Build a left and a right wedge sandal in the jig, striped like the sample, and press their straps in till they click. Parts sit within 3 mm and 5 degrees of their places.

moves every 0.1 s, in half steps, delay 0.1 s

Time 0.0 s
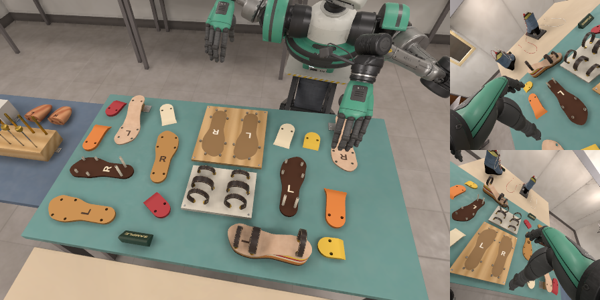C553 R497624447499600500470500405096t515488623i521606624m504606625r487607622l472604602e477609544 L575642374500600501530499596096t515512623i521394624m504394625r487393622l472396602e657631416

hold
L503500499
L514504497501504498500
L530512493505512496500
L551520490507520493500e549506509
R502498501 L574528488511526490500e566504516
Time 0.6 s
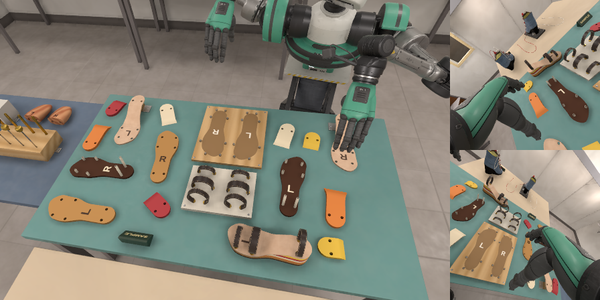C553 R497624447499600500470500405096t515488623i521606624m504606625r487607622l472604602e477609544 L577643374501600501531498595096t515512623i521394624m504394625r488393622l472396602e659632416

L593532488511532490500e578506523
L605536491511538493500e588512532
L614536496511542498500e598512543
L621538503510542499500e602512555
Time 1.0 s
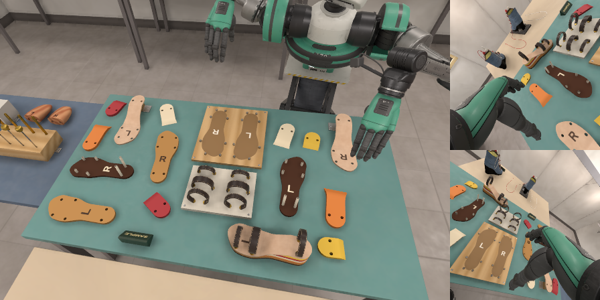C553 R497623447499600500470500405096t515488623i521606624m504606625r487607622l472604602e477609544 L595649372508599508552489585096t515512623i521394624m504394625r488393622l472396602e675633420

L621532508505542503500e598512562
L617526513501540506500e589506568
L610524517499536509500e580506572
L598514521495532511500e572500576
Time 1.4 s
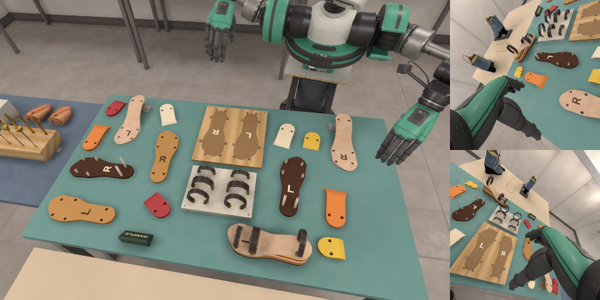C553 R497624447500600500470500405096t515488623i521606624m504606625r487607622l472604602e477610544 L619657373509599509575487565096t515512623i521394624m504394625r488393622l472396602e695636433

L584512520493526512500
L569508518492522509500
L553504514493516507500
L534502510494510506500
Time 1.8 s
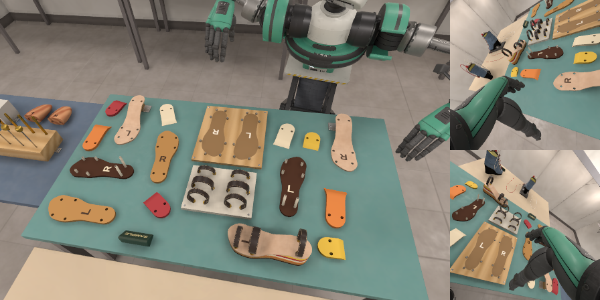C553 R497623447499600500470500405096t515488623i521606624m504606625r487607622l472604602e477609544 L637659377503600503586496550096t515512623i521394624m504394625r488393622l472396602e707636447

L517502506
L506500502
hold
hold
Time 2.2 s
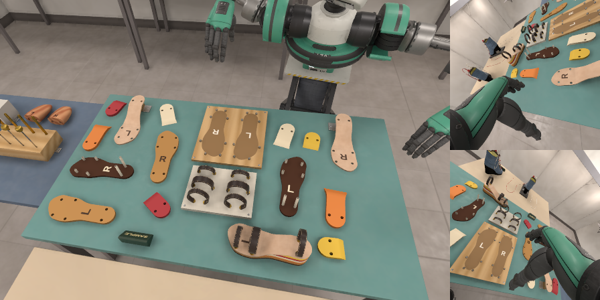C553 R497623447499600500470500405096t515488623i521606624m504606625r487607622l472604602e477609544 L642660378500600500589500546096t515512623i521394624m504394625r487393622l472396602e710636452

hold
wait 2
Ri501500500m501500500r500484501l500495502
Ri502500500r500456492l502471507
Ri502500500m502500500r502438465l506442491
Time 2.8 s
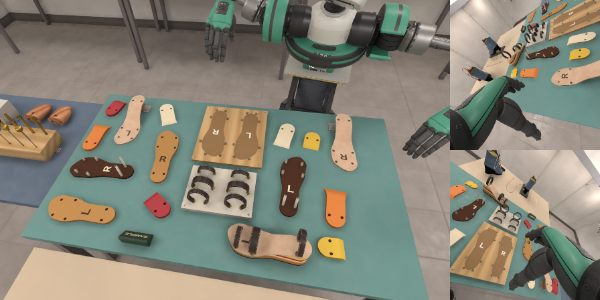C553 R497624447499600500470500405096t515488623i521606624m504606625r487603622l472603603e477609544 L642659378500600500589500546096t515512623i521394624m504394625r487393622l472396602e710636451

Rr503453448l507442463
Rr502479458l505468455
Rr501497481l501493467
Rl500500490
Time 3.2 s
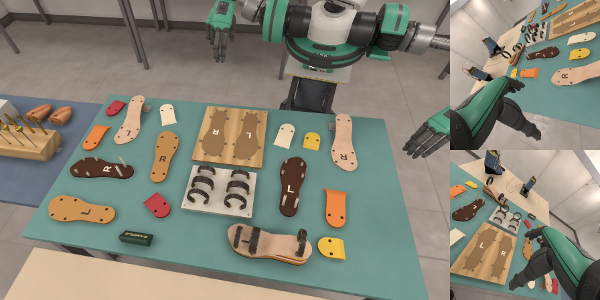C553 R497624447499600500470500405096t515488623i523606624m506606625r490539574l479538573e477609544 L642659378500600500589500546096t515512623i521394624m504394625r487393622l472396602e710636451

Rr500500498l501500498
Rr500500498l501500498 B500498501
Rr500500498l500500498 B500493503
Rr500500498l500500499 B500486506
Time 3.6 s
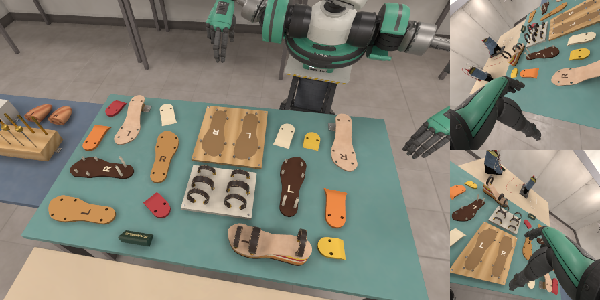C553 R497624447499600500470500405096t515488623i523606624m506606625r490539569l479538562e477609544 L641659378500600500589500546096t515512623i521394624m504394625r487393622l472396602e710636452

Rl500501499 L496498502 B500479509
Rr500501499 B500472511
Rr500501499 B500466513
B501461516
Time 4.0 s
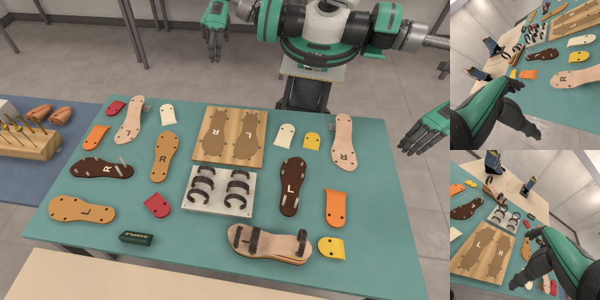C553 R492623447499600500472500404096t515488623i523606624m506606625r490540567l479539560e469609544 L638660381500600500588500548096t515512623i521394624m504394625r487393622l472396602e704636456

B501456519
B501451521
B501446522
B501442523
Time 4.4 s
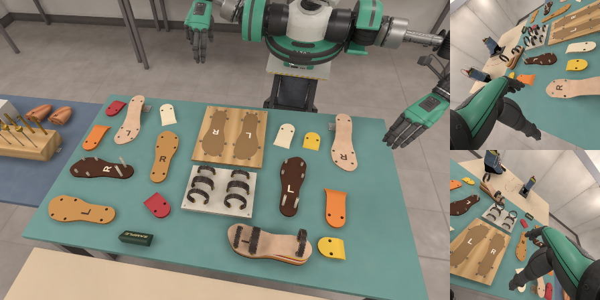C553 R481623447499600500477500403096t515488623i523606624m506606625r490540566l479539560e452609542 L629660387500600500585500552096t515512623i521394624m504394625r487393622l472396602e691636467

B501439525
B501436527
B502434528
B502432528
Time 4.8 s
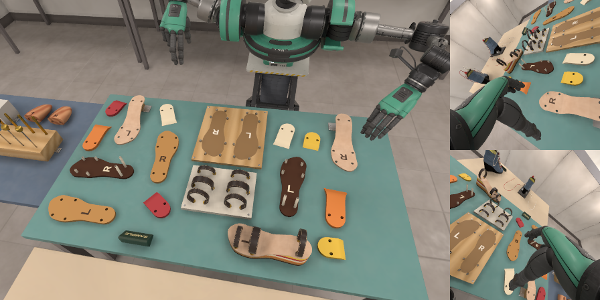C553 R460623445499600500484500401096t515488623i523606624m506606625r490540566l479539560e427609538 L613659397500600500581500559096t515512623i521394624m504394625r487393622l472396602e671636480

B502431528
B501430528
B501431528
B501432528
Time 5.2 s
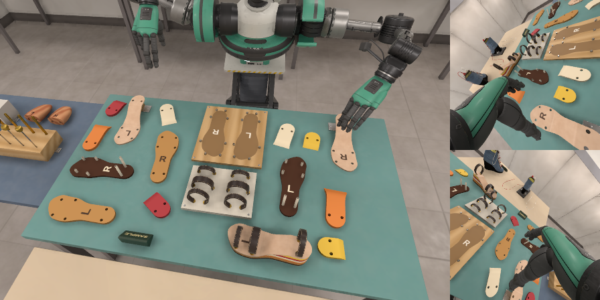C553 R440624442499600500492500400096t515488623i523606624m506606625r490540566l479539560e399609532 L596660406500600500576500565096t515512623i521394624m504394625r487393622l472396602e647636493

B502433528
B502435527
B501438525
B501442524
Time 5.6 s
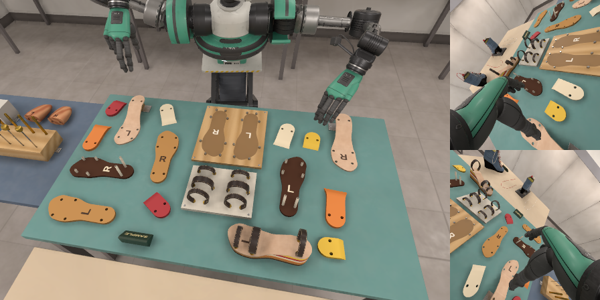C553 R420623437499600500500500400096t515488623i523606624m506606625r490540566l479539560e373609524 L579659414500600500571500571096t515512623i521394624m504394625r487393622l472396602e622636504

B501446522
B501451521
B500456518
B500461517
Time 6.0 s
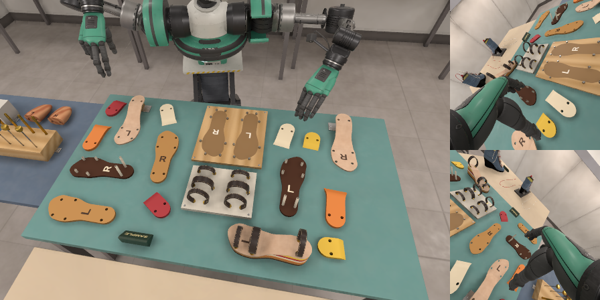C553 R404624432500600500506500400096t515488623i523606624m506606625r490540566l479539560e351609515 L564659419500600500566500575096t515512623i521394624m504394625r487393622l472396602e602636512

B500466514
B501472512
B501479508
B500485506
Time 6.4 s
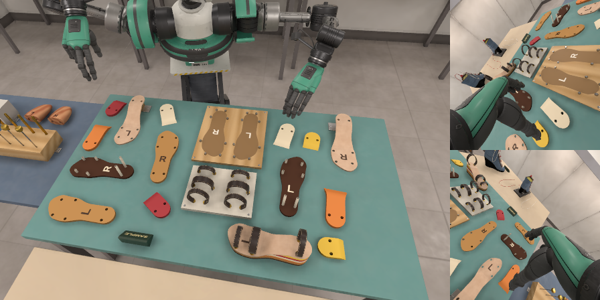C553 R394624428500600500510500401096t515488623i523606624m506606625r490540566l479539560e338609509 L554659422500600500563500578096t515512623i521394624m504394625r487393622l472396602e589636516

B500492503
hold
hold
hold
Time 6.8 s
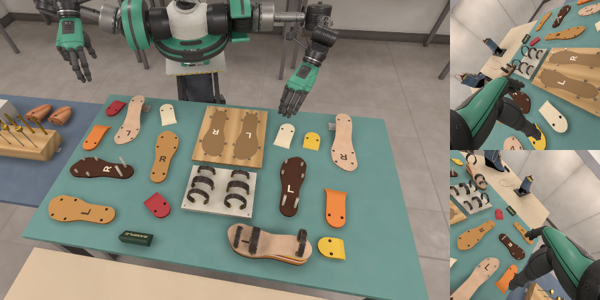C553 R391624427500600500512500401096t515488623i523606624m506606625r490540566l479539560e334609507 L552659422500600500562500578096t515512623i521394624m504394625r487393622l472396602e585636517

hold
hold
hold
R498500499
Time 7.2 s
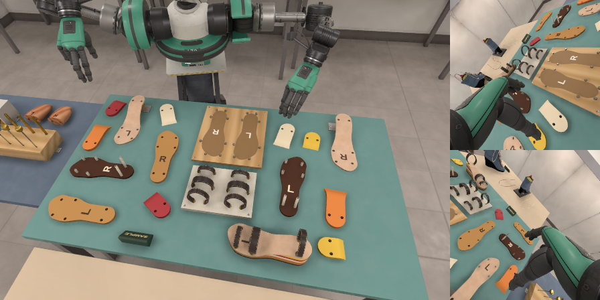C553 R392624427499600500512500401096t515488623i523606624m506606625r490540566l479539560e334609507 L552660422500600500562500578096t515512623i521394624m504394625r487393622l472396602e585636517

R492502495499502497500
R483506489500506496500e494512501
R472510485499510494500e493516503
R463514479497512493500e492522505
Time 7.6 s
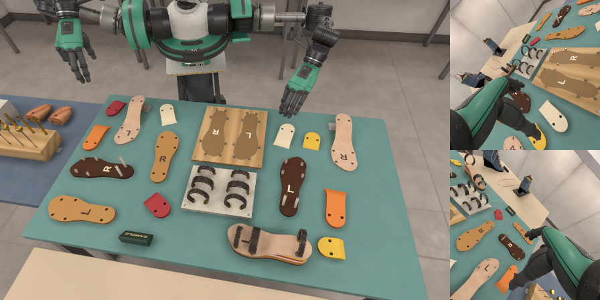C553 R390624426501600500510500400096t515488623i523606624m506606625r490540566l479539560e334611507 L552660422500600500562500578096t515512623i521394624m504394625r487393622l472396602e585636517

R458520473498514492500e489530502
R454528468499514490500e489536498
R453534466500516488500e489540495
R454542461500516488500
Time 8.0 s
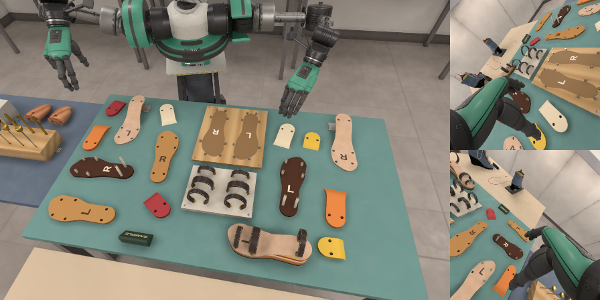C553 R382628420507600498500498400096t515488623i523606624m506606625r490540566l479539560e332617507 L552659422500600500562500578096t515512623i521394624m504394625r487393622l472396602e585636517

R457548459499516490500e491548485
R464556456501514491500e492548483
R472562454503512492500e495546473
R483568452503510495500e497544467
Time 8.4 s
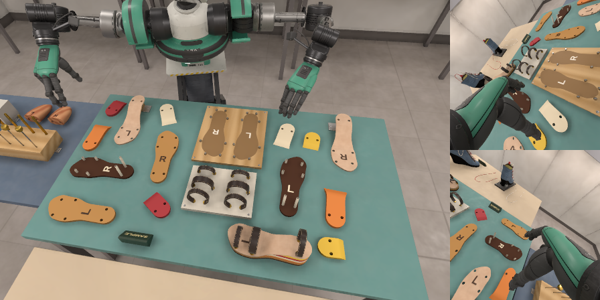C553 R374637412515599497490499401096t515488623i523606624m506606625r490540566l479539560e330626505 L552659422500600500562500578096t515512623i521394624m504394625r487393622l472396602e585636517

R493568451504508498500e503540462
R502568452503506502500e505536458
R509566451504502505500e508530458 Le502500501
R517560454503500507500e509524456
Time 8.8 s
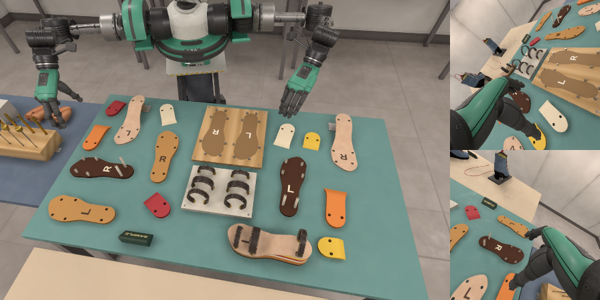C553 R371651402518598499484502401096t515488623i523606624m506606625r490540566l479539560e330635497 L552660422500600500562500578096t515512623i521394624m504394625r487393622l472396602e585636517

R522554457502500508500e511514457
R523550460500500512500e512510458
R522542462499498513500e512504463
R520536468499498513500e512500465
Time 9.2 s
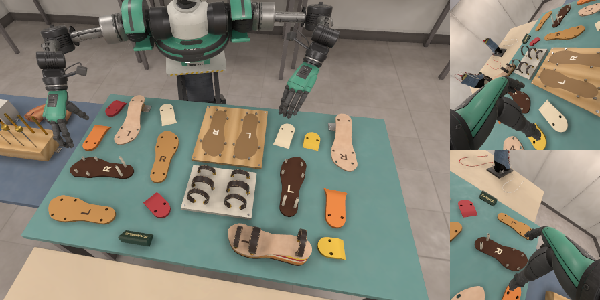C553 R375662393513599501483503401096t515488623i523606624m506606625r490540566l479539560e333638488 L552660422500600500562500578096t515512623i521394624m504394625r487393622l472396602e585636517

R517528473499498513500e512498470 Le501494503
R516522479500498512500e511496476
R512518484499498509500e510494480
R507514488497498508500e506496487
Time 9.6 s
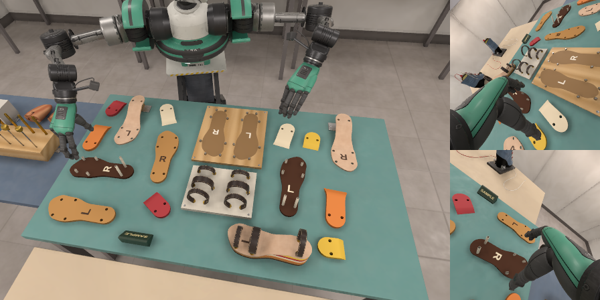C553 R378669387504600501485501401096t515488623i523606624m506606625r490540566l479539560e335638481 L552659422500600500562500578096t515512623i521394624m504394625r487393622l472396602e585636517

R503508492498498506500
R502504497
hold
hold
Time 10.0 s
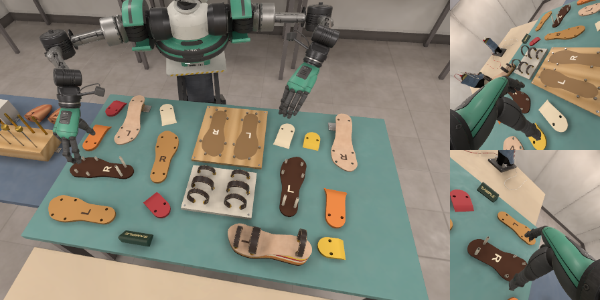C553 R379671385500600500486500401096t515488623i523606624m506606625r490540566l479539560e336637479 L552660422500600500562500578096t515512623i521394624m504394625r487393622l472396602e585636517

hold
hold
R500510500t500503501i500494501m500497500
R500524500t500505501i500492501m500495500
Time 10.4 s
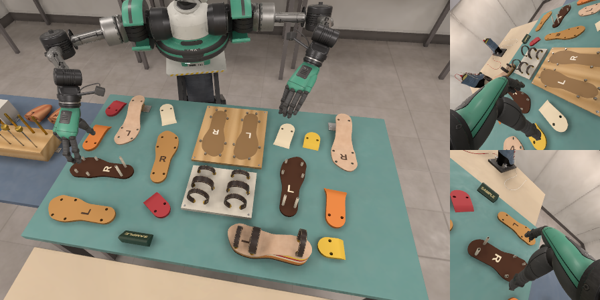C553 R379671385500600500486500401096t515488623i523606624m506606625r490540566l479539560e336637479 L552659422500600500562500578096t515512623i521394624m504394625r487393622l472396602e585636517

R499548502i501493501m500495500
R499568502498500499500t500505501m500495500
R499580502t500505500m500495500
R499576502t500506501i500498500m500498500
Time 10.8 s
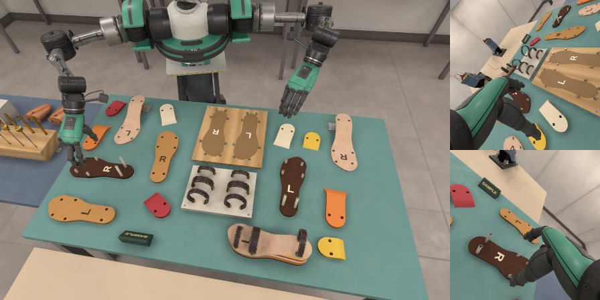C553 R379679385500600500486500401091t515493624i524597626m506601625r490540566l479539560e336639480 L552660422500600500562500578096t515512623i521394624m504394625r487393622l472396602e585636517

R500558500t500519502i499491501m500492500r500500498l500500498
R500536500497500501500t500505501i499499500m500497500r500500499l500500499
R502516501t500496499i500502499m501500500r500500501l500500501
R501506503m500503500r500500501l500500501
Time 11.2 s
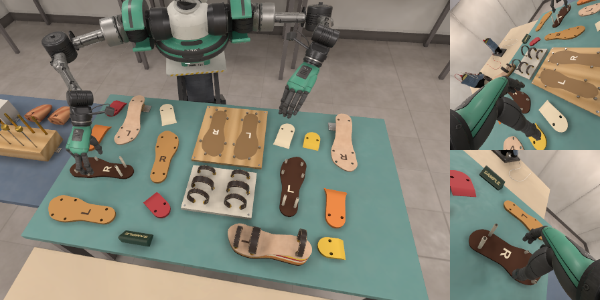C553 R379692385500600499486499401070t515507626i523591626m506594625r490540565l479539558e335642481 L552660422500600500562500578096t515512623i521394624m504394625r487393622l472396602e585636517

hold
Ri500501500
hold
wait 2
R500510500
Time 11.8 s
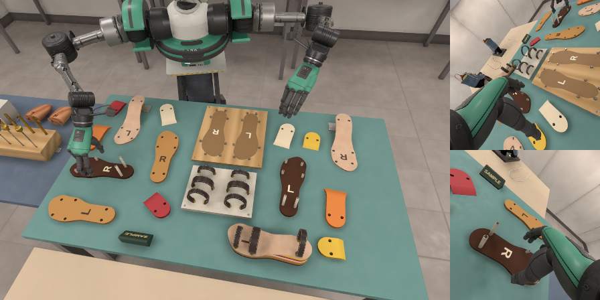C553 R379693385500600498486498401084t515498624i524596625m506596625r490540566l479539559e335642481 L552660422500600500562500578096t515512623i521394624m504394625r487393622l472396602e585636517

R502524501
R503536502500502500500
R503540502
R503534502
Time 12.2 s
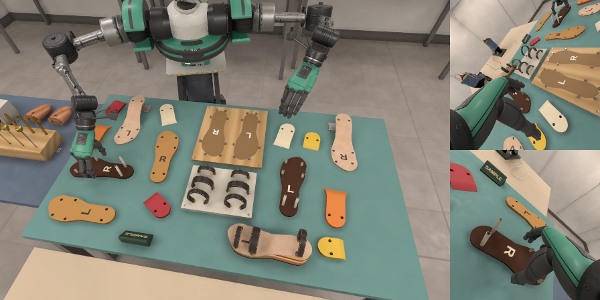C553 R380698385500600498485498401084t515498624i524596625m506596625r490540566l479539559e336643481 L552660422500600500562500578096t515512623i521394624m504394625r487393622l472396602e585636517

R502522501
R500510500
hold
hold
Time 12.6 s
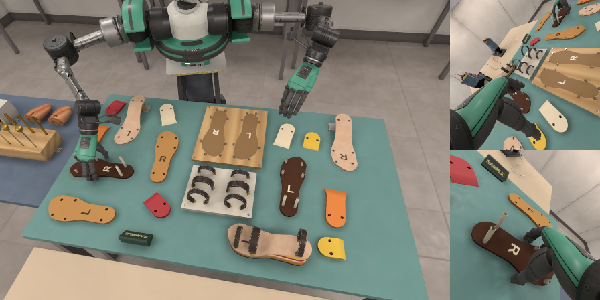C553 R380702385500600498485498401084t515498624i524596625m506596625r490540566l479539559e336644481 L552660422500600500562500578096t515512623i521394624m504394625r487393622l472396602e585636517

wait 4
R500504500
R500506500
R502506501
hold
hold
Rm501500500
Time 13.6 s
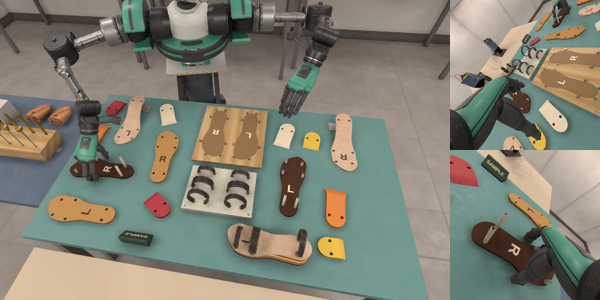C553 R380702385500600498485498401084t515497624i524596625m506597625r490540566l479539559e336644481 L552660422500600500562500578096t515512623i521394624m504394625r487393622l472396602e585636517

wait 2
Rt501505500i500494500m500494500
Rt500511500i500488500m500489500
Rt500512500i500488500m500488500
Rt500512500i500499500m500498500
Rt501506501i500500501m499500500r500500499
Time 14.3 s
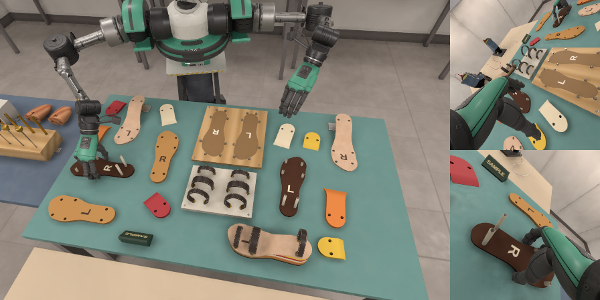C553 R380702385500600498485498401070t514502624i524586625m506588625r490540566l479539559e336644481 L552659422500600500562500578096t515512623i521394624m504394625r487393622l472396602e585636517

Rt501513501i500496500m500497500r500500497l500500497
Rt501517501i499492500m500492500l501500497
R498506499500500500500r500500497
R498502499t501519500i499492500m500491499r500500497l501501498
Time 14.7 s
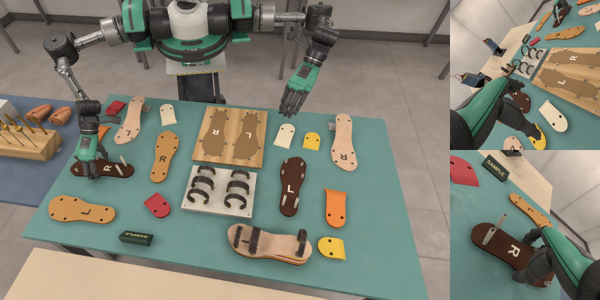C553 R380702385500600499485499401069t514503624i524586626m506589625r490540564l479539557e336644481 L552659422500600500562500578096t515512623i521394624m504394625r487393622l472396602e585636517

R497490501t501519499r500500497l501500498
R502468501500498500500r500500497l500500498
R510440504500496500500i500491500r500500497l500500498
R534434514500486500500e500482500
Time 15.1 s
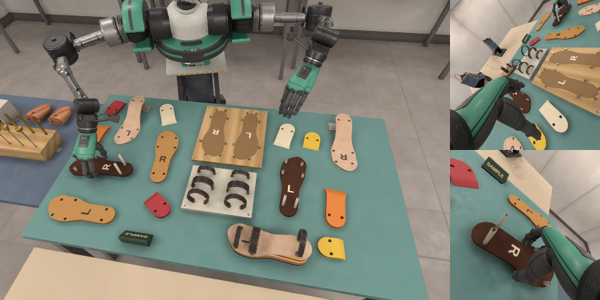C553 R380698385500600499486499401068t515504625i523586626m506589625r490540560l479540554e336644481 L552660422500600500562500578096t515512623i521394624m504394625r487393622l472396602e585636517

R562450525500474500500r500501497l500501498e499482497
R584470532500464500500e503492492
R591486536500460500500e504500490
R592486534500460500500r499501499l500501499
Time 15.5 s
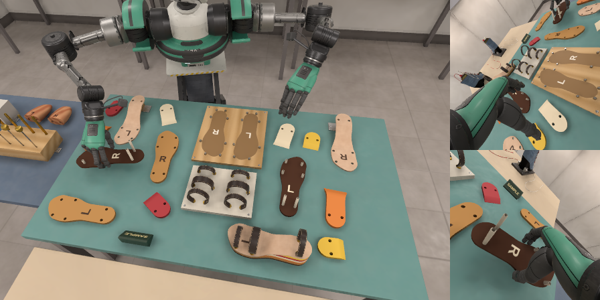C553 R393690391500600499505499400068t515504624i524586626m506588625r491541557l479541552e336641480 L552660422500600500562500578096t515512623i521394624m504394625r487393622l472396602e585637517

R591490536500462500500
R591490536501462498500
R589490535501460498500r500502499
R591490536501460498500
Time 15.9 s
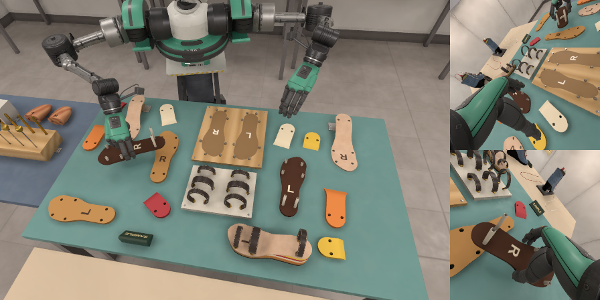C553 R412688398500600499532499405068t515504624i524586626m506588625r490541557l478541551e338641477 L552659422500600500562500578096t515512623i521394624m504394625r487393622l472396602e585636517

R591488536500460500500
R591488536500462500500
R591488536500462500500
R591490536500462500500e531498458
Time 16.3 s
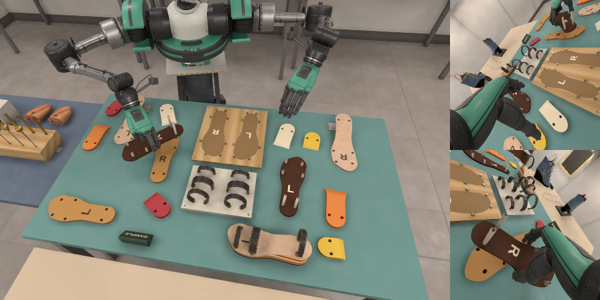C553 R430686405500600499556499417068t515504624i524586626m506588625r490543556l478542551e342642470 L552659422500600500562500578096t515512623i521394624m504394625r487393622l472396602e585636517

R591490536501460498500
R589488535501460498500
R589488535500462500500
R591488536498462499500
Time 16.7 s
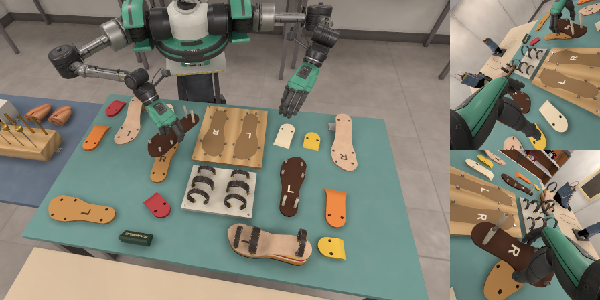C553 R448684412501600500577499436068t515504624i524586626m506588625r490543556l478542551e350643460 L552660422500600500562500578096t515512623i521394624m504394625r487393622l472396602e585636517

R590488538498462499500
R590490538501462498500e560498457
R591490536500460500500e567494457
R591492536500460500500
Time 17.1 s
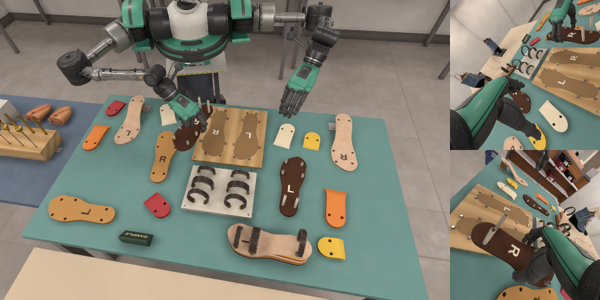C553 R467682419501600500591499459068t515504624i524586626m506588625r490543556l478542551e361643451 L552659422500600500562500578096t515512623i521394624m504394625r487393622l472396602e585636517

R589500535500462500500
R572522529501470498500
R541552517499482497500
R515562507498492499500
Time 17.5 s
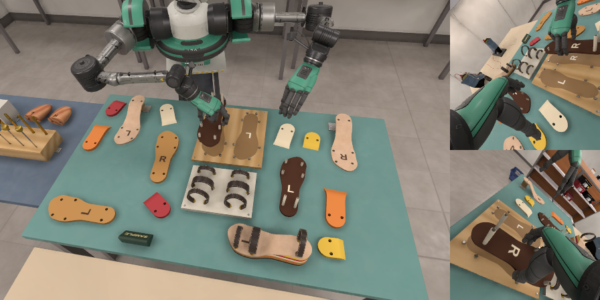C553 R482683425501600500598499481068t515504624i524586626m506589625r490543556l478542551e376644444 L552660422500600500562500578096t515512623i521394624m504394625r487393622l472396602e585636517

R502550504
R499526502
hold
R499502502
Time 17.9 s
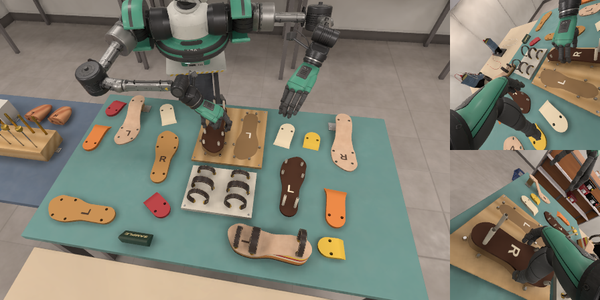C553 R484693426501600499599499484068t515504624i524586626m506588625r490543556l478542551e377649444 L552660422500600500562500578096t515512623i521394624m504394625r487393622l472396602e585636517

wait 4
R500498500
hold
hold
hold
R498504503
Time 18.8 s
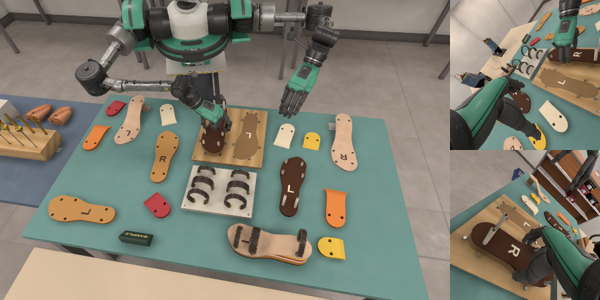C553 R484693426501600499599499484068t515504624i524586626m506588625r490543556l478542551e377650444 L552660422500600500562500578096t515512623i521394624m504394625r487393622l472396602e585636517

R497510505499500497500e492498502
R497512505
R499510502
R500514500
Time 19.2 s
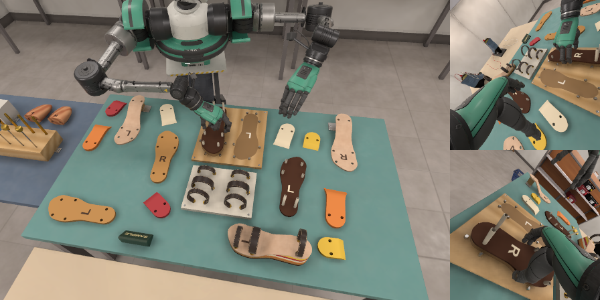C553 R484695427502600499599498484068t515504624i524586626m506588625r490543556l478542551e376650444 L552660422500600500562500578096t515512623i521394624m504394625r487393622l472396602e585636517

R500518500
R500516500
R500510500
R500506500
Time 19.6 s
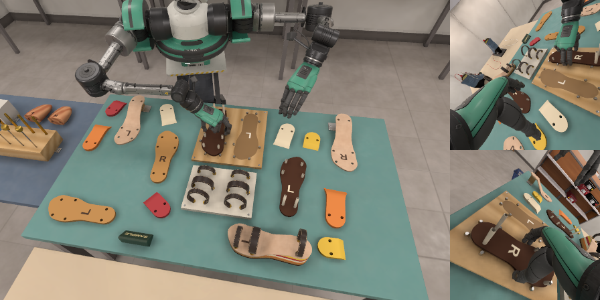C553 R484699427502600499599498484068t515504624i524586626m506588625r490543556l478542551e376651445 L552660422500600500562500578096t515512623i521394624m504394625r487393622l472396602e585636517

hold
hold
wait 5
Li501500500r500508501l500501501
Li502500500m501500500r500538496l502520507
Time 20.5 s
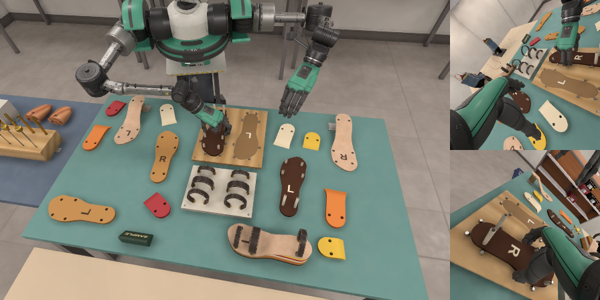C553 R484699427502600499599498484068t515504624i524586626m506588625r490543556l478542551e376651444 L552660422500600500562500578096t515512623i521394624m504394625r487393622l472396602e585636517

Li502500500m502500500r502563471l505552498
Lr502553450l507562471
Lr502525452l505540452
Lr501504474l502513463
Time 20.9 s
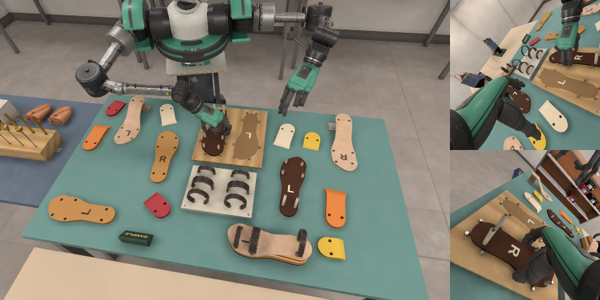C553 R484699427502600499599498484068t515504624i524586626m506588625r490543556l478542551e376651444 L552660422500600500562500578096t515512623i523394624m506394625r489456594l477449599e585636517

Ll500500483
Lr500500498
Rt500509500i499496500m500495500 L499500497500496500500t500495501i501508501m500505500r500500498l500499497
R499500502t499500500i500499500m500499500 L499502490500490500500
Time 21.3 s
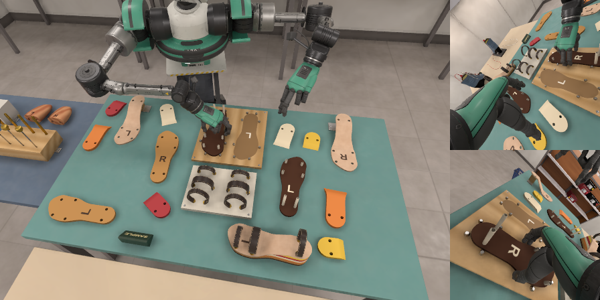C553 R484699427502600499599498484068t515504624i524586626m506588625r490543556l478542551e376651444 L552660422500600500562500578096t515512623i523395624m506394625r490460567l478462561e585636517

R499498502t500499500i500501500m500501500 L499508478500476500500t500496501i500507501m500505500
R500496500t500499500i500502500m500502500 L498514466500460500500t500494500i500502500m500505500
R500490500t500499500i500503500m500502500 L498518454498446499500t500498501m501500500l501500500
R500480500t500498500i500503500m500503500 L498520444498438499500t500487502i500506501m500505501r500500499l501500499
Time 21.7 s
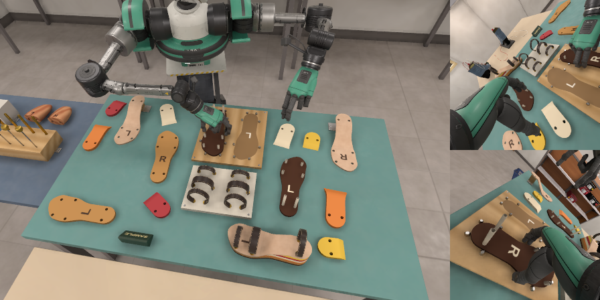C553 R484699427502600499599498484072t514502624i524588626m506590625r490543556l478542551e376651445 L552662417500600501545500589087t515505624i524404626m506401625r490460566l478461559e585637515

R496462500t500496500i500506500m500505500r500499504l500499502 L498522440498432499500t500498500i500501500m500502500r501500500l501500500
R490438496500502500500t501497500l500498505 L498524440498430499500t500491501i500504501m500505500r500500499e488500445
R468430491500506500500i500504500r500498507l500499504 L498524440498430499500t501479500i499511500m500512499r500500497l500500498
R434438484500510500500 L496520439498430499500t500504499i500497500m500499500r499500500l500500501
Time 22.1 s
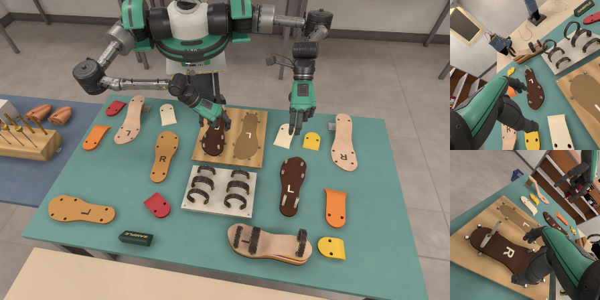C553 R482689426502600499599498484081t515498624i524594626m507595625r490542560l478540555e375648444 L552666405500600500499500600076t515497626i524407626m506405625r490460565l479461559e583638507

R407456479502514501500r500501503l501500502 L496524439498430499500i500494499m500496500r500500501l500500501
R396462474502516501500r500500502 L496522439498430499500
R392466472502516501500r500500502l500500502 L499524438499430497500r500500501
R393468475502516501500r500499502l500500502e425480555 L499522438499430497500e447500412
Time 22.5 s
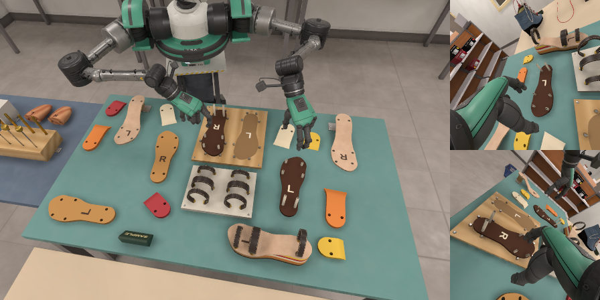C553 R464680422502600499596498474082t515498624i524595626m507595625r490541564l479540557e362644451 L551671392500600500453500588082t515502625i524404626m506404625r490460566l479461560e578639492

R393470475502516501500e430480558 L498524440499430497500e438496411
R393468475502516501500e439482559 L498522440498428499500
R393468475502516501500l500499501e445486560 L499526438498428499500
R394468473502516501500e454486558 L499528438498430499500
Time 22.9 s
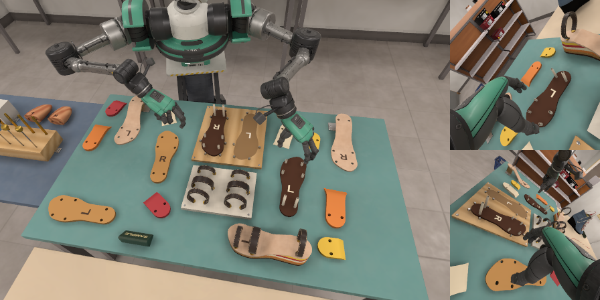C553 R442674417502600499593498463082t515498624i524595626m507595625r490541566l478540559e348641463 L551676380500600500417500555084t515503625i524404625m506404625r490460566l479461560e566639474

R394468473502516501500 L499546450499442497500
R393468475502516501500 L499568468499462497500
R393470478501516503500l501500500 L500574486499480497500
R395468476501516503500 L500558496
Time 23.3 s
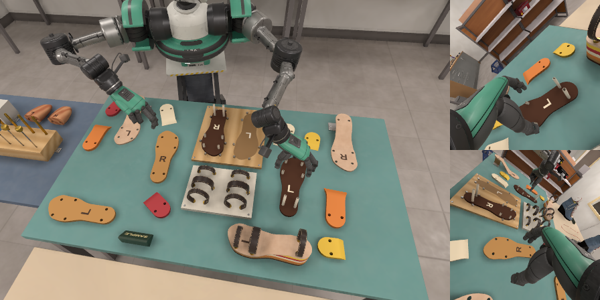C553 R420668412501600500588499453082t515498624i524595626m507595625r490541566l478539560e339638475 L551687371501600500403501523084t515503625i524404625m506404625r490460566l479461560e548641460

R396468474502516501500 L502532501
R396468474500516500500
R399470476500516500500 L500502500
R409472480501514503500
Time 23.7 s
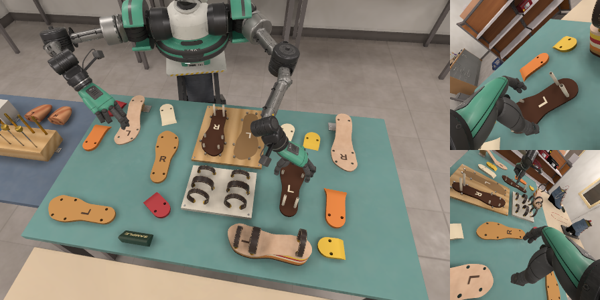C553 R399661407501600500582499443082t515498624i524595626m507595625r490541566l479539560e334637484 L551693371502600500402502522084t515503625i524404625m506404625r490460566l479461560e546645460

R430478484501510503500
R453486489499506502500
R475492494500504500500
R489496498
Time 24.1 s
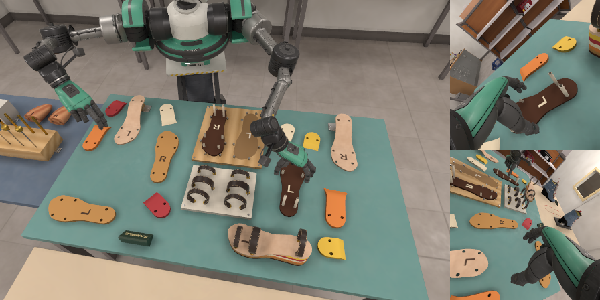C553 R386658404500600500578500438082t515498624i524595626m507595625r490541566l479539560e333636488 L551693371502600500402502522084t515503625i524404625m506404625r490460566l479461560e546645460

hold
hold
L502506501501500503500
L506516502
L510530504
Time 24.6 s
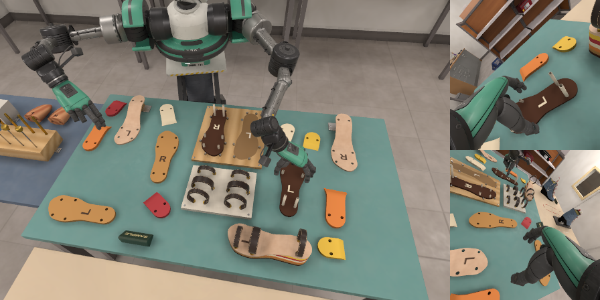C553 R385657404500600500578500437082t515498624i524595626m507595625r490541566l479539560e333636488 L551693371501600500402501522084t515503625i524404625m506404625r490460566l479461560e546645460

L510540504501498503500
L506540502
L503532499
L500524500
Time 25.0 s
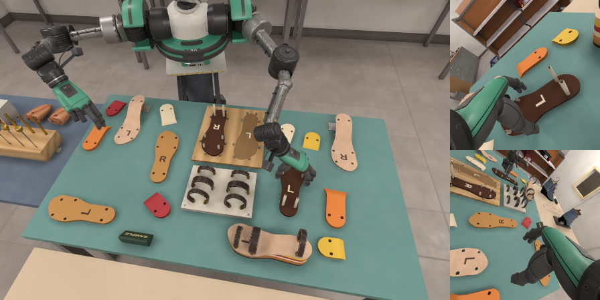C553 R385657404500600500578500437082t515498624i524595626m507595625r490541566l479539560e333636488 L552700371500600500402500521084t515503625i524404625m506404625r490460566l479461560e546648460

L500516500
hold
hold
hold
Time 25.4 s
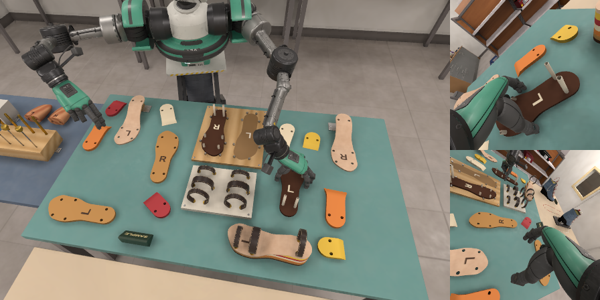C553 R385657404500600500578500437082t515498624i524595626m507595625r490541566l479539560e333636488 L552703371500600500402500521084t515503625i524404625m506403625r490460566l479461560e545649460

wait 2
Lt500495500i500505500m500506501
Lt500489500i500511500m500512501
Lt500489500i500511500m500513501
L499508502t500490500i500504500m500512500
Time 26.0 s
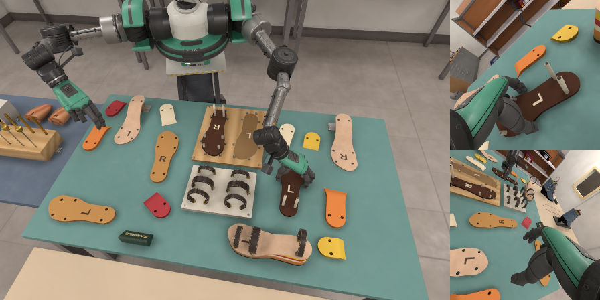C553 R385657404500600500578500437082t515498624i524595626m507595625r490541566l479539560e333636488 L553703371500600500402500521072t515497625i524411626m506408625r490460566l479461560e545649460

Lt500497500i500501500m500501500
Lt500490500i500504500m500503500r500500498l500500498
Lt500484500i499509500m500506500r500500497
Lt501483500i499510500m500508500r500500497l501500497
L502502501t501482500i499511500m500510500r500500497
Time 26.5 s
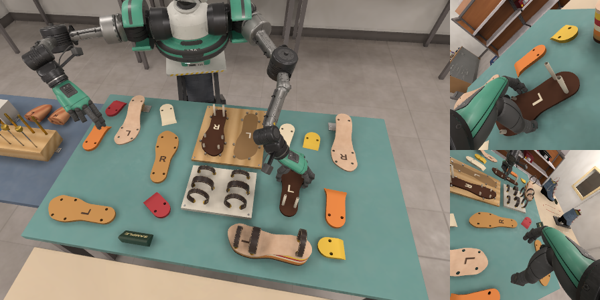C553 R385657404500600500578500437082t515498624i524595626m507595625r490541566l479539560e333636488 L552703371500600500402500521070t515495624i524412625m506409625r490460564l479461558e546649460

L502490501r500500497l501499498
L498466503500506500500t501482499r500500497l500500498
L494436510500516500500e534470514
L487430520500532500500r500500497l500500498e555468530
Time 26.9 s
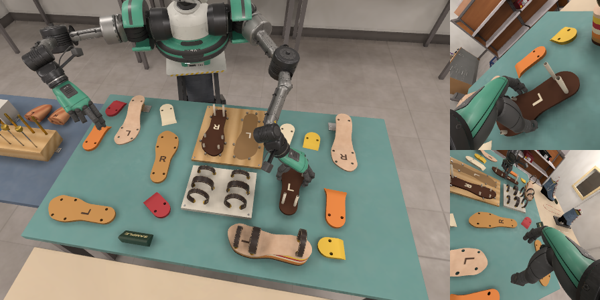C553 R385657403500600500578500437082t515498624i524595626m507595625r490541566l479539560e333636488 L552700371500600500403500524069t515495625i524412625m506410625r490460561l479460555e547649461

L480452532500550500500
L474478538502564501500r500499497l500499498
L472488541502568501500
L472488541501570503500
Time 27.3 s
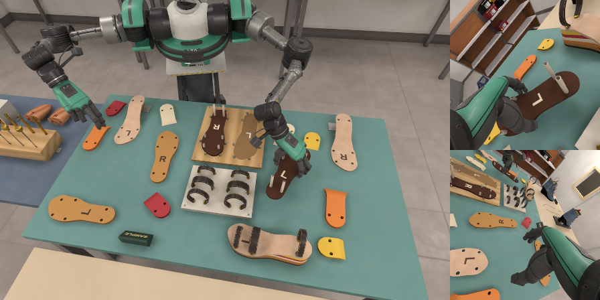C553 R385657404500600500578500437082t515498624i524595626m507595625r490541566l479539560e333636488 L548691377500600500418500557069t515495625i524412625m506410625r490460558l478460553e559645469

L472488541499570502500r500499499l500499498
L472488541499570502500e549492562
L472490541502570501500e542490557
L473488540502568501500r499498499e535492553
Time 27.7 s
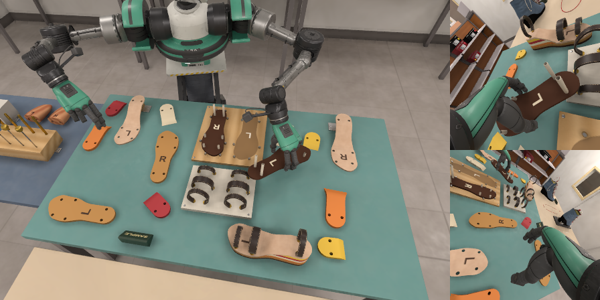C553 R385657404500600500578500437082t515498624i524595626m507595625r490541566l479539560e333636488 L543689385500600500448500586069t515495625i524412625m506410625r490459556l478459551e571645481

L473492540501568503500e530496550
L474490538499570502500
L473490540499570502500
L473490540501570503500
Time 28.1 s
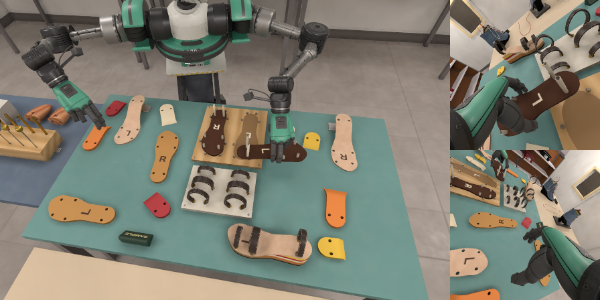C553 R385657404500600500578500437082t515498624i524595626m507595625r490541566l479539560e333636488 L537687394500600500501500600069t515495625i524412625m506410625r490457556l478458551e577643492

L471490538501568503500
L472490537499568502500
R500500500 L473490540500570500500
L473490540502570501500
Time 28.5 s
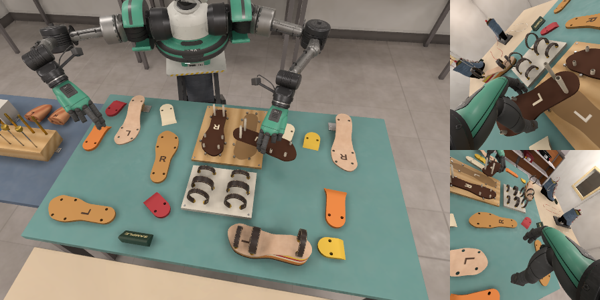C553 R385657404500600500578500437082t515498624i524595626m507595625r490541566l479539560e333636488 L531685401499600500547501588069t515495625i524412625m506410625r490457556l478458551e580643497

L473492540502570501500
L474490538501568503500e496498491
L474490538501570503500
L472488537500570500500
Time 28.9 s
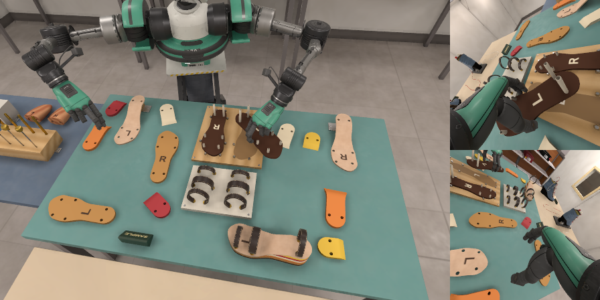C553 R385657404500600500578500437082t515498624i524595626m507595625r490541566l479539560e333636488 L525683409499600500583501556069t515495625i524412625m506410625r490457556l478458551e580644497

L470492540500570500500
L471492538502568501500
L473496540502568501500
L477518533500558500500
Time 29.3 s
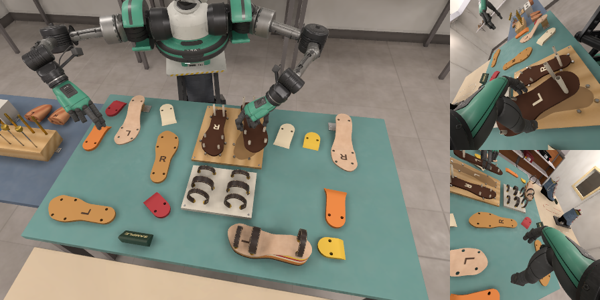C553 R385657404500600500578500437082t515498624i524595626m507595625r490541566l479539560e333636488 L519682417499600500599501511069t515495625i524412625m506410625r490457556l478458551e578645492

L483552523500540500500
L493566512502522501500e493516493
L497552505
L500528500
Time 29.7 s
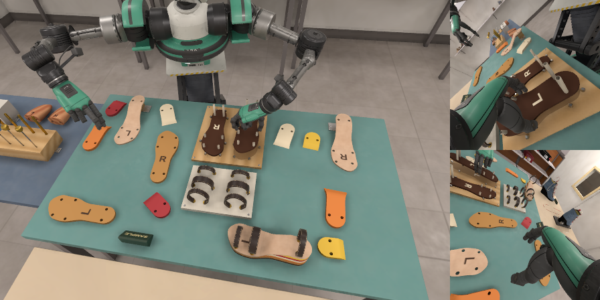C553 R385657404500600500578500437082t515498624i524595626m507595625r490541566l479539560e333636488 L516691421498600501599502485069t515495625i524412625m506410625r490457556l478458551e575648489

L499514502
L500502500
hold
hold
hold
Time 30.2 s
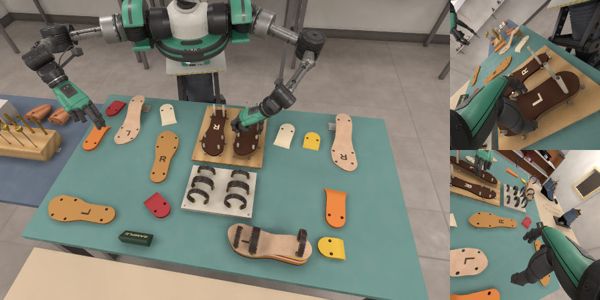C553 R385657404500600500578500437082t515498624i524595626m507595625r490541566l479539560e333636488 L516694421498600501599502485069t515495625i524412625m506410625r490457556l478458551e575649489

hold
L500504500498498499500
L499508497496498500500
L499512497
L500510500
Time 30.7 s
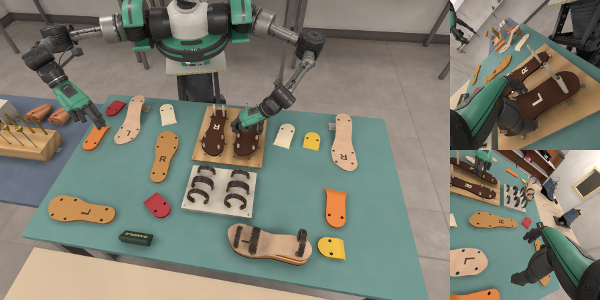C553 R385657404500600500578500437082t515498624i524595626m507595625r490541566l479539560e333636488 L516695421498600499599501486069t515495625i524412625m506410625r490457556l478458551e575649489

L500514500
L500516500
L500516500
L499512502
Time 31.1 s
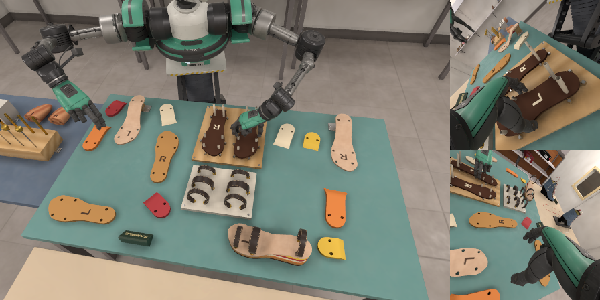C553 R385657404500600500578500437082t515498624i524595626m507595625r490541566l479539560e333636488 L516699421498600499599501486069t515495625i524412625m506410625r490457556l478458551e575650489

hold
hold
L500500500
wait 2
R498502492500504500500t500499500i500501500m500501500 Lt501491500i500505500m500504499
R496508481500510500500 L500498500t499500500i500501500m500501500
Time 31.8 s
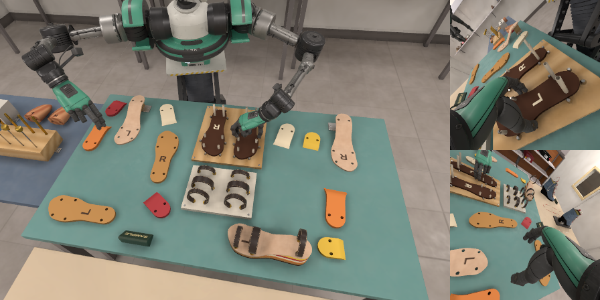C553 R385657404500600500578500437082t515498624i524595626m507595625r490541566l479539560e333636488 L516700421499600499599501486069t515495625i524412625m506410626r490457556l478458551e575651489

R494516461500520500500 L500496500t500501500i500499500m500499500
R490522444499528502500 L500494500t500501500i500498500m500498500
R487526430499534502500 L500484500t500501500i500497500m500497500
R485530422499538502500e516504463 L502470501500498500500t500502500i500497500m500497500
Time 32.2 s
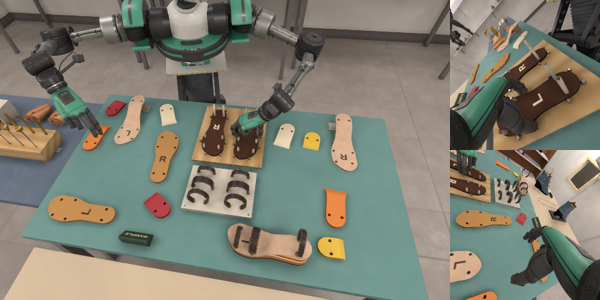C553 R384660397500600500569500428084t515497624i524596626m507596625r490541566l479539560e334637485 L516699421499600499599501486073t515498624i524411625m506409625r490457556l478458551e575651489

R486532418499542502500e521500456 L507444500500494500500t500504500i500495500m500497500r500501504l500501503
R486532418497542501500 L518424502500486500500
R486530418497542501500 L542416501500466500500r500502507l501502506
R486530418497542501500 L566422504503446499500i500499500l501500504e531462560
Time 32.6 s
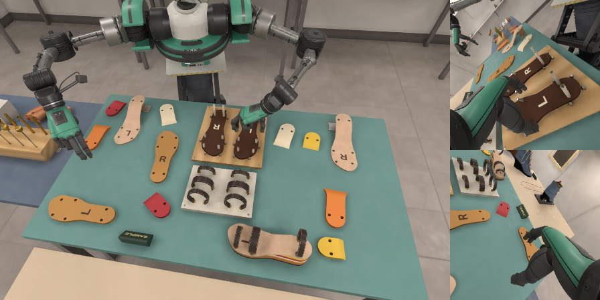C553 R381667380500600500547500412084t515497624i524596626m507596625r490541566l479539560e338637476 L518689421498600498600501490080t515501624i524406626m506405625r490458559l478459553e576648491

R487530419497542501500 L581428504503434499500r500499503l500500503e533462575
R486532418497542501500 L583430503502430501500r500500502l500500502
R484532417497542501500 L583434500502430501500r500500502
R484534417498542503500 L581436499501432498500r500501502
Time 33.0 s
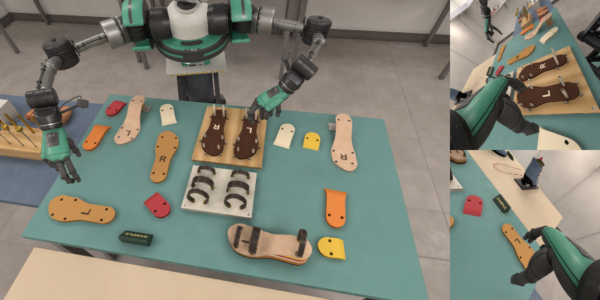C553 R378673364501600500520500402084t515497624i524596626m507596625r490541566l479539560e345639466 L532674421499600499595501532082t515502624i524405626m506405625r490458564l478460557e582641504

R486538418498542503500 L575440500501438498500l501500501
R487544423497540501500 L567446502501444498500r500501501
R490562444497528501500 L549460500500458500500
R493576470497516501500 L531474500500474500500l500501501
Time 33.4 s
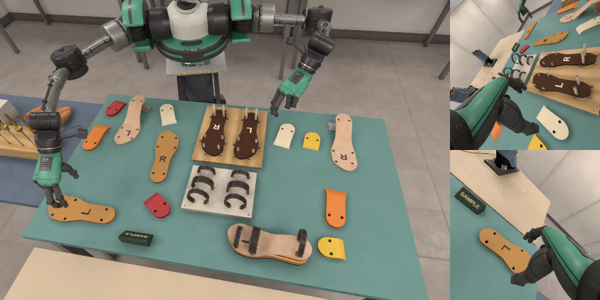C553 R375681347501600500492500400084t515497624i524596626m507596625r490541566l479539560e357640454 L548662422500600500572500570082t515502624i524405626m506405625r490460566l479460559e585637514

R496568488 L513488501
R497544498
R500520500499500502500 L499500502500500500500
hold
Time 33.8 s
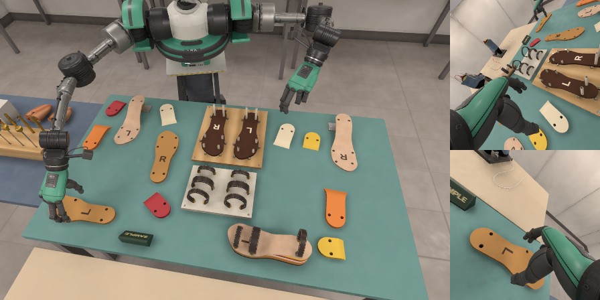C553 R374693343500600499485499401084t515497624i524596626m507596625r490541566l479539560e362645451 L552659422500600500563500578082t515502624i524405626m506405625r490460566l478461560e585637516

hold
L500500500
hold
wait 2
R500510500
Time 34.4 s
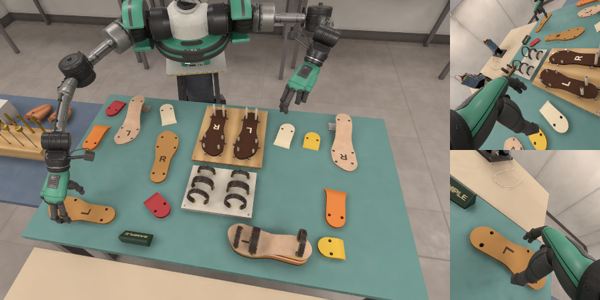C553 R374694343500600499485499401084t515497624i524596626m507596625r490541566l479539560e362646451 L552659422500600500563500578082t515502624i524405626m506405625r490460566l478461560e585637516

R500520500e501500503
R500532500499500497500
R500532500
R502530501
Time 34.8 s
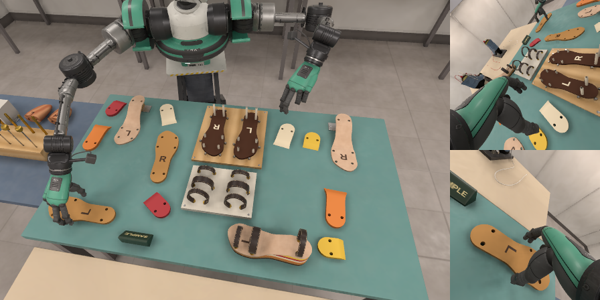C553 R374699343501600498484499401084t515497624i524596626m507596625r490541566l479539560e362646451 L552659422500600500563500578082t515502624i524405626m506405625r490460566l478461560e585636516

R502518501
R500508500
hold
hold
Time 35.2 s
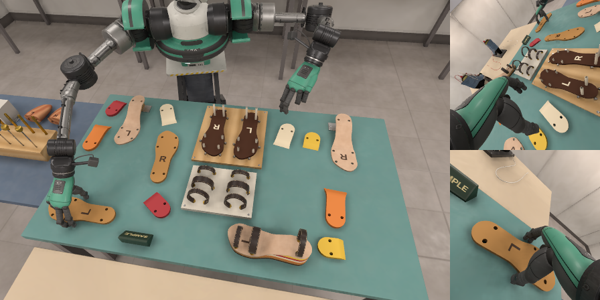C553 R374702343501600498484498401084t515497624i524596626m507596625r490541566l479539560e362648451 L552659422500600500563500578082t515502624i524405626m506405625r490460566l478461560e585636516

R500502500
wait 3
Rt500507500i500496499m500494500
Rt500512500i500490500m500489500
Rt500513500i500489500m500488500
Rt500505500i500498500m500498500
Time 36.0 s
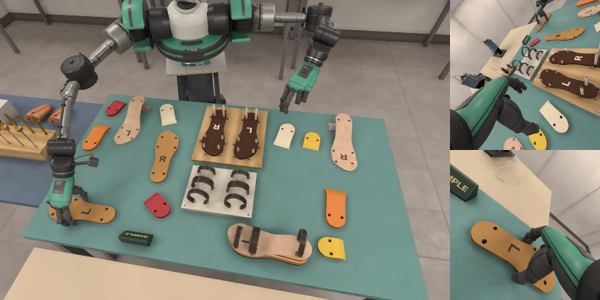C553 R374702343501600498484498401072t515502624i524589625m507590625r490541566l479539560e363648451 L552659422499600500563500578082t515502624i524405626m506405625r490460566l478461560e585636516

Rt500510501i499498500m500496500r500500498l500500498
Rt501518500i499495500m500493499r500500497l500500497
R500496500t501519500i499493500l501500497
R500484500t501520499i500492500m500490499r500500497l501501497
R498472499i500491500r500500497
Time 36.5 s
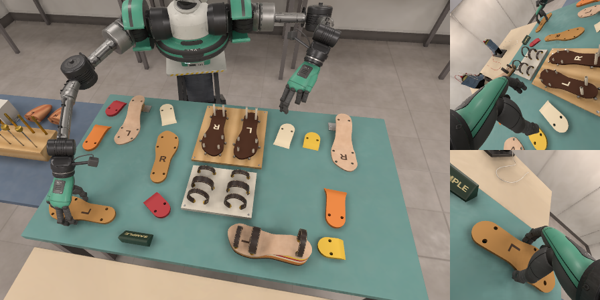C553 R374702343501600499484499401069t515505624i523588625m507590625r490540563l479539557e363648451 L552659422500600500563500578082t515502624i524405626m506405625r490460566l478461560e585636516

R500464500t500519499l500500498
R500470500m499489499r500500497l500500498
R500484500
Rr500501497l500501498
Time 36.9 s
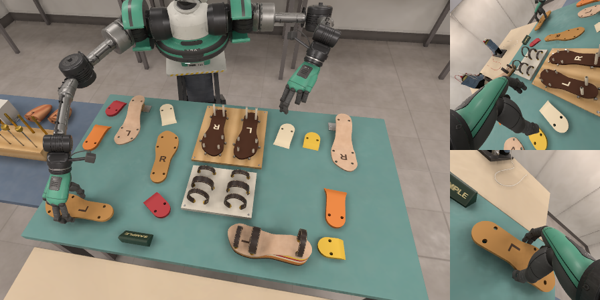C553 R374696343501600498485498401068t515505624i524588625m507590625r490540560l479540554e362646451 L552659422500600500563500578082t515502624i524405626m506405625r490460566l478461560e585636516

hold
hold
Rm500489499r499501499l500501499
B500504498
B499510493
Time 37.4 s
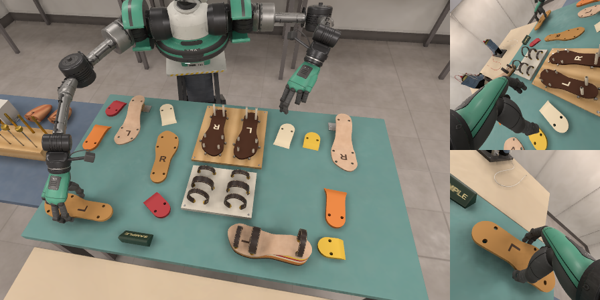C553 R374696343501600498484499401068t515505624i524588625m506590625r490541557l479541552e362646451 L552659422500600500563500578082t515502624i524405626m506405625r490460566l478461560e585636516

R502498501r500501499 B498518488
L506500502500500500500 B498525483
B497533478
B497540473
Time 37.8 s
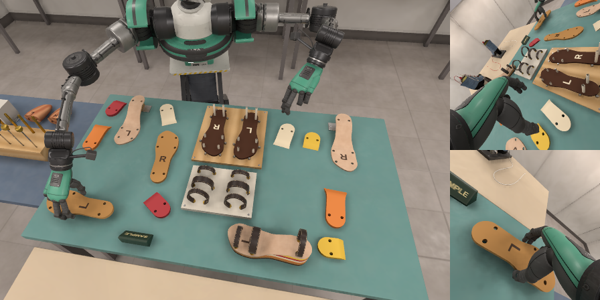C553 R375696347501600498482499402068t515505624i524588625m506590625r490542556l478541551e366646455 L554659420500600500565500576082t515502624i524405626m506405625r490460566l478461560e590636514

B497545470
B497550466
B496555463
B496559460
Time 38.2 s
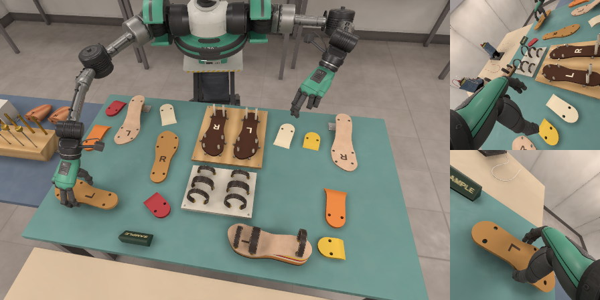C553 R377696357501600498474499404068t515505624i524588625m506590625r490543556l478541551e377646466 L562659415500600500571500570082t515502624i524405626m506405625r490460566l478461560e606636506

B496562459
B496564457
B496566456
B496566455
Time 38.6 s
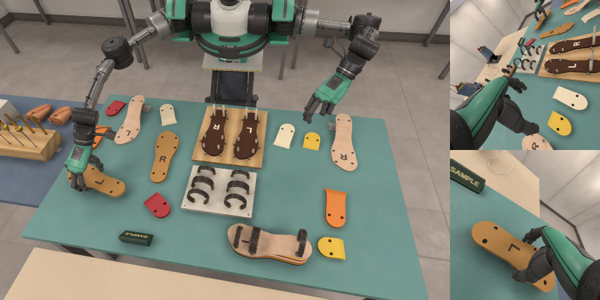C553 R381696371501600498463499407068t515505624i524588625m506590625r490543556l478541551e394646479 L572659408500600500579500562082t515502624i524405626m506405625r490460566l478461560e626636492

B496565456
B496563457
B497561459
B497558461
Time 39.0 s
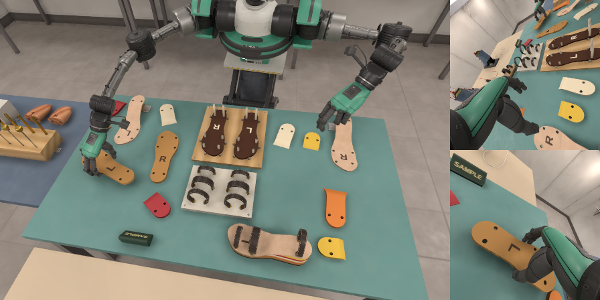C553 R388696386500600498451498413068t515505624i524588625m506590625r490543556l478541551e413646491 L582659398500600500586500551082t515502624i524405626m506405625r490460566l478461560e645636475

B497554464
B496549467
B496543471
B497537475
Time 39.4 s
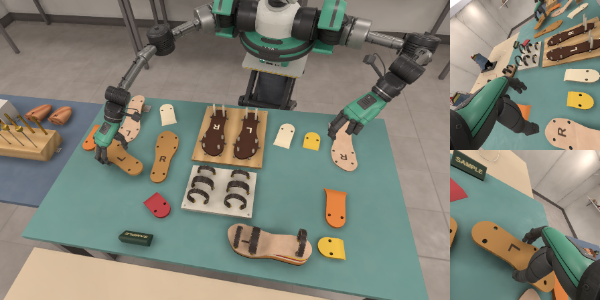C553 R394696395500600498443499418068t515505624i524588625m506590625r490543556l478541551e431646499 L588659389500600500590500543082t515502624i524405626m506405625r490460566l478461560e660636459

B498530480
B498523484
B498515490
B499508495
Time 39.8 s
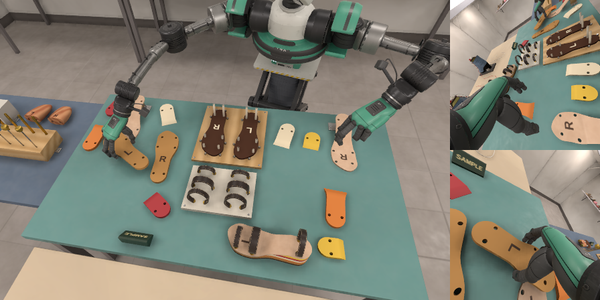C553 R399696403500600498438498422068t515505624i524588625m506590625r490543556l478541551e442646503 L593659383500600500593500537082t515502624i524405626m506405625r490460566l478461560e668636449

hold
hold
L497500501
hold
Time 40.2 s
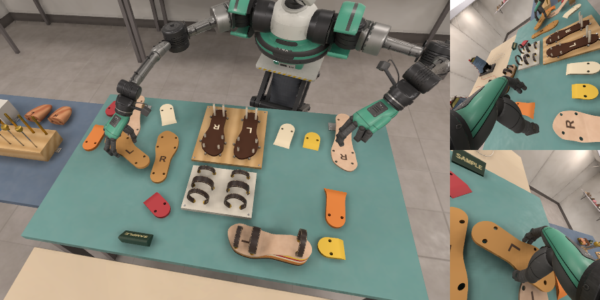C553 R400696404500600498437499422068t515505624i524588625m506590625r490543556l478541551e444646504 L593659382500600500593500536082t515502624i524405626m506405625r490460566l478461560e669636448

hold
hold
hold
R509492501500494500500
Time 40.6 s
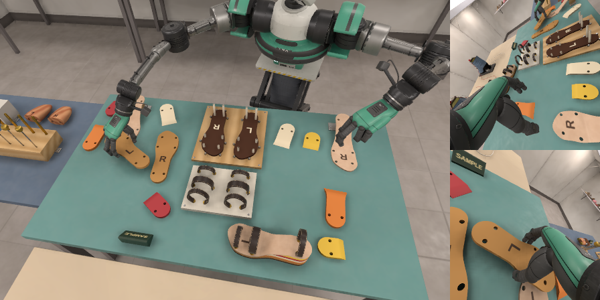C553 R400696404500600498437499422068t515505624i524588625m506590625r490543556l478541551e444646504 L593659382500600500593500536082t515502624i524405626m506405625r490460566l478461560e669636448

R523486505500488500500
R549478509500476500500
R572476513500462500500
R593472514500450500500
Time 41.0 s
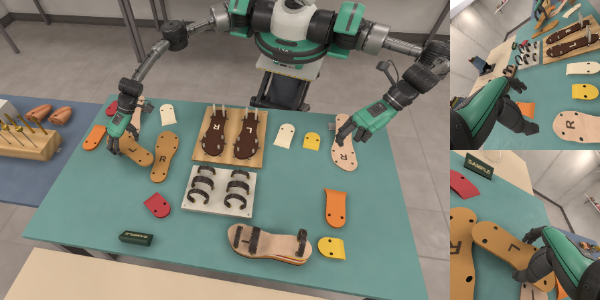C553 R405694405500600498444498417068t515505624i524588625m506590625r490543556l478541551e442645507 L593659382500600500593500536082t515502624i524405626m506405625r490460566l478461560e669636448

R605472517501444498500
R611472518501442498500
R614472518501440498500e491490525
R614472518501440498500
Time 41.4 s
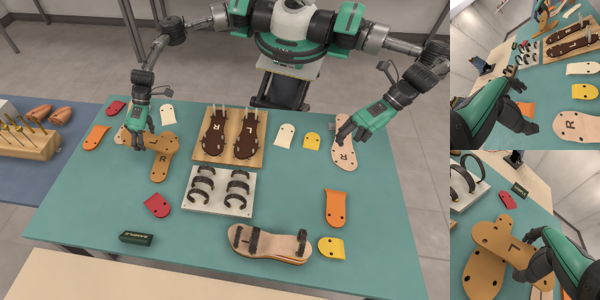C553 R425688408500600498477498403068t515505624i524588625m506590625r490543556l478541551e439645516 L593659382500600500593500536082t515502624i524405626m506405625r490460566l478461560e669636448

R614470518501440498500
R613470519501440498500
R612470517501440498500
R614472518501440498500
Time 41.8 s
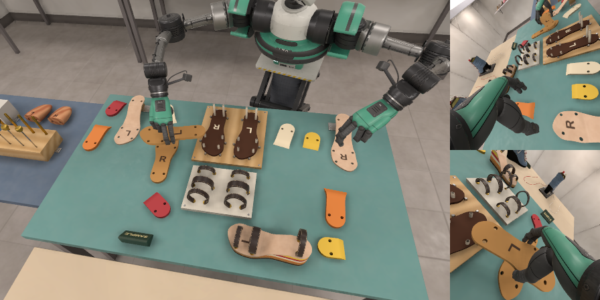C553 R447683411500600499518499402068t515505624i524588625m507590625r490543556l478541551e438644518 L593659382500600500593500536082t515502624i524405626m506405625r490460566l478461560e669636448

R615472516501440498500
R614470518501440498500e509496470
R614470518501440498500e512494463
R614470518501440498500e516496456
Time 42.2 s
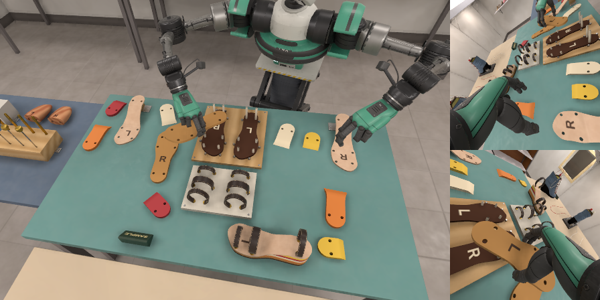C553 R470677415500600499556499417068t515505624i524588625m507590625r490543556l478541551e439644514 L593659382500600500593500536082t515502624i524405626m506405625r490460566l478461560e669636448

R612472517501440498500e520500449
R612470517501440498500e525500445
R612474517501440498500e531498439
R612476517501442498500e536496435
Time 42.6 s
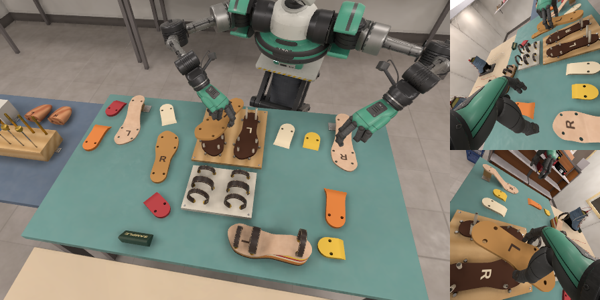C553 R493672418501600500585499448068t515505624i524588625m506590625r490543556l478541551e443643504 L593659382500600500593500536082t515502624i524405626m506405625r490460566l478461560e669636448

R605488517500446500500
R575524512500462500500
R539556506498478499500
R511562505
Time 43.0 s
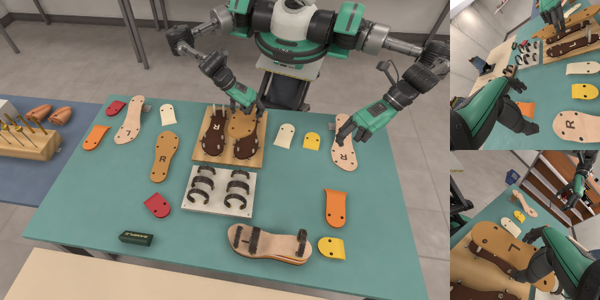C553 R513670421501600500598499482068t515505624i524588625m507590625r490543556l478541551e450644492 L593659382500600500593500536082t515502624i524405626m506405625r490460566l478461560e669636448

R502542504
R499518502
hold
hold
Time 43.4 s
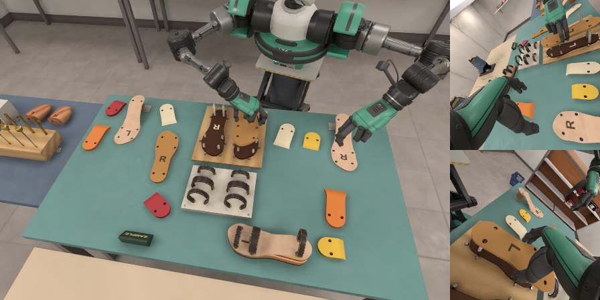C553 R515680422502600499599498485068t515505624i524588625m507590625r490543556l478541551e451649493 L593659383500600500593500536082t515502624i524405626m506405625r490460566l478461560e669636448

hold
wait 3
R502502501503500499500
R503506499
R503508499
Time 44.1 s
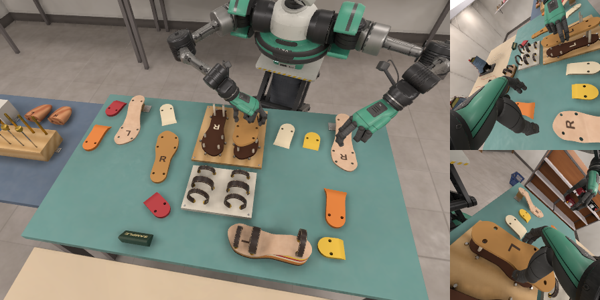C553 R515680422502600500599498485068t515505624i524588625m506590625r490543556l478541551e451649493 L593659382500600500593500536082t515502624i524405626m506405625r490460566l478461560e669636448

R502510501
R502514501
R500518500
R500526500
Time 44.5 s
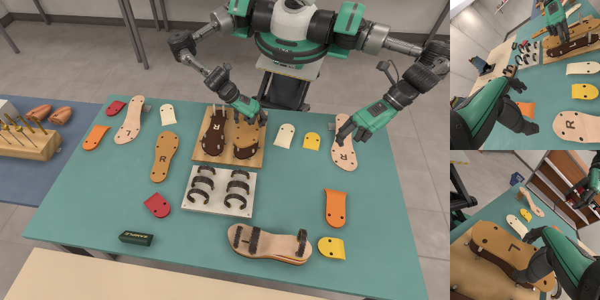C553 R515682422502600500599498485068t515505624i524588625m506590625r490543556l478541551e451650493 L593659382500600500593500536082t515502624i524405626m506405625r490460566l478461560e669636448

R499534502e498508506
R499534502
R500528500
R502522501
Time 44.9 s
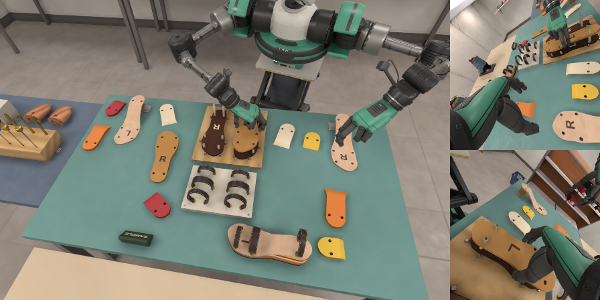C553 R515688422502600501599498485068t515505624i524588625m507590625r490543556l478541551e451651494 L593659382500600500593500536082t515502624i524405626m506405625r490460566l478461560e669636448

R502514501
R500506500
hold
R499500502
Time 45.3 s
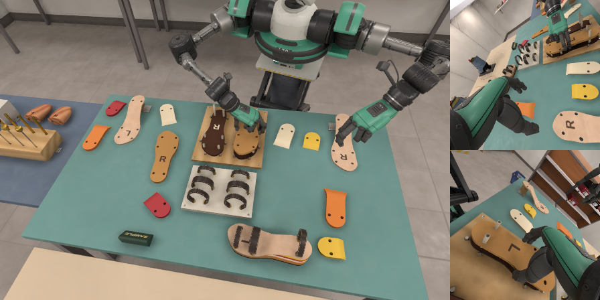C553 R515692422502600501599498485068t515505624i524588625m507590625r490543556l478541551e451653494 L593659382500600500593500536082t515502624i524405626m506405625r490460566l478461560e669636448

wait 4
R502500501
R502502501
R502504501
R500506500
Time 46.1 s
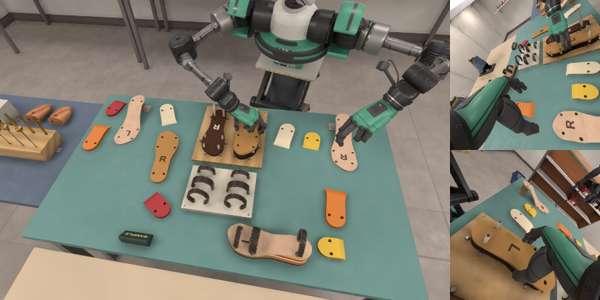C553 R515692422502600501599498485068t515505624i524588625m507590625r490543556l478541551e451653494 L593659382500600500593500536082t515502624i524405626m506405625r490460566l478461560e669636448

R500512500
R500516500
R500518500
R500514500
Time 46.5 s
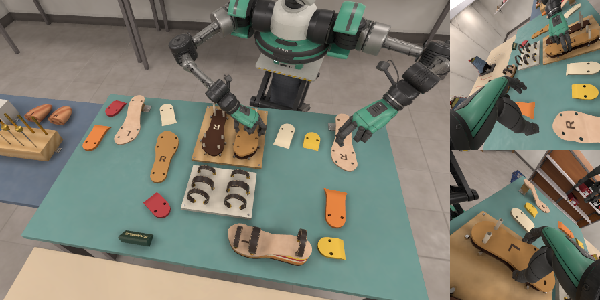C553 R515694422502600501599498485068t515505624i524588625m507590625r490543556l478541551e451654494 L593659382500600500593500536082t515502624i524405626m506405625r490460566l478461560e669636448

R500510500
R500506500
R500504500
hold
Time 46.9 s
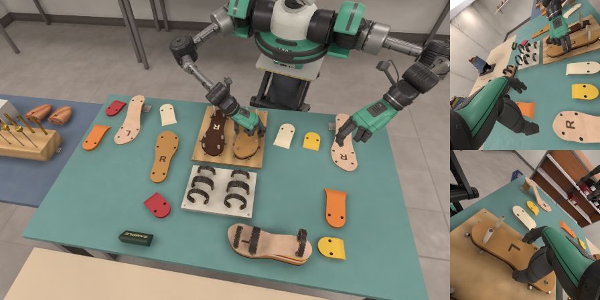C553 R515697422502600501599498485068t515505624i524588625m507590625r490543556l478541551e451655494 L593659382500600500593500536082t515502624i524405626m506405625r490460566l478461560e669636448

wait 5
Rt500509500i499496500m500495500 L498500489500496500500t500495500i500504500m500505500
R499498502t500501500i500499500m500499500 L494502472500490500500
Rt500499500i500501500m500501500 L490506444500478500500t500495500i500504500m500505500
R500494500t500499500i500502500m500502500 L485510419500468500500t500497500i500501500m500501500
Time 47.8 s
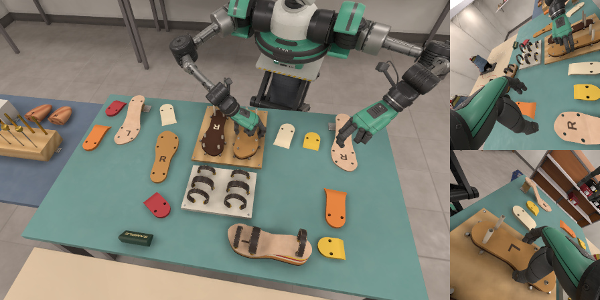C553 R516697422502600500599498485069t515505624i524588625m507590625r490543556l478541551e451655494 L593659381500600500593500537077t515499624i524407626m506408625r490460566l478461560e668637446

R500484500t500498500i500502500m500502500 L480512400500458500500t500491500i500504500m500504499r500499498l501499498
R500470500t500498500i500503500m500503500 L478514389498452499500t500498500i500501500m500501500r500499500l501500500
R492446502500502500500t500495500i500505500m500504500r500499502l500499502 L477516383498444499500t500501500i500501500
R479428508500508500500t500496500m500503500r500498506l500498505e483466513 L477516383498440499500m500498500r500500501l500500501
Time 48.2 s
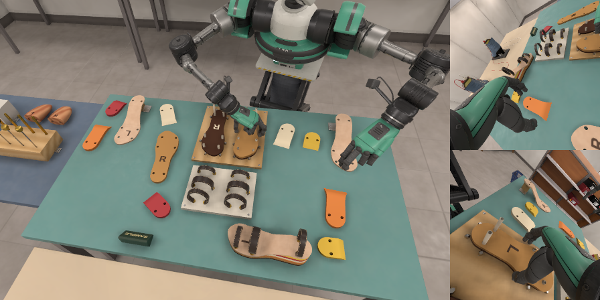C553 R515694422502600501599498485075t515502624i524591625m507593625r490543556l478541551e451654494 L589662361500600501579500562065t516492624i524411625m506412625r490459565l479461559e659638437

R447430521500522500500t500498500e463464543 L477518386496436500500m500499500
R416446532500532500500e452470572 L479518392496432500500e425490455
R398458537500540500500r500500502l501500502 L480520404497430498500
R395462538500540500500r500500502 L481516417497430498500
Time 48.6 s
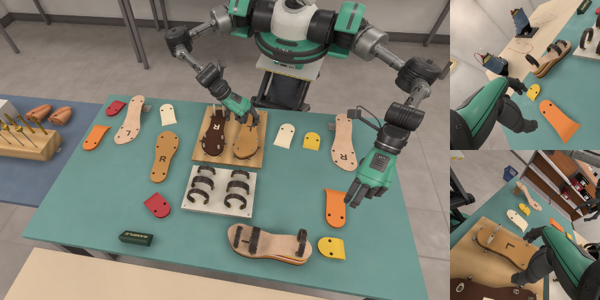C553 R506681425502600500596499472082t515498624i524595625m507596625r490541562l478539556e445648502 L585666339500600501546499589069t515495624i524411626m506411625r490459566l479461560e643638426

R397464539502540501500r500500502l501500502 L484520431497430498500
R397464539502540501500r500500502l500500502 L489520443496428500500
R397464539502542501500r500500502 L491520459496428500500
R396464541502542501500l500500501 L494520472497430498500
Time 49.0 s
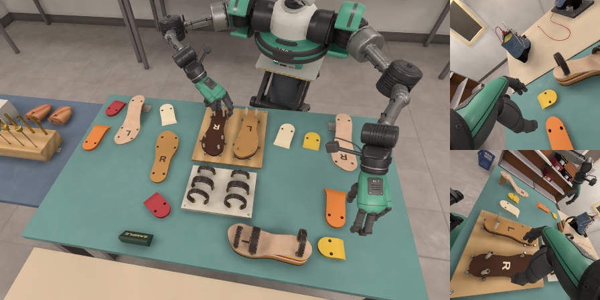C553 R485674433501600500584499446082t515498624i524595625m507596625r490541564l479539558e437644521 L582670324500600501499499600069t515495624i524411626m506410625r490459566l479461560e626636420

R396464541502542501500 L496520488498430499500
R395466538502540501500e496474573 L497520501498430499500
R395466538502540501500 L499520516498430499500
R398464537499540502500 L502520530498430499500
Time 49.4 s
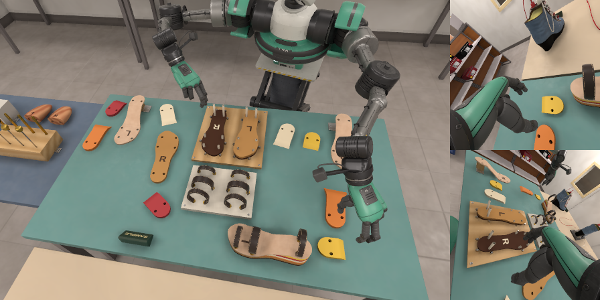C553 R464667441501600500565500424082t515498624i524595625m507596625r490541566l478539559e436640537 L581675321500600500452500588069t515495624i524411626m506410625r490459566l479461560e609635418

R407466536499538502500 L504520545498430499500
R419470531500532500500 L508522559498430499500e483504501
R440480524502524501500 L511528573500430500500e510510499
R463486514502514501500 L514536580500434500500
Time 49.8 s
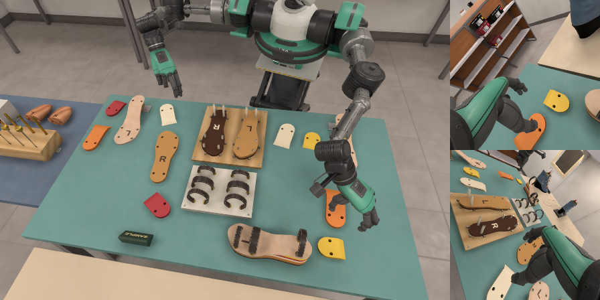C553 R445660448501600499543499410082t515498624i524595625m507596625r490541566l478539559e437637548 L581679329501600499416501555069t515495624i524411626m506410625r490459566l479461560e601636419

R484494506502506501500 L511560561503454499500
R494496501 L506574535503476499500
L503568514
L501544506
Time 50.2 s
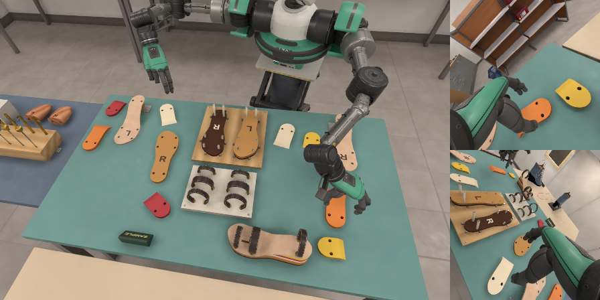C553 R439659450500600500537500407082t515498624i524595625m507596625r490541566l478539559e437637550 L583690341502600499403502524069t515495624i524411626m506410625r490459566l479461560e605642418

L499520502
L499506502500500500500
hold
hold
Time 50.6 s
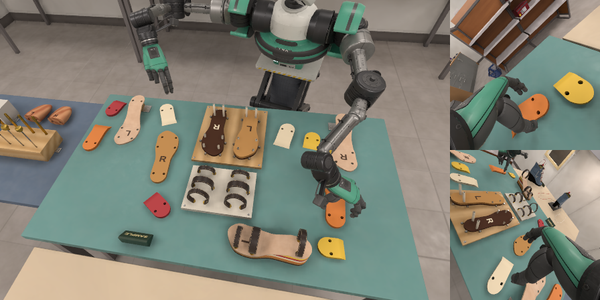C553 R439659450500600500537500407082t515498624i524595625m507596625r490541566l478539559e437637550 L583696341502600500403502524069t515495624i524411626m506410625r490459566l479461560e605645419

hold
L500510500
L500520500502498501500
L500530500
L501532498501498503500
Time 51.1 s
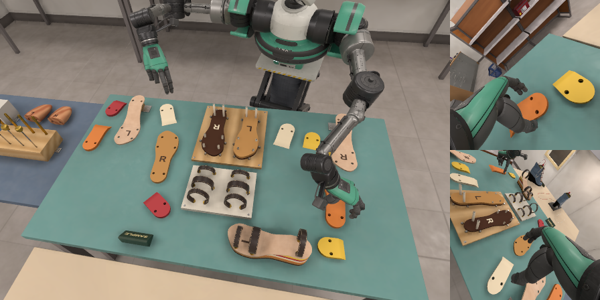C553 R439659450500600500537500407082t515498624i524595625m507596625r490541566l478539559e437637550 L583698341501600500403501523069t515495624i524411626m506410625r490459566l479461560e604646419

L501528498
L500520500
L500510500
hold
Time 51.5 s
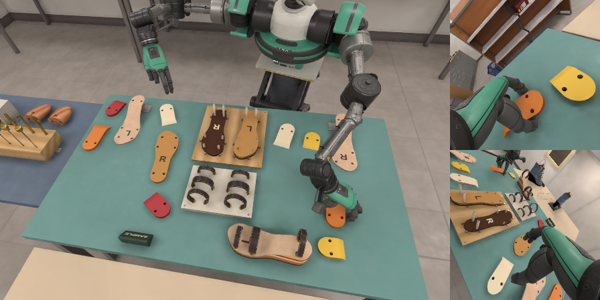C553 R439659450500600500537500407082t515498624i524595625m507596625r490541566l478539559e437637550 L583703341501600500402500522069t515495624i524411626m506411625r490459566l479461560e603648419

Lt500501500
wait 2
Lt500494500i500505500m500506500
Lt500489500i500511500m500511500
Lt500499500i500499500m500501500
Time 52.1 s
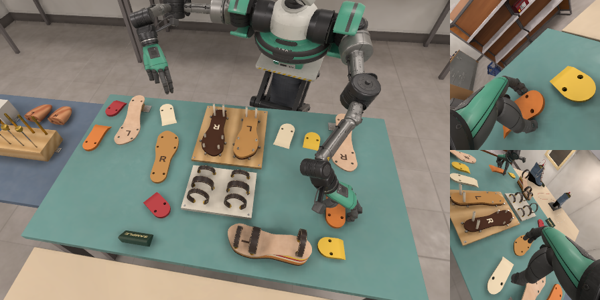C553 R439659451500600500537500407082t515498624i524595625m507596625r490541566l478539559e437637550 L583703341500600500402500522066t515494624i524414626m506413625r490459566l479461560e603648419

Lt500491500i500502500m500503500r500500499l500500499
L502504501t500485499i499504499m500505499r500500497l500500497
Lt501481498i499509499m500509499l501500497
L502498501r500500497
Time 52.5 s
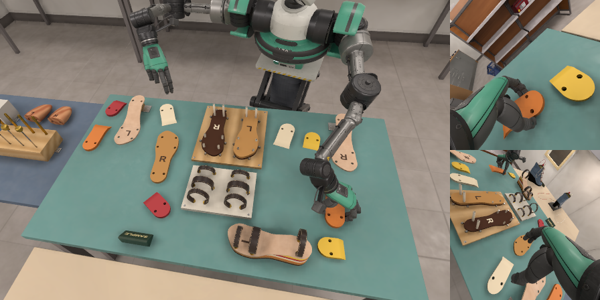C553 R439659451500600500537500407082t515498624i524595625m507596625r490541566l478539559e437637550 L583703341500600500402500522056t515489624i523418625m506417625r490460564l479461558e603648419

L503486499t501482498i500508500m500510499r500500497l501499498
L499464502501502498500l500500498
L493438507500508500500t500482498r500500497l500500498
L480432520500524500500l500500498e546472494
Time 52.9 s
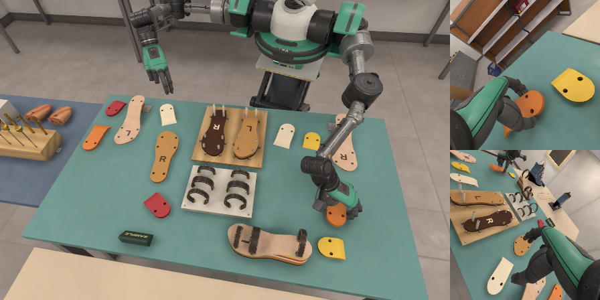C553 R439659450500600500537500407082t515498624i524595625m507596625r490541566l478539559e437637550 L582699341501600501403500523055t516488624i524418625m507417625r490460561l479460555e603647419

L462446538500544500500i499508499r500499497l500499498e568480498
L450468553501558498500e572492503
L444478559502564501500r500499498l500499498e566496504
L444480559502566501500
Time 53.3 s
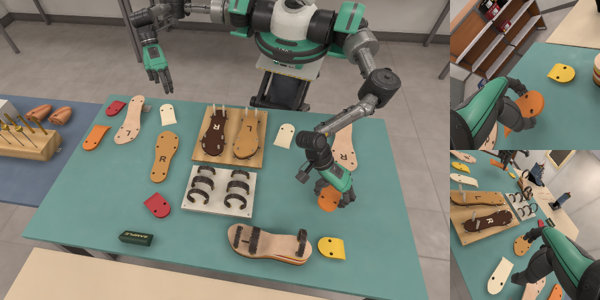C553 R439659450500600500537500407082t515498624i524595625m507596625r490541566l478539559e437637550 L575689349501600500415501552055t515488624i524419625m507417625r490459558l479459553e615643418

L445480560502566501500r500499498
L446480563502566501500
L448482564502566501500
L447482566502566501500
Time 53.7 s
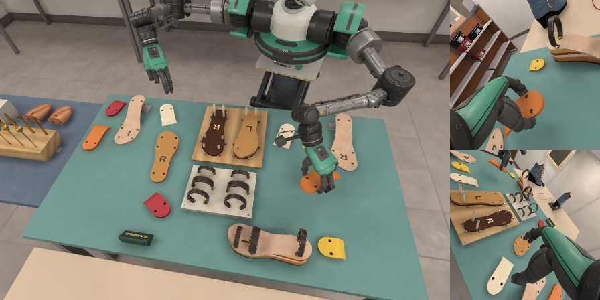C553 R439659450500600500537500407082t515498624i524595625m507596625r490541566l478539559e437637550 L565686360500600500442500582055t515488624i524419625m507417625r490458556l478459551e626643420

L448482567502566501500e532490509
L450480568502566501500e530488509
L452480569499564502500e525492509
L452480572501564503500e523496508
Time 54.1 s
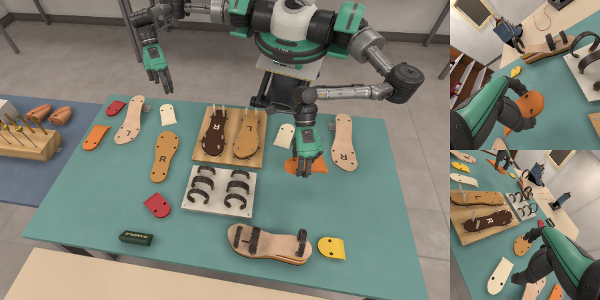C553 R439659450500600500537500407082t515498624i524595625m507596625r490541566l478539559e437637550 L554682373500600500485500599055t515488624i524419625m507417625r490458556l478459551e632641422

L454482573502564501500e522496507
L453480574502566501500
L455478575500566500500
L457480579500566500500
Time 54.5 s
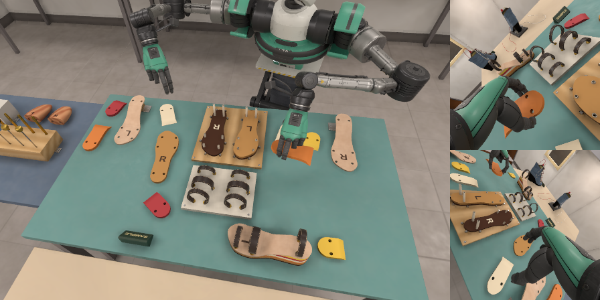C553 R439659450500600500537500407082t515498624i524595625m507596625r490541566l478539559e437637550 L543678390500600500536500593055t515488624i524419625m507417625r490458556l478459551e636641423

L459480580501564503500
L459482580502564501500
L460482581502564501500e494494498
L458482585502566501500e489492495
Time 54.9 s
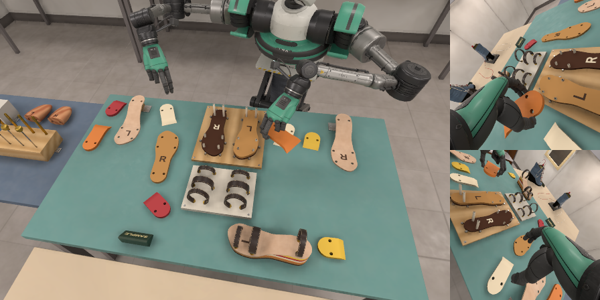C553 R439659450500600500537500407082t515498624i524595625m507596625r490541566l478539559e437637550 L535674406500600500573500568055t515488624i524419625m507417625r490458556l478459551e637641423

L460480586501566503500
L461480589500566500500
L463480588500564500500
L464484591500564500500
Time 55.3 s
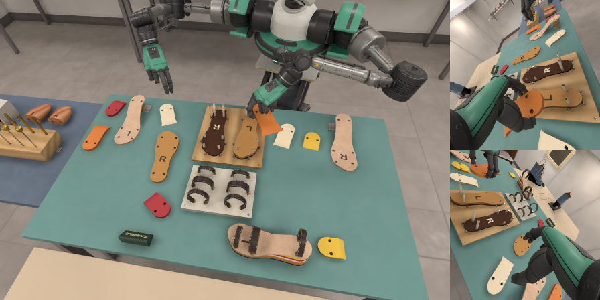C553 R439659450500600500537500407082t515498624i524595625m507596625r490541566l478539559e437637550 L526670424499600500596501528055t515488624i524419625m507417625r490458556l478459551e634640422

L466492592502564501500
L474514576502554501500t502482498m499510498r499499499l500499499
L484548544502532501500
L494564517500512500500e499526502
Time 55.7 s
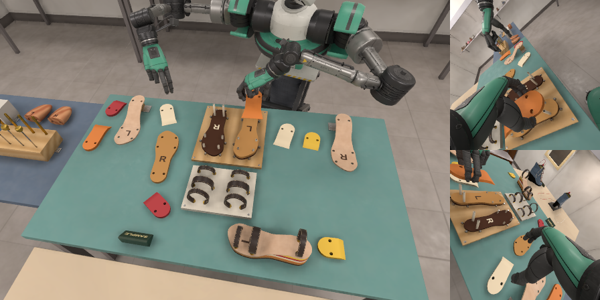C553 R439659450500600500537500407082t515498624i524595625m507596625r490541566l478539559e437637550 L520670440499600500599501488055t515488624i523419625m506417625r490457556l478458551e625642420

L500552504e508518503
L502528501e508508503
L502510501502500501500
L500502500
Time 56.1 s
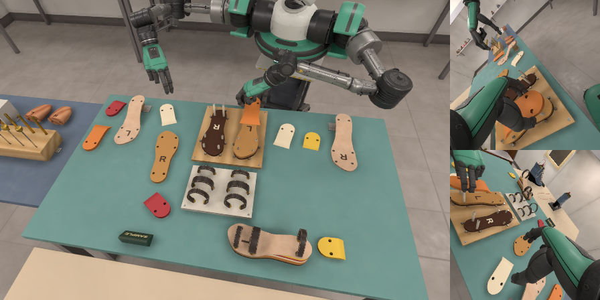C553 R439659450500600500537500407082t515498624i524595625m507596625r490541566l478539559e437637550 L520680441499600500599501485055t516488625i523419625m506417625r490457555l478458550e625646420

hold
hold
Lt500482498
L500498500
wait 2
L496504500496500500500
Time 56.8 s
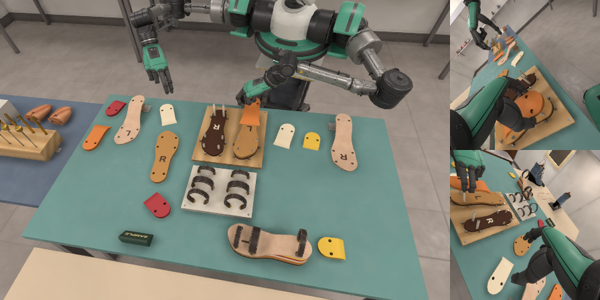C553 R439659450500600500537500407082t515498624i524595625m507596625r490541566l478539559e437637550 L520680441499600501599502485055t516488625i523419625m506417625r490457555l478458550e625646420

L494508498494502498500
L496512500494502498500
L498512499
L499514502
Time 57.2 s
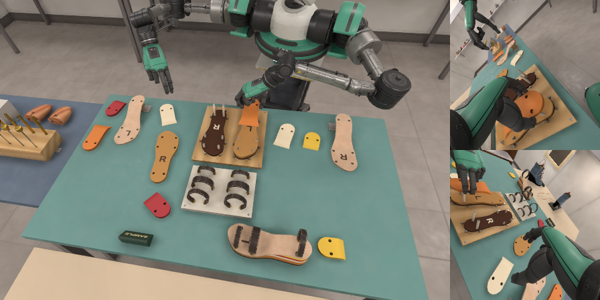C553 R439659450500600500537500407082t515498624i524595625m507596625r490541566l478539559e437637550 L519681441499600498599500484055t516488625i523419625m506417625r490457555l478458550e624646420

L500518500
L502526501
L502534501t499482498m500510498
L500540500
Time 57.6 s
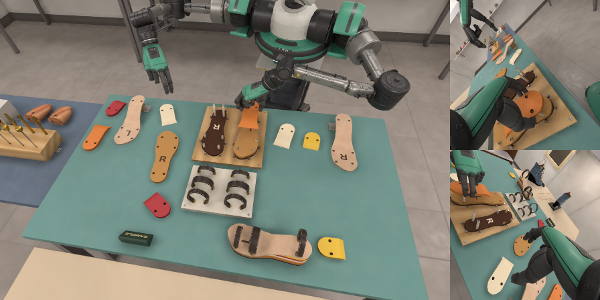C553 R439659450500600500537500407082t515498624i524595625m507596625r490541566l478539559e437637550 L519685441499600497599500484055t516488625i523419625m506417625r490457555l478458550e624648420

L500542500
L500534500
L500522500
L500512500
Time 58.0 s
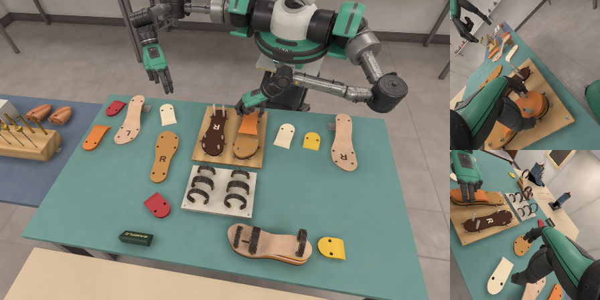C553 R439659450500600500537500407082t515498624i524595625m507596625r490541566l478539559e437637550 L519693441500600498599500484055t514488624i523419625m506417625r490457555l478458550e625652421

L500508500
hold
hold
hold
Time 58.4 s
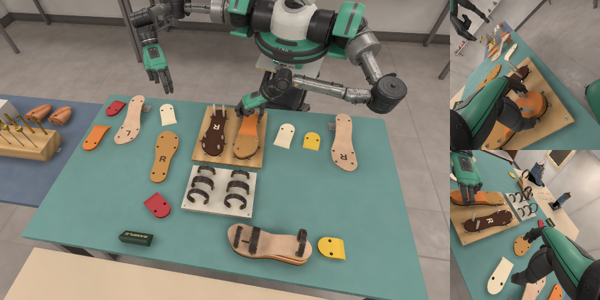C553 R439659450500600500537500407082t515498624i524595625m507596625r490541566l478539559e437637550 L519695441499600497599500484055t514488624i523419625m506417625r490457555l478458550e625652421

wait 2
Lt500491499i500504500m500505499
L501498498t499500500i500501500m500501500
L501496498t500501500i500499500m500499500
L500494500t500501500i500498500m500498500
L500488500t500501500i500497500m500497500
L502476501t500502500i500497500m500497500
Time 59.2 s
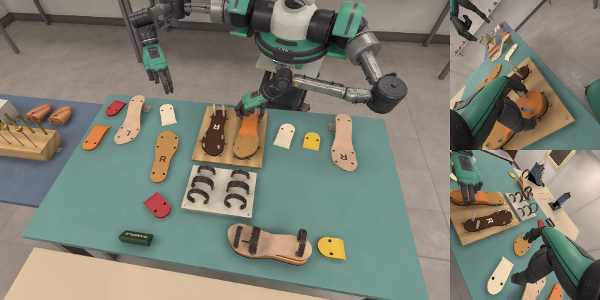C553 R439659450500600500537500407082t515498624i524595625m507596625r490541566l478539559e437637550 L519694441499600497599500484059t515490624i524417625m506415625r490457555l478458550e625652421

L502456501t500506500i500494500m500495500r500501504l501502503
L506438499t500505500m500497500l500501503e502468494
L525432490500504500500m500498500r500502507l501502506
L551438480503508499500r500501504l500501503
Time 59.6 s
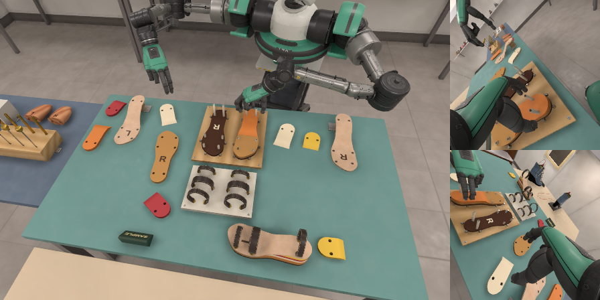C553 R439659450500600500537500407082t515498624i524595625m507596625r490541566l478539559e437637550 L520685441499600497599500484069t515495625i524411625m506411625r490458559l478459553e625649420

L578462471503514499500
L592488466503518499500r500500502l500500502
L598506460503518499500
L597514462503518499500r500500502
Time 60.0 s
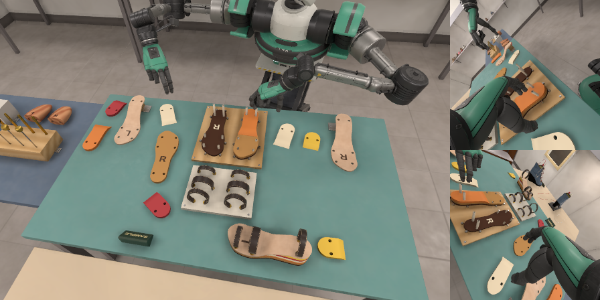C553 R439659450500600500537500407082t515498624i524595625m507596625r490541566l478539559e437637550 L535678435499600499597501474070t515496625i524411625m506411625r490459563l478460557e638645424

L592526463503516499500r500500502l501500502
L581542469503516499500
L553558479e544500532
L524564492
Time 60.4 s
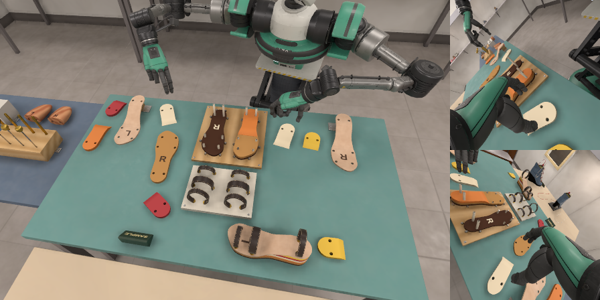C553 R439659450500600500537500407082t515498624i524595625m507596625r490541566l478539559e437637550 L553685428498600500593502464070t515496625i524411625m506411625r490459565l479461559e654646434

L504552498
L500536500
hold
hold
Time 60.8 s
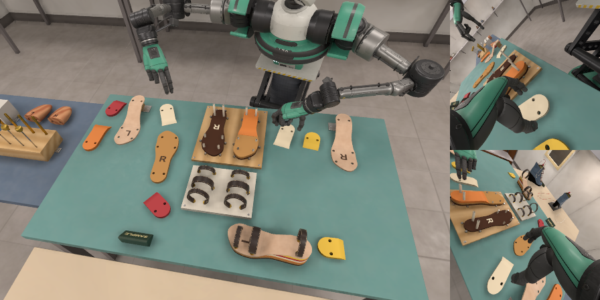C553 R439659450500600500537500407082t515498624i524595625m507596625r490541566l478539559e437637550 L554694427499600501593501464070t515496625i524411625m506411625r490459566l479461559e657648436

L500500500
hold
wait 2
L500508500
L500520500
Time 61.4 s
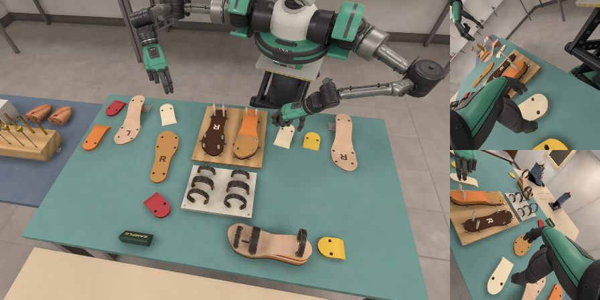C553 R439659450500600500537500407082t515498624i524595625m507596625r490541566l478539559e437637550 L554695427499600500593501464070t515496625i524411625m506411625r490459566l479461559e657648436

L499534502
L499538502
L500532500
L500520500
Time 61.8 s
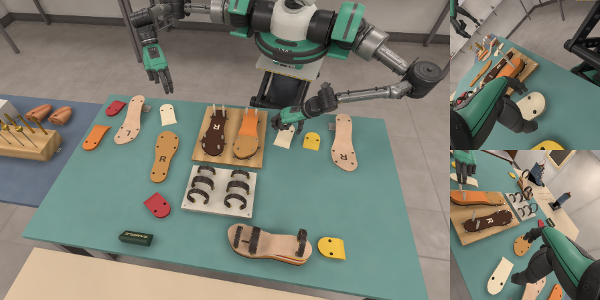C553 R439659450500600500537500407082t515498624i524595625m507596625r490541566l478539559e437637550 L554699427499600500593501464070t515496625i524411625m506411625r490459566l479461559e657650436

hold
L500502500
hold
Lt501499500
hold
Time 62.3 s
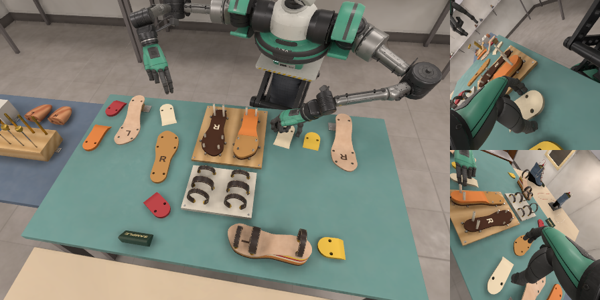C553 R439659450500600500537500407082t515498624i524595625m507596625r490541566l478539559e437637550 L554703427499600500593501464071t515496624i524411625m506411625r490459566l479461559e656650436

hold
Lt500494500i500506500m500506500
Lt500489500i500511500m500511500
Lt500488500i500511500m500511500
Lt500493500i500502500m500502500
Lt501486499i500503500m500503499r500500497l500500498
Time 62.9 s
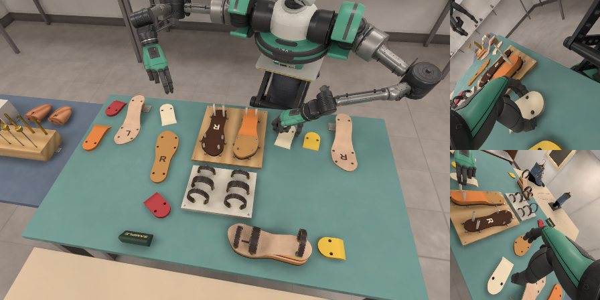C553 R439659450500600500537500407082t515498624i524595625m507596625r490541566l478539559e437637550 L554703427499600500593501464056t515491624i524420625m506420625r490459566l479461559e656650436

Lt501480498i499506499m500506498
L500498500t501482498r500500497l501500497
L500488500t501481498i499510499m500510498r500500497
L497468501l501499498
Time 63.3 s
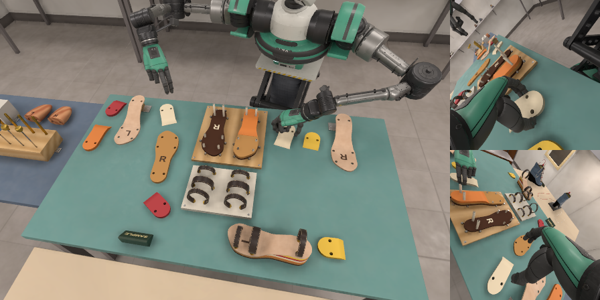C553 R439659450500600500537500407082t515498624i524595625m507596625r490541566l478539559e437637550 L554703427499600500593501464054t515488624i523420625m506419625r490459562l479461557e656650436

L495442504500498500500r500500497l501499498
L479428510500496500500l500500498
L455426519500492500500r500499497l500500498
L432430526500488500500
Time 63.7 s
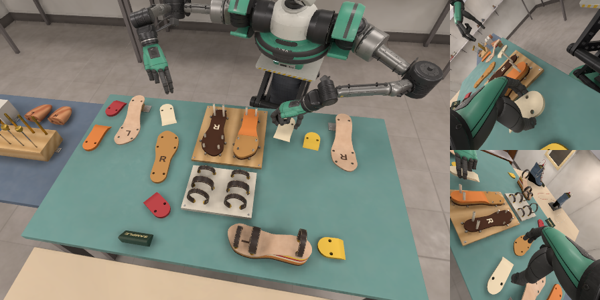C553 R439659450500600500537500407082t515498624i524595625m507596625r490541566l478539559e437637550 L551691428499600500594501465054t515489624i523420625m507420625r490459559l479460554e656648435

L420434530500486500500r500499498l500499498e432486454
L417440535500486500500e423480454
L417442535500486500500
L417446535499486502500r500499499l500499499
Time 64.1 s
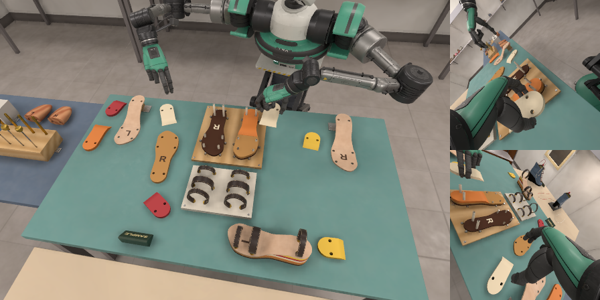C553 R439659450500600500537500407082t515498624i524595625m507596625r490541566l478539559e437637550 L535678435499600500597501474054t515489624i523420625m507420625r490458557l478459552e642646426

L415452534499484502500
L432486528499488502500
L462530516499492502500
L487554506
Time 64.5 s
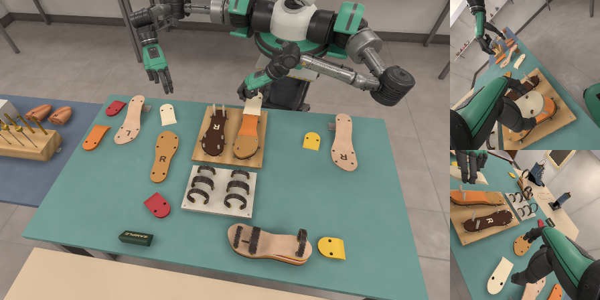C553 R439659450500600500537500407082t515498624i524595625m507596625r490541566l478539559e437637550 L520672441499600500599501483054t515489624i523420625m507420625r490458556l478458551e625642420

L499546502
L502526501
hold
L500502500
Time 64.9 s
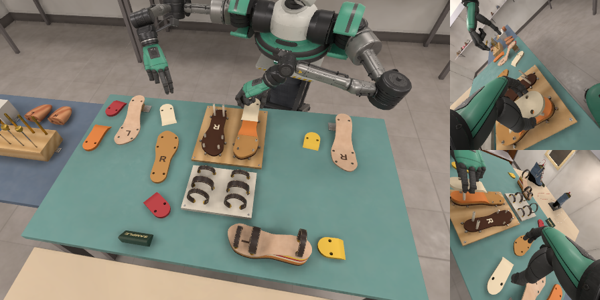C553 R439659450500600500537500407082t515498624i524595625m507596625r490541566l478539559e437637550 L519680441498600499599501484054t515489624i523420625m507420625r490458556l478458551e624646420

hold
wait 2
L498502499501498498500
L496504500
L496508500501498498500e498496499
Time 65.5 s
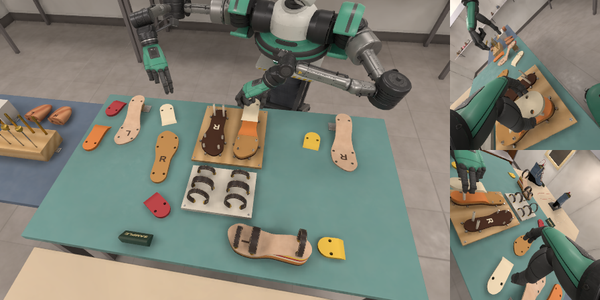C553 R439659450500600500537500407082t515498624i524595625m507596625r490541566l478539559e437637550 L519681441499600500599501485054t515489624i523420625m507420625r490458556l478458551e624647420

L497510501
L500514500
L502520501
L502526501
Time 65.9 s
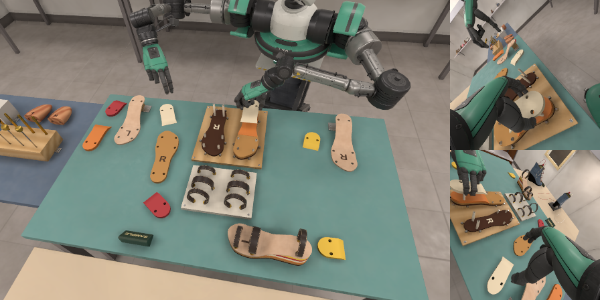C553 R439659450500600500537500407082t515498624i524595625m507596625r490541566l478539559e437637550 L518683441499600500599501486054t515489624i523420625m507420625r490458556l478458551e624646420

L500532500
L500534500
L500530500
L500522500
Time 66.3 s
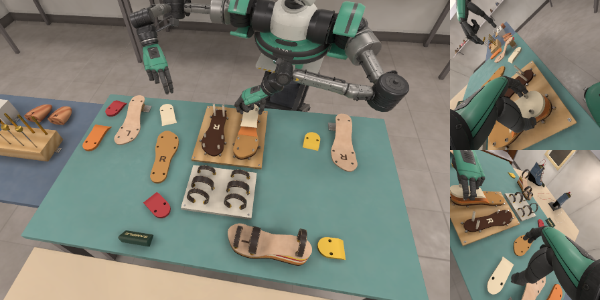C553 R439659450500600500537500407082t515498624i524595625m507596625r490541566l478539559e437637550 L518688441500600500599500485054t515489624i523420625m507420625r490458556l478458551e624649420

L500516500
hold
hold
hold
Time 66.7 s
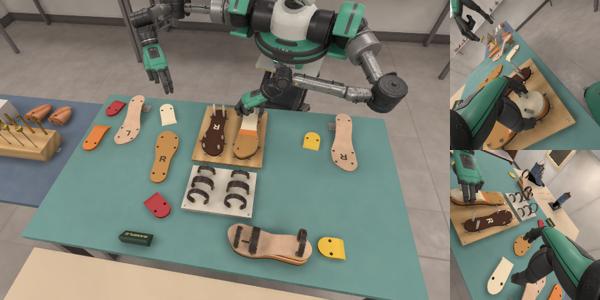C553 R439659450500600500537500407082t515498624i524595625m507596625r490541566l478539559e437637550 L518693441500600500599501486054t515489624i523420625m507420625r490458556l478458551e625651421

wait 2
R494502501499508502500t500506500i500495500m500495500 Lt500491500i500504500m500504500
R486504503499516502500 L500498500t499500500i500501500m500501500
R470508507500528500500m500495500 L500496500t500501500i500499500m500499500
R457514508500542500500t500505500i500498500 L500494500t500501500i500498500m500498500
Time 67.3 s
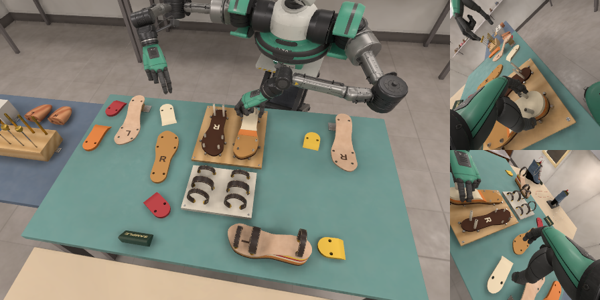C553 R438659451500600500532500405074t515503624i524591625m507592625r490541566l478539559e437637551 L518693441499600500599501486055t515490624i524420625m507419625r490458556l478458551e625651421

R445518512500554500500t500501500i500499500 L500484500t500501500i500497500m500498500
R438520513499560502500 L502472501t500502500i500497500m500497500
R434520515499564502500 L507448497502498501500t500504500i500494500m500494500r500501502l501502502
R435522513501566503500t500499500 L515430491r500502506l500501502
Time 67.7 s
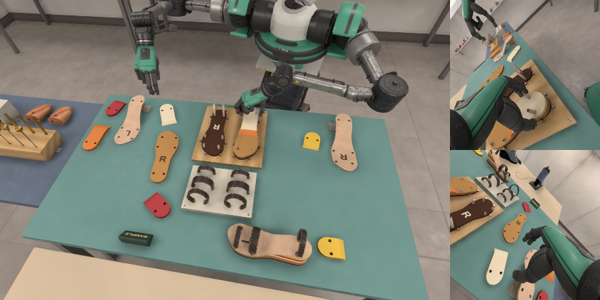C553 R428662453500600500498500400069t515505624i524589625m507590625r490541566l478539559e438636556 L518689441499600500599501486060t515492624i524417625m507417625r490458556l478458551e625650421

R435522513502566501500 L541432469500492500500t500502500l501502505e539464506
R435522513499564502500 L568448448501486498500l500500504e572468517
R435522513499564502500 L585464433501482498500r500500502l500501502
R435520513501566503500 L590470432500482500500r500500502l500500502
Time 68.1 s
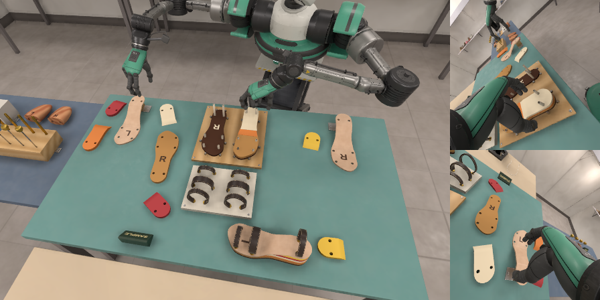C553 R414667455500600500454500411070t515505624i524589625m507590625r490541566l478539559e439636558 L526677435499600500600501491068t515495624i524412625m507412625r490460562l479460556e633644422

R435520513502566501500 L592476430500482500500r500500502
R435522513501566503500 L590476429501482498500r500500502
R435522513501564503500 L589476431501482498500r500500502l500500502
R433520512501564503500 L589474431499482497500
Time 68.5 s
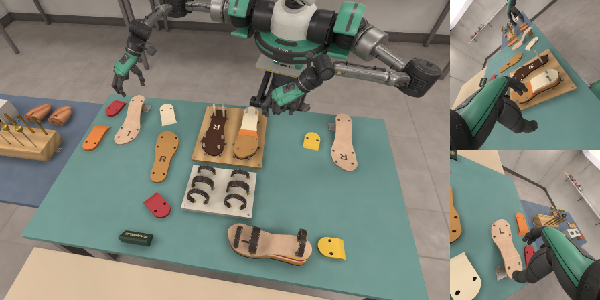C553 R401671458500600500419500441070t515505624i524589625m507590625r490541566l478539559e438637555 L544672421499600501600501504068t515495624i524412625m507412625r490460564l478460558e650642430

R433520512501566503500 L592474430499482497500
R436522512501566503500e491506447 L592474430501484498500l501501501
R436522512500566500500e493506444 L590476429500482500500
R435520513499566502500 L590476429498482499500
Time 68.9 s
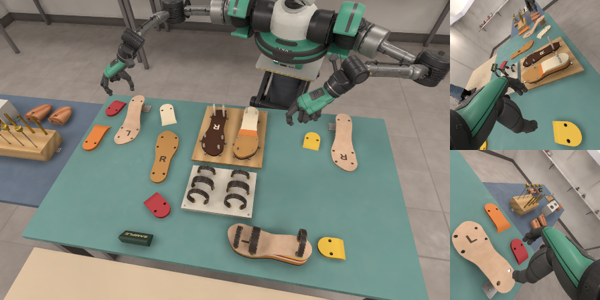C553 R389675461499600500403499477070t515505624i524589625m507590625r490541566l478539559e436640546 L560667408499600500599501515068t515495624i524412625m507412625r490460566l478460559e662639439

R437530514502564501500 L590474429498482499500
R440540512501560503500 L588474432501482498500
R460560508502542501500 L582476438501484498500
R481572504502520501500 L572480446501486498500
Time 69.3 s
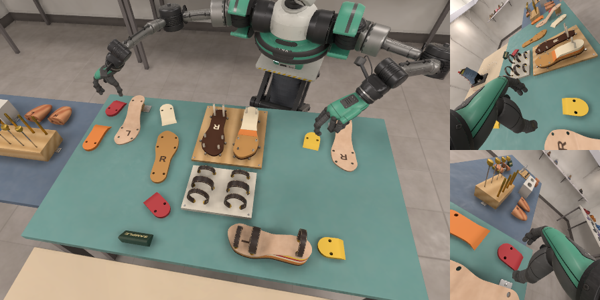C553 R374682464499600500404499527070t515505624i524589625m507590625r490541566l478539559e436642534 L581661392499600500596501529068t515495624i524412625m507412625r490460566l479461560e668638446

R494562501 L552486459498490499500
R499538502 L532490475498492499500
R501518498 L515496491
hold
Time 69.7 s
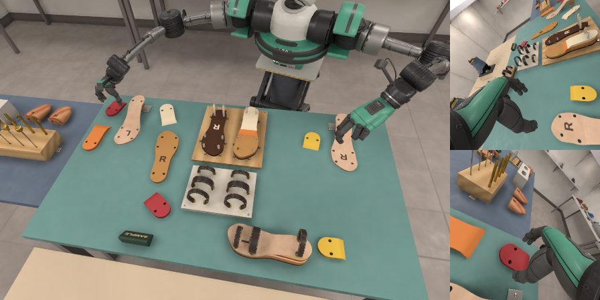C553 R371694464499600501406498535070t515505624i524589625m507590625r490541566l478539559e436646530 L592658384500600500593500536068t515495624i524412625m507412625r490460566l479461560e669637448

L500500500
hold
hold
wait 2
R498508499497502501500
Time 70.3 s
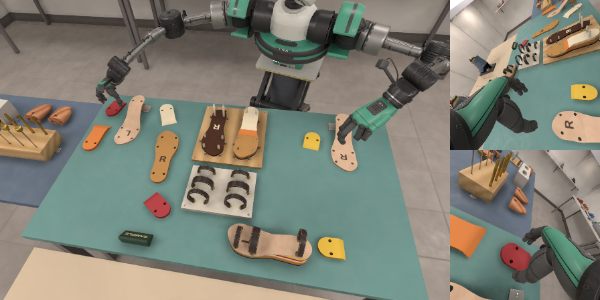C553 R371694464499600501406498535070t515505624i524589625m507590625r490541566l478539559e436646530 L593658383500600500593500537068t515495624i524412625m507412625r490460566l479461560e669637448

R495520497
R496532495
R498534496498500499500
R500528500
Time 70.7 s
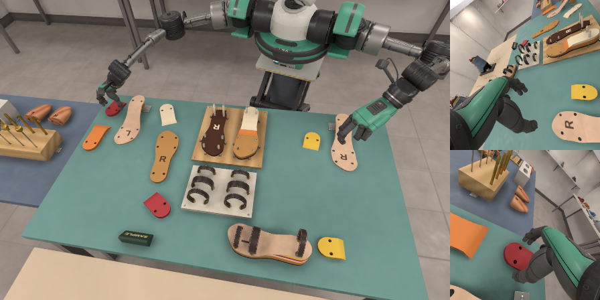C553 R371699463499600500407499536070t515505624i524589625m507590625r490541566l478539559e436647529 L593658383500600500593500537068t515495624i524412625m507412625r490460566l479461560e669637448

R500520500
hold
hold
hold
hold
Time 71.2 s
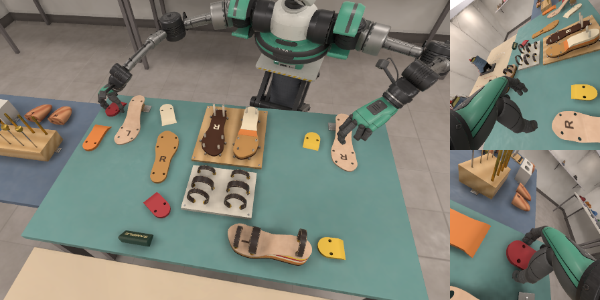C553 R371702463499600499407499536070t515505624i524589625m507590625r490541566l478539559e437648529 L593658383500600500593500537068t515495624i524412625m507412625r490460566l479461560e669637448

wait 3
Rt500506500i500494500m500494500
Rt500512500i500489500m500489500
Rt500502500i500499500m500499500
R499504502t501509500i500497500m500497500r500500499l500500499
Rt501516499i499494500m500494499r500500497l501500497
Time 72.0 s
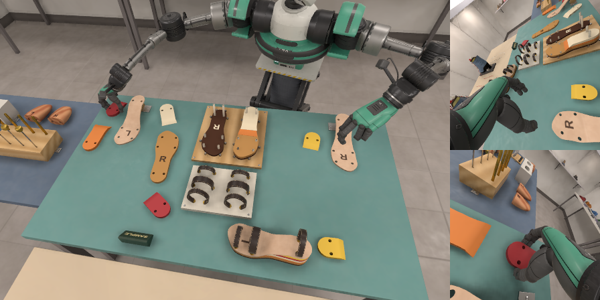C553 R371702463499600499407500536057t515510624i524582625m507583625r490541566l478539559e437648529 L593658383500600500593500537068t515495624i524412625m507412625r490460566l479461560e669637448

Rt501520498i499490499m499490499
R499498502r500500497l501501497
R499486502t501519498i500491499m500492499r500500497l501500498
R502464501502498501500l500500498
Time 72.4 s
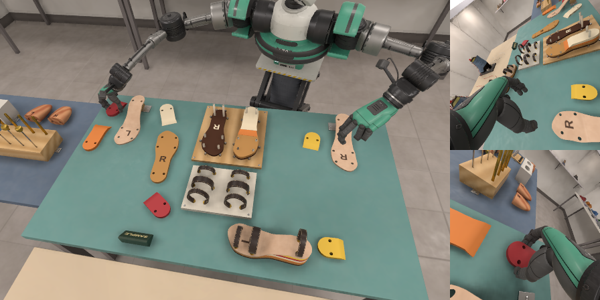C553 R371702463499600499407500536053t515513624i523581625m506581625r490540562l479540556e437648529 L593658383500600500593500537068t515495624i524412625m507412625r490460566l479461560e669637448

R510436499500494500500r500500497l500500498
R534424495500478500500i499491499l500500498
R565434491500458500500
R590454488500442500500t501518497m499491498r500501498l500501498
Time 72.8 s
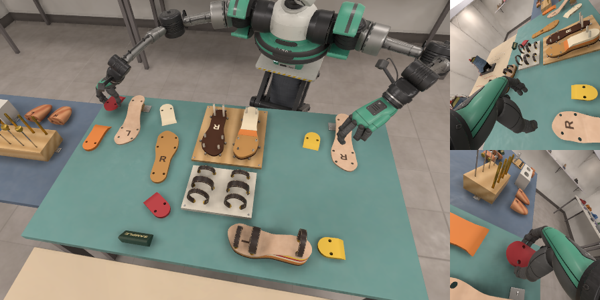C553 R373692463499600499405499530053t515513625i524581625m507582625r490540559l479540554e436645532 L593658383500600500593500537068t515495624i524412625m507412625r490460566l479461560e669637448

R600472488500436500500
R603482487501432498500
R603484487501432498500r499501499l500501499
R604484485501432498500
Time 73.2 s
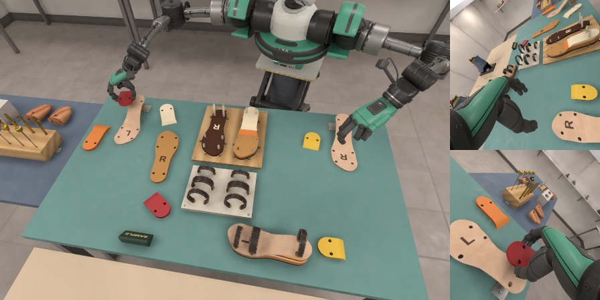C553 R392684460498600499401498488053t515513624i524581625m506581625r490541557l478541552e436642547 L593658383500600500593500537068t515495624i524412625m507412625r490460566l479461560e669637448

R604486485501432498500
R602486484499432497500r500501499
R601486486499432497500
R601486486501432498500
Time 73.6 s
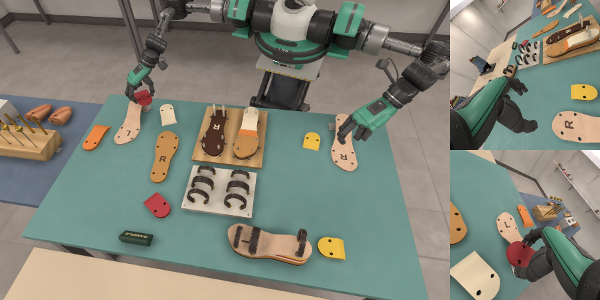C553 R413681457498600499417498444053t515513624i524581625m506581625r490542556l478542551e438638557 L593658383500600500593500537068t515495624i524412625m507412625r490460566l479461560e669637448

R604486485501432498500
R604484485499432497500
R604484485499432497500
R602484484499432497500
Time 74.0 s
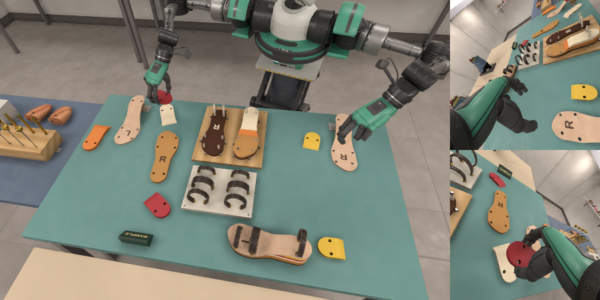C553 R434678454499600500451499413053t515513624i524581625m506581625r490543556l478542551e440636561 L593658383500600500593500537068t515495624i524412625m507412625r490460566l479461560e669637448

R602484484501432498500
R602486484501432498500
R604486485499432497500
R604484485499434497500e486504455
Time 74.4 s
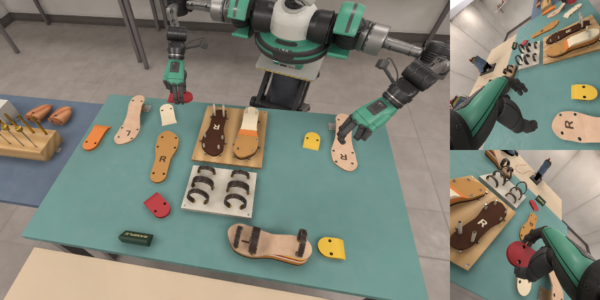C553 R454676451499600500496500400053t515513624i524581625m506581625r490543556l478542551e439637558 L593658383500600500593500537068t515495624i524412625m507412625r490460566l479461560e669637448

R604484485499434497500e488506448
R602482484499432497500
R602486484501432498500
R602484484501434498500
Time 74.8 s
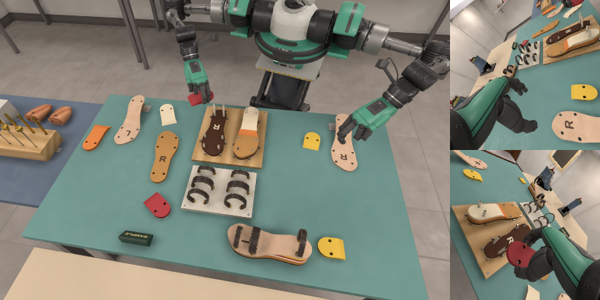C553 R475672448500600499542499409053t515513624i524581625m506581625r490543556l478542551e436639548 L593658383500600500593500537068t515495624i524412625m507412625r490460566l479461560e669637448

R604484485500434500500
R603484487498434499500
R603484487499434497500
R601488486501434498500e523508389
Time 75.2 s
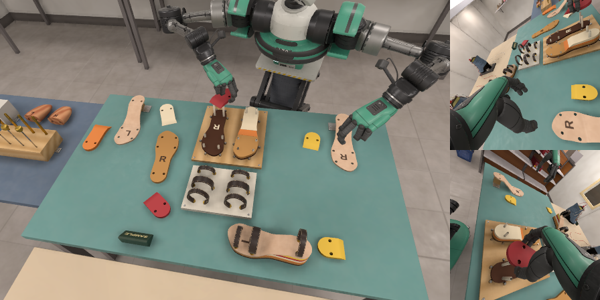C553 R493670446500600500575500434053t515513624i524581625m506581625r490543556l478542551e436642529 L593658383500600500593500537068t515495624i524412625m507412625r490460566l479461560e669637448

R602494484500434500500e534506387
R583518489500446500500e532514412
R551550494498468499500e521526456
R520566498499486497500e508530491
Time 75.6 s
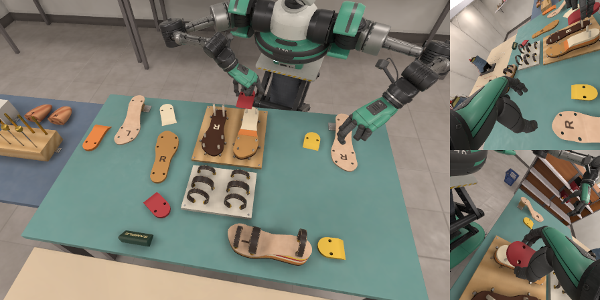C553 R516669442500600500598500478053t515513624i524581625m506581625r490543556l478542551e442644507 L593658383500600500593500537068t515495624i524412625m507412625r490460566l479461560e669637448

R504550500
R499530502500500500500
hold
hold
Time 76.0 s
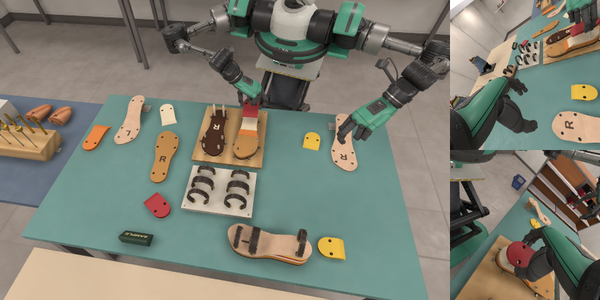C553 R518679442501600500599499484053t515513624i524581625m506581625r490543556l478542551e443649506 L593658383500600500593500537068t515495624i524412625m507412625r490460566l479461560e669637448

hold
hold
hold
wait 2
R502502504497502501500
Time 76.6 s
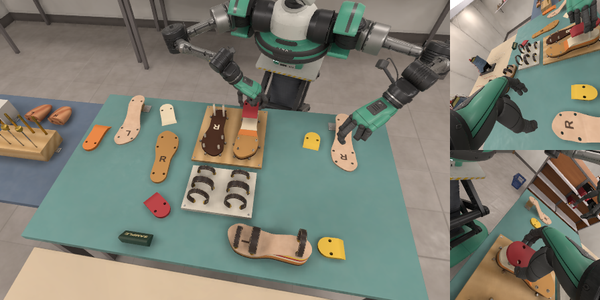C553 R518680442501600500599499484053t515513624i524581625m506581625r490543556l478542551e443649506 L593658383500600500593500537068t515495624i524412625m507412625r490460566l479461560e669637448

R504504505497504501500
R504508505497504501500
R502510501
R502514501
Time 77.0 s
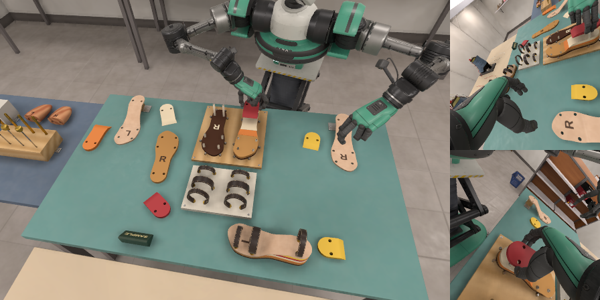C553 R519680443501600498598499482053t515513624i524581625m506581625r490543556l478542551e442649507 L593658383500600500593500537068t515495624i524412625m507412625r490460566l479461560e669637448

R500518500
R499526502
R499530502
R500528500t500518497m500492498
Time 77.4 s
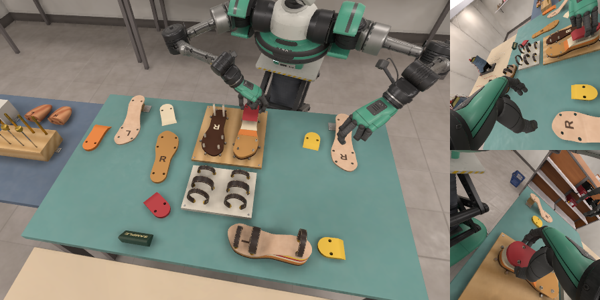C553 R519685443500600498598499482053t515513624i524581625m506581625r490543556l478542551e442651508 L593658383500600500593500537068t515495624i524412625m507412625r490460566l479461560e669637448

R500520500
R500512500
hold
hold
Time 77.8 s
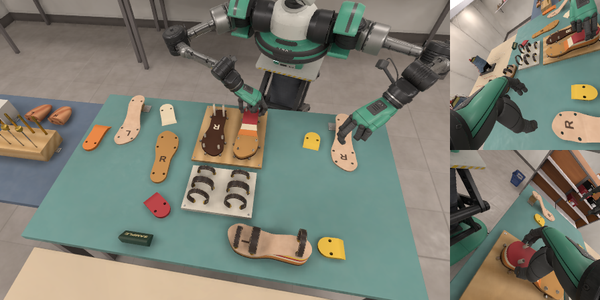C553 R519689443500600498598499482053t514513624i524581625m506581625r490543556l478542551e442652509 L593658383500600500593500537068t515495624i524412625m507412625r490460566l479461560e669637448

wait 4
R500498500t501509500i500495500m500496500 L497504505500504500500t500501500i500499500m500499500
R500496500t501500500i500499500m500499500 L493510515500510500500
Rt500499500i500501500m500501500 L486520529502516501500i500499500
R502494501t500499500i500502500m500502500 L482528540502524501500
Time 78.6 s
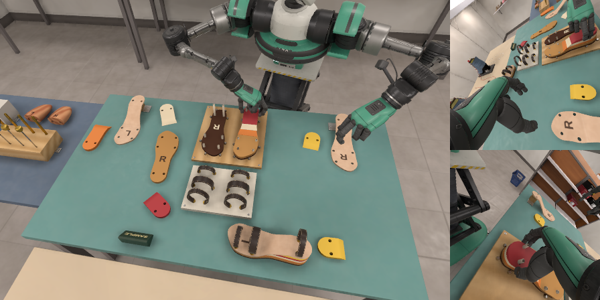C553 R519689443501600498598499482054t514512624i524581625m506582625r490543556l478542551e443652509 L592659384500600500594500534069t515496624i524412625m507411625r490460566l479461560e669637448

R502486501t500499500i500502500m500502500 L474538552500532500500
R499472502t500498500i500503500m500503500 L470544559499536502500
R490448501500502500500t500494500i500506500m500505500r500500503l500499503 L469546563501538503500
R477430502500508500500i500505500m500504500r500499504 L469546563502538501500
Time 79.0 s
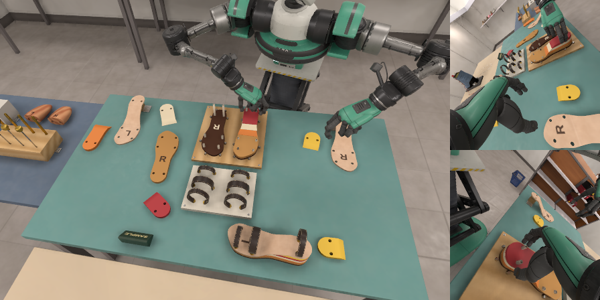C553 R519686443501600498598499482059t514510624i524584625m506584625r490543556l478542551e442652508 L588666394500600500599500514070t515496624i524411625m507411625r490460566l479461560e671637450

R447436505500520500500t501496500r500497504l501498506e479466537 L468546565500538500500
R415452508501532498500t501499500r500498505e472468567 L467548564500538500500
R395466509501538498500r500499505l500500503e473476584 L469554561502536501500e495504492
R389472510501540498500r500501503l500500502e480480587 L472562556502534501500
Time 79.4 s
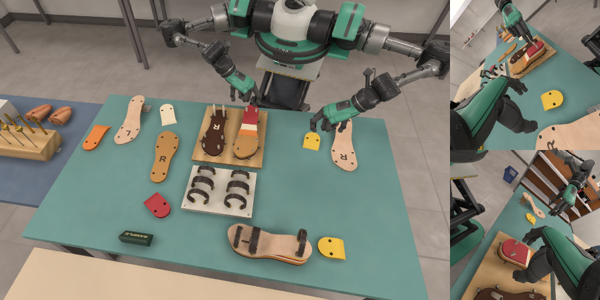C553 R509674444501600498595499470068t515505624i524588625m506588625r490540561l479539557e439646515 L581676407499600500599501487070t515496624i524411625m507411625r490460566l479461560e671639450

R391476512502540501500r500500502l500500502 L481570538501522503500
R392476510502540501500r500500502 L493576519500512500500
R392476510502540501500 L500560504
R390476509502540501500 L500538500500500500500
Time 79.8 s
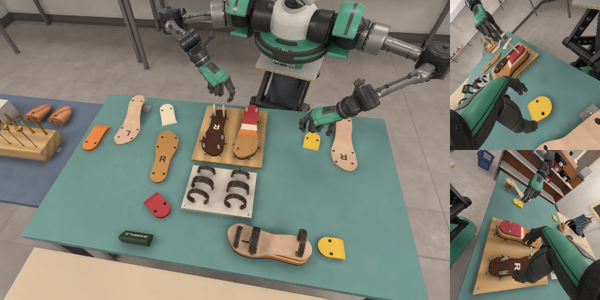C553 R487669446501600498583499444068t515505624i524588625m506588625r490540565l478539559e436642532 L577690415499600501596501471070t515496624i524411625m507411625r490460566l479461560e670640449

R391474512502540501500 L500516500
R391474512502540501500 L500504500
R392474510502540501500
R395476509502538501500
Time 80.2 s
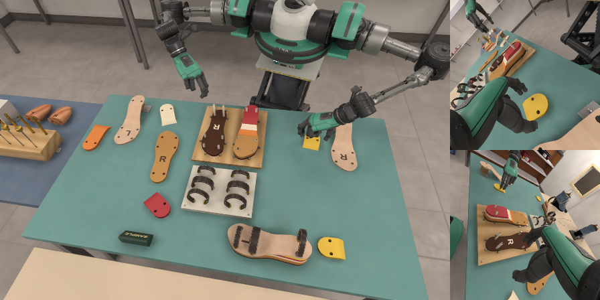C553 R465664448500600499564499423068t515505624i524588625m506588625r490540566l478539559e436639544 L577695415499600501596501471070t515496624i524411625m507411625r490460566l479461560e670641449

R402478509502536501500
R414480509500532500500
R439484506500524500500
R462490504501514503500
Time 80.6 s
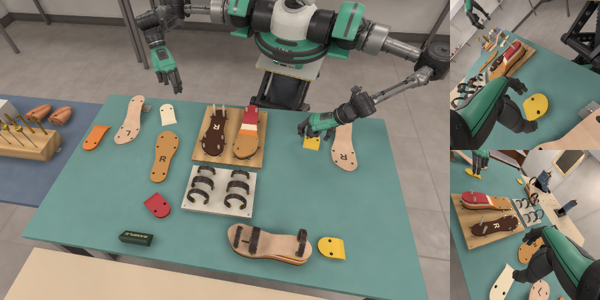C553 R445659450501600500543500410068t515505624i524588625m506588625r490540566l478539559e437638549 L577695415499600501596501471070t515496624i524411625m507411625r490460566l479461560e670641449

R483496501501506503500
hold
R500500500500500500500
hold
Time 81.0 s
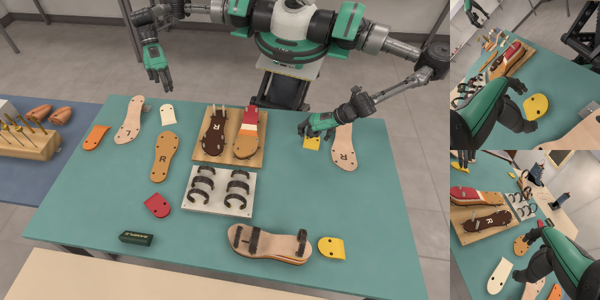C553 R440658450500600500537500407068t515505624i524588625m506588625r490540566l478539559e437637550 L577695415499600501596501471070t515496624i524411625m507411625r490460566l479461560e670641449

hold
L500510500
L500520500
L501530503
L501532503499498502500
L501528503
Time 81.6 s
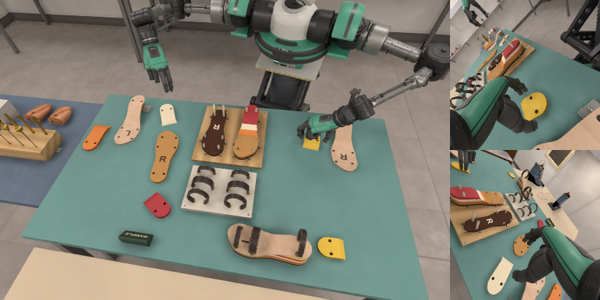C553 R440658450500600500537500407068t515505624i524588625m506588625r490540566l478539559e437637550 L577698415499600501596501471070t515496624i524411625m507411625r490460566l479461560e669642449

L500518500
L500508500
hold
hold
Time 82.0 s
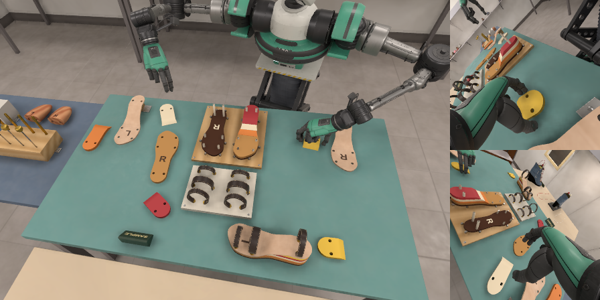C553 R440658450500600500537500407068t515505624i524588625m506588625r490540566l478539559e437637550 L577703415498600500596502472070t515496624i524411625m507411625r490460566l479461560e670642449

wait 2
L500502500t500494500i500505500m500506500
Lt500489500i500511500m500511500
Lt500496500i500501500m500501500
Lt501489500i500503500m500503500r500500498l500499498
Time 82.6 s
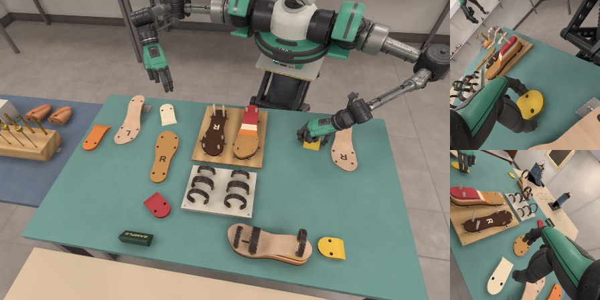C553 R440658450500600500537500407068t515505624i524588625m506588625r490540566l478539559e437637550 L577703415499600500596501472059t515492624i524418626m507418625r490460566l479461560e670642449

Lt501483499i499506500m499506499r500500497l500500497
Lt501480498i499509499m499509498l501500497
Lt501483498r500500497l501500497
Lt501481498i500509499m500508499r500500497
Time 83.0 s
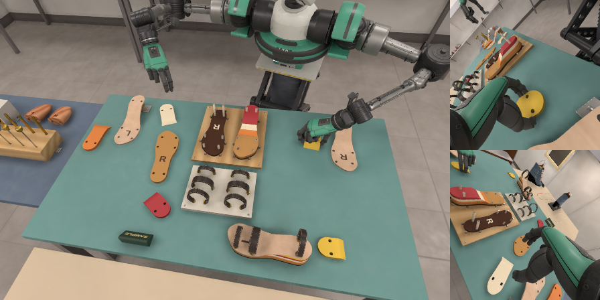C553 R440658450500600500537500407068t515505624i524588625m506588625r490540566l478539559e437637550 L577703415499600500596501472053t515488624i523419625m506419625r490460563l479461557e670642449

L500496500r500500497l500500498
L500488500r500500497l500500498
L497468501m500509498l500500498
L493444503r500499497l500499498
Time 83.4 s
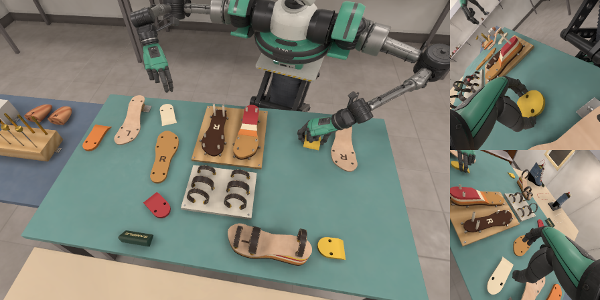C553 R440658450500600500537500407068t515505624i524588625m506588625r490540566l478539559e437637550 L577701415499600500596501472053t515487625i524419625m506419625r491460559l479461554e670642449

L475430513500498500500
L446434525500496500500
L421446535500496500500r499499499l500499499
L410454538500494500500
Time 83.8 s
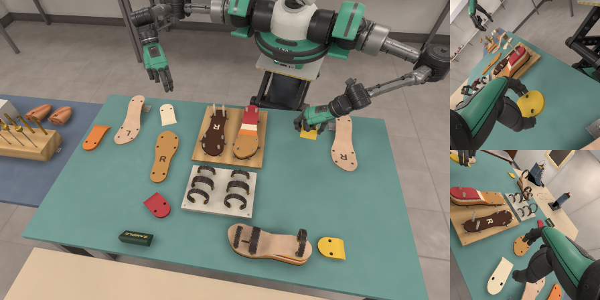C553 R440658451500600500537500407068t515505624i524588625m506588625r490540566l478539559e437637550 L570688419498600500596502473053t515487625i524419625m506419625r491459557l479460552e668641447

L408460541500494500500
L408460541500494500500r500499499l500499499
L408462541500494500500e430498442
L408460541499494502500
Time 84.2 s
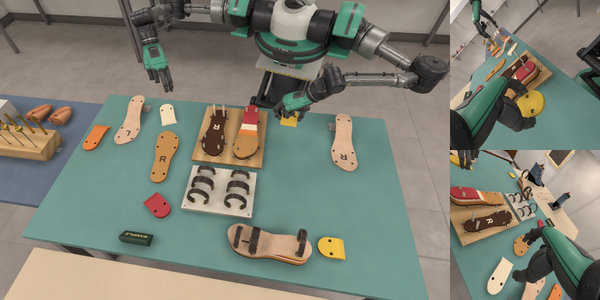C553 R440658450500600500537500407068t515505624i524588625m506588625r490540566l478539559e437637550 L553681426499600500597501477053t515487625i524419625m506419625r490458557l478459551e657643436

L408460541499494502500
L408460541501494503500
L406466540501492503500
L408476541e404482465
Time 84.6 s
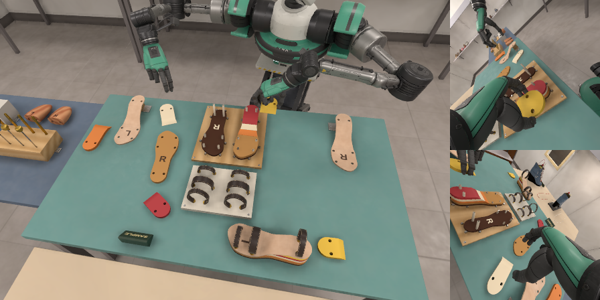C553 R440658450500600500537500407068t515505624i524588625m506588625r490540566l478539559e437637550 L532672435498600500598502481053t515487625i524419625m506419625r490458556l478458551e640642425

L426504534499496502500
L458540518499496502500
L487556506
L499546502
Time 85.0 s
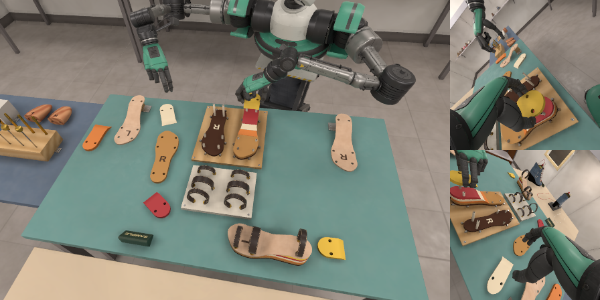C553 R439658451500600500537500407068t515505624i524588625m506588625r490540566l478539559e437637550 L519676440498600500599502485053t515487625i524419625m506419625r490458556l478458551e625641420

L502526501
hold
hold
hold
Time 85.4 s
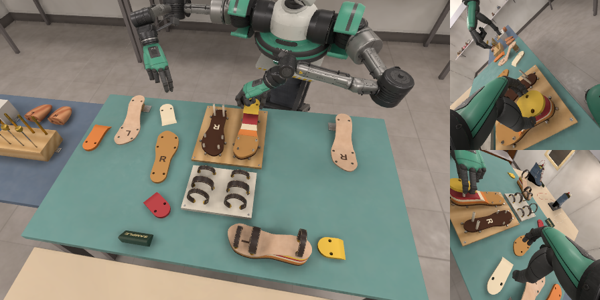C553 R440658450500600500537500407068t515505624i524588625m506588625r490540566l478539559e437637550 L519680440498600500599502485053t515487625i524419625m506419625r490458556l478458551e626644420

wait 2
L500502500501500498500
L497504501500500496500
L497508501
L500510500
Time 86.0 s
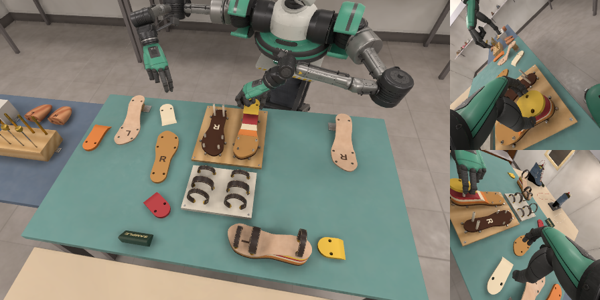C553 R440658450500600500537500407068t515505624i524588625m506588625r490540566l478539559e437637550 L519681440499600500599501485053t515487625i524419625m506419625r490458556l478458551e625644420

L500516500
L500518500
L500518500
L500516500
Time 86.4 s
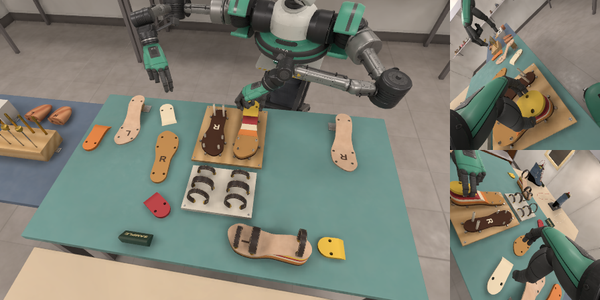C553 R440658450500600500537500407068t515505624i524588625m506588625r490540566l478539559e437637550 L519684440500600500599500484053t515487625i524419625m506419625r490458556l478458551e624645420

L500514500
L500510500
hold
hold
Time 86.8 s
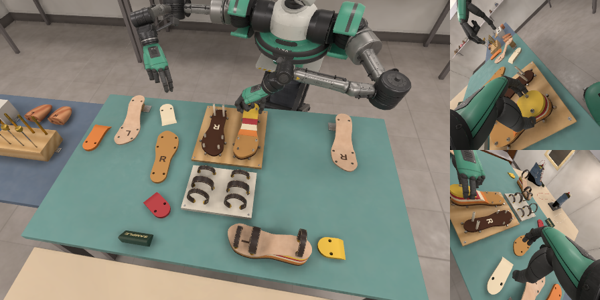C553 R440658450500600500537500407068t515505624i524588625m506588625r490540566l478539559e437637550 L519687440500600500599500485053t515487625i524419625m506419625r490458556l478458551e625647420

L502500501
hold
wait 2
R499502494500508500500t500495500i500506500m500506500 Lt500491499i499505499m500504499
R500506486500516500500t500492500i500508500m500508500 L500498500t501500500i500501500m500501500
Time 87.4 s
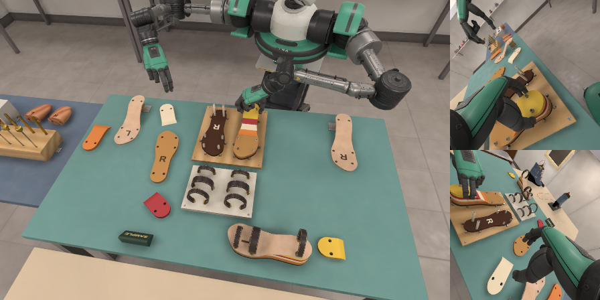C553 R440658450500600500536500407068t515505624i524589625m506588625r490540566l478539559e437637550 L519687440500600500599500485053t515487625i524419625m506419625r490458556l478458551e625647420

R500512474500532500500 L500496500t500501500i500499500m500499500
R499518461500548500500e498500489 L500494500t500501500i500498500m500498500
R499522450499560502500e496500476 L500486500t500501500i500497500m500498500
R498524444499566502500 L501472498t500502500i500497500m500497500
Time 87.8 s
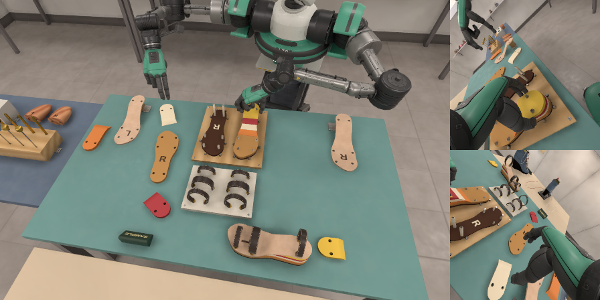C553 R439661444500600500511500401084t515497624i524596625m507596625r490540566l478539559e436638548 L519686440500600500599500485057t515490625i524417625m507417625r490458556l478458551e625647420

R499526442499568502500 L506450494500498500500t500506500i500495500m500494500r500500503l500501503e504474498
R499526442499570502500 L517434487500496500500t500505500m500495500r500501504e513464501
R500526441501570503500 L544438468500490500500r500502507l501502506
R499526442500570504500 L571456448500486500500l500501503
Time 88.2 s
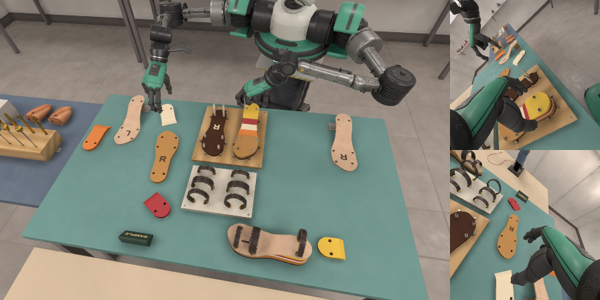C553 R438667433500600500464500407084t515497624i524596625m506596625r490540566l478539559e436639539 L521676439499600500599501486067t515494625i524412625m507412625r490459559l478459554e626642420

R500526441500570504500 L587472434500482500500r500500504l500500503
R500526441498570503500 L590478429501482498500r500500502l500500502
R497526441499570502500 L589480431501482498500r500500502
R496526443499570502500 L589480431501482498500r500500502
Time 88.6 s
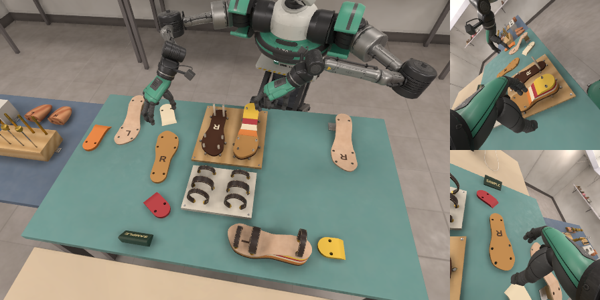C553 R438672421500600500425500434084t515497624i524596625m506596625r490540566l478539559e437642521 L538670425499600500600501499068t515495625i524412625m507412625r490460564l478460558e642640425

R499526442501570503500e540502395 L590482432500482500500l501500501e572486550
R499528442500570504500e552500396 L590480432500482500500r500500501
R499530442500570504500e562502398 L589480431500482500500
R498538447499568502500e572506401 L589480431501482498500l500501501
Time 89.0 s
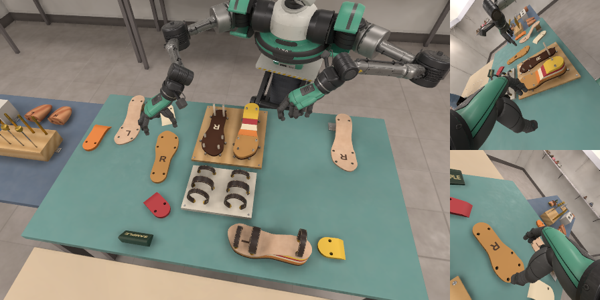C553 R437678409499600500403499477084t515497624i524596625m506596625r490540566l478539559e445643500 L556666412499600500599501511068t515495625i524412625m507412625r490460566l479460559e657638435

R499560461499550502500 L589482431499482497500
R498576477499528502500 L589478431498482499500
R498568492 L588480432500482500500
R500544500 L587480434501482498500
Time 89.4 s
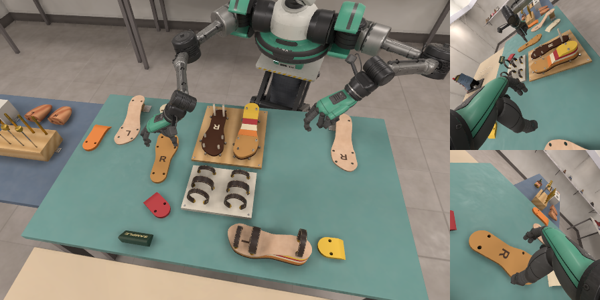C553 R436690402499600500400499507084t515497624i524596625m506596625r490540566l478539559e457646485 L575662397499600500597501524068t515495625i524412625m507412625r490460566l479461560e666636444

R502520501 L581482440501484498500
R502508501500500500500 L569484447499486497500
R500500500 L551488461498490499500
L532492475498494499500
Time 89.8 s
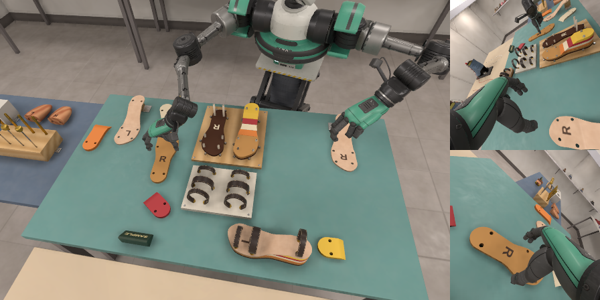C553 R437694402498600500400498508084t515497624i524596625m506596625r490540566l478539559e457649485 L590659386500600500594500534068t515495625i524412625m507412625r490460566l479461560e669636448

L514496490500496500500
hold
hold
hold
hold
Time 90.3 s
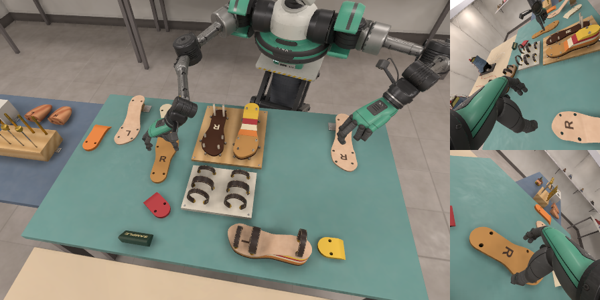C553 R436694402499600500400499508084t515497624i524596625m506596625r490540566l478539559e457649485 L593658383500600500593500537068t515495625i524412625m507412625r490460566l479461560e669636448

R500510500
R500522500498500499500
R501532498
R499534497 L500500500
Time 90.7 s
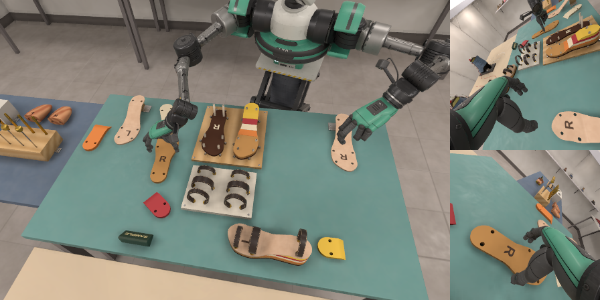C553 R437697402499600500400499508084t515497624i524596625m506596625r490540566l478539559e458650485 L593658383500600500593500537068t515495625i524412625m507412625r490460566l479461560e669636448

R499528497498500499500
R500520500
R499510502
hold
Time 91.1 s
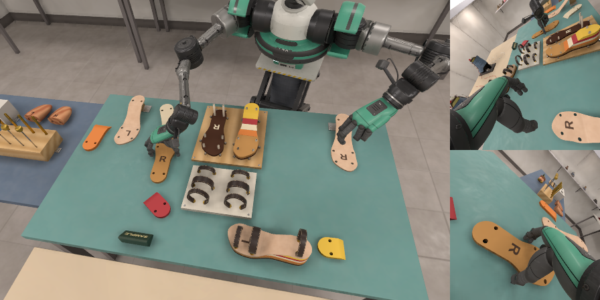C553 R437703401500600499400500508084t515497624i524596625m506596625r490540566l478539559e458652485 L593658383500600500593500537068t515495625i524412625m507412625r490460566l479461560e669636448

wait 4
Rt500501500m500501500
hold
Rm499501501
hold
hold
Rt500506500i500494500m500494500
Rt500511500i500489500m500489500
Rt500512500i500488500m500488500
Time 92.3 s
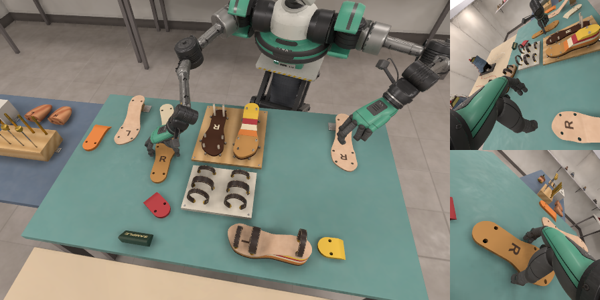C553 R436703401499600499400499508082t515499624i524595625m506596626r490540566l478539559e458652485 L593658383500600500593500537068t515495625i524412625m507412625r490460566l479461560e669636448

Rt500504500i500499500m500499500
Rt500509500i500498500m500497499r500500498l501500499
R500502500t501516500i499495500m500494499r500500497l501500497
R500496500t501519500i499492500m500492499
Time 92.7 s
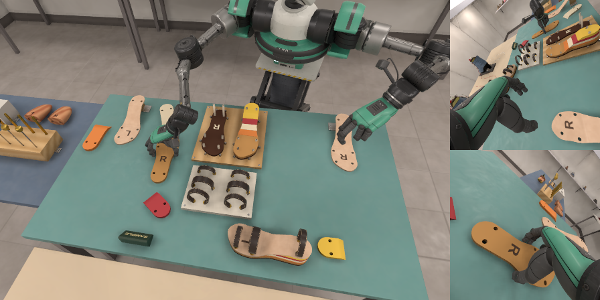C553 R436702401499600499400499508071t515503624i524588625m506590625r490540566l478539559e458652485 L593658383500600500593500537068t515495625i524412625m507412625r490460566l479461560e669636448

R498484499t501520499i499490500m500490499r500500497l501500497
R502460501500496500500r500500497
R508432505500486500500l500500498e478468512
R517430511500468500500m500489499r500500497l500500498
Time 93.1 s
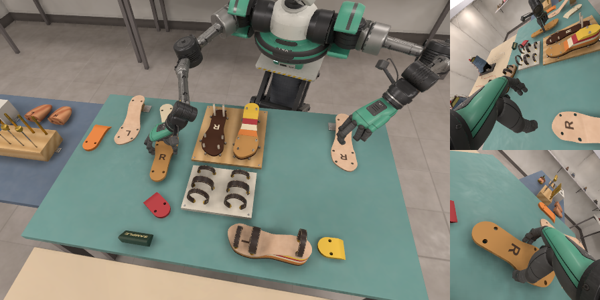C553 R437698401500600499400500506068t515505624i524588625m506590625r490540561l479540555e458651485 L593658383500600500593500537068t515495625i524412625m507412625r490460566l479461560e669636448

R525448516500450500500
R533468519503436499500r500501497l500501498
R535478520503432499500
R535480520501430498500
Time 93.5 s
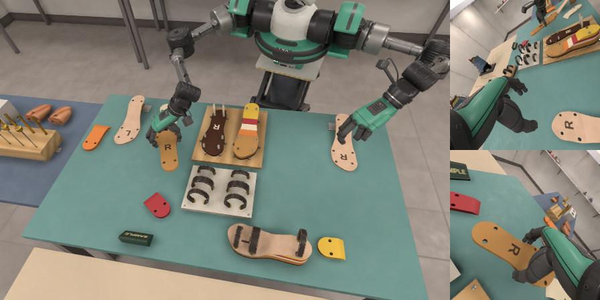C553 R442688404499600499405499470068t515505624i524588625m506589625r490540558l479540553e449647494 L593658383500600500593500537068t515495625i524412625m507412625r490460566l479461560e669636448

R537482521501432498500m500490499r500501499l500501498e465490559
R537480521501432498500
R535480520501432498500
R535480520499430497500r499501499
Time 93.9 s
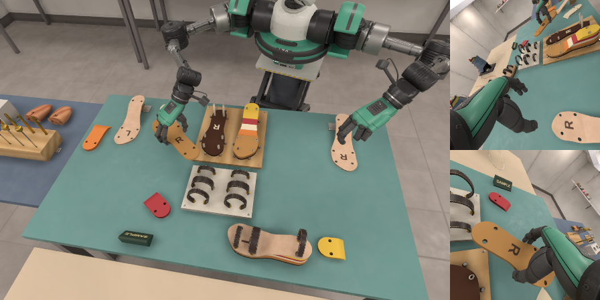C553 R450684408500600500430499429068t515505624i524587625m506590625r490541557l478541551e442646506 L593658383500600500593500537068t515495625i524412625m507412625r490460566l479461560e669636448

R535480520499430497500
R535480520501432498500
R535480520501432498500
R535480520499432497500e492492528
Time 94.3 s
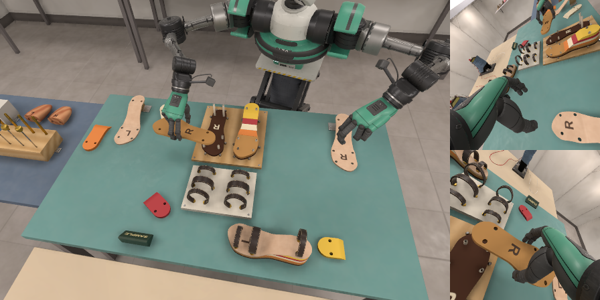C553 R457680412500600500471500404068t515505624i524587625m506590625r490542556l478541551e439645515 L593658383500600500593500537068t515495625i524412625m507412625r490460566l479461560e669636448

R535480520499430497500e494492520
R535478520501430498500e497496512
R535480520501430498500
R535480520501432498500
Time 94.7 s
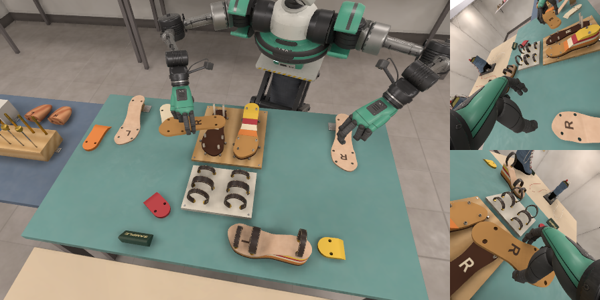C553 R464676416501600500520500402068t515505624i524587625m506590625r490542556l478541551e438644519 L593658383500600500593500537068t515495625i524412625m507412625r490460566l479461560e669636448

R535480520499432497500
R535480520498430499500
R535480520500430500500
R538480519500430500500e511498464
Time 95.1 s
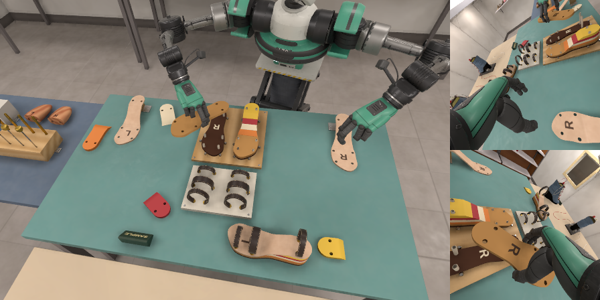C553 R471672420501600499563499422068t515505624i524587625m506590625r490542556l478541551e438645517 L593658383500600500593500537068t515495625i524412625m507412625r490460566l479461560e669636448

R538480519501432498500e513496461
R535482520501432498500e515496457
R535484520500430500500
R530508516500440500500
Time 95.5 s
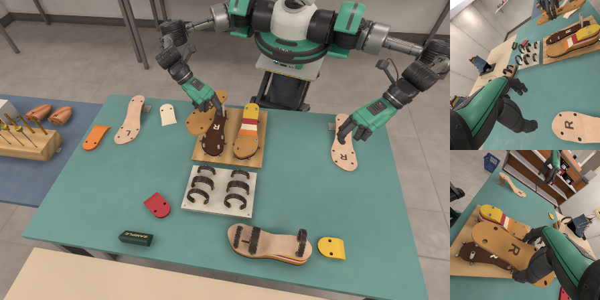C553 R479668424502600500592499460068t515505624i524587625m506590625r490542556l478541551e441645509 L593658383500600500593500537068t515495625i524412625m507412625r490460566l479461560e669636448

R521544511500460500500
R512564507501480498500
R504554505
R501530503500498500500
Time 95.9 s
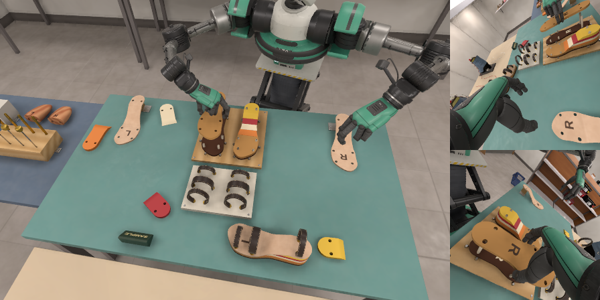C553 R483675426502600500599498485068t515505624i524587625m506590625r490542556l478541551e443648505 L593658383500600500593500537068t515495625i524412625m507412625r490460566l479461560e669636448

R500512500
hold
R500500500
hold
hold
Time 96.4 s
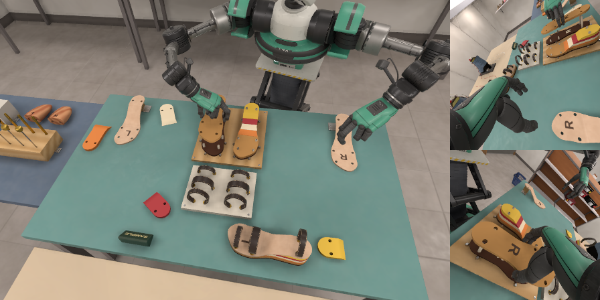C553 R483679426502600500599498486068t515505624i524587625m506590625r490542556l478541551e444650505 L593658383500600500593500537068t515495625i524412625m507412625r490460566l479461560e669636448

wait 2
R502504501
R503510502500498500500
R503514502
R502514501
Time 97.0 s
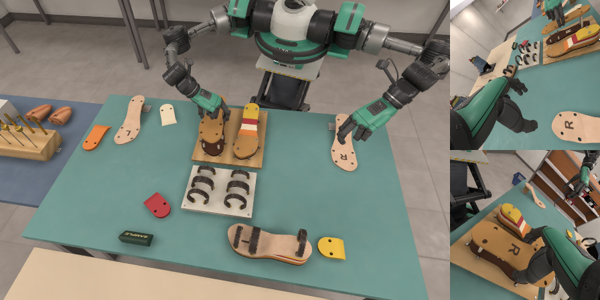C553 R483680427502600500599498486068t515505624i524587625m506590625r490542556l478541551e443650505 L593658383500600500593500537068t515495625i524412625m507412625r490460566l479461560e669636448

R500516500
R500518500t499519499i500491500r500501499
R500526500
R500532500e500506504
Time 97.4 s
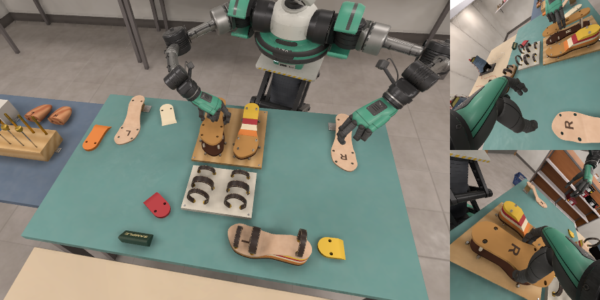C553 R483683427502600500599498486068t515505624i524588625m506590625r490542556l478541551e444652505 L593658383500600500593500537068t515495625i524412625m507412625r490460566l479461560e669636448

R499534502
R499528502
R499522502
R500514500
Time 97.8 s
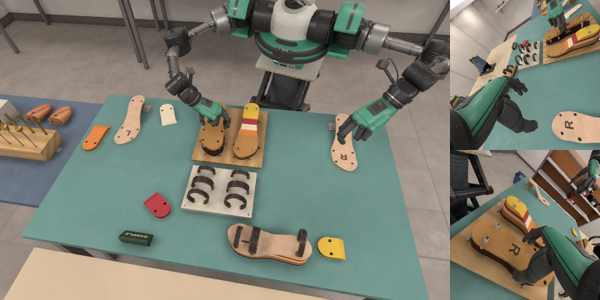C553 R483689427502600501599498486068t514505624i524588625m506590625r490543556l478541551e444653506 L593658383500600500593500537068t515495625i524412625m507412625r490460566l479461560e669636448

hold
hold
Rt501519499
hold
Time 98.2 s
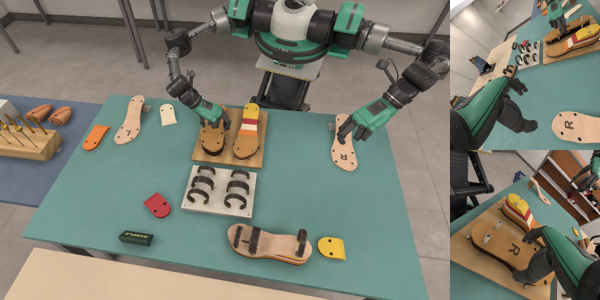C553 R483692427502600500599498486068t514505624i524588625m506590625r490543556l478541551e444654507 L593658383500600500593500537068t515495625i524412625m507412625r490460566l479461560e669636448

R500500500
hold
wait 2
R502502501
R502504501
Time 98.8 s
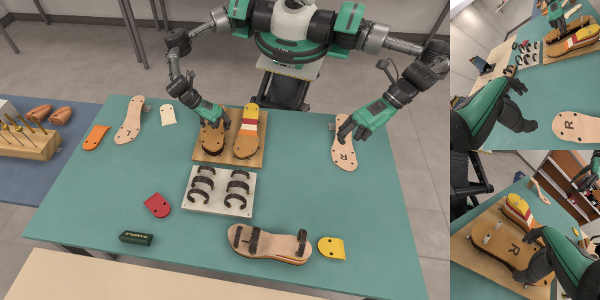C553 R483692426502600500599498486068t515505624i524587625m506590625r490543556l478541551e444654507 L593658383500600500593500537068t515495625i524412625m507412625r490460566l479461560e669636448

R500506500
R500510500
R500516500
R500516500
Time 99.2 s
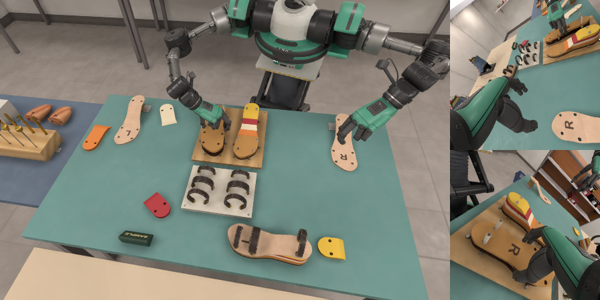C553 R483693426502600500599498486068t515505624i524587625m506590625r490543556l478541551e444655507 L593658383500600500593500537068t515495625i524412625m507412625r490460566l479461560e669636448

R500514500
R502510501
R502508501
R499504502t502519499m499490499
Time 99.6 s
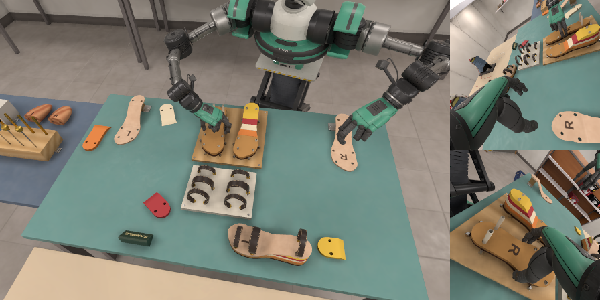C553 R483697426502600500599498486068t515505624i524587625m506590625r490543556l478541551e444656507 L593658383500600500593500537068t515495625i524412625m507412625r490460566l479461560e669636448

hold
hold
R500500500
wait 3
Rt501509500i500495500m500495500
R500498500t500501500i500500501m500499500
Rt500499500i500501500m500501500
R500496500t500499500i500502500m500502500
R500490500t500498500i500502500m500502500
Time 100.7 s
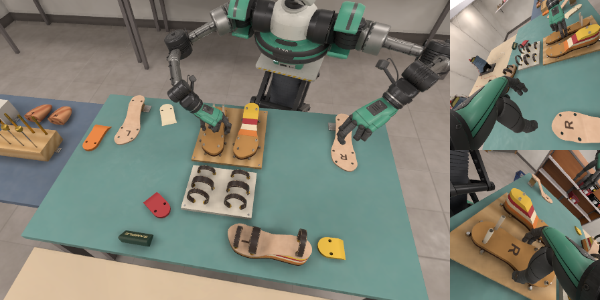C553 R483697426502600500599498486071t515504624i524589626m506590625r490543556l478541551e444656507 L593658383500600500593500537068t515495625i524412625m507412625r490460566l479461560e669636448

R500480500t500498500i500503500m500503500
R500468500t500495500i500505500m500505500r500499504l500499503
R500460500t500496500m500503500
R500464500t500498500r500498507l501498506
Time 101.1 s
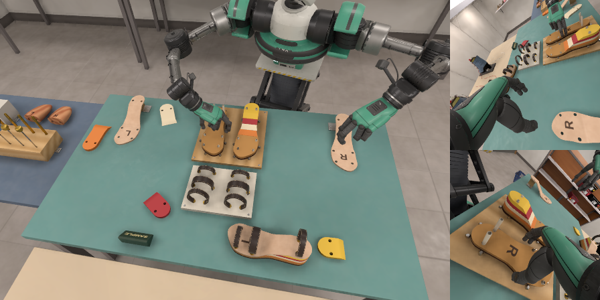C553 R483693426502600500599498486078t515500624i524592626m506594625r490542557l478541551e444655507 L593658383500600500593500537068t515495625i524412625m507412625r490460566l479461560e669636448

R502474501l501499503
Rr500500503
Rr500500502l500500502
Rr500500502
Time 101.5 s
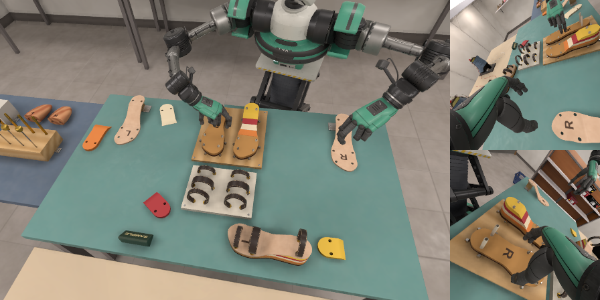C553 R483688426502600500599498486082t515498624i524595626m506596625r490541563l479539556e444653506 L593658383500600500593500537068t515495625i524412625m507412625r490460566l479461560e669636448

Rr500500502
R500498500r500500502l500500502
hold
Rl501500501
R500498500
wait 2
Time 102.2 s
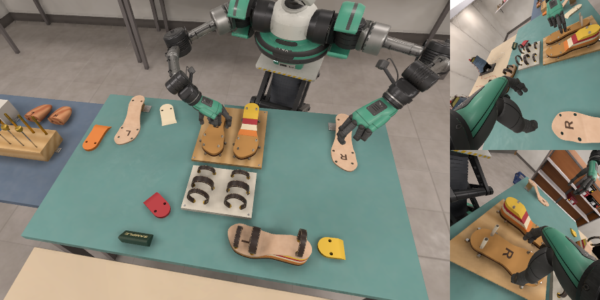C553 R483688426502600500599498486082t515498624i524595626m506596625r490541566l479539559e444653506 L593658383500600500593500537068t515495625i524412625m507412625r490460566l479461560e669636448

hold
B502498500
B506493500
B513486500
B521478500
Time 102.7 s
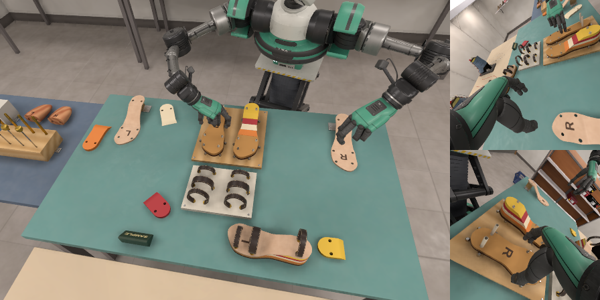C553 R482687426501600500599499486082t515498624i524595626m506596625r490541566l479539559e443653505 L592658383499600500593501537068t515495625i524412625m507412625r490460566l479461560e668636448

B528471500
B533466500
B536463500
B538460500
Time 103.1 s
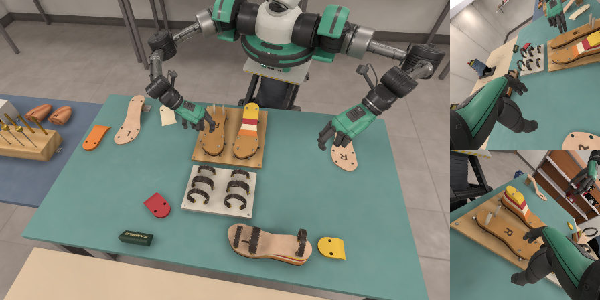C553 R466688420502600500599498486082t515498624i524595626m506596625r490541566l479539559e429653500 L575658377500600500593500537068t515495625i524412625m507412625r490460566l479461560e654636443

B538459500
B537460500
B535464500
R502498501 B531468500
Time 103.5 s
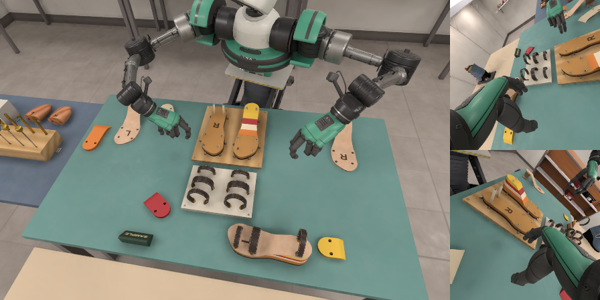C553 R444688413502600500599498486082t515498624i524595626m506596625r490541566l479539559e408653493 L554658369500600500593500537068t515495625i524412625m507412625r490460566l479461560e633636435

B526473500
B519479499
B512487499
hold
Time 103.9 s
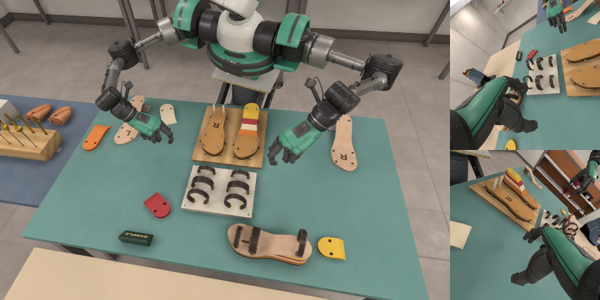C553 R431688408502600501599498486082t515498624i524595626m506596625r490541566l479539559e393653488 L540658364500600500593500536068t515495625i524412625m507412625r490460566l479461560e618636430

hold
hold
hold
hold
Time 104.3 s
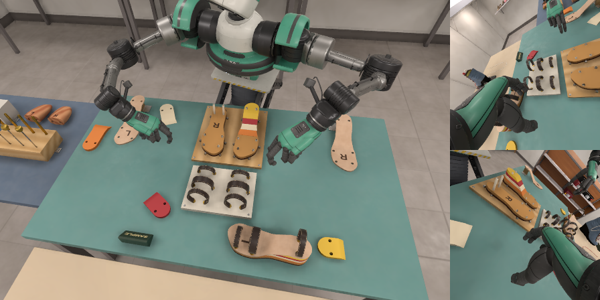C553 R431687408502600500599498486082t515498624i524595626m506596625r490541566l479539559e391653487 L541658364500600500593500536068t515495625i524412625m507412625r490460566l479461560e616636429

hold
hold
hold
hold
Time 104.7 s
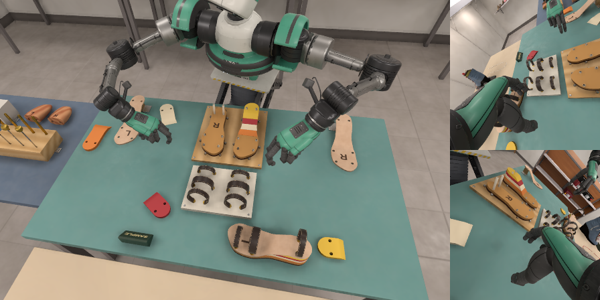C553 R430688408502600500599498486082t515498624i524595626m506596625r490541566l479539559e391653487 L540658364500600500593500536068t515495625i524412625m507412625r490460566l479461560e616636429

hold
R499500502
R492498509503500499500
R481494519506500499500
R460490536510500499500
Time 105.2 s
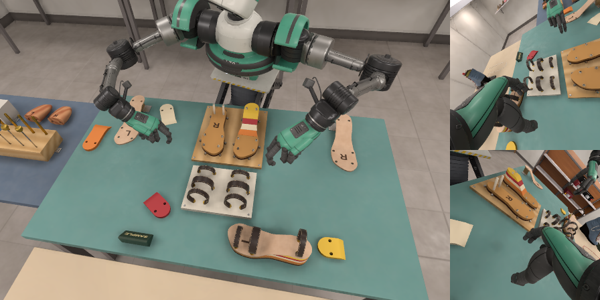C553 R430688408502600501599498486082t515498624i524595626m506596625r490541566l479539559e391653488 L540658364500600500593500536068t515495625i524412625m507412625r490460566l479461560e616636429

R445488553515500498500
R431486568521500497500
R421484576524502496500
R416484580524502496500
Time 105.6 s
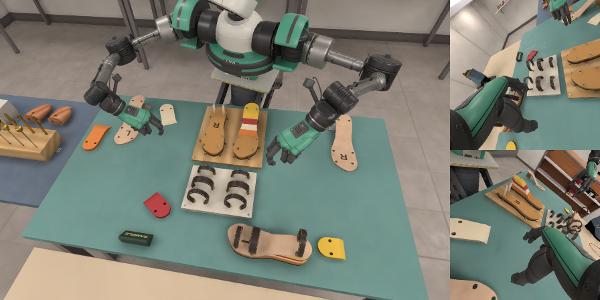C553 R420685418503599510599498486082t515498624i524595626m506596625r490541566l479539559e388652494 L540658364500600500593500536068t515495625i524412625m507412625r490460566l479461560e616636429

R418484581524500496500e486480545
R418488581524500496500
R421498576523500498500
R445532553517500499500
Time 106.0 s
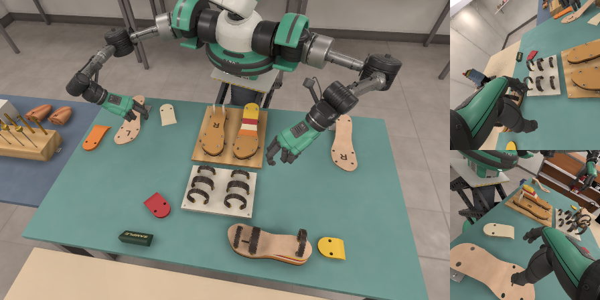C553 R403682435506596526599498485082t515498624i524595626m506596625r490541566l479539559e385649503 L540658364500600500593500536068t515495625i524412625m507412625r490460566l479461560e617636429

R472562530
R491562511504500500500
R498542503
R500520500
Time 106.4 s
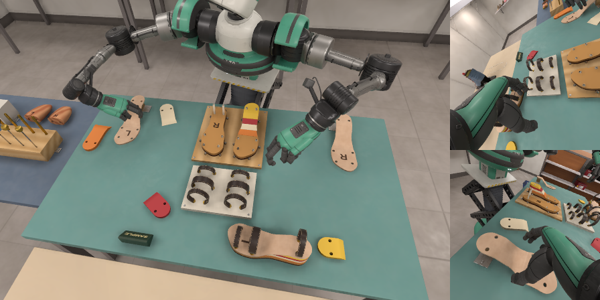C553 R396691443507594533599498484082t515498624i524595626m506596625r490541566l479539559e385651507 L540658364500600500593500536068t515495625i524412625m507412625r490460566l479461560e617636429

hold
hold
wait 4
R500508500t500501500i499499500m500499500
R500518500
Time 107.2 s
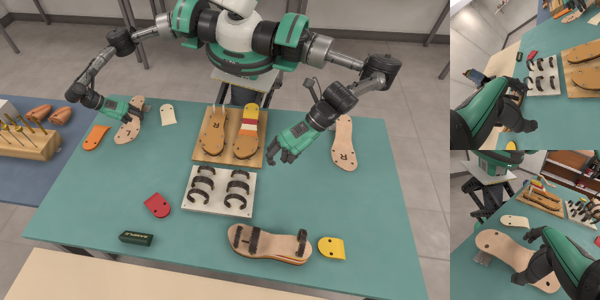C553 R396694443507594533599498484082t515498624i524595626m506596625r490541566l479539559e385652507 L540658364500600500593500536068t515495625i524412625m507412625r490460566l479461560e616636429

R501528498
R501532498
R500526500
R500518500499498502500
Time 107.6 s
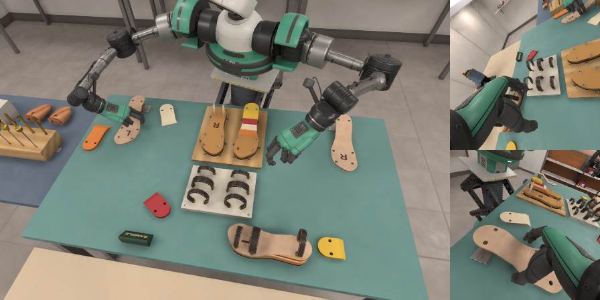C553 R396699443507594534599498484080t515499624i523594626m506595625r490541566l479539559e385653507 L540658364500600500593500536068t515495625i524412625m507412625r490460566l479461560e616636429

R500508500
hold
hold
hold
hold
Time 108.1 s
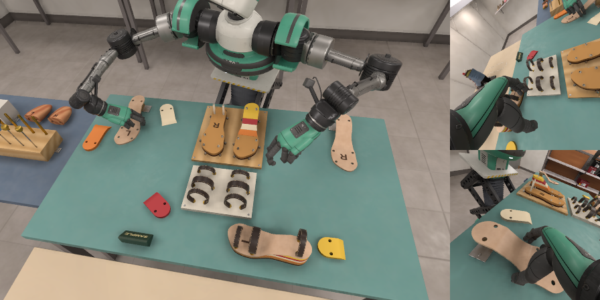C553 R396701443506594533599499485080t515499624i523594626m506595625r490541566l479539559e386654506 L540658364500600500593500536068t515495625i524412625m507412625r490460566l479461560e616636429

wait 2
Rt500507500i500495500m500494500
Rt500512500i500490500m500488500
Rt500513500i500489500m500488500
Rt500501500i500501500m500499500
Rt500507500i500501500m500499500r500500499
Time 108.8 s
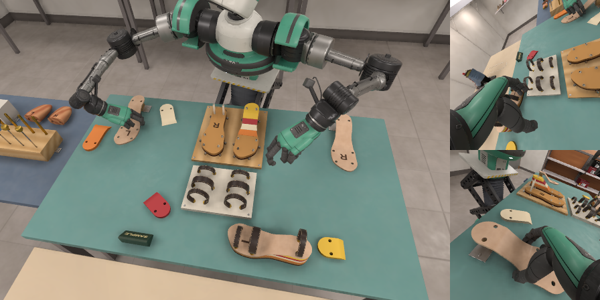C553 R396701443506594533599499485068t515505624i523587626m507589625r490541566l479539559e385654506 L540658364500600500593500536068t515495625i524412625m507412625r490460566l479461560e617636429

Rt500513500i500498500m500496500r500500497l500500497
Rt501517500i500494500m499493500
Rt501515500r500500497
R500494500t501516499i500493500m499491499r500500497l501501498
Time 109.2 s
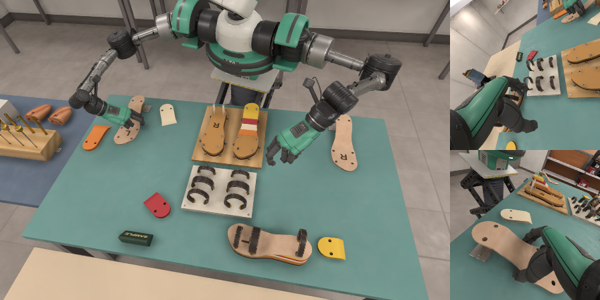C553 R396701443506594533599499485067t515507624i524588626m507590625r490541564l479539557e385654506 L540658364500600500593500536068t515495625i524412625m507412625r490460566l479461560e616636429

R500484500l501501498
R506462499t500515499r500500497l501501498
R515438498l500500498e494478501
R542434493r500501497l500500498e494478501
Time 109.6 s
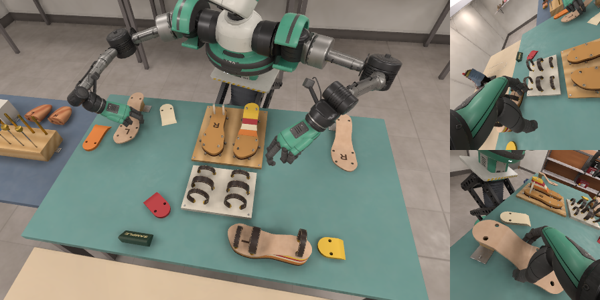C553 R396698443506594533599499485067t515507624i524588625m506590625r490541561l479540555e385653507 L540658364500600500593500536068t515495625i524412625m507412625r490460566l479461560e616636429

R577452487e498488499
R605472484i499493500r500501497l500501498
R613482482498500499500
R615486483
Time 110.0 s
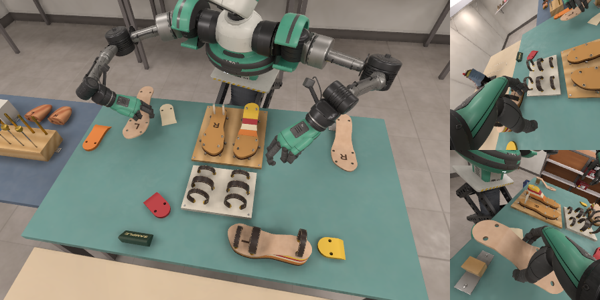C553 R412688440505594533599500485067t515506624i523588625m506590625r490542557l479541552e385650506 L540658364500600500593500536068t515495625i524412625m507412625r490460566l479461560e616636429

R615486483r499501499l500501499
R616486481498502499500e508506465
R614486480e511504457
R614486480498500499500e515506450
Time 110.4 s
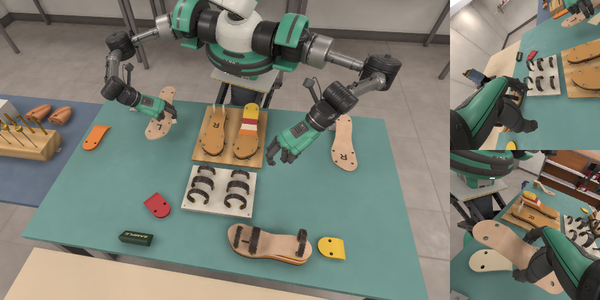C553 R435685436505595532599499485067t515506624i523588625m506590625r490542556l478542551e386652500 L540658364500600500593500536068t515495625i524412625m507412625r490460566l479461560e616636429

R615486483498500499500e521508445
R615486483497500501500e525508442
R615486483e531506437
R615486483e536504433
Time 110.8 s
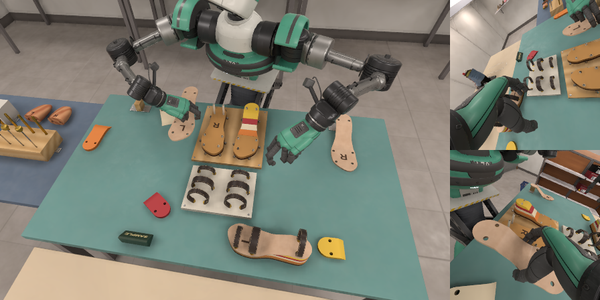C553 R456683433505595532599499485067t515506624i523588625m506590625r489542556l478542551e390653489 L540658364500600500593500536068t515495625i524412625m507412625r490460566l479461560e616636429

R614486480497500498500e541502431
R614486480e547500430
R613486482
R613486482497502501500
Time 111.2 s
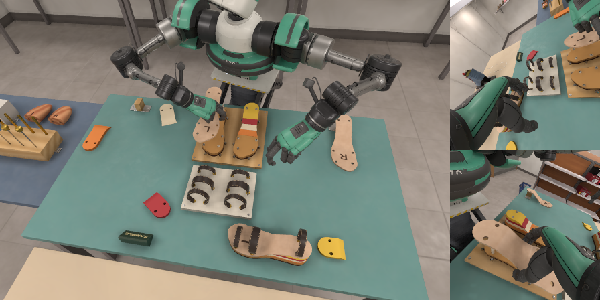C553 R482679428505595531599499486067t515506624i523588625m506590625r489542556l478542551e399654475 L540658364500600500593500536068t515495625i524412625m507412625r490460566l479461560e616636429

R613486482
R613488482e569488435
R613496482497500501500e575486441
R592518485e563498457
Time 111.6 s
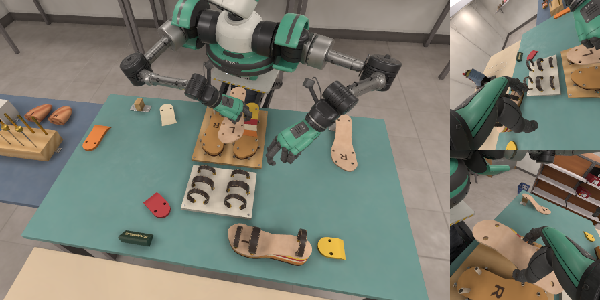C553 R505677425505595530599499485067t515506624i523588625m506590625r489542556l478542551e412652461 L540658364500600500593500536068t515495625i524412625m507412625r490460566l479461560e616636429

R556550490e538518481
R522566495t499516499m501491499r500501500e512532500
R504554498e500526507
R500530500
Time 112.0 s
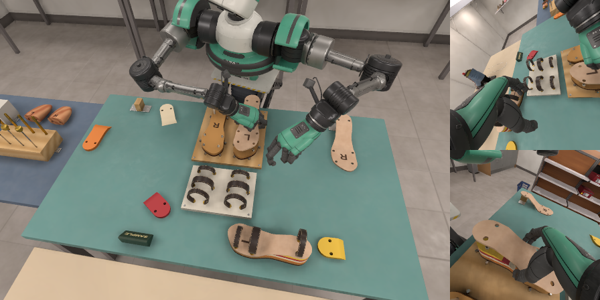C553 R516686423505595530599500485067t515507624i523588625m506590625r490543556l478542551e421655455 L540658364500600500593500536068t515495625i524412625m507412625r490460566l479461560e616636429

R497512501498500499500
hold
hold
hold
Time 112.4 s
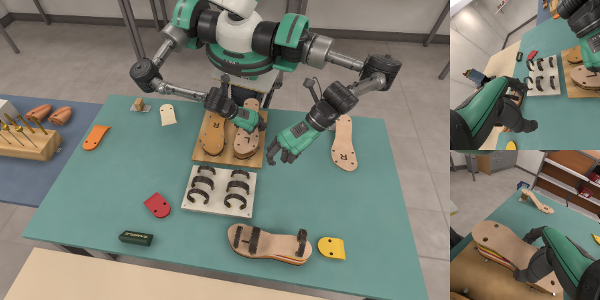C553 R515689423505596529599499485067t514507624i523588625m507590625r490543556l478542551e421657456 L540658364500600500593500536068t515495625i524412625m507412625r490460566l479461560e616636429

hold
hold
Rt502516499
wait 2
R500504500500502500500
R501508498
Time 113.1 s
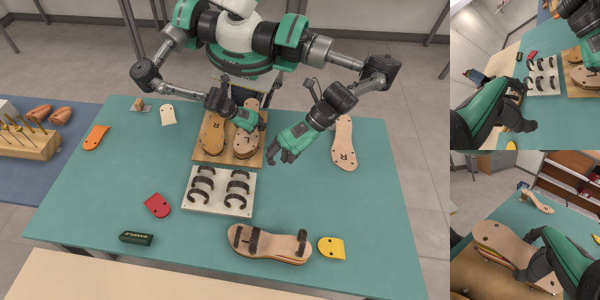C553 R515689423505596529599499485067t515507624i523588625m507590625r490543556l478542551e421657456 L540658364500600500593500536068t515495625i524412625m507412625r490460566l479461560e616636429

R501512498503502499500
R500512500
R499512502
R499510502
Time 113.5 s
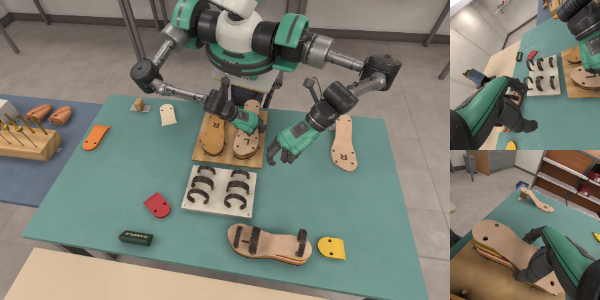C553 R515691422506595530599499484067t515507624i523588625m507590625r490543556l478542551e421658456 L540658364500600500593500536068t515495625i524412625m507412625r490460566l479461560e616636429

R500510500
R500508500
hold
hold
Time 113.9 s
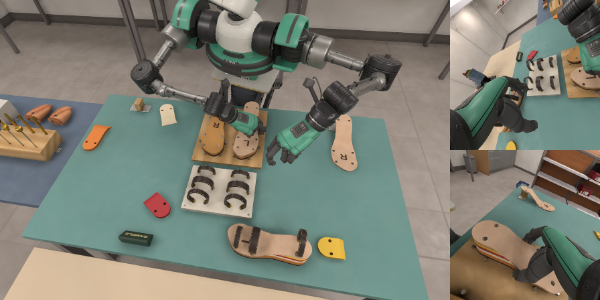C553 R515693422506595530599499484067t515506624i523588625m507590625r490543556l478542551e421659456 L540658364500600500593500536068t515495625i524412625m507412625r490460566l479461560e616636429

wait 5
Rt500508500i500497500m500496500
R500496500t501500500i500499500m500499500
Rt500499500i500501500m500501500
R502494501t500499500i500502500m500502500
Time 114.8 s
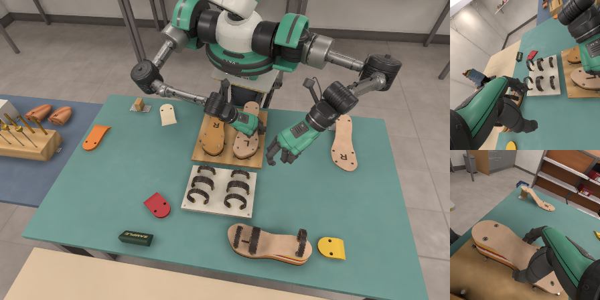C553 R515693422506595530599499484069t515506624i524588625m507590625r490543556l478542551e421659457 L540658364500600500593500536068t515495625i524412625m507412625r490460566l479461560e616636429

R501486503t500499500i500503500m500502500
R499472502499502502500t500498500i500503500m500503500
R488448500499506502500t500496500r500500501l500500501
R475432498500514504500t500497500m499500500r500498503l500498504
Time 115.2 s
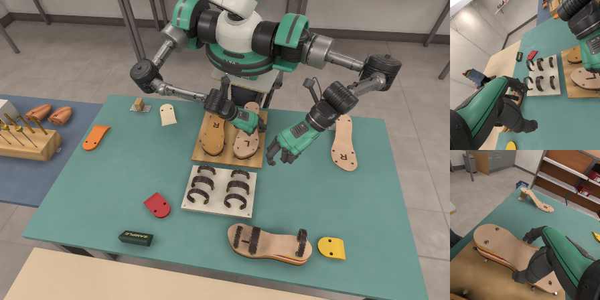C553 R515689423506595530599500483074t515503624i524592625m507593625r490543556l478542551e421658456 L540658364500600500593500536068t515495625i524412625m507412625r490460566l479461560e616636429

R440446498498534511500r500499503l500499503e443456526
R408474496497552517500r500498506l500499504e419456550
R386492497497562519500r500499504e410462568
R385496498498564518500r500500504l501498504e418468574
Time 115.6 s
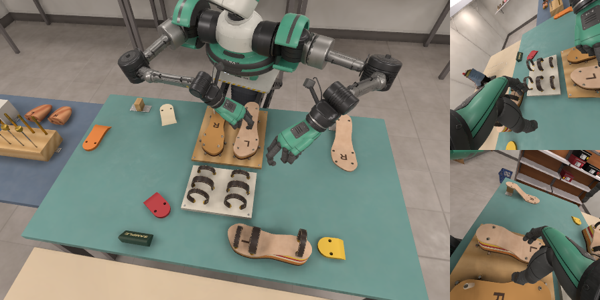C553 R504681422505596527593505463077t515501624i524592625m506593625r490541560l478541554e410650461 L540658364500600500593500536068t515495625i524412625m507412625r490460566l479461560e616636429

R386498497498566518500r500500502e429470576
R387500495498566518500r500500502l501499503e439472575
R387498495495564518500r500500502e449474574
R386500497495564518500r500500502e457478572
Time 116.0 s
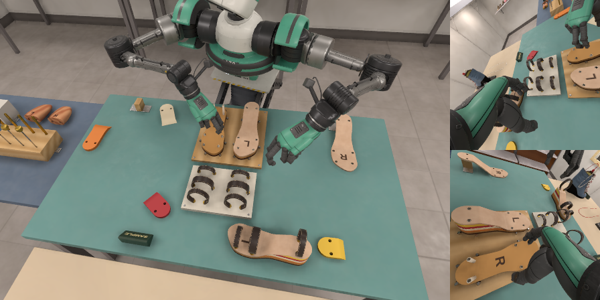C553 R478681421505597523561515422077t515501624i524592625m506593625r490541565l479539559e395644477 L540658364500600500593500536068t515495625i524412625m507412625r490460566l479461560e616636429

R386498497497566517500e466480569
R386500497498566515500e472484563
R386498497498566515500e478486557
R388500498496566514500e485490550
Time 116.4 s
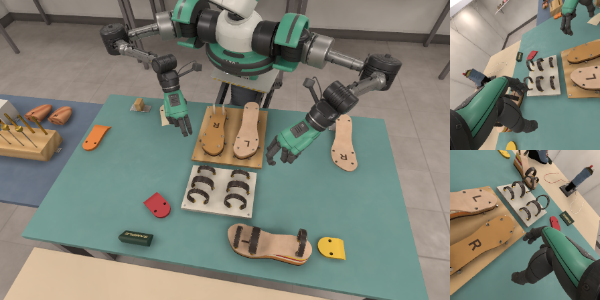C553 R455681420504598518518517403077t515501624i524592625m506593625r490541566l479539559e388640491 L540658364500600500593500536068t515495625i524412625m507412625r490460566l479461560e616636429

R387498495496566514500e487490546
R386500497496566514500
R386498497496566514500
R387500495495566511500
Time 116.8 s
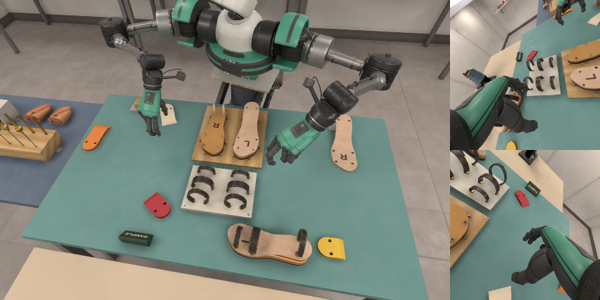C553 R432680420503599513470514405077t515501624i524592625m506593625r490541566l479539559e385638502 L540658364500600500593500536068t515495625i524412625m507412625r490460566l479461560e617636429

R387500495495566511500
R386500497495566511500
R386500497495566511500
R387502495495568508500e499496497
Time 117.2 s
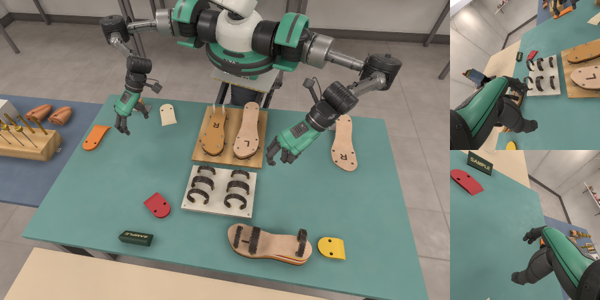C553 R409680419501600509430507429077t515501624i524592625m506593625r490541566l479539559e384638506 L540658364500600500593500536068t515495625i524412625m507412625r490460566l479461560e617636429

R387502495495568508500
R387500495496568507500
R387498495494566506500
R387500495494566506500
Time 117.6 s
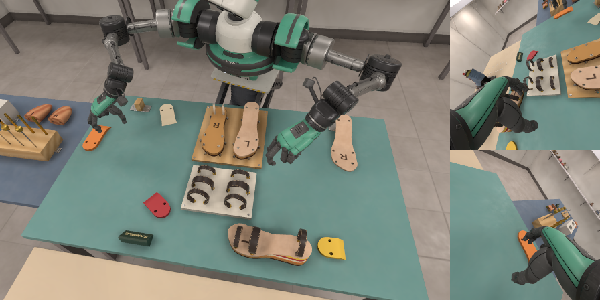C553 R386681418500600505405502469077t515501624i524592625m506593625r490541566l479539559e384638505 L540658364500600500593500536068t515495625i524412625m507412625r490460566l479461560e616636429

R389506496494566506500
R396516496494562506500e509502463
R428544497496544502500e507508474
R463566498499522502500
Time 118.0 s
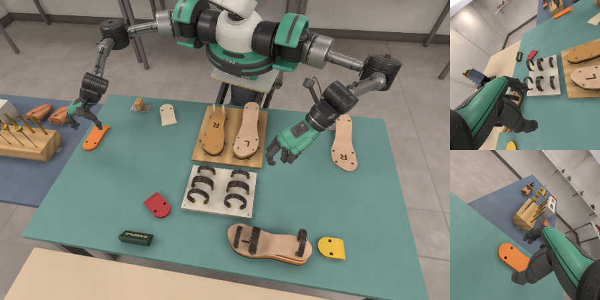C553 R366682417499600501400499508077t515501624i524592625m506593625r490541566l479539559e385639500 L540658364500600500593500536068t515495625i524412625m507412625r490460566l479461560e616636429

R489566498499508502500
R498542499499502502500
R502520501
R502506501
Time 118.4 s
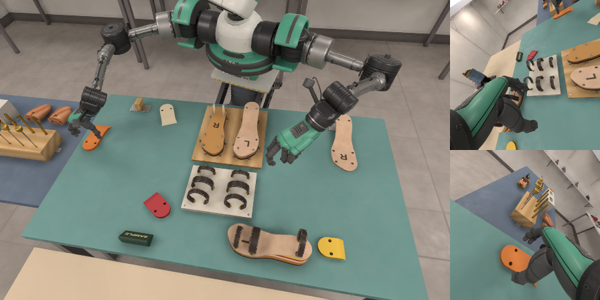C553 R361694417498600500402498519077t515501624i524592625m506593625r490541566l479539559e386642497 L540658364500600500593500536068t515495625i524412625m507412625r490460566l479461560e616636429

hold
hold
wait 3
R500510500t500502500i500499500m500499500
R501522498t500507500i500497500m500497500r500500499l500500499
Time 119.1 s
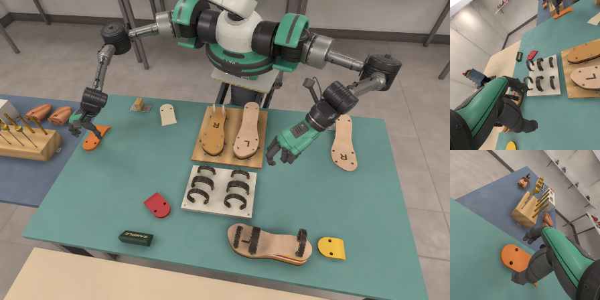C553 R361694417498600500402498518077t515501624i524592625m506593625r490541566l479539559e386643497 L540658364500600500593500536068t515495625i524412625m507412625r490460566l479461560e616636429

R501534498498500499500t500503500i500498500r500499500l501500500
R501538498t500504500i500498500
R500532500498500499500t500499500m500499500l500500501
R501522498
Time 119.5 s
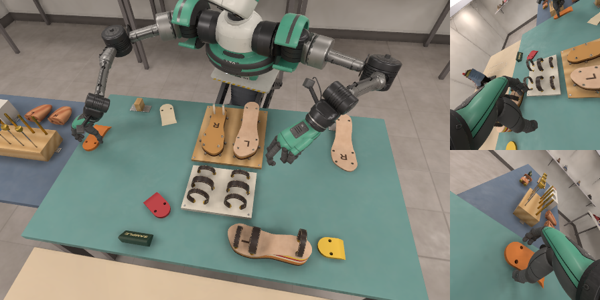C553 R361701416499600499402499519069t515506624i524590625m506590625r490540566l479539559e386645497 L540658364500600500593500536068t515495625i524412625m507412625r490460566l479461560e616636429

hold
hold
Rt500499500
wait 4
Rt500506500i500494500m500494500
Rt500511500i500489500m500489500
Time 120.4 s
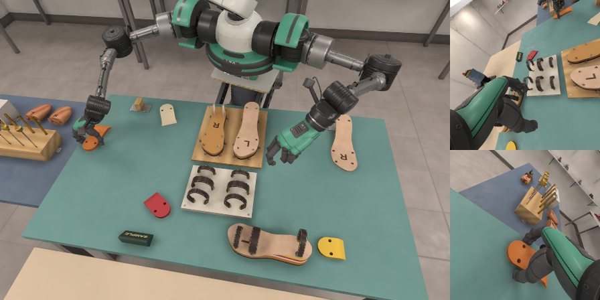C553 R362702416499600499402499518069t515505624i524589625m506590625r490540566l478539560e386646497 L540658364500600500593500536068t515495625i524412625m507412625r490460566l479461560e616636429

Rt500503500i500499500m500499500
Rt501509500i500498500m500498500r500501499l501500499
Rt501515499i500496500m500495499r500500497l501500497
Rt501520498i499491499m500491499
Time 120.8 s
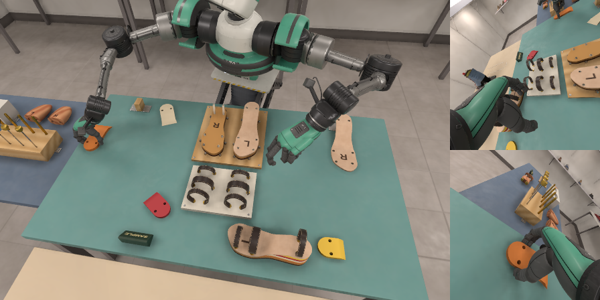C553 R362702416499600499402500518060t515509624i524584625m506585625r490540566l479539560e386646497 L540658364500600500593500536068t515495625i524412625m507412625r490460566l479461560e616636429

Rr500500497l501500497
Rt501518498i499492500m500490499r500500497l501501497
R499496502t501519498i500492500r500500497
R499486502r500500497l500500498
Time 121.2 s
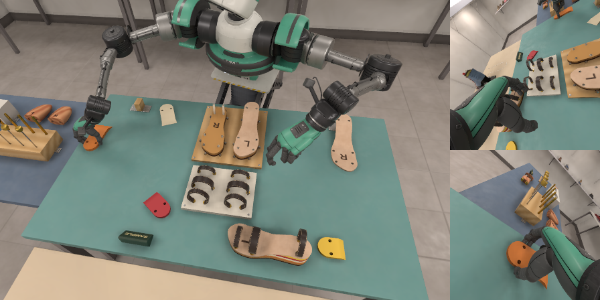C553 R362702416499600499402500518055t515512624i523581625m506583625r490540562l479539556e386646497 L540658364500600500593500536068t515495625i524412625m507412625r490460566l479461560e616636429

R503462502500496500500i500492499m500491498r500500497l500500498
R512436500500490500500e495474511
R533430500500474500500r500501498l500501498e493470519
R558448501500454500500
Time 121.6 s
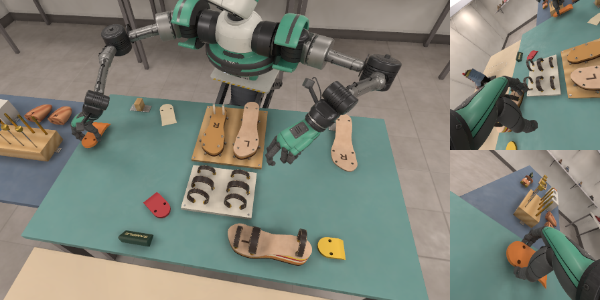C553 R363696416499600499401500515054t515513624i524581626m506583625r490540559l479540553e385643498 L540658364500600500593500536068t515495625i524412625m507412625r490460566l479461560e616636429

R576470503503438499500
R582478505501432498500r500501499l500501499
R584480506501432498500
R585482508501432498500
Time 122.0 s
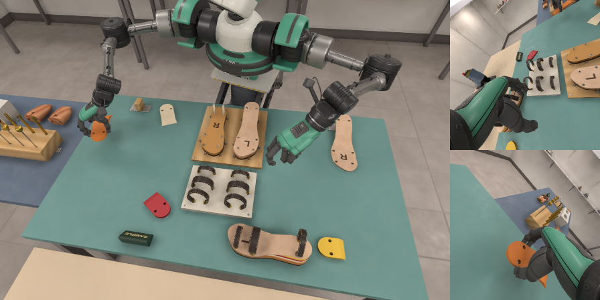C553 R376687417499600499403499477054t515512624i524581625m506583625r490541558l478541552e384640506 L540658364500600500593500536068t515495625i524412625m507412625r490460566l479461560e616636429

R586482510501432498500r499501499
R586480510501434498500
R587480512501434498500
R587480515499432497500
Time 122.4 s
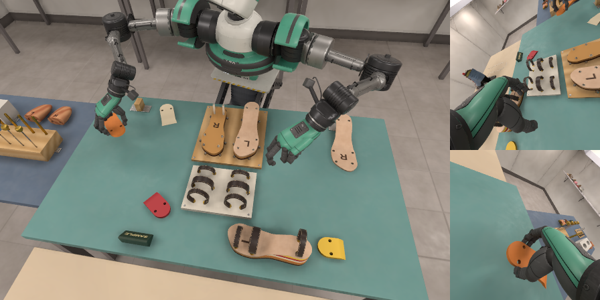C553 R394684418499600500424499435054t515513624i524581625m506583625r490542557l478541551e383640515 L540658364500600500593500536068t515495625i524412625m507412625r490460566l479461560e616636429

R588482518499432497500e500488533
R588482518499432497500
R590480519501434498500
R589480521501434498500
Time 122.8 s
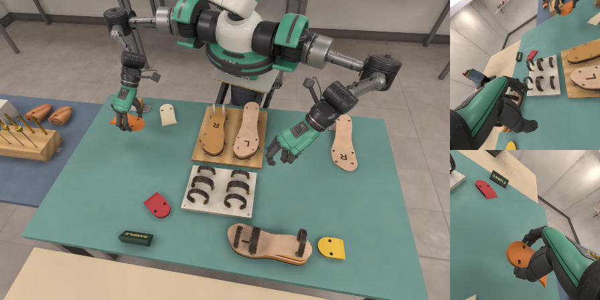C553 R412680422500600499462499407054t515513624i524581625m506583625r490542556l478541551e383638521 L540658364500600500593500536068t515495625i524412625m507412625r490460566l479461560e616636429

R590480522501432498500
R591482524499432497500
R593480525499432497500
R593480528501432498500
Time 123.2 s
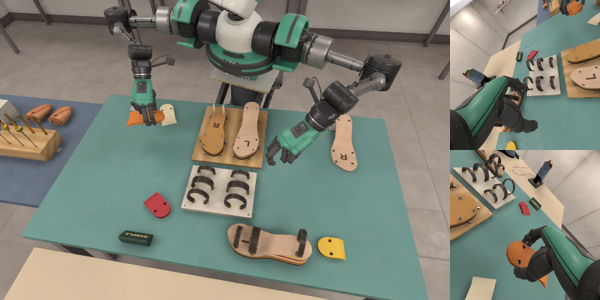C553 R430676426500600499508499400054t515513624i524581625m506583625r490542556l478541551e383637522 L540658364500600500593500536068t515495625i524412625m507412625r490460566l479461560e616636429

R595480529501432498500
R594482531501432498500e499492464
R595482534501432498500
R596480535501434498500
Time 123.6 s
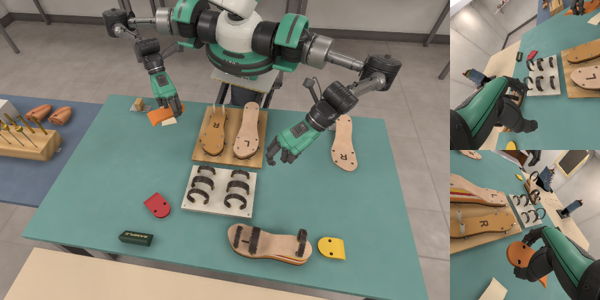C553 R449672432500600499553499415054t515513624i524581625m506583625r490542556l478541551e383637517 L540658364500600500593500536068t515495625i524412625m507412625r490460566l479461560e616636429

R600480537502434497500
R599480539502432497500
R599484541501432498500e520494413
R599488541501432498500
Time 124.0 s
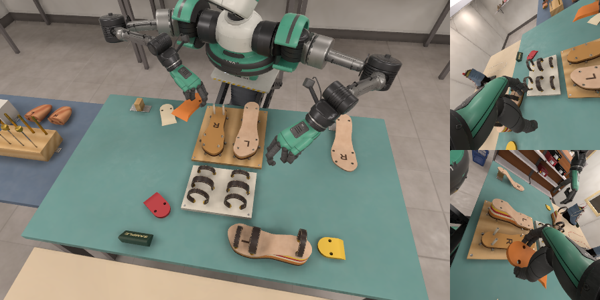C553 R469668440501600500586499449054t515513624i524581625m506583625r490542556l478541551e384636504 L540658364500600500593500536068t515495625i524412625m507412625r490460566l479461560e616636429

R582512535501444498500
R550548522501466498500
R521564511501486498500
R506552506
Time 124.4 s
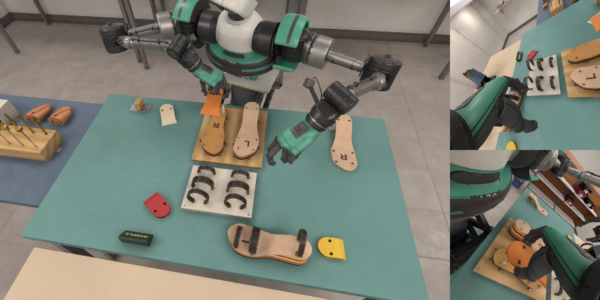C553 R485671446501600500599499485054t515513624i524581625m506583625r490542556l478541551e389638488 L540658364500600500593500536068t515495625i524412625m507412625r490460566l479461560e616636429

R501530503498500499500
hold
hold
hold
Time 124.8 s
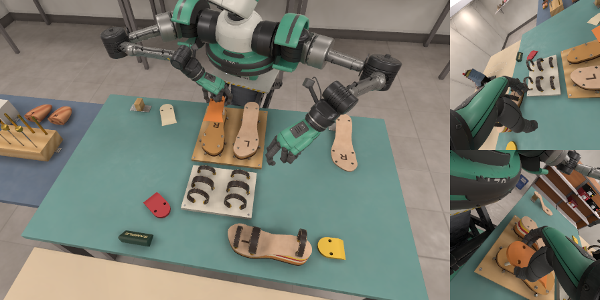C553 R485679447502600500599498486054t515513624i524581625m506583625r490542556l478541551e389641489 L540658364500600500593500536068t515495625i524412625m507412625r490460566l479461560e616636429

hold
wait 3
R503506502497502501500
R505512503494504501500
R504514505
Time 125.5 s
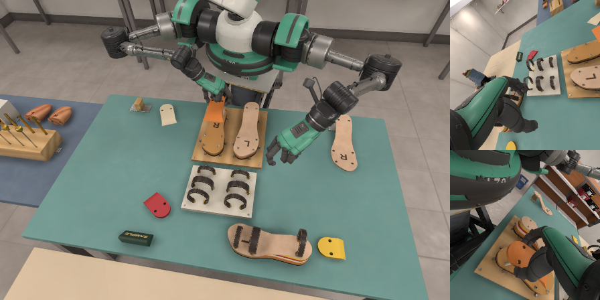C553 R486679447502600500599498486054t515513624i524581625m506583625r490542556l478541551e389641489 L540658364500600500593500536068t515495625i524412625m507412625r490460566l479461560e616636429

R501514503
R500516500
R500518500
R500526500e499504502
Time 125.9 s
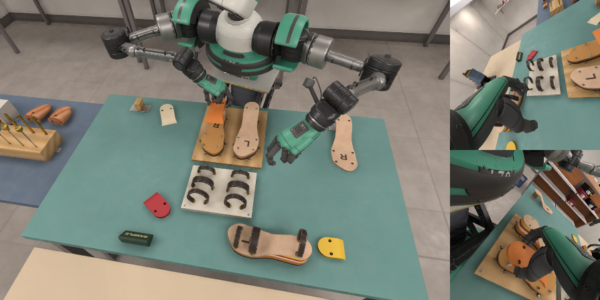C553 R486682448501600498599499485054t515513624i524581625m506583625r490542556l478541551e389643489 L540658364500600500593500536068t515495625i524412625m507412625r490460566l479461560e616636429

R500534500
R500540500
R500540500
R499534502
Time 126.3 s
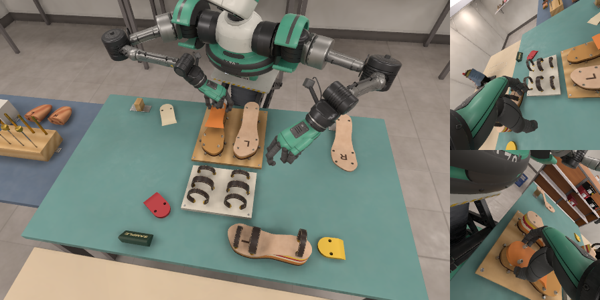C553 R486688447501600498599499485054t515512624i524581625m506583625r490542556l478541551e388645489 L540658364500600500593500536068t515495625i524412625m507412625r490460566l479461560e616636429

R499522502
R500512500
R500508500
hold
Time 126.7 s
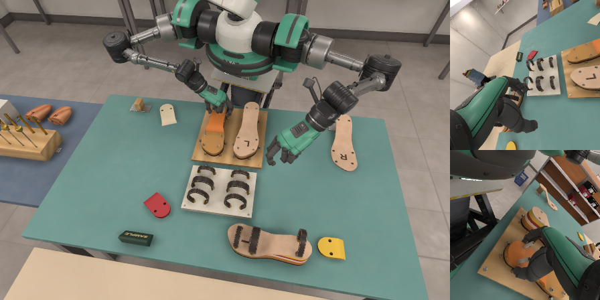C553 R486694447501600498599499484054t515512624i524581625m506583625r490542556l478541551e388647490 L540658364500600500593500536068t515495625i524412625m507412625r490460566l479461560e616636429

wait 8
R500502500
hold
hold
Rt501514499i499494500m500493499r500501499
R499500502t500505500i500498500m500498500r500501500
Rt500499500i500501500m500501500r500499500
R500496500t500499500i500501500m500501500r500499500
R500486500t500498500i500502500m500502500
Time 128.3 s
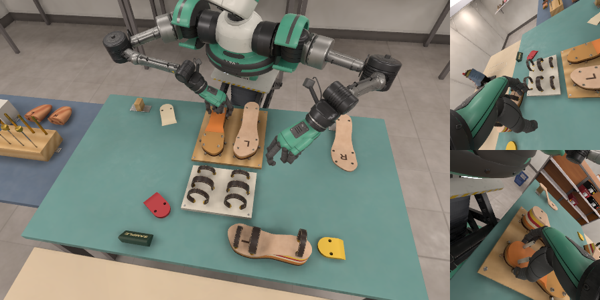C553 R486694448501600498599499484056t515511625i524582626m506584625r490542556l478541551e388647490 L540658364500600500593500536068t515495625i524412625m507412625r490460566l479461560e616636429

R500472500t500498500i500502500m500502500
R500448500t500494500i500505500m500505500r500500501l500499501
R492428502500498500500i500506500r500499504l501498503
R461430509500492500500i500504500l501498505e486468534
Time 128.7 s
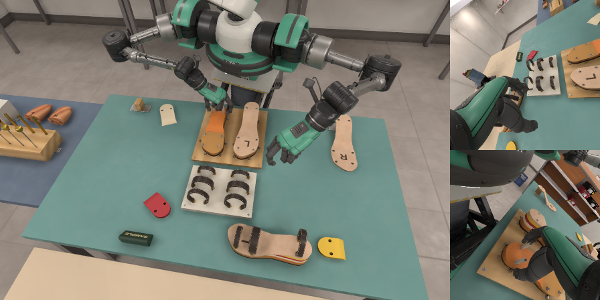C553 R486689447501600498599499484063t515508625i524585626m506587625r490541557l478541551e388645490 L540658364500600500593500536068t515495625i524412625m507412625r490460566l479461560e616636429

R425450514502484501500r500499506e477476566
R398474519503478499500
R387494521503476499500r500500504l500500502
R385504522503474499500r500500502
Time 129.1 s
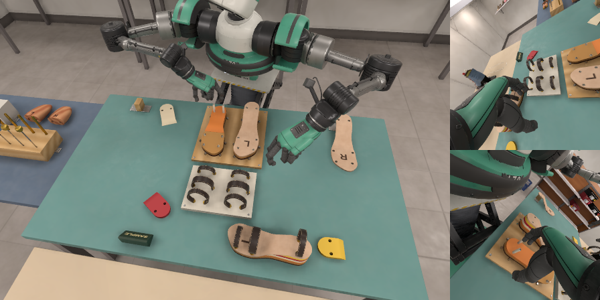C553 R476679449501600498600499492070t515504625i524589626m506590625r490540562l479539556e385641501 L540658364500600500593500536068t515495625i524412625m507412625r490460566l479461560e616636429

R385508522502474501500r500500502l500500502
R385508522503474502500
R385510522503476502500l500500502
R387516521504476500500
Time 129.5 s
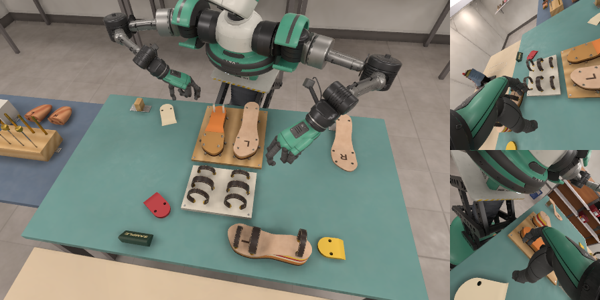C553 R454679454502600498600499509070t515504625i524589626m506590625r490540565l478539558e383641518 L540658364500600500593500536068t515495625i524412625m507412625r490460566l479461560e616636429

R393526520503476499500
R425550514502482501500l501500500
R461570509
R488564504
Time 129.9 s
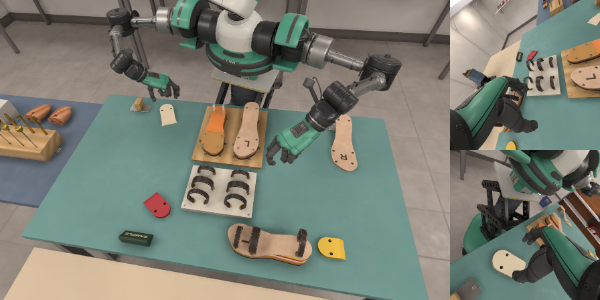C553 R432683458502600500597498525070t515504625i524589626m506590625r490540566l478539560e383641527 L540658364500600500593500536068t515495625i524412625m507412625r490460566l479461560e616636429

R496542502
R500520500
hold
hold
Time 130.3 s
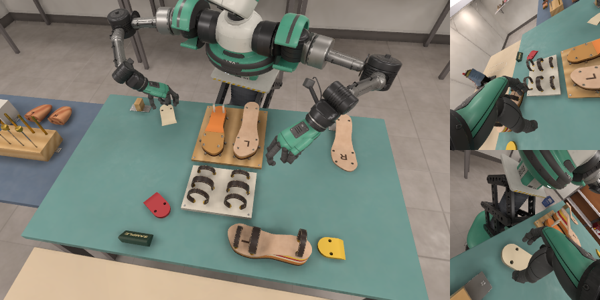C553 R429694459501600500596499527070t515504625i524589626m506590625r490540566l479539559e384643527 L540658364500600500593500536068t515495625i524412625m507412625r490460566l479461560e616636429

hold
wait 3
R499510502
R499522502e500498496
R500534500
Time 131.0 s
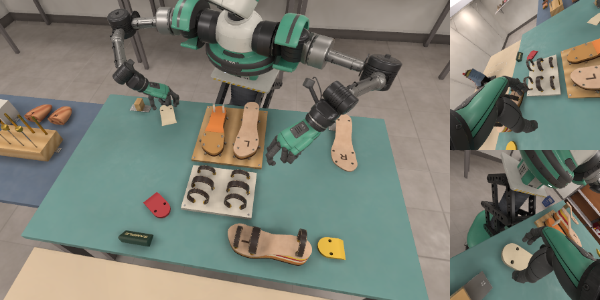C553 R429695459501600500596499527070t515504625i524589626m506590625r490540566l479539559e384643527 L540658364500600500593500536068t515495625i524412625m507412625r490460566l479461560e616636429

R500536500
R502530501
R500520500
R500508500500500500500
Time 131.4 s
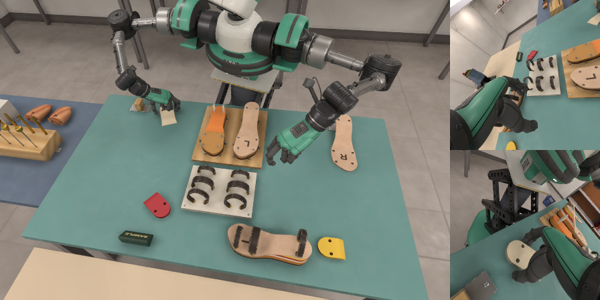C553 R429702459501600500596499527070t515504625i524589626m506590625r490540566l479539559e384644526 L540658364500600500593500536068t515495625i524412625m507412625r490460566l479461560e616636429

R499504502
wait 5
Rt500505500i500495500m500494500
Rt500511500i500489500m500489500
Ri500489500m500488500
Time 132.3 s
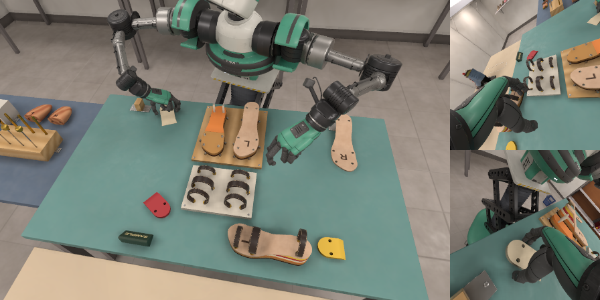C553 R429702459501600500596499527069t515504624i524588626m506589625r490540566l479539559e384644526 L540658364500600500593500536068t515495625i524412625m507412625r490460566l479461560e616636429

Rt500511500i500496500m500495500
Rt500502500i500499500
Rt501509499i499497499m500497499r500500499l500500499
Rt501515499i499493499m500493499r500500497l500500497
Rt501518499i499492499m500492499
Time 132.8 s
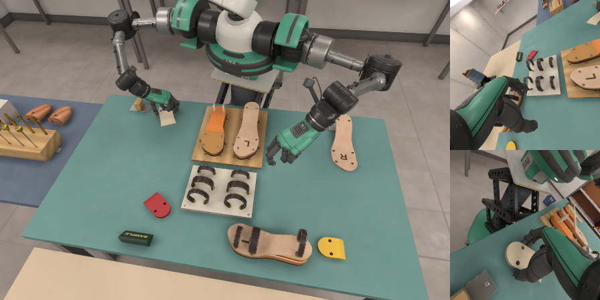C553 R429702459501600500596499527056t515508624i524579626m506580625r490540566l479539559e384644526 L540658364500600500593500536068t515495625i524412625m507412625r490460566l479461560e616636429

R502498501t501520498i499491499m500491498r500500497l501501497
R502486501r500500497l501501498
R506464499m500491498l501501498
R511436498500502500500i500491499r500500497l500500498
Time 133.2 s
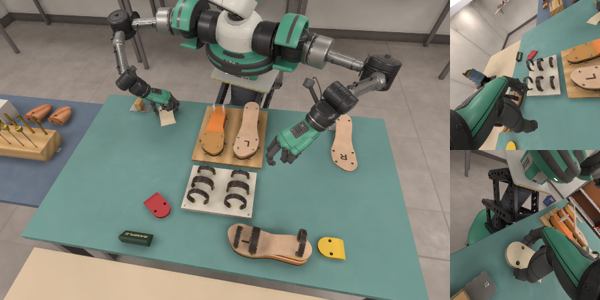C553 R429701459501600500596499527053t515510624i523578625m506579625r490540562l479540555e384644526 L540658364500600500593500536068t515495625i524412625m507412625r490460566l479461560e616636429

R533426493500506500500
R566432485500514500500r500501497l500500498
R593444481500520500500
R604452478500522500500e497494448
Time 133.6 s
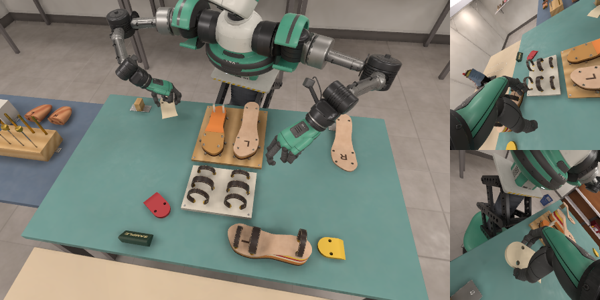C553 R436688457501600500597499522053t515510624i524578625m507579625r490540559l479540553e383642524 L540658364500600500593500536068t515495625i524412625m507412625r490460566l479461560e616636429

R605454479500522500500r500501499l500501499
R605454479500522500500
R607454477499522497500
R607456477499524497500r499501499l500501499
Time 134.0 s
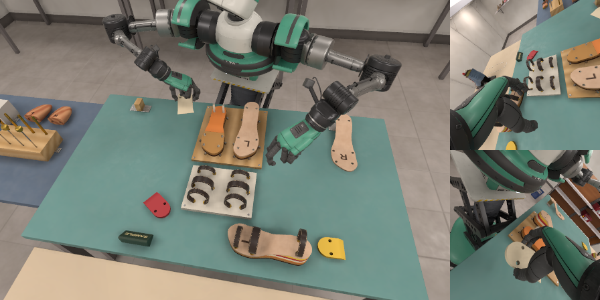C553 R457679453500600501600500507053t515510624i524578625m507579625r490541557l478541552e383641512 L540658364500600500593500536068t515495625i524412625m507412625r490460566l479461560e616636429

R607458477498524499500e519478410
R607462477498524499500e529470405
R590490481498518499500
R557536489498512499500
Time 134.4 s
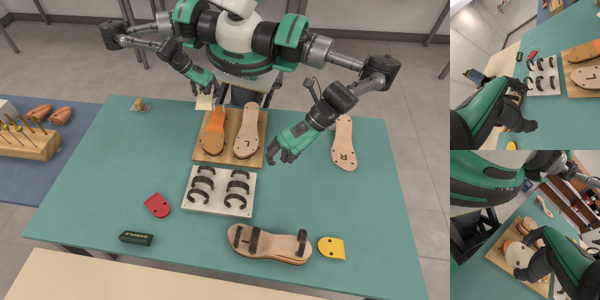C553 R478670448501600501600499491053t515510624i524578625m507579625r490542556l478542551e386637494 L540658364500600500593500536068t515495625i524412625m507412625r490460566l479461560e616636429

R524560496
R506552499
R500530500
hold
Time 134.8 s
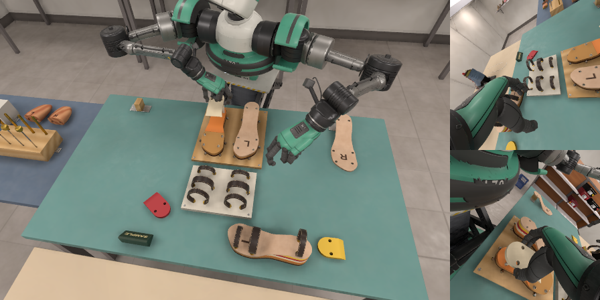C553 R486678447501600500599499486053t515510624i524578625m507579625r490542556l478542551e389640488 L540658364500600500593500536068t515495625i524412625m507412625r490460566l479461560e616636429

hold
R500500500
hold
hold
hold
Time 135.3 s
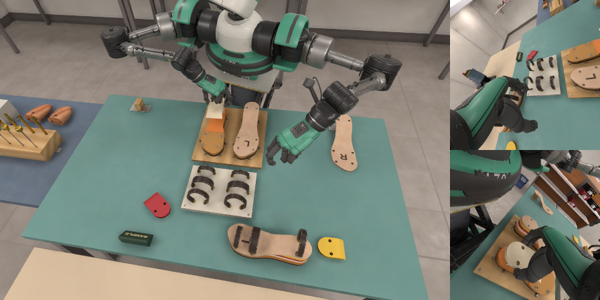C553 R486680447501600500599499486053t515510624i524578625m507579625r490542556l478542551e389641488 L540658364500600500593500536068t515495625i524412625m507412625r490460566l479461560e616636429

hold
R502500501500502500500
R504500500499504502500
R506502502497506501500
R506502502
R503506502
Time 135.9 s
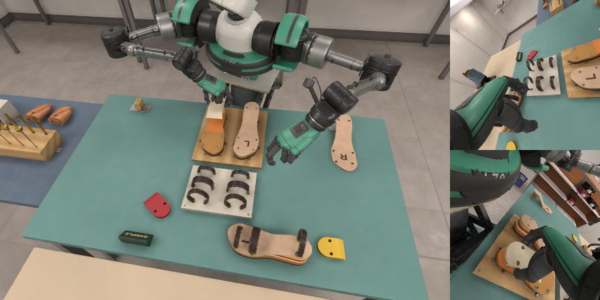C553 R486680447501600499599499484053t515510624i524578625m507579625r490542556l478542551e389641488 L540658364500600500593500536068t515495625i524412625m507412625r490460566l479461560e616636429

R502510501500502500500
R500516500
R500518500
R500526500e499504502
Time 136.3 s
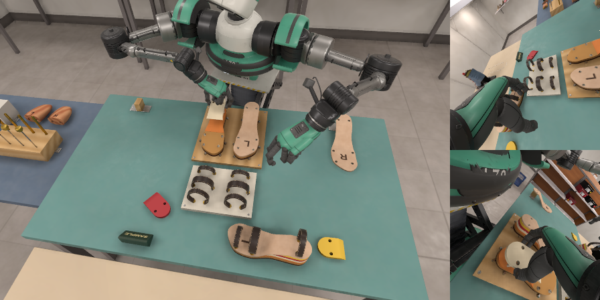C553 R487683447501600499598499482053t515510624i524578625m507579625r490542556l478542551e389642488 L540658364500600500593500536068t515495625i524412625m507412625r490460566l479461560e616636429

R500534500
R500534500
R499530502
R499522502
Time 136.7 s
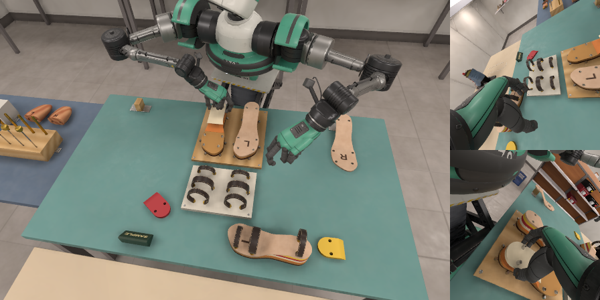C553 R487689447501600499598499482053t515510624i524578625m507579625r490542556l478542551e389643488 L540658364500600500593500536068t515495625i524412625m507412625r490460566l479461560e616636429

R500516500
hold
R500502500
hold
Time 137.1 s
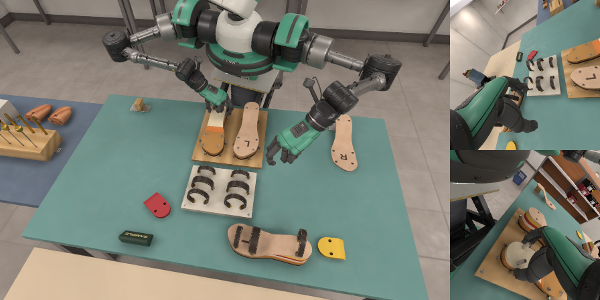C553 R487692447501600499598499482053t515510624i524578625m507579625r490542556l478542551e389645489 L540658364500600500593500536068t515495625i524412625m507412625r490460566l479461560e616636429

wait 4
Rt501510500i499496500m499495500
R500500500t501500500i500499500m500499500
R500498500t500499500i500501500m500501500
R500496500t500499500i500502500m500502500
R500486500t500499500i500502500m500502500
R500470500t500498500i500503500m500503500
R499444497500502500500t500494500i500509500m500508500r500500503l501498502
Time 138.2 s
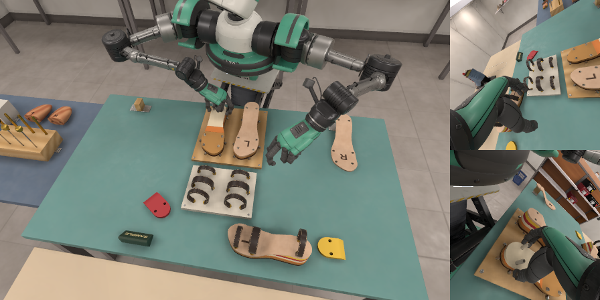C553 R487690447501600499598499482059t515507624i524580625m506581625r490542556l478542551e389645489 L540658364500600500593500536068t515495625i524412625m507412625r490460566l479461560e616636429

R494428487500508500500t500497500r500499504l500499503
R478440453500528500500r501497505l501498506e498466503
R461466419500550500500t500501500r500499505l500499504e496472507
R453490399500564500500r500500504e499482502
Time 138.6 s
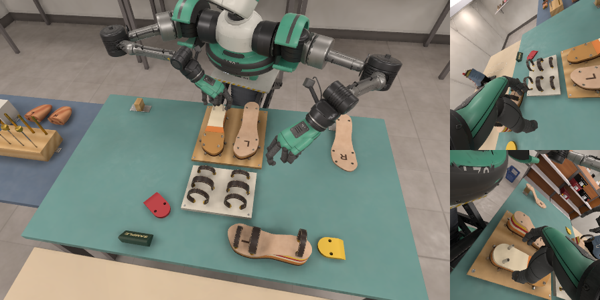C553 R485679443501600499597499474070t515503624i524588625m507589625r490541560l478540554e389639488 L540658364500600500593500536068t515495625i524412625m507412625r490460566l479461560e616636429

R450500395500566500500r500501503l500500502e502490494
R450502392500568500500r500500502e507490485
R450504392499568502500r500500502e508492479
R450504392497568501500l501500501e518492469
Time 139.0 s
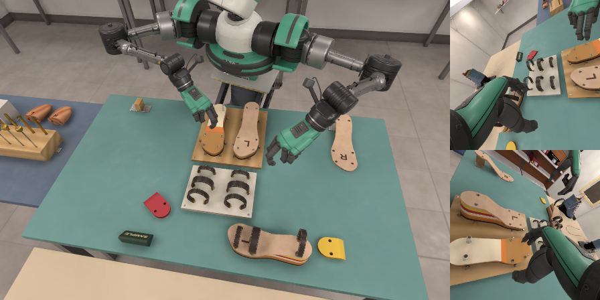C553 R474678419501600500572499430070t515504624i524589625m506589625r490540565l478540558e389637487 L540658364500600500593500536068t515495625i524412625m507412625r490460566l479461560e616636429

R450506392497568501500e518492464
R448504391497568501500l500500501
R450506392499568502500
R450502392499568502500
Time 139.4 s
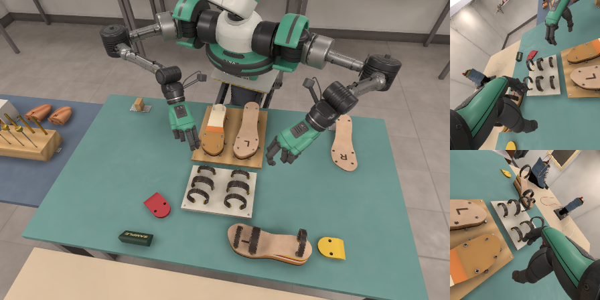C553 R464679397500600499532499405070t515504624i524589625m506589625r490541566l479540559e393635480 L540658364500600500593500536068t515495625i524412625m507412625r490460566l479461560e616636429

R450504392499568502500e545492441
R450504392496568502500e554490437
R450504392496568502500e563492434
R450504392496568502500e572498432
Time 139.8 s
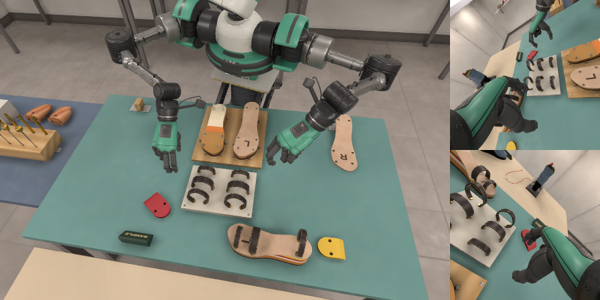C553 R453679376500600499486499401070t515504624i524589625m506589625r490541566l478540559e401634468 L540658364500600500593500536068t515495625i524412625m507412625r490460566l479461560e616636429

R451506394498566503500e586500431
R454506400498562503500e596502435
R460506411497556501500e605504439
R469530433497544501500
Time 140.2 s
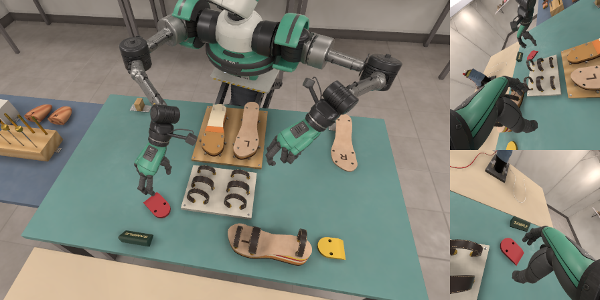C553 R444680357500600500449499414070t515504624i524589625m506589625r490541566l478540559e418633455 L540658364500600500593500536068t515495625i524412625m507412625r490460566l479461560e616636429

R481558459498528503500
R490570482498514503500
R497556493
R499532497
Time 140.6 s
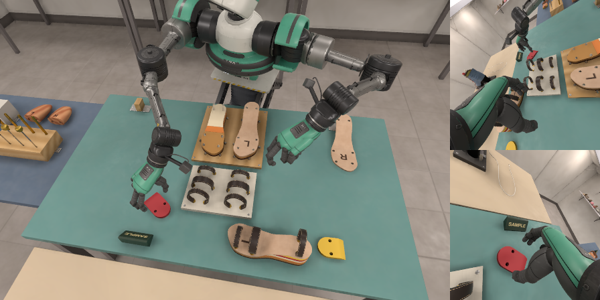C553 R440691347499600499430499428070t515504624i524589625m506589625r490541566l478540559e433638448 L540658364500600500593500536068t515495625i524412625m507412625r490460566l479461560e616636429

R502514501
hold
hold
hold
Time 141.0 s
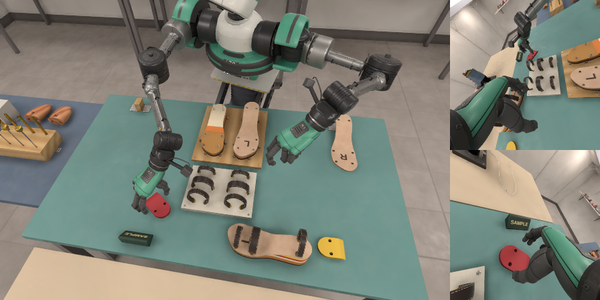C553 R440694347499600499430498428070t515504624i524589625m506589625r490541566l478540559e433640448 L540658364500600500593500536068t515495625i524412625m507412625r490460566l479461560e616636429

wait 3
R502510501501500498500
R506520502499500497500
R506532502499500497500
R504536500
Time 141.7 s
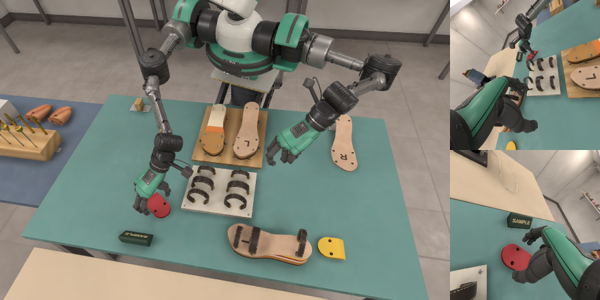C553 R441697347500600499430499428070t515504624i524589625m506589625r490541566l478540559e433642448 L540658364500600500593500536068t515495625i524412625m507412625r490460566l479461560e616636429

R502532501
R502522501
hold
hold
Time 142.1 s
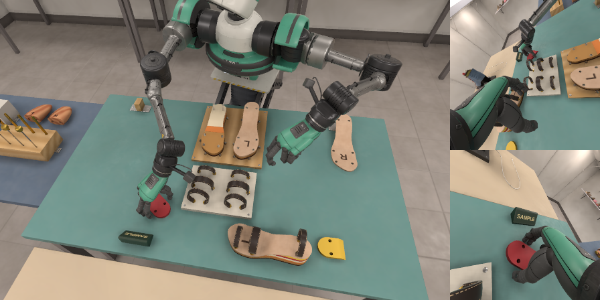C553 R441702347500600499430499428070t515504624i524589625m506589625r490541566l478540559e434645448 L540658364500600500593500536068t515495625i524412625m507412625r490460566l479461560e616636429

R499502502
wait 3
Rt499500500
hold
hold
Rt499506500i500494500m500494500
Rt499512500i500489500m500489500
Rt500505500i500499500m500499500
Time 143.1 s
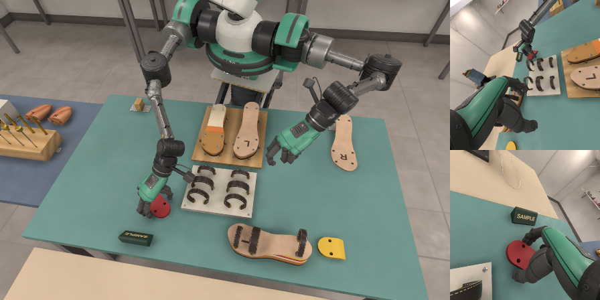C553 R441703347501600499430499428065t515505624i524586625m506586625r490541566l478540559e434645448 L540658364500600500593500536068t515495625i524412625m507412625r490460566l479461560e616636429

R498502499500500500500t501511500i499497500m500497500r500500498l501500499
Rt501516499i499494500m500494499r500500497l501500497
Rt501519498i499490499m500491498r500500497
Rt501518497i500491499m500491498r500500497l501500497
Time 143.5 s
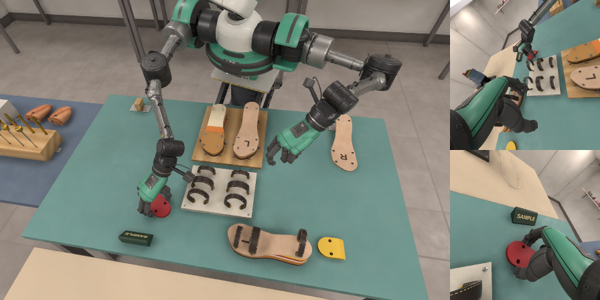C553 R441703347501600499430500428054t515512624i523581626m507581625r490540564l479540557e434645448 L540658364500600500593500536068t515495625i524412625m507412625r490460566l479461560e616636429

Rt501519497i500491499r500500497
R498496499l500500498
R498484499r500500497l500500498
R501460506500496500500l500500498
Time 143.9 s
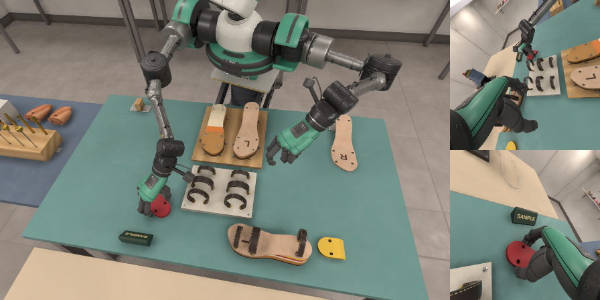C553 R441702347501600499430500428053t515513624i524581625m507581625r490540561l479540555e434645448 L540658364500600500593500536068t515495625i524412625m507412625r490460566l479461560e616636429

R506436513500492500500e465462511
R515430533500478500500i499491499r500501498l500501498
R527448562500462500500
R536466585500448500500
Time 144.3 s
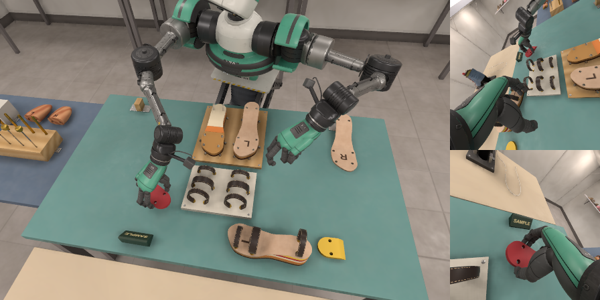C553 R443691351500600499438499421053t515513624i524581625m507581625r490541558l479540552e427639450 L540658364500600500593500536068t515495625i524412625m507412625r490460566l479461560e616636429

R541474599501438498500r500501499l500501499
R545474604503434499500e410486571
R548476608503432499500e426486569
R549476606503432499500t502518498r499501499e437490566
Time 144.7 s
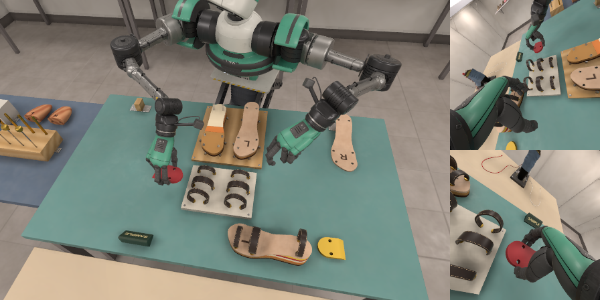C553 R451685371500600498476498403053t515513624i524581625m507581625r490542557l478541551e407636462 L540658364500600500593500536068t515495625i524412625m507412625r490460566l479461560e616636429

R549474606501432498500e445496565
R547474605501432498500e455498559
R547472605503432499500e462498556
R547472605503432499500e467500552
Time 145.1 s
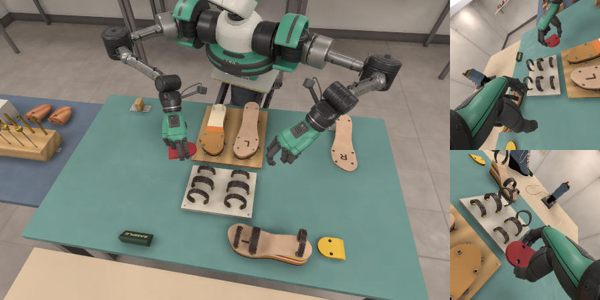C553 R460681390501600498516498401053t515513624i524581625m507581625r490542556l478542551e396635476 L540658364500600500593500536068t515495625i524412625m507412625r490460566l479461560e616636429

R549474606503430499500e473500547
R547474605501430498500e479500541
R548472604501432498500e483500534
R547474605502432497500e489504524
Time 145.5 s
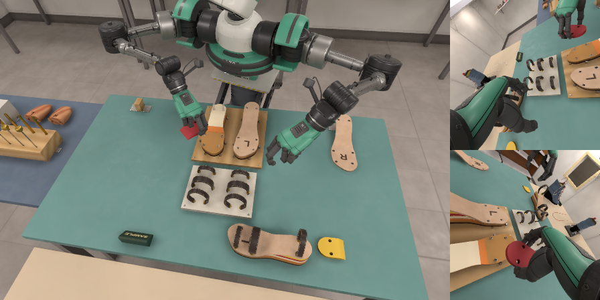C553 R469675411500600498560499420053t515513624i524581625m507581625r490542556l478542551e390634485 L540658364500600500593500536068t515495625i524412625m507412625r490460566l479461560e616636429

R549472606503432499500e493502515
R549474606503432499500e496504507
R550478605501432498500e501504498
R543494593501438498500
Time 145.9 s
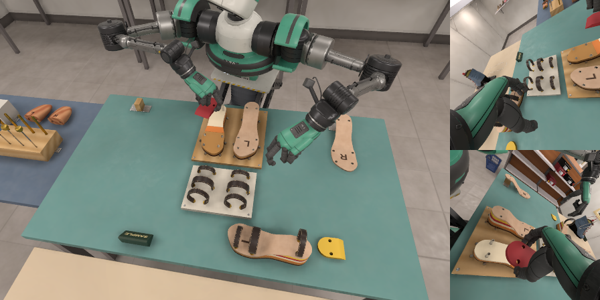C553 R480669435501600499592499461053t515513624i524581625m507581625r490542556l478542551e388634489 L540658364500600500593500536068t515495625i524412625m507412625r490460566l479461560e616636429

R529530563501458498500
R515560533503478499500
R505560510
R502538504
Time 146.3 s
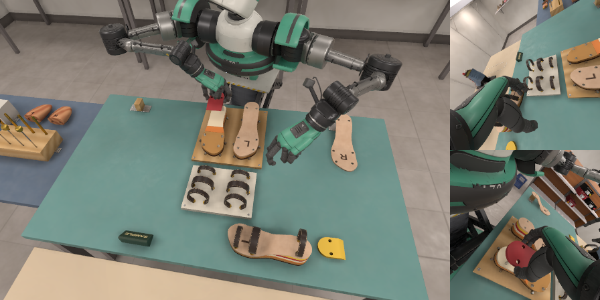C553 R485677447501600500599499485053t515513624i524581625m507581625r490542556l478542551e389638489 L540658364500600500593500536068t515495625i524412625m507412625r490460566l479461560e616636429

R502516501
hold
hold
hold
hold
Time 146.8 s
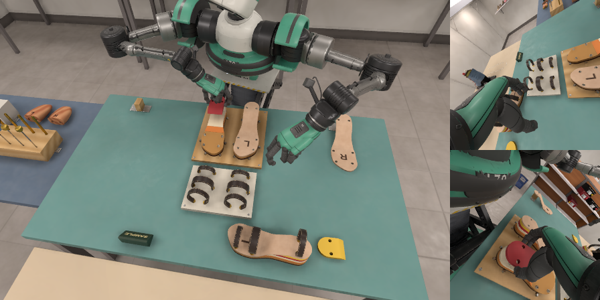C553 R485680447501600500599499486053t515513624i524581625m507581625r490542556l478542551e389641489 L540658364500600500593500536068t515495625i524412625m507412625r490460566l479461560e616636429

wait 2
R502502501
R504504500502500501500
R504508500
R503510499
R500514500
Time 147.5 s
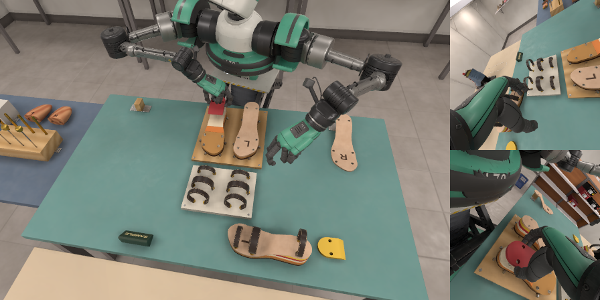C553 R486681447501600501599499486053t515513624i524581625m507581625r490542556l478542551e389641488 L540658364500600500593500536068t515495625i524412625m507412625r490460566l479461560e616636429

R499518502
R499526502
R500530500e498506503
R500528500
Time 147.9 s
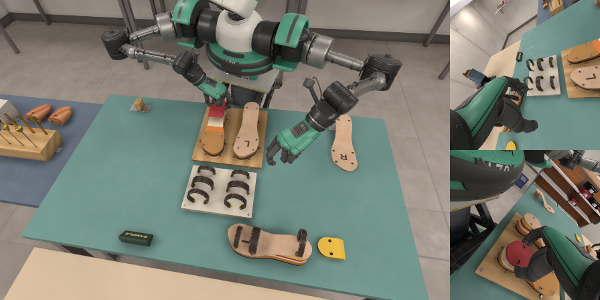C553 R486685447501600501599499485053t516513624i524581625m507581625r490542556l478542551e389643488 L540658364500600500593500536068t515495625i524412625m507412625r490460566l479461560e616636429

R500520500
hold
R499504502
hold
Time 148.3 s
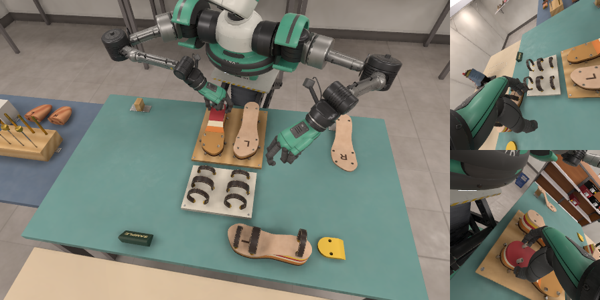C553 R486689447501600501599499485053t516513624i524581625m507581625r490542556l478542551e389644488 L540658364500600500593500536068t515495625i524412625m507412625r490460566l479461560e616636429

R500500500
hold
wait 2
Rt500509500i500496500m500496500 L503502495500496500500t500501500i500499500m500499500
R500498500t500501500i500499500m500499500 L510506488500492500500
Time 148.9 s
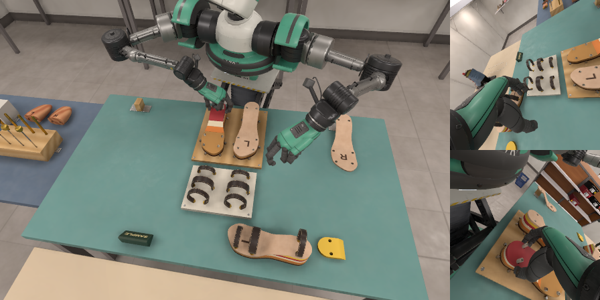C553 R486689447501600501599499485053t516513624i524581625m507581625r490542556l478542551e389644489 L540658364500600500593500536068t515495625i524412625m507412625r490460566l479461560e616636429

R500496500t500499500i500501500m500501500 L520512472500484500500i500499500
R500494500t500499500i500502500m500502500 L529518462500476500500
R500484500t500498500i500502500m500502500 L537524450500468500500
R499470502t500498500i500503500m500503500 L541526443498464499500
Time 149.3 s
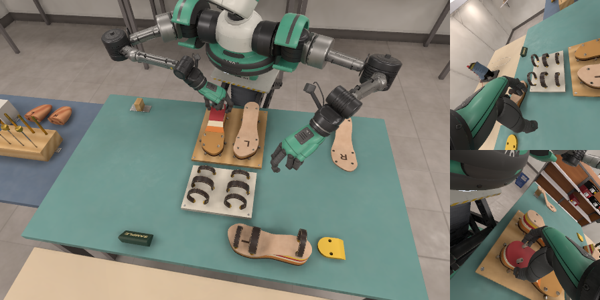C553 R486689447501600501599499485056t515511625i524582625m507582625r490542556l478542551e389644488 L543660361500600500590500544069t515496625i524411625m507411625r490460566l479461560e617636430

R491446499500504500500t500494500i500505500m500506500r500500503l500499503 L543528440498462499500
R474430496500508500500t500495500m500504500r500499504 L543528440497462501500
R437438491500520500500r501497504l501498506 L543528440497460501500
R403458486500530500500r500499505 L542528441498460499500
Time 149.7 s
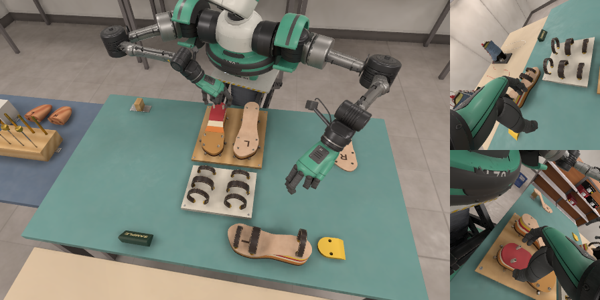C553 R484679446501600500599499483066t515506625i524587625m507588625r490542559l478541553e388640490 L552666347500600500574500567070t515496625i524411625m507411625r490460566l479461560e617637430

R383472483500534500500m499500500r500499505l500500503 L542528441498462499500
R380478483502536501500r500501503l500500502e483486605 L540528440498462499500
R383480483502536501500r500500502l500500502 L543528440500462500500
R384478481502536501500r500500502 L543528440497462501500
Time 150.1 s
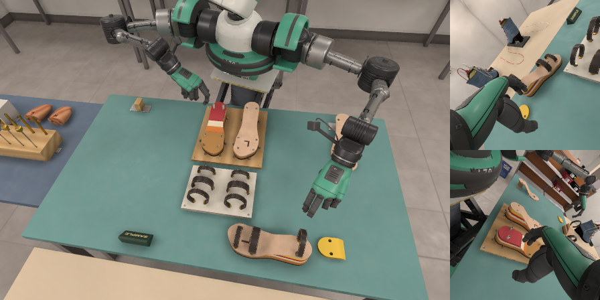C553 R463672444501600500592499461068t515505625i524588625m506588625r490540564l478540558e383638510 L561672335500600500553500585070t515496625i524411625m507411625r490460566l479461560e615638427

R381480482502536501500 L543528440497462501500
R381480482499536502500 L541530439498462499500
R381480482499536502500 L540538440498462499500
R383478483501536503500 L537550445498464499500
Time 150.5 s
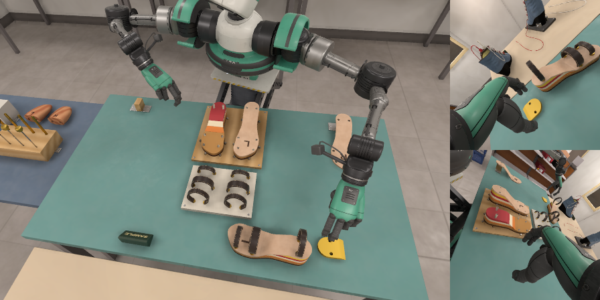C553 R439668440501600500580499439068t515505625i524588625m506588625r490540566l478539559e383636526 L570678323499600499529501596070t515496625i524411625m507411625r490460566l479461560e611640423

R383478483502536501500 L526564462498476499500
R383478483502536501500 L512570481500488500500
R383480483499536502500 L503560495e497508498
R385480484499536502500 L500538500
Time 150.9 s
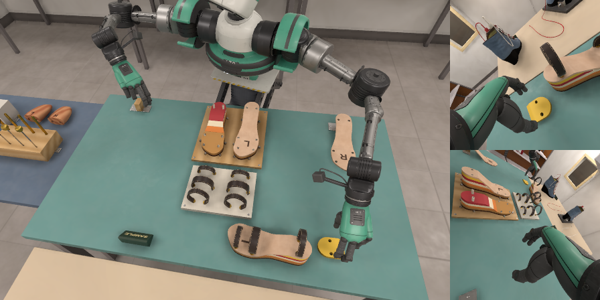C553 R415664436501600500562500421068t515505625i524588625m506588625r490540566l478539559e384636533 L575690315500600499511501599070t515496625i524411625m507411625r490460566l479461560e607643419

R392480484499534502500 L499514502
R405482485501530503500 L499504502
R432488488501520503500
R458492492501512503500 L500500500
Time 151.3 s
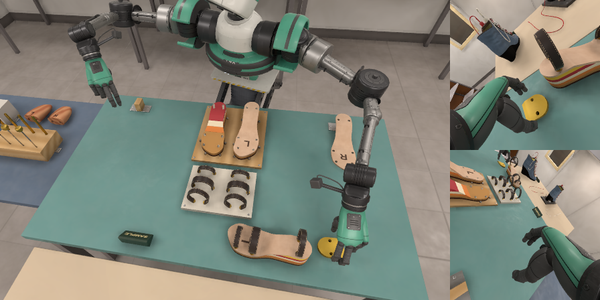C553 R395660434501600500544499410068t515505625i524588625m506588625r490540566l478539559e385636533 L575695315500600499511501599070t515496625i524411625m507411625r490460566l479461560e607644419

R481496497499506502500
hold
R502500501500500500500
hold
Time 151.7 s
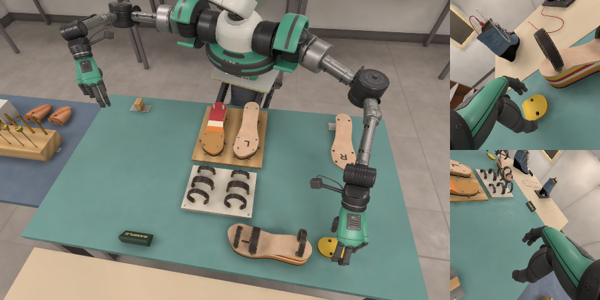C553 R387659432500600500536499407068t515505625i524588625m506588625r490540566l478539559e384636533 L575696315500600499511501599070t515496625i524411625m507411625r490460566l479461560e607644419

hold
hold
L500508500
L502518501
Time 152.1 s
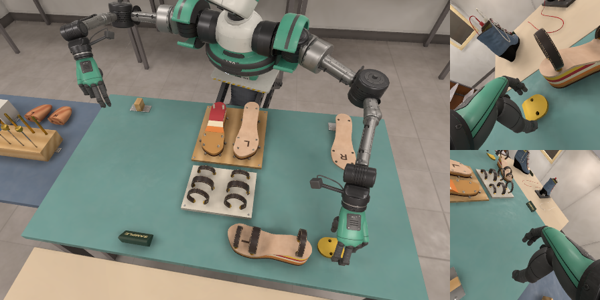C553 R387659432500600500536500407068t515505625i524588625m506588625r490540566l478539559e384636532 L575696315500600499511501599070t515496625i524411625m507411625r490460566l479461560e607644419

L502530501500498500500
L502532501
L502528501
L502518501
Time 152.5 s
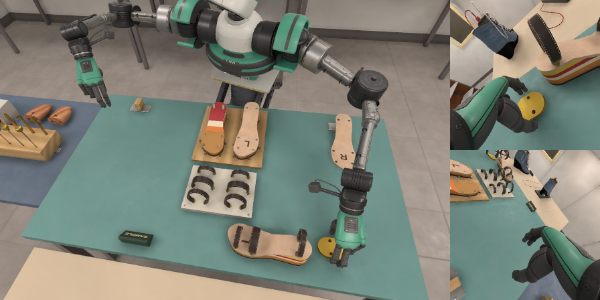C553 R387659432500600500536500407068t515505625i524588625m506588625r490540566l478539559e384636532 L576701315500600499510501599070t515496625i524411625m507411625r490460566l479461560e607645419

L502508501
L500502500
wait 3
Lt500495500i500506500m500506500
Lt500490500i500512500m500511500
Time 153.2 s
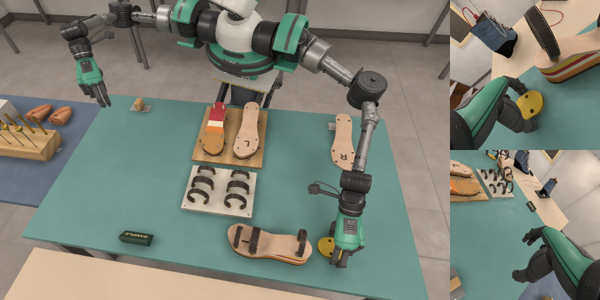C553 R387659432500600500536500407068t515505625i524588625m506588625r490540566l478539559e384636532 L576703315500600499510501599070t515496625i524411625m507411625r490460566l479461560e607646419

Lt500489500m500511500
Lt500490500i500505500m500505500
Lt500499500i500501500
Lt501492499i499504499m500503499r500500498l500500498
Lt501485498i499507499m499506498r500500497l501500497
Lt501482498i499508499m499507498r500500497
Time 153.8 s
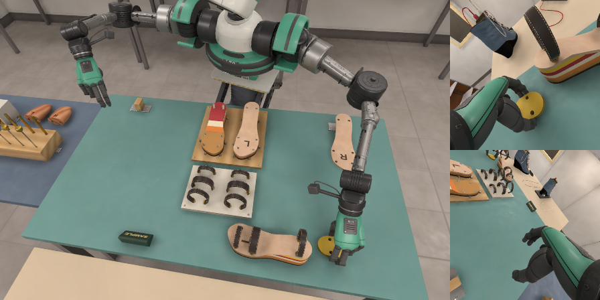C553 R387659432500600500536500407068t515505625i524588625m506588625r490540566l478539559e384636532 L576703315500600499510501599055t515491624i524421625m507421625r490460566l479461559e607646419

L501496498t501480498i500510499m500509498r500500497l501499497
L501486498m500509499r500500497
L500476500r500500497l500500498
L502472501i499510499r500500497l500500498
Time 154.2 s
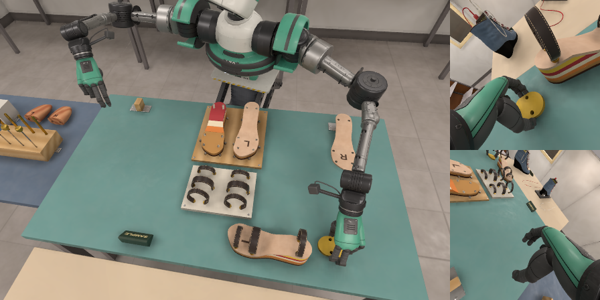C553 R387659432500600500536500407068t515505625i524588625m506588625r490540566l478539559e384636532 L576703315500600499510501599053t515490624i524422625m506422625r490460562l479461556e607646419

L502476501
Lr500499497l500499498
hold
hold
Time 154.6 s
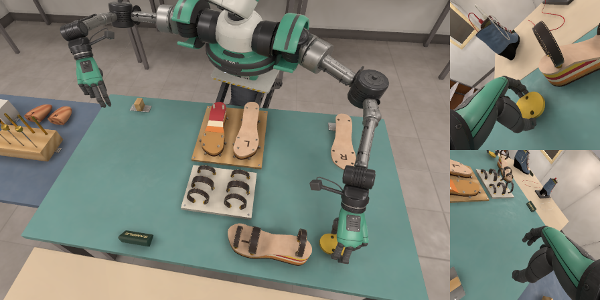C553 R387659432500600500536500407068t515505625i524588625m506588625r490540566l478539559e384636532 L576698315500600499510501600053t515490624i524422625m506422625r490460559l479460553e607645419

Lr499499498l500499499 B500500503
B500500513
B500500528
Lr500498499l500499499 B500499544
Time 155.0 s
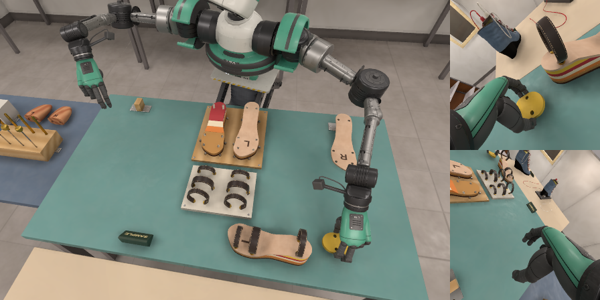C553 R389659430500600500538500408068t515505625i524588625m506588625r490540566l478539559e384636531 L580698317500600499508501600053t515490624i524422625m506422625r490458556l478459552e608645420

B501499557
B501499567
B501499573
B500499577
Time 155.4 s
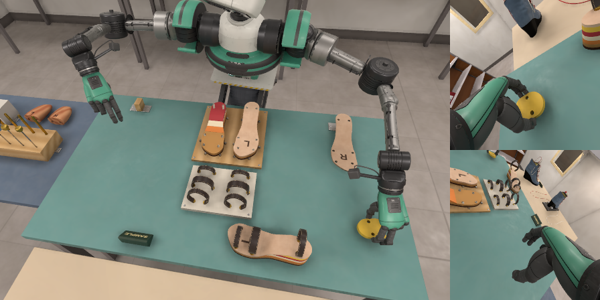C553 R404659410500600500553500415068t515505625i524588625m506588625r490540566l478539559e382636511 L611698330500600499491501600053t515490624i524422625m506422625r490457556l478458551e620645435

L499498502 B500499578
B500500575
B501499569
B501499560
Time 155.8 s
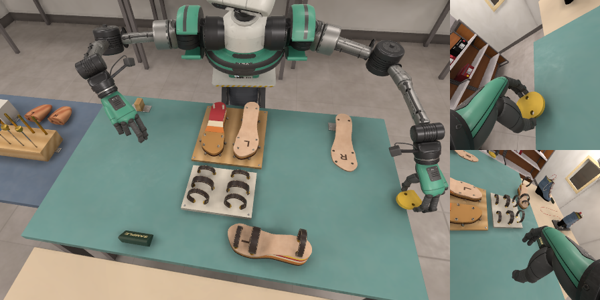C553 R427659389500600500570500428068t515505625i524588625m506588625r490540566l478539559e385636483 L647698355500600499470501595053t515490624i524422625m506422625r490457556l478458551e633645460

B501499548
B500500533
B500500518
hold
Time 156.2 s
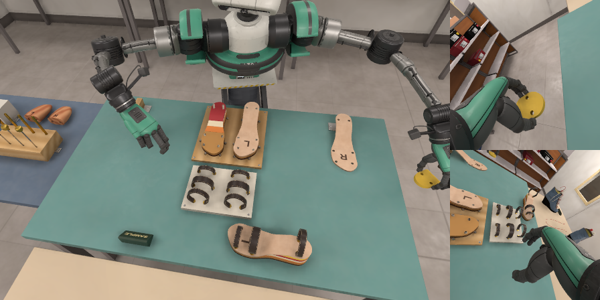C553 R443659379500600500578500438068t515505625i524588625m506588625r490540566l478539559e389636465 L664698372500600499459501591053t515490624i524422625m506422625r490457556l478458551e639645477

hold
R498500499
hold
hold
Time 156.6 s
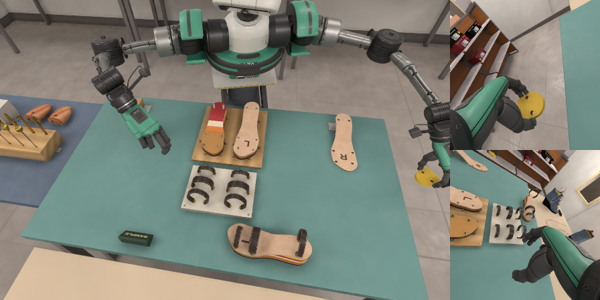C553 R443659379500600500578500438068t515505625i524588625m506588625r490540566l478539559e390636464 L665698373500600499458501591053t515490624i524422625m506422625r490457556l478458551e639645479

L499498502
L490494505500504500500
L477488509500508500500
L454482521500516500500
L429480531500524500500
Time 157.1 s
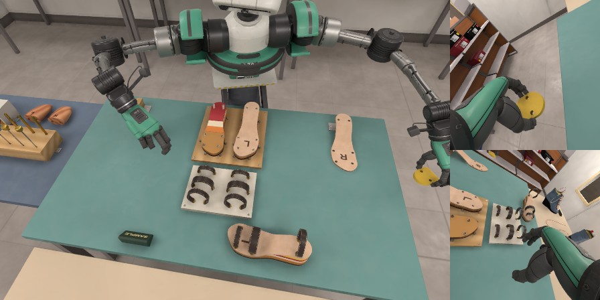C553 R443659379500600500578500438068t515505625i524588625m506588625r490540566l478539559e390636464 L663697374500600499461501592053t515490624i524422625m506422625r490457556l478458551e640644480

L407480538500532500500
L397480544502536501500
L391480545502538501500
L390482546502538501500
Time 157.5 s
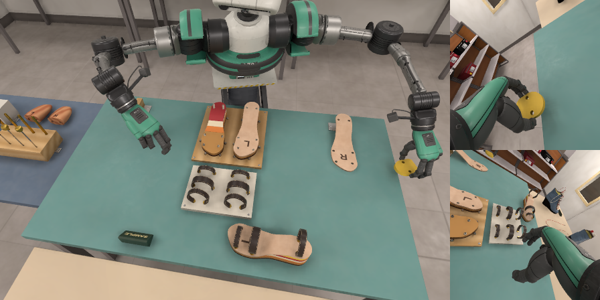C553 R443659379500600500578500438068t515505625i524588625m506588625r490540566l478539559e390636464 L646693381501600499480501598053t515490624i524422625m506422625r490457556l478458551e642642490

L390482546501538503500
L390480546501538503500
L391480545501540503500
L391480545502540501500
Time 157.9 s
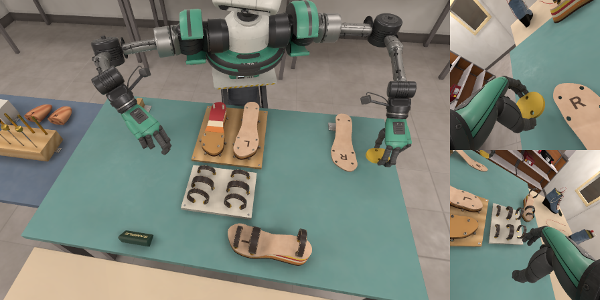C553 R443659379500600500578500438068t515505625i524588625m506588625r490540566l478539559e390636463 L624689390500600499506501600053t515490624i524422625m506422625r490457556l478458551e643639497

L391480545502538501500
L390480546500538500500
L390480546501538503500
L391480545502538501500
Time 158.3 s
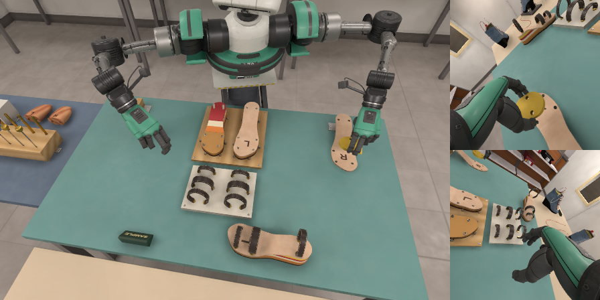C553 R443659379500600500578500438068t515505625i524588625m506588625r490540566l478539559e390636463 L602685399501600499532500595053t515490624i524422625m506422625r490457556l478458551e643638500

L391480545502538501500
L391482545502538501500
L391480545499538502500
L391480545499538502500e496506455
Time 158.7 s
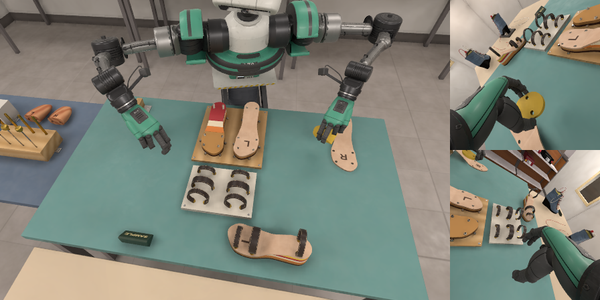C553 R443659379500600500578500438068t515505625i524588625m506588625r490540566l478539559e390636463 L580682408500600500556500583053t515490624i524422625m506422625r490457556l478458551e643639496

L391480545502538501500e492504441
L392482543502538501500
L391482545502538501500
L394482544499538502500
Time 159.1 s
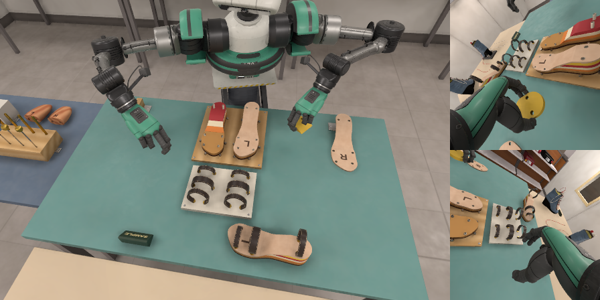C553 R443659379500600500578500438068t515505625i524588625m506588625r490540566l478539559e390636464 L558678417500600500576500565053t515490624i524422625m506422625r490457556l478458551e641640485

L393482546499538502500
L394482544500536500500
L391480545502536501500e445502396
L392480543502538501500e437496398
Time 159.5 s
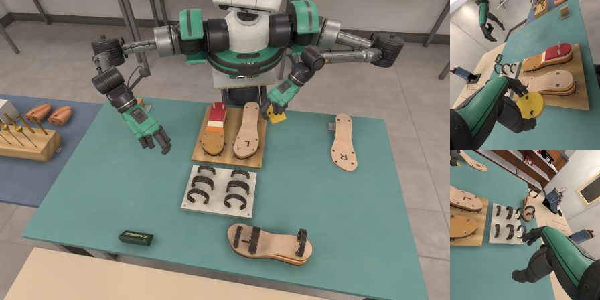C553 R443659379500600500578500438068t515505625i524588625m506588625r490540566l478539559e390636464 L539675425499600500589501546053t515490624i524422625m506422625r490457556l478458551e635643466

L393482546499538502500
L393482546499538502500
L393480546499538502500
L392480543501538503500
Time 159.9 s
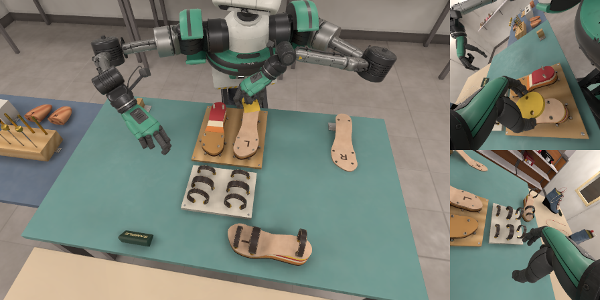C553 R443659379500600500578500438068t515505625i524588625m506588625r490540566l478539559e390636464 L514671435500600500598500518053t515490624i524422625m506422625r490457556l478458551e619642446

L392486543499536502500
L398496542500534500500e393490444
L428528532500524500500e428506468
L462558516501514503500e469526490
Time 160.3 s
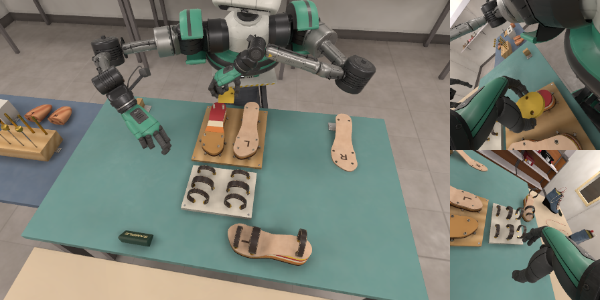C553 R443659379500600500578500438068t515505625i524588625m506588625r490540566l478539559e390636464 L492668444500600500600500492053t515490624i524422625m506422625r490457556l478458551e597640432

L489562507
L499544502
L503520499
L500506500
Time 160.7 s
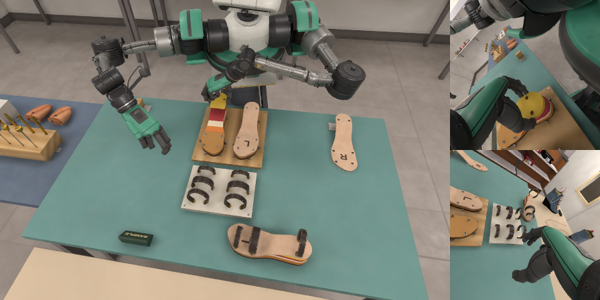C553 R443659379500600500578500438068t515505625i524588625m506588625r490540566l478539559e390636463 L487678446499600501599501486053t515490624i524422625m506422625r490457556l478458551e593645430

hold
hold
hold
L497502501
L494504501500498500500
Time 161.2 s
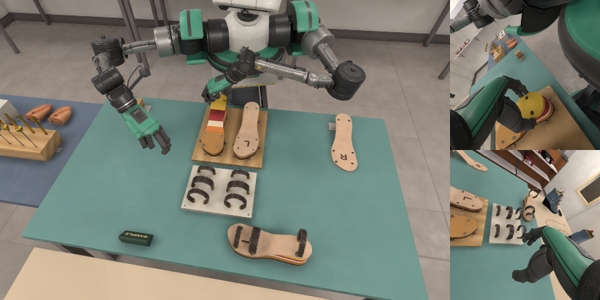C553 R443659379500600500578500438068t515505625i524588625m506588625r490540566l478539559e390636464 L487679446499600500599501486053t515490624i524422625m506422625r490457556l478458551e593646430

L493506500498496499500
L493508500
L496510500
L499512502
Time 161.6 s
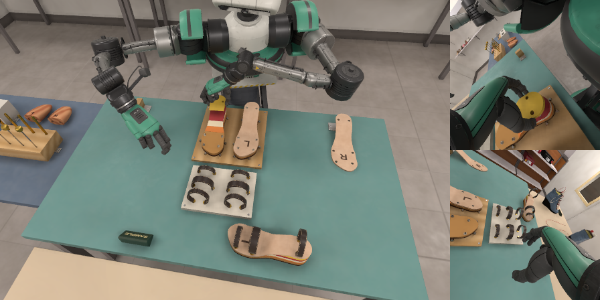C553 R443659379500600500578500438068t515505625i524588625m506588625r490540566l478539559e390636464 L485681446499600500599501488053t515490624i524422625m506422625r490457556l478458551e592646430

L500514500
L500516500
L500518500
L502516501
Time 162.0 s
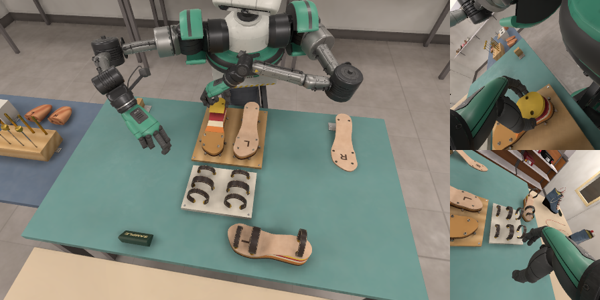C553 R443659379500600500578500438068t515505625i524588625m506588625r490540566l478539559e390636464 L485684446499600500599501488053t515490624i524422625m506422625r490457556l478458551e592647430

L500514500
L500510500
hold
hold
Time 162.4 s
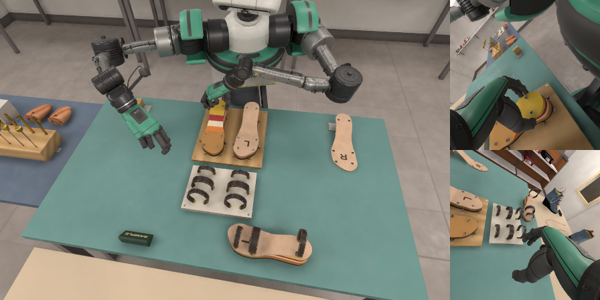C553 R443659379500600500578500438068t515505625i524588625m506588625r490540566l478539559e390636464 L485687446499600500599501488053t515490624i524422625m506422625r490457556l478458551e592649431

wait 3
Lt501490500i499505500m500505499
L500498500t501500500i500501500m500501500
L500496500t500501500i500499500m500499500
L500494500t500501500i500498500m500498500
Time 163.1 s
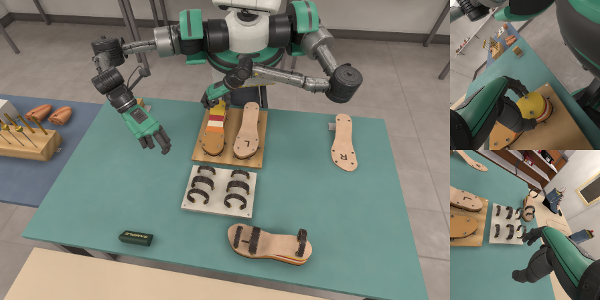C553 R443659379500600500578500438068t515505625i524588625m506588625r490540566l478539559e390636464 L485687446499600500599501488055t515492624i524422626m506422625r490457556l478458551e592649431

L499486502t500501500i500497500m500497500
L502472501t500502500i500497500m500497500
L511450498503500499500t500507500i500490500m500490500r500502504l500502503
L529436492t500510500i500487500m500487500l500501503
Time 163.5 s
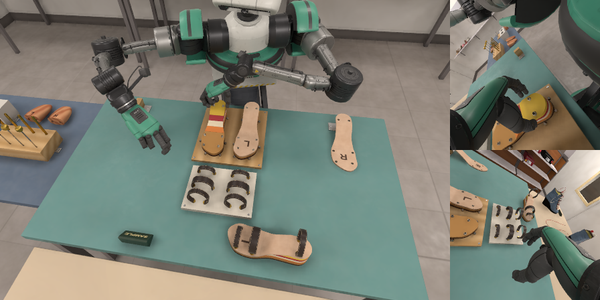C553 R443659379500600500578500438068t515505625i524588625m506588625r490540566l478539559e390636464 L486683446499600500599501488060t515494624i524418626m506418625r490457556l478458551e592647430

L561452482506500499500t500506500r500502507l500501503
L593480473508500498500r500500504l501502504
L611500466510500499500r500500504e601512557
L617506465510502499500r500500502l501501503
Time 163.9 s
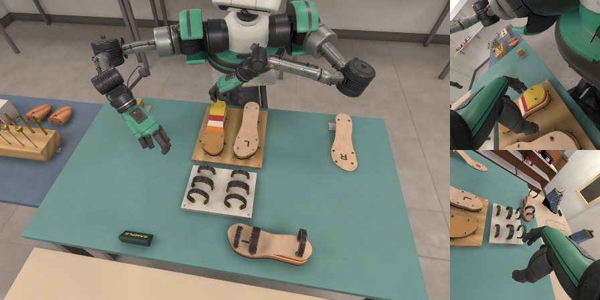C553 R443659379500600500578500438068t515505625i524588625m506588625r490540566l478539559e390636464 L499675442499600504599501488080t515501624i524406626m506406625r490459562l478461556e602646434

L614506466511502498500r500500502
L613506467511502498500r500500502l500500502
L614508466509500496500
L615508464509500496500r500501501l500500502
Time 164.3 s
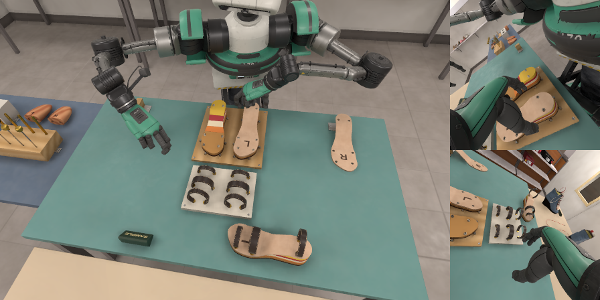C553 R443659379500600500578500438068t515505625i524588625m506588625r490540566l478539559e390636464 L522676435500599511599502487080t515501624i524406626m506406625r490459565l478461558e621648448

L615508464511502498500e550492567
L614508466511502498500
L614508466511500498500
L614508466509500496500
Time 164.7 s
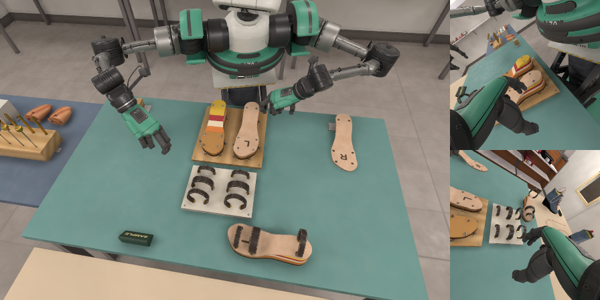C553 R443659379500600500578500438068t515505625i524588625m506588625r490540566l478539559e390636464 L545677429501599517599502487080t515501624i524406626m506406625r490460566l478461560e632648462

L615508464509502496500
L615508464511502498500
L615508464511502498500
L615508464509500496500
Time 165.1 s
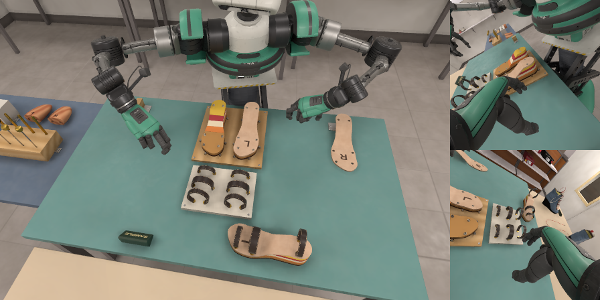C553 R443659379500600500578500438068t515505625i524588625m506588625r490540566l478539559e390636464 L568678422501597524599502486080t515501624i524406626m506406625r490460566l478461560e636647471

L614508466509500496500e504492505
L617508465509502496500e499492494
L615514464511502498500e494500484
L606522467509502496500e491504480
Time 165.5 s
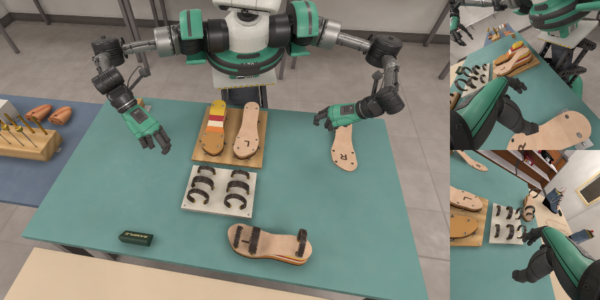C553 R443659379500600500578500438068t515505625i524588625m506588625r490540566l478539559e390636464 L592679415502595530599502486080t515501624i524406626m506406625r490460566l478461560e637646473

L575550479507500497500e493508481
L541570488504500498500e494516491
L515568495
L504544498
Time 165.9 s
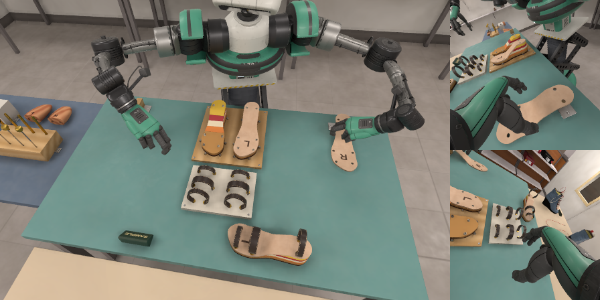C553 R443659379500600500578500438068t515505625i524588625m506588625r490540566l478539559e390636464 L605690412503594534599502486080t515501624i524406626m506406625r490460566l478461560e636648470

L500520500
hold
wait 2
L500500500
hold
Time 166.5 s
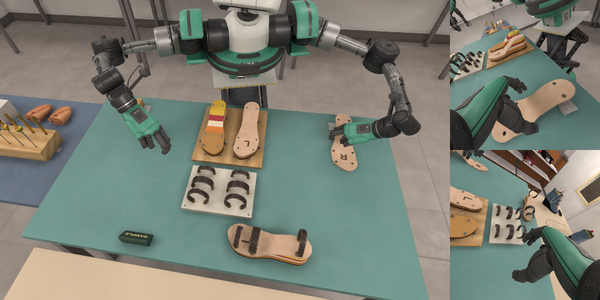C553 R443659379500600500578500438068t515505625i524588625m506588625r490540566l478539559e390636464 L605694411504594534599501486080t515501624i524406626m506406625r490460566l478461560e635649470

hold
L499510502
L501520503
L500532504
L501534503
L500530504
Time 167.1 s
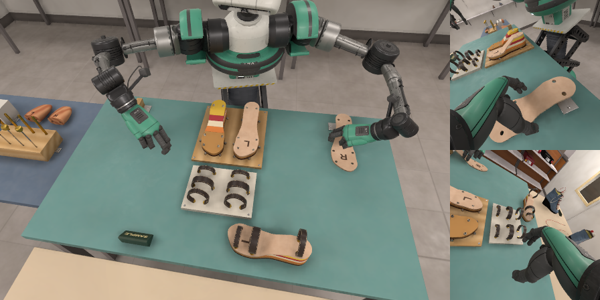C553 R443659379500600500578500438068t515505625i524588625m506588625r490540566l478539559e390636464 L605697412504594534599501486080t515501624i524406626m506406625r490460566l478461560e635650470

L499520502
hold
L500504500
hold
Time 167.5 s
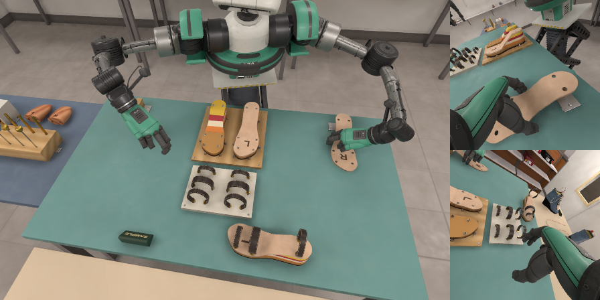C553 R443659379500600500578500438068t515505625i524588625m506588625r490540566l478539559e390636464 L605702412504594534599501486080t515501624i524406626m507406625r490460566l478461560e635652470

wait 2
Lt500494500i500505500m499506500
Lt500488500i500510500m499511500
Lt500488500i500511500m500512500
Lt500499500i500499500m500501500
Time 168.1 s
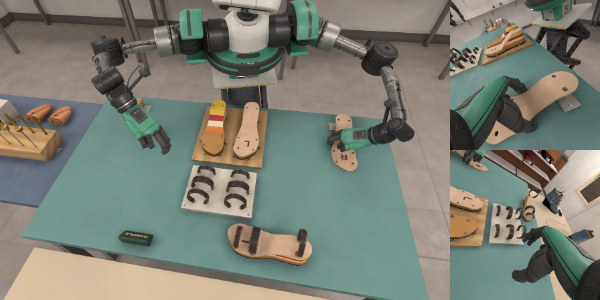C553 R443659379500600500578500438068t515505625i524588625m506588625r490540566l478539559e390636464 L605702412503594534599502486070t515496624i524411626m506409625r490460566l478461560e635652470

Lt500494500i499500500m500502500r500500499l501500499
Lt501487500i499502500m499504500r500500497l501500497
Lt501484500i499506500m499506500
Lt501486500r500500497l501500497
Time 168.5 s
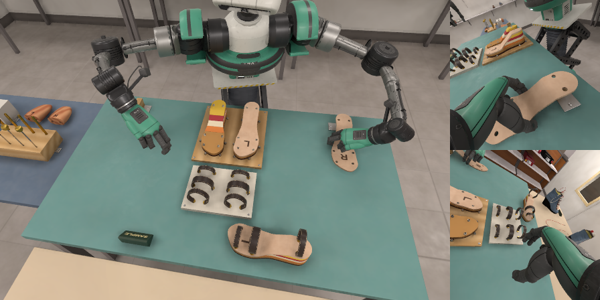C553 R443659379500600500578500438068t515505625i524588625m506588625r490540566l478539559e390636464 L605702412503594534599502486068t515494624i523412626m507410625r490460564l479461558e635652470

L500494500t500485499i500508500m500509499r500500497l501500497
L500482500
L494462501r500500497l500500498
L483438504l500500498
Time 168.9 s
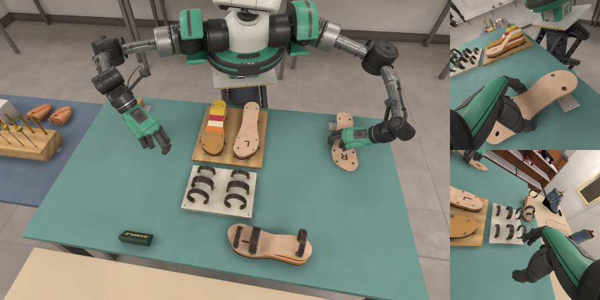C553 R443659379500600500578500438068t515505625i524588625m506588625r490540566l478539559e390636464 L605700412503594534599501486067t515494624i524413625m507410625r490460561l479461555e635652470

L458434507r500499497l500500498
L423452510e500486496
L395474512498500499500l500499499
L384482514
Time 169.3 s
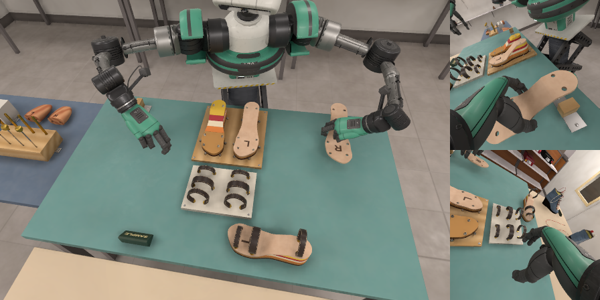C553 R443659379500600500578500438068t515505625i524588625m506588625r490540566l478539559e390635464 L594689414504594534599501486067t515494624i524413625m507411625r490459558l479461553e636649470

L383486516r499499499l500499499
L383488516499500502500
L384488514
L384486514r500499499l500499499e478504460
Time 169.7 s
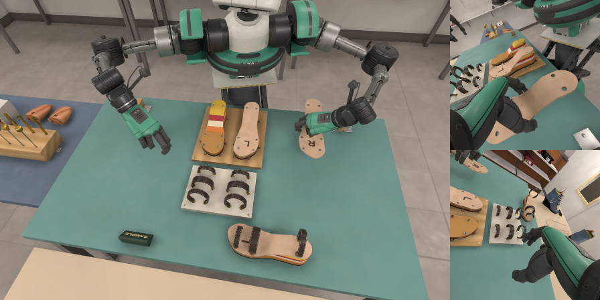C553 R443659379500600500578500438068t515505625i524588625m506588625r490540566l478539559e390636464 L570687416505594533599500485067t515494624i524413625m507411625r490459557l478460552e633650466

L384486514499498502500
L384486514498500503500
L384486514496500502500
L386486516
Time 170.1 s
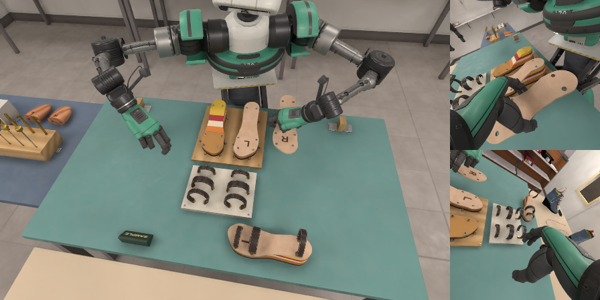C553 R443659379500600500578500438068t515505625i524588625m506588625r490540566l478539559e390636463 L547684419504595532599501485067t515494624i524413625m507411625r490458556l478459551e627652456

L386488516e447500445
L384488514499500502500e441496444
L384486514
L384488514
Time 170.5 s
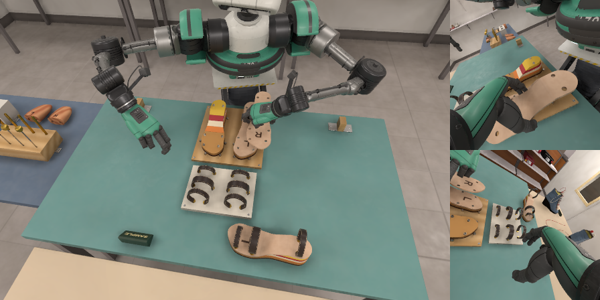C553 R443659379500600500578500438068t515505625i524588625m506588625r490540566l478539559e390635464 L523681422504595531599501485067t515494624i524413625m507411625r490458556l478459551e616652445

L385486513496500502500
L385486513e418490453
L385490513e415486458
L387496514e409488464
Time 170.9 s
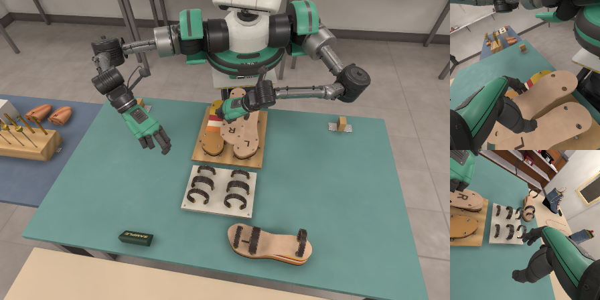C553 R443659379500600500578500438068t515505625i524588625m506588625r490540566l478539559e390636463 L500679425504595530599501485067t515494624i524413625m507411625r490458556l478459551e600651434

L407518512e427502477
L444550507
L476564501
L496554500
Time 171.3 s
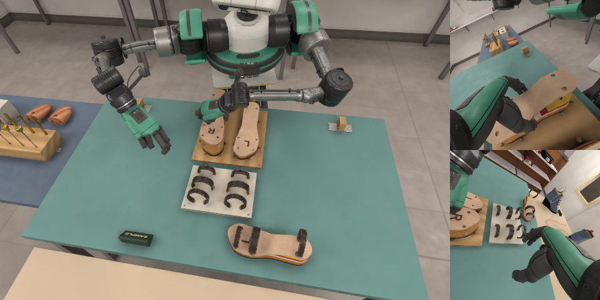C553 R443659379500600500578500438068t515505625i524588625m506588625r490540566l478539559e390636464 L484683427504595530599501485067t515494624i524413625m507411625r490458556l478459551e585651429

L501530498
L501512498497500501500
hold
hold
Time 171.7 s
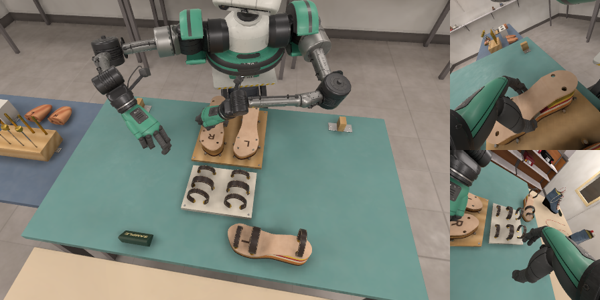C553 R443659379500600500578500438068t515505625i524588625m506588625r490540566l478539559e390636464 L484691427503596529599501485067t515494624i524413625m507411625r490458556l478459551e585655430

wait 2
L503502499500498500500
L503506499502496501500
L503510499
L503510499
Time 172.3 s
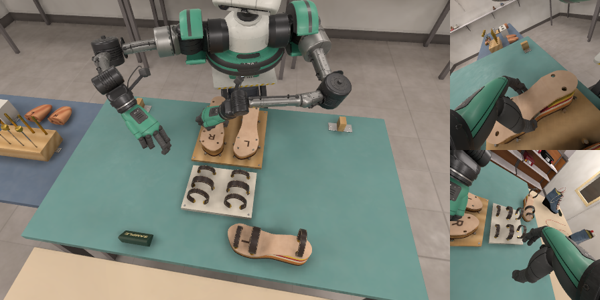C553 R443659379500600500578500438068t515505625i524588625m506588625r490540566l478539559e390636464 L484691427503596529599501486067t515494624i524413625m507411625r490458556l478459551e585656430

L500512500
L500512500
L499510502
L500506500
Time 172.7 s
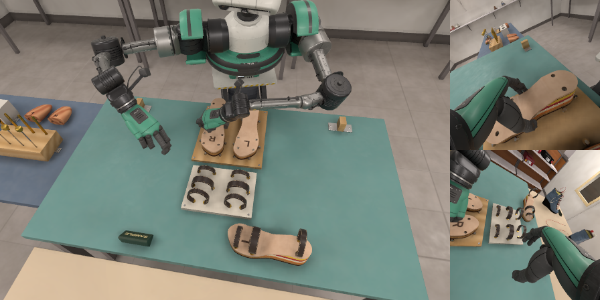C553 R443659379500600500578500438068t515505625i524588625m506588625r490540566l478539559e390636464 L484694427502595530599502487067t515494624i524413625m507411625r490458556l478459551e586657431

L500504500
hold
hold
hold
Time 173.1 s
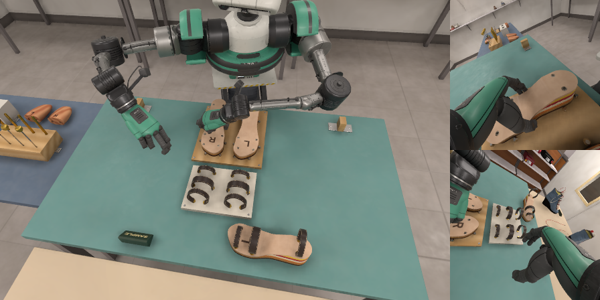C553 R443659379500600500578500438068t515505625i524588625m506588625r490540566l478539559e390636464 L484695427502595530599502487067t515494624i524413625m507411625r490458556l478459551e586657431

hold
R507502493500496500500t500494500i500506500m500506500 L500498500t501492500i500503500m499504500
R517506485500492500500t500492500i500509500m500509500 Lt499500500i500501500m500501500
R535514470500484500500 L500496500t500501500i500499500m500499500
R549520456500476500500 L502494501t500501500i500498500m500498500
R565526442500468500500 L502484501t500501500i500497500m500497500
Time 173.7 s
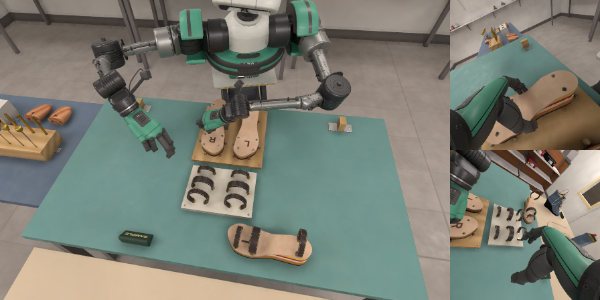C553 R446660376500600500582500442083t515498625i524596626m506596625r490540566l478539559e392636459 L484694427502596530599502487070t515496624i524412625m507410625r490458556l478459551e586657431

R572530434498466499500 L503472499t500502500i500497500m500497500
R577532430498464499500 L508450498t500503500i500497500e506470494
R576532432498462499500 L521432497498496499500t500503500m500499500r500500503l500500503e518462495
R574538436498464499500 L554436489495488497500m500501500r500501504l500501503e551462506
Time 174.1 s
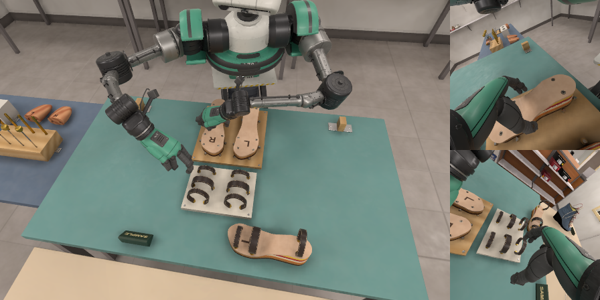C553 R460666363501600500593499463085t515497625i524597625m506597625r490540566l478539559e402639441 L485689426502595530599502487075t515498624i524408625m507406625r490458556l478459551e586655430

R567550443498468499500 L587456482494480494500r500502507l501502506
R543562461497480501500 L609470477493476493500l500501504
R521568482497490501500 L611478478493474493500r500501504l500500503
R502556497e502516501 L609478477493474493500r500500502l500500502
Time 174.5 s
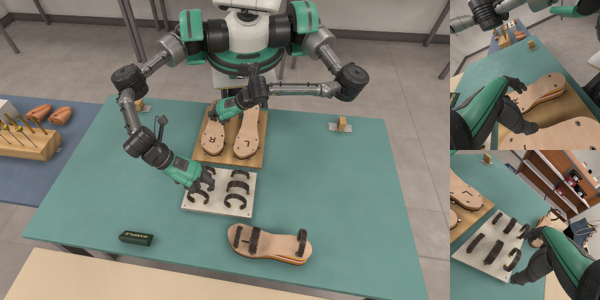C553 R472674352502600501599498483085t515497625i524597625m506597625r490540566l478539559e417642427 L497679424502596527600499496077t515499624i524407625m507407625r490460562l478460556e600648434

R499536502 L609478477493474493500r500500502
R497516501 L611478478492474495500
L612480476493476496500r500500501l501500501e577480570
L612478476493476496500
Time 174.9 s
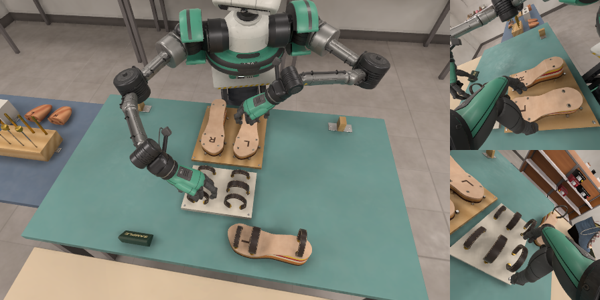C553 R473685350502600500599498485085t515497625i524597625m506597625r490540566l478539559e418645427 L522675418501598520598495518077t515500624i524407625m507407625r490460565l478461558e619645446

L610478475492474495500
R499498502 L609478477493474496500
L609478477493474496500
L611480478493474496500
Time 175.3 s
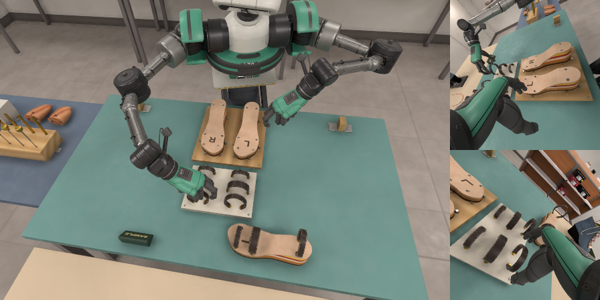C553 R473685350502600499599498485085t515497625i524597625m506597625r490540566l478539559e418645427 L545670413500599515593494535077t515500624i524407625m507407625r490460566l479460559e632642461

L610480475493474496500
L610478475493474496500
L610478475492474497500
L612478476492474497500
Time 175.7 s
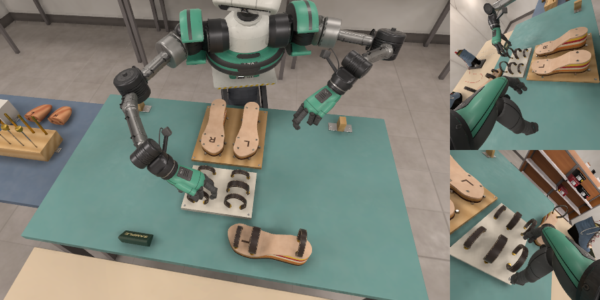C553 R473685350502600499599498485085t515497625i524597625m506597625r490540566l478539559e417645427 L567666408500599510585494552077t515500624i524407625m507407625r490460566l479460559e639640476

L609478477492474497500
L609478477492474497500
L609480477494474498500
L601480479494476498500
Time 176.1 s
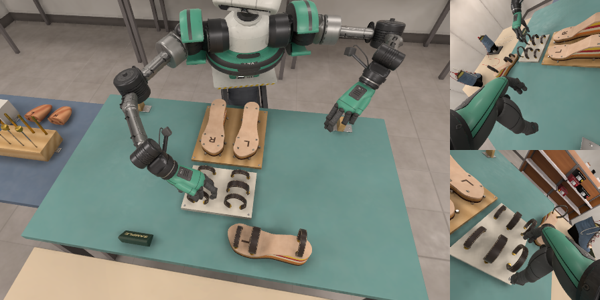C553 R473685351502600499599498485085t515497625i524597625m506597625r490540566l478539559e417645427 L590662403500600505574497567077t515500624i524407625m507407625r490460566l479460559e642638487

L587484482494480498500
L563488486496486500500
L539492491497490501500
L517496496
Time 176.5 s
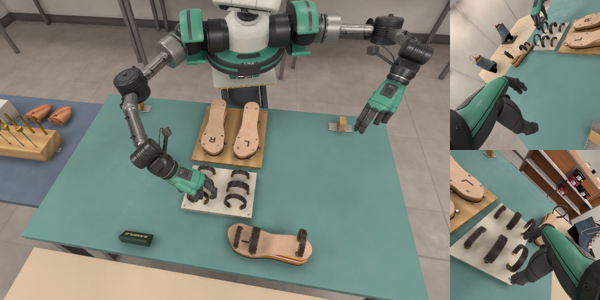C553 R473685351502600499599498485085t515497625i524597625m506597625r490540566l478539559e417645427 L608659399500600501564500577077t515500624i524407625m507407625r490460566l479460559e642637492

L506498499
hold
hold
R500508500
R499518502
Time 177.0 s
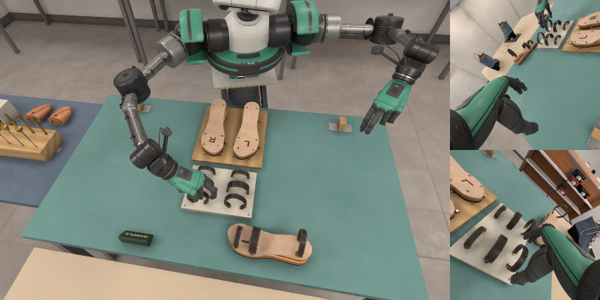C553 R473685350502600499599498485085t515497625i524597625m506597625r490540566l478539559e417645427 L610658398499600500562500579077t515500624i524407625m507407625r490460566l479460559e642637493

R499526502
R499530502
R499526502
R499518502
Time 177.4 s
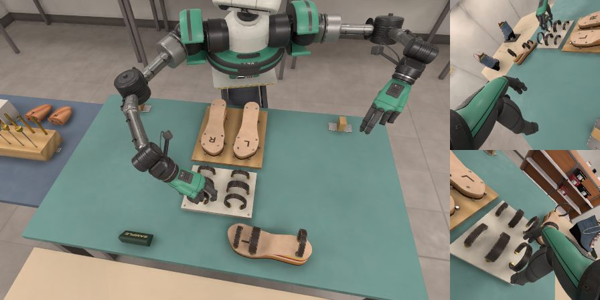C553 R473689351501600500599498485085t515497625i524597625m506597625r490540566l478539559e417647428 L610658398500600500562500579077t515500624i524407625m507407625r490460566l479460559e642637493

hold
hold
hold
hold
hold
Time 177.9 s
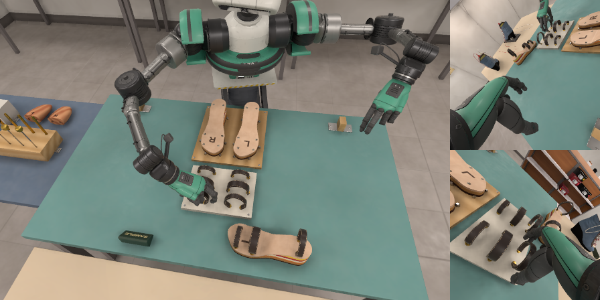C553 R473692351501600499599498485085t515497625i524597625m506597625r490540566l478539559e417648428 L610658398500600500562500579077t515500624i524407625m507407625r490460566l479460559e642637493

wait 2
Rt500505500i500495500m500494500
Rt500510500i500489500m500489500
Rt500511500i500489500m500488500
Rt500510500i500490500m500494500
R500500500t500499500i499500500m501500500
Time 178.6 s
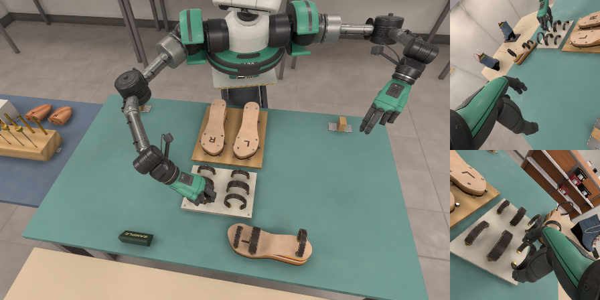C553 R473692351502600499599498485067t515505625i524588625m506588625r490540566l478539559e417648428 L610658398500600500562500579077t515500624i524407625m507407625r490460566l479460559e642637493

Rt500505500i499498500m500497500r500500499
Rt500512500i499495500m500494499r500500497l501500498
Rt500518499i499491500m500491499
R500496500r500500497l501501497
R500488500t501518499i499490500m500490499r500500497
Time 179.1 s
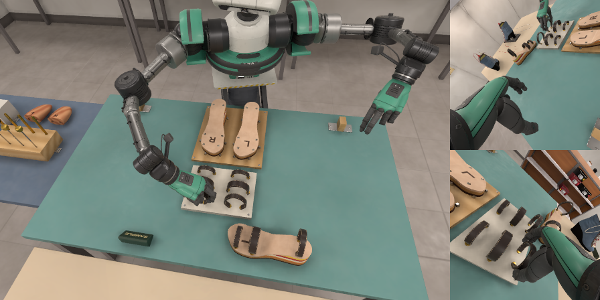C553 R473692351501600499599498485065t515507625i524587625m506587625r490540564l479539558e417648428 L610658398500600500562500579077t515500624i524407625m507407625r490460566l479460559e642637493

R500474500t501517499r500500497l500500498
R500460500r500500497l500500498
R500458500r500500497l500500498
R502466501
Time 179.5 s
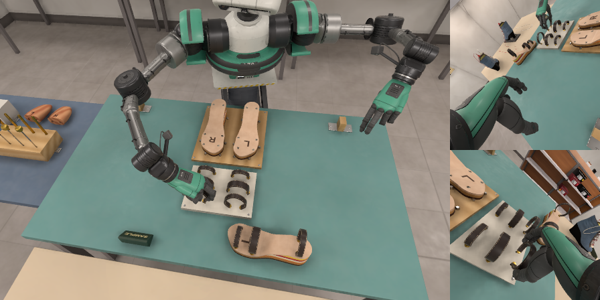C553 R473687351502600499599498485064t515507625i524586626m506586625r490540561l479540555e417647428 L610658398500600500562500579077t515500624i524407625m507407625r490460566l479460559e642637493

R502480501t501518499r500501497l500501498
hold
hold
Rr500501499l500501498
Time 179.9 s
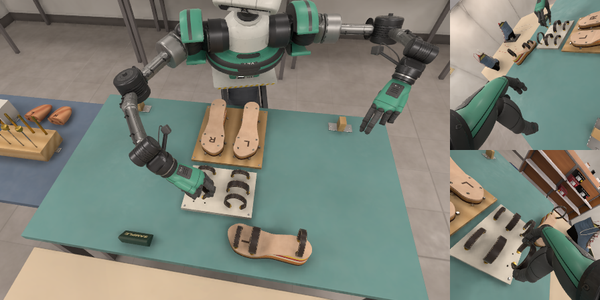C553 R473682351501600499599498485064t515507625i524586626m506586625r490541557l478541553e417645427 L610658398500600500562500579077t515500624i524407625m507407625r490460566l479460559e642637493

hold
B500500499
Rr499502499 B499502492
B498506480
B497510464
B496514450
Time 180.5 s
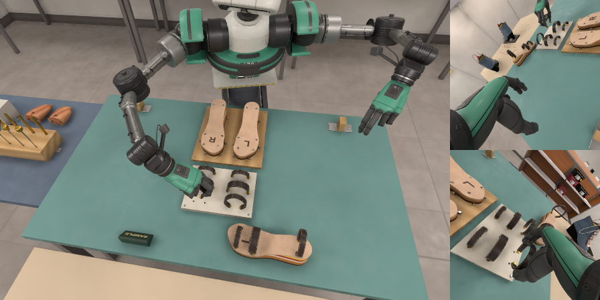C553 R470683352502600500599498483064t515507625i524586626m506586625r490543556l478542551e416645430 L608658396500600500564500577077t515500624i524407625m507407625r490460566l479460559e643637490

B494517438
B494520429
R499498502 B494522423
B494522421
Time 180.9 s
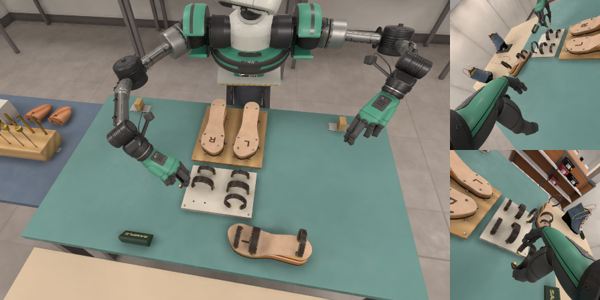C553 R451683364501600499594498467064t515507625i524586626m506586625r490543556l478542551e411645449 L595658385500600500575500566077t515500624i524407625m507407625r490460566l479460559e644637472

B493521423
B494520428
B495518436
B496515447
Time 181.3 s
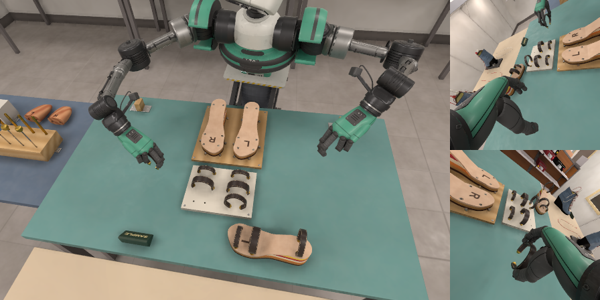C553 R430683384501600499585498447064t515507625i524586626m506586625r490543556l478542551e409645476 L575658373500600501588500548077t515500624i524407625m507407625r490460566l479460559e641637447

B496511461
B497507476
B499502490
hold
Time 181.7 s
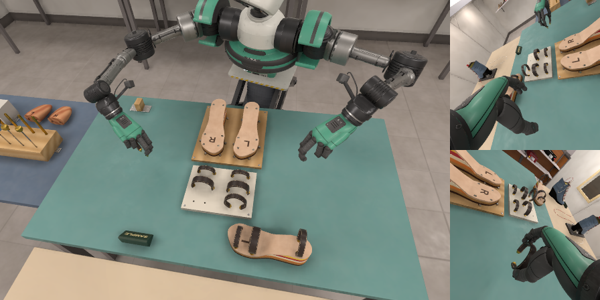C553 R420683396501600499578498438064t515507625i524586626m506586625r490543556l478542551e410645490 L563658369500600501593500537077t515500624i524407625m507407625r490460566l479460559e638637434

hold
hold
hold
R513496506500498500500
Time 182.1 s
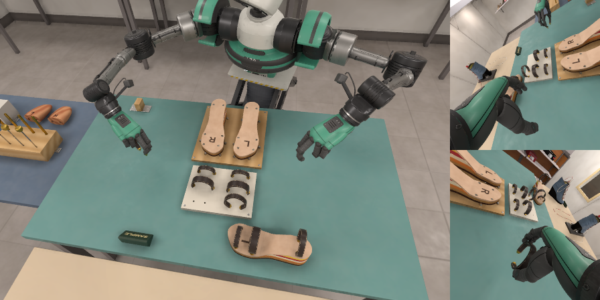C553 R419683397501600499578498437064t515507625i524586626m506586625r490543556l478542551e410645491 L562658369500600501593500537077t515500624i524407625m507407625r490460566l479460559e637637434

R525492513500496500500
R549486524500492500500
R570480535500490500500
R591476543500486500500
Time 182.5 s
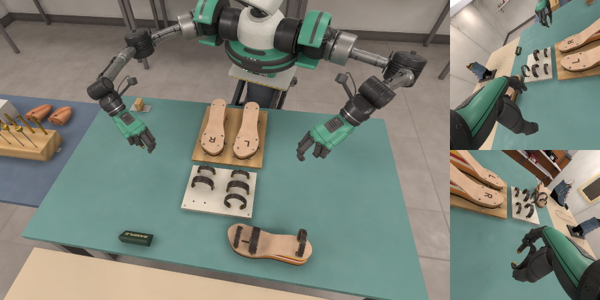C553 R424681399501600499580499440064t515507625i524586626m506586625r490543556l478542551e409645493 L562658369500600501593500537077t515500624i524407625m507407625r490460566l479460559e637637434

R599472549500486500500
R606472550501484498500e492490521
R606472550501484498500
R604472552501484498500
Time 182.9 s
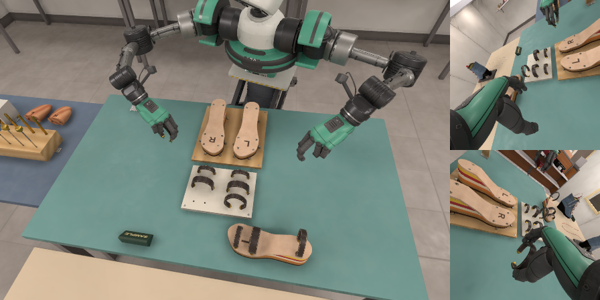C553 R444676408500600498585499448064t515507625i524586626m506586625r490543556l478542551e407644498 L562658369500600501593500537077t515500624i524407625m507407625r490460566l479460559e637637434

R606470550501484498500
R606470550501484498500
R606470550500484500500
R606472550500484500500e507486478
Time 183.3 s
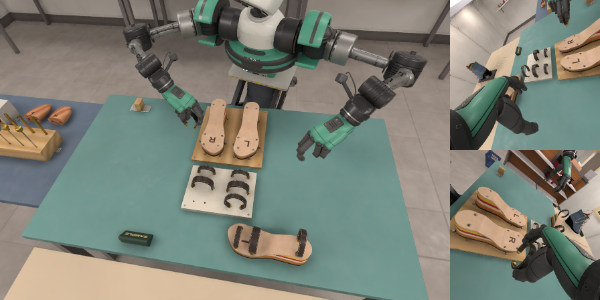C553 R465671418501600499591499458064t515507625i524586626m506586625r490543556l478542551e407643498 L562658369500600501593500537077t515500624i524407625m507407625r490460566l479460559e637637434

R606472550501484498500e509484470
R606472550501484498500e515484462
R606472550501484498500
R606470550500484500500
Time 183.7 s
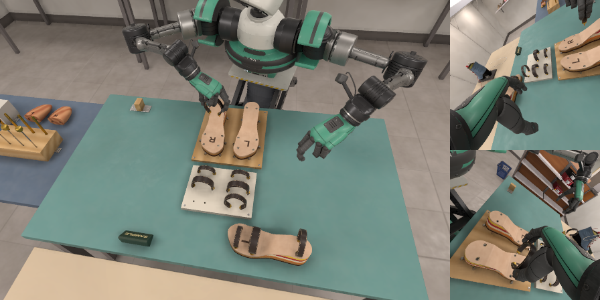C553 R487665429501600499595499468064t515507625i524586626m506586625r490543556l478542551e409640493 L562658369500600501593500537077t515500624i524407625m507407625r490460566l479460559e637637434

R606472550500484500500
R606474550501484498500
R599486549501484498500e539478442
R574522537500488500500
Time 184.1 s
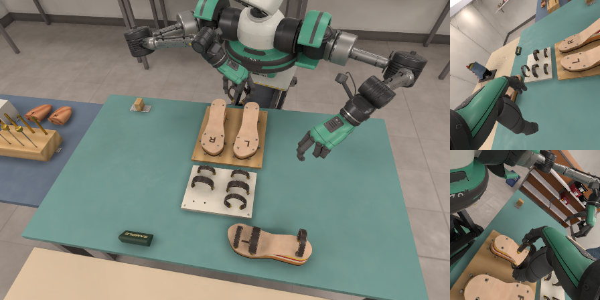C553 R508659439500600499598499479064t515507625i524586626m506586625r490543556l478542551e415637481 L562658369500600501593500537077t515500624i524407625m507407625r490460566l479460559e637637434

R541556521
R514562509
R501544503499500497500
R498520499
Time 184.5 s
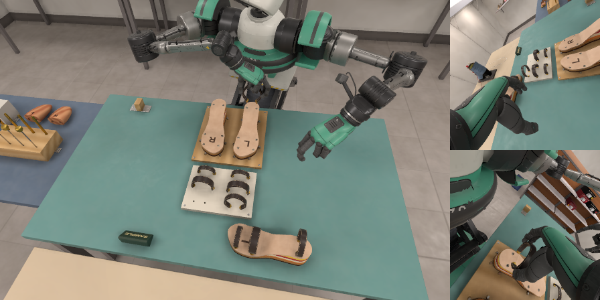C553 R519667444500600500599500485064t515507625i524586626m506586625r490543556l478542551e419638475 L562658369500600501593500537077t515500624i524407625m507407625r490460566l479460559e637637434

R500506500
hold
hold
hold
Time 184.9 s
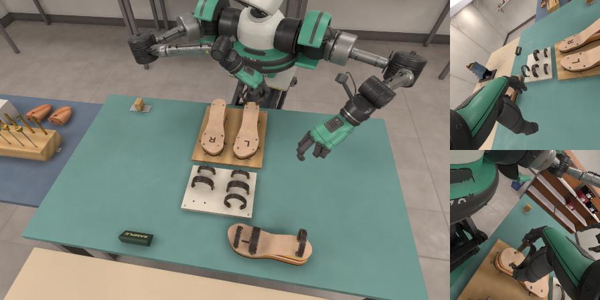C553 R519670444501600499599499485064t515507625i524586626m506586625r490543556l478542551e418640476 L562658369500600501593500537077t515500624i524407625m507407625r490460566l479460559e637637434

Rt500518499i500491500
hold
hold
R502502501502500501500
R502506501502498504500
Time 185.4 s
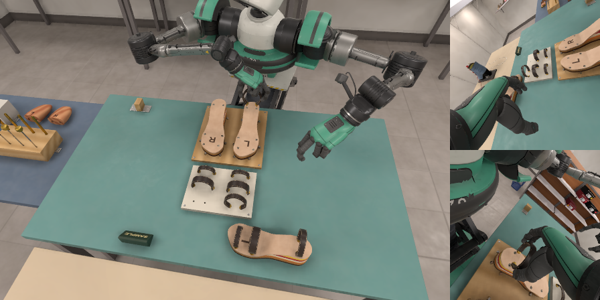C553 R519670444501600499599499485063t515507625i525584626m506586625r490543556l478542551e418640476 L562658369500600501593500537077t515500624i524407625m507407625r490460566l479460559e637637434

R502510501i498495499
R500512500
R499514502
R499516502
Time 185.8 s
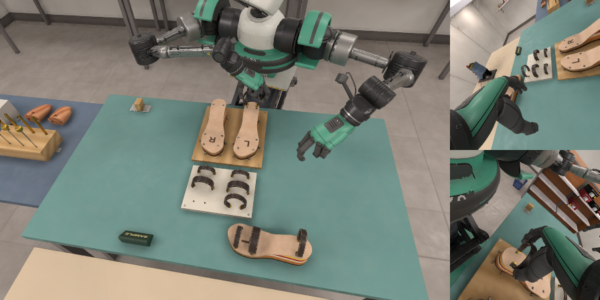C553 R519672444499600500599501485062t515508625i525582625m505586626r490543556l478542551e419640475 L562658369500600501593500537077t515500624i524407625m507407625r490460566l479460559e637637434

R499514502
R500510500
hold
hold
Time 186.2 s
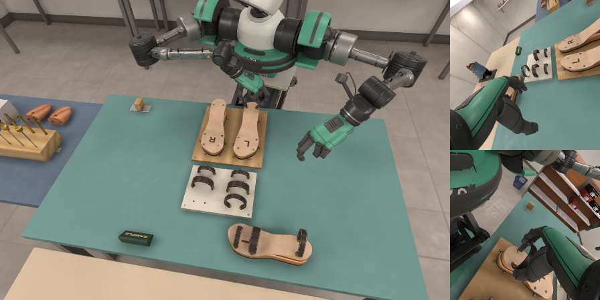C553 R519675444499600500599501485062t515508625i525583625m505586626r490543556l478542551e419642476 L562658369500600501593500537077t515500624i524407625m507407625r490460566l479460559e637637434

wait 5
Rt500509500i499498500m501495499 L490502496500502500500t500504500i500496500m500496500
R500498500t501500500i500499500m500499500 L478504493500506500500
R500496500t500499500i500501500m500501500 L457510485500512500500
R500494500t500499500i500502500m500502500 L439512476500516500500
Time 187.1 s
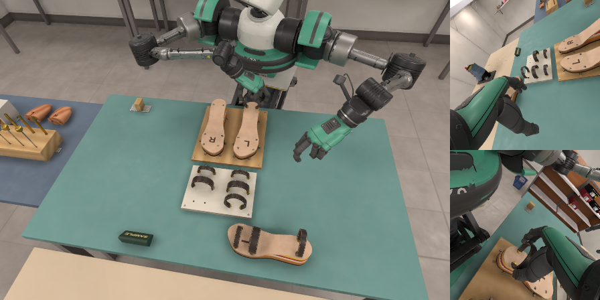C553 R519675444499600500599501485064t516506625i525583625m505587625r490543556l478542551e419642476 L559659368500600501594500534084t515503624i524404626m507404625r490460566l479460559e636637432

R500484500t500499500i500503500m500502500 L420518469500520500500
R498470499t500498500i500503500m500503500 L406520465499522502500
R491446499500502500500t500492500i499511500m501507500r500498504l500498503e499470502 L403522462499524502500
R477428499500506500500t500494500m501506500l500499503 L401520461497526501500
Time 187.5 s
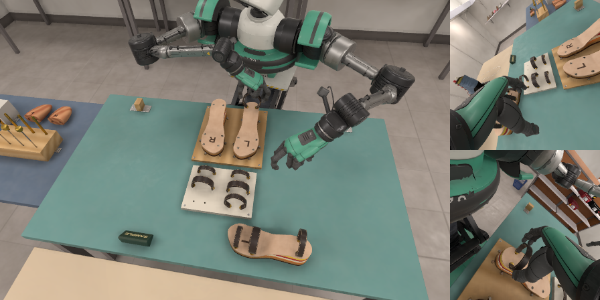C553 R519670444500600500599501485069t515504625i525587625m505590626r490543556l478542551e419641475 L543663361499600501598500520085t515504624i524404626m507403625r490460566l479460559e625641420

R441434496500516500500r500498507l501498506 L401518461497526501500
R407456493500526500500r500500504l501500504 L400520463497526501500
R385478491501532498500i499500500r500500504l500500503 L400522463499524502500e395498460
R379490492501532498500l500500502 L400524463497524501500
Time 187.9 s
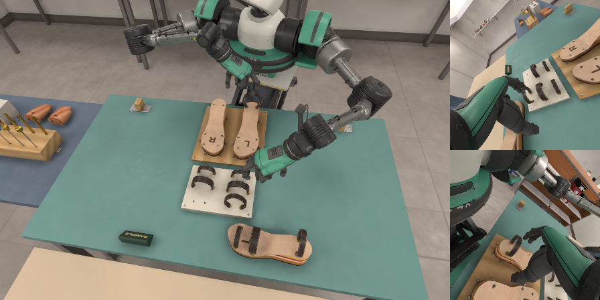C553 R505659443500600500596500473081t515499625i524596625m506595626r490541563l478540557e413636483 L523667353499600501600501502085t515504624i524404626m507403625r490460566l479460559e605643409

R381496493500532500500r500500502 L409530464497524501500
R382498492501532503500 L420542469497522501500
R380500491501532503500r500499501l501500501e479498598 L447558479
R380500491500532500500r500499501e487494596 L476566489499506502500
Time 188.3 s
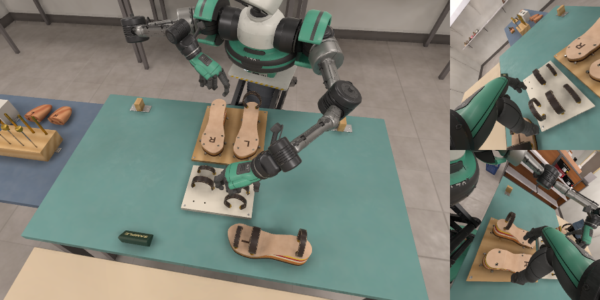C553 R481658441500600500587500452081t515499625i524595625m506595626r490541565l478540558e405637505 L505675347499600501599501486085t515504624i524404626m507403625r490460566l479460559e581642404

R382498492500532500500l500499501 L498556496
R385496491500532500500r500500501l500499501 L503532499499500502500
R382498492502532501500 L503518499
R380500491501532503500
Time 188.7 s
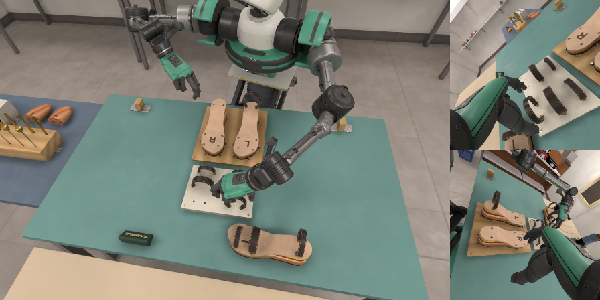C553 R460658440501600500576499435081t515499625i524595625m506595626r490540566l478539559e403637523 L504684346499600501599502485085t515504624i524404626m507403625r490460566l479460559e577646404

R380500491501532503500
R380500491499532502500
R380498491499532502500
R382500492500532500500
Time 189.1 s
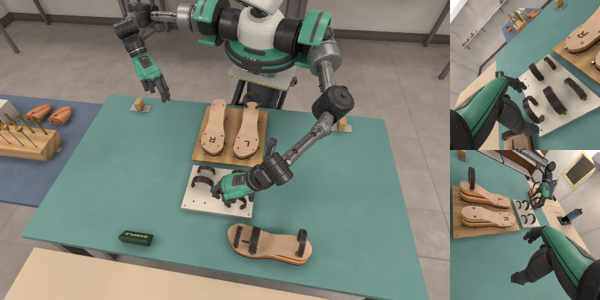C553 R436658438500600500560500420081t515499625i524595625m506595626r490540566l478539560e404636533 L503685346498600500599502485085t515504624i524404625m507403625r490460566l479460559e578647404

R391500493500530500500
R405500492499526502500
R432498495501518503500
R459498498501512503500
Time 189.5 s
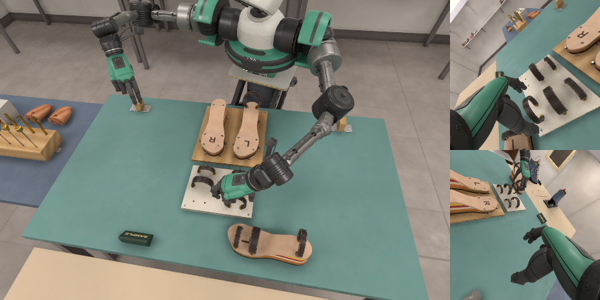C553 R411658436500600500540500408081t515499625i524595625m506595626r490540566l478539560e404636536 L504685346499600500599502485085t515504624i524404625m507403625r490460566l479460559e578647404

R481498500
R494500498500502500500
R500500500
hold
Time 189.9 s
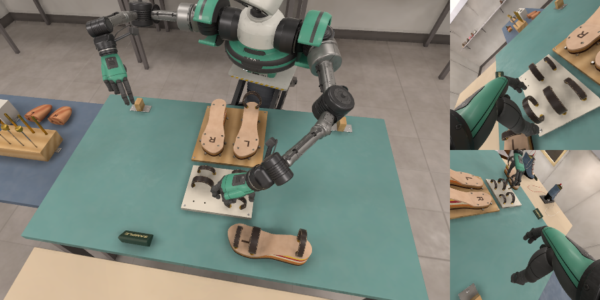C553 R407658436500600500537500407081t515499625i524595625m506595626r490540566l478539560e404637535 L504685346498600500599502485085t515504624i524404625m507403625r490460566l479460559e578647404

R502498501
hold
hold
R502498501
hold
hold
R500498500
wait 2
L502508501
L502520501
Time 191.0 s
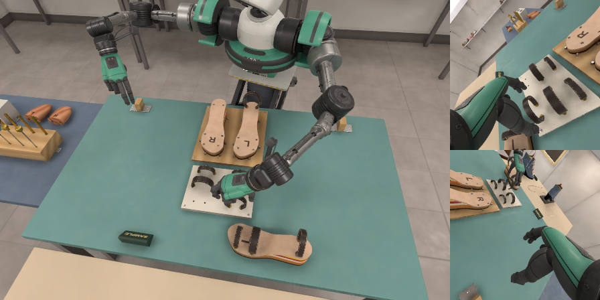C553 R408658436500600500537500407081t515499625i524595625m506595626r490540566l478539560e404637535 L504685346498600501599502485085t515504624i524404625m507403625r490460566l479460559e578647404

L503530499
L503532499498500499500
L503528499
L502520501
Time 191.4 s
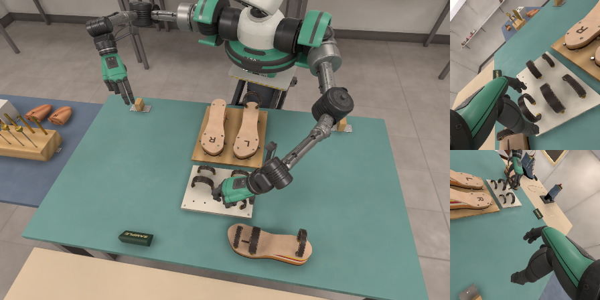C553 R408658436500600500537500407081t515499625i524595625m506595626r490540566l478539560e404637535 L504690346499600500599501485085t515504624i524404625m507403625r490460566l479460559e578649404

L502510501
hold
hold
L500498500
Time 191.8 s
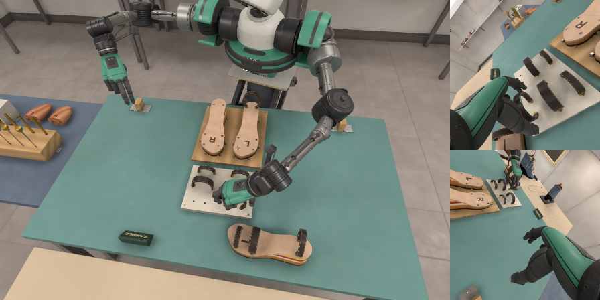C553 R408658436500600500537500407081t515499625i524595625m506595626r490540566l478539560e404637535 L504693346499600500599501485085t515504624i524404625m507403625r490460566l479460559e578651404

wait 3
Lt500496500i500502500m500503500
Lt500490500i500508500m500509500
Lt500487500i500511500m500512500
Lt500489500i500511500m500512500
Lt500497500i499500500m500501500
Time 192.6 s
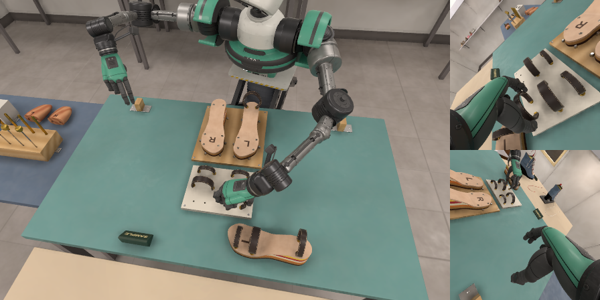C553 R408658436500600500537500407081t515499625i524595625m506595626r490540566l478539560e404637535 L504693346499600500599501485067t515495624i524412625m507412625r490460566l479460559e578651404

Lt501490500i499501500m500502500r500500498l500500499
Lt501483499i499504500m500505499r500500497l500500497
Lt501482499i500507500m500508499
L500498500t500482499i500510500m500511499r500500497l501500498
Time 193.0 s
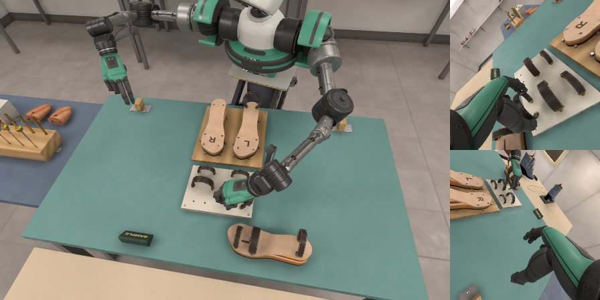C553 R408658436500600500537500407081t515499625i524595625m506595626r490540566l478539560e404637535 L504693346499600500599501485066t515492624i524412625m506412625r490460564l479460557e578651404

L500488500t500482499r500500497l501499498
L499474502l501499498
L498448506t500482499i498504500m500512498r500500497l500500498
L497428517l500500498e515468495
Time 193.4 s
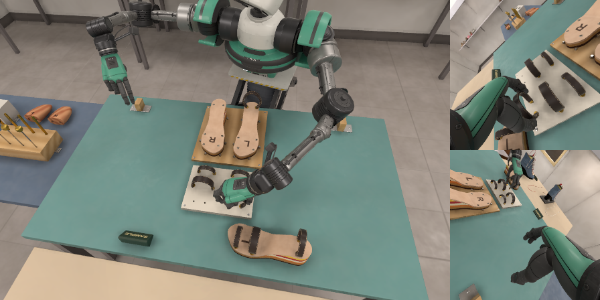C553 R408658436500600500537500407081t515499625i524595625m506595626r490540566l478539560e404637535 L504690346499600500599501485062t515492624i525417626m506412625r490460561l479460555e578650404

L493422545m501513498r500499497l500500498
L491432575
R502498501 L486450597l500499498
L484466608
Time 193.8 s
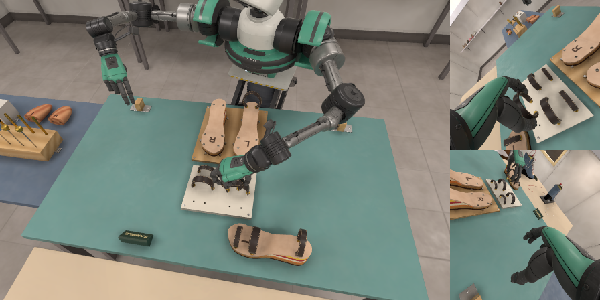C553 R408658436500600500537500407081t515499625i524595625m506595626r490540566l478539560e404637535 L502675356499600499599501485062t515491625i524417626m505411625r490459558l479460552e585645404

L481476613t499483498r500499499
L482478614e540498508
L482480614e531494508
L482480611r499499499e525492506
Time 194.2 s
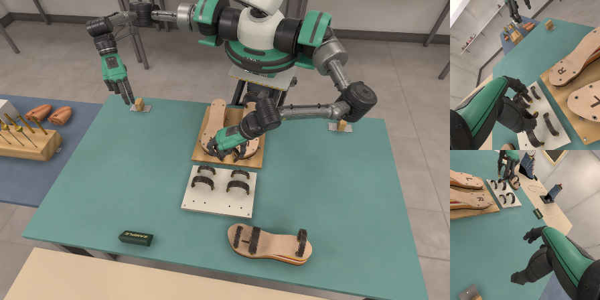C553 R408658436500600500537500407081t515499625i524595625m506595626r490540566l478539560e404637535 L499670379499600499599501485062t515491624i524417626m505411625r490458557l478459551e594646406

L482480611
L482480611
L482478611
L482480611
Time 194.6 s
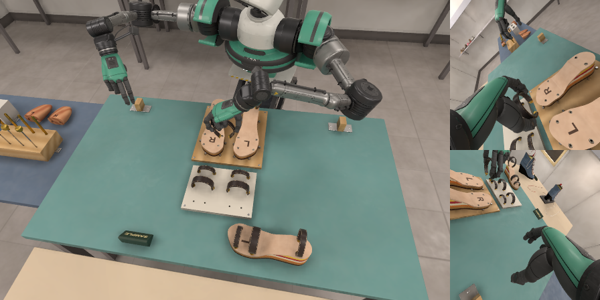C553 R408658436500600500537500407081t515499625i524595625m506595626r490540566l478539560e404637535 L495666399499600499599501485062t515491624i524417626m505411625r490458556l478459551e597644406

L482480611
L482478611e477480492
L482478611
L482480611499500502500
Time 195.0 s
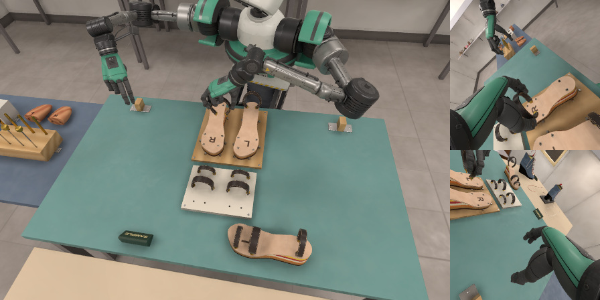C553 R408658436500600500537500407081t515499625i524595625m506595626r490540566l478539560e404637535 L491662424499600499599501485062t515491624i524417626m505411625r490458556l478459551e594641405

L482488611
L481498604
L487530572
L494558536
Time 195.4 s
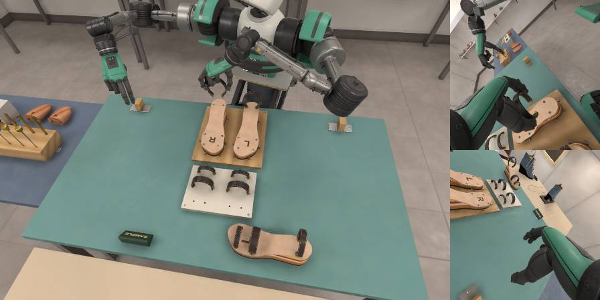C553 R408658436500600500537500407081t515499625i524595625m506595626r490540566l478539560e404637535 L487660446498600498599501485062t515491624i524417626m505411625r490458556l478459551e584637404

L500560512
L502540501
L501516498
hold
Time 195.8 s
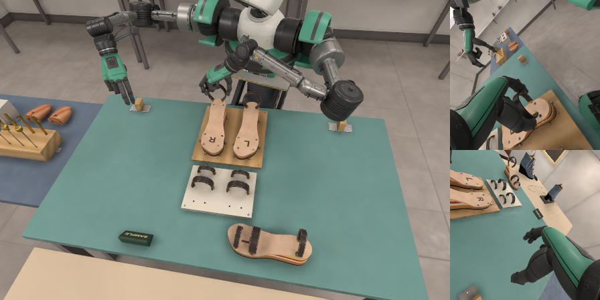C553 R408658436500600500537500407081t515499625i524595625m506595626r490540566l478539560e404637535 L487670448499600499599501485062t515491624i524417626m505411625r490458556l478459551e583642404

hold
L500500500
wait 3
L502502501500502500500
L504504500503504499500
L504508500503504499500e509500501
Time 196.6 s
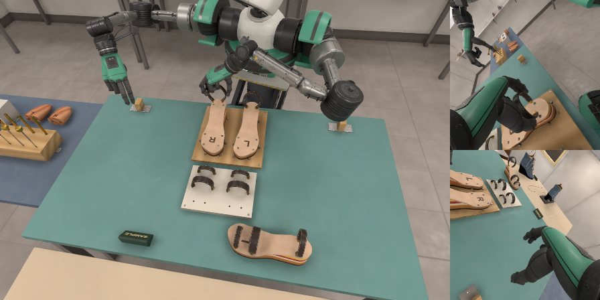C553 R408658436500600500537500407081t515499625i524595625m506595626r490540566l478539560e404637535 L487671448498600499599501485062t515491624i524417626m505411625r490458556l478459551e583643404

L503510499
L500514500
L500516500
L500514500
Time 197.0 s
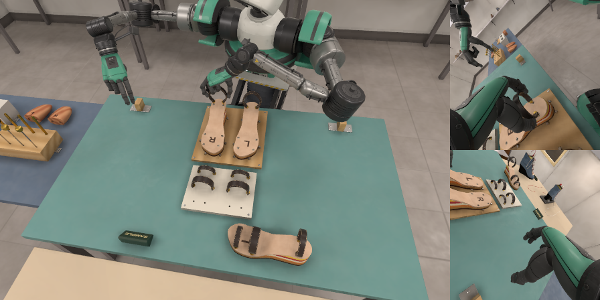C553 R408658436500600500537500407081t515499625i524595625m506595626r490540566l478539560e404636535 L487673448499600500599501483062t515491624i524417626m505411625r490458556l478459551e584643404

L500510500t499483499i498504500m502513498r500499500
hold
hold
hold
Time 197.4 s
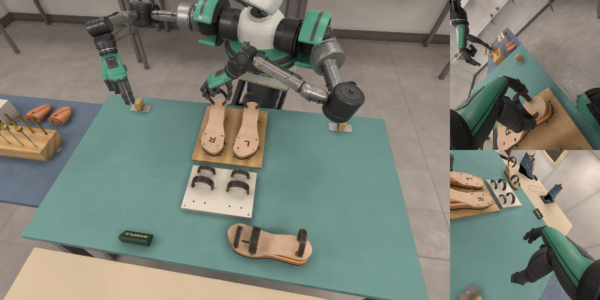C553 R408658436500600500537500407081t515499625i524595625m506595626r490540566l478539560e404637535 L487675448499600500599501483062t514491624i524417626m506411625r490457556l478459551e585644404

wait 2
Lt500491500i499502500m501507500
Lt501500500i500500501m500501500
L502496501t500501500i500499500m500499500
L502494501t500501500i500498500m500498500
L500486500t500502500i500497500m500498500
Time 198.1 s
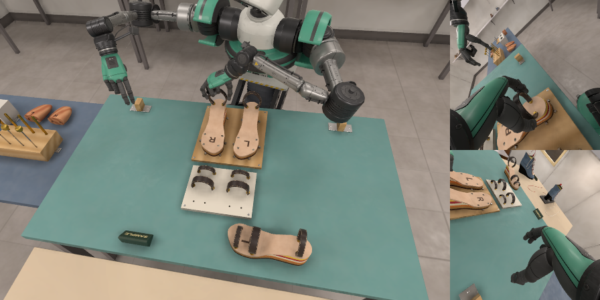C553 R408658436500600500537500407081t515499625i524595625m506595626r490540566l478539560e404636535 L487675448499600500599501483065t514493624i525416626m506410626r490457556l478459551e585644404

L498474499t500503500i500497500m500498500
L499452490t500508500i499490500m500492500r500502503l500500502
L499438476t501510500i499488499m500491500r500503504l500501503
L492456441m500495500r500502506l501502506
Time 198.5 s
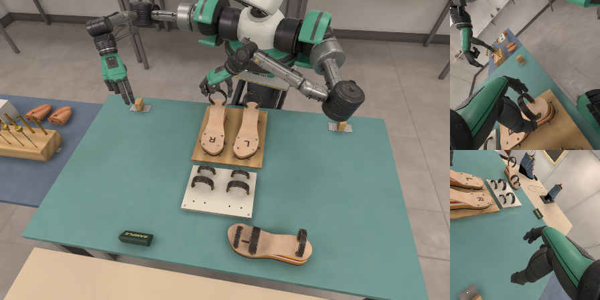C553 R408658436500600500537500407081t515499625i524595625m506595626r490540566l478539560e404637535 L487671448499600500599501483070t514495625i525413626m506408626r490457556l478459551e584642404

L487488409r500500504
L485510389m500501500r500500503l500500503
L486516384500498500500r500500502l500500502e515510502
L486518387r500500502l500500502e509508501
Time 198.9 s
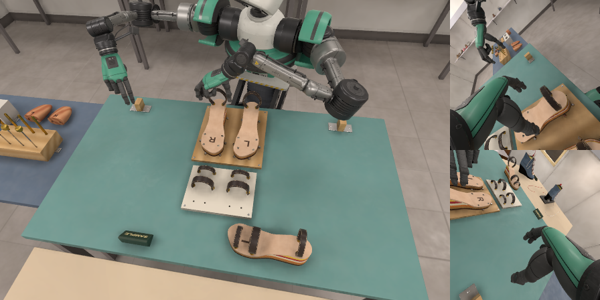C553 R408658436500600500537500407081t515499625i524595625m506595626r490540566l478539560e404636535 L485665431499600500599501483088t515505624i524402625m506401626r490459563l479460557e586642404

L486518387r500500502e500508500
L486518387r500500502
L486518387
L485518389
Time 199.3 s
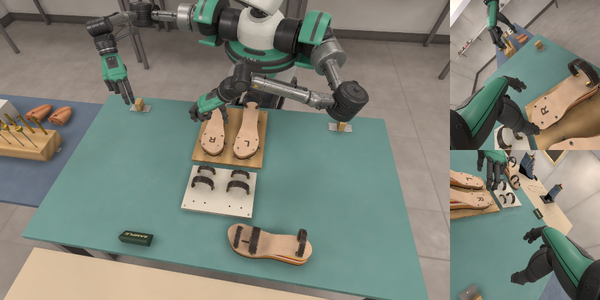C553 R408658436500600500537500407081t515499625i524595625m506595626r490540566l478539560e404637535 L483669411499600501599501484088t515505624i524402625m506401626r490460565l478461559e586644404

L485518389497498501500
L483516388
L486518387e453494499
L487524390500498500500
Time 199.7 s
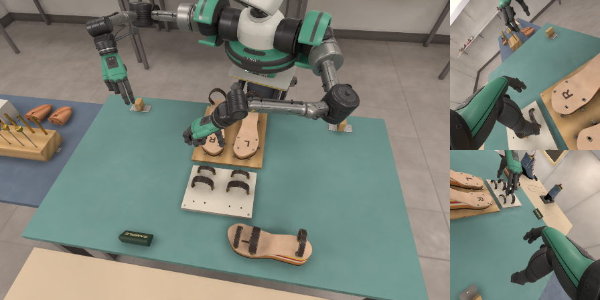C553 R408658436500600500537500407081t515499625i524595625m506595626r490540566l478539560e404637535 L479673385499600500599501484088t515505624i524402625m506401626r490460566l478460559e580646404

L486534399
L489556431
L494570465
L499562490
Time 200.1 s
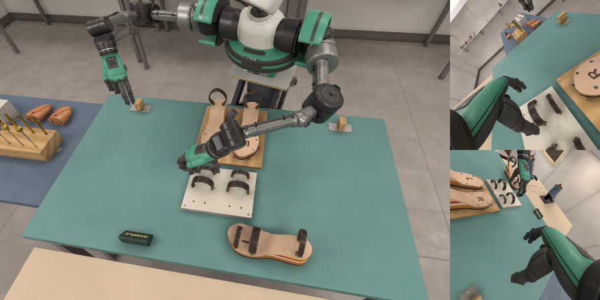C553 R408658436500600500537500407081t515499625i524595625m506595626r490540566l478539560e404636535 L477680366499600501599501485088t515505624i524402625m506401626r490460566l478460559e569646404

L500538500
L499516502
hold
hold
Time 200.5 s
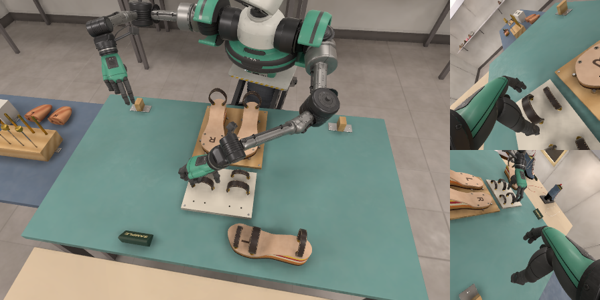C553 R408658436500600500537500407081t515499625i524595625m506595626r490540566l478539560e404636535 L477689365499600501599501485088t515505624i524402625m506401626r490460566l478460559e568650405

L502500501
hold
hold
hold
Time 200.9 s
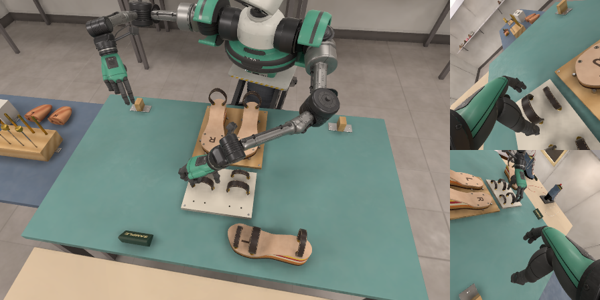C553 R408658436500600500537500407081t515499625i524595625m506595626r490540566l478539560e404636535 L477690365499600500599501485088t515505624i524402625m506401626r490460566l478460559e568650405

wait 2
L500508500
L500518500
L500530500
L501532498500498500500
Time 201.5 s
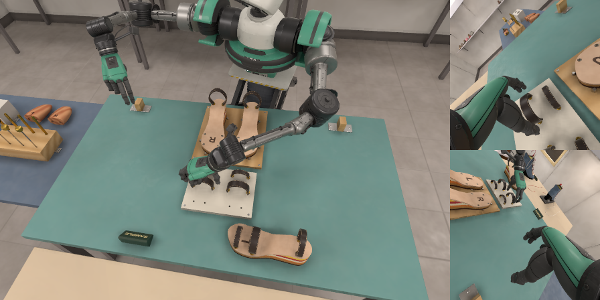C553 R408658436500600500537500407081t515499625i524595625m506595626r490540566l478539560e404636535 L477692365499600501599501485088t515505624i524402625m506401626r490460566l478460559e568651405

L501528498
L500518500
L500508500e499496497
L500502500
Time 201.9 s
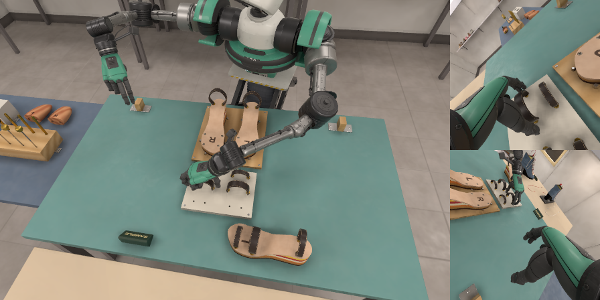C553 R408658436500600500537500407081t515499625i524595625m506595626r490540566l478539560e404636535 L477697364499600501599501486088t515505624i524402625m506401626r490460566l478460559e568654406

hold
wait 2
Lt500495500i500506500m500505500
Lt500489500i500512500m500510500
Lt500489500i500512500m500511500
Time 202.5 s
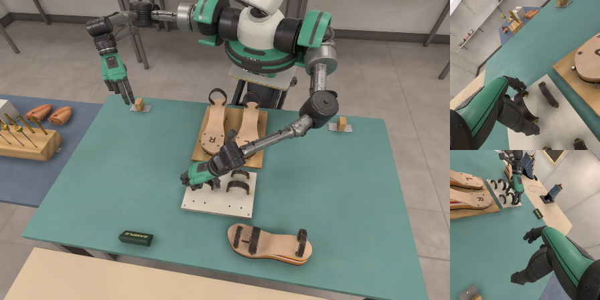C553 R408658436500600500537500407081t515499625i524595625m506595626r490540566l478539560e404637535 L477698364499600500599501486085t515503625i524403625m506402626r490460566l478460559e569653406

Lt500490500i500505500m501511500
Lt500498500i500502500m500499499
Lt500491500i499505500m500501499r500500498l501500498
Lt501484500i499508500m500505499r500500497
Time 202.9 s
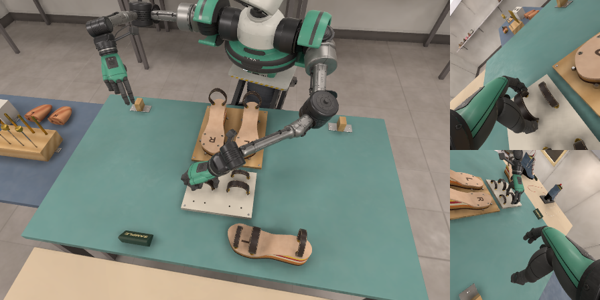C553 R408658436500600500537500407081t515499625i524595625m506595626r490540566l478539560e404637535 L477698364499600500599501486071t515497624i524410625m506411626r490460566l478460559e569653405

Lt501483500m500507500l501500497
L500494500t501481499i499512500m500509499r500500497
L500484500r500500497l500500498
L501464503l500500498
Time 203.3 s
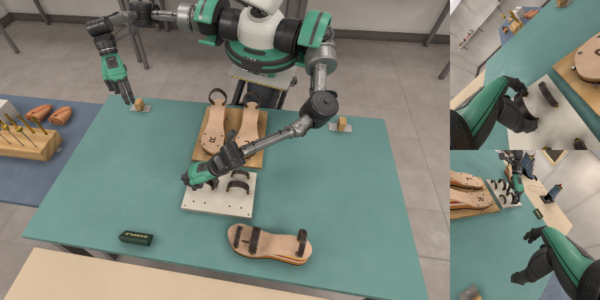C553 R408658436500600500537500407081t515499625i524595625m506595626r490540566l478539560e404637535 L477698364499600501599501486069t515495625i524411625m506410625r490460563l479460556e569653405

L502444508r500500497l500500498
L504436531
L507442564r500499497l500499498
L510456589
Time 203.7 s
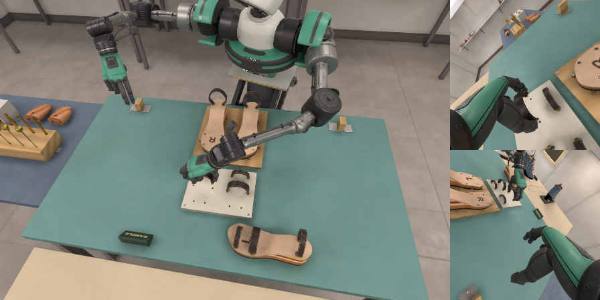C553 R408658436500600500537500407081t515499625i524595625m506595626r490540566l478539560e404636535 L477688367499600500599501486069t515495624i524411625m506411625r490460559l479460554e571650405

L512466600e553492498
L512472605r500499498l500499499e548490499
L511474606e539490501
L513476607e532494501
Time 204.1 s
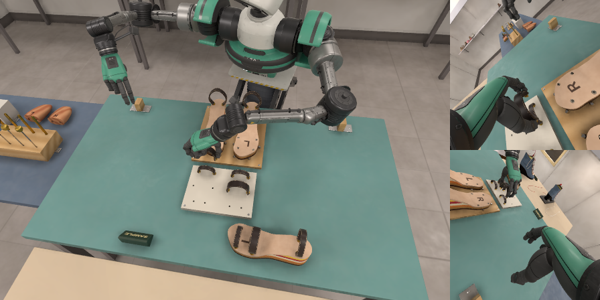C553 R408658436500600500537500407081t515499625i524595625m506595626r490540566l478539560e404636535 L479681383499600500599501486069t515495624i524411625m506411625r490459558l478459552e581648404

L514474606502502501500r499498499l500499499e525492502
L512480605e521494501
L511490602e513496501
L508516581e511506502
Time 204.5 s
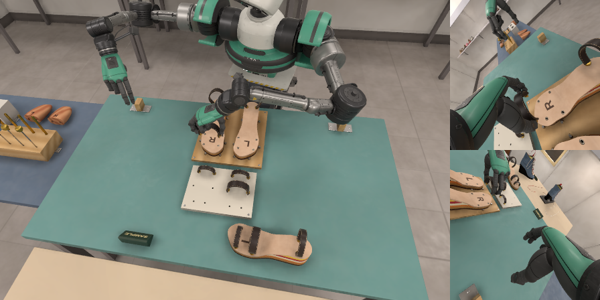C553 R408658436500600500537500407081t515499625i524595625m506595626r490540566l478539560e404636535 L481675407498600500599502486069t515495624i524411625m506411625r490457556l478458551e587646404

L504546545
L502558515
L501546503
L500526500
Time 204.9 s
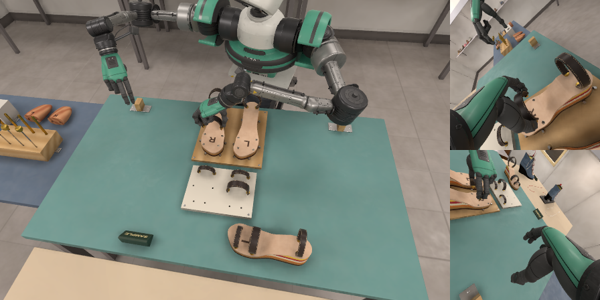C553 R408658436500600500537500407081t515499625i524595625m506595626r490540566l478539560e404637535 L482681418498600500599502486069t515495624i524411625m506411625r489457556l478458551e589649405

hold
hold
hold
hold
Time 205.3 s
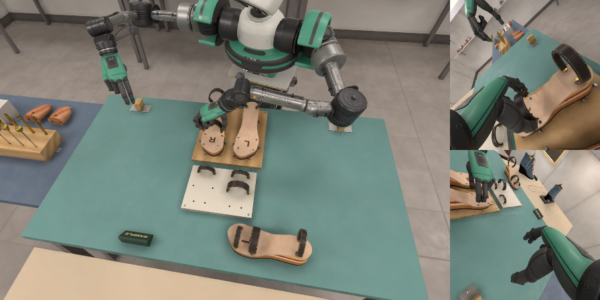C553 R408658436500600500537500407081t515499625i524595625m506595626r490540566l478539560e404636535 L482686418498600500599502486069t515495624i524411625m506411625r489457556l478458551e589651406

hold
L500508500501498498500
L501514498502496497500
L501516498
L500514500
L500514500
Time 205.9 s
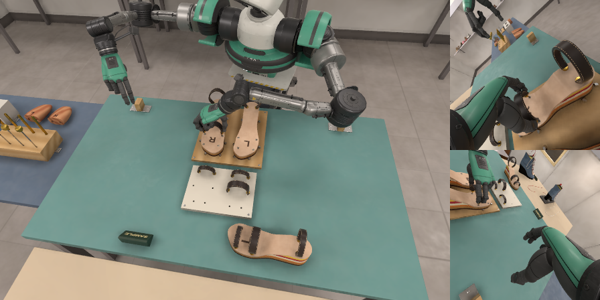C553 R408658436500600500537500407081t515499625i524595625m506595626r490540566l478539560e404636535 L482688418500600501599500487069t515495624i524411625m506411625r489457556l478458551e589652406

L500516500
L500514500
L500510500
L500504500
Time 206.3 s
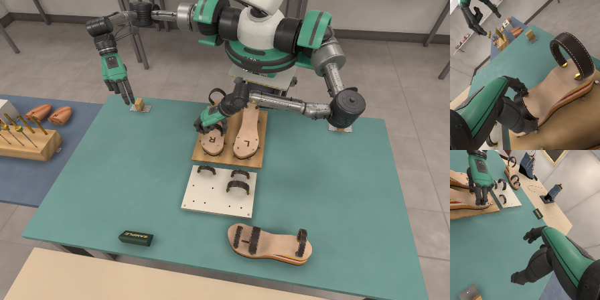C553 R408658436500600500537500407081t515499625i524595625m506595626r490540566l478539560e404636535 L482691418500600501599500487069t515495624i524411625m506411625r489457556l478458551e589653406

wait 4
Lt501491500i500506500m500504500
L500498500t499500500i500501500m500501500
L500496500t500501500i500499500m500499500
L500494500t500501500i500498500m500498500
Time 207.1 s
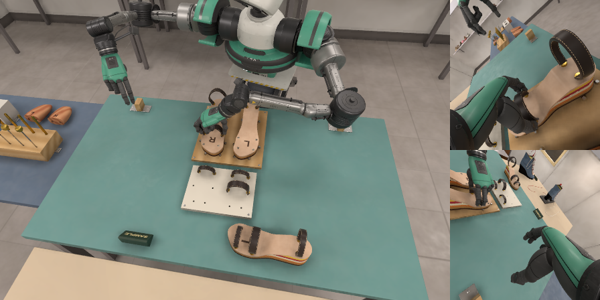C553 R408658436500600500537500407081t515499625i524595625m506595626r490540566l478539560e404636535 L482692418500600501599500487071t515497624i524411625m506411625r489457556l478458551e589653406

L500486500t500501500i500497500m500497500
L501472498t500502500i500497500m500497500
L504450493t500507500i500493500m500493500r500502504l501502502
L511434479l500501502
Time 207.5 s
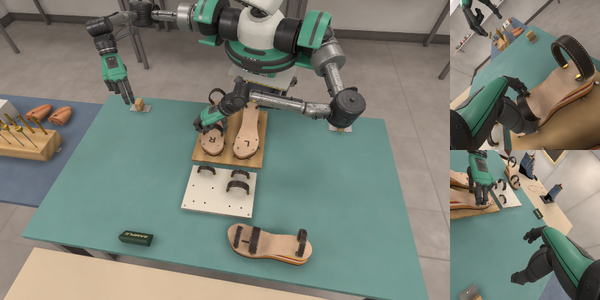C553 R408658436500600500537500407081t515499625i524595625m506595626r490540566l478539560e404636535 L482689418500600501599500487076t515498624i524408625m506408625r489457556l478458551e589652406

L523446446r500502507l500501504e520472498
L536468414r500500504l500501503
L545488396500500500500r500500504l501502505
L545492391l501501504
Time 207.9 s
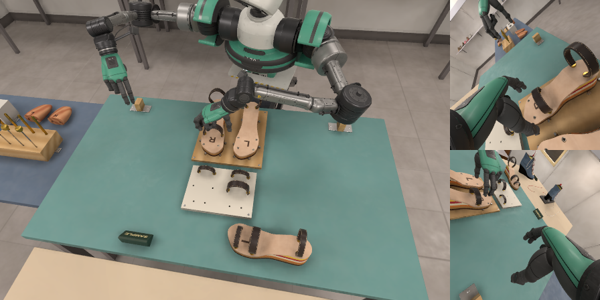C553 R408658436500600500537500407081t515499625i524595625m506595626r490540566l478539560e404637535 L486679408500600501599500487088t515505624i524402625m506402625r490459562l478459555e592648405

L544496393499502502500r500500502l501501503
L544496393r500500502
L544496393l500500501
L544494393r500501501
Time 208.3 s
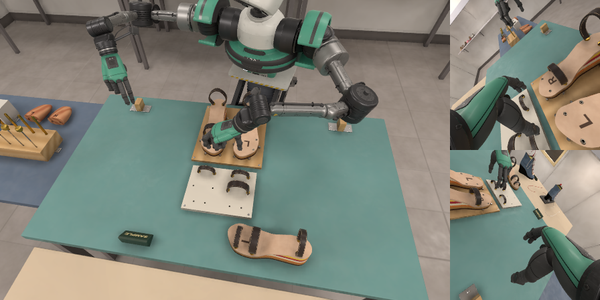C553 R408658436500600500537500407081t515499625i524595625m506595626r490540566l478539560e404637535 L496678386499600501599502486088t515505624i524402625m506402625r490459565l479461559e596648407

L544500393497502501500e489490495
L541510401
L529540431
L514564466
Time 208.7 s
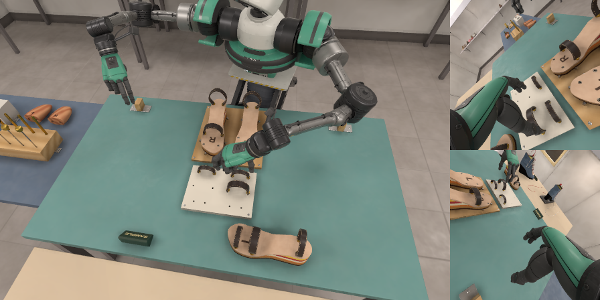C553 R408658436500600500537500407081t515499625i524595625m506595626r490540566l478539560e404637535 L505678365498600501599502485088t515505624i524402625m506402625r490460566l478461559e594647406

L504562490
L501540498
L500518500
hold
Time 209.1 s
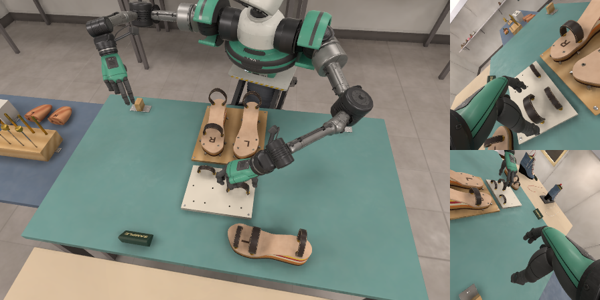C553 R408658436500600500537500407081t515499625i524595625m506595626r490540566l478539560e404637535 L507689360498600500599502485088t515505624i524402625m506402625r490460566l478461559e594651406

hold
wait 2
L501510503
L499520502
L500530500499498497500
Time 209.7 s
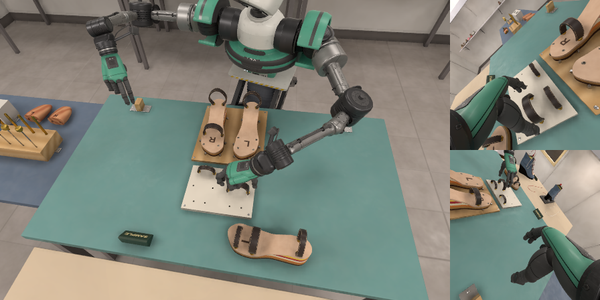C553 R408658436500600500537500407081t515499625i524595625m506595626r490540566l478539560e404637535 L506690360498600500599502485088t515505624i524402625m506402625r490460566l478461559e594652406

L500530500
L500526500
L499518502
L500510500
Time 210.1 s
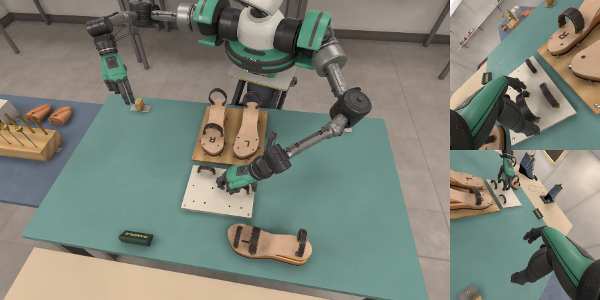C553 R408658436500600500537500407081t515499625i524595625m506595626r490540566l478539560e404637535 L506696360500600500599500486088t515505624i524402625m506402625r490460566l478461559e594654407

hold
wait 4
Lt500496500i500504500m500503500
Lt500491500i500509500m500509500
Lt500487500i500513500m500513500
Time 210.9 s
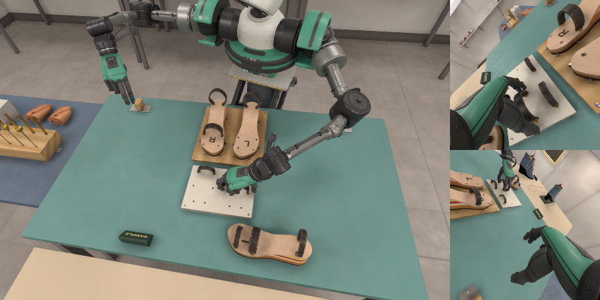C553 R408658436500600500537500407081t515499625i524595625m506595626r490540566l478539560e404637535 L506698360500600500599500486086t515504624i524403625m506402625r490460566l478461559e593654407

Lt500491500i500506500m500508500
Lm500501500
Lt500489501i499505501m500503500r500500497l501500498
Lt500482500i499509501m500507500
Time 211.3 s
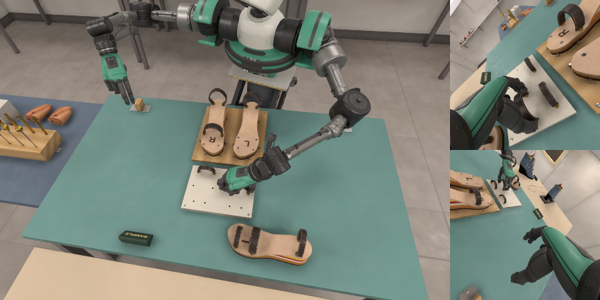C553 R408658436500600500537500407081t515499625i524595625m506595626r490540566l478539560e404637535 L506698360500600500599500486071t515497624i524410625m506410625r490460566l478461559e593654407

Lr500500497l501499497
L500496500t501483499i499511500m500509499r500500497
L500486500l501499498
L501472503r500500497l500500498e504482498
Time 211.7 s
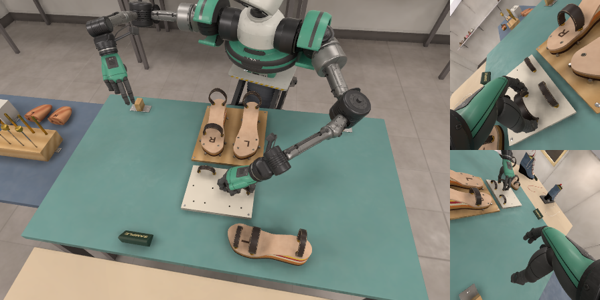C553 R408658436500600500537500407081t515499625i524595625m506595626r490540566l478539560e404637535 L506697360500600500599500486069t515495625i524411626m506410625r490460562l479460556e593654407

L503448514t501482499l500500498
L505430529r500499497l500500498
L509436565
L516454595r500499498l500499498
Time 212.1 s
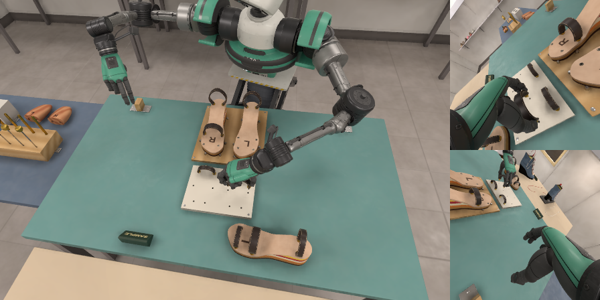C553 R408658436500600500537500407081t515499625i524595625m506595626r490540566l478539560e404636535 L507688363499600500599500486069t515495624i524411626m506411625r490460559l479460554e596650407

L520468614
L521472617502502501500e565486525
L520474619r500499499l500499499
L520476619
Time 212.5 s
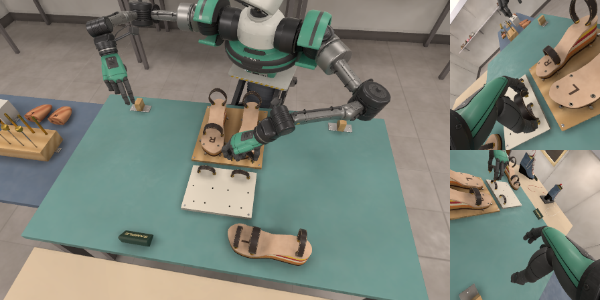C553 R408658436500600500537500407081t515499625i524595625m506595626r490540566l478539560e404636535 L510680383499600499599501486069t515495624i524411626m506411625r490459557l478459552e608648411

L520478619
L518488613502502501500r500499499
L513522584
L508556548
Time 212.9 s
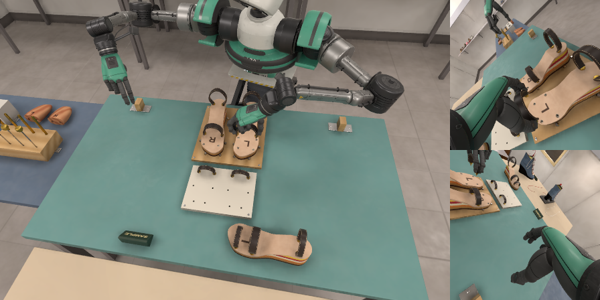C553 R408658436500600500537500407081t515499625i524595625m506595626r490540566l478539560e404637535 L514676407499600499599501485069t515495624i524411626m506411625r490458556l478458551e618646416

L503562518
L500544504
L500520500
hold
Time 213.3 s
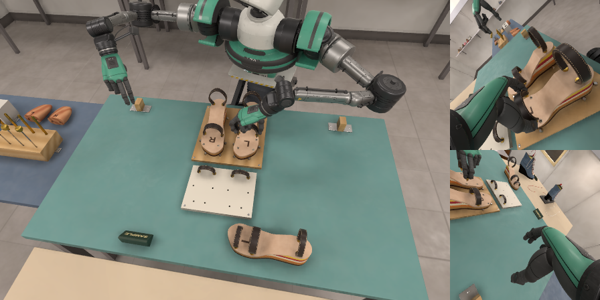C553 R408658436500600500537500407081t515499625i524595625m506595626r490540566l478539560e404637535 L515686413499600500599501485069t515495624i524411626m506411625r490457556l478458551e621649419

L500500500
hold
hold
hold
L499502502500498500500
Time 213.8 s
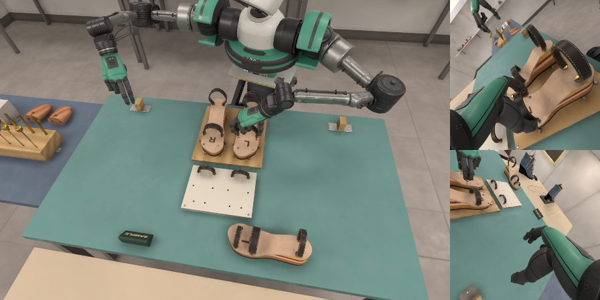C553 R408658436500600500537500407081t515499625i524595625m506595626r490540566l478539560e404637535 L515687413499600500599501485069t515495624i524411626m506411625r490457556l478458551e621649419

L499506502501496498500
L499508502
L499510502e498496499
L500514500
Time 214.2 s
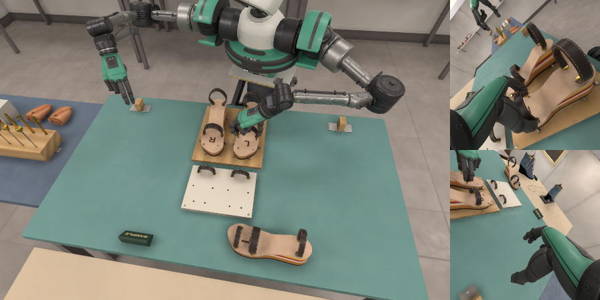C553 R408658436500600500537500407081t515499625i524595625m506595626r490540566l478539560e404637535 L515688413499600500599501486069t515495624i524411626m506411625r490457556l478458551e621649419

L500514500
L500514500
L498510499
L500506500
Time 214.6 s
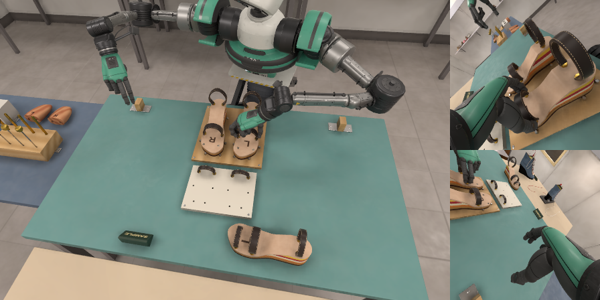C553 R408658436500600500537500407081t515499625i524595625m506595626r490540566l478539560e404637535 L515691413499600500599501487069t515496624i524411626m506411625r490457556l478458551e621649419

L500502500
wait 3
L500500500t501490500i500504500m500504500
Lt500501500i500501500m500501500
L500498500i500499500m500499500
L500496500t500501500i500498500m500498500
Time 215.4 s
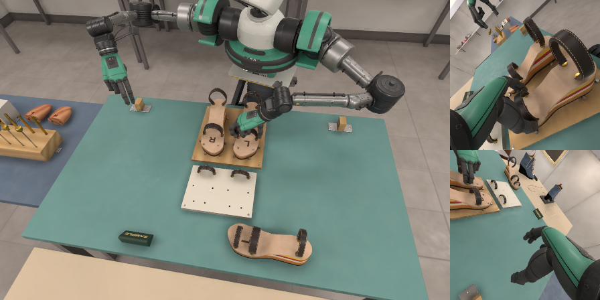C553 R408658436500600500537500407081t515499625i524595625m506595626r490540566l478539560e404637535 L515692413499600500599501487071t515498624i524411625m506411625r490457556l478458551e621650419

L500486500t500501500i500497500m500497500
L501472498t500502500i500497500m500497500
L498448492t500506500i500495500m500494500r500500503l501502502
L496434476t500505500r500501504l500501503
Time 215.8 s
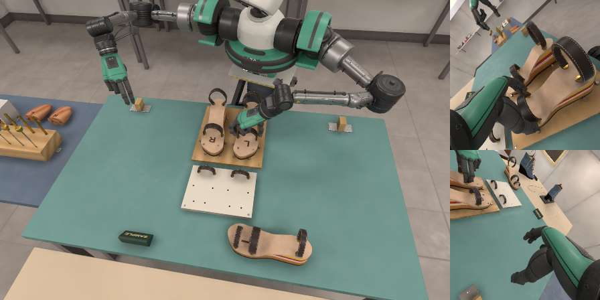C553 R408658436500600500537500407081t515499625i524595625m506595626r490540566l478539560e404637535 L515688413499600500599501486077t515500624i524407626m506408625r490457556l478458551e621649419

L490444441t500503500i500497500r500503504l501502505
L485468408500502500500r500502505l500500504
L483484388r500500504l500500502e458500473
L483492385t500499500r500500504l500500502e453498473
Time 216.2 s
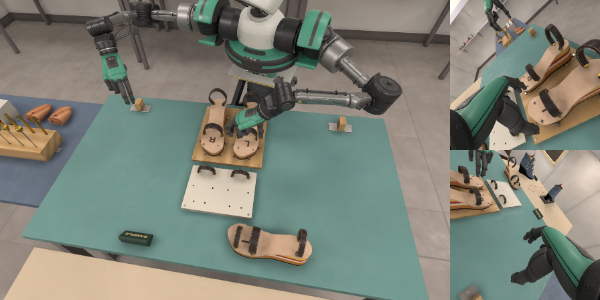C553 R408658436500600500537500407081t515499625i524595625m506595626r490540566l478539560e404636535 L513678402499600500599501486085t515504624i524404626m506403625r490460561l478460556e616647415

L482498387e448500474
L482508394r500500502l500500502e447506476
L488536426497500501500e464514486
L494566461l500500501e485524498
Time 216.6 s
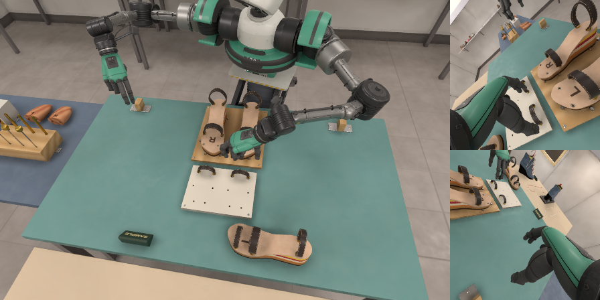C553 R408658436500600500537500407081t515499625i524595625m506595626r490540566l478539560e404636535 L509679377499600501599501486084t515503624i524404626m506403625r490460565l478460558e605647410

L499564487l501501501e500522504
L501542498
L502518501499500502500
hold
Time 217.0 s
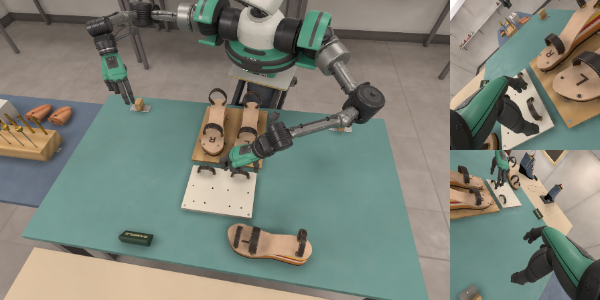C553 R408658436500600500537500407081t515499625i524595625m506595626r490540566l478539560e404637535 L508690374499600500599501485084t515503624i524404626m506403625r490460566l479461559e603651409

L500500500
hold
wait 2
L500508500t500496500i500502500m500503500
L500520500i500501500m500502500
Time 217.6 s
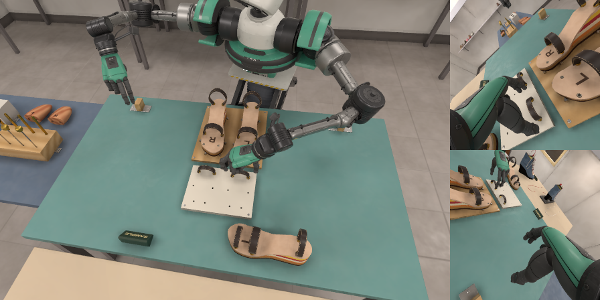C553 R408658436500600500537500407081t515499625i524595625m506595626r490540566l478539560e404636535 L508690374498600500599502485084t515503624i524404626m506403625r490460566l479461559e604652410

L500532500t500491501i499504500m500505500r500500499l500500499
L500534500498498499500t500499500i499500500m500501500r500500501l500500501
L500528500t500493500i500503500m500504500r500500499l500500499
L500518500t500503500i500501500m500501500r500500501l500500501
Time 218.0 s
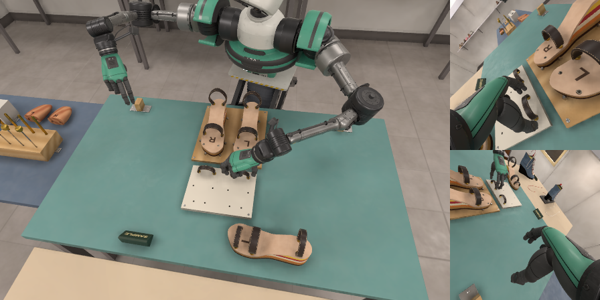C553 R408658436500600500537500407081t515499625i524595625m506595626r490540566l478539560e404637535 L508696374499600500599501486075t515497625i523406626m506407625r490460566l479461559e604654410

L500510500
Lm500499500
hold
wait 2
Lt500496500i500505500m500506500
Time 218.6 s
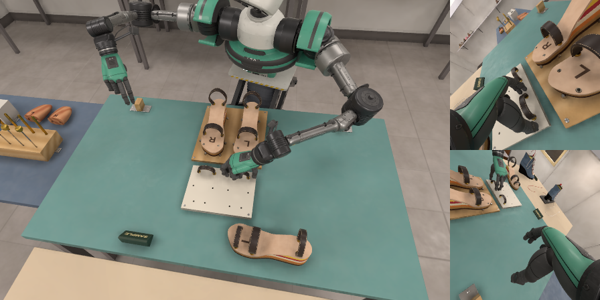C553 R408658436500600500537500407081t515499625i524595625m506595626r490540566l478539560e404636535 L508698374499600499599501486076t515499625i523407626m506408625r490460566l479461560e604655410

Lt500490500i500511500m500511500
Lt500490500i500511500m500512500
Lt500490500i500510500m500506500
Lt500502500i501500500m500501500
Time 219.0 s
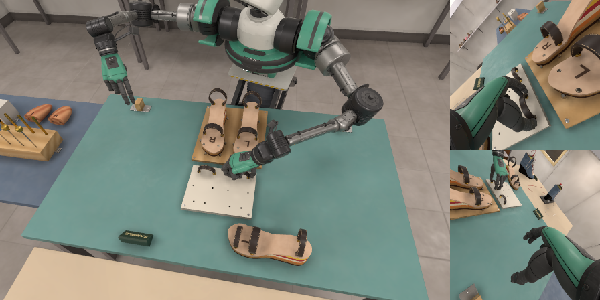C553 R408658436500600500537500407081t515499625i524595625m506595626r490540566l478539560e404636535 L508698374499600499599501486059t515491625i523417626m506417625r490460566l479461560e604655410

Lt500495500i500502500m500503500r500500498l500500499
Lt500488499i499505500m500506499r500500497l501500497
Lt501484498i499508499m500508498
L500494500m500508498r500500497l501499497
L500482500t501483498i499511499m500511498r500500497l501500497
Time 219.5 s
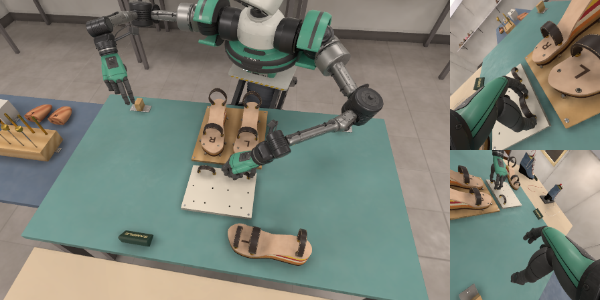C553 R408658436500600500537500407081t515499625i524595625m506595626r490540566l478539560e404637535 L508698374499600499599501486056t516489625i524417625m506418625r490460564l479461557e604655410

L501460506
L504438517r500500497l500500498
L508430540e522470502
L513438572i499509499r500500497l500500498
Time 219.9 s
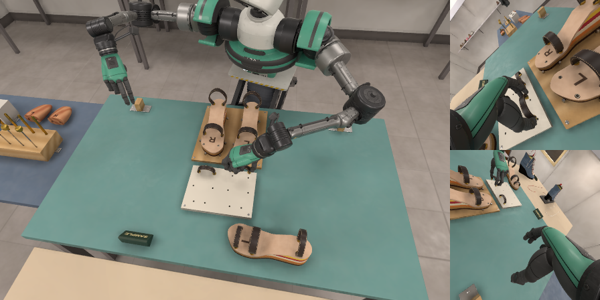C553 R408658436500600500537500407081t515499625i524595625m506595626r490540566l478539560e404637535 L509689376499600499599501486056t516490624i524419625m506419625r491460560l479460554e605653410

L517448596502502501500
L519452604t500482498r499499498l500499498
L516478591
L511522561501502498500
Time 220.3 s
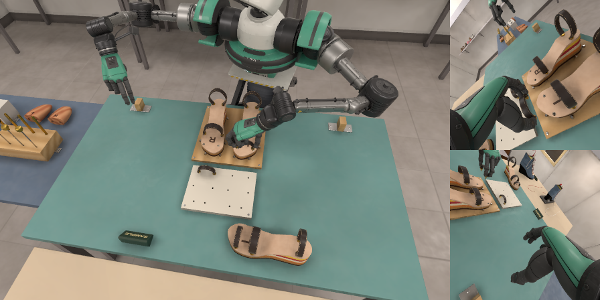C553 R408658436500600500537500407081t515499625i524595625m506595626r490540566l478539560e404637535 L512679395498600499599502485056t516490624i524419625m506419625r490459558l479460552e613648413

L506548532r500499499l500499499
L502546511
L501528503
Lr500498499
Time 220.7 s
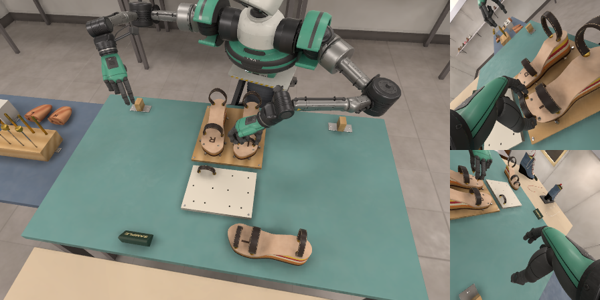C553 R408658436500600500537500407081t515499625i524595625m506595626r490540566l478539560e404637535 L513687401499600499599501485056t515490624i524419625m506419625r490458557l478459551e617649416

hold
hold
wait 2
L498502499502500501500
L497504501503498499500
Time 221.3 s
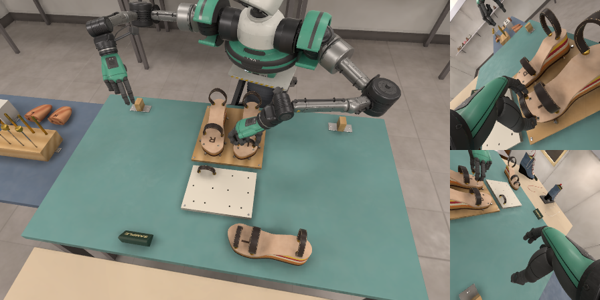C553 R408658436500600500537500407081t515499625i524595625m506595626r490540566l478539560e404637535 L513687401499600500599501485056t515490624i524419625m506419625r490457556l478459551e617650416

L497508501
L499510502
L500514500
L500516500
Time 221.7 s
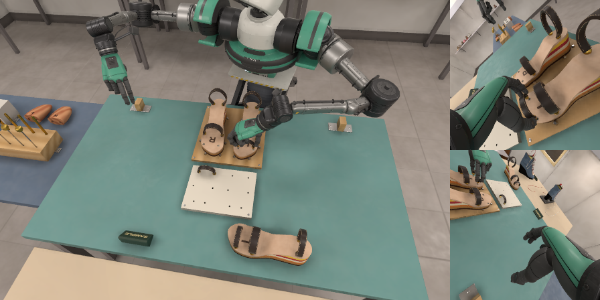C553 R408658436500600500537500407081t515499625i524595625m506595626r490540566l478539560e404637535 L513689401500600501599501486056t515490624i524419625m506419625r490457556l478459551e616651416

L500514500e502496501
L500510500
hold
hold
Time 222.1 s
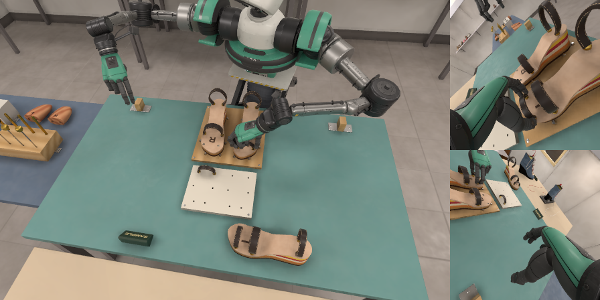C553 R408658436500600500537500407081t515499625i524595625m506595626r490540566l478539560e404636535 L513692401500600501599501485056t515490624i524419625m506419625r490457556l478459551e617650416

hold
hold
hold
R509502494500496500500i500499500 Lt500491500i499504500m500505500
R520504484500492500500t500505501i500497501m500497500r500500499l501500499 L500498500t501500500i500501500m500501500
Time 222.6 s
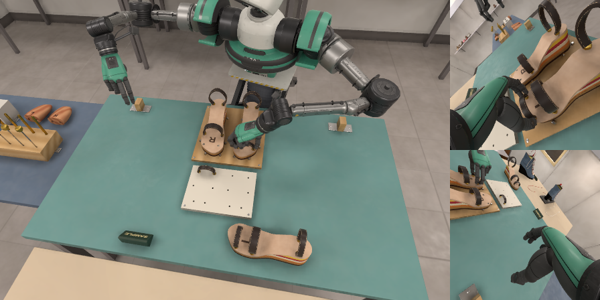C553 R408658436500600500537500407081t515499625i524595625m506595626r490540566l478539560e404636535 L513692401500600501599501486056t515490624i524419625m506419625r490457556l478459551e617651416

R539510468500484500500t500501500i500498500m500498500r501500500l501500500 L500496500t500501500i500499500m500499500
R557514455500476500500t500502500r500500499e493502451 L500494500t500501500i500498500m500498500
R572518442500468500500t500508500i500496500m500497500r500500498l500500498 L500486500t500501500i500497500m500497500
R581520435500466500500t500499500i500501500m501500500r499500500l499500500 L503472499t500502500i500497500m500497500
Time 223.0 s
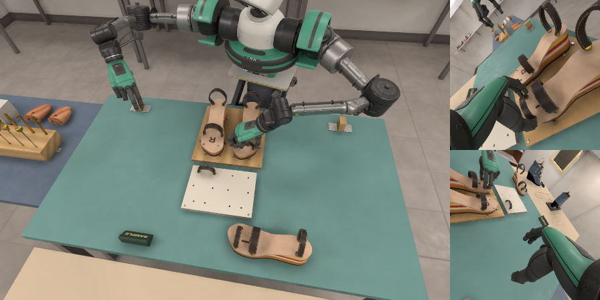C553 R415660430500600500546500411077t515501625i523593626m506593626r490540566l479539559e403637529 L513691401500600501599501486060t516492624i524417625m506418625r490457556l478459551e617650416

R588522432500464500500t500504500i500497500m500496500r499500500l500500499 L508446495500498500500t500506500i500493500m500493500r500502504l500500502
R588522432498462499500t499496499i500501500m500501500r500500501l500500501 L518428490500494500500t500505500r500501503l500501503
R588522432498462499500 L544430471500486500500t499503500m500495500r500502507l501502506
R586522431498464499500e523508403 L572442453500478500500
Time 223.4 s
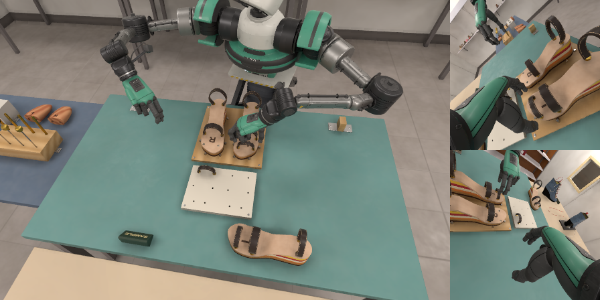C553 R431664417500600500567500426071t515504625i523591626m506591626r490540565l478539559e404640511 L514682400499600501599501487071t516497625i524411625m506411626r490458559l478459553e617648416

R589522431500464500500t500499500e530506403 L590454441500474500500r500500504l500500503
R588520432498462499500e539506401 L592458440500472500500r500500502l500500502
R588524432498462499500e548510402 L592462440501472498500r500500502l500500502
R584522430498464499500 L591458439501472498500
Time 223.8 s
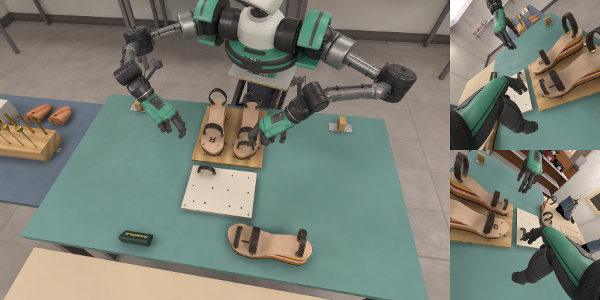C553 R451669401501600501586499449076t515501624i524592626m506593626r490540566l478539559e410642491 L533671388499600500600501507073t515498625i524410625m506409626r490459564l478460558e628642423

R586522431499464502500 L591460439499472497500
R587524434499464502500 L591462439498472499500r500501501
R584528435498464499500 L583464444498474499500
R575540441498468499500 L573468452500478500500
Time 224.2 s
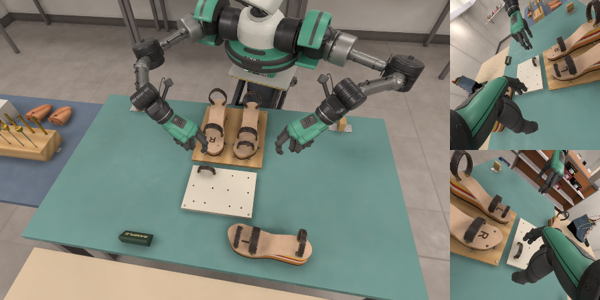C553 R469674387501600501596499472076t515501624i524592626m506593626r490540566l478539559e423643471 L551663375499600500596501526073t515498625i524410625m506409626r490460566l479460559e635638431

R551558461498478499500 L552476467500484500500
R522570483e528520482 L533484478501488498500
R502558497497498501500 L513492491
R497536501 L503496499498498499500
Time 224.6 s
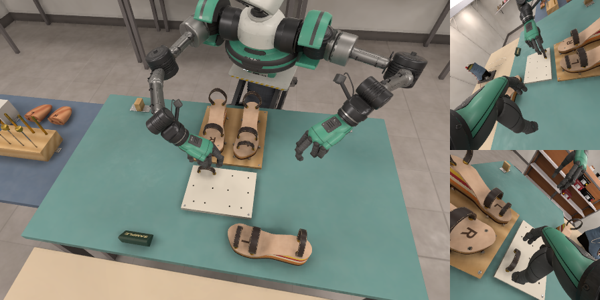C553 R478686380501600501599499485076t515501624i524592626m506593626r490540566l478539559e437646460 L561658369500600501593500537073t515498625i524410625m506409626r490460566l479460559e637637434

R500518500
R502506501500500500500 L502500501
hold
hold
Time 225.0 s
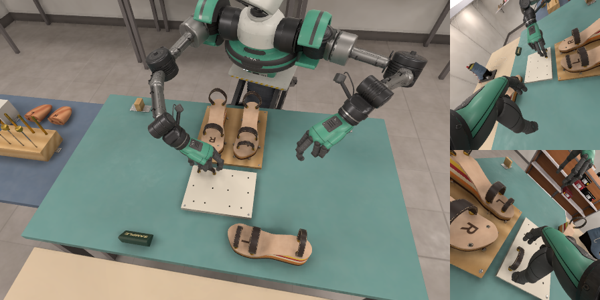C553 R478690380501600500599499486076t515501624i524592626m506593626r490540566l478539559e437648460 L561658369500600500593500537073t515498625i524410625m506409626r490460566l479460559e637637434

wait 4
R500500500
R500504500
R500514500
R500522500
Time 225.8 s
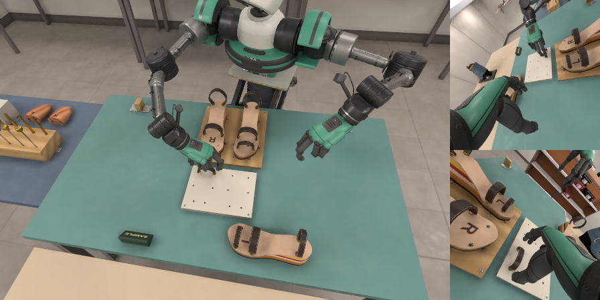C553 R477690380501600500599499486076t515501624i524592626m506593626r490540566l478539559e437648460 L561658369500600500593500537073t515498625i524410625m506409626r490460566l479460559e637637434

R499530502498502499500
R499528502
R497524501
R498512499
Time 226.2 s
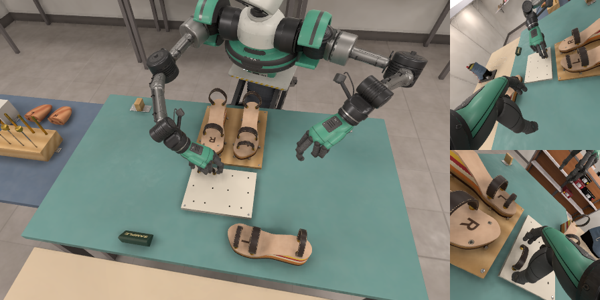C553 R477695380502600499599498485076t515501624i524592626m506593626r490540566l478539559e436651461 L561658369500600500593500537073t515498625i524410625m506409626r490460566l479460559e637637434

R500506500
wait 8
R499500502
hold
hold
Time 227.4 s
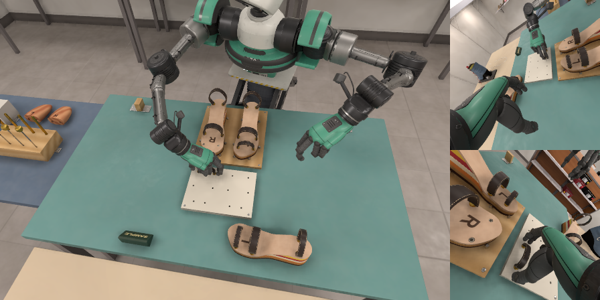C553 R477697380502600499599498485076t515501624i524592626m506593626r490540566l478539559e437651461 L561658369500600500593500537073t515498625i524410625m506409626r490460566l479460559e637637434

hold
Rt500505500i500496500m500495500
Rt500511500i500490500m500489500
Rt500511500i500489500m500488500
Rt500511500i500489500m500489500
Rt500499500i500502500m500500499
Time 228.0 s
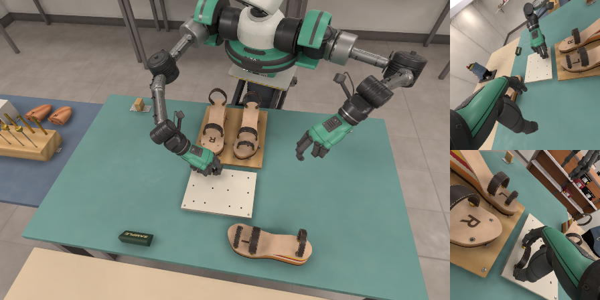C553 R477697380502600499599498485059t515510625i524584626m506584626r490540566l478539559e437651461 L561658369500600500593500537073t515498625i524410625m506409626r490460566l479460559e637637434

Rt501506500i499500500m500498499r500500498l501500499
Rt501513499i499497500m500495499r500500497l501500497
Rt501515499i500494500m500493499
R500494500t500516498i500490499m500489498r500500497l501500497
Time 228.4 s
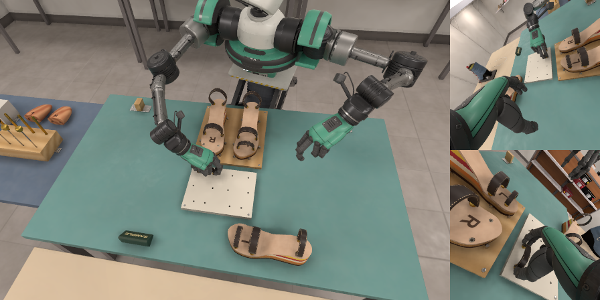C553 R477697380502600499599498485058t515511625i523584626m506584625r490540565l479539559e437651461 L561658369500600500593500537073t515498625i524410625m506409626r490460566l479460559e637637434

R500482500m500488498r500500497
R501462506t500516498i499490499l501501498
R501438517i499492499r500500497l500500498
R503428540l500500498e458476525
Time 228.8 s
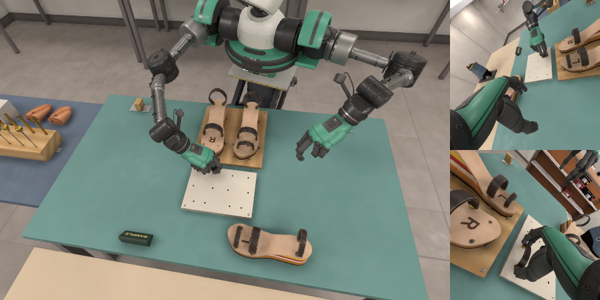C553 R477694380502600499599498485055t515512625i524582625m506583625r490540561l479539555e436650461 L561658369500600500593500537073t515498625i524410625m506409626r490460566l479460559e637637434

R508436574e436480545
R509450598503498499500t501517498r500501498l500501498
R510454608503498499500
R511478592
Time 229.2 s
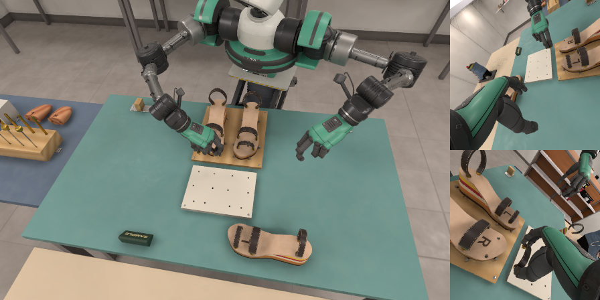C553 R478681393501600499599499485054t515512625i524581625m505583625r490540558l479540553e425647470 L561658369500600500593500537073t515498625i524410625m506409626r490460566l479460559e637637434

R508522562r500501499l500501499
R506550532
R501548513
R501528503t500517498r499501499l500501500
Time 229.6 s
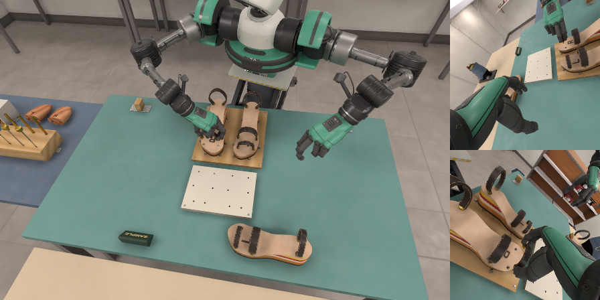C553 R480683406501600499599499486054t515512625i524580625m505583625r490541557l478541551e418650479 L561658369500600500593500537073t515498625i524410625m506409626r490460566l479460559e637637434

L500498500
hold
hold
R500500500
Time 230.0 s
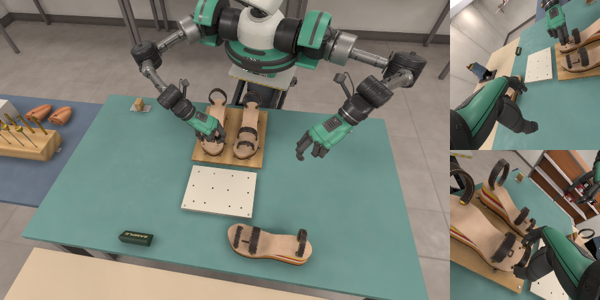C553 R480686407501600500599499486054t515512625i524580625m505583625r490542556l478542551e417651479 L561658369500600500593500537073t515498625i524410625m506409626r490460566l479460559e637637434

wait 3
R502502501500496504500
R501504503498494506500
R501508503500494504500
R501510503e500496500
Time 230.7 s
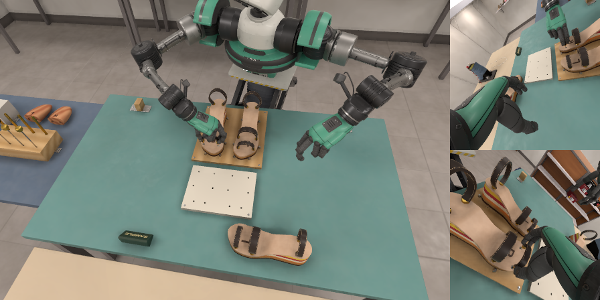C553 R480687407499600499599501488054t515512625i524580625m505583625r490542556l478542551e418651479 L561658369500600500593500537073t515498625i524410625m506409626r490460566l479460559e637637434

R500514500
R500514500
R500516500t499517497i498495500m502490498r500501500
R500512500
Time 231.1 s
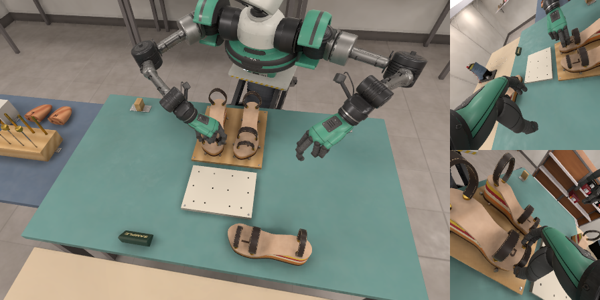C553 R480690407499600500599501489054t515512625i524580625m505583625r490542556l478542551e418651479 L561658369500600500593500537073t515498625i524410625m506409626r490460566l479460559e637637434

hold
hold
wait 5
Rt500508500i499497500m500494500
R500498500t501500500i500499500m500499500
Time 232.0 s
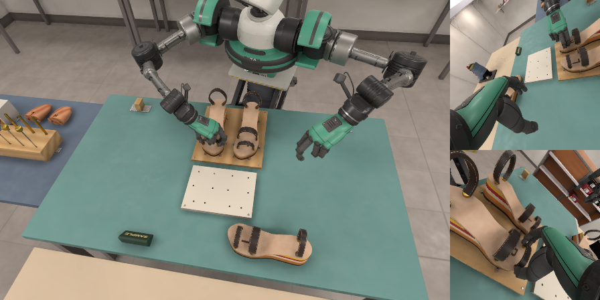C553 R480691407499600500599501489054t515513624i524581625m506584625r490543556l478542551e418652479 L561658369500600500593500537073t515498625i524410625m506409626r490460566l479460559e637637434

R500496500t500499500i500501500m500501500
R499494502t500499500i500502500m500502500
R499486502t499498500i500503500m500502500
R500476500498500499500t500498500i500503500m500503500
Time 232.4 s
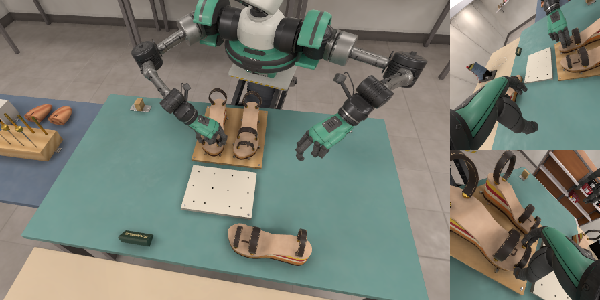C553 R480691407499600500599501489057t515511624i525582625m506585626r490543556l478542551e418652479 L561658369500600500593500537073t515498625i524410625m506409626r490460566l479460559e637637434

R498462499499500494500t500492500i499508500m500507500r500499502l501498502
R495452497499502487500m500505500r500498506l500499503
R492454495498504480500m500502500r500499505l501498506
R492466495499504476500r500499503
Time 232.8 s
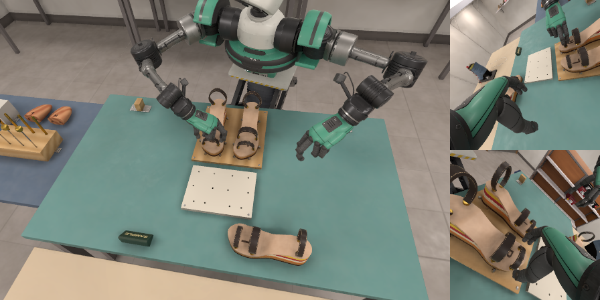C553 R480685407501600499599499489068t515506624i524588626m506590626r490542557l478541552e417650479 L561658369500600500593500537073t515498625i524410625m506409626r490460566l479460559e637637434

R493480496498504480500r500500502l500500503
R495488497500502486500r500500502l500500502
Rr500500502l500500502
Rr500500502
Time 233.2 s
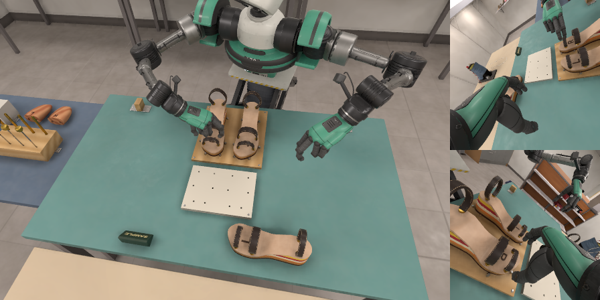C553 R479679406516599497598484486073t515502624i524591625m506591626r490541563l478540558e416652482 L561658369500600500593500537073t515498625i524410625m506409626r490460566l479460559e637637434

R502500501r500500502
hold
Rr500499501
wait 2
Rt505503501i500503499
Rt530519500i501515497m500510500r500500505l500500501
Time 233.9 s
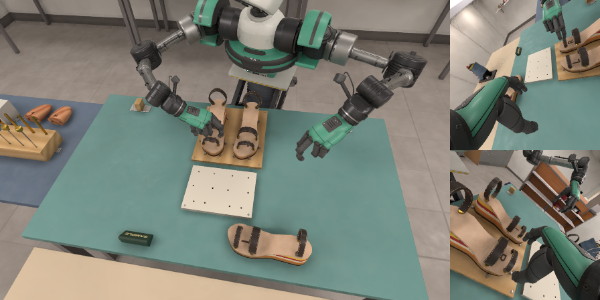C553 R479678406517599498598483486073t515502624i524591625m506591626r490540566l478540559e416652482 L561658369500600500593500537073t515498625i524410625m506409626r490460566l479460559e637637434

Rt552545488i501529490m500532497r498509535l500500517
Rt550567469i502540480m499545489r494551554l493521541
Rt519576455i501532480m498547478r492595531l481565536
Rt490560461i501519485m499530480r493588500l479576511
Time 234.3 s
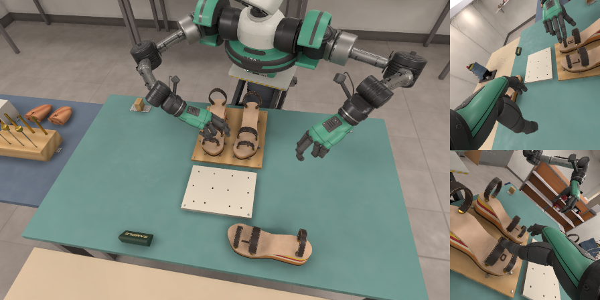C553 R479678406517599498598483486057t574556606i526628611m505630620r485567616l477548592e416652482 L561658369500600500593500537073t515498625i524410625m506409626r490460566l479460559e637637434

Rt479534478i501509492m499514489r499550482l488558486
Rt488510496i499500500m500502498l497519489
Rt495495505i494478517m499481513r502495504l501506495
Rt494479512i490445528m499428519r503454516l502485509
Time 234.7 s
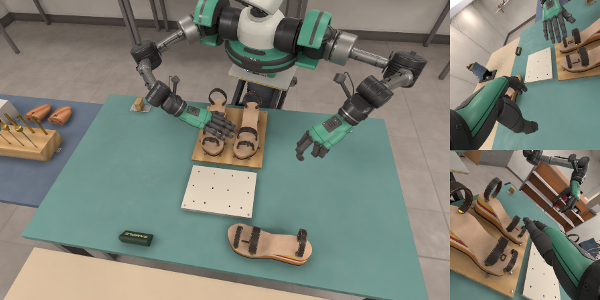C553 R479678406517599498598483486028t559601577i526638602m504650606r482639604l459617591e416652482 L561658369500600500593500537073t515498625i524410625m506409626r490460566l479460559e637637434

Rt484466511i493420520m501401486r506413496l510444509
Rt473457502i498431506m503420457r506416458l517424481
Rt473463494i500461497m503464458r504452451l514443460
Rt481475495i500487497l510479463
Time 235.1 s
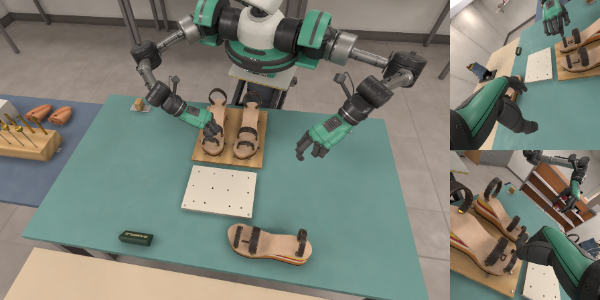C553 R479678406517599498598483486000t537563587i517556627m506546588r489543588l471546588e416652482 L561658369500600500593500537073t515498625i524410625m506409626r490460566l479460559e637637434

Rt491490496i500497499m500498493
Rt496498497i501497499m500500495r500500494l501500495
R500506500t498498499m500501496
R499516502t498498499
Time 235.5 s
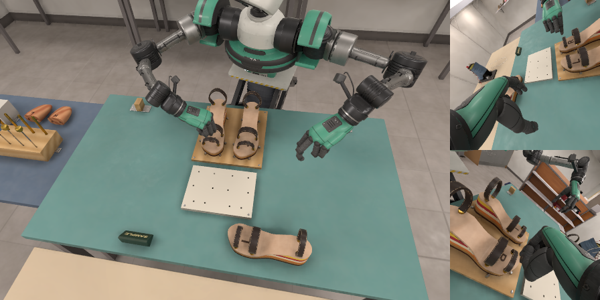C553 R479678406517599498598483486000t523546582i517548625m506543576r490540568l478539561e416652482 L561658369500600500593500537073t515498625i524410625m506409626r490460566l479460559e637637434

R501526503t498499498m500500499
R501530503e497506505
R502530501
R502528501
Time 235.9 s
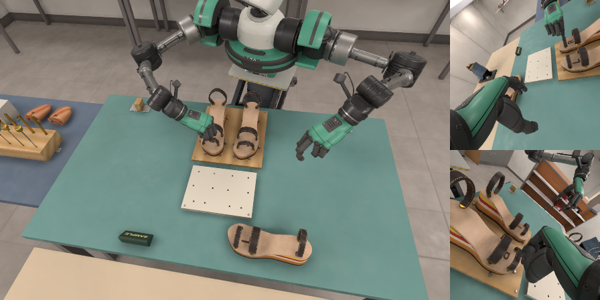C553 R479683406517599498598483486000t521544581i518548624m506544574r490540566l478539560e416654482 L561658369500600500593500537073t515498625i524410625m506409626r490460566l479460559e637637434

R503526499i500498499
R502534501
R498536499
R496536500i499502501
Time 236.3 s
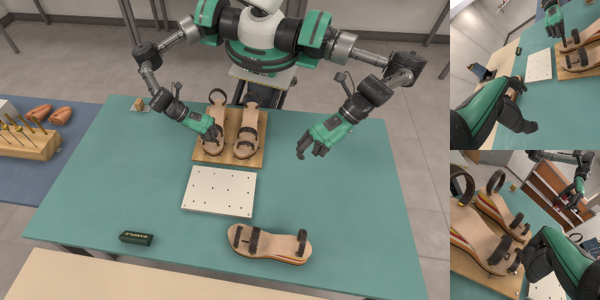C553 R480685406518598496597482486000t521544580i518543622m506544574r490540566l478539560e416655482 L562658370500600499593500537073t515498625i524410625m506409626r490460566l479460559e637637434

Ri499504502
hold
Ri499506502
R496534500i498507502
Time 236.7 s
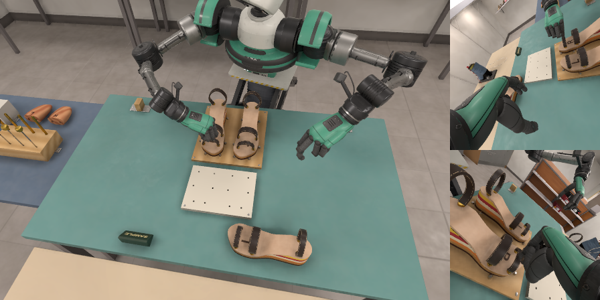C553 R480685406518598497597482486000t521544580i518543623m506544574r490540566l478539560e416655482 L561658370500600500593500537073t515498625i524410625m506409626r490460566l479460559e637637434

R496524500i498509503
R498508503i498510503
R500482512
R503458528
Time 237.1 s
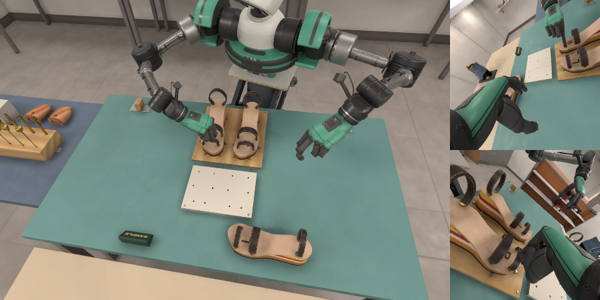C553 R479685406517598498597483486000t521544580i517546624m506544574r490540566l478539560e416655483 L561658369500600500593500537073t515498625i524410625m506409626r490460566l479460559e637637434

R505446553i499504501e475476536
R506462570i500499500
R505496553
R502522523
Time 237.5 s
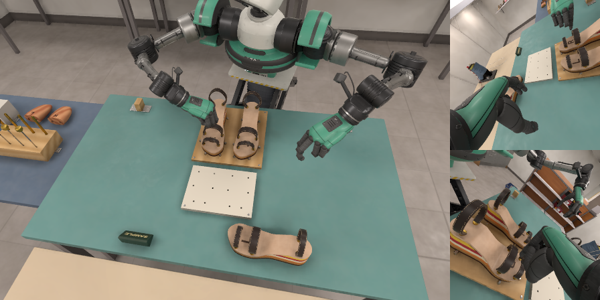C553 R480677417517599497598483486000t521544580i517548625m506544574r490540566l478539560e412651489 L561658369500600500593500537073t515498625i524410625m506409626r490460566l479460559e637637434

R501532503
R503530499
R502530501
R502536501
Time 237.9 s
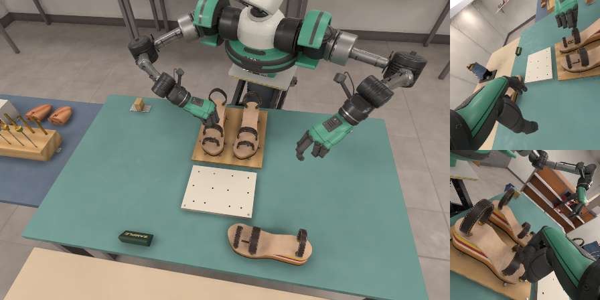C553 R481680418518598497597482486000t521544580i517546624m506544574r490540566l478539560e411653491 L561658369500600500593500537073t515498625i524410625m506409626r490460566l479460559e637637434

R498536499
Ri499504501
Ri499505502
hold
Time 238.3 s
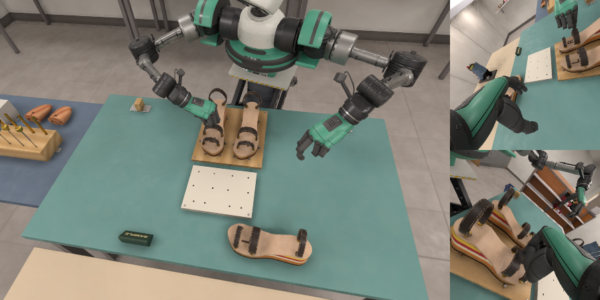C553 R482680418518598497597482486000t521544580i518544623m506544574r490540566l478539560e411653491 L561658369500600500593500537073t515498625i524410625m506409626r490460566l479460559e637637434

Ri499504501
R496530500i499505502
R497520501
R498498499
R501468498i499506502
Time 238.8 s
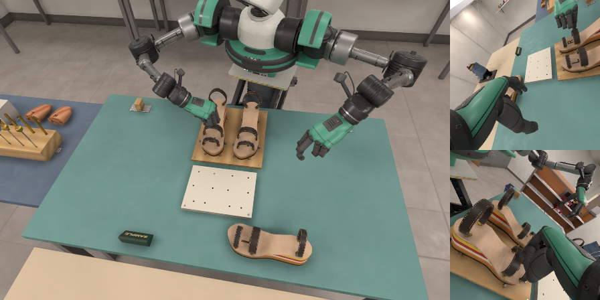C553 R482680418518598497597482486000t521544580i518545623m506544574r490540566l478539560e411653491 L561658369500600500593500537073t515498625i524410625m506409626r490460566l479460559e637637434

R522450488i499506502e507476474
R553454472i500501500e522476450
R580478456500502500500i500498499e538486432
R592498447i500497499e549496427
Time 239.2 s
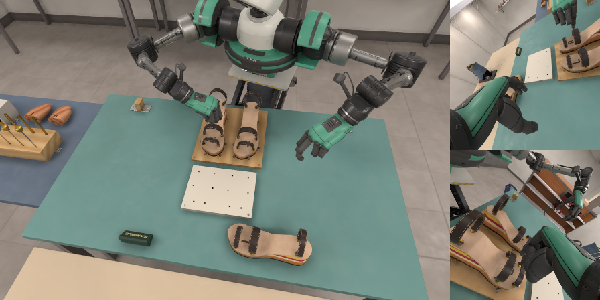C553 R484674416517598498598483486000t521544580i517551626m506544574r490540566l478539560e413650486 L561658369500600500593500537073t515498625i524410625m506409626r490460566l479460559e637637434

R594510446i500497499e555500428
R591520449499502502500i500499500e559502433
R576530458e550508451
R549546474e532518475
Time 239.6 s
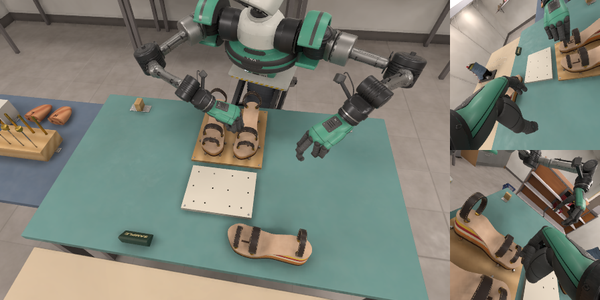C553 R502674406517598498597483486000t521544580i517548624m506544574r490540566l478539560e424649471 L561658369500600500593500537073t515498625i524410625m506409626r490460566l479460559e637637434

R522552488e513524494
R507544497e503520502
R502534501
R502526501
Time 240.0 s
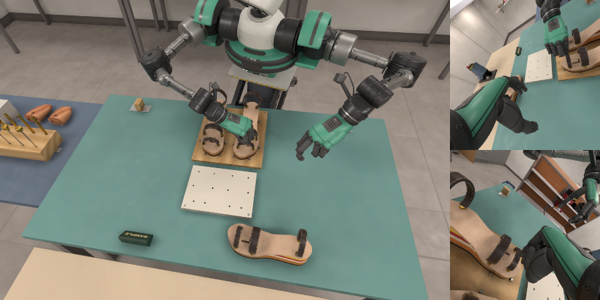C553 R511683401517599498597483485000t521544580i517548625m506544574r490540566l478539560e429653467 L561658369500600500593500537073t515498625i524410625m506409626r490460566l479460559e637637434

R502526501
R500534500
R498536499
R497536498i499503501
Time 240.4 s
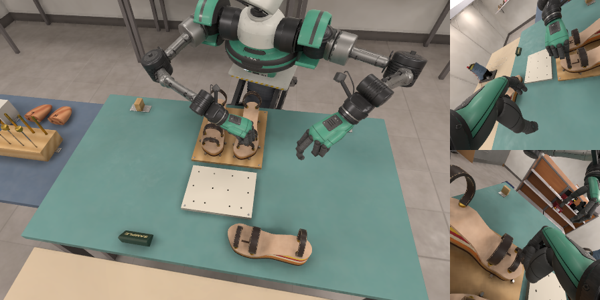C553 R512685401518598497597482485000t521544580i518546624m506544574r490540566l478539560e429654468 L561658370500600499593500537073t515498625i524410625m506409626r490460566l479460559e637637434

Ri499504501
Ri499505502
Ri499504501
R497532501i499507502
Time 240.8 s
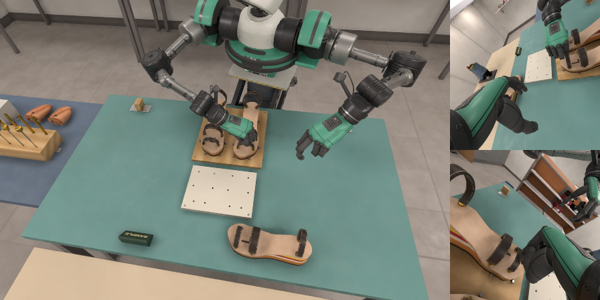C553 R512685401518598497597482485000t521544580i518544623m506544574r490540566l478539560e429654468 L561658370500600500593500537073t515498625i524410625m506409626r490460566l479460559e637637434

R497522501i499508503
R497508501i499507503
R500482512i499506502
R502458527i499506502
R505448553i500501500e472476522
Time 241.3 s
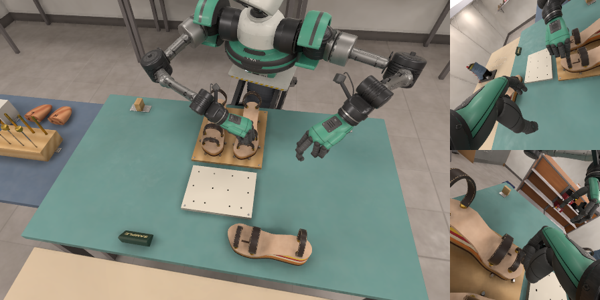C553 R512683402517599498597483485000t521544580i517550625m506544574r490540566l478539560e429654468 L561658369500600500593500537073t515498625i524410625m506409626r490460566l479460559e637637434

R506464570i500497499e466482531
R505496553e475496524
R502522523i500498499
R502532501501500498500i500499500
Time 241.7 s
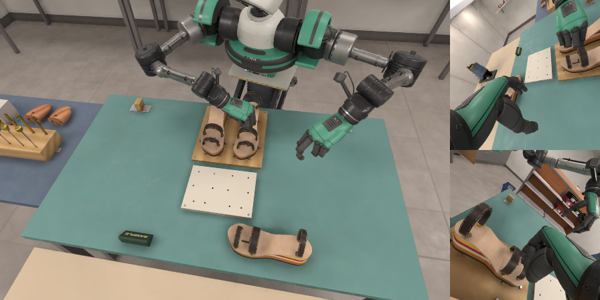C553 R513678413516599497597483485000t521544580i517549625m506544574r490540566l478539560e423651472 L561658369500600500593500537073t515498625i524410625m506409626r490460566l479460559e637637434

R504528498
R502530501i500500501
R502536501
R498536499i499504502
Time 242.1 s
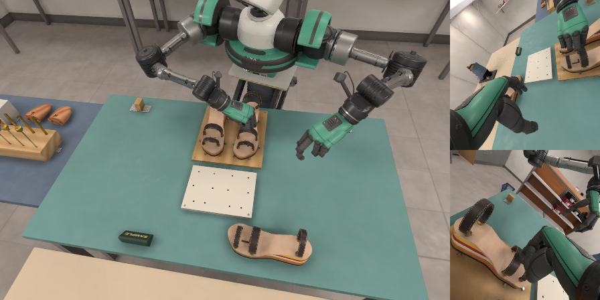C553 R513680413518598496597482485000t521544580i518544623m506544574r490540566l478539560e423653473 L561658369500600499593500537073t515498625i524410625m506409626r490460566l479460559e637637434

Ri499503501
Ri499505502
Ri499507502
Ri499508503
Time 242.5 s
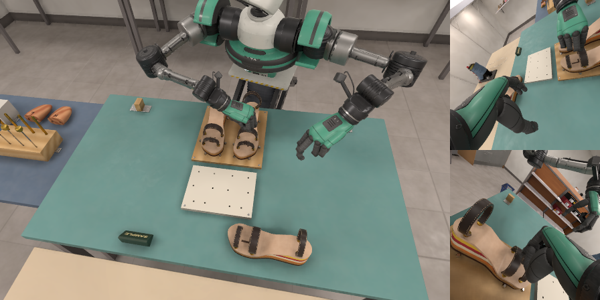C553 R514680413518598496597481485000t521544580i518543623m506544574r490540566l478539560e423653473 L561658369500600500593500537073t515498625i524410625m506409626r490460566l479460559e637637434

R497528501i499506502
R500516500i498509503
R502494501i499507502
R501460506i499507502
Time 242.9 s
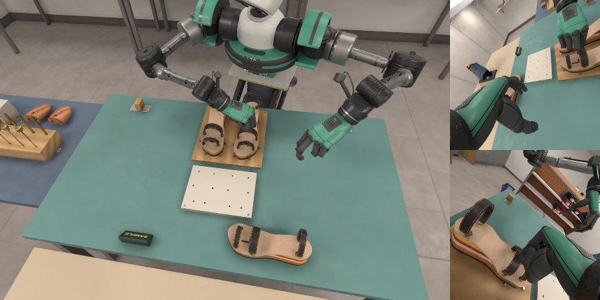C553 R513680413518598497597482485000t521544580i518545624m506544574r490540566l478539560e423653473 L561658369500600500593500537073t515498625i524410625m506409626r490460566l479460559e637637434

R505430527i499506502e492464502
R509418560i500498500e480456513
R512426586
R513434596i501496499
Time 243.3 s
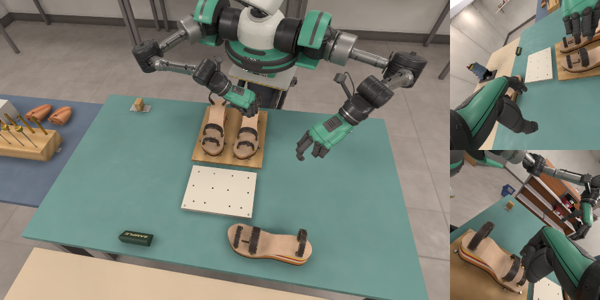C553 R514669418517598497597483485000t521544580i517552626m506544574r490540566l478539560e421647473 L561658369500600500593500537073t515498625i524410625m506409626r490460566l479460559e637637434

R511446595
R511460592
R509486572e482488524
R506518539e488502519
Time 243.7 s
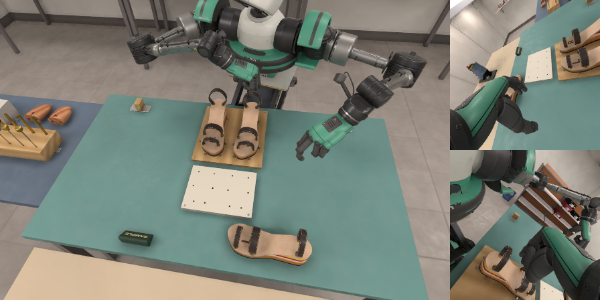C553 R517658440517599497597483485000t521544580i518548625m506544574r490540566l478539560e416642479 L561658369500600500593500537073t515498625i524410625m506409626r490460566l479460559e637637434

R504536512e493514512
R502538501
R503528499
R503524499
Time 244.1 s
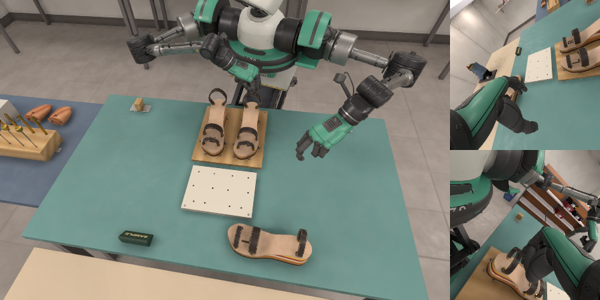C553 R518663443517598497597482485000t521544580i518547624m506544574r490540566l478539560e415644482 L561658369500600500593500537073t515498625i524410625m506409626r490460566l479460559e637637434

R503528499
Ri499502501
Ri499503501
hold
hold
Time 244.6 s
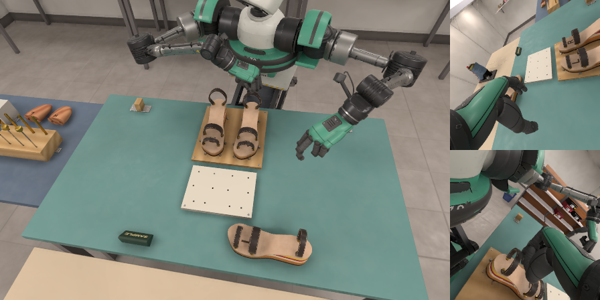C553 R519663443518598497597482485000t521544580i518545623m506544574r490540566l478539560e415644482 L561658369500600500593500537073t515498625i524410625m506409626r490460566l479460559e637637434

R498514499i499504501
R496498500i499505502
R491468499
R480438502i499505502
R444442510i500501500
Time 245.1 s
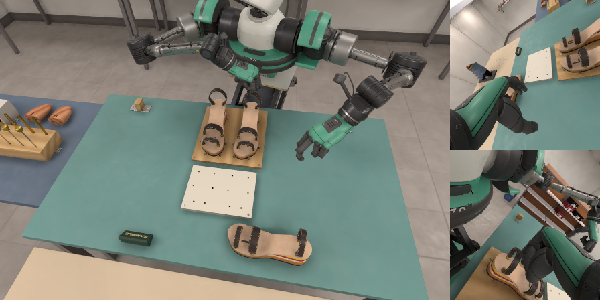C553 R518662443517599498597483485000t521544580i517548624m506544574r490540566l478539560e415643481 L561658369500600500593500537073t515498625i524410625m506409626r490460566l479460559e637637434

R409466516i500499500e457496575
R387488518501498498500e452508598
R384498519i500499500e462506601
R395516516
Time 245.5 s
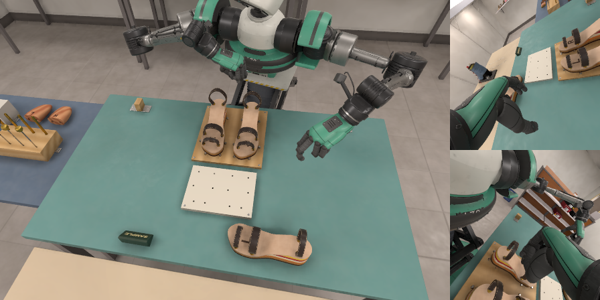C553 R502653445517598497597482485000t521544580i517549625m506544574r490540566l478539560e408642494 L561658369500600500593500537073t515498625i524410625m506409626r490460566l479460559e637637434

R416534513
R450546508
R479546503
R497538501
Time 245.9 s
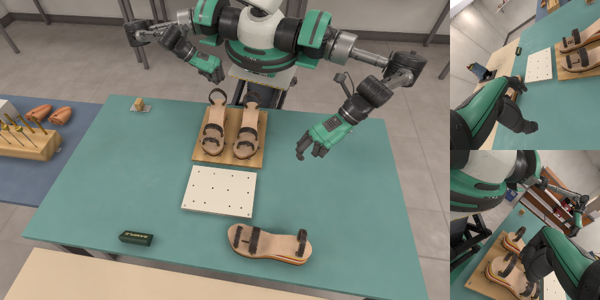C553 R485659448518598497597482485000t521544580i517548625m506544574r490540566l478539560e404644510 L561658369500600500593500537073t515498625i524410625m506409626r490460566l479460559e637637434

R503530499
R504524500
R503530499
R500530500
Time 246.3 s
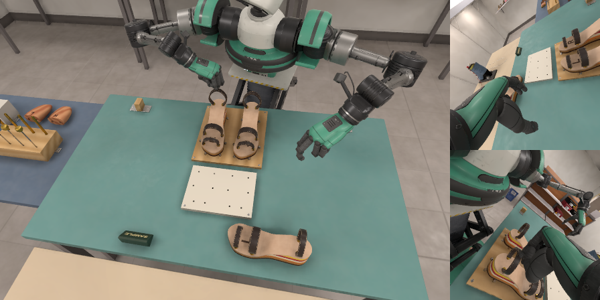C553 R485663448518598497597482485000t521544580i517546624m506544574r490540566l478539560e404646512 L561658369500600500593500537073t515498625i524410625m506409626r490460566l479460559e637637434

Ri499503501
Ri499504501
hold
hold
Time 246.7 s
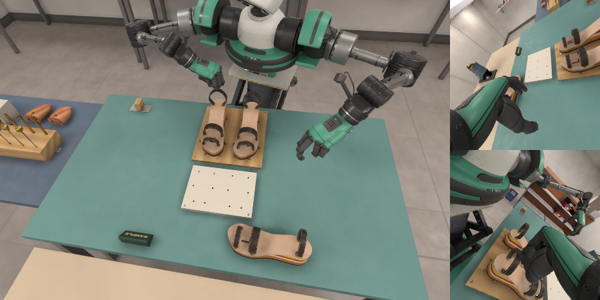C553 R486664448518598497597482485000t521544580i518545623m506544574r490540566l478539560e404646512 L561658369500600500593500537073t515498625i524410625m506409626r490460566l479460559e637637434

R499516502
R497498501i499505502
R491468499501502503500i499505502
R479438496501508503500i499505502
R448444493502520504500i500501500
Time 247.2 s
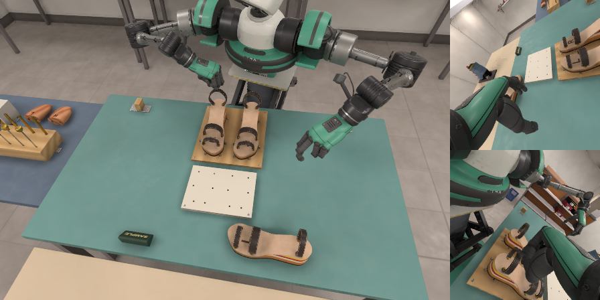C553 R485662448517598498597483485000t521544580i517548625m506544574r490540566l478539560e404646511 L561658369500600500593500537073t515498625i524410625m506409626r490460566l479460559e637637434

R416474487507532504500i500498500e493474552
R396498484508540505500e493478571
R392506484507542507500
R394506485506540506500
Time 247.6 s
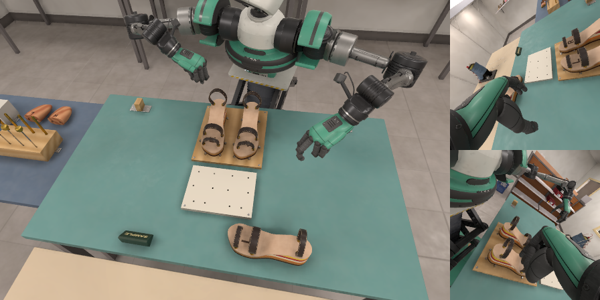C553 R470655446514599498593486466000t521544580i517547624m506544574r490540566l478539560e403641520 L561658369500600500593500537073t515498625i524410625m506409626r490460566l479460559e637637434

R396506484506540506500
R396506484505542508500
R395508483505542508500
R395508483505540508500
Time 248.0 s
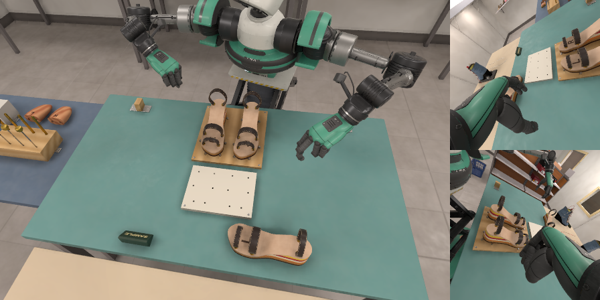C553 R449656442509600499580492440000t521544580i517548624m506544574r490540566l478539560e404639530 L561658369500600500593500537073t515498625i524410625m506409626r490460566l479460559e637637434

R396506484505540508500
R397506483502540508500
R397506483502540508500
R405506485502538508500
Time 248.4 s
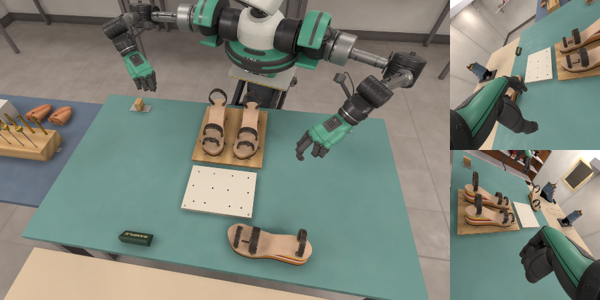C553 R427657439505600499560497420000t521544580i517548624m506544574r490540566l478539560e404638535 L561658369500600500593500537073t515498625i524410625m506409626r490460566l479460559e637637434

R416506487501534506500
R440504490501524506500
R461502494500516504500
R483500497
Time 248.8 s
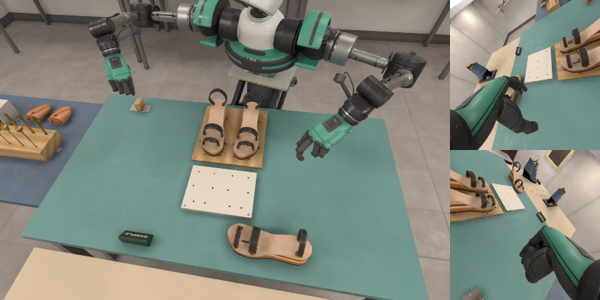C553 R411658437502600500541499409000t521544580i517548624m506544574r490540566l478539560e404638535 L561658369500600500593500537073t515498625i524410625m506409626r490460566l479460559e637637434

hold
hold
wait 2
Ri500499500
Rt499500508i499507502m500500504r500500501
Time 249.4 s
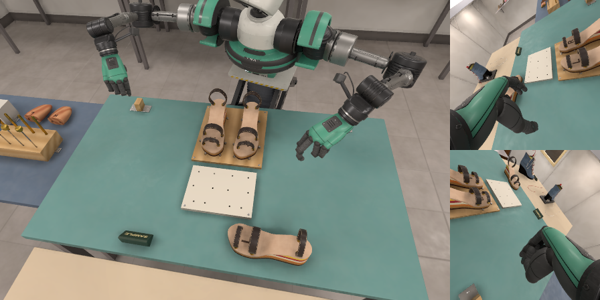C553 R408658436500600500537500407000t521544580i517548624m506544574r490540566l478539560e404638536 L561658369500600500593500537073t515498625i524410625m506409626r490460566l479460559e637637434

Rt498491530i499526505m499502521r500499513l500498505
Rt495467542i502545502m498523542r499508537l500501526
Rt495449533i503544499m498555544r497544552l497525546
Rt497455514i505535495m499553527r498561540l493560537
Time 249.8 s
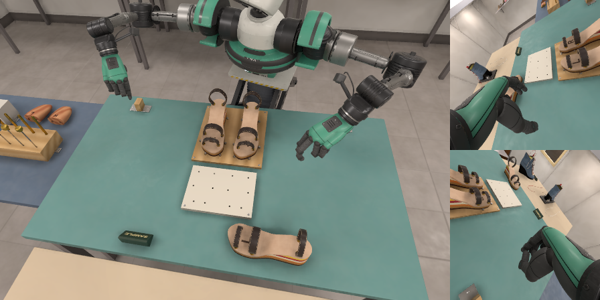C553 R408658436500600500537500407009t519535610i516571629m505547598r490538583l479536569e404638536 L561658369500600500593500537073t515498625i524410625m506409626r490460566l479460559e637637434

Rt499473500m500535509r499551516l493560516
Rt499489498i502511497m500517500r500528500l498536497
Rr500513498l501513495
Rl501506497
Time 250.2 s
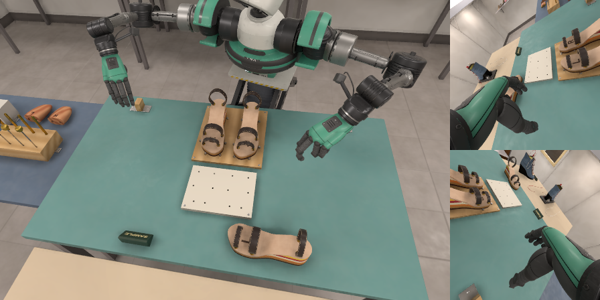C553 R408658436500600500537500407096t515490624i521604625m504601626r488600623l471597606e404638535 L561658369500600500593500537073t515498625i524410625m506409626r490460566l479460559e637637434

hold
Rl500503498
Rl500502499
hold
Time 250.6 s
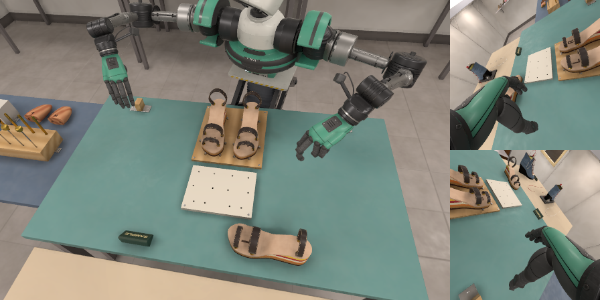C553 R408658436500600500537500407096t515488623i521606624m504606625r488607622l472603603e404638535 L561658369500600500593500537073t515498625i524410625m506409626r490460566l479460559e637637434

hold
hold
hold
hold
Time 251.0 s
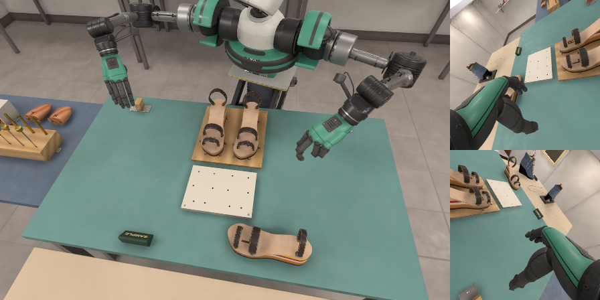C553 R408659436500600500537500407096t515488623i521606624m504606625r488607621l472605602e404638535 L561658369500600500593500537073t515498625i524410625m506409626r490460566l479460559e637637434

done
